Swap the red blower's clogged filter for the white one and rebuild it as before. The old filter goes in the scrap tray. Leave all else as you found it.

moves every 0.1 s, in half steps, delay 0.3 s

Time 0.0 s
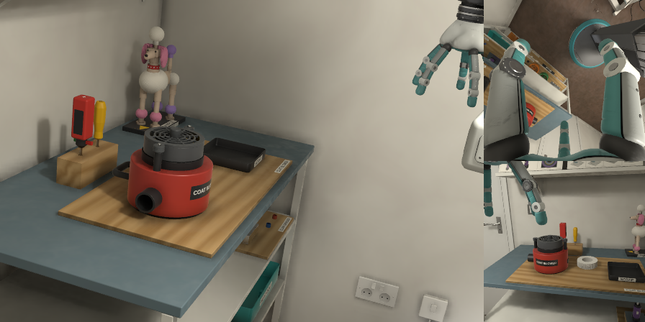C519 R625566596500600500452500412158t500410647i585472647m553573647r447573647l415472647e640439519

hold
B503498501
B509493504
B518486508
B528478511
B536472514
R497502508 B543467517
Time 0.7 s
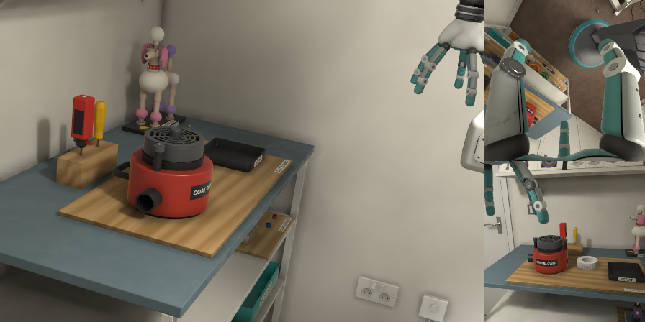C519 R624566597500600500452500412158t500410647i585472647m553573647r447573647l415472647e639439521

B548464520
B551462522
B553461522
B553461521
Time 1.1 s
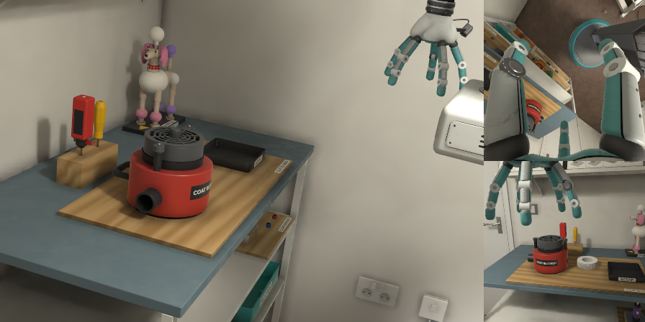C519 R611566615500600500456500410158t500410647i585472647m553573647r447573647l415472647e631439537

B551462521
B547464520
B541468517
B535474514
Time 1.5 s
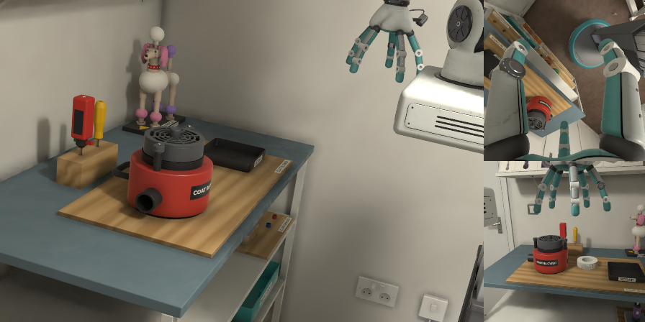C519 R592566638500600500462500407158t500410647i585472647m553573647r447573647l415472647e618439560

B527480511
B518486508
B509493504
hold
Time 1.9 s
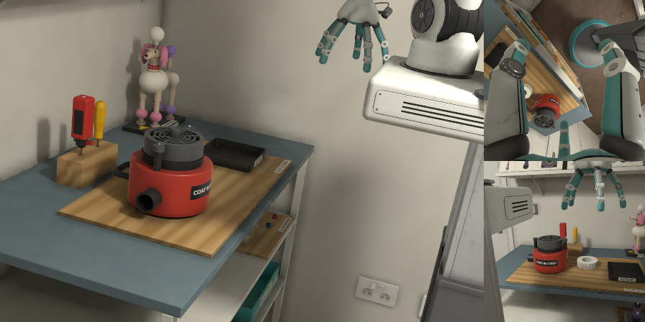C519 R577567655500600500467500406158t500410647i585472647m553573647r447573647l415472647e606439579

hold
hold
hold
hold
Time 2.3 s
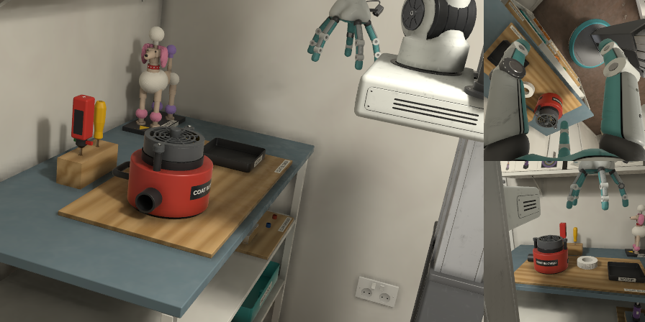C519 R574566657500600500468500405158t500410647i585472647m553573647r447573647l415472647e602439584

hold
hold
hold
R480506499498512501500t500502500i498501500m499498500r501498500l502501500
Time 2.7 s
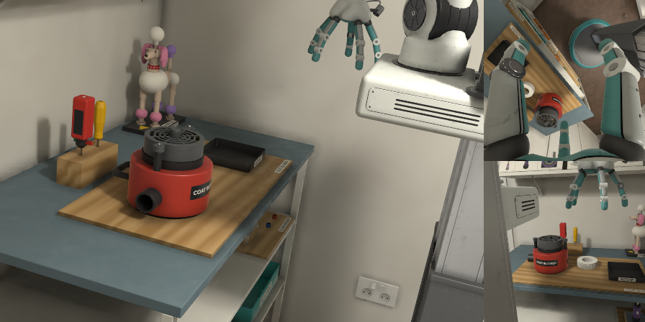C519 R574566657500600500468500405158t500410647i585472647m553573647r447573647l415472647e602439584

R455512497497524502500t500506500i494502500m497495500r503495500l506502500
R427520496494538506500t500509500i492503500m495493500r505493500l508503500
R410526495493548507500t500511500i490503500m494492500r506492500l510503500
R400530495491554508500t500509500i490503500m493491500r506491500l510503500
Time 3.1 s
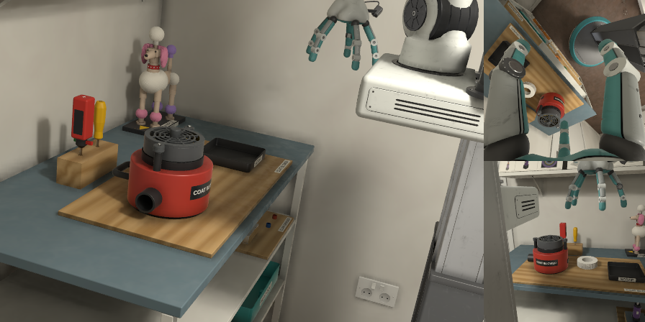C519 R571567657500600499462499407158t500411647i584473647m552572647r448572647l416473647e602439585

R395530493491556508500t500507500i490503500m493491500r507491500l510503500
R393528492491558508500t500505500i490503500m494491500r506491500l510503500
R395528491492558510500t500505500i490503500m494491500r507491500l510503500
R396530492492558510500t500506500i490503500m494491500r507491500l510503500
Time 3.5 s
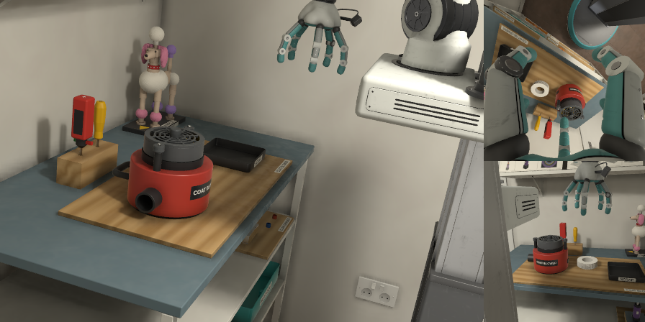C519 R552573656494600495433492426136t500424647i572476647m545562647r455562647l428476647e595440595

R396530492492558510500t500507500i490504500m493491500r507491500l510504500
R393530492492558510500t500508500i489504500m493491500r507491500l510504500
R395530491492556510500t500509500i489504500m493491500r507491500l511504500
R396530492492554510500t500509500i489503500m493491500r507491500l511503500
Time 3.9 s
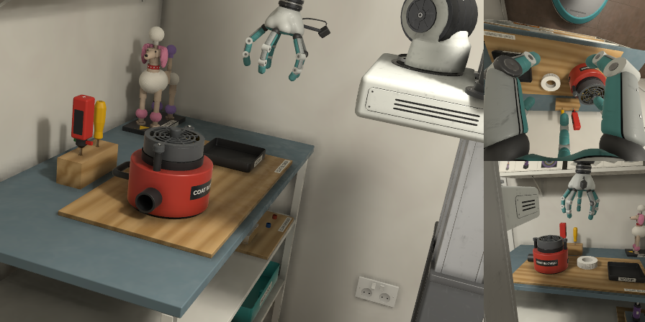C519 R529579654486599493409485461115t500430647i561480647m538551647r463551647l439480647e585444603

R396528492491554511500t500509500i489503500m493490500r507490500l511503500
R396528492491554511500t500508500i494502500m497496500r503496500l510503500
R396530492491552508500t500509500i495502500m497496500r503495500l505502500
R396530492491548508500t500510500i496502500m498497500l504501500
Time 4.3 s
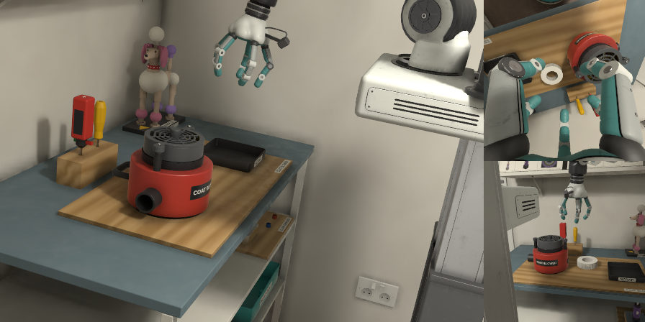C519 R506586652478597495402478502091t500441647i549484647m530541647r471541647l451484647e573449609

R396530492492548510500i499500499m499499499r501499499
R396530492492548510500t500508498i487504497m492489497r508489497l513504497
R396530492492548510500t500502500i498500500m499499500r501499500l501500500
R396530492492548510500t500502500i499500500m500499500r500499500l501500500
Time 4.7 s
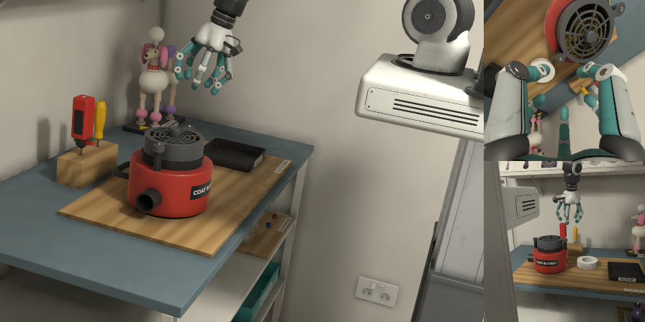C519 R483593650472596498411475539075t500452647i542486647m526536647r474535647l458486647e560457612

R395530493492546510500t500501501i504499501m503504501r497504501l495498501
R395530491491546508500l497499500
R396530492491546508500t500501500
R400528495492546510500
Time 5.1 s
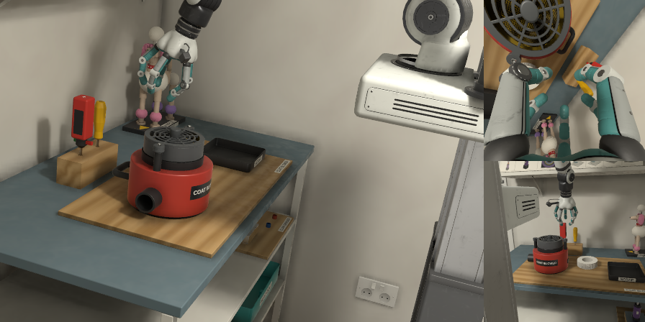C519 R460600649466594503432473568067t500456647i538487646m524533646r476532646l462487647e547467612

R410524495494542509500
R432518495496532508500
R455512497496522505500
R478504500
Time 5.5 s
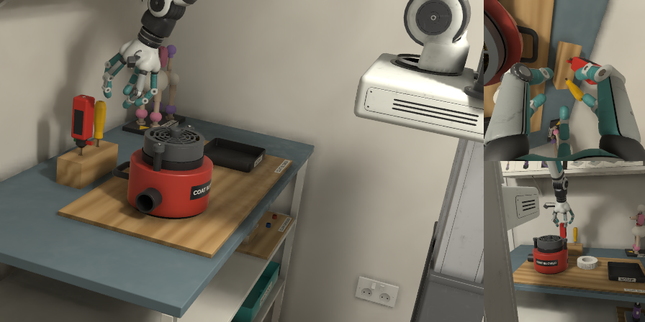C519 R438607647464593509460476588069t500457647i540487646m525534646r475534646l460487646e534481611

R494498502
R501496502501500502500
hold
hold
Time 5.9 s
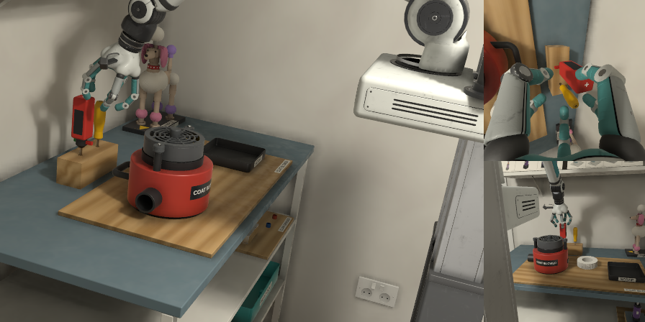C519 R429609646463592512473477593069t500457647i540487646m525534646r475534646l460487646e529489610

hold
hold
R506498501
R507496503
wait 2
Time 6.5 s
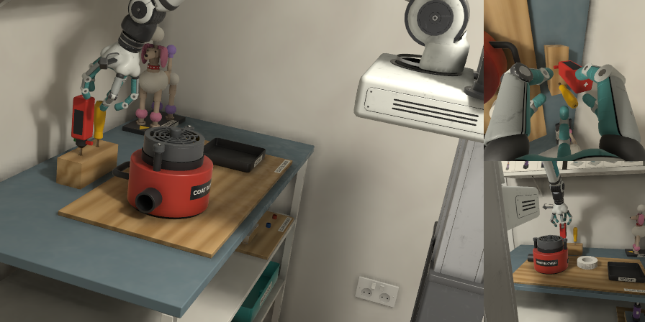C519 R429609646462592512473477593069t500457647i540487646m525534646r475534646l460487646e529489609

hold
R482500505500502500500
R462502511
R450510514500504500500
R451518516
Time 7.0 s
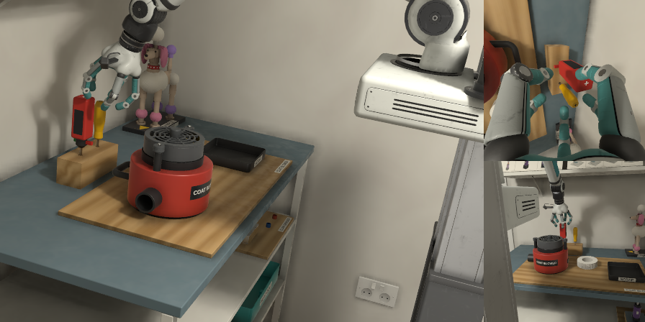C519 R430609647462592512473477593069t500457647i540487646m525534646r475534646l460487646e529489610

R468540509499504503500
R489556505
R503556501
R503542501
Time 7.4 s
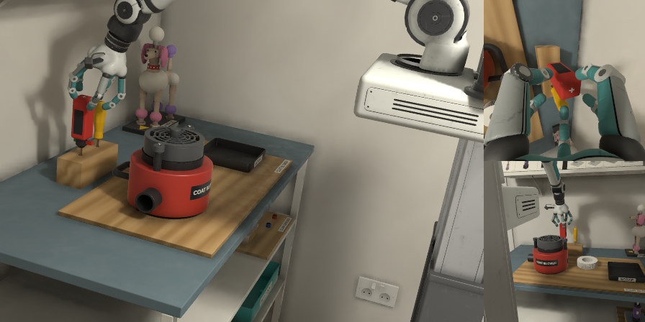C519 R420611649463592513475477594069t500457647i540487646m525534646r475534646l460487646e525500610

R503522501
hold
hold
hold
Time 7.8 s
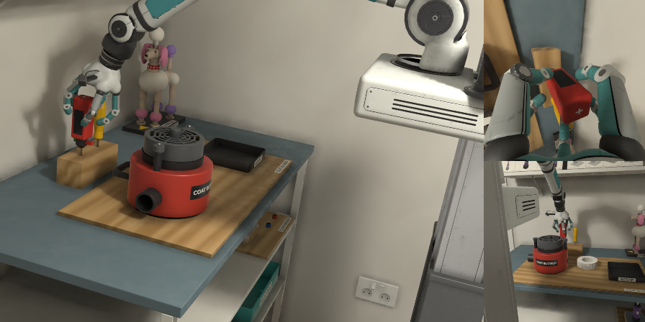C519 R418623650462592513476477594069t500457647i540487646m525534646r475534646l460487646e522510611

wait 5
Rt500504500i497501500m498497500r502497500l503501500
Rt500505500i496501500m497496500r503496500l504502500
Rt500505500i496501500l504502500
Rt500505500i496501500m497496500r503496500l504502500
Rt500505500i496501500m497496500r503496500l504501500
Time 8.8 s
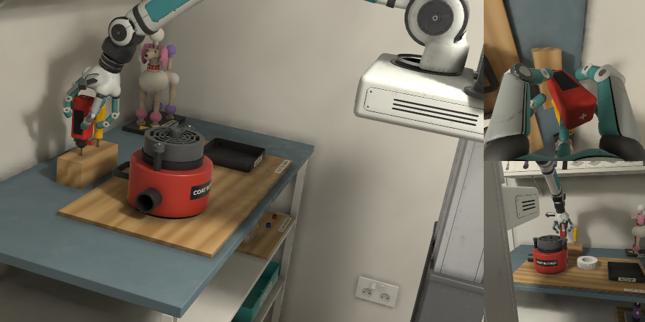C519 R418624650462592513476477594068t500458647i540487646m525534646r475534646l460487646e522510611

Rt500505500i496501500m497496500r503496500l504501500
Rt500505500i496501500m497496500r503496500l504501500
Rt500501500i496502500m497496500r503496500l504501500
R503498501i495502500m500500499r503496500l504501500
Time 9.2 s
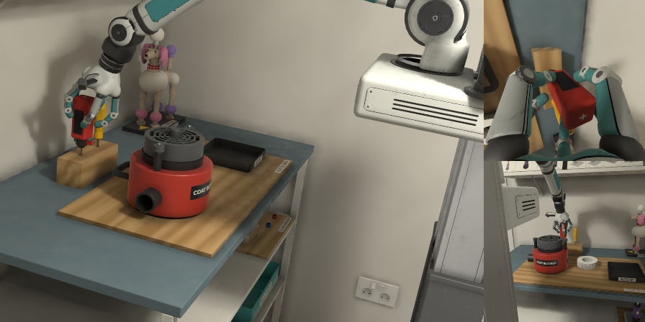C519 R418624650462592513476477594056t500465647i535489646m521529646r479529646l465489646e522510611

Ri498501500m500500499r503496500l504501500
Ri501500500m501501500r503496500l504502500
Rr501500500l502501500
Rt500512495i484505493m491487494r509488493l514505493
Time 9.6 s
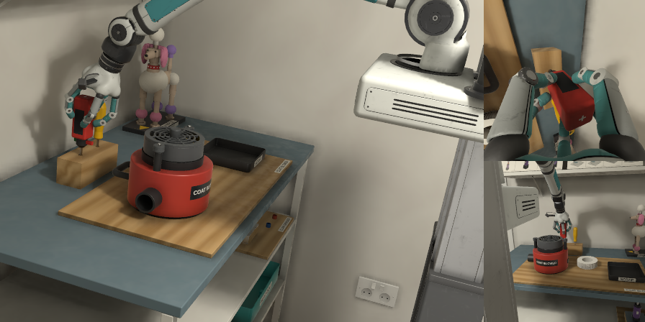C519 R418624650462592513476477594048t500467647i531490647m519527647r482524647l469490646e522510611

Rt500523489i468510483m482475485r517476483l527509484
Rt500530483i460513474m476468475r523467472l537512474
Rt500528485i464513476
R504484499t500526485i466514477m477471477
R509466499r522467473l538510474
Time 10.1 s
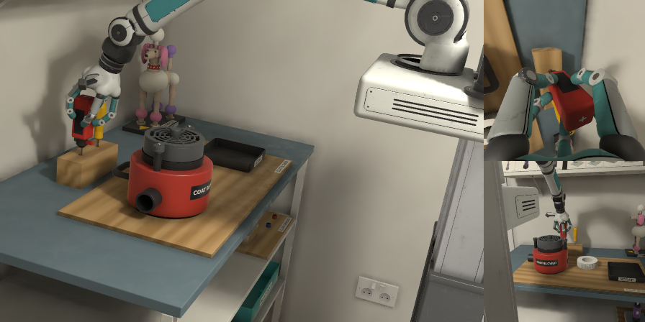C519 R418624650462592513476477594044t500470646i529490646m519525646r484523646l472491646e522510611

R517438496502500506500
R524408493505500511500i467515478
R536396493505502511500
R544398494503504508500
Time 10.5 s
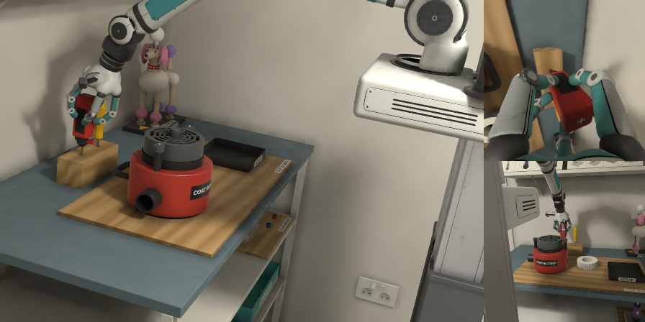C519 R419622649463592513476477594042t500471645i527489645m518524645r484523646l472492646e523508611

R559420499501512502500i468516478m478473479l537512474
R569440507499520498500
R584462514498526497500
R594480522495532496500
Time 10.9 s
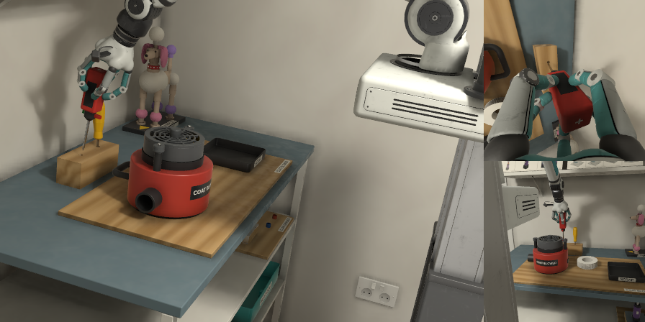C519 R425603648457589516479473594041t500471645i526489645m517524645r483522646l473491646e530487609

R599494525495538496500r522467473l537513473
R599502525495538496500
R598508524495538496500
R598514524495538496500
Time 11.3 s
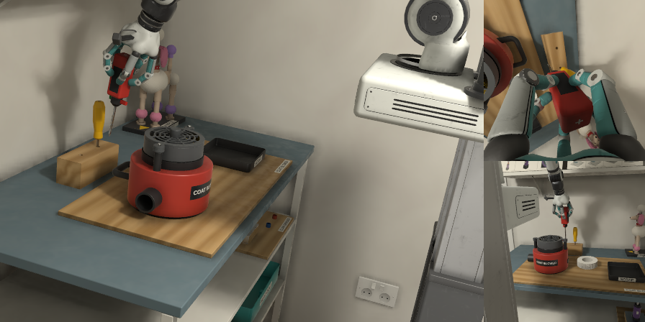C519 R442594650462590522496474597041t500471645i526490645m517524645r483522646l473491646e539472607

R590524519494536494500
R581538513494534492500t499525486i469516479
R564542506496528493500
R542538501497518495500
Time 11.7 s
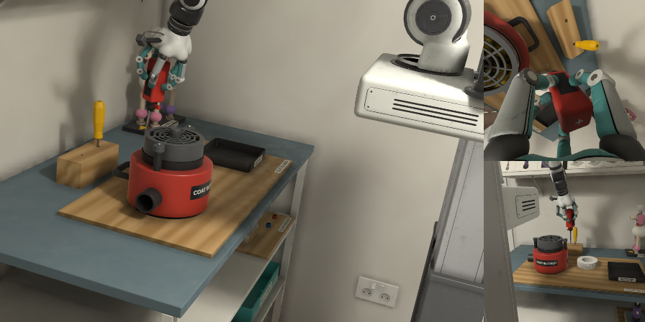C519 R462596656471591528523478595041t500471645i526490645m517524645r483522646l472491646e546466608

R523524499499510496500t499525486r522467473l537514472
hold
hold
hold
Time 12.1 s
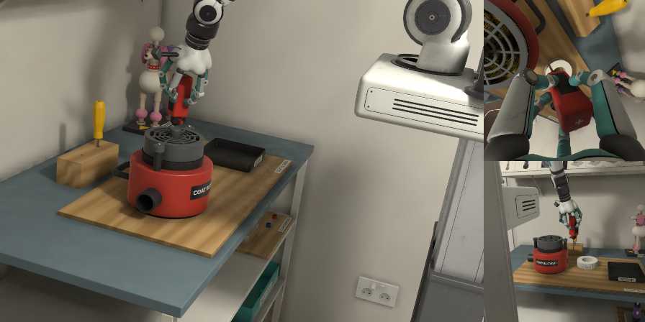C519 R476605658481594529540480589041t500471645i526490645m517524645r483522646l472491646e546467610

Ri470517480l538514472
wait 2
R507498486499500496500
R511498473500502493500
R513496472t499524487l538515471
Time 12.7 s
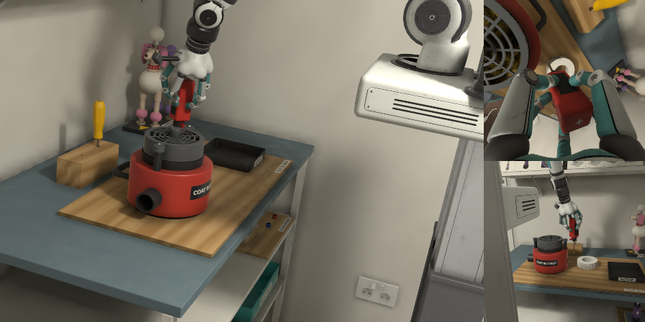C519 R477606657483594530541479589041t500471645i526490645m517525645r483522646l473491646e545467610

R513496479
R512498485
R511498488499500498500t499524487i471517481r522467472
R501488504
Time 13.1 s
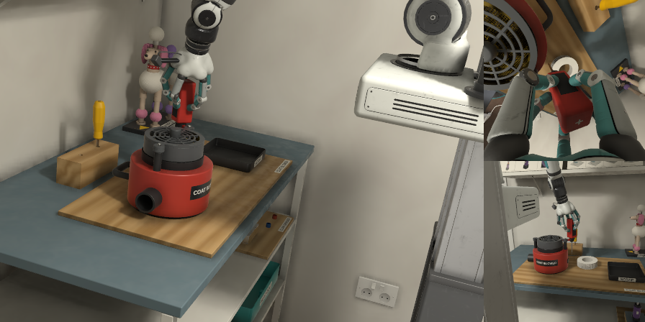C519 R478606653486594530541478588041t500471645i526490645m517525645r483522646l473491646e545467608

R490478521
R488460522t499524487r522466472l538516470
R496440512t499524487
R503416501t499524487i472517482
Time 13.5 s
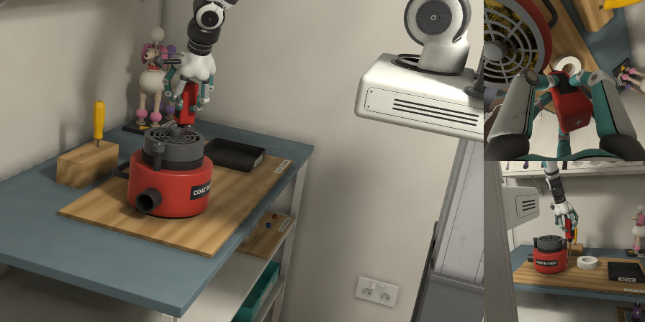C519 R480606652487594530541478588042t500471645i526491645m517525645r483522646l473491646e545466607

R508402494t499524487
R507400493t499524487
R507412493500498500500t499523487
R508436490500492500500t498523487
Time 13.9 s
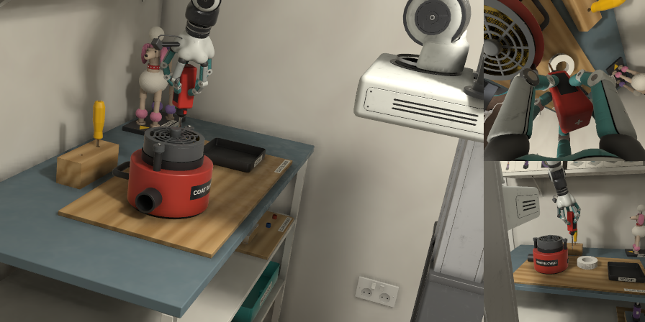C519 R478594655487594530541478588042t500472645i526491645m517525645r483522646l473491646e550461606

R513458484500484500500t498523487r522466471
R518478476500474500500t498523487l538517469
R522490471500468500500t498523487i473517482
R522498471500468500500t498523487i473517483
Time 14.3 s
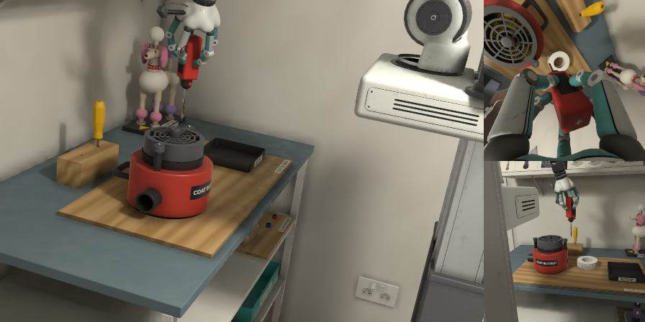C519 R479576653485594530539478589042t500471645i526491645m517525645r483522646l473491646e560453601

R519500475500472500500t498523487
R515502483500480500500t498523487
R511504491500488500500t498523487
R507502496500494500500t498523487
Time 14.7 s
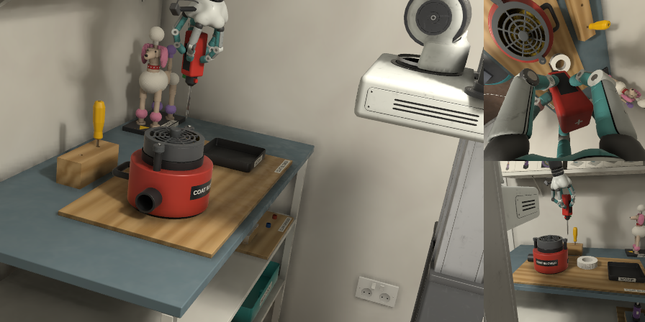C519 R482574647480594526519478596042t500471645i526491645m517525645r483522646l473491646e566449598

Rt498523488
Rt498523488i474517484
Rt498523488l538518469
Rt498523488
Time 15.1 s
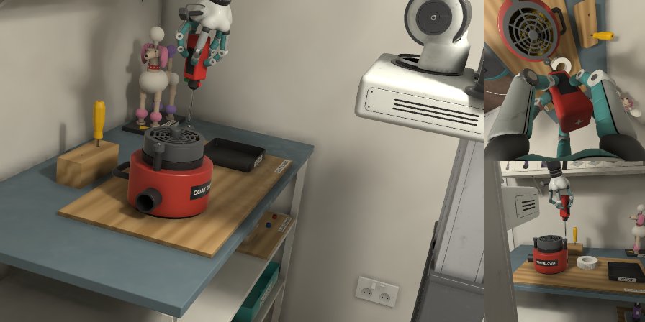C519 R484575644477594524509477597042t500471645i526491645m517525645r483522646l473491646e568448597

Rt498523488
Rt498523488l538518468
R503496501t498523488m479472480
Rt498523488
R503500498t498523487i475517484
R504504495t498522487
R502506496t498522488
R502506499t498522488
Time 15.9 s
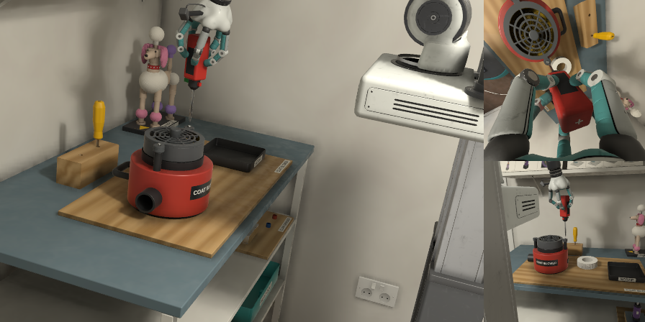C519 R484575644477594524509478597042t500472646i527491645m517525645r483522646l473491646e568448597

R503504501t498522488r522466470
R504504499t498522488i475517485l538518468
R503502501t498522488
R503500501t498522488l538518467
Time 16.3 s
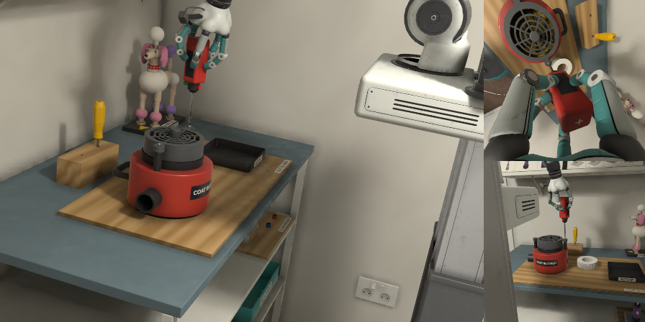C519 R484577643477594524509478597042t500472645i527491645m517525645r483522646l473491646e567448597

R503500501t498522488r522465470l538518468
Rt498522488i476517485l537518469
Rt498522488
Rt498522488
Rt498522488l538518468
Rt498522488
Rt498522489
R503502501t497521489i477518486l537518469
R503504501t497521489
Rt497521489
Rt497521489l536518471
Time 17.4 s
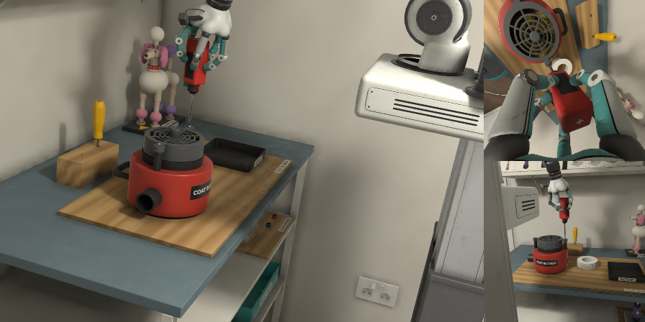C519 R484578643477594524509477597042t500472646i527491645m517525645r483523646l473491645e566449598

Rt497521489l538519468
Rt497521489l536518470
Rt497521489
Rt497521488
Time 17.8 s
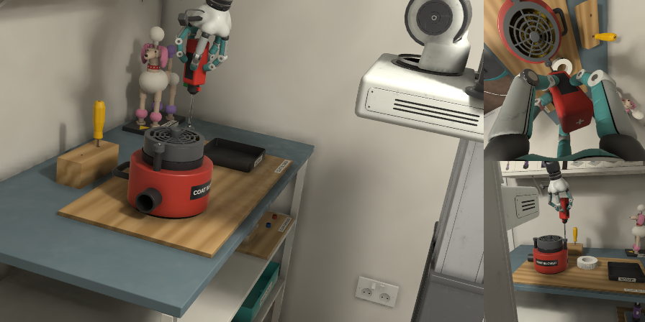C519 R484578643477594524509477597042t500472646i527491645m517525645r483523646l473491645e566449598

Rt497521489l537519469
Rt497521488r521464469
Rt498521488i477518486
Rt498521488l536519470
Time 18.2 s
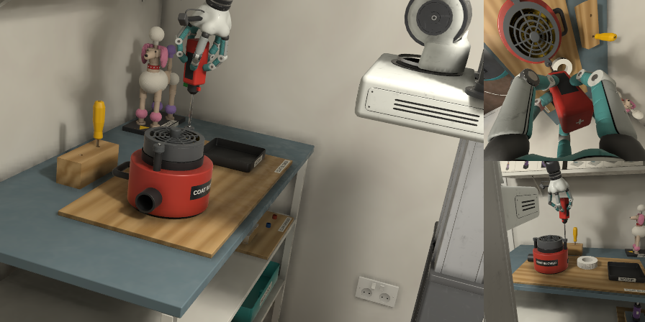C519 R484578643477594524509477597042t500472645i527491645m517525645r483523646l473492645e566449598

Rt498521489
Rt498521489m478472479
Rt498521489i478518486
Rt498521489
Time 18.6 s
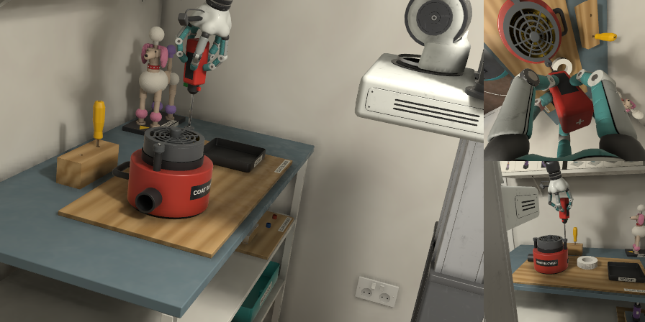C519 R484578643477594524509477597042t500472645i527491645m517525645r483523646l473492645e566449598

Rt498521489
Rt498521489
Rt498520489i478518487
Rt498520489m477473479
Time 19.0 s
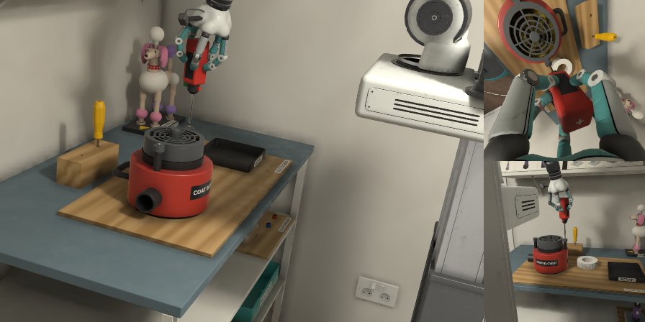C519 R484578643477594524509477597042t500472645i527491645m517525645r483523646l473492645e566449598

R504506502t498520489
R504508502t498520489
R503510501t498520489l534519472
R503512501t498520489
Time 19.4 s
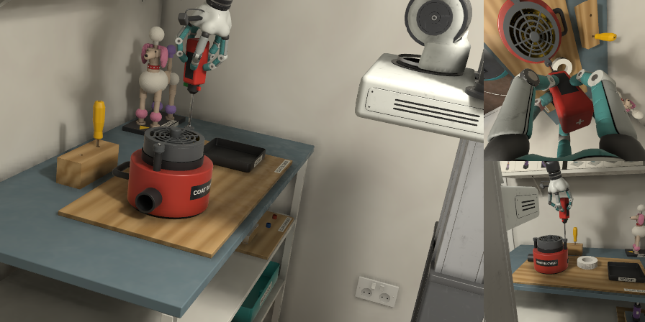C519 R484578643477594524509477597042t500472645i527491645m517525645r483523646l473492645e566449598

Rt498520489m477472479
Rt498520490
Rt498520490l534519472
Rt498520490
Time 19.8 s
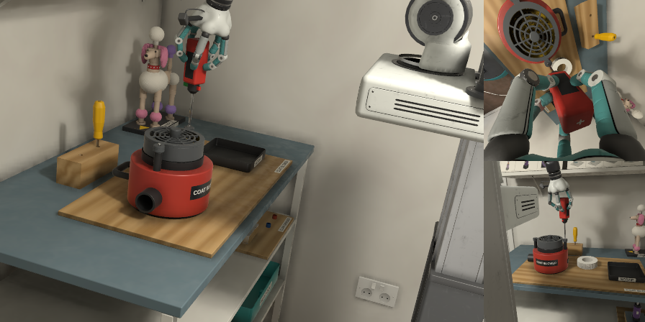C519 R484578643477594524509477597042t500472645i527492645m517526645r483523646l473492645e566449598

Rt498520489i479518487
Rt498520489
Rt500525485i464511476m479469477r523468474l535510476
hold
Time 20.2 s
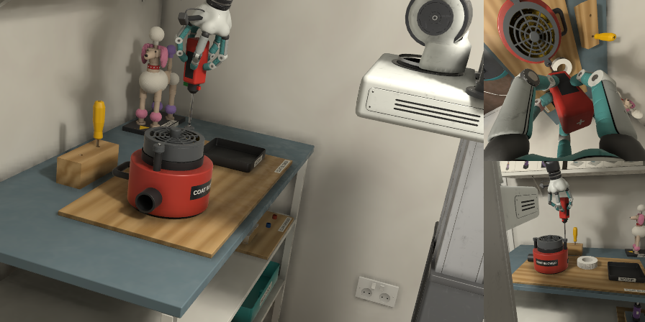C519 R484578643477594524509477597042t500472645i527492645m517526645r484523646l473492645e566449598

hold
hold
hold
hold
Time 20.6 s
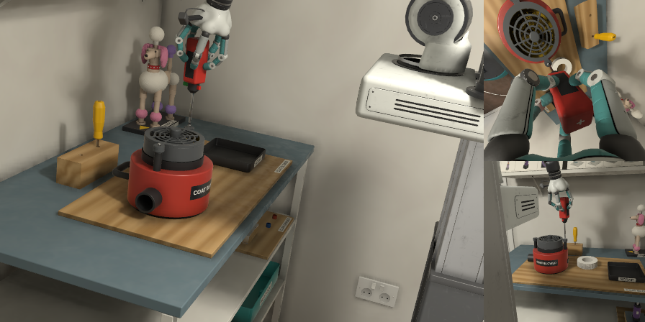C519 R484578643477594524509477597041t500473645i526490645m519524645r485524646l473493645e566449598

hold
hold
hold
hold
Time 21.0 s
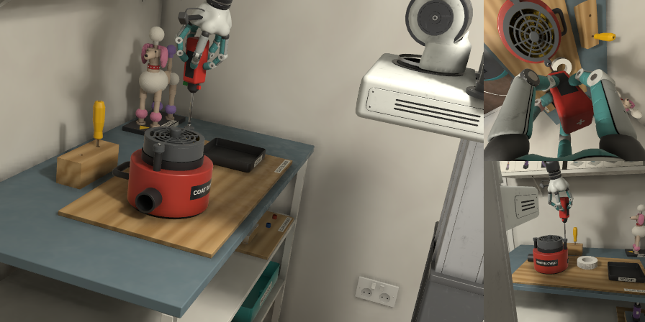C519 R484577643477594524509477597041t500473645i526489645m519524645r485524646l473493645e566449597

hold
hold
hold
R504510502
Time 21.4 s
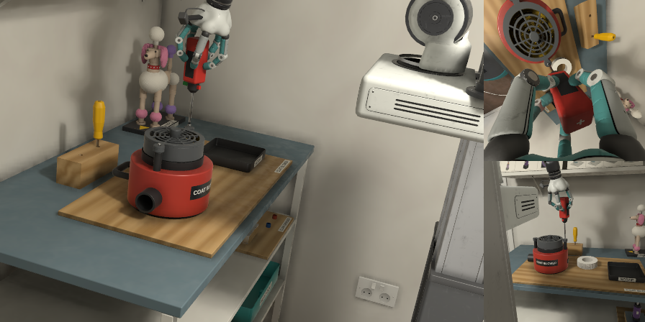C519 R484577643477594524509477597041t500473645i526489645m519524645r485524646l473493645e566449597

R504506502
R504500502
R504496499
R504494499
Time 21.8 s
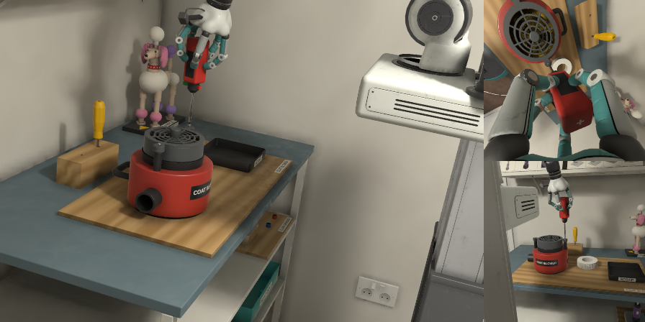C519 R484577643477594524509477597041t500473645i526489645m519524645r485524646l473493645e566449597

hold
hold
hold
R503480501498498501500
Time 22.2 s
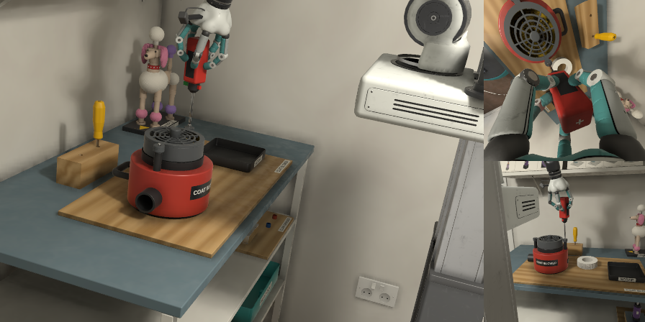C519 R484577643477594524509477597041t500472645i526489645m518524645r484523646l473492645e567448597

R501468497498496501500
R495466482500492500500l536511475
R488474460500488500500
R481478436500480500500
R476482420500474500500
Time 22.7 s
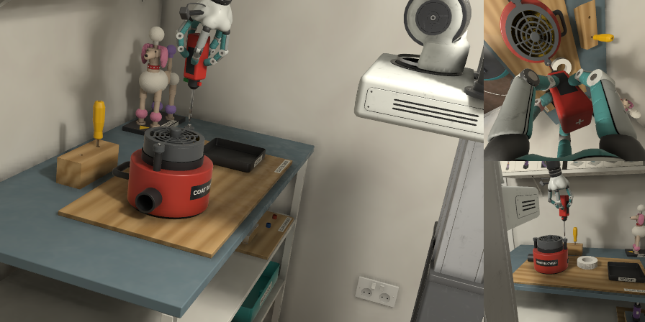C519 R484574643476594523508478597041t500473645i526489645m518524645r484523646l473492645e569447596

R474486411500472500500
R472492408498472501500
R472500408498470501500
R473506412500472500500
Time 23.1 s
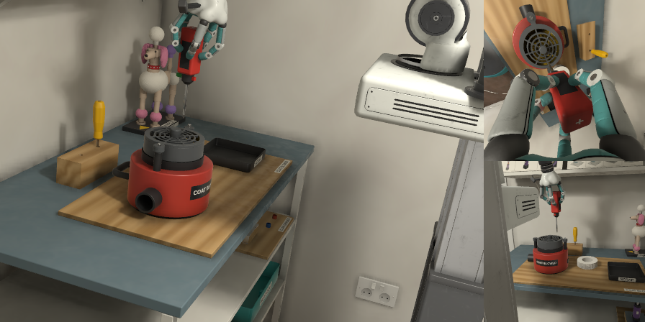C519 R480570630474594520494478597041t500473645i526489645m518524645r484523646l473492645e571446592

R477512426500476500500
R484514443498482501500
R493520468497488499500
R499522488
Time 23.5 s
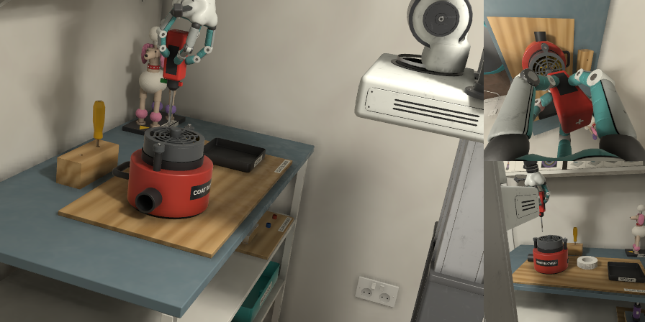C519 R473570611470594514474478594041t500473645i526489645m518524645r484523646l473492645e569446587

R502514499
hold
Ri467513477m479471478r523468474l536512475
hold
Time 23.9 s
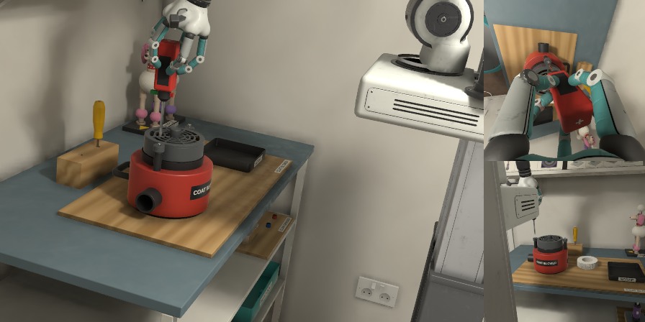C519 R470575602469595511465478591041t500473645i526489645m518524645r484523646l473492645e565447586

hold
hold
R504502502501500502500
R506506501
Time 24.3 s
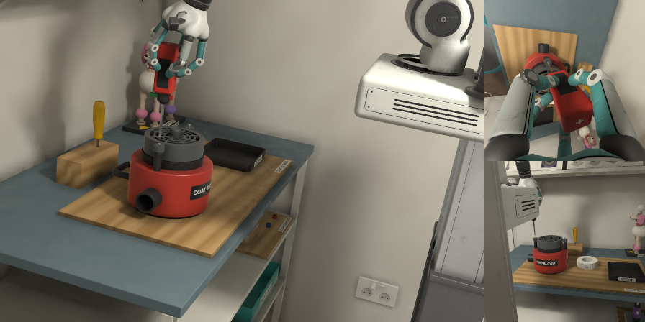C519 R470575602469595510465479591041t500473645i525489645m519524645r485524646l473492645e565448586

R504506499
R503504501
R504504502
R504502502i467515477l536511474
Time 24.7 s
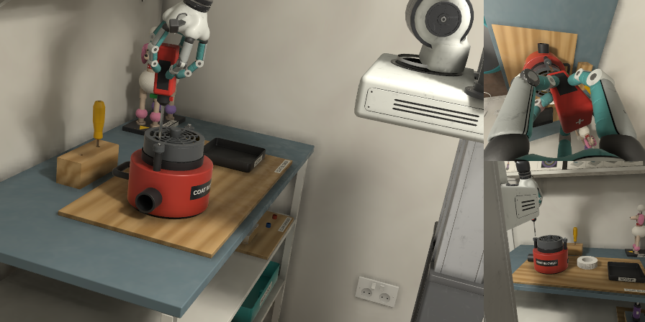C519 R470576602469594511466478591041t500473645i525488645m519523645r485524646l473493645e564448586

R504502502
R504502502
hold
hold
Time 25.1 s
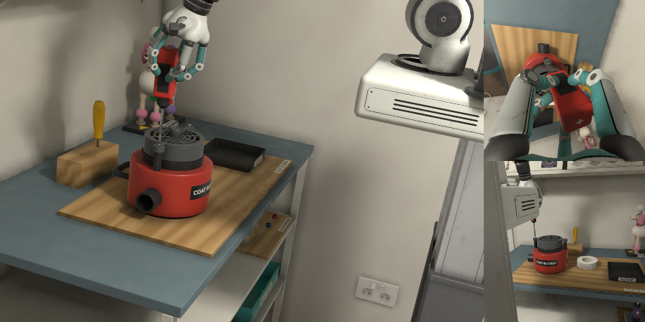C519 R470578602469594511465478591041t500473645i525488644m519523645r485524646l473493645e564448586

hold
R501504502
Ri467516477m477472478l536510474
R504504502
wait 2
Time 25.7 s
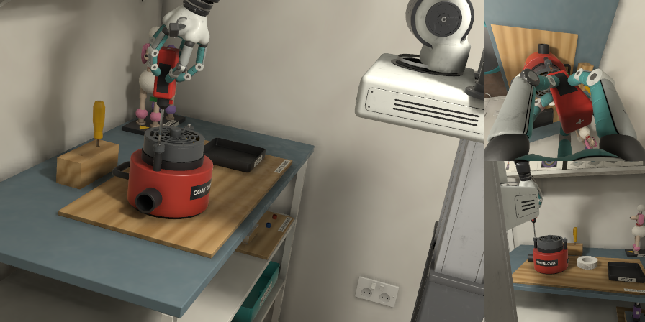C519 R470578602469594511466478591041t500473645i525488644m519523645r485524646l473493645e563448586

hold
hold
hold
hold
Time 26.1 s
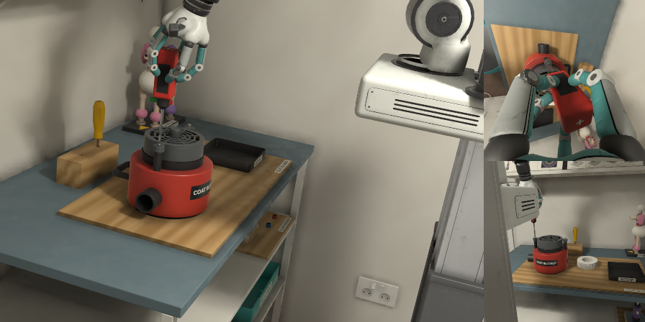C519 R470578602469594511466478591041t500473645i525489644m519524645r485524646l473493645e563449586

hold
hold
hold
hold
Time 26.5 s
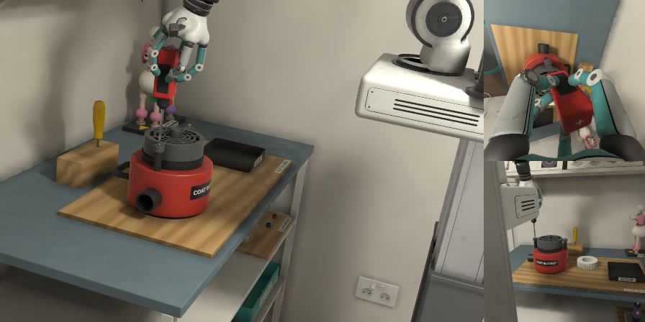C519 R470578602469594511466478591041t500473645i525489644m519524645r485524646l473493645e563449586

hold
Rt500523486i468516477r522467473
hold
hold
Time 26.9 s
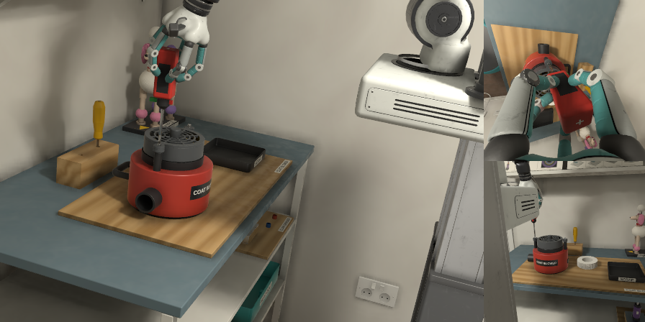C519 R470578602469594511466478591041t500473645i525489644m519524645r485524646l473493645e563449586

hold
hold
hold
R503506501
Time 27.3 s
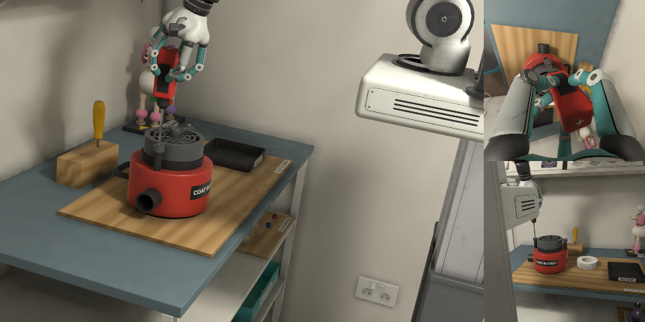C519 R470578602469594511466478591041t500473644i525489644m519524645r485524646l473493645e563449586

R503508501
R504510502
R504512502
hold
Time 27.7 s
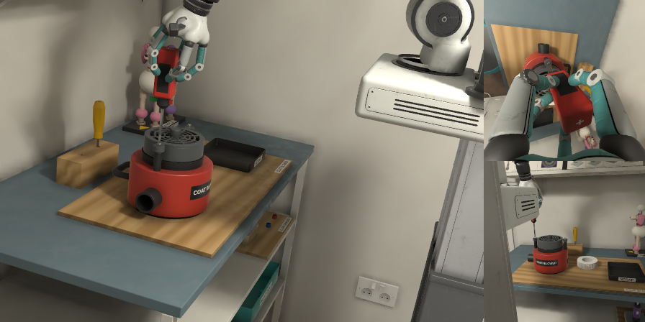C519 R470578602469594511466478591041t500473644i525489644m519524645r485524646l473493645e563449586

hold
R502514503t500523487i468517478l537509474
hold
Ri466513477l535509476
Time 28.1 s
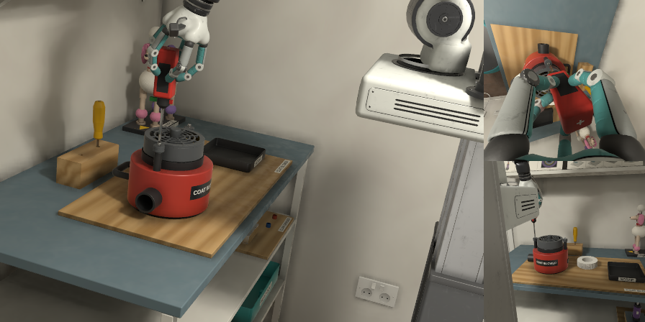C519 R470578602469594511465478591041t500473644i526489644m519524645r485524646l473493645e563449586

hold
hold
hold
hold
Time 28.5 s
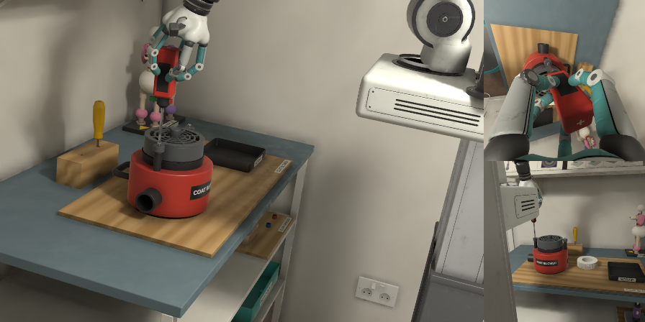C519 R470578602469594511466478591041t500474644i526489644m519524645r485524646l473493645e563449586

R504516502
hold
hold
hold
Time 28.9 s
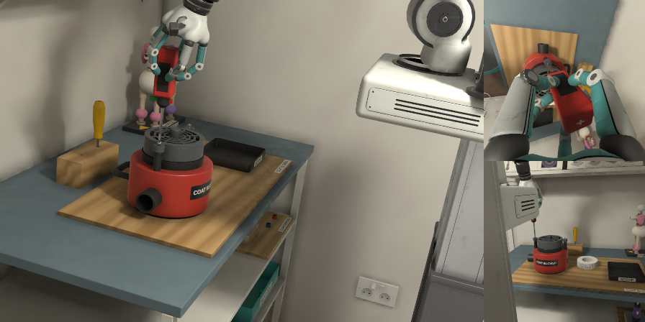C519 R470578602469594511466478591041t500474644i525489644m519524645r485524646l473493645e563449586

hold
hold
hold
hold
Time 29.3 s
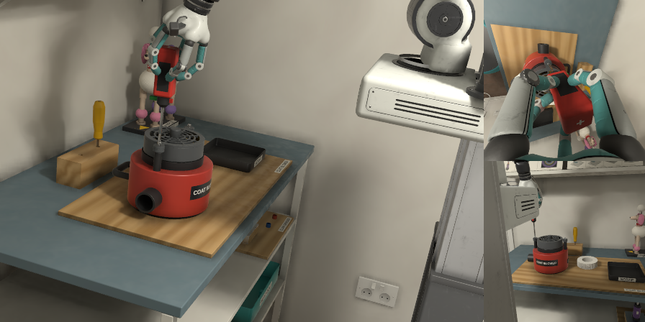C519 R470577602468594511466478591041t500474644i525488644m519524645r485524646l473493645e563448586

hold
hold
R504512502
R504506502
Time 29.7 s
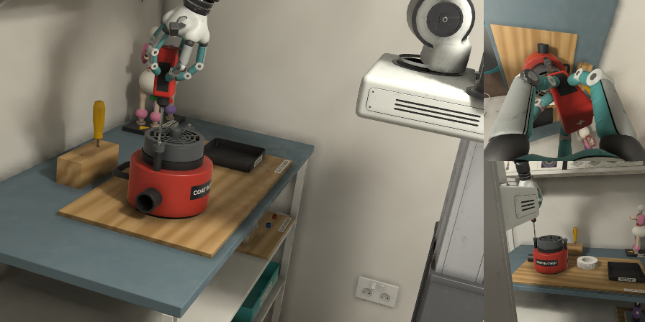C519 R470577602468594511466478591041t500474644i525488644m519524645r486524646l473493645e563448586

R502500503
R502496503
hold
R504496502
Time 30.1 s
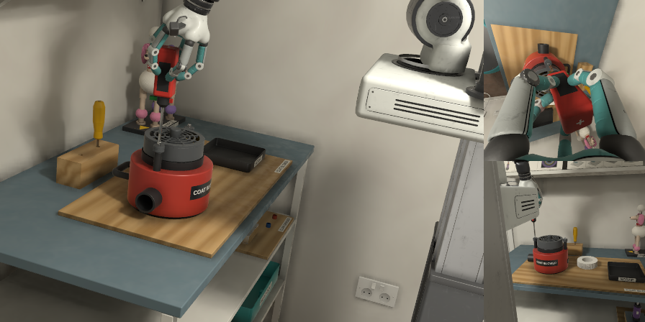C519 R470577602469594511466478591041t500473644i525488644m519523645r485524646l473493645e564448586

hold
hold
R503496501
hold
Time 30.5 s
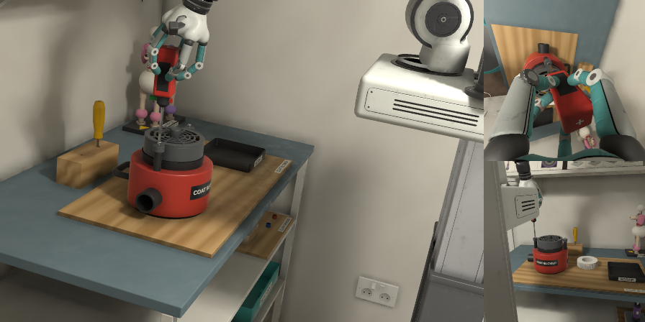C519 R470577602469594511465478591041t500473644i525488644m519523645r485524646l473493645e564448586

R503494501
R502480503
R497468507
R487474516499502503500
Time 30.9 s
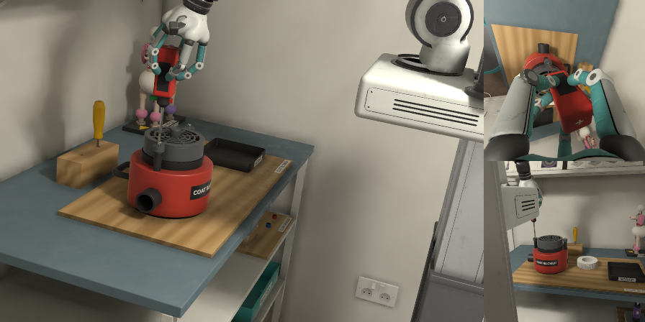C519 R470577602469594511465478591041t500473645i525488644m519523645r485524646l473493645e564448586

R474494529
R458514545501504504500
R442524558502506506500
R435530565502508506500
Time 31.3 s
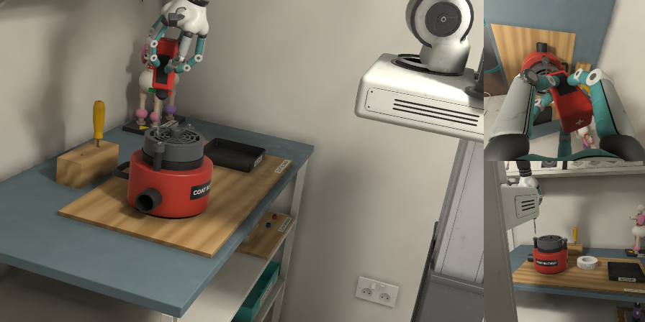C519 R469573603468594511466478591041t500473645i525488644m519523645r485524646l473493645e565447586

R433534566502508506500
R435538565501506509500t500524486m478472478r522468474l535511475
R437544564501506509500
R438548563502508506500
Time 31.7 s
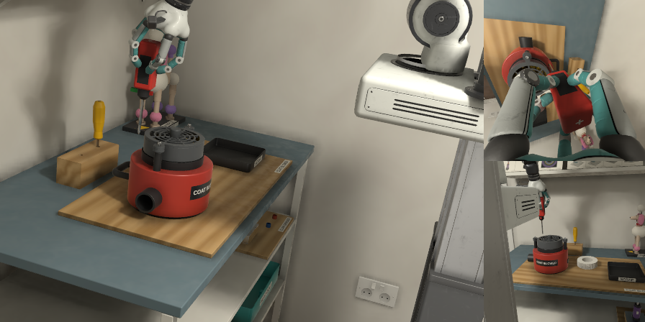C519 R457578615466593513470477593041t500473645i525488644m519523645r485524646l473493645e555454591

R440550564502508506500
R438552563502508506500
R440552562502508506500
R446548556502508506500
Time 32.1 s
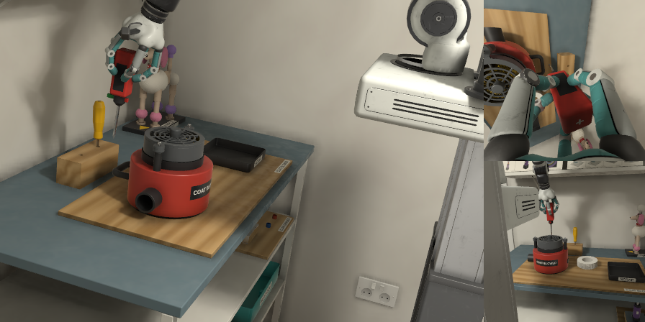C519 R442588628463592515476475594041t500473644i525488644m519523645r485524646l473493645e542466598

R452542551502508506500
R463532539
R476520526502502503500
R489508512
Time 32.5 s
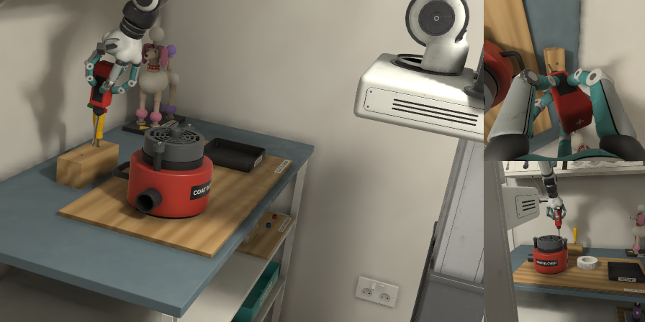C519 R429600641461590518483473595041t500473644i525488644m519523645r485524646l473493645e531482604

hold
hold
hold
hold
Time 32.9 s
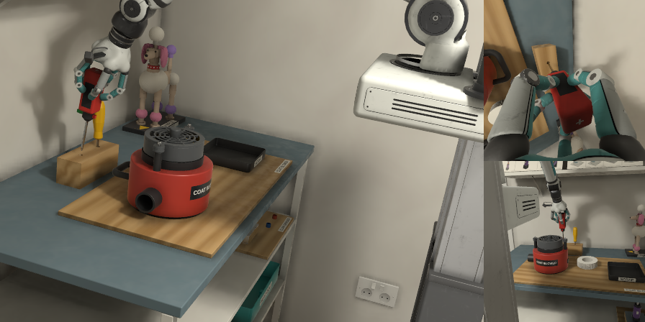C519 R423606647460589520485472595041t500473644i525488644m519523645r485524646l473493645e527491607

R502506499
R500516500
R497522502499500498500
R492522506498502494500
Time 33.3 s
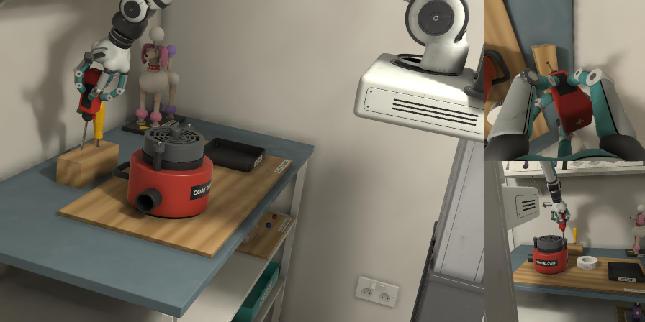C519 R423606647460589520485472595041t500473644i525488644m519523645r485524646l473493645e527491607

R484528508495502489500
R479534509494502487500
R484538508495500489500
R490538507497500492500
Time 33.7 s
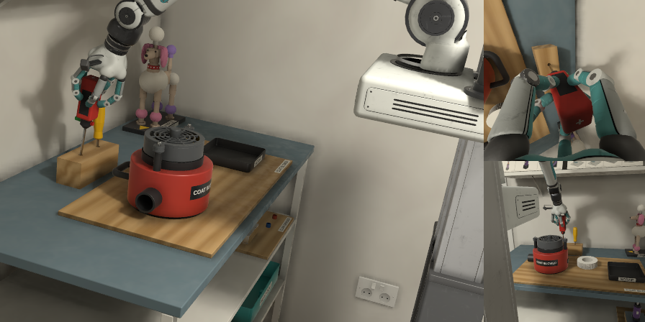C519 R421611648463591519485474595041t500473644i525488644m519523645r485524646l473493645e525496608

R495534503499500496500
R498526501499500498500
R501512502
hold
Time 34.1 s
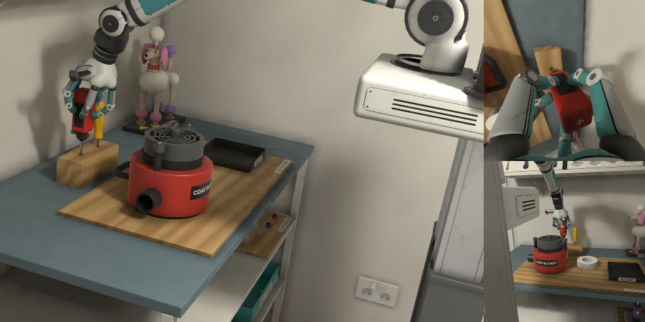C519 R417620649471594516484478596041t500473644i525487644m519523645r485524646l473493645e521511609

hold
hold
R503496501
hold
hold
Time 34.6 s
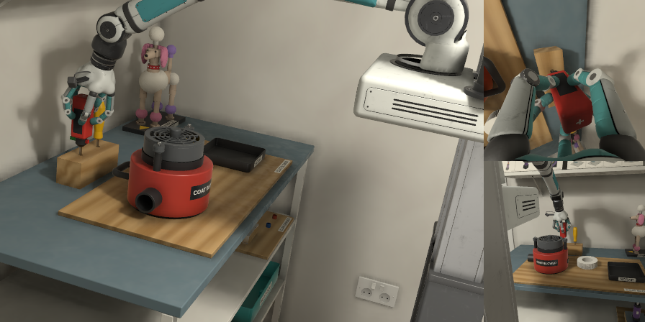C519 R417623649471594516483479596041t500473644i525487644m519523645r485524646l473493645e520516610

R503498501500500500500t500513494i482509491m488485492r512482490l520506490
Rt500501500i499500500m500499500r500499500l501500500
Rt500499500i501500500m500500501r500501500l499500500
Rm500500499
Rt500500499i500500499m500500499r500500499l500500499
Rt500500499i501500499r500500499l500500499
Rt500496500i505499500m502503500r498503500l496498500
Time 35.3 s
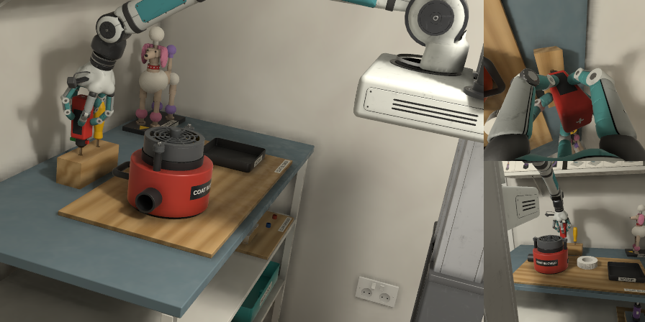C519 R417624649471595516483479596045t500471645i526487645m521525646r484526647l472493646e520517610

Rt500489500i512500501m505509500r492509499l490496500
Rt500488502i512500502m506510501r492509500l489495501
Rm503507501r494506500l492496501
Ri504500501m500502501r497502500
Rr499500500
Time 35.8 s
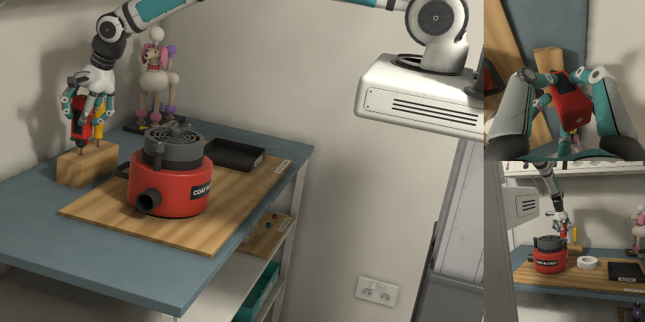C519 R417623649471594516483479596053t500467645i531486645m522528645r482529647l468491645e520516610

R504486502501498502500i501501500
R504466502501492504500
R507446500498492508500
R511434498498496511500
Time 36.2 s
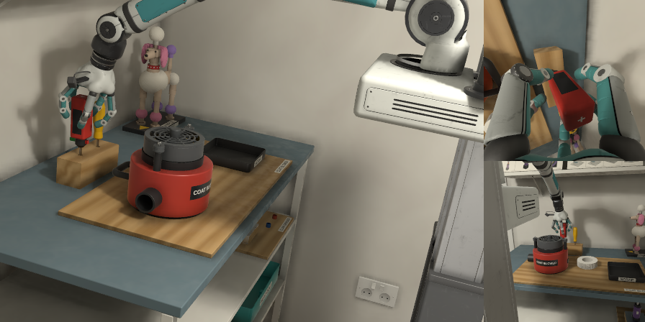C519 R417623649471594516483479596068t500458647i539486646m525534647r476534646l460487646e520516610

R512438492497506509500
R510452486496520505500
R511466481494530502500
R510474479493534500500
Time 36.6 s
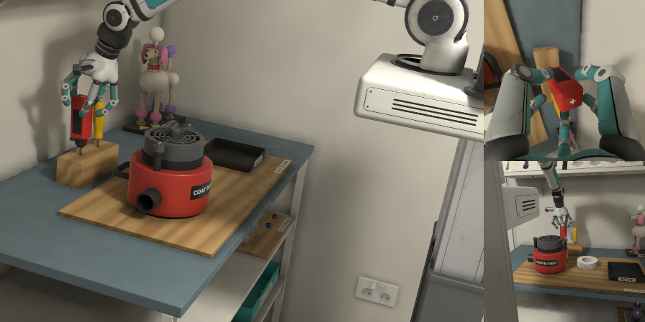C519 R417614649466593514481478596068t500458647i540487646m525534647r476534646l460487646e523505610

R512476478493536500500
R516480477492538498500
R520480479492538498500
R524484479492536498500
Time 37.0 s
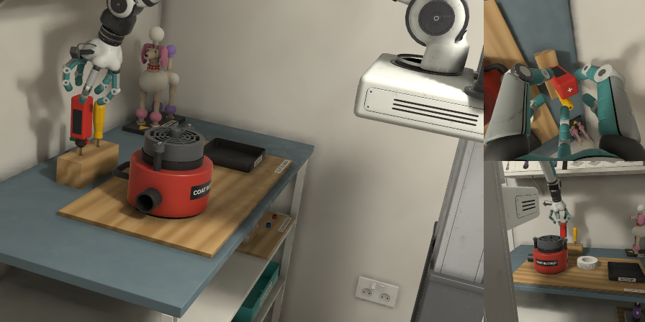C519 R419606645466593517500482598068t500458647i540487646m525534647r476534646l460487646e525497607

R532484479492536498500
R542488479491536497500
R550492481489536495500
R560496482488536496500
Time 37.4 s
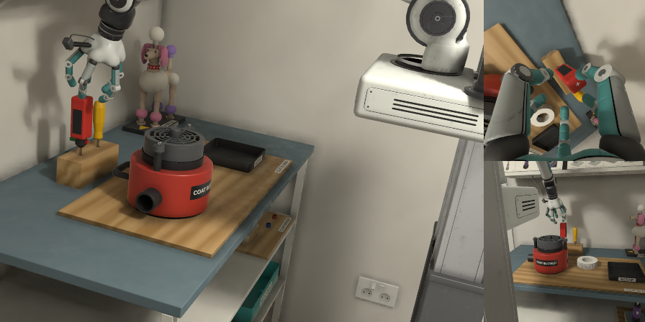C519 R423602641472594520526487596068t500458647i540487646m525534647r476534646l460487646e525492603

R567498482488536496500
R573498483487534494500
R574500482487534492500
R576500481488536493500
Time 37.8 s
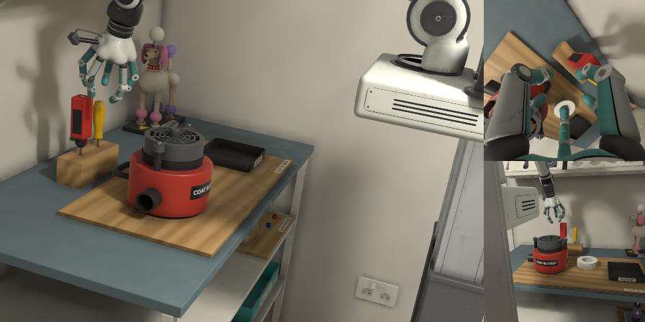C519 R433601636480596519551493586068t500458647i540487646m525534647r476534646l460487646e528485601

R576502481487536494500
R574500482487534494500
R575500483487534492500
R575500483488534493500
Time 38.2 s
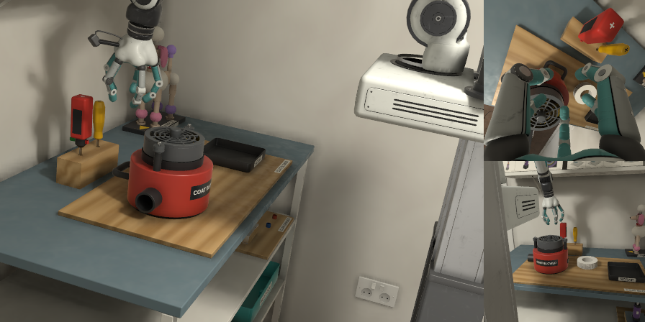C519 R448602632488598515571498570068t500458647i540487646m525534647r476534646l460487646e533477600

R573500483487534494500
R568500483487532494500
R558500486489526495500
R542500491492520496500
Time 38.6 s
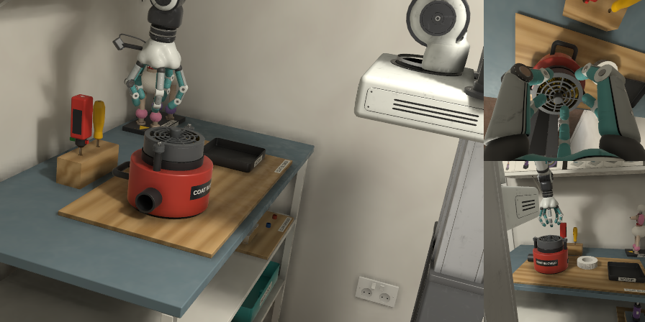C519 R464602627495600508587500550068t500458647i540487646m525534647r476534646l460487646e539470600

R527500497496512498500
R512498499
hold
hold
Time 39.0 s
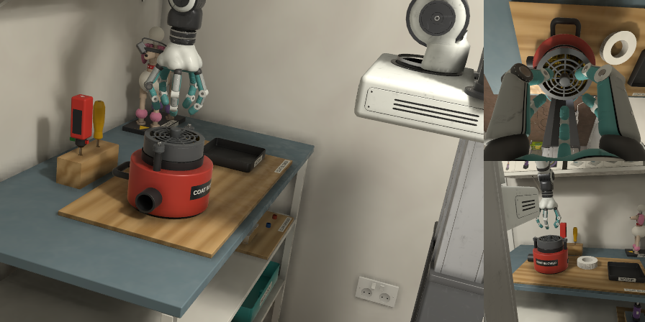C519 R476602624499600501595500531068t500458647i540487646m525534647r476534646l460487646e543466601

hold
hold
R503506501t500504500i497501500m498497500r501497500l503501500
R503512501t500507500i494502500m496494500r503495500l506502500
R503516501t500510500i491503500m494492500r505492500l509503500
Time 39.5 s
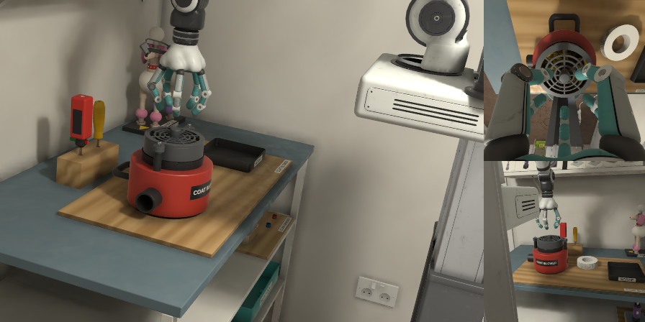C519 R477602624500600500595500530068t500458647i540487646m525534647r476534646l460487646e544465601

R503514501t500511500i489504500m493491500r507491500l511503500
R503516501t500512500i489504500m493490500r507491500l511503500
R503516501t500505500i494502500m497496500r506492500l510503500
R503514501t500505500i495501500m497496500r503496500l505502500
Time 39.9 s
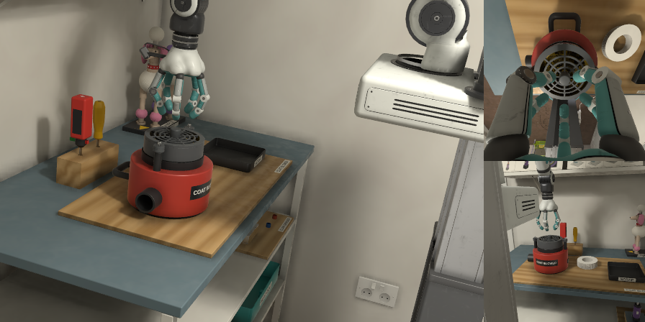C519 R477605623500600500595500530054t500466647i533489646m520528647r479529646l466489647e542466601

R503514501t500501500i499500500r500499500l501500500
R503514501t500507497i492503496m494492496r504494496l507502496
R501514502t500501500i499501500m499499500r501499500l501501500
R501514502t500503498i496501498m497496498r503497498l504502498
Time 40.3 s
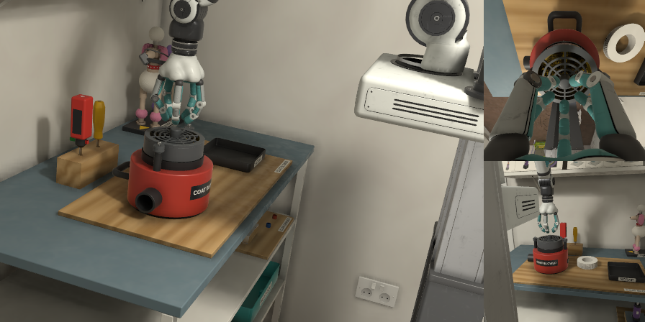C519 R477609623500600500595500530036t500475647i525492647m516521647r485521647l476492647e541468602

R503514501t500506497i491503496m494492496r506492496l509503496
R503516501t500498501i501499501m501502501r500501501l499499501
R503516501i503499502l497499502
R501516502
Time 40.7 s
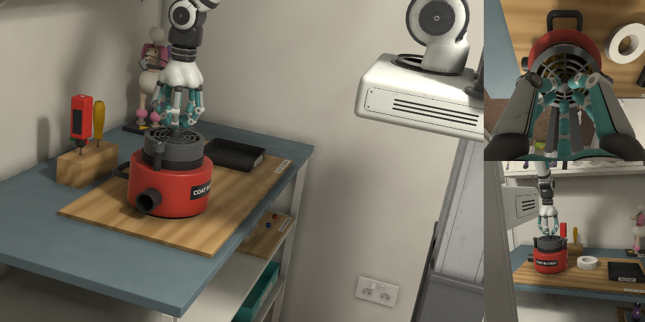C519 R477612623500600500595500530028t500478645i522493645m513517645r487518645l479493645e539470602

R501516502500500500500t500498501r498502502
R504510502
hold
hold
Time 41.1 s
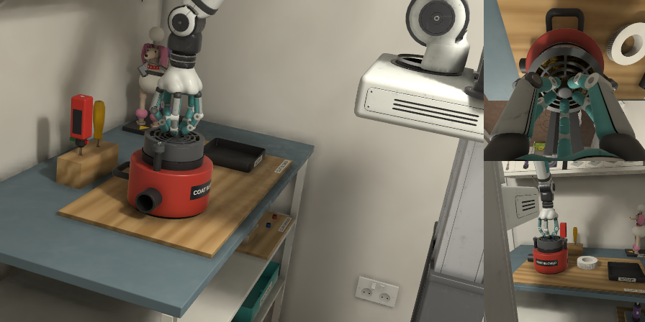C519 R477616623500600500595500530031t500476647i522493646m513519646r487519646l478493646e537473603

R503498501
hold
hold
hold
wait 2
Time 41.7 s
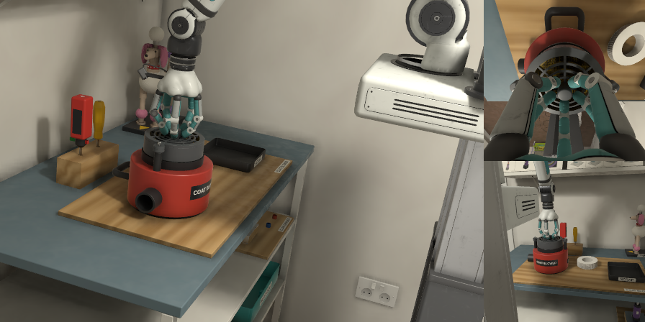C519 R477617624500600500595500530032t500476647i523493646m514519646r486519647l478493646e537474603

Rt500504500i498501500m498497500r502497500l503501500
Rt500505500i496501500m497496500r503495500l504501500
Rt500505500r503495500
Rt500505500i496501500m497496500r504495499l504501500
Rt500505500i496501500m500499500r502497499l504501500
Rt500500499i496502500r501499499l504501500
Rt500505498i495502498m496494497r504495497l504502498
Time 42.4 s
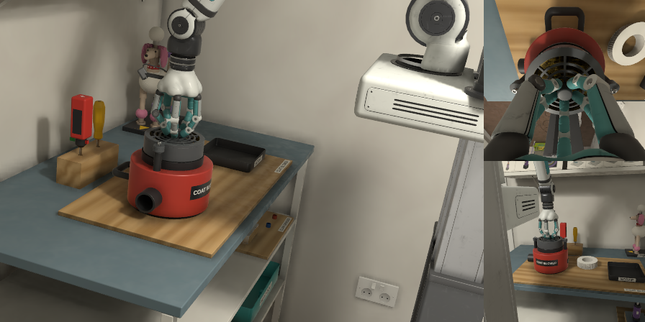C519 R477617624500600500595500530024t500481647i520493646m512517647r488516647l481494646e537474603

Rt500513493i485505491m489485490r511485490l515505491
Rt500520489i475508483m483477482r517477482l524508483
Rt500522486i473509480m482475479r519475478l527509480
Rt500521487r518475479
R503494501l525509482
R503492501
R503490501
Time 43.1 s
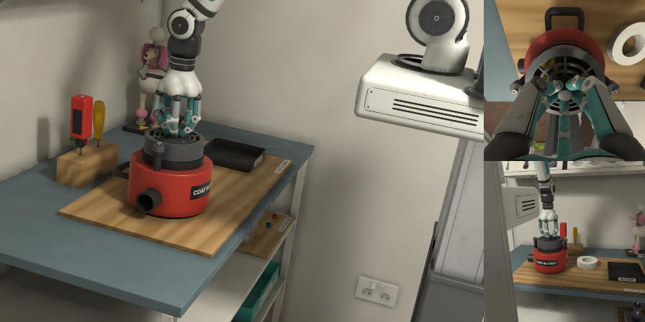C519 R477617623500600500595500530019t500483646i517494646m511515646r489514647l484495646e537474603

R503490501
R503490501
hold
hold
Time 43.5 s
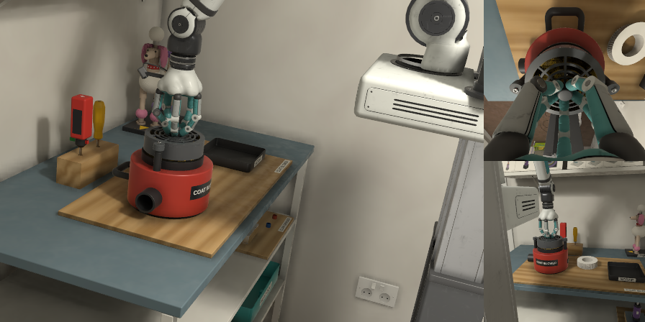C519 R477616623500600500595500530019t500484646i517494646m510515646r489514646l484495645e537473603

Ri474511481m485474480r520478480l523510483
Rt500518489i476515482m486471480r524485482l520511485
Ri482516485m485467477r524493487l518511485
R506504506t500515490i481512485m485467477r521488485l518510486
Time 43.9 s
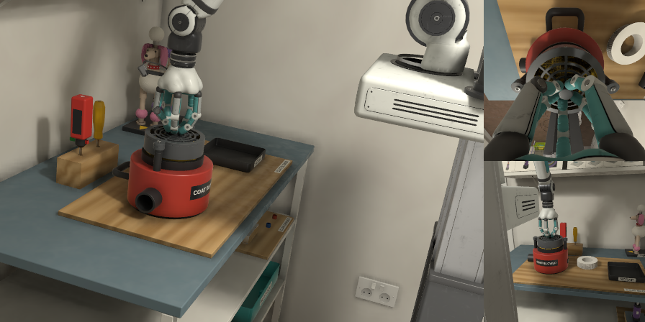C519 R477615623500600500595500530018t500485646i515491645m509518647r486508645l487494644e537473603

Rr521487484
Rm485467477
hold
hold
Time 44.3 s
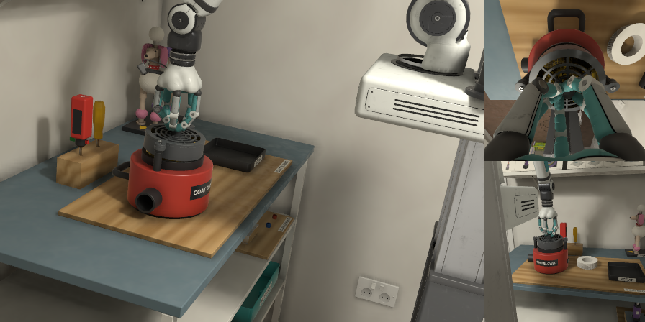C519 R477614623500600500595500530016t500489644i511491643m511521648r486503643l491494642e538472603

R504498502500500500500i481513485
Rm486466476
hold
hold
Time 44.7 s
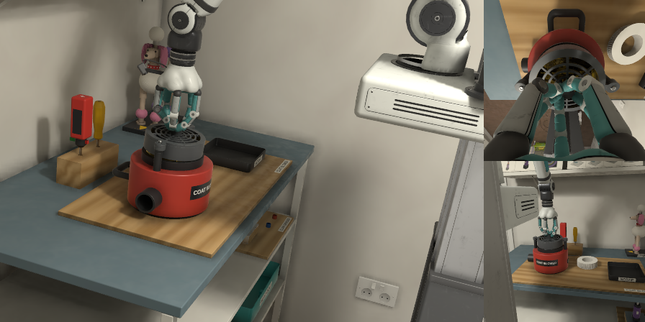C519 R477614623500600500595500530016t500489644i511490643m511521648r486503643l491494642e538472603

R503498501500500500500
hold
Rt500514490i482514485r520487484l517510486
hold
Rt500510493i487509490m488475485r512489489l511508491
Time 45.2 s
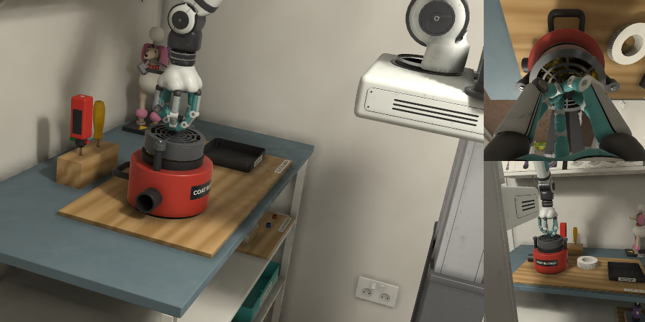C519 R477614623499600500596501530016t500489644i511490643m511520648r486503643l491494642e538472603

Rt500502499i497503498m497492497r503497498l502503498
Rt500499500i502500500m501500500r497500500l497501500
Rt500498500i503500500m501500500r497501500
Rm501501499r497500499l498501500
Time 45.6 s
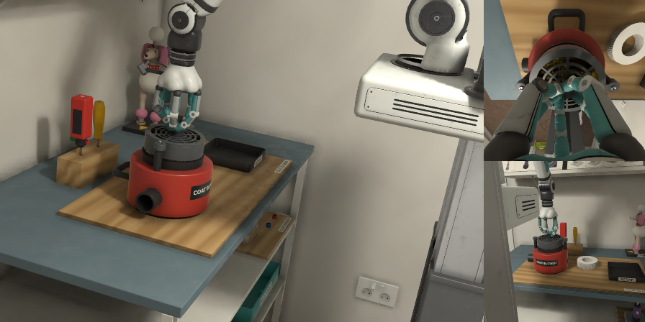C519 R477614623500600500596501530016t500489644i511490643m511520648r486503643l491494642e538472603

Rt500499499i502500500r498500499l499501500
Rt500497499i503499500m502503499r498501499l497500500
Rt500491501i508499502m504504500r496507501l491500502
Rt500487502i513499502m505505499r493511502l485499503
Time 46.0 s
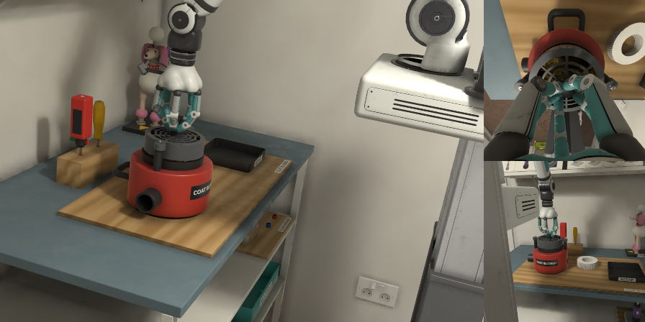C519 R477614623500600500595500530022t500486644i514490644m512522649r483506644l488493643e538472603

Rt500488502i512501502m504502499r498515502
Rt500492501m502500499r501512502l491498502
Rt500496501i504501501r503508502
Rr502504501l498499501
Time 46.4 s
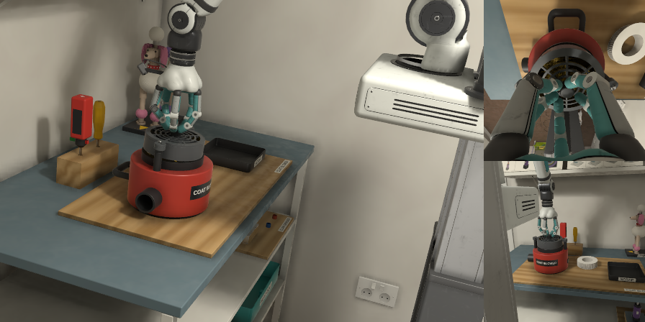C519 R477614623500600500595500530034t500478645i521489645m515525648r479511644l481493644e538472603

Rm500499500r502502501
hold
Rr501501500
Rr501500500
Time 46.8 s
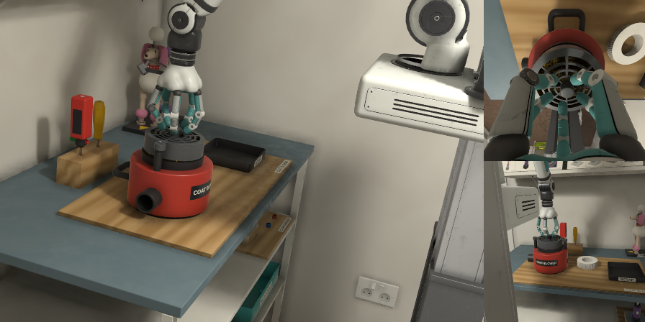C519 R477614623500600500595500530044t500470646i529490646m518525647r480523647l472491646e538472603

hold
hold
hold
hold
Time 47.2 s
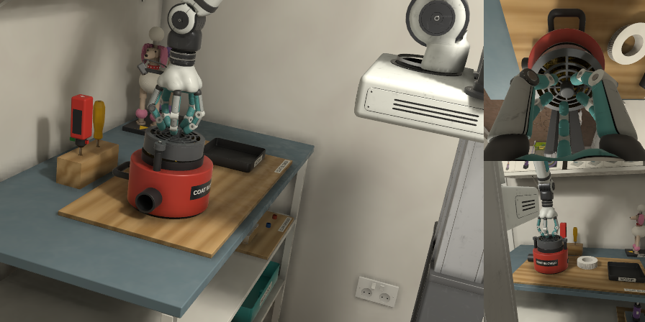C519 R477614623500600500595500530044t500470646i529490646m518524647r482524647l472491646e538472603

hold
hold
hold
hold
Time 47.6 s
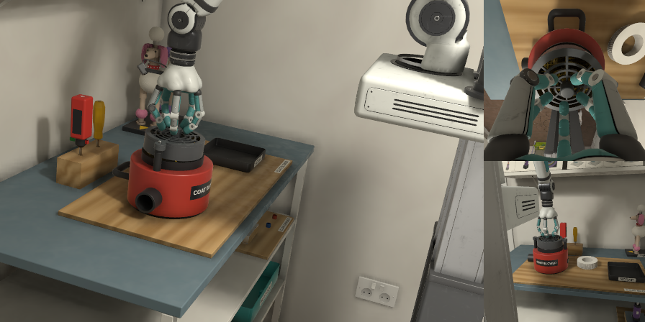C519 R477614623500600500595500530044t500470646i529490646m518524647r482524647l472491646e538472603

hold
R507504507t500501500i499500500m499499500r501499500l501500500
R509508511t500505500i496502500m497496500r503496500l504501500
R509510511502500499500r504496500l505501500
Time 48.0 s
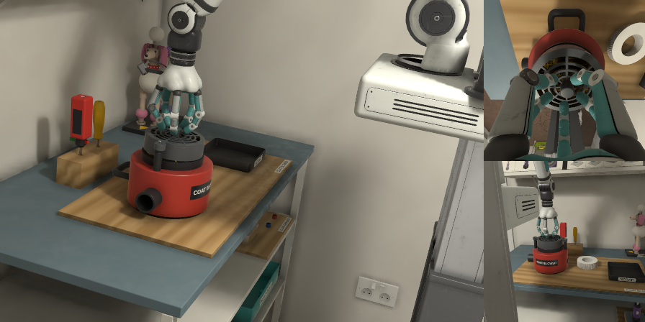C519 R477614623500600500595500530044t500470646i529490646m518524647r482524647l472491646e538472603

R506506506t500505500i496502500m497496500
R506506501t500502499i498501499m498497499r502497499l503501499
R504504499t500508496i489503495m493490494r507490494l511504495
R503502501t500501500i498500500m500499500r500499500l501500500
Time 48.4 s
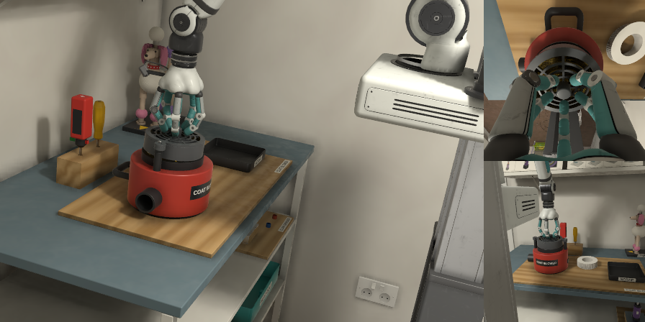C519 R478616624500600500595500530037t500473647i526492646m516522647r484521647l474492647e537473603

Rt500503499i495501498m497495498r504495498l505502498
Rt500506497i492503496m495493496r505493496l509503495
Rt500505498i493502497m495494496r505494496l508502496
Rt500503499i498501499m498498499r502498499l504501499
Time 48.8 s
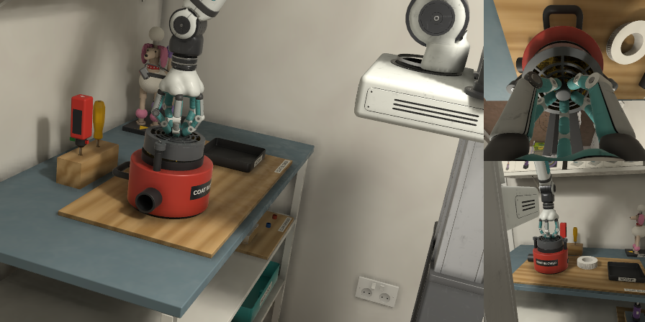C519 R478617624500600501595500530023t500479644i519494644m511515644r489515644l480494644e537473604

Rr501498499
Ri498501499
Rt500502500i499500500m500499500r501498500l502501499
Rt500501500i501499500m501500500r499500500l501500499
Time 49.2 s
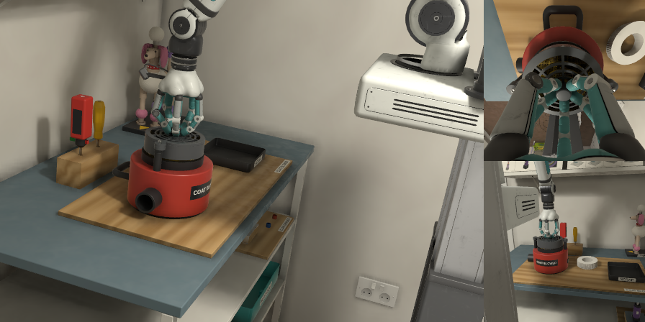C519 R478617624500600501595500530021t500479645i518494644m510514643r490514644l481494644e537474604

Rt500499500i501499501m501501501r499501500l500499500
Rt500499500r499500500
R502496499t500501500r500499500l501500500
R499492498t500501500i499501499m500500499r501500500l500501500
R499492498t500500499i500501499m500500499r500501500
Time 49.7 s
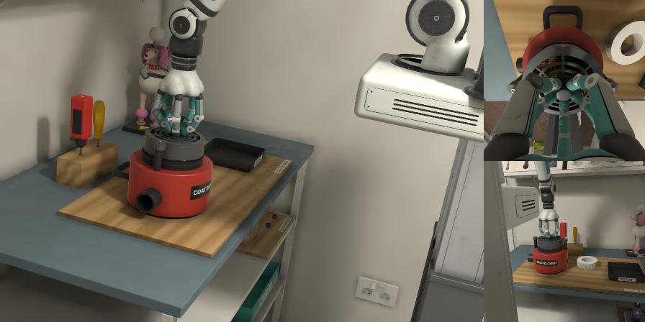C519 R478617624500600501595500530023t500479645i519493644m511515645r489515645l481494645e537473604

Rt500499500i501500499m500500499l499500500
Rt500498500m500501500r499501500l498499500
Rt500497500i502499500m501502500r499502500l497499500
Rt500498500
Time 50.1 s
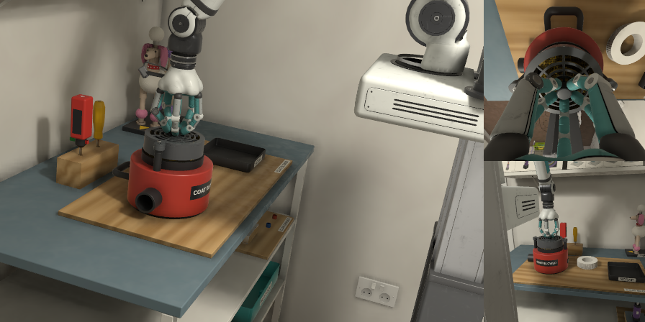C519 R477616624500600501595500530024t500479645i520494644m512516644r489516645l481494645e537473603

Rt500498501i501500501m502502501r498503501
Rt500498501i502499502m502503502r497503501l497499501
Rt500498501i503499502m503504502r497504501
Rt500498501i503499502l497499501
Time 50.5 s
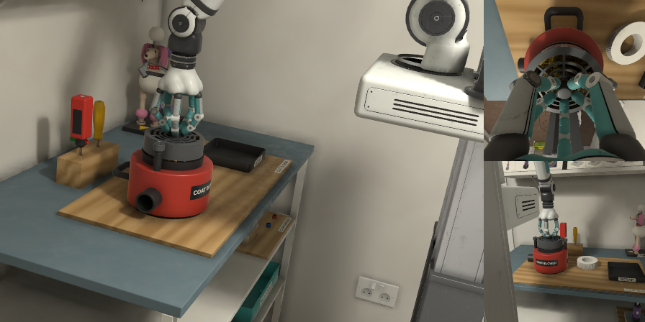C519 R477616624500600501595500530028t500476645i521493644m512517644r488517645l478493645e537473603

Rl498499501
Rr499501501
Ri501500500
hold
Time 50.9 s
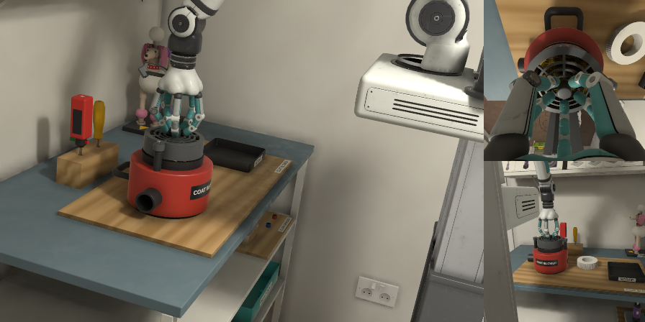C519 R477616624500600501595500530036t500474646i524492646m515521646r485521646l476493646e537473603

hold
Rm500501500
hold
hold
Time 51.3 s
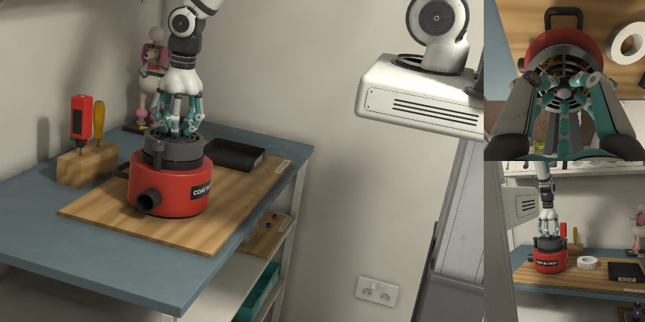C519 R477616624500600501595500530037t500473647i525492646m515521646r484522647l475492646e537473603

hold
R501498502t500503500i498500500m499498500r502498500l502500500
R500500500t500505500i496501500m498496500r503496500l504501500
R500500500t500505500r503495500
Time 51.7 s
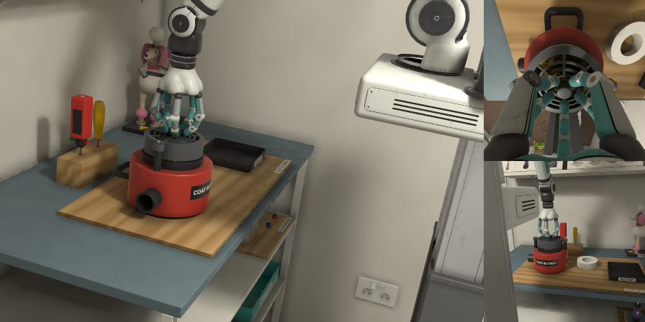C519 R477616624500600501595500530038t500473647i525492646m515522646r484522647l475492646e537473603

Rt500505500i496501500m497496500r503495500l504501500
Rt500505500i495502500m497496500r503495500l505502500
Rt500505500m497496500r504495500
Rt500505500i495502500m497496500r504495500l505502500
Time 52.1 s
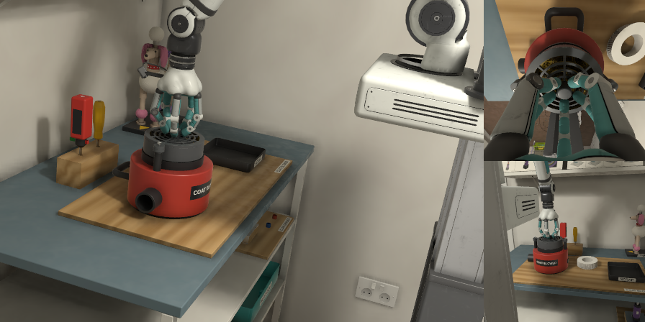C519 R477616624500600501595500530029t500478647i522493646m514519646r487518647l478493646e537473603

Rt500500499i495502500m499500500r501499499l505502500
Rt500502499i498500499m499498499r503497498l501500499
Rt500509495i490503494m493491494r508489493l509503494
Rt500515492i482506488m488483488r514482487l518506488
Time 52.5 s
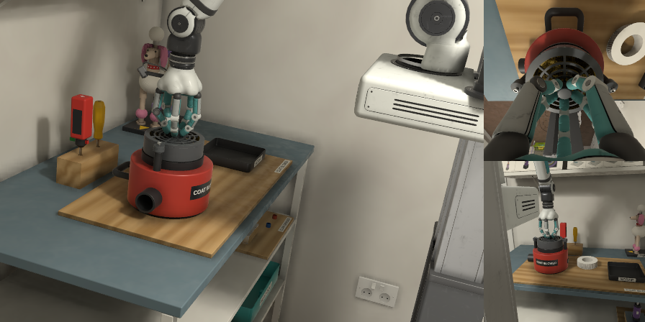C519 R477616624500600501595500530022t500482648i518494647m512516647r489515648l482494647e537473603

Rt500519489i477508484m485479484r517477482l523507484
Rt500518490m486480485r516478483l522507486
hold
Ri478507486
hold
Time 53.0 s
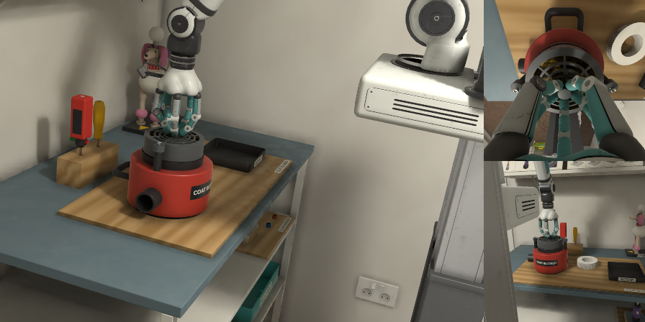C519 R477616624500600501595500530019t500483646i517495646m511515646r489514647l483495646e537473603

hold
R503494501
R503492501
R503492501
R504492502
R504492502
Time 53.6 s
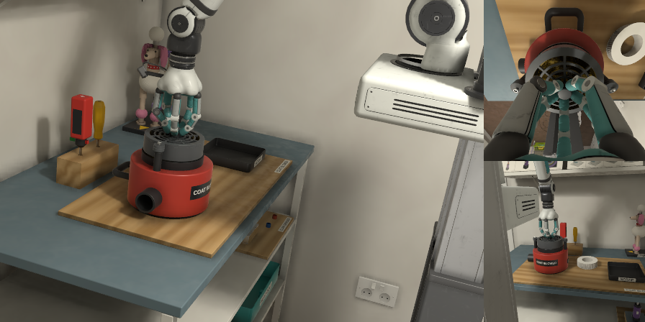C519 R477616624500600501595500530019t500483646i517495646m511515646r489514647l484495646e537473603

R501490502
hold
hold
hold
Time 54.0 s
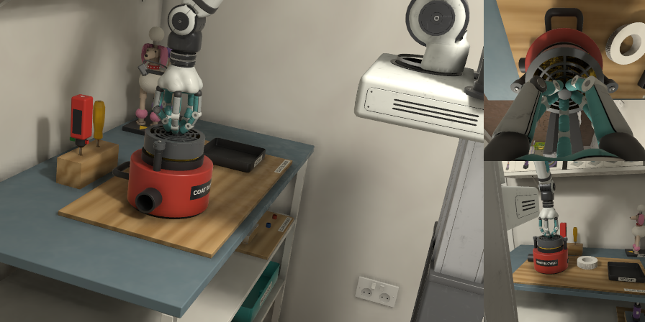C519 R477615624500600501595500530019t500483646i517495646m511515646r489514647l484495646e538472603

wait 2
R503478501
R503458501
R504438499
R503432493
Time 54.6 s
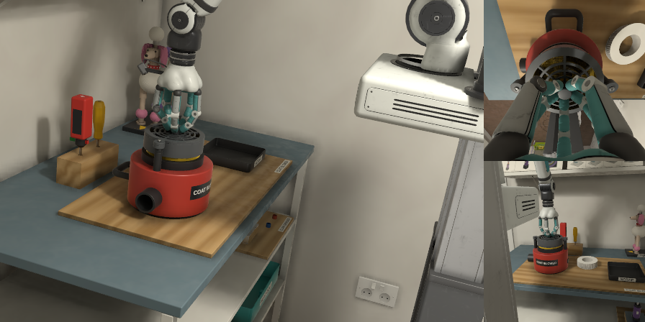C519 R477614624500600501595500530019t500483646i517495646m511515646r489514647l484495646e538472603

R496440479500498500500i478508486m485481485r517479483l520507487
R488458460499496498500
R481478436499492498500
R475490416500490500500
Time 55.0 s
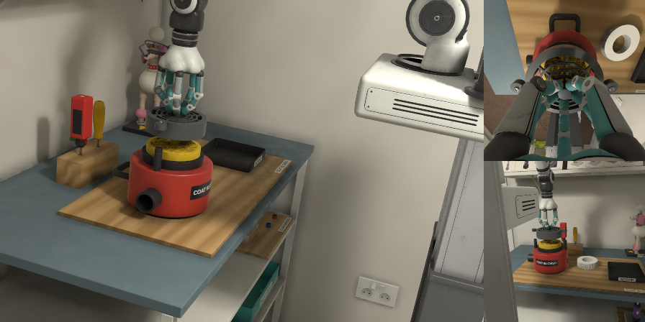C519 R477602623500600501595500530019t500483646i517495646m511515646r489514647l484495646e543466601

R473498405500488500500
R471500402498488501500
R472508404498490501500
R473518405500490500500
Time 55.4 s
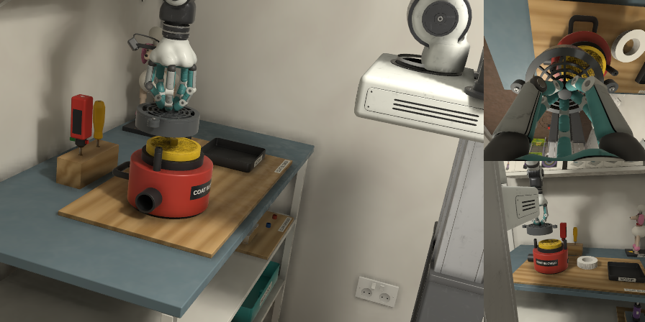C519 R472598608501600501593499536019t500483646i517495646m511515646r489514647l484495645e544463594

R474534411499490498500
R476548417498490501500
R478564428498492501500
R481574436498492501500
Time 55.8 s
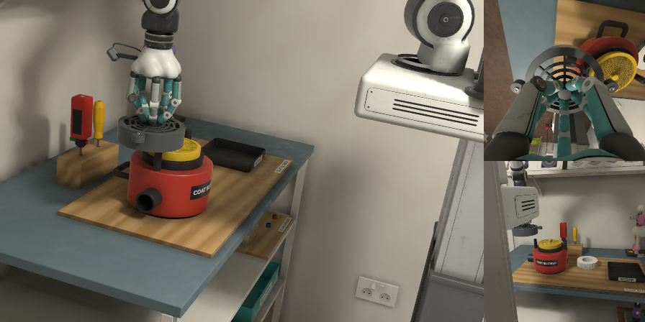C519 R465601587501600501590499543019t500483646i517495646m511515646r489514647l484495645e539466584

R486582447498494501500
R489586455498494501500
R491590461500494500500
R491592461
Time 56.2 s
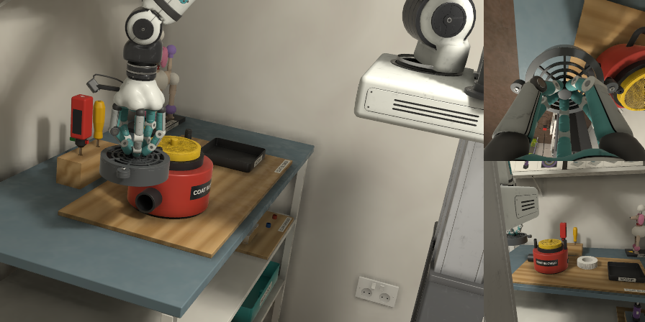C519 R460616571501600500587499549019t500483646i517495646m511515646r489514647l484495645e531477577

R491590465499496503500
R494586473
R498574487
R502560496
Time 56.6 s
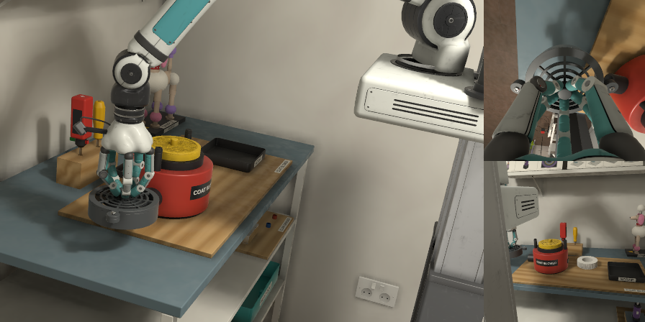C519 R457636562502600501586498552019t500483646i517495646m511515646r489514647l484495645e522493571

R503540501
R503524501
R501508502
R503500501
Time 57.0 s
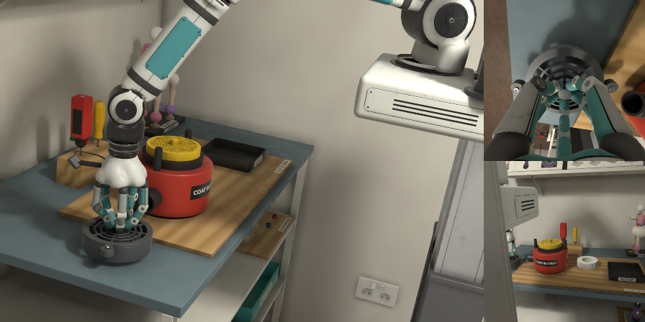C519 R457651559501600500585499553019t500483646i517495646m511515646r489514647l484495645e518507568

hold
hold
R501498502
Ri478509486l520508488
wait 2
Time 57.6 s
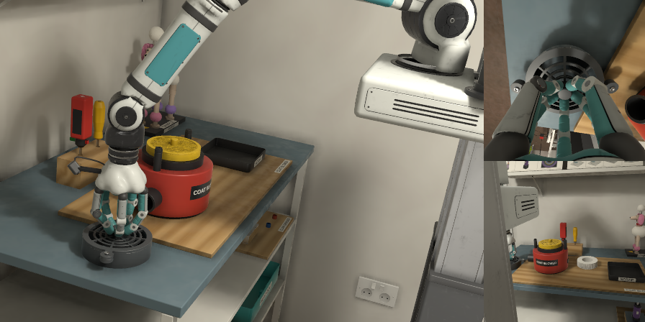C519 R456653559501600500585499553019t500483646i517495646m511515646r489514647l484495645e518509568

R503496501
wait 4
R501498502t500509495i488504493m492489493r509488492l510504494
Rt500500499i499500500m500499500r500499500l501500500
Rt500499500i501500500m500501500r500501500l499500500
Rm500501500r500501500
Rt500500499i501500499m500500499l500500499
Rt500499499m501500499r500500499l499500499
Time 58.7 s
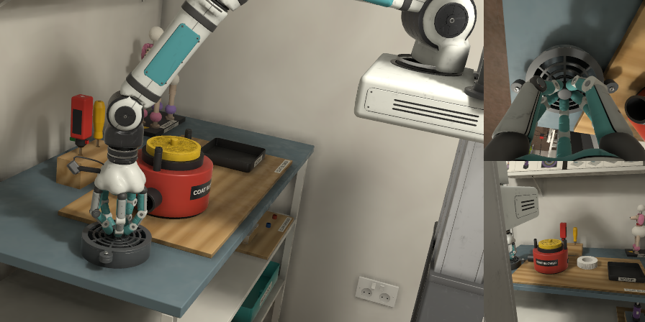C519 R456653559501600500585499553022t500482647i518494647m512516647r488516648l482495647e517510568

Rt500495499i505499499m503504499r497504499l496498499
R504498502t500494500i505498500r497505499l494498500
Rt500496501i504498501r497504499l496498501
Ri501499501m501501501r499501500l498499501
R503486501
R503466501m499499501r501499500
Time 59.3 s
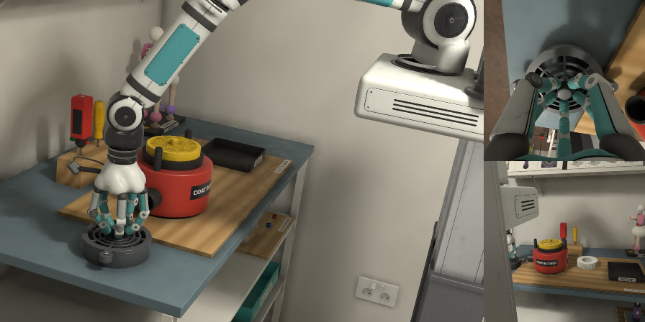C519 R456653560501600500585499553031t500477646i522493646m514519646r486519647l478493646e517510568

R506444506
R508428516
R513418534500504500500
R519418557499508498500
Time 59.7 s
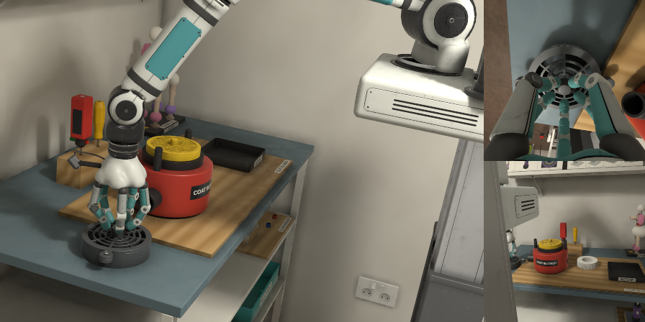C519 R456649560501600500585499553033t500476647i523493647m514520647r485520647l477493646e518507568

R526422574499508498500
R528424582500508500500
R529426584500510500500
R529430584500510500500
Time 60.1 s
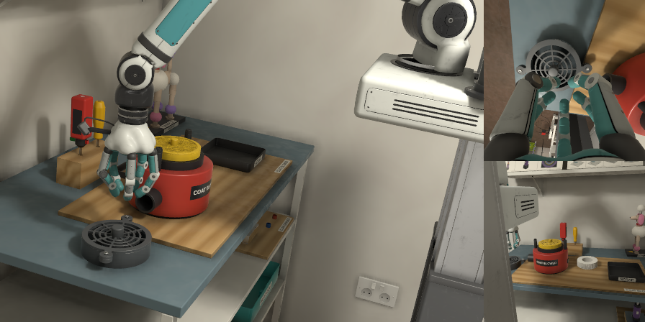C519 R459633568501600500587500549032t500476647i523493647m514519647r486519647l477493646e522492573

R530438588500510500500
R532446594502510499500
R535456599502512499500
R534464602500512500500
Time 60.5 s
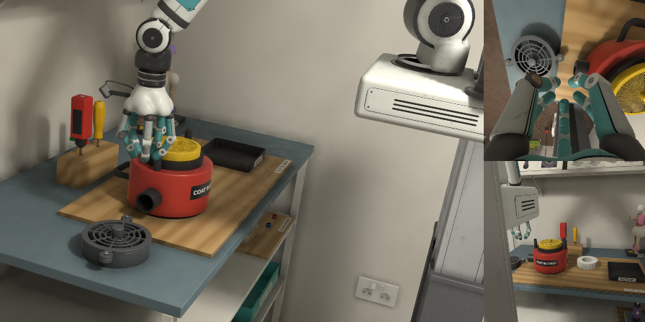C519 R465618586500600499590500543032t500476647i523493647m514519647r486519647l477493646e530478583

R534476602500512500500
R534488598500512500500
R529494584500510500500
R522498562500506500500
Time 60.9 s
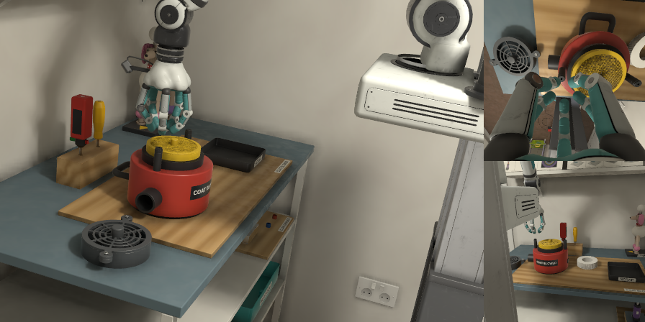C519 R472609607500600499593500535032t500476647i523493647m514519647r486519647l477493646e537470593

R514498536502504499500
R507498514
hold
hold
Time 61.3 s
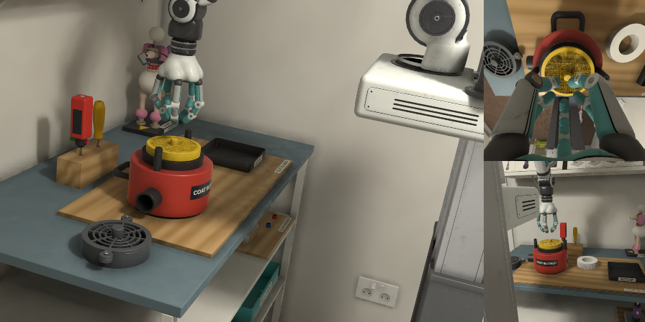C519 R477608623500600499596501530032t500476647i523493647m514519647r486519647l477493646e541468602

hold
hold
R503518501t500501500m500499500
R503538501t500505498i494502497m496494497r504495497l506502497
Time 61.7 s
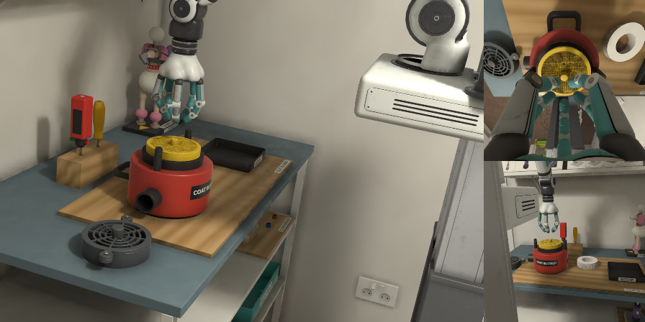C519 R477608624500600500596500529032t500476647i523493647m514519647r486519647l477493646e541469602

R500552500t500502500i499500500m499499500r501499500l501500500
R500554500t500503499i497501499m497497499r502497499l503501499
R503544501t500507497i491503496m494492495r505492496l509503496
R503530501t500499500i501500500m501500500r499501500l499500500
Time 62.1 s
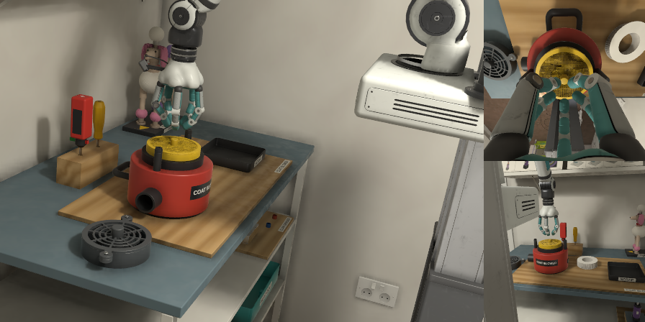C519 R477614624500600500596500529027t500478646i520493645m512517646r487518645l479493645e539471603

R503514501i502499501m502503501r499502501l498499501
Rt500495502i505498503m504506503r497505503l495498503
Ri503499502
hold
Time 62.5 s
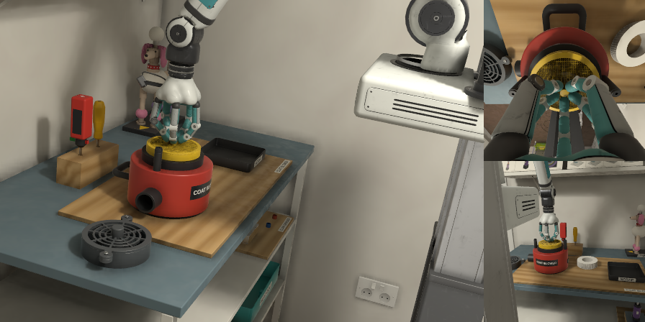C519 R477622624500600500596500529019t500482645i517495644m510513644r489514644l483495644e534477604

hold
Rt500503500i497501500m499498500r502498500l503501500
Rt500504500i495502500m498497500r503496500l504502500
Rt500504500l504502500
Rt500504500i495502500m498496500r503496500l505502500
Rt500504500i495502500m498496500r503496500l505501500
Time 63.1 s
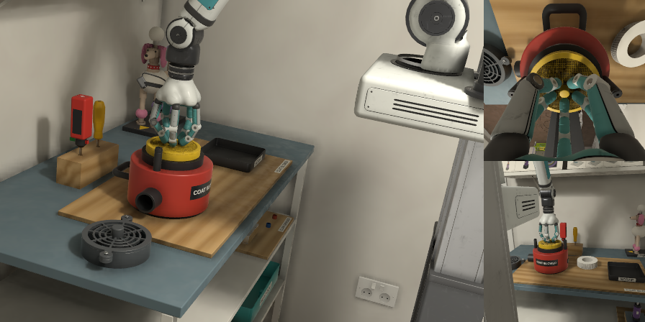C519 R477623624500600500596500529026t500479646i520493647m512517646r488517647l480493647e534478604

Rt500504500i495501500m498496500r503496500l505501500
Rt500504500i497501500m497496500r502497500l505501500
Rt500499500i500500499m497496500r500500499l501500499
Rt500504498i492503496m496495497r505493496l507502496
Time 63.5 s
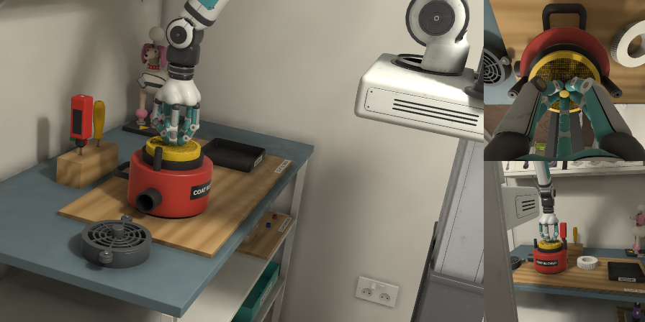C519 R477623624500600500596500529016t500484646i515495647m510513646r491513647l485495647e534478604

Rt500509494i485505491m492490492r509487491l514505491
Rt500514492i480507487m489486488r512483488l519507488
Ri481506488
Rt500512493
Rm490487490
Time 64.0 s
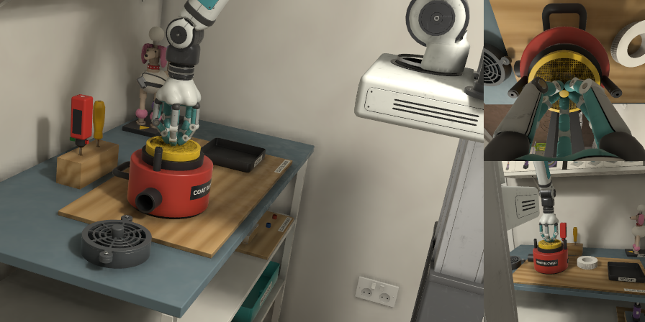C519 R477623624500600500596500529012t500486646i513496647m509511646r492512647l486495647e534478604

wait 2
R503478501
R504458502
R508444504
R514444510
R534456525
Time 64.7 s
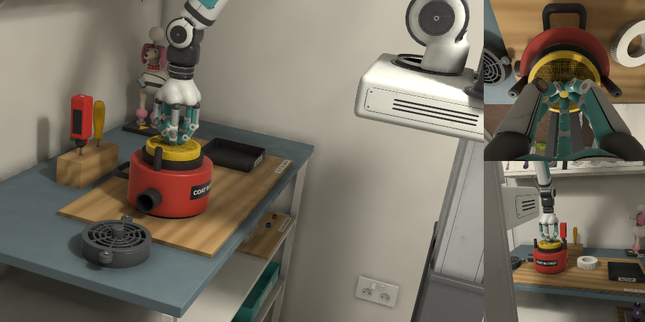C519 R477621624500600500596500529012t500486646i513496646m508511646r492512647l486496646e535477604

R555474543
R575490558
R585498566
R589506568
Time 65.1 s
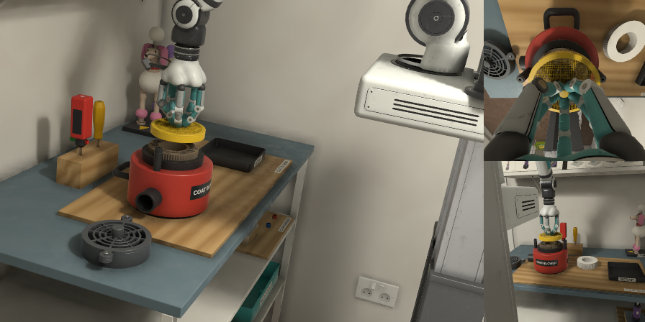C519 R480611626500600500596500529012t500486646i513496646m508511646r492512647l486495646e541469604

R586514568
R582532561
R573548555
R558568543
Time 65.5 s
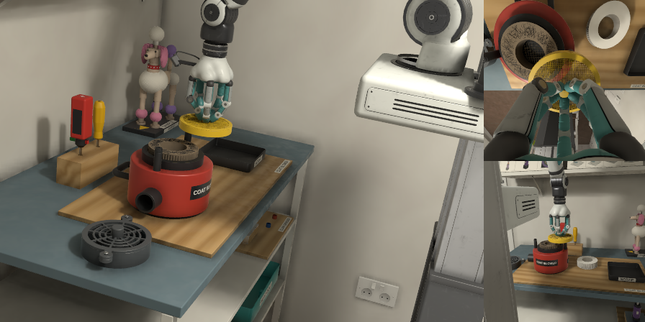C519 R497610639500600499596500529012t500486646i513496646m508511646r492512647l486496646e549464611

R540582531
R524590518
R514590507
R506590501501498502500i482505489l518506488
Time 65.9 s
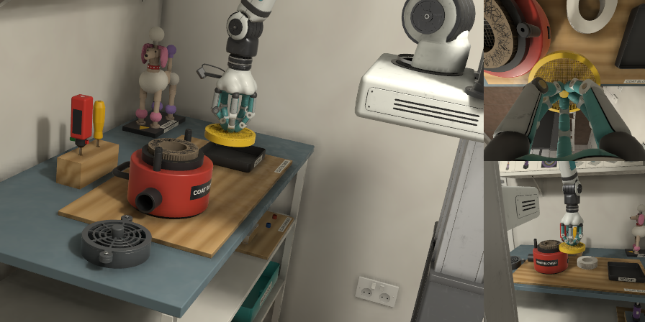C519 R512620651500600499596500529012t500486646i513496646m508511646r492512647l486496646e551469621

R504588499
R503578501
R502566499
R502546499
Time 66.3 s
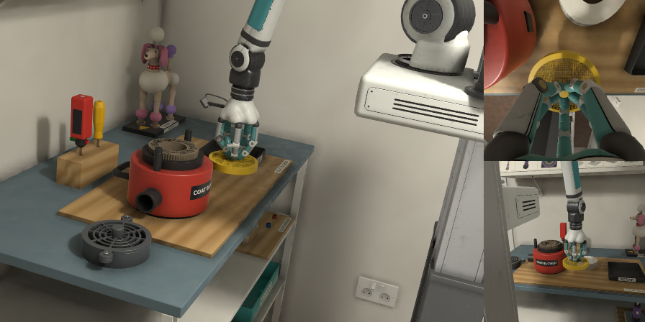C519 R515640653500600499596500529012t500486646i513496646m508511646r492512647l486495646e544483629

R502528499
R502510499
R502502499
hold
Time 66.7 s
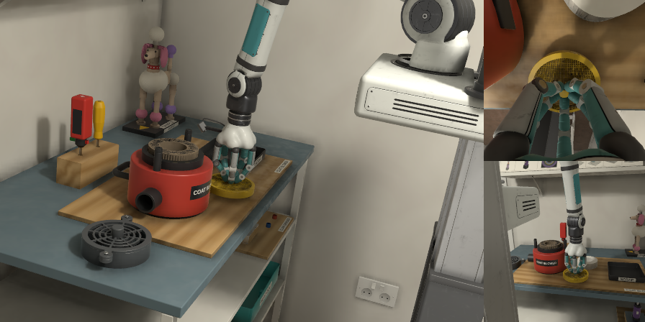C519 R515655653500600499595500530012t500486646i513496647m508511646r492512647l487495646e540495633

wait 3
Rt500506497i491502495m495493495r505492495l509503495
R502500499t500501500i499500500m500499500r500499500l501500500
Rt500499500i501500500m500501500r500501500l499500500
Rm500501500r500501500
Rt500499499i501500499m500501499r500501499l499500499
R503496501t500499499m501501499r499501499
R503478501t500495500i505498500m503504500r497504500l495498500
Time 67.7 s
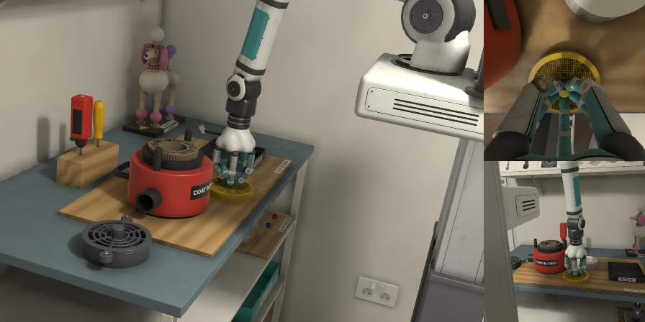C519 R515656653500600500595500530015t500484646i515495647m509512647r491513647l485495647e539497634

R502458499t500491500i510497500m505508500r494508500l491497500
R497436495t500488501i512496500m506509501r493509500l489496500
R489422491t500488500i512496500m507510500r492509500l488496500
R474416479t500488500i511496500m507510500r493509500l489496500
R459418465t500488500i511496500m507510500r493510500l489497500
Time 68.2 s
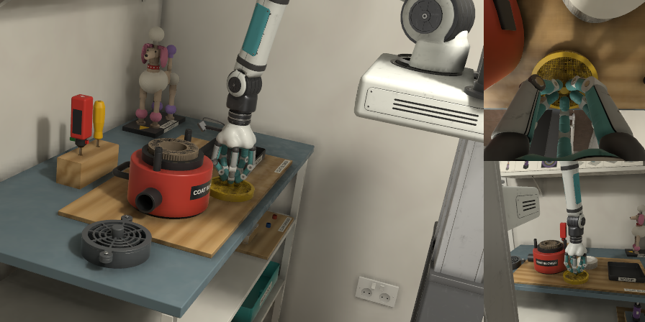C519 R515652653500600499596500530023t500480646i518494646m512515646r489516647l481494646e541493633

R451420458t500488500i512496500m507510500r493510500l488497500
R447420456t500488500i512496500m507510500r493510500l488496500
R444424456t500489500i512496500m508510500r493510500l488496500
R439432452t500489500i512496500m508510500r493510500l488496500
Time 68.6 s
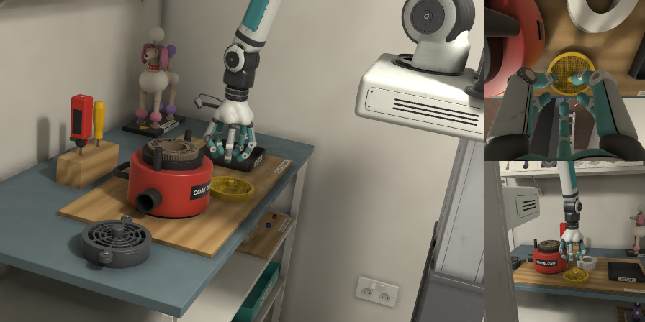C519 R510635649499600500596501530051t500465646i532490646m519527646r480527646l468489646e543480625

R434444448t500489500i512496500m508510500r492510500l488496500
R429456444t500488500i512496500m507510500r492510500l488496500
R429470444t500488500i512496500m507510500r492510500l488496500
R434484448t500488500i511496500m507510500r493510500l489496500
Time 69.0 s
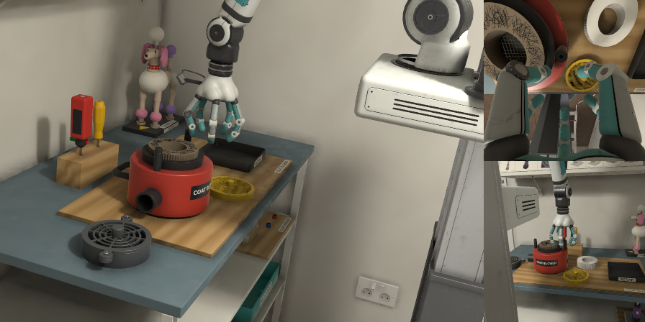C519 R497620639500600500595500530079t500451646i545485646m528538646r472538646l455485646e544470613

R452494460t500489500i511496500m507510500r493510500l489496500
R468498473t500489500i511497500m507510500r493510500l489496500
R485498488t500493500i508498500
R498498497l495499500
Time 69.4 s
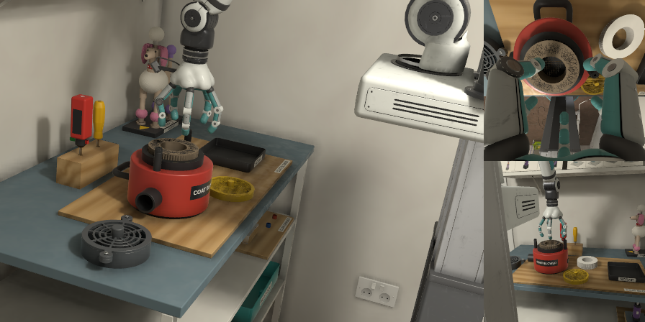C519 R482613628500600500595500530108t500437646i559481647m536549646r464550647l441481646e541470605

hold
hold
hold
hold
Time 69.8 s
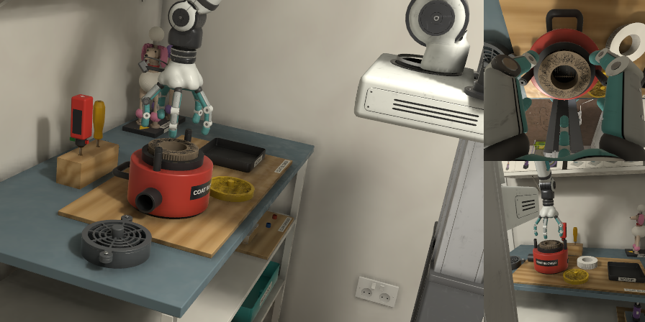C519 R477613624500600500596500530130t500427646i569478647m543559646r457559647l431477647e539471603

R503518501
R503538501
R503552501
R503552501
R503544501
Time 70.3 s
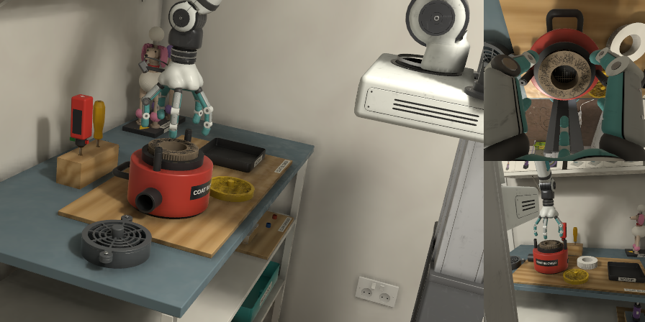C519 R477614624500600500596500530130t500427646i569478647m543559646r457559647l430478647e538472603

R503530501
R503514501
hold
R503498501
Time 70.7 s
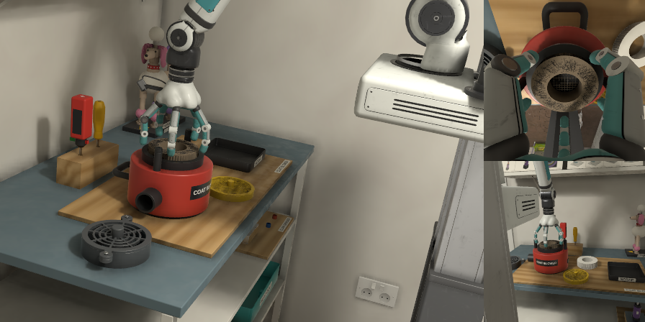C519 R477625624500600499596500530130t500427646i569478647m543559646r457559647l430478647e533479605

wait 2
Rt500506500i499500500m498498500r501499500l502500500
Rt500509500i496501500m497496500r503496500l505501500
Rt500508500
Rt500502500i496501500m497495500r503496500l505502500
Ri495502500m497495500r503496500l505502500
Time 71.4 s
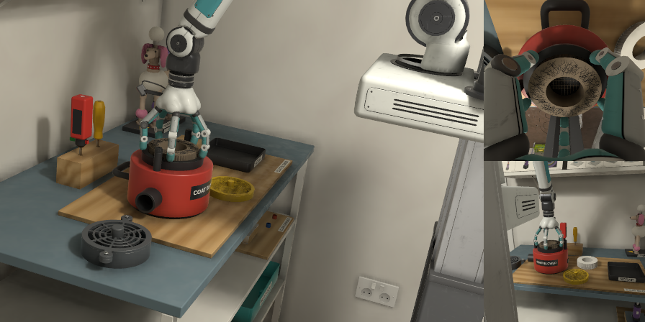C519 R477627624500600500595500530130t500427646i569478647m543559646r457559647l430478647e532480605

Rt500495500m499499500r503496500l505502500
Ri495502500r503496500l505502500
Rt500501500m496495500
Rt500509500i488504500m491488500r507490500l512504500
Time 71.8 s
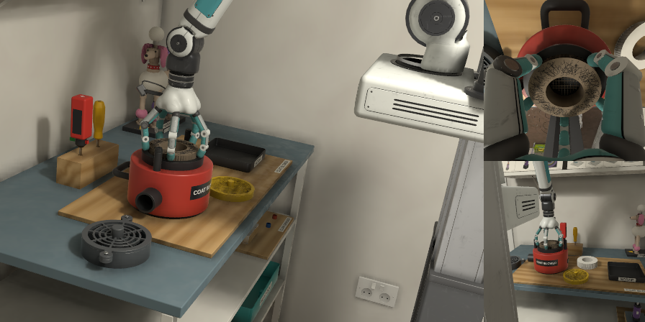C519 R477627624500600500595500530119t500431646i564479647m540554646r461554647l437479646e532480605

Rt500515500i480506499m487482499r512483499l520506499
Rt500514500i479507499m486482499r513483499l521507499
hold
R503496501m487483499
R503482501
R503466501
R503452501
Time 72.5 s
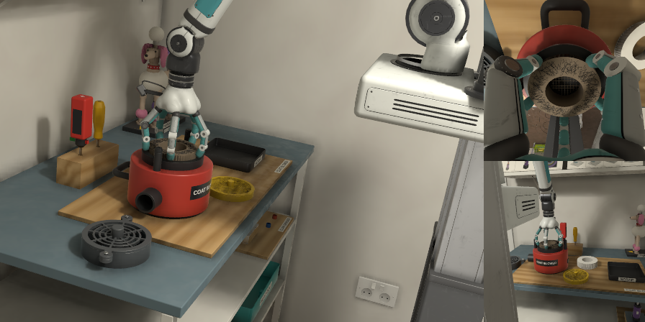C519 R477627624500600500595500530115t500434647i563479647m538552646r461552647l438479647e532480605

R502442503
R507438510
R512444521500502500500
R521462546
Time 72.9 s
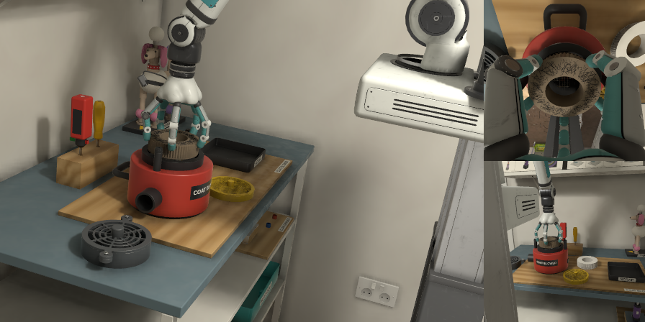C519 R477620623500600500595501530115t500434647i563479647m538552646r461552647l438479647e535476604

R529480569500504500500
R537492588
R541496598500504500500
R543500601500506500500
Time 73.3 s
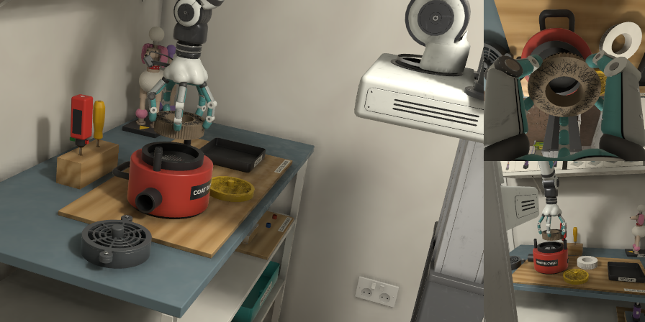C519 R480610630499600500596501529115t500434647i563479647m538552646r461552647l438479647e541470605

R542504599502506499500
R542510599502504499500
R541516598500504500500
R543520596500504500500
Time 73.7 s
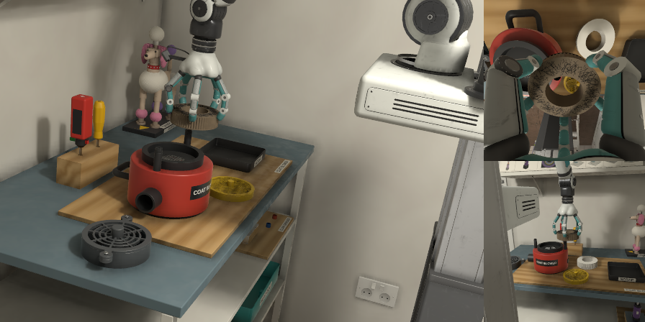C519 R488610651499600499597501525115t500434647i563479647m538552646r461552647l438479647e545470615

R542526595502504499500
R541530593502504499500
R539534592501506502500i480508499l520508499
R538538590501506502500
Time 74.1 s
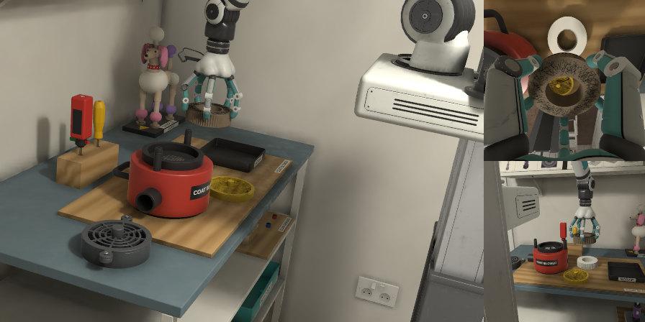C519 R497614672500600499598500522115t500434647i563479647m538552646r461552647l438479647e549475626

R538542590
R538544590502504499500
R537544588
R538542585503504501500
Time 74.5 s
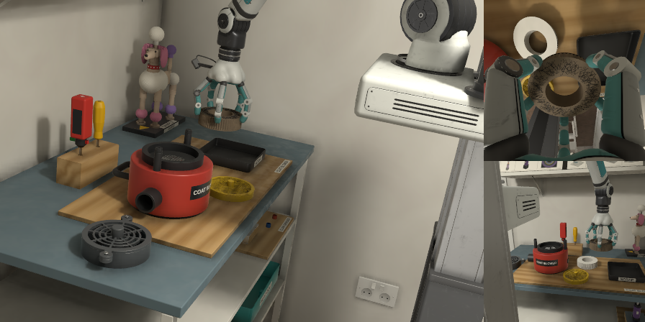C519 R505622691500600499598500519115t500434647i563479647m538552646r461552647l438480647e551484638

R536542582503504501500
R530546567
R522548548500502500500
R511544524
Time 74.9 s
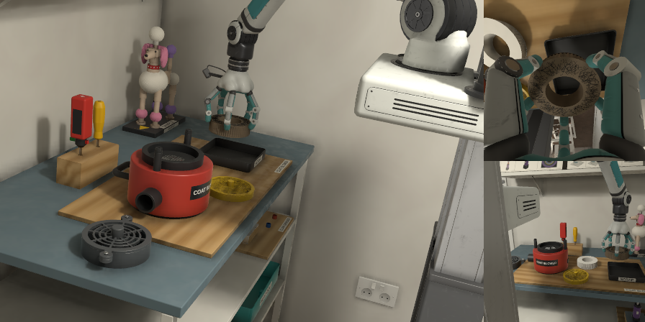C519 R513632711500600500599500516115t500434647i563479647m539552646r461552647l438480647e555498649

R504536507
R501520497
hold
hold
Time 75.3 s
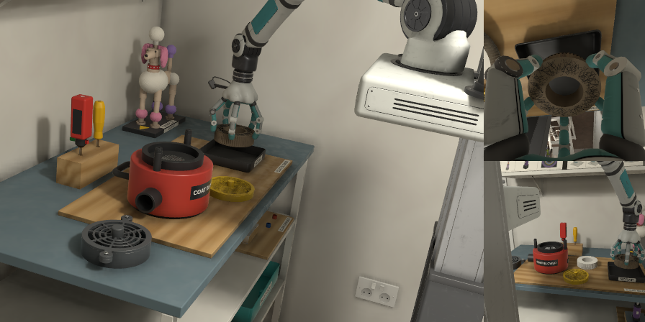C519 R516642720500600499599500515115t500434647i563479647m539552646r461552647l438480647e557512655

hold
Rt500512500i480508499r514485499
hold
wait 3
R501496494
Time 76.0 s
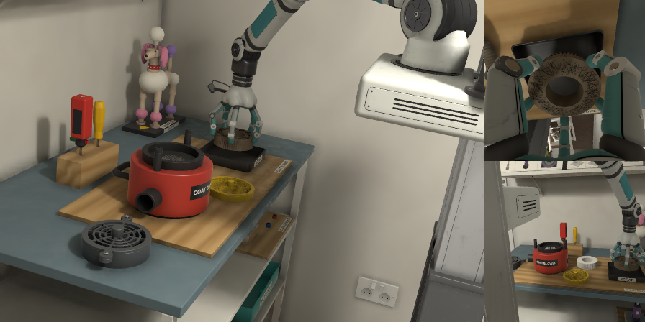C519 R516644720500600499599500515115t500434647i563479647m539552646r462553647l438480647e557514655

hold
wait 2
R501514497
R501532497
R502542496
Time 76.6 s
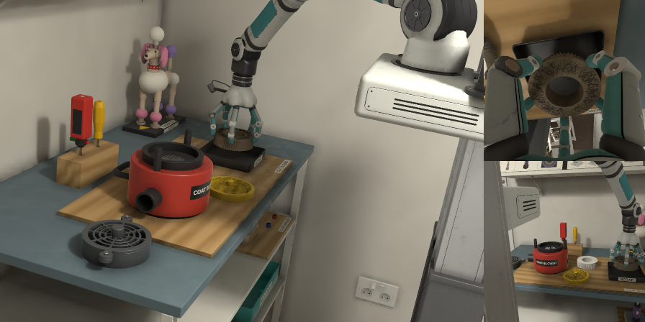C519 R516644719500600499599500515115t500434647i563479647m539552646r462553647l438480647e557514655

R502538499i480509499r512484499
R502530496
R501518497
R501508497
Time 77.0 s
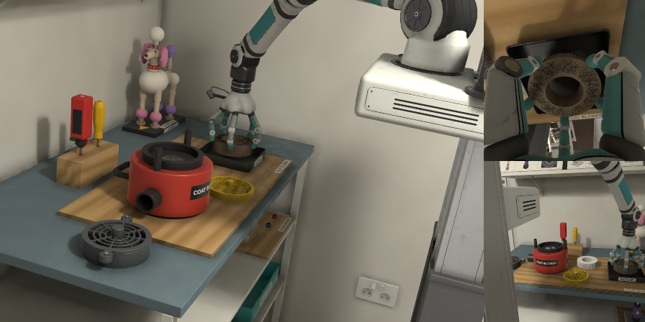C519 R516650719500600499599500515115t500434647i563479647m539552646r462553647l438480647e557519655

hold
hold
Rt500509500i485507500m490487500r510488500l515506500
Rt500503500i495502500m496496500r503496500l505502500
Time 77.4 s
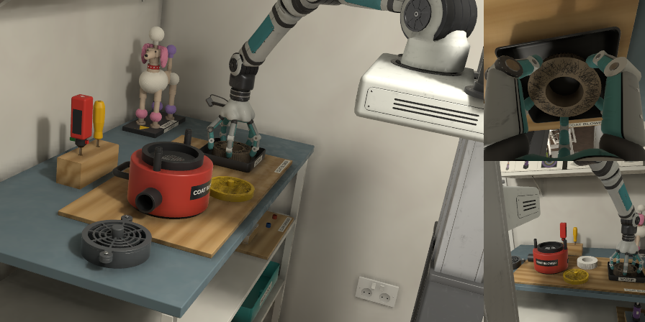C519 R516655719500600499599500515115t500434647i563480647m539553646r462552647l438480647e556524656

Rt500499500i501500500m501500500r500501500l499500500
hold
Rt500499500i501500500m501500500r500501500
Rt500499500m500501500l499500500
Rt500497500i502499500m501502500r498502500l497499500
Rt500495500i505498500m503505500r496504500l494498500
Rt500496500m502504500r497504500l495498500
Rt500498500i502499500l497499500
Rr500501500
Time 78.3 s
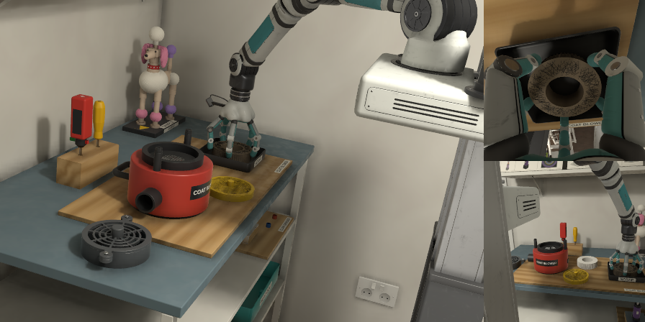C519 R516655719500600499599500515120t500431647i565479646m540555646r460555647l436479647e556524656

hold
R502496499
R502480499
R501464497
R497458492
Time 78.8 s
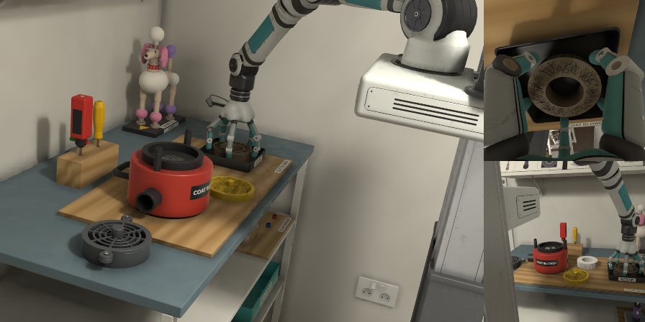C519 R516655719500600499599500515128t500428647i569477647m542559646r458558647l431478647e556524656

R491464482
R473472467500498500500
R457482450500494500500
R443486432500492500500
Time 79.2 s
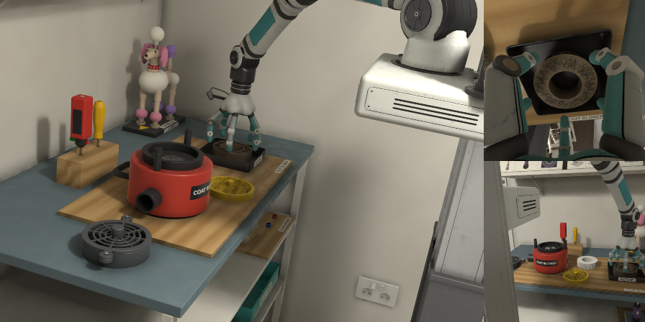C519 R516649718500600500599500515128t500428647i569477646m542559646r458558647l431478647e556518655

R437488424500492500500
R436488422500492500500
R436488422500492500500
R436488422500492500500
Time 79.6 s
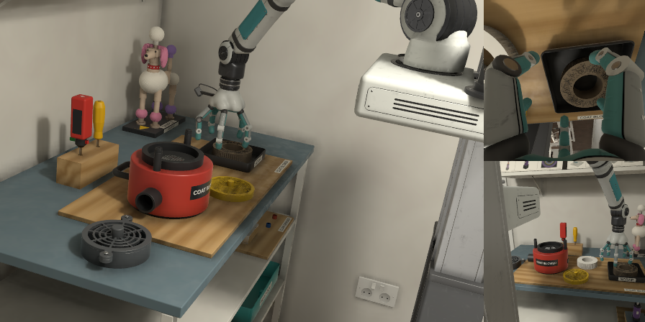C519 R506645707500600500598500519128t500428647i569477646m542559646r458558647l431478647e551512651

R437488424500492500500
R442490428498492501500
R446490437499494503500
R459492453501496502500
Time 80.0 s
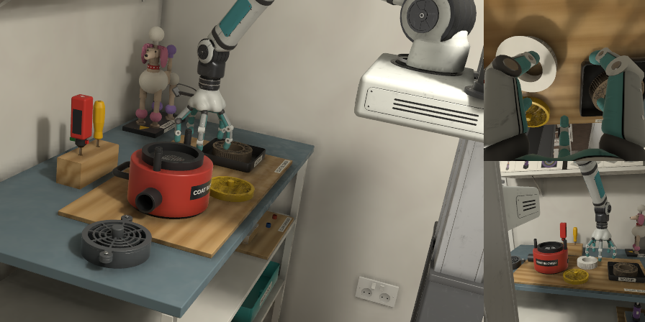C519 R491643691501600500597499525128t500428647i569477646m542559646r458558647l431478647e543507642

R473494467500496500500
R489496483
hold
hold
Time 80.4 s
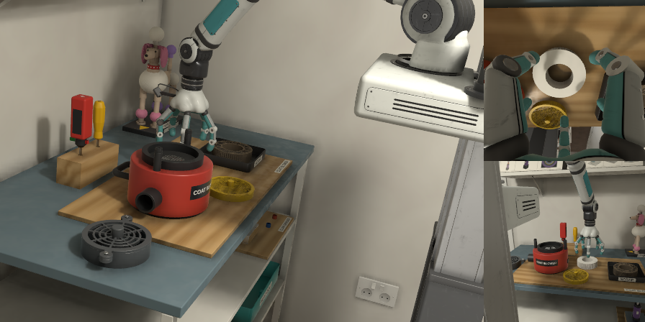C519 R481642679500600501596500529128t500428647i569477646m542559646r458558647l431478647e537506635

hold
hold
hold
hold
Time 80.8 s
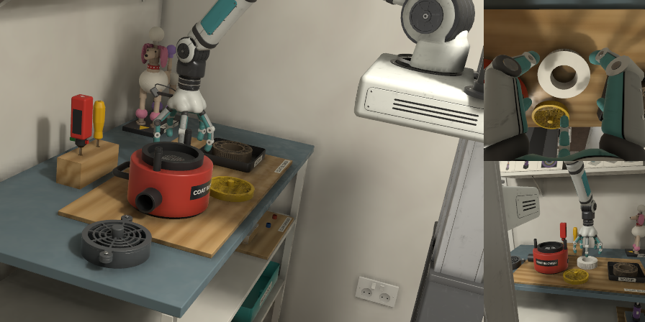C519 R480641678500600500596500529128t500428647i569477646m542559646r458558647l431478647e536506634

hold
R503500501
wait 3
R502516499t500499500i501500500m501501500r499501500l499500500
R502536496
R502552496
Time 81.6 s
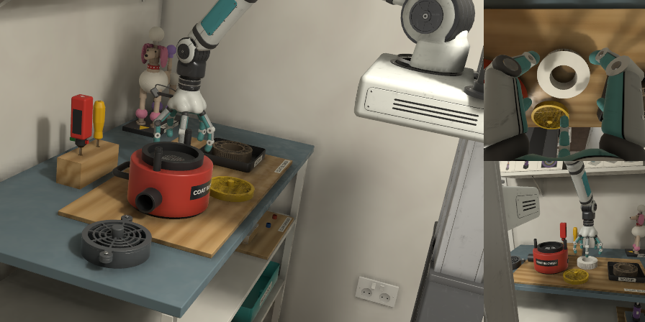C519 R480642678500600500596500529128t500428647i569477646m542559646r458558647l431478647e536506634

R502556496t500499500
R503546498
R502530499
R502514499
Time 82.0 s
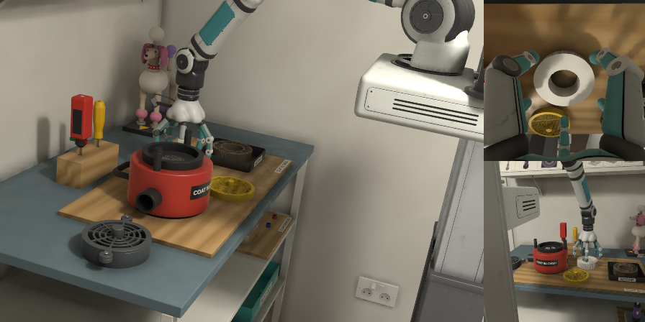C519 R480650678500600500596500529130t500427647i569477647m543559646r457559647l431478647e535511635

hold
hold
hold
hold
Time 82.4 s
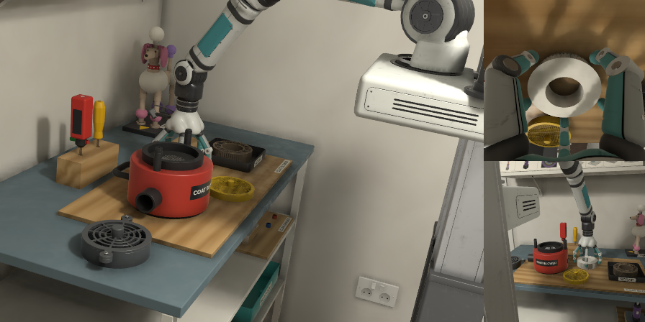C519 R480656678500600500596500529130t500427647i569477647m543559646r457559647l431478647e534518635

Rt500504500i497501500m498497500r502498500l503501500
Rt500506500i495502500m497496500r503496500l504501500
Rt500505500m497495500l505501500
Rt500503500i495502500m497495500r503496500l505501500
Ri495502500m497495500r503496500l505501500
Rt500501500i495502500m497496500r503496500l505502500
Rt500502500i499500500m500499500r500499500l500501500
Rt500501500
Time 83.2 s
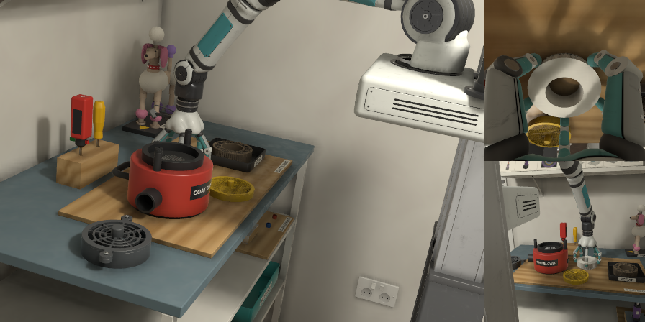C519 R480656678500600500596500529119t500432647i564479646m539554646r461555647l436479647e534518635

Rt500504500i492503500m495493500r505493500l508503500
Rt500510500i483506500m489486500r510486500l517505500
Rt500514500i477508499m486481499r514481499l523507499
hold
R503488501
R503470501i479508499r513483499
R500444500
R502422499
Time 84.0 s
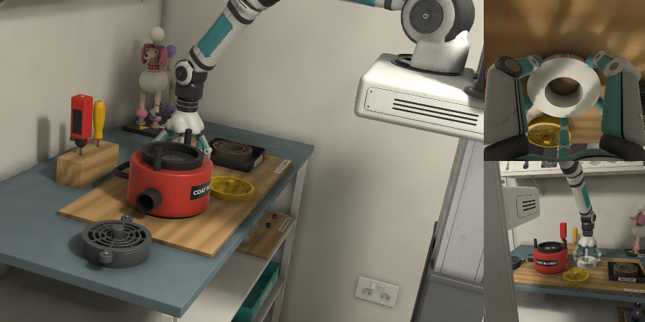C519 R480656678500600500596500529114t500434647i562479647m538552646r462552647l437479647e534518635

R502404496
R502398492
R499396481
R501400468
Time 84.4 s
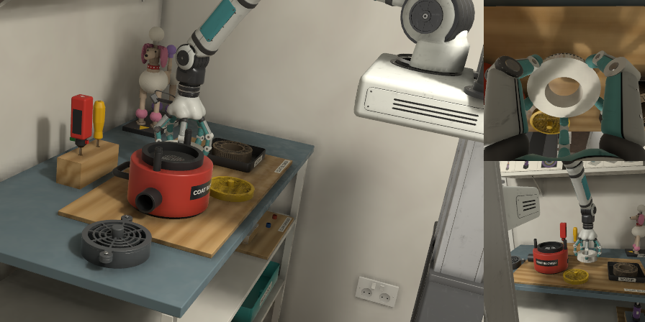C519 R480643678500600500596500529114t500434647i562479647m538552646r462552647l438479647e535509634

R500408450
R498420432
R496436418
R497454408
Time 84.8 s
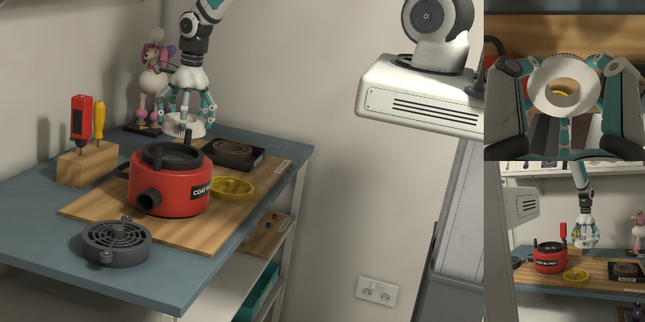C519 R480622673500600500596500529114t500434647i562479647m538552646r462552647l438479647e539491629

R497470401
R496482397
R498492396
R497496398
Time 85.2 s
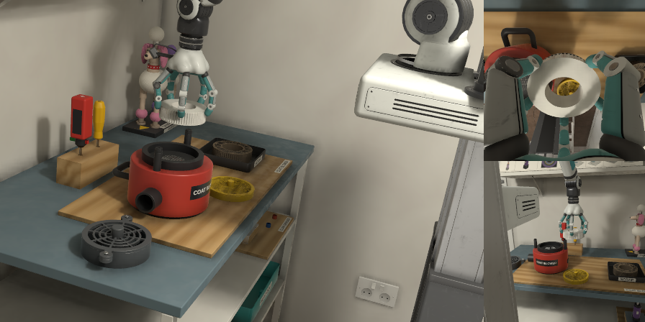C519 R479610655500600501596500529114t500434647i562479647m538552646r462552647l438479647e541477619

R497498408
R497500427
R499508452
R502518474
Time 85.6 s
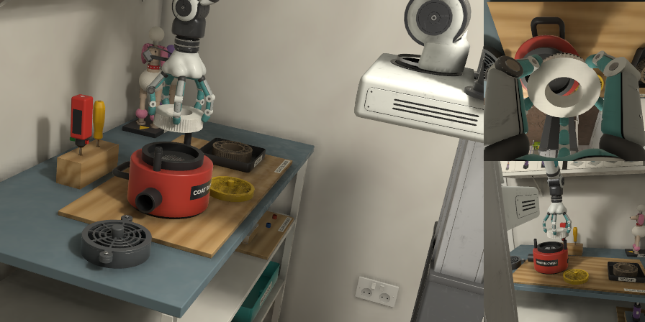C519 R478609633500600501596500529114t500434647i562479647m538552646r462552647l438479647e541471608

R502518492
R502508499r514484498
hold
hold
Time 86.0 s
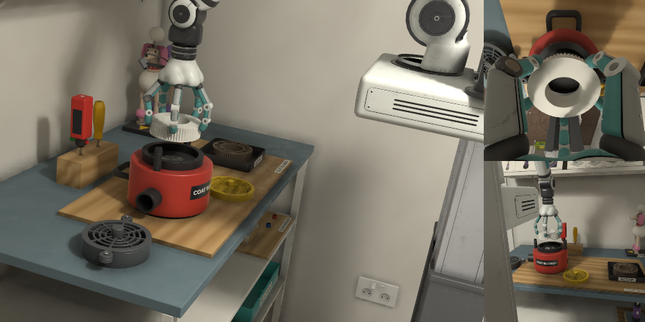C519 R477612624500600500596500529114t500434647i562479647m538552646r462552647l438479647e539470602

R504498502
hold
hold
hold
hold
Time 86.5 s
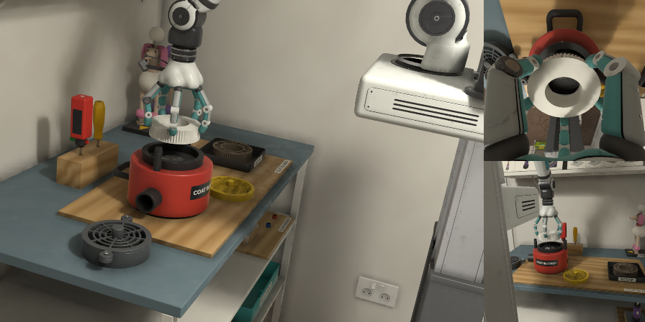C519 R477612623500600500596500529114t500434647i562479647m538552646r462552647l438479647e539471603

R503516501
R503536501
R502548503
R502546503
R504538502
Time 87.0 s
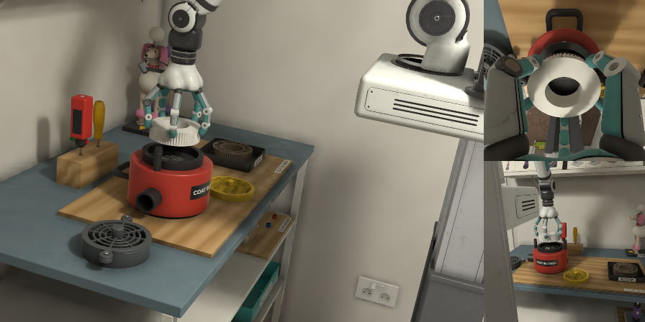C519 R477615624500600500596500529114t500434647i562479647m538552646r462552647l438479647e538472603

R503530501
R503524501
R503516501
R503508501
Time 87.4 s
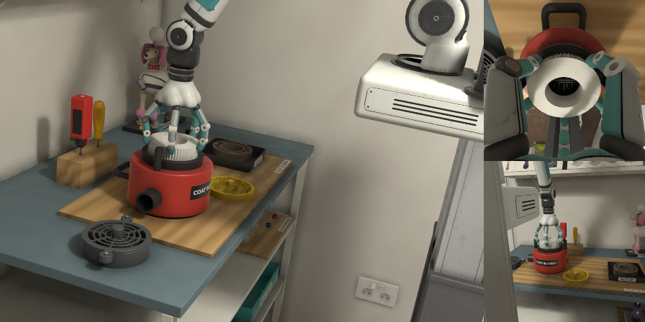C519 R477624624500600500596500529114t500434647i562479647m538552646r462552647l438479647e534478605

Ri479509498m486484498
hold
hold
hold
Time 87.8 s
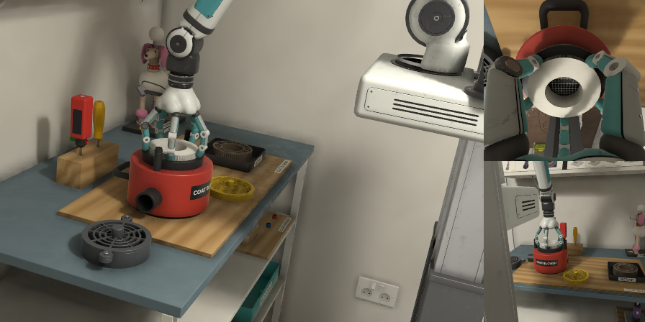C519 R477628624500600500596500529114t500434647i562479647m538552647r462552647l438479647e532481605

Rt500507500i490504500m493491500r507492500l511503500
Rt500499500i500500501m500499500r501500500l500500501
Ri501500500m501500500r500501500l499500500
Rt500499500m500501500
Rt500499500i501500500m500501500r500501500l499500500
Rm500501500r499501500
Rt500495500i504499500m503504500r497504500l496498500
Rt500496500i504499500m503505500r497504500l496499500
Rm503504500
Rr499501500
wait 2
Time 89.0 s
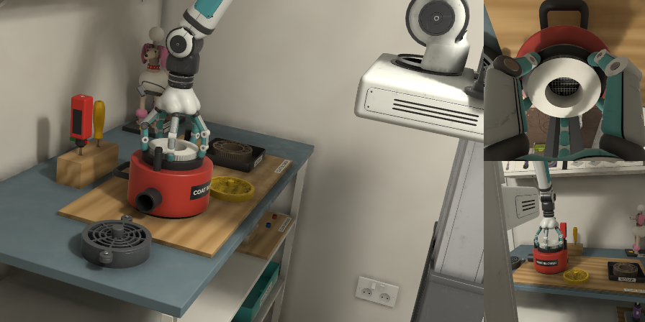C519 R477628624500600500596500529125t500428647i567478647m541557647r459557647l433478647e532481605

R503492501
R503482501
R503472501
R503468501
R501472502
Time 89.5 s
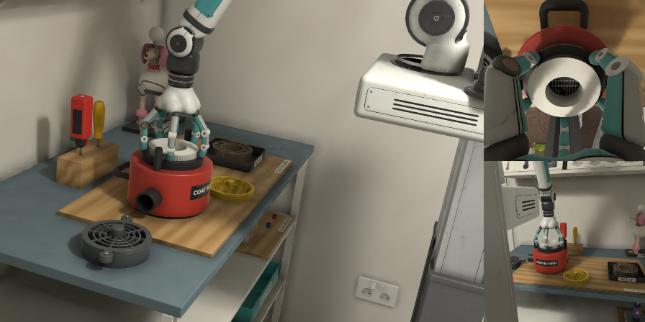C519 R477627624500600500596500529128t500428647i568478647m543559646r458558647l432478647e532481605

hold
hold
R503498501
hold
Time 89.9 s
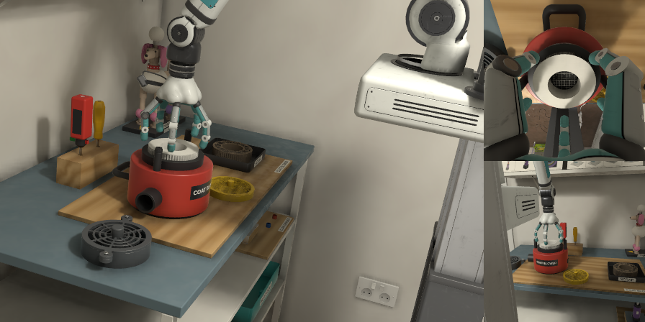C519 R477621624500600500596500529128t500428647i568478647m543559646r458558647l432478647e535477604

R504488502t500505500i497501500m498497500r502497500l503501500
R506472506t500508500i494502500m496494500r504494500l506502500
R515462512t500511500i491503500m494491500r506492500l509503500
R532466522t500509500i489504500m493491500r507491500l510503500
R551476536t500506500i489504500m493490500r507490500l511504500
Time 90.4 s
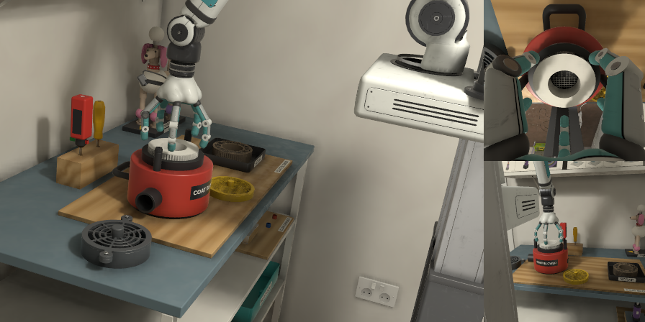C519 R477621624500600500596500529127t500428647i568478647m542558646r458558647l432478647e535476604

R568488551t500504500i489504500m493490500r507490500l511504500
R576500560t500504500i489503500m493490500r507490500l511504500
R579512560t500506500i489503500m493490500r507490500l511503500
R577526557t500507500i488504500m493491500r507490500l511503500
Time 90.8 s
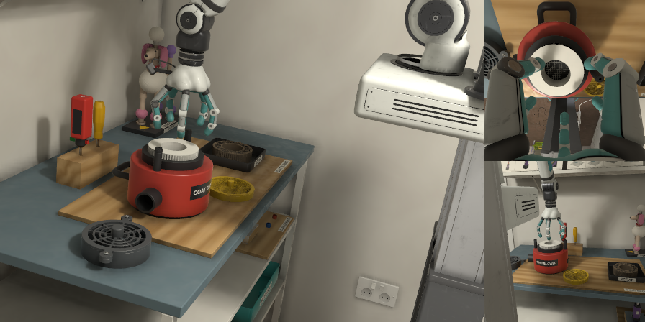C519 R483614628500600500596500529104t500440647i557482647m535548646r465548647l442481647e541470606

R572542553t500509500i488504500m493491500r507490500l512504500
R564558549t500510500i488504500m493491500r507490500l512504500
R557572542t500511500i489504500m493491500r507490500l512504500
R547576534t500512500i489504500m493490500r507490500l512504500
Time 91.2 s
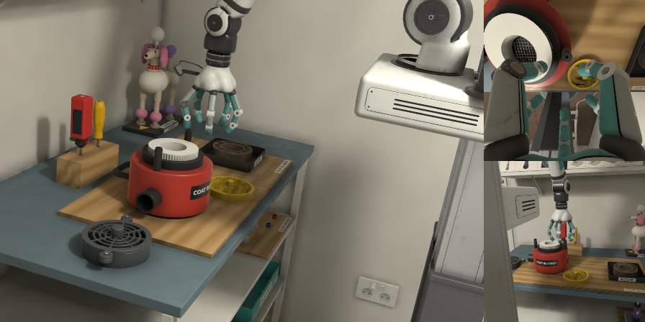C519 R499617641500600500596500529081t500446647i545485647m527537647r473537647l455485647e547468613

R539574527t500512500i488504500m493490500r507490500l512504500
R531562521t500512500i492502500m493491500r503496500l511504500
R522544514t500511500i494502500m497496500r504495500l506502500
R513526508t500511500i496501500m497496500l504501500
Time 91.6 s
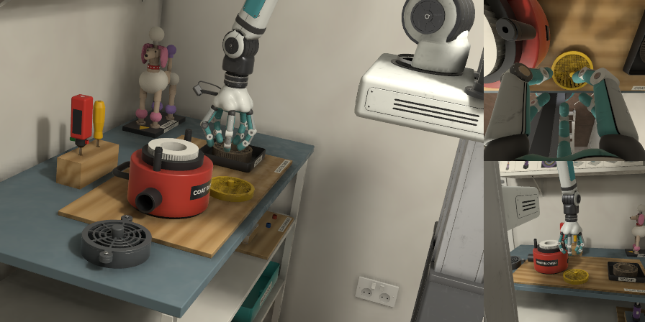C519 R511631650500600500596500529055t500458647i531490647m520527647r481526647l468490647e546476624

Rt500502499i495502498m498497498r503496498l505501498
Rt500505497i489503495m494491495r506491495l510503495
Rt500503500i499500500m500499500r500499500l501500500
Rt500504499i497501499m499498499r502498499l502501499
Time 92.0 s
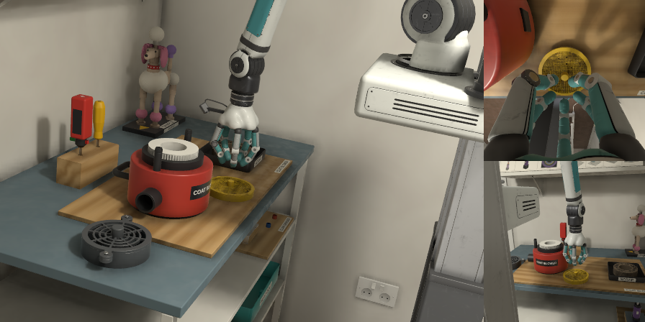C519 R515642653500600500596500529034t500472647i523493647m514520647r486519647l478493647e544484630

Rt500506498i494502497m496495497r504495497l506502497
Rt500500501i503499501m501503501r499503501l497499501
Rt500500501i501500501m500501501r499501501l499500501
Rt500503499i497501499m498497499r502497499l503501499
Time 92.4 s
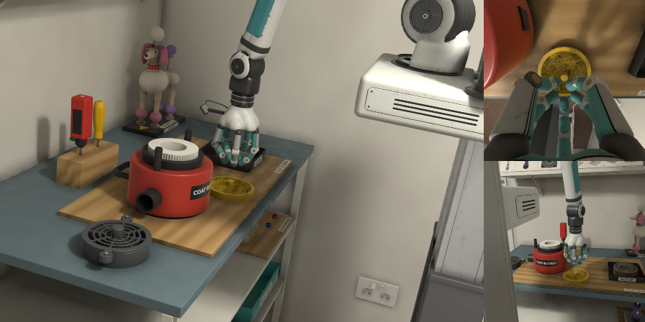C519 R515642653500600500596500529025t500477646i518494645m511515645r489515645l482494645e544484630

R502508499t500500501i504499502m502503502r498503502l496499502
R502528499
R500544500i506498502l494498502
R500554500
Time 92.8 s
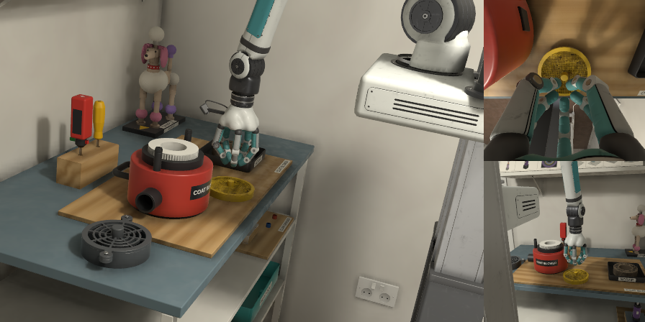C519 R515642653500600500596500529022t500479646i517494645m510515645r489515645l483494645e544484630

R502550499
R502538499
R503522501
hold
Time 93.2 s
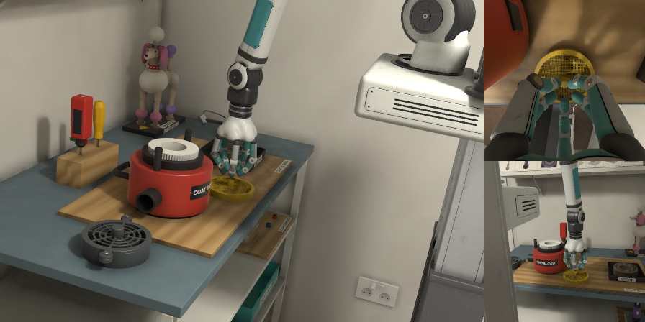C519 R515650653500600500596500529027t500478647i521493646m512517646r488517647l480493647e541491632

R502500499
hold
hold
hold
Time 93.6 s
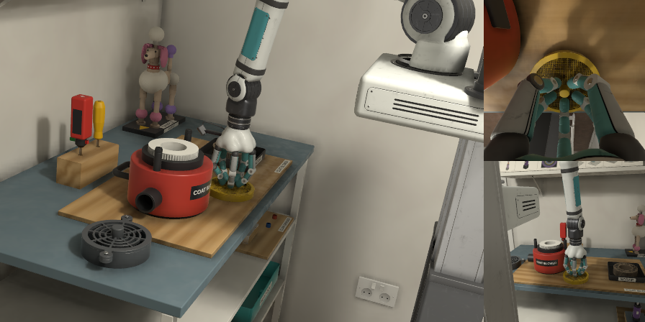C519 R515656653500600500596500529027t500478647i521493646m512518647r488518647l479493647e539497634

Rt500505500i497501500m498497500r502497500l503501500
Rt500506500i496502500m497496500r503496500l505502500
Rt500506500i496502500m497496500r503496500
Rt500506500i495502500m497496500r503495500l505502500
Rt500506500i495501500m497496500r503495500l505502500
Rt500506500i495501500m497495500r503495500l505501500
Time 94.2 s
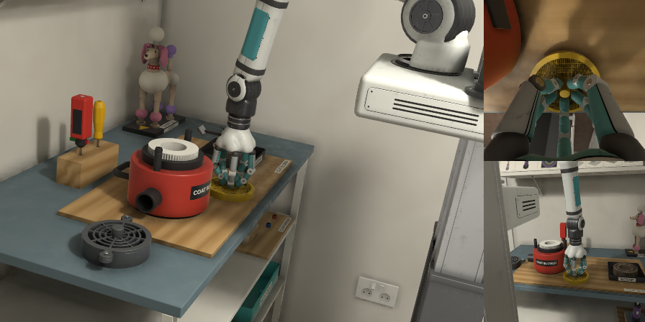C519 R515656653500600500596500529022t500481647i519494647m511516647r489516647l481494647e539497633

Rt500501499i495501500m500499499r501499499l505501500
Rt500505497i496501498m497495497r504495497l504501498
Rt500510493i489503493m493489492r508489492l510503493
Rt500515492i483505489m489484489r512484489l516505489
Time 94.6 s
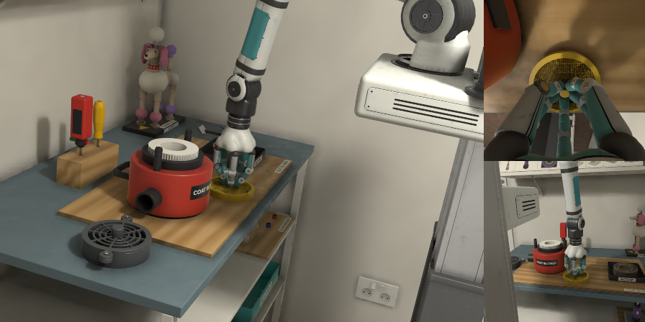C519 R515656653500600500596500529014t500486648i515495647m509513648r491513648l486496647e539496633

R503488501t500516491i482506488m488483488r512483487l518506488
R503468501l517506489
R500440500
R500414500
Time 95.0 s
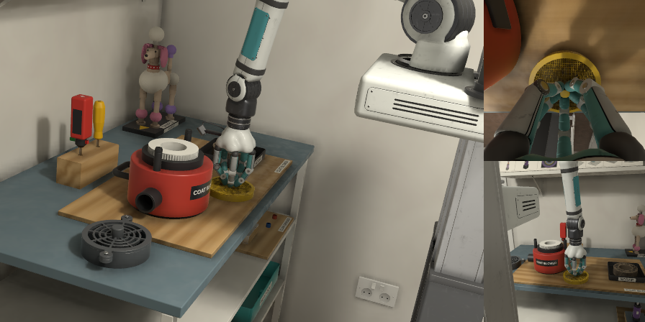C519 R515656653500600500596500529012t500487647i514496647m509513647r492512647l487496646e539497633

R499398498
R496392493
R486392486
R472396476
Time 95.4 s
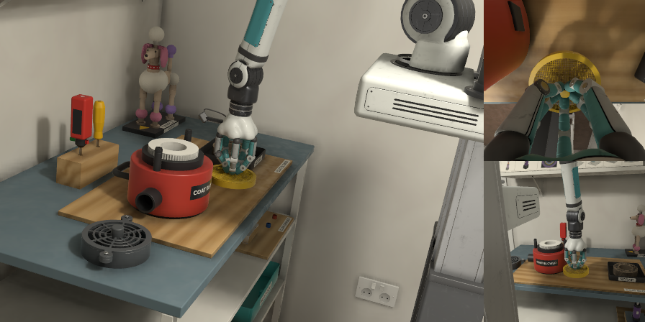C519 R515645653500600500596500529012t500487647i513496646m509512647r492512647l488496646e543487631

R457408464
R443422454
R429442444
R420462438
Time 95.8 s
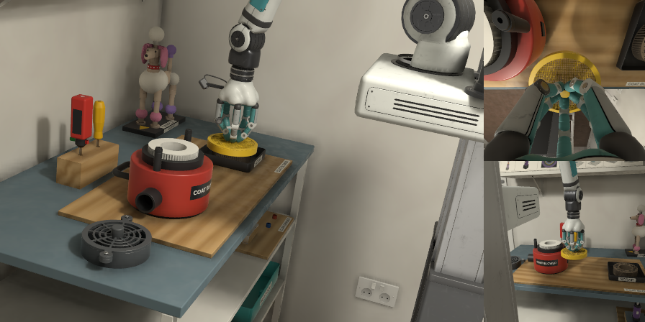C519 R512622650500600500596500529012t500487647i513496646m509512647r492512647l488496646e550470621

R417480433
R417490433
R424498440
R438500450
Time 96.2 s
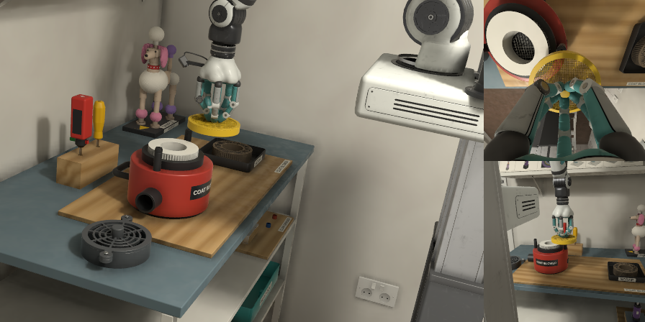C519 R497610639500600500596500529012t500487647i513496646m509512647r492512647l488496646e549464610

R458508466
R479518483
R494520494
hold
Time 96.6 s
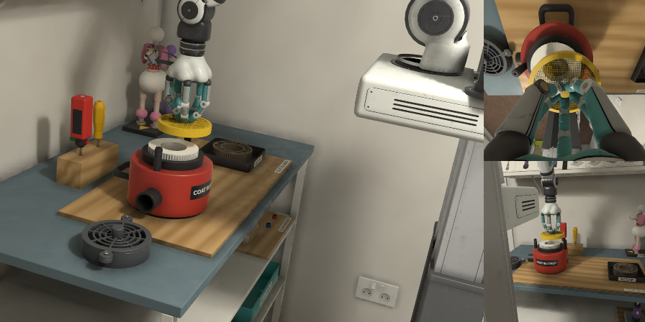C519 R480609626501600500596499529012t500487647i513496646m509512647r492511647l488496646e542468603

hold
Rt500514492i483507489l516506490
hold
hold
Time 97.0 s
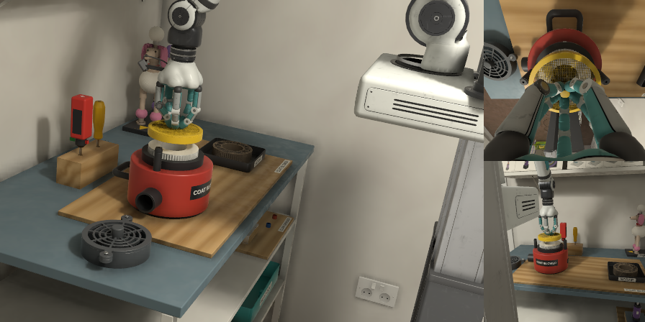C519 R477612623500600500596500529012t500487647i513496646m509512647r492512647l488496646e539471603

hold
hold
R504498502
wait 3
R503516501
R502536499
R500542500
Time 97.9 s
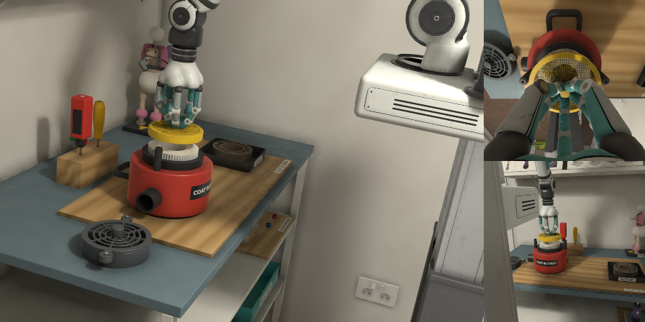C519 R477612624500600500596500529012t500487647i514496646m509512647r492512647l488496646e539471603

R500534500
R503526501
R503518501
R503508501
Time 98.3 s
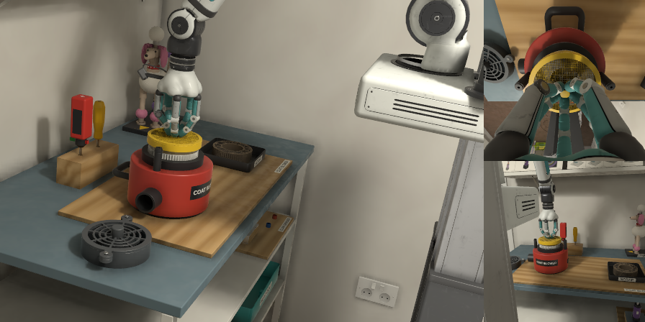C519 R477618623500600500596500529012t500487647i514496646m509512647r492512647l488496646e536475604

hold
hold
hold
hold
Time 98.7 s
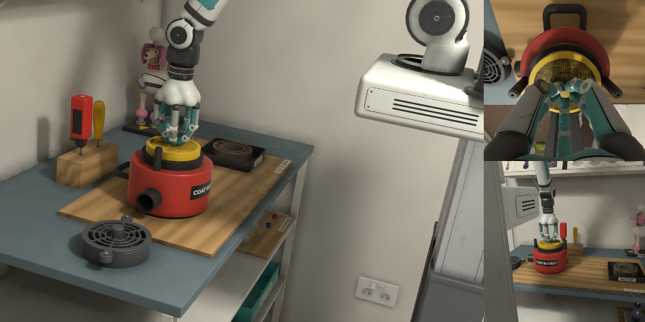C519 R477623623500600500596500529012t500487647i514496646m509512647r492511647l488496646e534478604

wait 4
Rt500507497i491504495m494491495r507491495l508503496
Rt500499500i499500500m500499500r500499500l501500500
Ri501500500m500501500r500501500l499500500
Rm500501500
Rt500500499i501500499m500501499r500501499l499500499
Rt500499499m501501499r499501499
Rt500495499i505499499m503503499r497504499l495498499
Rt500490499i509497499m506507499r495507499l492497500
Rt500491500i508497500m505506500r495506500l492497500
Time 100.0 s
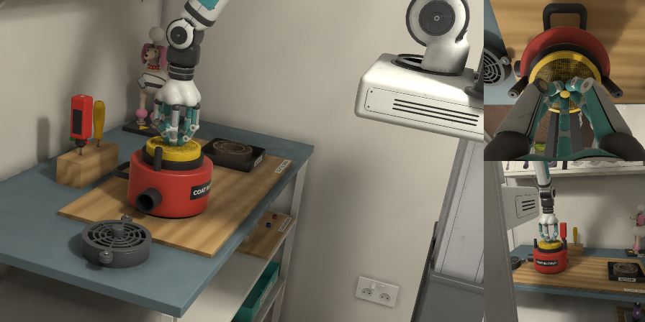C519 R477623623500600500596500529016t500485647i516495647m510514647r491513647l486496646e534477604

Rt500495500i505498501m503504500r497504500l495498501
Ri501499501m500500501
hold
R502488503
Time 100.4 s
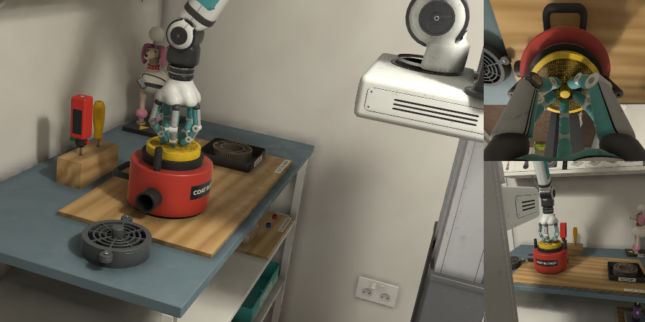C519 R477623623500600500596500529032t500476646i523493646m514520646r486519646l479493646e534478604

R502468503
R501458494
R496460483
R491474461500496500500
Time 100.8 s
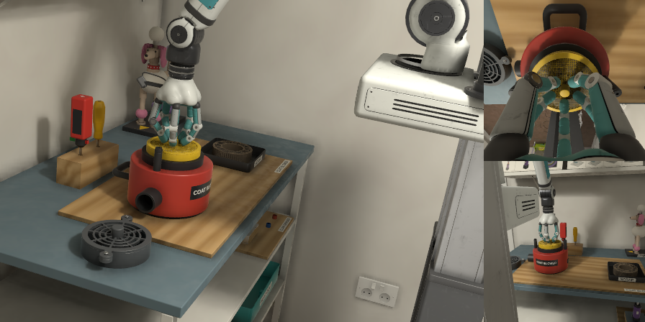C519 R477621624500600500596500529032t500476646i523492646m514519647r486520646l478492647e534477604

R482486433500492500500
R474496411500490500500
R469498400500488500500
R469502396500488500500
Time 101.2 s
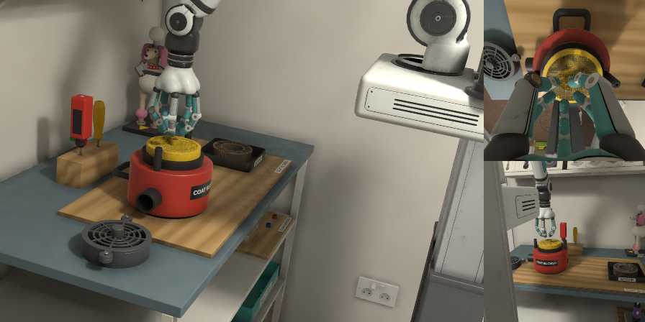C519 R475615618500600500595500531032t500476646i523492646m514519647r486520646l478492647e537472601

R471508395498488501500
R470518397498488501500
R471530402498488501500
R473544405498488501500
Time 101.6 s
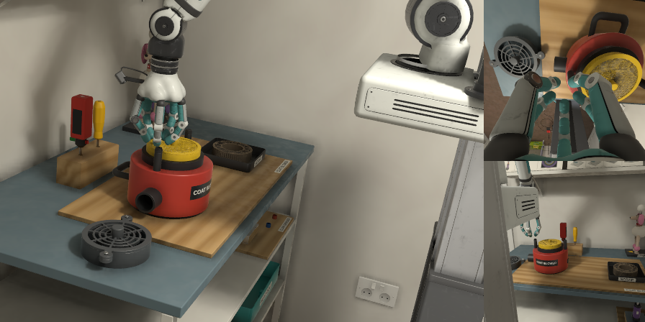C519 R468615596500600501592500539032t500476646i523492646m514519647r486520646l478492647e534473590

R474556411498490501500
R477564422500492500500
R482570433500492500500
R486562447498494501500
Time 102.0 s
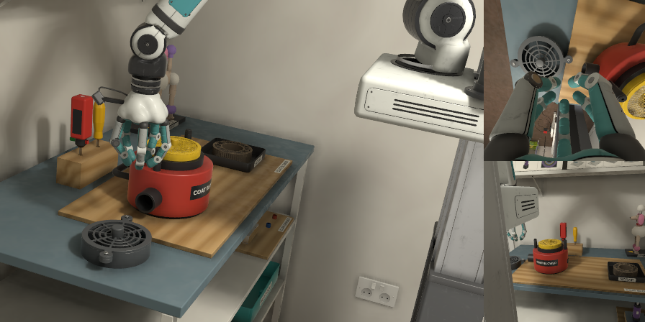C519 R462623575500600500588500547032t500476646i523492646m514519647r486520646l478492647e528480579

R490546463498496501500
R497526481
hold
R502498499
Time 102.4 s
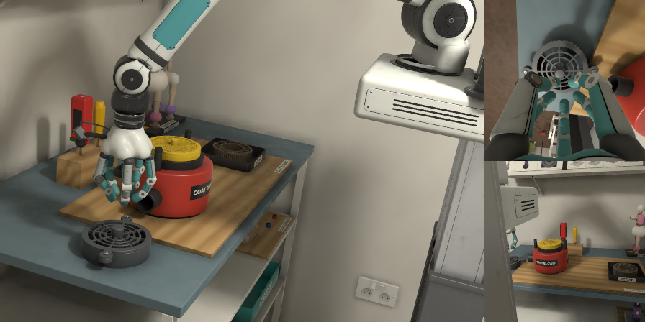C519 R457637561501600500586499551032t500476646i523492646m514519647r486520646l478492647e522494570

hold
hold
hold
R501518502498498501500
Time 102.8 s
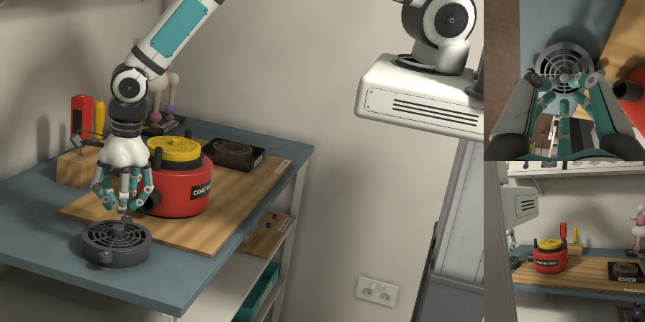C519 R457639559500600500586500552032t500476646i523492646m514519647r486520646l478492647e521498569

R501536502
R501550502
R498552501
R501544502
R503530501
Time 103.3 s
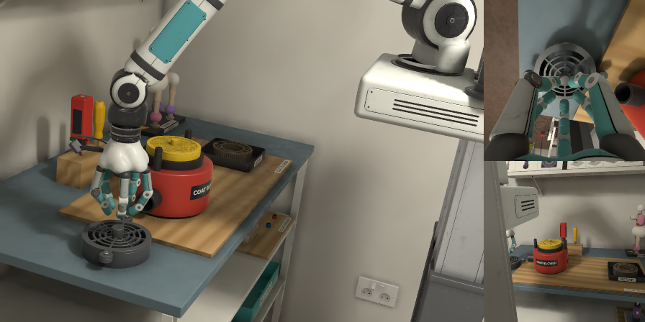C519 R456643559500600500585500553032t500476646i523492646m514519647r486520646l478492647e520501569

R503514501
hold
hold
hold
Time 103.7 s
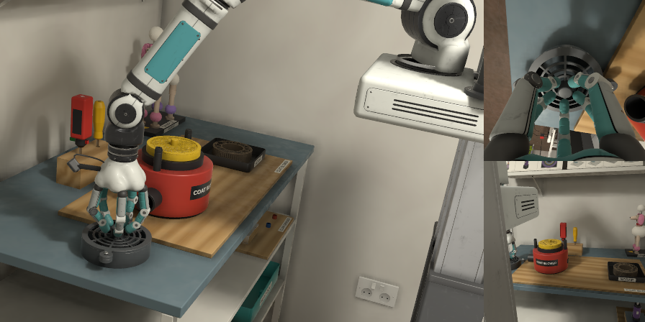C519 R456653559500600500585500553032t500476646i523492646m514519647r486520646l478492647e518509568

hold
Rt500503500i497501500m498497500r502498500l503501500
Rt500504500i496502500m497495500r502497500l505502500
Rt500504500i495502500r502496500
Rt500504500i495502500m499499499r502496500l505502500
Rt500504500i495501500r503496500l505502500
Rt500505500i499500500l500500499
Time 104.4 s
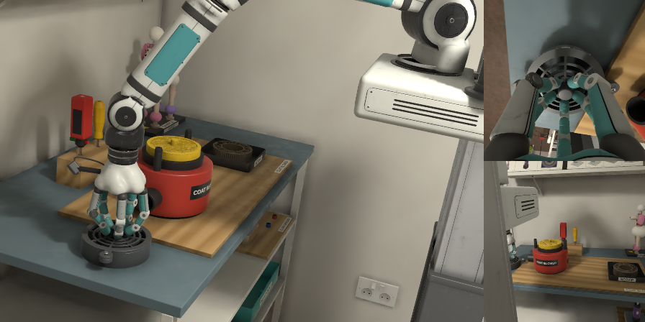C519 R456654559500600500585500553028t500478646i521493647m513518647r487519646l479493647e517509568

Rt500503499i495502498m496495498r503497498l506502497
Rt500508495i486505492m491487493r508489493l514504492
Rt500514491i478507486m486481487r513482486l522507486
Rt500516490i476507484m486480485r514481485l524508485
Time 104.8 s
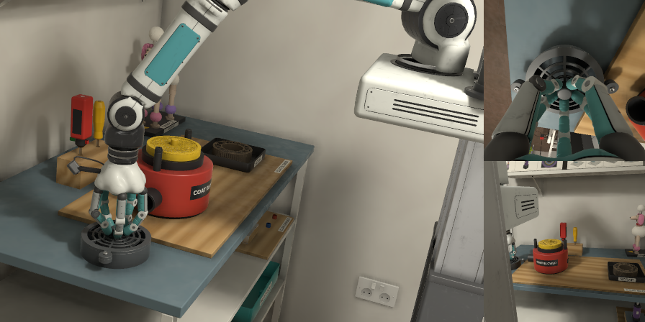C519 R456653559500600499585500553023t500482647i518494647m512517647r488516647l482494647e518509568

Rt500513492i480506487m488483488r512484488l520507487
Rt500510494i484505490m490487491r509487491l516506490
Rl516506491
hold
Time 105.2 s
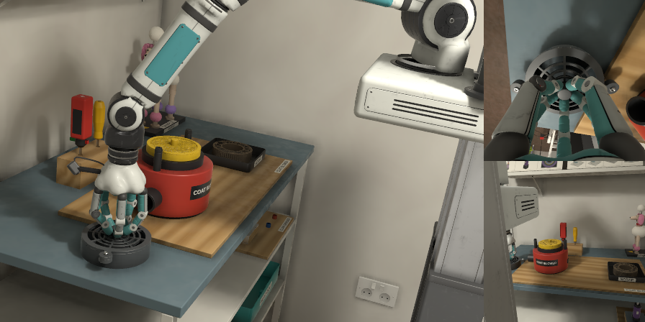C519 R456654559500600500585500553019t500483646i517495646m511514646r489514646l484494646e517510568

hold
hold
hold
R501496502
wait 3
R504476502
R504454502
R501430502
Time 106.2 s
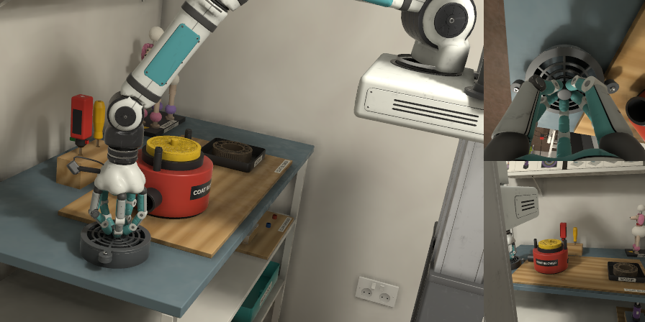C519 R456654559500600500585500553020t500482646i517495646m511514646r489514646l483494646e517510568

R505418504t500511494i482506490m490486491r511486490l518506490
R507406517500502500500t500513493i480507488m488484489r512485488l520507488
R511404531500504500500t500515492i478507486m487482487r513483487l522508486
R517404544500504500500t500515491i477508485m486481486r514482486l523508485
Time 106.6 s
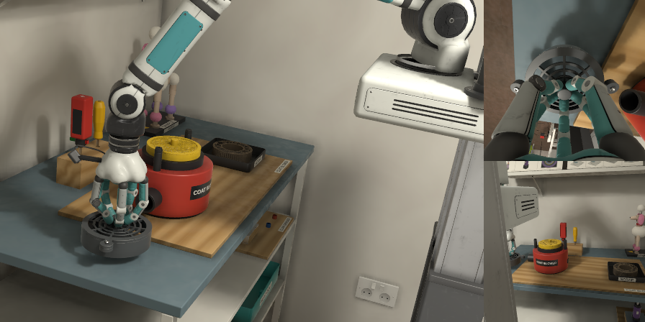C519 R456646559500600499585500553020t500482646i517495646m511515646r489514646l483494646e519503569

R521408553502506499500
R521412560502506499500
R524418568500508500500
R528432578500510500500
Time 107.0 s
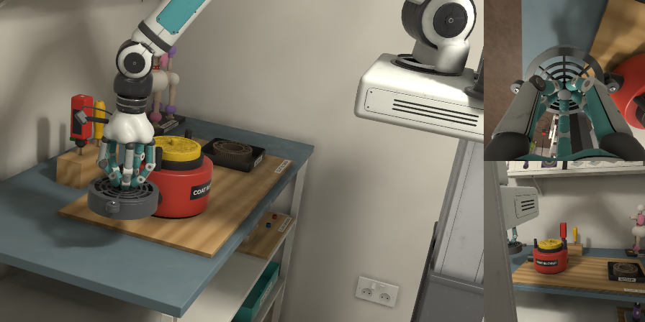C519 R458626565499600499586501551019t500483646i517495646m511514646r489514646l484495646e525486572

R532444587499510498500
R534460595501510497500
R535474599502510499500
R533486600500512500500
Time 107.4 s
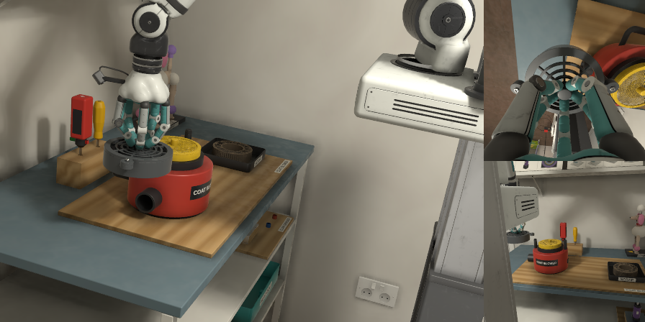C519 R462609579499600500589501545019t500483646i517495646m511514646r489514646l484495646e534472580

R534492602500512500500
R536496601502512499500
R534498595502510499500
R528502578500508500500
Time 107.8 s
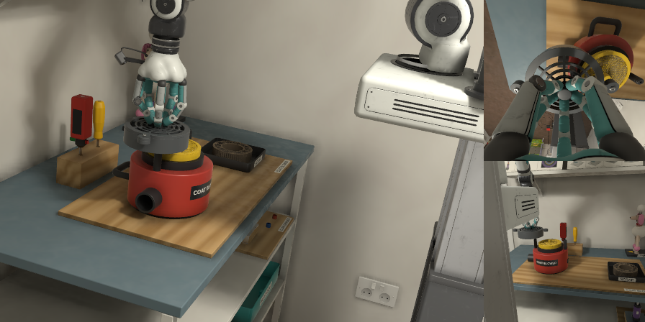C519 R469603600500600500592501538019t500483646i517495646m511514646r489514646l484495646e539467590

R522508558500506500500
R514520532
R506526513
R502518503
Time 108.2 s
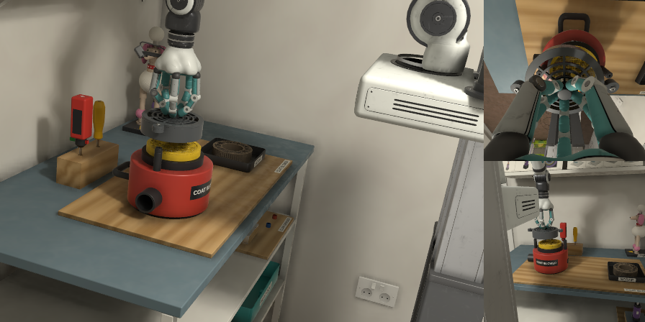C519 R476604619500600499595500531019t500483646i517495646m511514646r489514646l484495646e542466599

R501504502501502502500
hold
R504496499
hold
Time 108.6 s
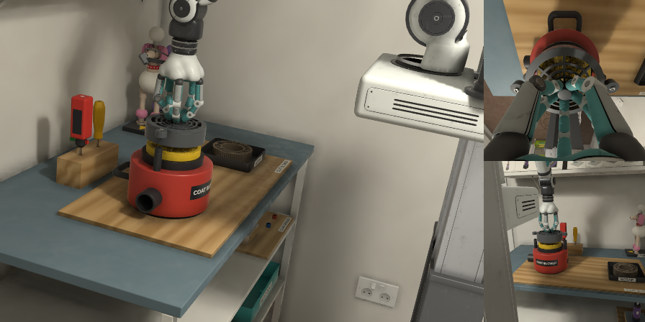C519 R477608624500600500595500530019t500483646i517495646m511514646r489514646l484495646e541469602

hold
Ri477508484m486482486r513481485
hold
hold
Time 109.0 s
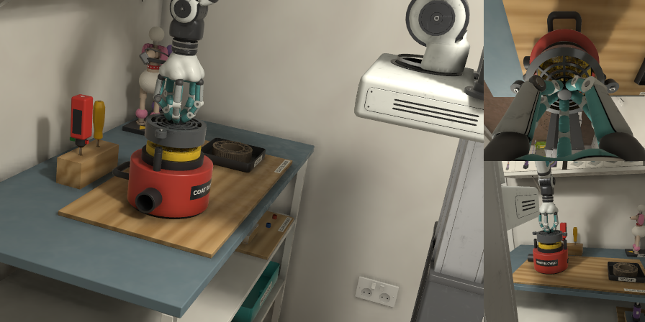C519 R477608624500600500596500529019t500483646i517495646m511514646r489514646l484495646e541468602

hold
hold
R503498501
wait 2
R503512501m486482487l522509486
R503524501
R503526501
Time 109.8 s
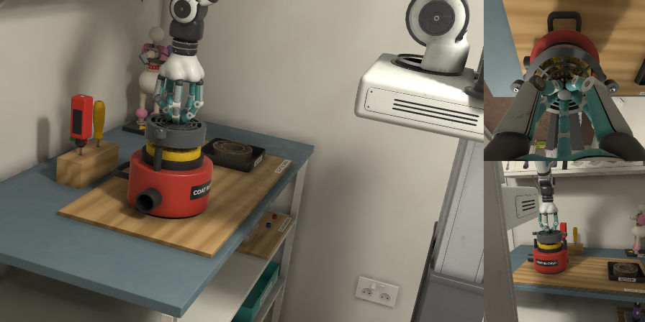C519 R477608624500600500596500529019t500483646i517495646m511514646r489514646l484494646e541468602

R501520502
R503514501
R503506501
R501502502
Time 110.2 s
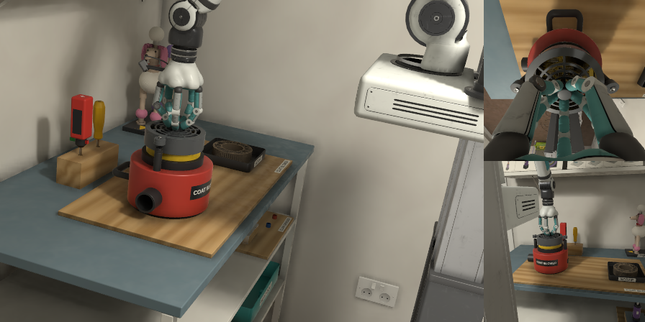C519 R477613623500600500596500529019t500483646i517495646m511515646r489514646l484495646e539471603

hold
R504500502
hold
R503500501
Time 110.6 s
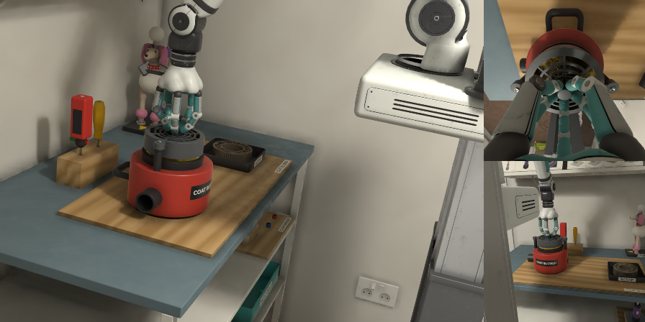C519 R477615624500600500596500529019t500483646i517495646m511515646r489514646l484495646e538472603

R503500501
R503500501
R503500501
hold
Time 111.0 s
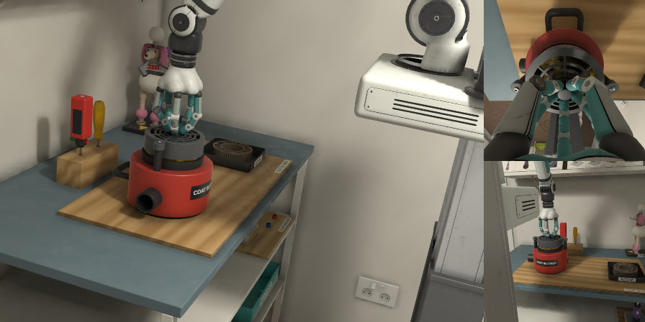C519 R477616624500600500596500529019t500483645i517495646m511515646r489514646l484495646e537473603

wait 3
Rt500514492i476507485m486481486r515481485l521509486
hold
hold
R503500501
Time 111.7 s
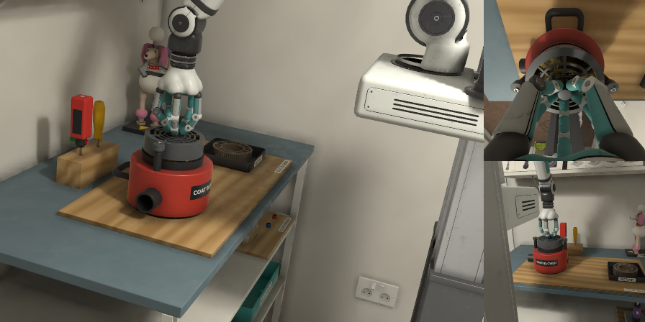C519 R477616624500600500596500529019t500483645i517495646m511515646r489514646l484495646e537473603

R503502501
R503502501
R503502501
hold
hold
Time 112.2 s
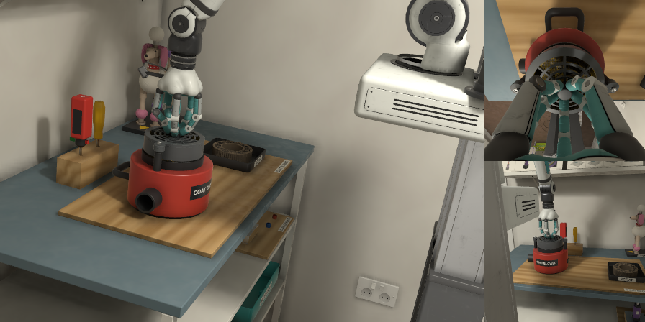C519 R477616624500600500596500529019t500483645i517495646m511515646r489514646l484495646e537473603

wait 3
Rt500507496i487504493m492490494r508490493l511505494
Rt500499500i499500500m500499500r500499500l501500500
Ri501500500m500501500r500501500l499500500
Rm500501500r500501500
Rt500500499i500500499m500501499r500501499l499500499
Rt500499499i501500499m500501499
Rt500495500i505498500m503504500r497504500l495499500
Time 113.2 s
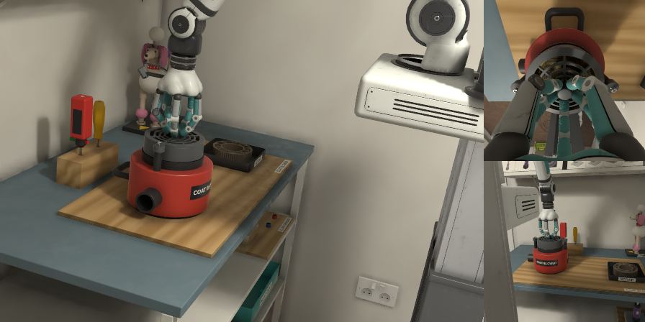C519 R477617624500600500596500529023t500481646i519494647m512516647r488516646l482494647e537473603

Rt500489501i510496500m506507500r494508500l489497500
Rt500487501i512496500m507509500r492510500l487496500
Rt500487501i512496500m507510500r492510501l487496500
Rt500489500i511496500m507510500r493510500l489496500
Rt500489500i511497500m507510500r493509500l489496500
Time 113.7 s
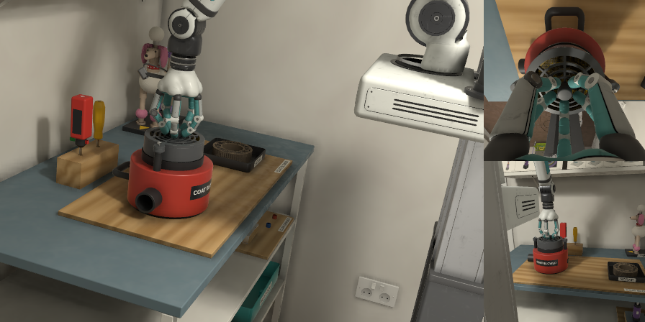C519 R477617623500600500596500529035t500474646i524492646m515521646r485521646l476493646e537474603

Rt500493500r496507500
hold
Ri502499500
hold
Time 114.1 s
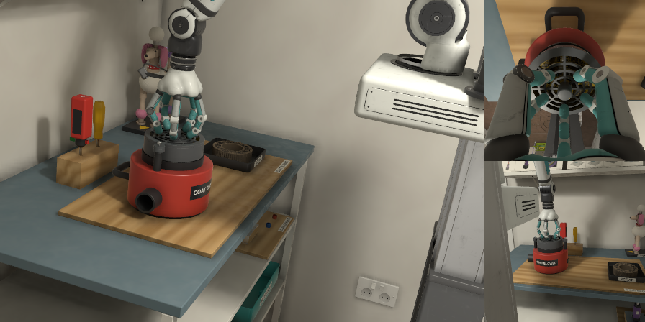C519 R477617623500600500596500529063t500460646i537488646m523532646r477532646l463488646e537474603

R503490501
R501476502500498500500
R498466504503494501500
R490468507504488502500
R481470511507482503500
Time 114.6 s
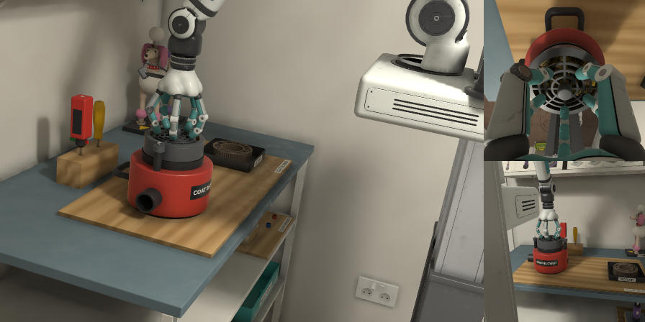C519 R477616623500600500596500529069t500458646i540487646m525535646r476534646l459487646e537473603

R472468516508474502500
R466468518509468503500
R465476519511466505500
R465486519511464505500
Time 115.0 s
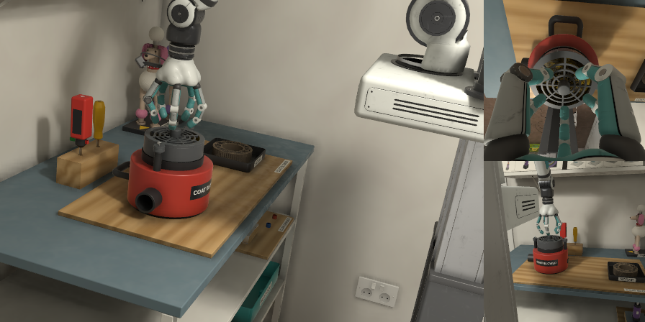C519 R474610625498600503593500537069t500458646i540487646m525535646r476534646l459487646e539470602

R465492519509464506500
R466496518509464506500
R466498518511464505500
R466500518511464505500
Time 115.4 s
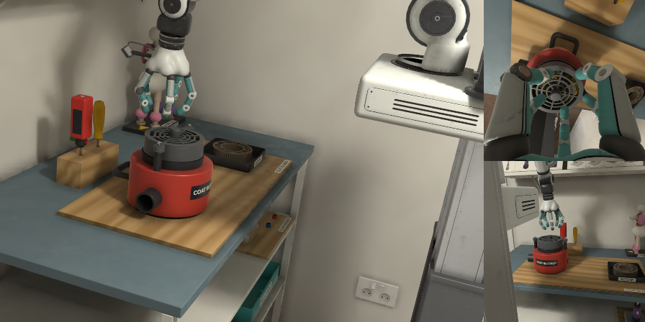C519 R466605629494599509581499559069t500458646i540487646m525535646r476534646l459487646e539470601

R463500517508466504500
R466502518508466504500
R466502518509464506500
R467502519509464506500
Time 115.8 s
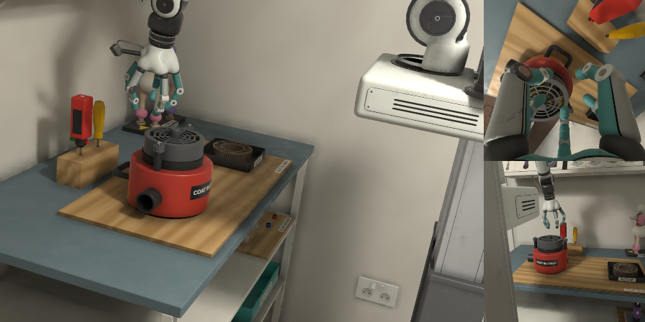C519 R458605632488598514562497578069t500458646i541487646m525535646r476534646l459487646e537473602

R467504519511464505500
R465502519511464505500
R466504518508464504500
R465504519508466504500
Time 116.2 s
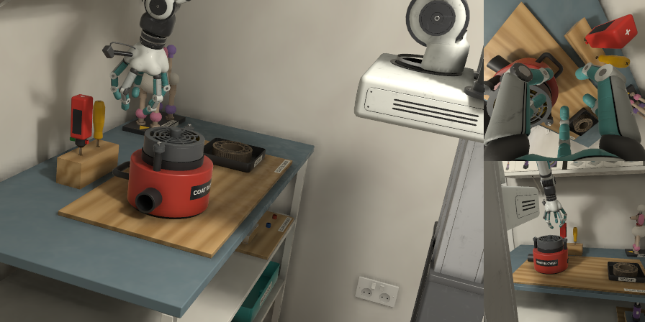C519 R450606636481597516540493591069t500458646i541487646m525535646r476534646l459487646e534476603

R465504519509466506500
R466504518509464506500
R466504518509464506500
R469504518509466503500
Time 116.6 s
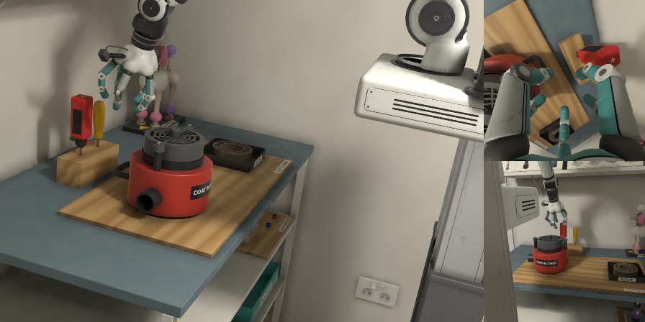C519 R442607640474595516515487598069t500458646i541487646m525535646r476534646l459487646e532481605

R471504517509468503500
R474502515508472504500
R481502511505480504500
R490500507502488503500
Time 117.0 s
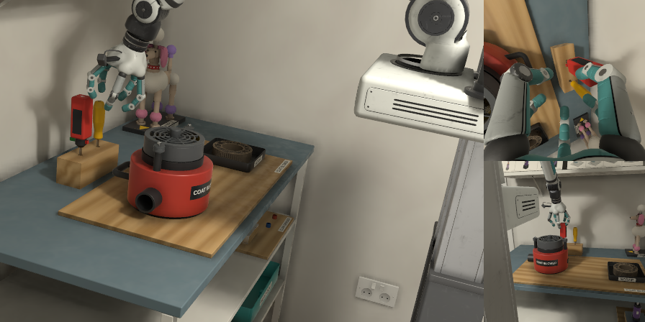C519 R434608644467593515490481598069t500458646i541487646m525535646r476534646l459487646e530486607

hold
hold
R504498499500500500500
hold
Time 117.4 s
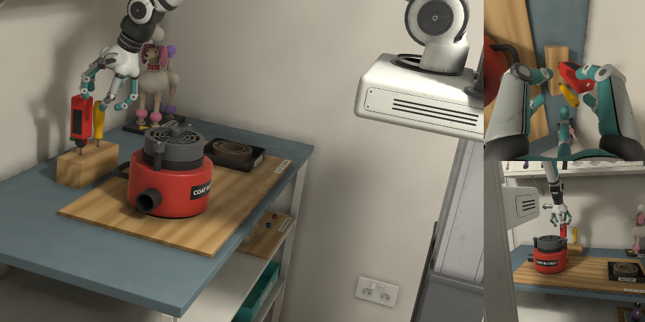C519 R429609646462592513475477594069t500458646i541487646m525535646r476534646l459487646e529489609

hold
R481498508
R461502514
R450510519500502500500
R450520519
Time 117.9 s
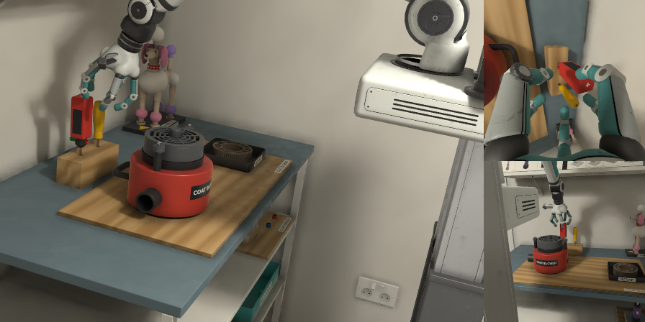C519 R429609646462592513475477594069t500458646i541487646m525535646r476534646l459487646e529489609

R467540512
R489558505
R501558502
R503542501
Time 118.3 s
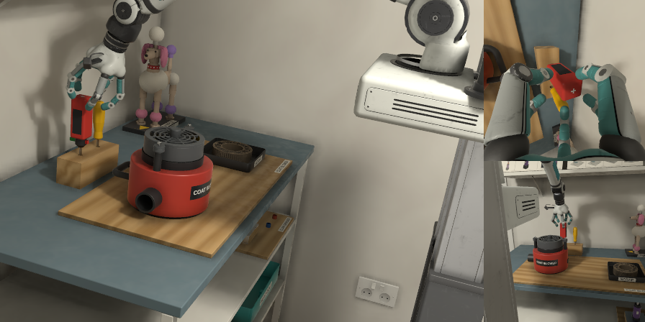C519 R419612649463592513475477594069t500458646i541487646m525535646r476534646l459487646e524501610

R503522501
hold
hold
hold
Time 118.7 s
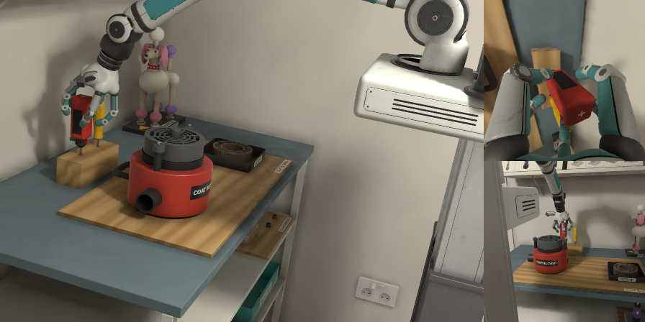C519 R417623650463592513475477594069t500458646i541487646m525535646r476534646l459487646e522511611

hold
Rt500501500i499500500m499499500r500499500l501500500
Rt500505500i496501500m497497500r502496500l504501500
hold
Rt500505500i496501500m498497500
Rt500505500i496502500m498497500r502497500l504501500
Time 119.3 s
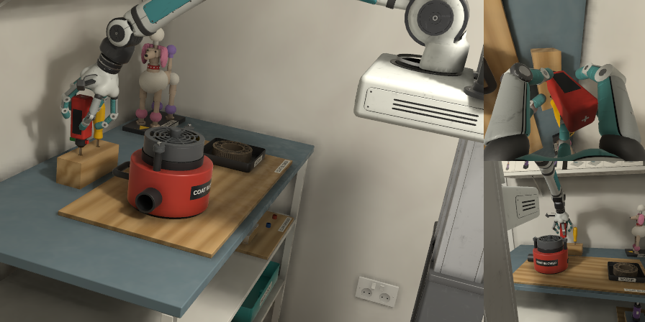C519 R417624650462592513475477594068t500458646i540487646m525534646r476534646l460487646e522512611

Rt500505500i496502500m498497500r502497500l504501500
Rt500505500i496502500m498497500r502497500
Rt500505500i496501500m498497500r502497500l504502500
Rt500505500i496501500m498497500r502497500
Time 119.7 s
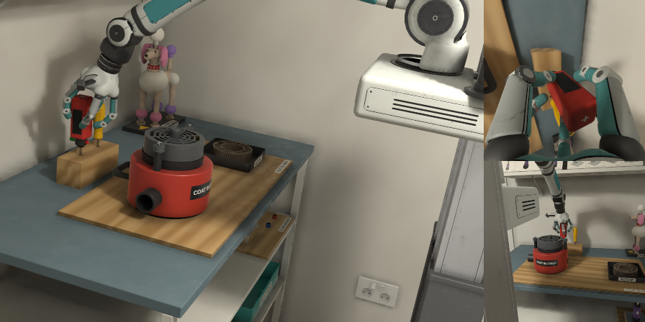C519 R417624650462592513475477594058t500465646i536488646m522531646r478530646l464488646e522512611

Rt500499500i496501500m498497500r502497500l503502500
Ri496501500m501500500r502497500l504501500
Ri496501500r502497500
Ri501500500m501501500r502497500l504501500
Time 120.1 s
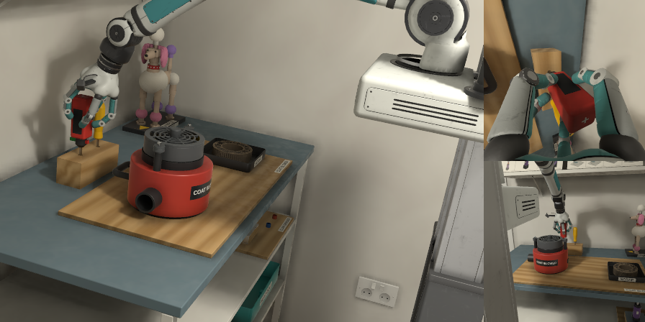C519 R417624650462592513475477594050t500469647i531490646m521529646r480527646l468490646e522512611

Ri501500500r501499500l504501500
Rt500505498i492503497m495494498r504495498l506502498
Rt500517493i476508488m486481490r513482489l520507489
Rt500526487i464512478m478471480r520471479l532511479
Rt500527485i462513474m477469476r522469474l537512474
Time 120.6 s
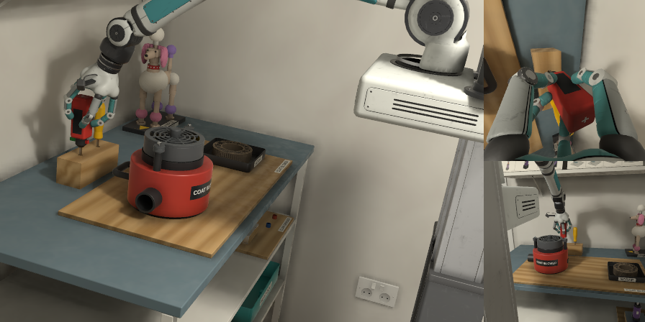C519 R417624650462592513475477594050t500467647i531490647m521529646r482525647l472491647e522512611

R503494501i465513475m477470477r522469474l537511473
R507476500501500504500t500524486i466514476m478471478l538511473
R515454497503500508500
R523428494503502512500i467515477m478472478r522469474
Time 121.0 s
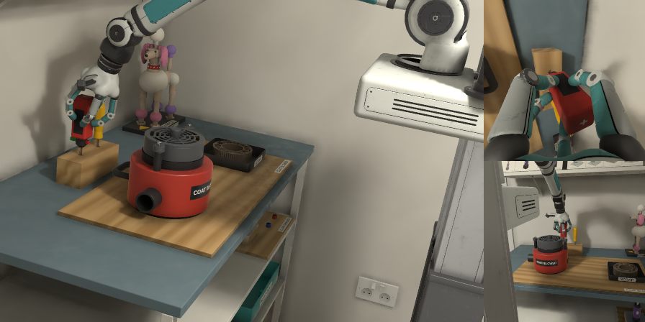C519 R417624650463592513475477594042t500472645i525490645m519525645r483523646l472491646e522512611

R531412492504500514500
R540402495507494514500
R549408498511486512500
R558422504510482508500m478473479r523469474l537513473
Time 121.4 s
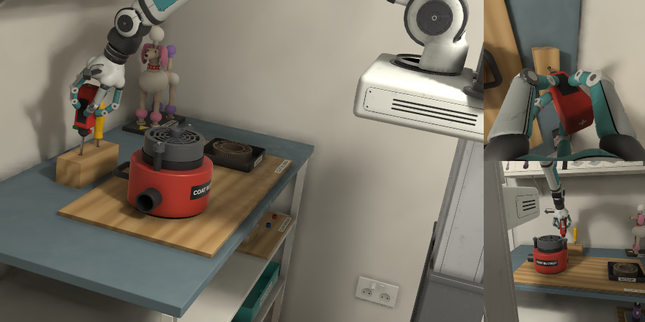C519 R420614649458590515477474594042t500472645i525490645m518525645r483523645l473491646e524501610

R563434508509478506500
R565450512508476504500
R565470512507478503500
R567484513504480499500i468516477
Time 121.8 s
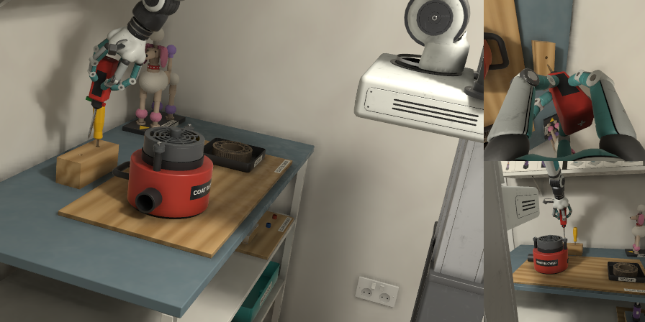C519 R430596649449585516470466589042t500472645i525490645m518525645r483523646l473491646e534480609

R574494513503480498500
R583506517502480496500
R593516517502480496500
R599520518501478494500
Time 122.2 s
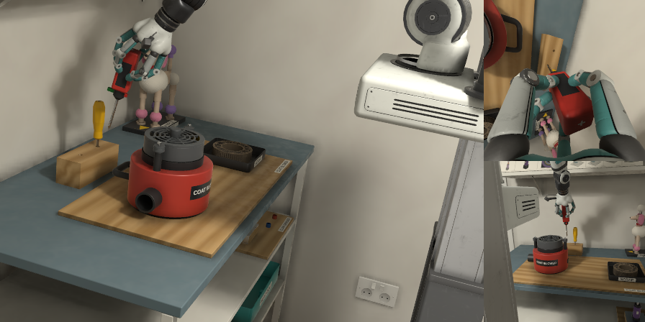C519 R444591651446583511457461582042t500472645i525490645m518525645r483523646l473491646e543469610

R602520519501476494500
R604522519501476494500
R606522518500476493500t499524486i469516478m478473480r523468473l537514472
R603524513499476491500
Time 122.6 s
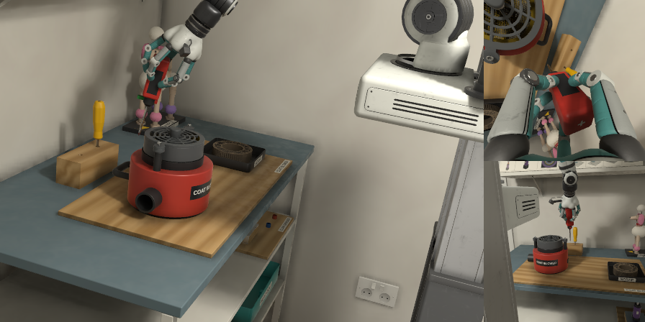C519 R463594654448585504444462574042t500472645i525490645m518525645r482523646l473491646e551464614

R597526505498478489500
R584530485497482485500t499523487r523469474
R567530467495486482500
R545524463496490483500
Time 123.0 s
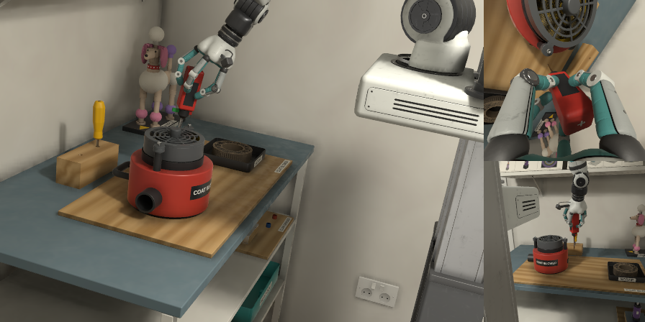C519 R485600657452588495430466563042t500472645i525490645m517525645r482523646l473491646e558462620

R525516469497494488500
R512506482497498492500
Rt499523487i470516479r523468473l538515471
hold
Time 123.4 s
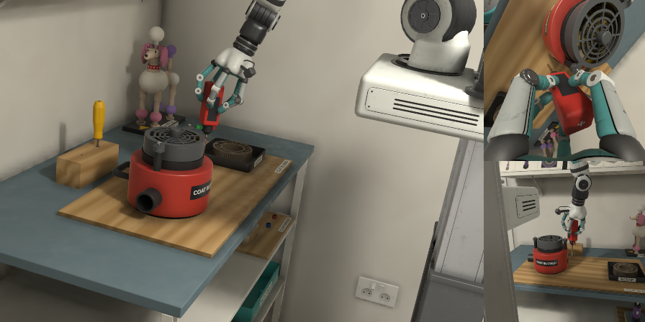C519 R498606652463592488421476557042t500472645i525490645m517525645r482523646l473490646e560462622

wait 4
R501498497t499523487i470516480m479472480r523469474l538516470
Rt499523487
Rt499523487i471516480
Rt499523487r523468473
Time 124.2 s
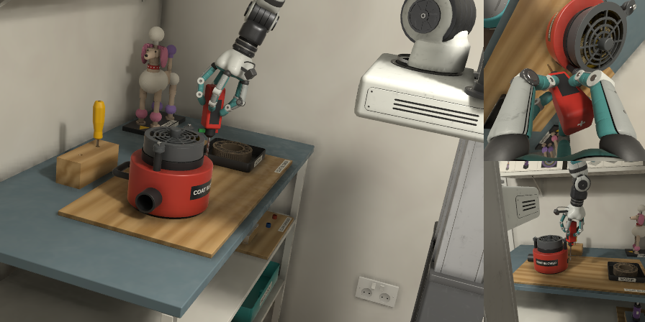C519 R498607650465593487420478557042t500472645i525491645m517525645r482523646l473491646e560462622

Rt499523487
Rt499523487
R496496493503500501500t498523487
R486496486506500498500t498522487i471516481l538516469
R480496484506500498500t498522487
R481496489t498522487m479473480
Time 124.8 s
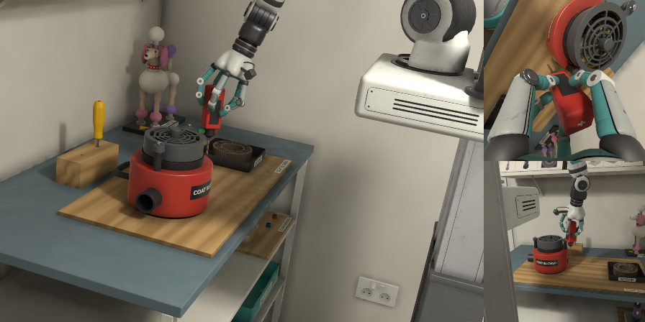C519 R498607650465593487420478557042t500472645i525491645m518525645r482523646l473491646e559462622

R486498493t498522487
R488496493t498522488i472517481
R502492499t498522488
R522482507t498522488
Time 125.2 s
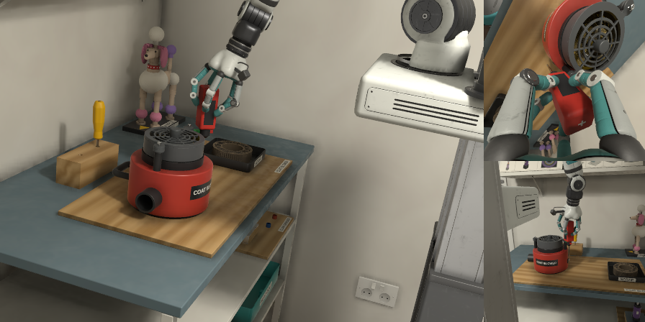C519 R494607647466594490420477556042t500472645i525491645m518525645r483523646l473491646e557462619

R528466510t498522488i472516482r522468474
R519448507t498522488
R506426501t498522488r522468473l538516468
R498406497t498522488
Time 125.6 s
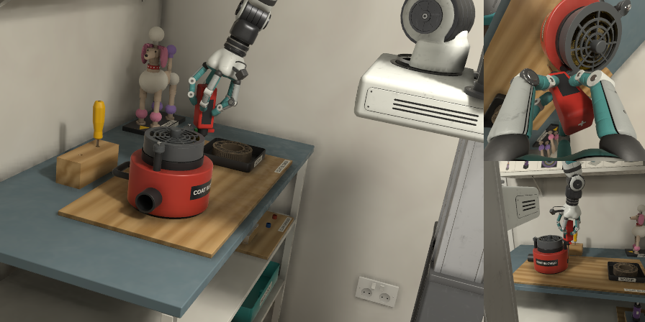C519 R494606647466594490420477556042t500472645i525491645m518525645r483523646l473491646e558461618

R495398496t498522488
R495402496t498522488i473517482
R491422494500504500500t498522488
R486446493500512500500t498522488
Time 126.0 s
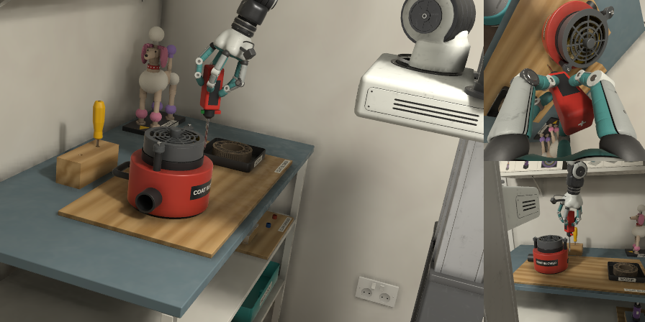C519 R496592648466594490420477556042t500472645i525491645m518525645r483523646l473491646e566453613

R477470491500522500500t498522488l539517468
R471484488501530502500t498521488
R468494485499532503500t498521488
R471498486498532501500t498521488i473517483
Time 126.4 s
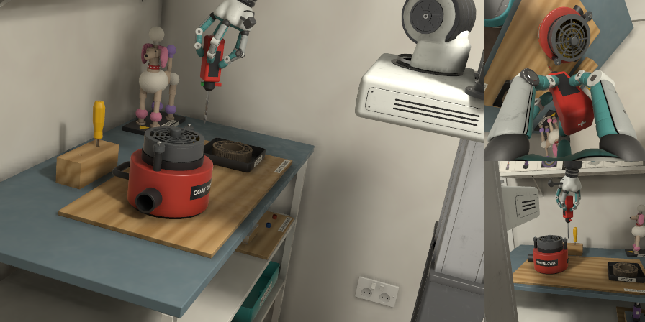C519 R494575647466594492423477559042t500472645i525491645m518525645r483523646l473491646e573448605

R478502488500524500500t498521488
R486504493501516502500t498521488
R495502496501508502500t498521488i474517483l539517467
R502498499500504500500t498521488
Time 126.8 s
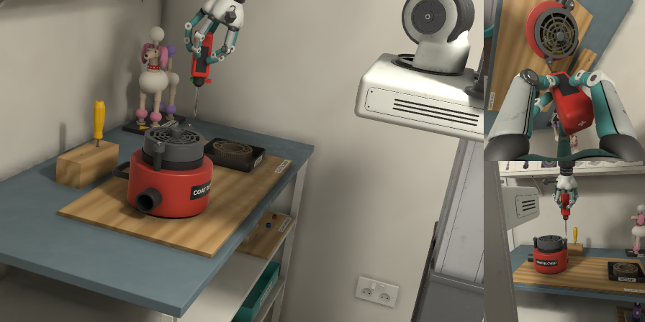C519 R487574644465594499438477575042t500472645i525491645m518525645r483523646l473491646e572447602

Rt498521488r523467472
Rt498521488
Rt498521489m478473481
Rt498521489r522468473
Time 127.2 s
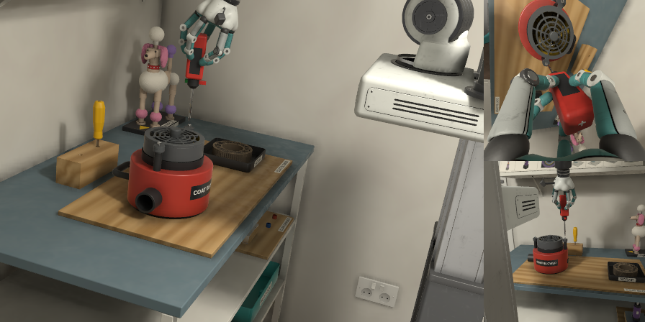C519 R485575643465593503444477579042t500472645i526491645m518525645r483523646l473491646e571448601

Rt498521489
Rt498521489i474517484
Rt498521489
Rt498521489r522467472l538517469
Rt498521488l535517472
R504496502t498521489l537517469
Rt498521489i475517484l538517468
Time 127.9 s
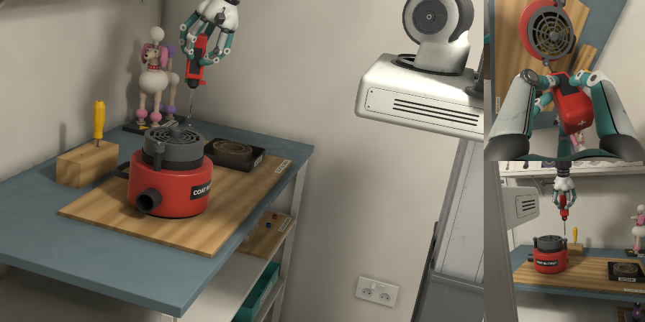C519 R485575643465594503444477580042t500472645i526491645m518525645r483523646l474491645e571448601

Rt498521489
Rt497521488
Rt497521488l537518469
Rt497521488
R504500499t497521488
R506504498t497520488
R506506498t497520488
R504504499t497520489m478473480
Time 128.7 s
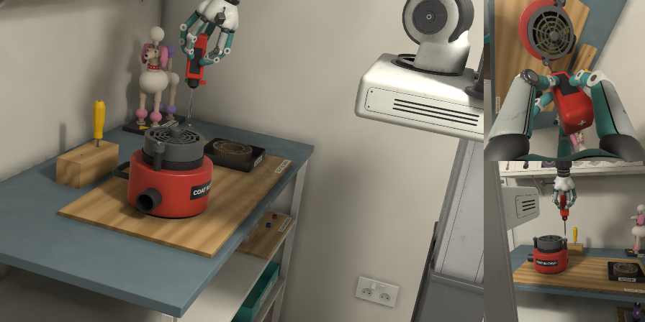C519 R485575644465594503444477580042t500472645i526491645m518525645r483523646l474491645e571448602

R504504499t497520489
R503504501t497520489
R503502501t497520489
R503500501t497520489l536518470
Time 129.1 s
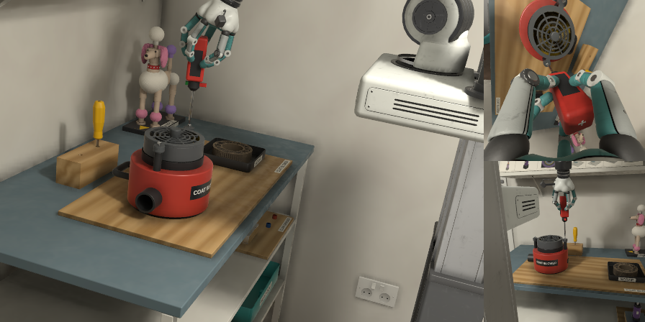C519 R485577643465593503444477580042t500472645i526491645m518525645r483523646l474491645e570448602

Rt497520489i476517485
Rt497520489
Rt497520489
Rt497520489
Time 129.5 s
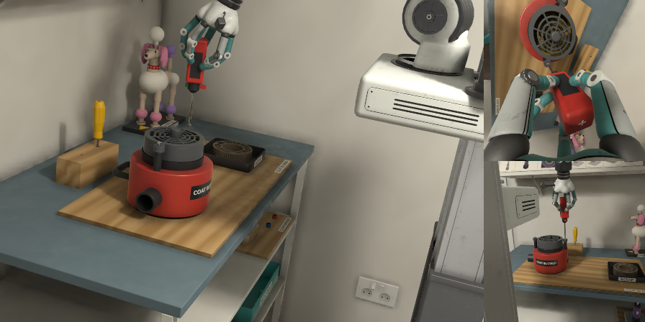C519 R485578643465594503444477580042t500473645i526491645m518525645r483523646l474491645e569448602

Rt497520489
Rt497520489
R503500501t497520489m477473480
R503504501t497520489
R503508501t497520489l535518471
R503514501t497520489i476517485l534518473
R504516499t497519489
R503516498t497519490
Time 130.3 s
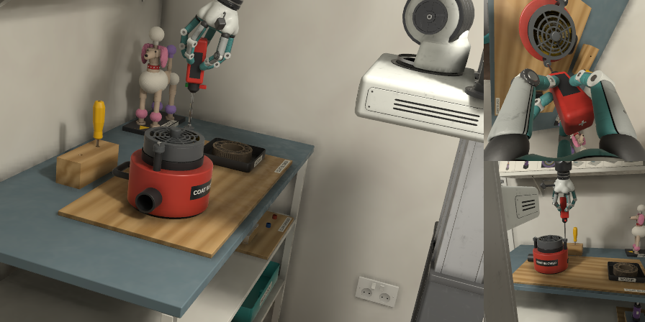C519 R485578643465593503444476580042t500473645i526491645m518526645r483524646l474492645e569448602

R502516499t500523486i465511475m478470477r522468475l534510477
hold
hold
hold
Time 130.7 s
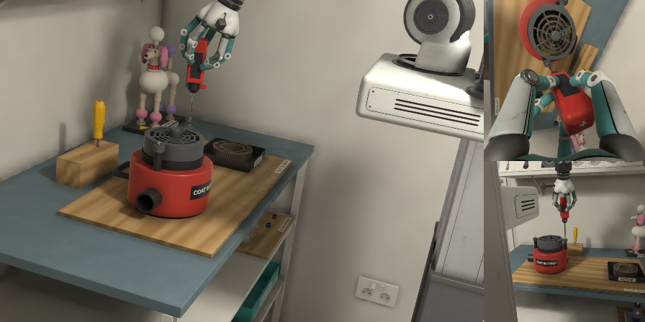C519 R485578643464593503444476579043t500473645i526492645m519526645r484524646l474492644e569449603

hold
hold
hold
hold
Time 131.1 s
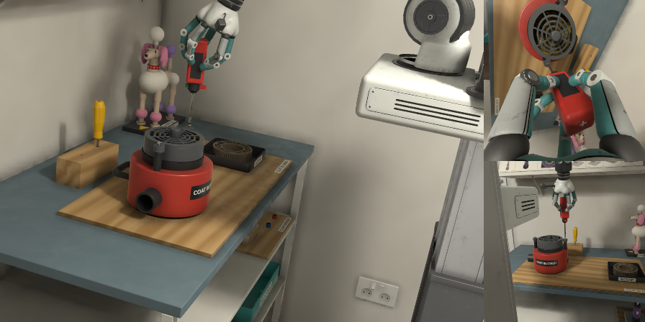C519 R485578644464593503444476579042t500473644i525490645m519525645r484524646l474492645e569449603

hold
hold
hold
hold
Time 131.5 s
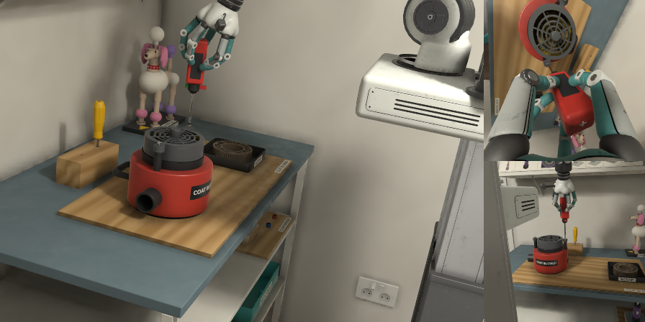C519 R485578644464593503444476579042t500473644i525490645m519525645r484524646l474492645e569449603

hold
hold
hold
hold
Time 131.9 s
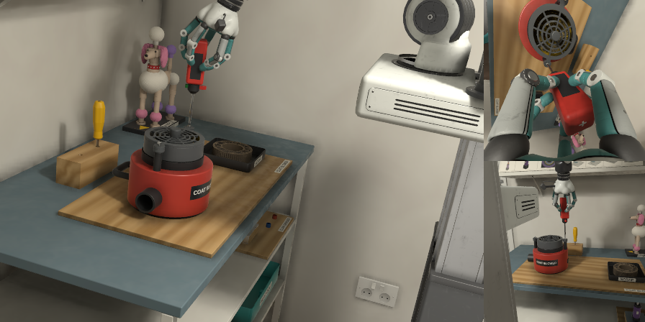C519 R485579644464593503444476579042t500473644i525490645m519525645r484524646l474492645e569449603

hold
hold
hold
hold
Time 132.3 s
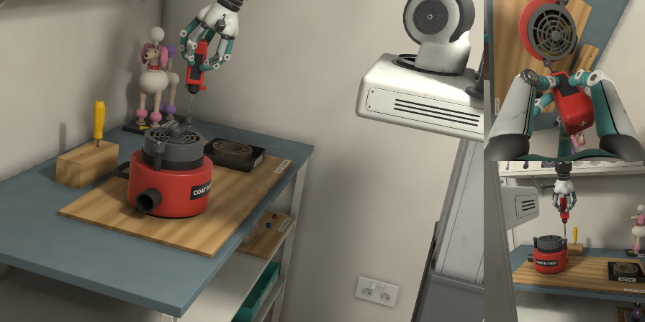C519 R485579644464593503444476579042t500473644i525490645m519525645r484524646l474492645e569449603

hold
hold
hold
Ri467516477m476473479
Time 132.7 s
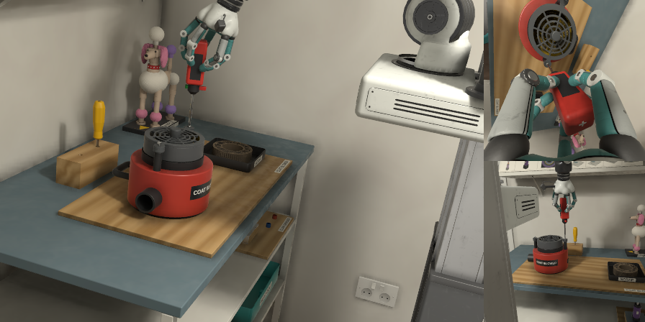C519 R485579644464593503444476579042t500473644i525490645m519525645r484524646l474492645e569449603

Rt500521488r519466475l536507476
hold
Ri468520477m473475479r518465474l537504476
R506510501t500519489i469522476m472476478l537502476
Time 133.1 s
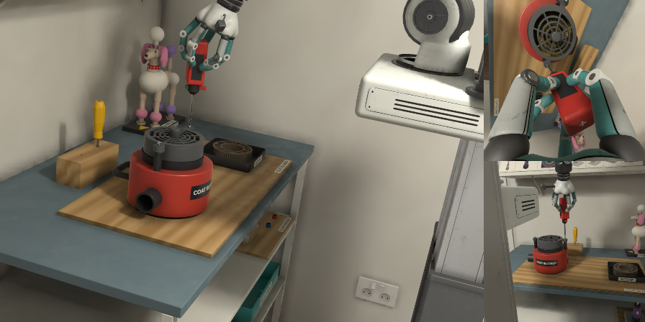C519 R485579643464593502444477579040t500475643i524487644m521523644r486526646l473495645e569449603

Ri470524476m471477478r516463473l537501476
hold
Rt500518490i471525477m470477478r515462473l538499476
hold
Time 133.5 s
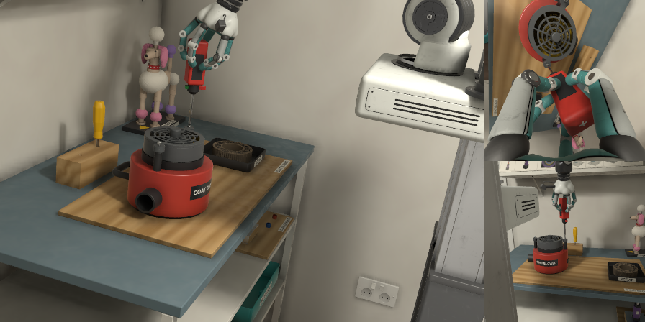C519 R485579643464593502443477579040t500477643i523485644m523522644r487527646l473496644e568449603

Ri471527477m469478478r515461473l538498476
hold
Ri472528476m468478478r514461472l538498475
hold
Ri472530476m468479478l539497475
hold
R503504501t500517491i473531476m467479478r513461473l539496475
R503500501500504500500
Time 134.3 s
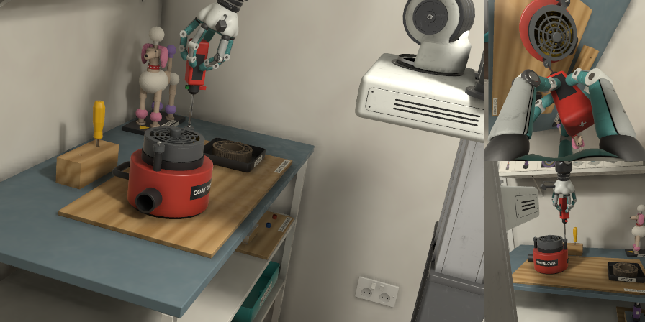C519 R485579643464593502442476578040t500477643i523486644m522522644r486527646l473495644e568449603

R503500501500492500500i473532475m467479477l540496474
R504498502498482501500
R504498502498478501500i474531476l539497475
R504498502498476501500
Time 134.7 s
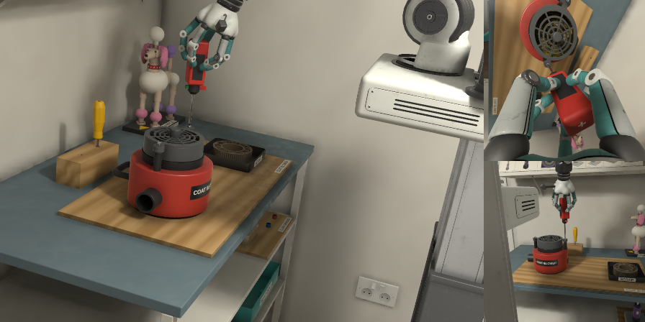C519 R485579643465594502441476577040t500476643i523487644m520523644r485526646l473494645e569449603

R504496499497474502500i475528477m474476479l538505475
R504496499497478502500i476526478m478474479r522465472l536515474
R504496499496490501500i477523479m481473480r525466473l534521475
R503496498496498501500t500517490i477521480m484472480r527468473l533524475
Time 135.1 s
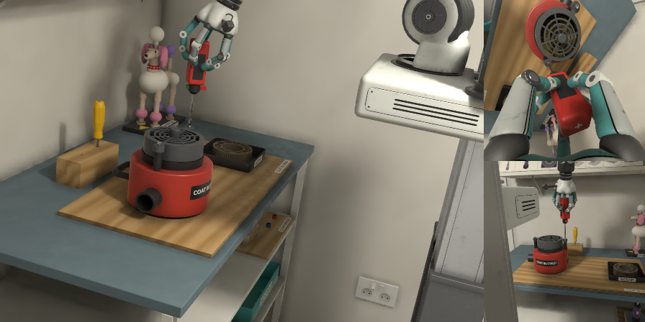C519 R485579644466594496428476565041t500476644i522492644m513526644r478523646l475483645e568450605

Ri477519481m485470480r529468473l532526475
Ri477518481m486470480l531527475
R502492499t499516491m487469480r529468473l531529475
R501478497t499516491i477517481m487468479r529468472l530530474
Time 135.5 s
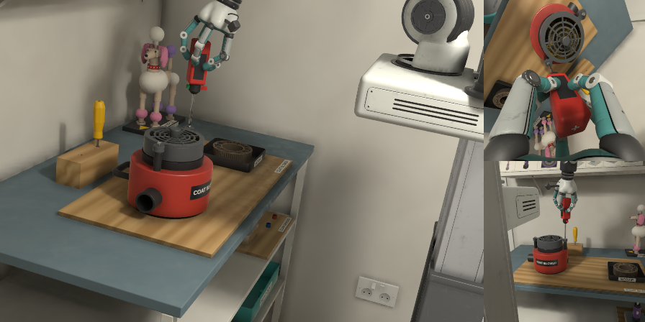C519 R485579644467594492420476556041t500476644i520494643m509527643r474522646l476481644e568450606

R498464494497504502500t499516491i477517481m487468479r529468472l530531474
R495464482497510502500t499515491i476516481r530468472l529532474
R489472466496516501500t499515492m488467479l529533474
R482478447497524499500t499515492i476515482r529468472l528534474
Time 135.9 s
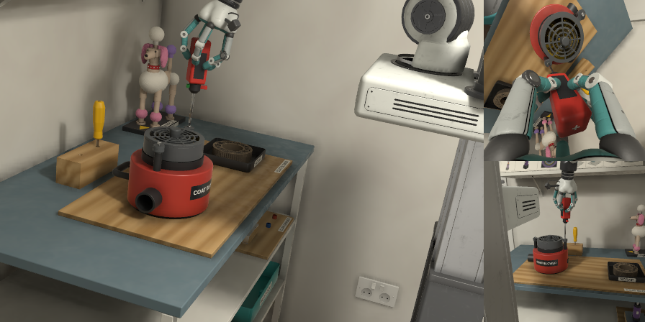C519 R485577644467594492421477556041t500476644i521494644m511526643r476523646l476482645e568450605

R479482432500530500500t499514492i475516481m486467478l529533473
R478484423501534502500t499514492
R477486422499534503500t499512493i476520480m481469477r523464471l531528472
R476490425498534501500t499511494i476523480m478471477r521461470l532525472
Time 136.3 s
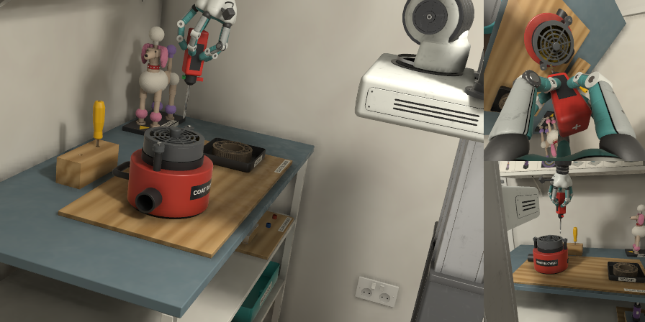C519 R483572637466594494428478566040t500477644i521491644m515525644r480526646l475486645e571447600

R477496426500534500500t499510494i477524480m476472477r519460470l533522472
R477500426500534500500t499510494i478525480m475473477r518460471
R477502429498534501500t499509495
R481506438498530501500t499509495i478526480r518460471
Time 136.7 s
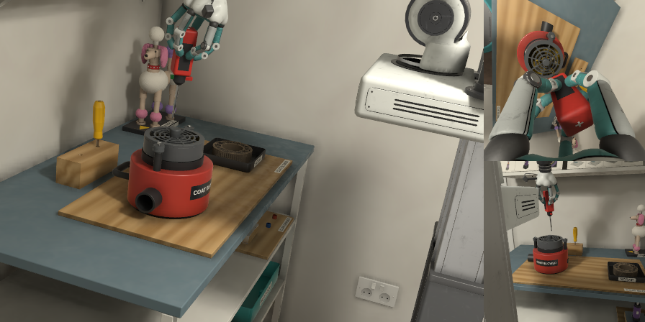C519 R477569621465593503446477581039t500479643i520487644m521521644r486529646l474493645e573445592

R487510451498524501500t499509495i479526481r518460471
R493516471498516501500t499509496m475473477r517459471
R498522487t499508496i479526481
R503516498t499508496i480527481l533524472
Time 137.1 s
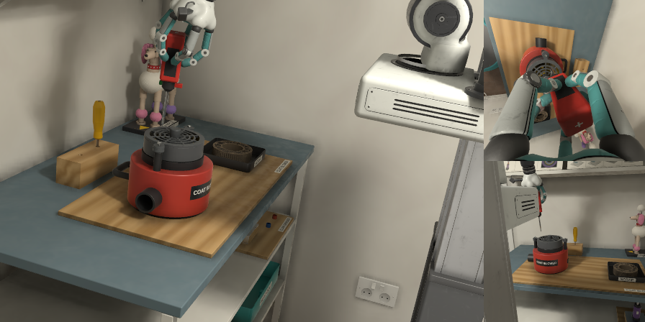C519 R472571606466594511467477591039t500479643i521488644m520522644r485529646l474492645e569446586

Rt499509495i480526481l532525472
Rt499508495l532527471
Rt499508495
R503496501t499508496i481525482m478470477l531528472
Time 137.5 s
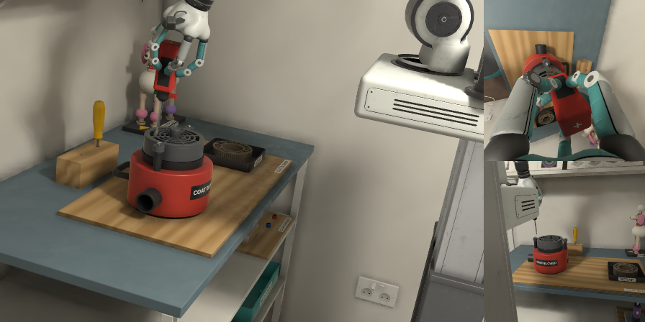C519 R470575602467594513473477594039t500479643i521489645m518523644r482527646l474490645e566447585

Rt499508496r520460470
Rt499507496i481526482
Rt498507496m478471477l532527471
R504496502500502500500t498507496
Rt498507496
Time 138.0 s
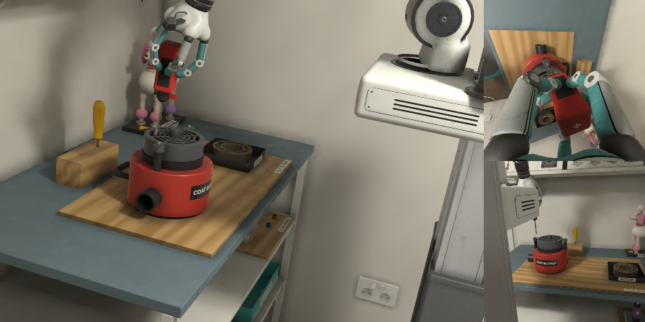C519 R470575602467593513473477594039t500479643i521490644m517523644r482527646l474490645e566447585

R503496501501500497500t498507497l531527472
R500496500498500494500t498507497
R499496498494500492500t498507496i482526482l531527471
R497494499494498492500t498507496l532527471
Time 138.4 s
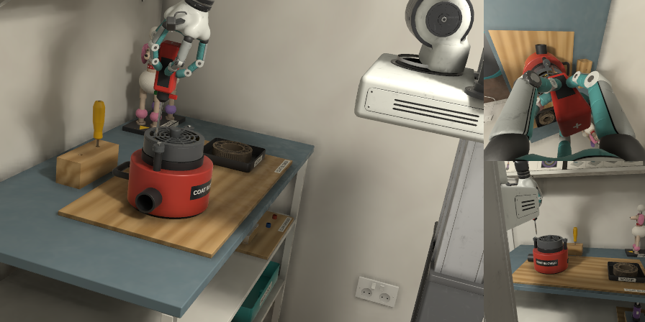C519 R470575602467594513474477594039t500478643i521490644m517523644r482527646l474490645e566447585

R500494500496498493500t498507496
Rt498507496r520460469
Rt498507496
Rt498507497i482526483m477472477
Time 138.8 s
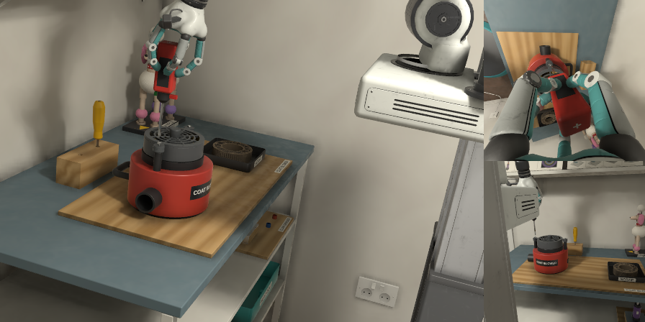C519 R470575601473596510472482594039t500478643i521490644m517523644r481527646l474490645e564448585

Rt498506497
Rt498506497
Rt498506497m478471478l531527472
Rt498506497
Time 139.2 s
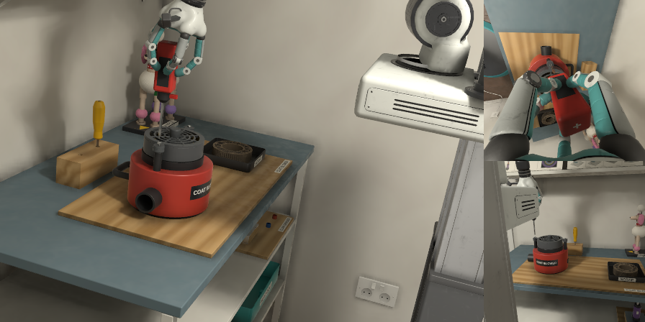C519 R470575601474596510472483594040t500478643i521490644m517524644r481527646l474490645e563448586

Rt498506497
R503498501t498506497
R506502501t498506497i483525484
R506504501t498506497
R506504501t498506497
R504504502t498506497l531528471
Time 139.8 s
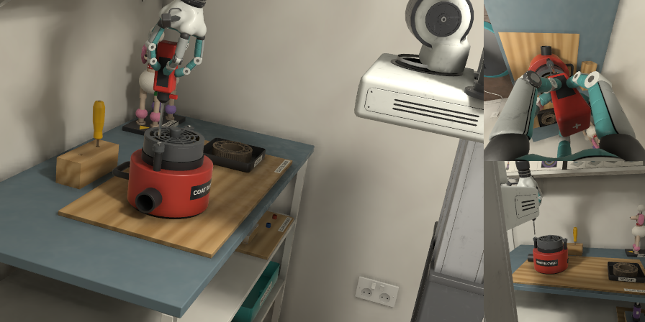C519 R470575601474596510472483594040t500478643i521491644m516524644r481527646l474489645e563448586

R504504502t498506497
R503502501t498506497
R503500501t498506497m478472478l531527472
R503502501t498506497r521460468l530527473
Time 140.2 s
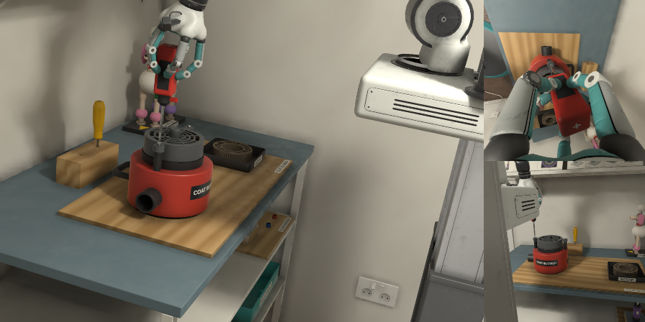C519 R470577601474596510472483594040t500478643i521491644m517524644r481527646l474489645e562449586

Rt498506497
Rt498506497
Rt498506497
Rt498506497
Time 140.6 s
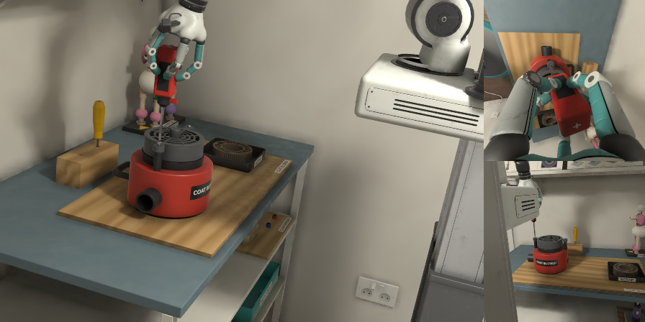C519 R470577601474596510472483594040t500478643i521491644m517524644r481527646l474489645e562449586

Rt498506497
Rt498506497
Rt498506497
Rt498506497r522460468
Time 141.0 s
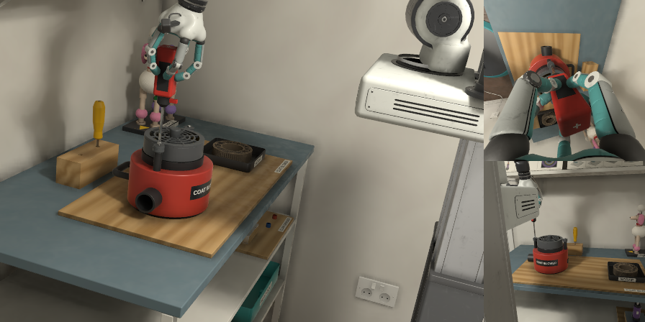C519 R470577601474596510472483594040t500478643i521491644m517524644r481527646l474489645e562449586

R504500502t498506497
Rt498506497
R504502502t498506497l531527473
R504506502t498506497l530527473
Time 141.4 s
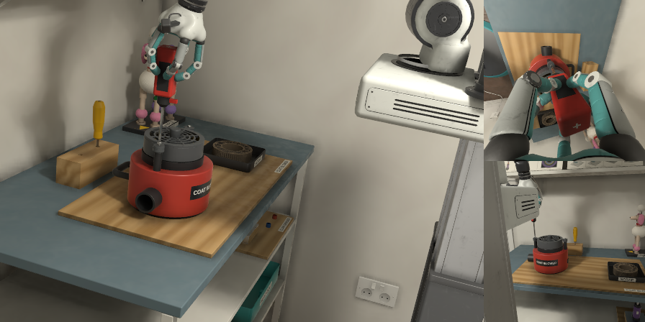C519 R470577601474596510472483594040t500478643i521491644m517524644r481527646l474489645e562449586

R504510502t498506497m478472479
R504516502t498506497
R504518502t498506497
R504520502t500517488i470512477m480472479r524465474l534514477
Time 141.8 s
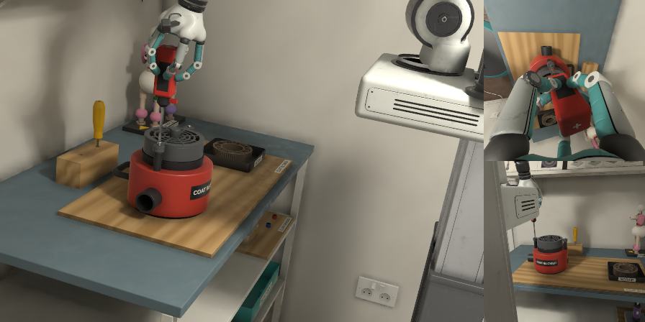C519 R470577601474596510472483594040t500478643i521491644m517524644r481527646l474489645e562449586

hold
Rt500517489
hold
hold
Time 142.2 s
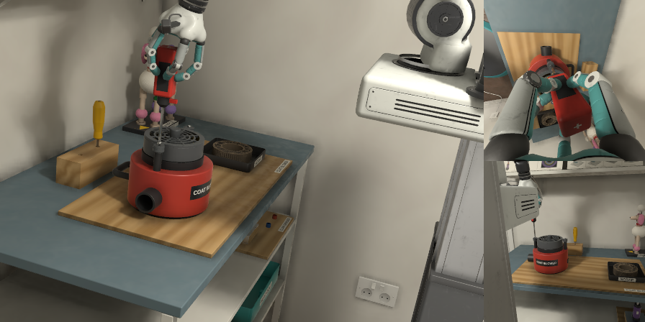C519 R470578601473596510472482594039t500479643i521490644m517524644r482527646l474490645e561449586

hold
hold
hold
hold
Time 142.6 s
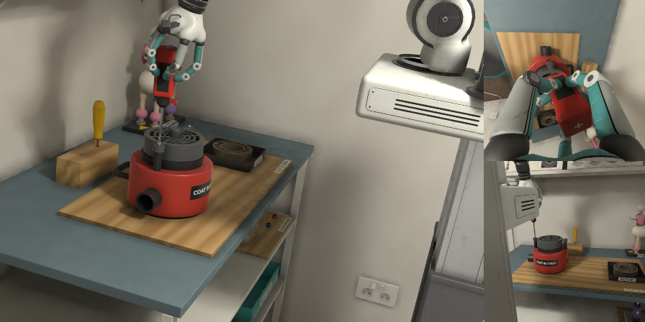C519 R469578601473596510472482594039t500479642i521488644m519522644r484528646l474490645e561450586

hold
hold
hold
hold
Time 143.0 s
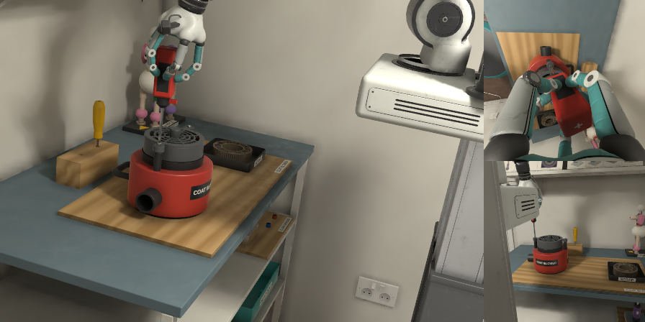C519 R470578601473596510472482594039t500479642i521488644m519522644r484528646l474490645e561450586

R506514501
hold
hold
hold
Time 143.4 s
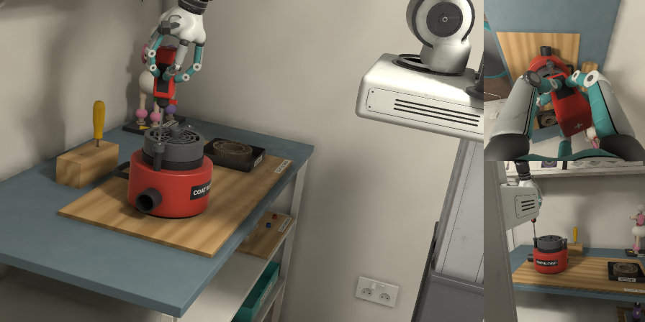C519 R470578601473596510472482594039t500479642i521488644m519522644r484528646l474490645e561450586

hold
hold
hold
hold
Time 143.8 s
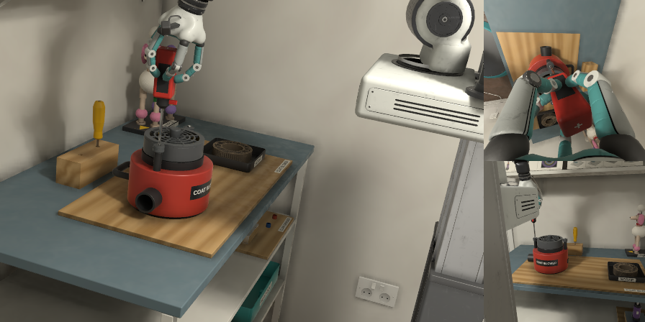C519 R470578601473596510472482594039t500479642i521488644m519522644r484528646l474490645e561450586

hold
hold
hold
Ri473518479r519464475l533512478
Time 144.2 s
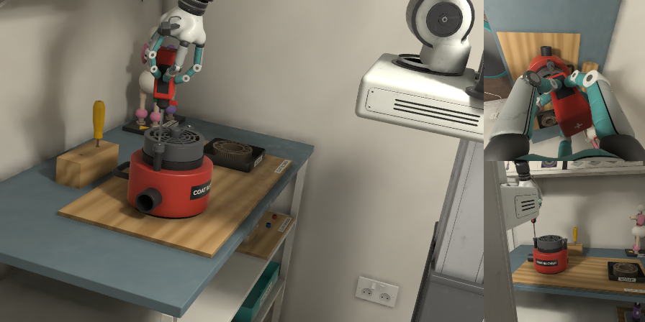C519 R470579601473596510472482594039t500479642i519486644m520522644r484528646l474490645e561450586

R504508502499502498500i474519479m475476479r518463475l533511477
hold
Ri475521479m472478479r516462475l534509477
R506510501t500516490i475522480r514461475l534507478
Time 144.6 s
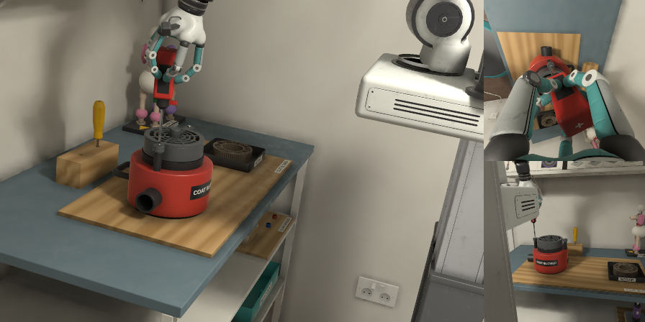C519 R470579601473596510471483594039t500479642i518485643m522520644r487529646l475491644e561450586

Ri477524480m469480479r512459474l535504477
Rt500514491i479525481m467481478r510457473l536501477
R504510502i479526481r509456473l537500477
Ri480527481m466481478l537499477
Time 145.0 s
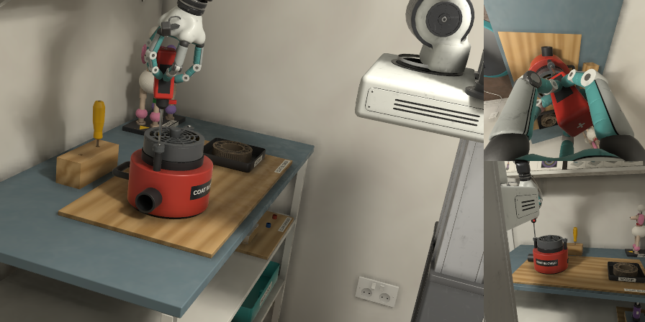C519 R470579601474596509470483594039t500481641i516483642m525518644r491531646l474495644e560450586

Ri480528481m466482478r509456473l537499477
Ri480529481m465482478r508456472l537498476
Ri481530481m465483478r508455472l538497476
hold
Rt501515491i481532481m465483478r508455472
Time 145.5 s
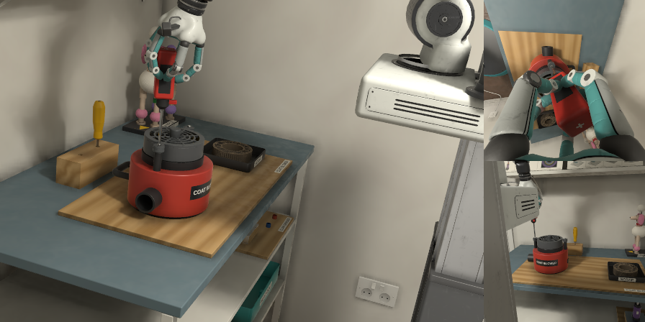C519 R470579601474596509469483594039t500481641i516483642m524519644r490531646l474494644e560450586

hold
Rt501515491i482533481l538499476
hold
hold
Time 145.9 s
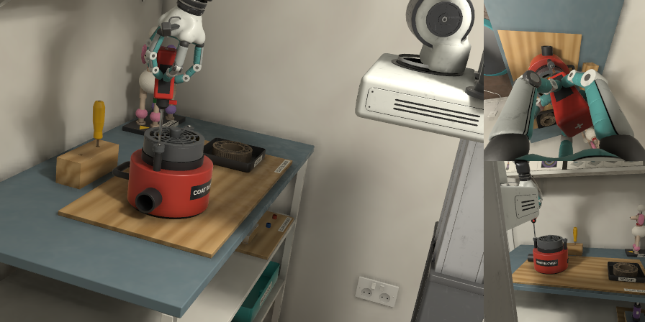C519 R470579601474596510469482593038t500480641i516484642m522520644r487529646l474491644e560450586

R506506501t501516491i483534481
R506500501498504501500
R507498503497494502500t501516491i483535481m467483479r510456471
R507498503497482502500
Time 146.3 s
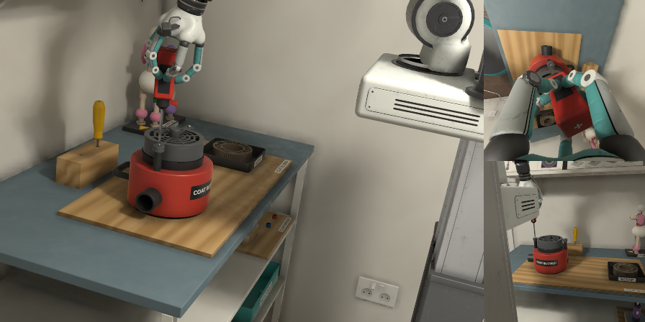C519 R470579601474596510469482593038t500479642i516484642m521520644r486528646l474490644e560450586

R507498503498476501500
R508496502498476501500
R508496502497476502500t501517489i483532480m473480479r517460471l538507474
R507496503497476502500i483530481m476479480r520461472l538510474
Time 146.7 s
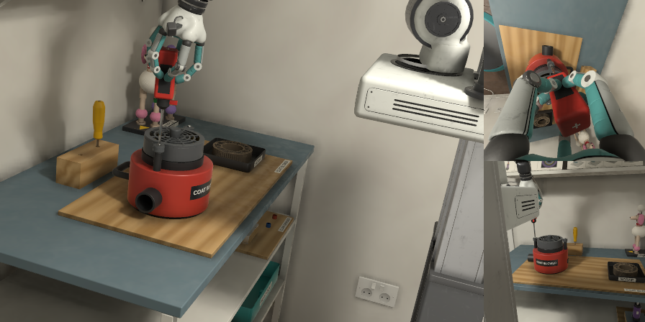C519 R470579601473596507458482589038t500479643i516486643m517522644r481526647l474486645e561450586

R506496501497486502500i483528481m479478481r522463472l538513474
Ri483526482m482476482r525465472l537515474
Ri483524482m484475482r527466472l537517473
Ri483523483m485475482r528466472l536518474
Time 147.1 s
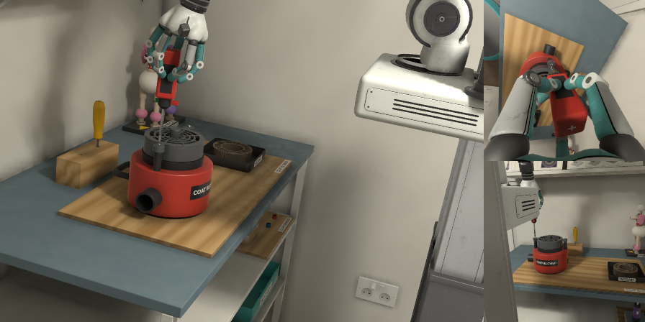C519 R470578601473596502440482578039t500479643i516490643m509525643r474522646l474482645e562449588

R502492499i483522483m486474482l536519474
R500478500m486474482r529467472l536520473
R497462502i482521483m487473482l536521473
R483460511497506502500t499517489i482520483r530467472l535522473
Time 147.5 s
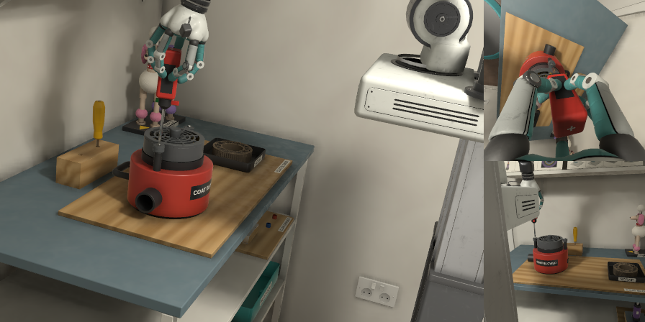C519 R471578601473596501440482578039t500479642i516491643m510525643r474523646l474483645e562449588

R472478526498510504500t499516490i482519484m488472482r531468472
R454504543499516506500t499516490i482518484m489472482r531468472l535523473
R442524558498522508500
R438540563498524508500t499516490i481518484m488472482r530468472l534523473
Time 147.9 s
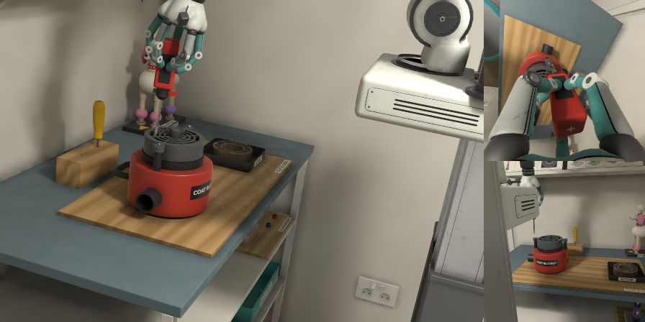C519 R468573603472596501443483580039t500479642i516490643m510524643r475524646l474484645e564448588

R440546564499524510500t499516490
R441550563502526511500t499516490l535520473
R443550562502526511500t499515490i480521483m482473480r526463470
R441550563501526512500t499515490m480474480r524462470l535516474
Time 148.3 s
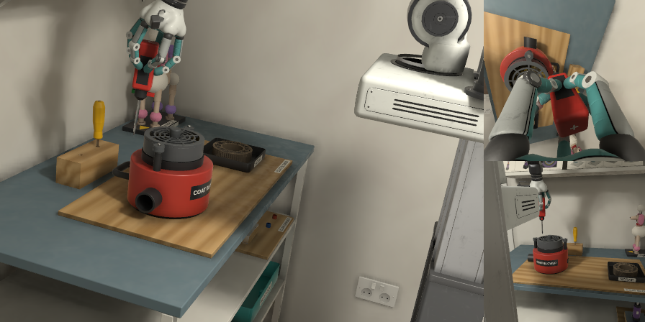C519 R455580614468595504457481588038t500479642i517488643m516522644r480527647l474488645e554455592

R440550564501526512500t499515490i481523483r523462471l535515474
R440550564501526512500t499515490m479475480r522463472
R441550563502524511500t498515490
R447546557501522509500t498515490
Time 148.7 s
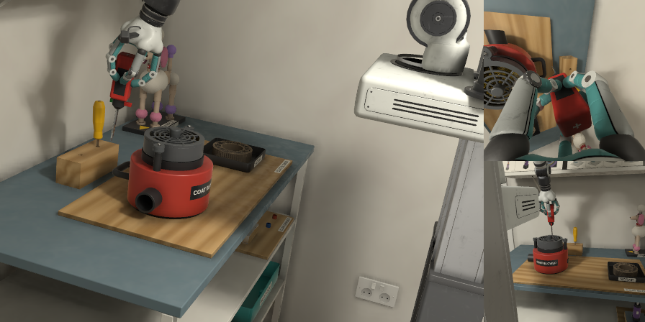C519 R442591628463592511476479595038t500480642i517486643m519521644r484529646l474490645e542466598

R451540549501522509500t498515490
R463530539501518509500t498515490
R477520527502512506500t498515491
R490506514t498515491r522463472
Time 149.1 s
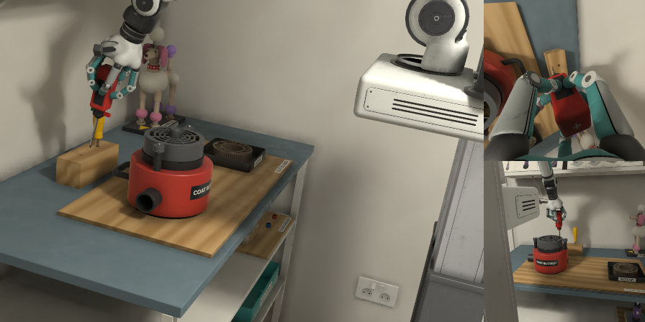C519 R429602641460590518494478597038t500480642i517487643m519521644r483528646l474490645e532481604

Rt498515491i482524484m479475480
Rt498515491l535515474
Rt498515491
Rt498515491
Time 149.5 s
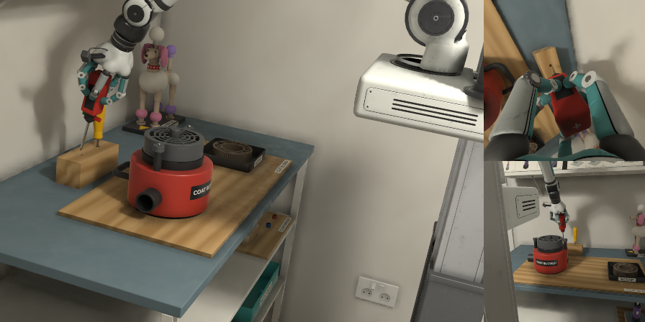C519 R424607646459589522502477597038t500480642i517487643m519521644r483528646l474490645e528489606

Rt498515490
Rt498515490
Rt498515490
R503498501t498515490
R504508499t498515490
R504516499t498515491
R501518502501500497500t498515491
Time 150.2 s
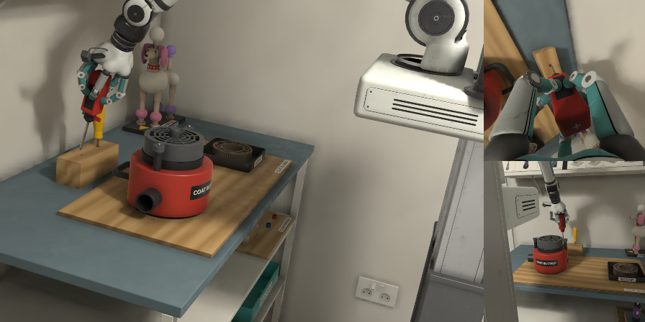C519 R424607645459589522502477597038t500480642i517487643m518522644r483528646l474489645e528489606

R496514505499500496500t498515491i483525485
R485514510497498488500t498515491
R476514514493496483500t498515491
R470520513492496481500t498515490l536515473
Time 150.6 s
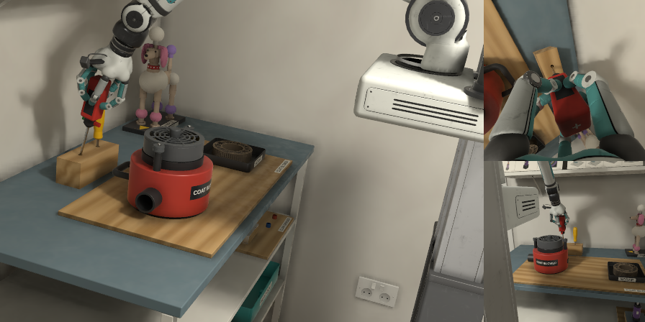C519 R424610645460589522501477597038t500480642i517487643m518522644r483528646l474489645e526492606

R473524511492496481500t498515491m479474480
R481530508496498486500t498515490
R489534505497500492500t498515491
R495530503499500496500t498515490r523463471
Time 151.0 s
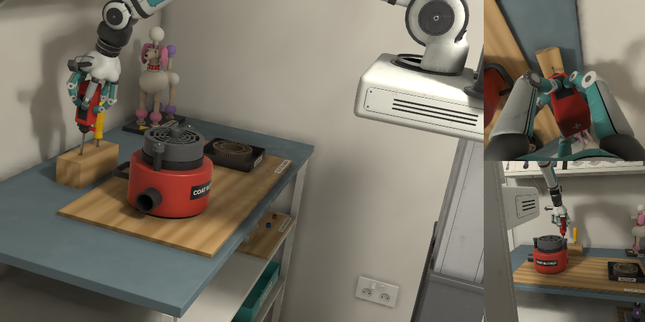C519 R418615648471594517496482598038t500480642i517487644m518522644r483528646l474489645e522504608

R499524503t498515491
R501510502t498515491i484525485
R503500501t498514491
R503496501500500500500t498514491
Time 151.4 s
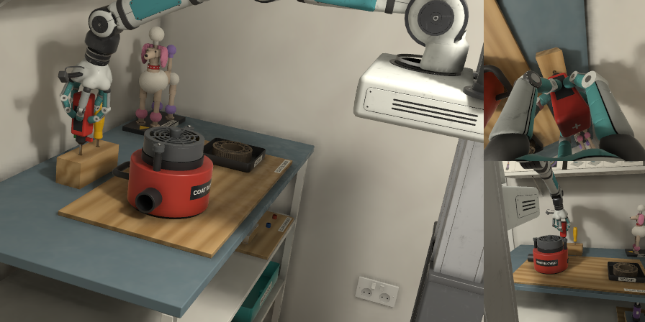C519 R416623649478596514495484599038t500480642i517487644m518522644r483528646l474489645e520522609

Rt498514491
Rt498514491
Rt498514491
Rt498514491i484526485
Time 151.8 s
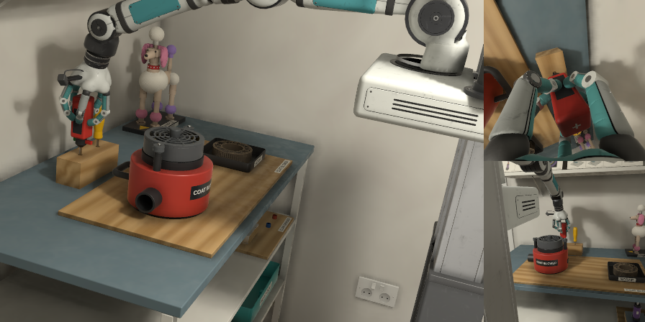C519 R416624649478597514495484599038t500479642i517487644m518522644r483528646l474489645e520525609

Rt498514491
Rt498514491
Rt498514491l536516473
Rt498514491
R504492502t498514491
Rt498514491
Rt498514491
R504496499t498514491i485526486
Rt498514491m479474479
R503498501t499507496i489511493m488486491r513479489l520509489
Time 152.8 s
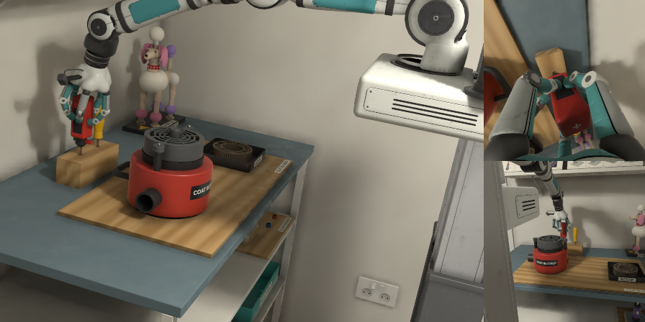C519 R416624649478597514495484599038t500480642i517487644m518522644r483528646l474489645e520525609

Rt500501500i499500500m500499500r500499500l501500500
Rt500499500i501500500m500500501r500501500l499500500
Rm500501500
Rt500499499i502501499r500500499
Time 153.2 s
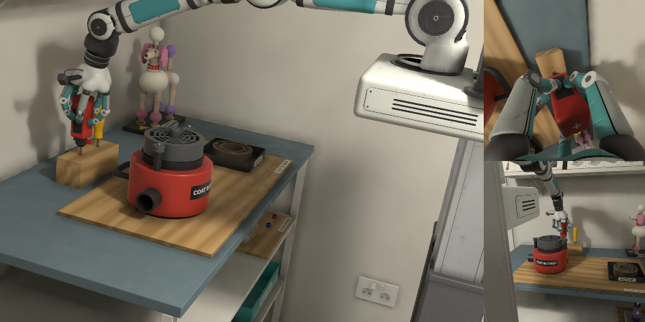C519 R416624649478596514495484599039t500479642i517487644m518522644r483528646l474489645e520525609

Ri502501500m500500499l500500499
Rt500494500i506500500m502503499r498502499l497499499
Rt500486502i517499502m505509500r494505499l490498500
Rt500483503i523499502m508514501r491508499l486497501
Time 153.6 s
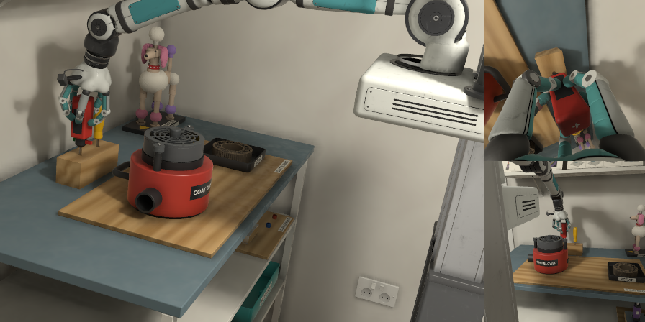C519 R416624649478596514495484599043t500477643i518485644m520524645r481530647l472488646e520525609

Rt500485503i518500502m506511501r493506500l489498501
Rt500491502m503505501r497502500l494499501
Rm500501501r500499501
R506490501501496502500t500498501i501501501l499501501
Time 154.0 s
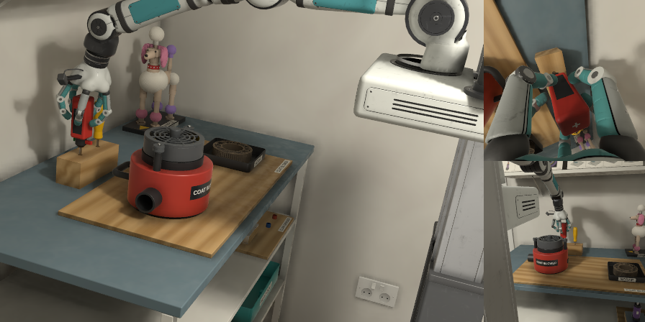C519 R415624649478596514495484599060t500466644i531485645m524531645r477534646l464487645e520525609

R508478502502492506500
R509462503504486509500
R511448505506478513500
R518438502507476514500
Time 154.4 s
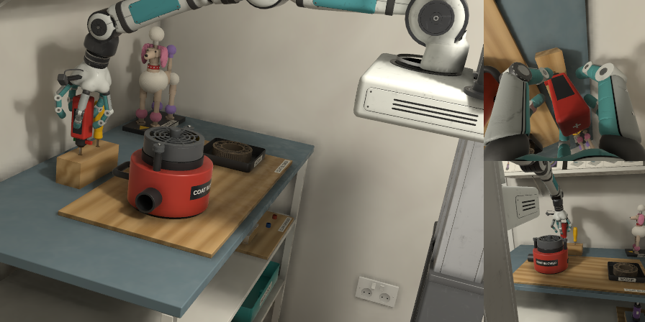C519 R416624649477596515494484598072t500457646i541486646m526536646r474536647l458486646e520524609

R532434498506480513500
R552436487503488508500
R569440478
R584448471
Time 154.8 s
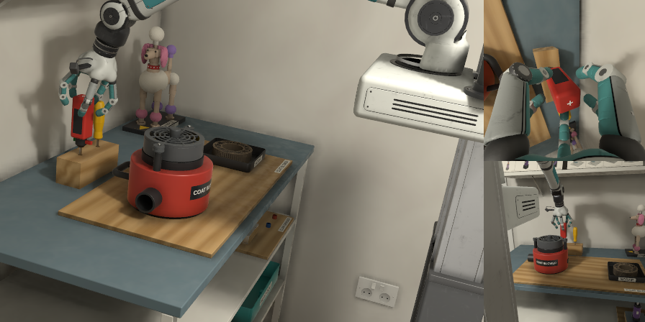C519 R417614649467593515482479596072t500456647i541487647m526536646r474536647l458487647e523506610

R592458468
R595466470
R597470472
R594472471499498498500
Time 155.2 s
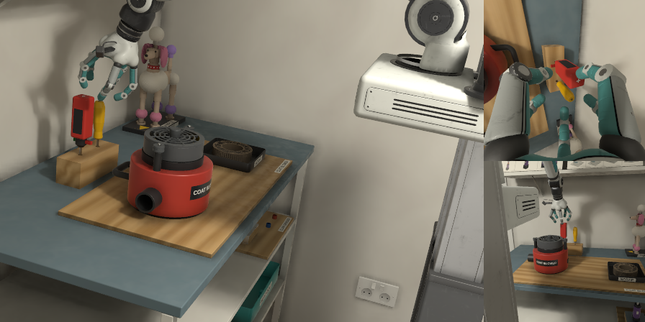C519 R430601645462592514478476594072t500456647i541487647m526536646r474536647l458487647e531483607

R588474473
R575480479
R555486485500500500500
R532490491
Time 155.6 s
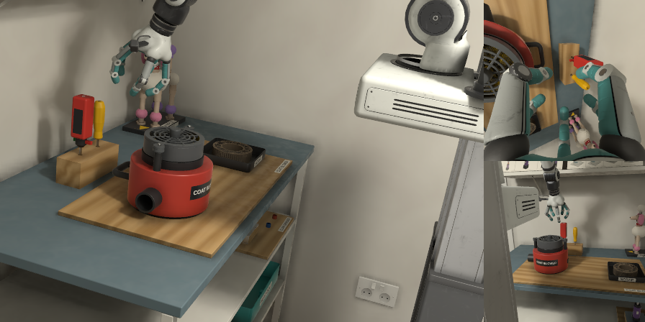C519 R450595638462592514477476594072t500456647i541487647m526536646r474536647l458487647e543467603

hold
hold
hold
hold
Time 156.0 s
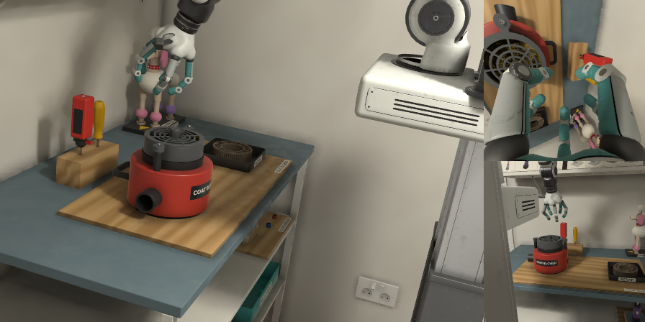C519 R462591634462592514477476594072t500456647i541487647m526536646r474536647l458487647e550459601

hold
R504498502
hold
hold
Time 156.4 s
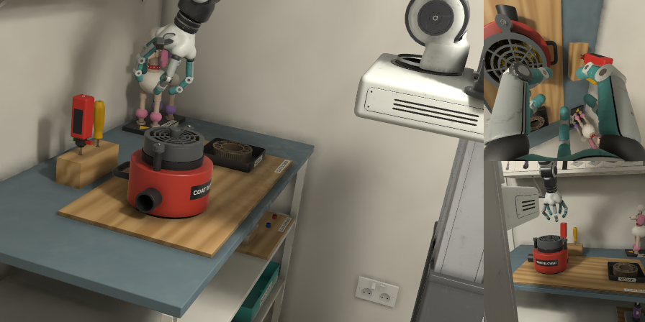C519 R462591634463592514477476594072t500456647i541487647m526536646r474536647l458487647e551459601

hold
hold
hold
hold
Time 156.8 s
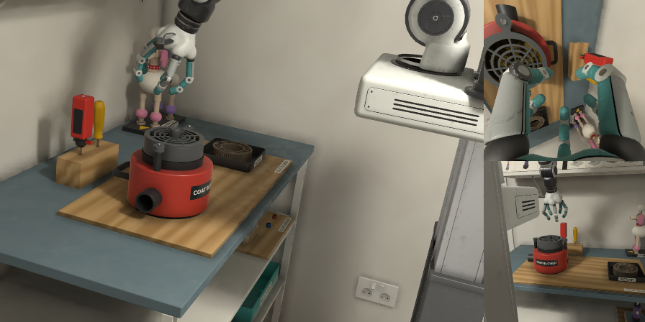C519 R462591635463592514477476594072t500456647i541487647m526536646r474536647l458487647e551459601

hold
hold
hold
hold
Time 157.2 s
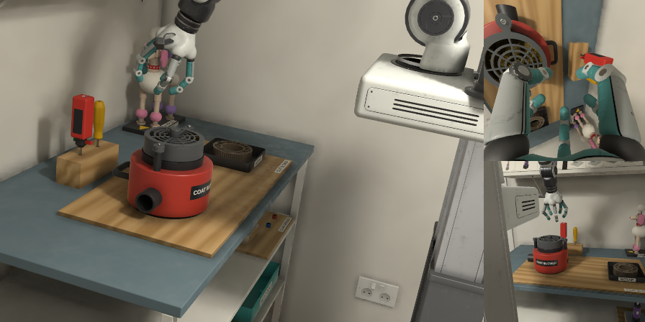C519 R462591635463592514477476594072t500456647i541487647m526536646r474536647l458487647e551459601

done
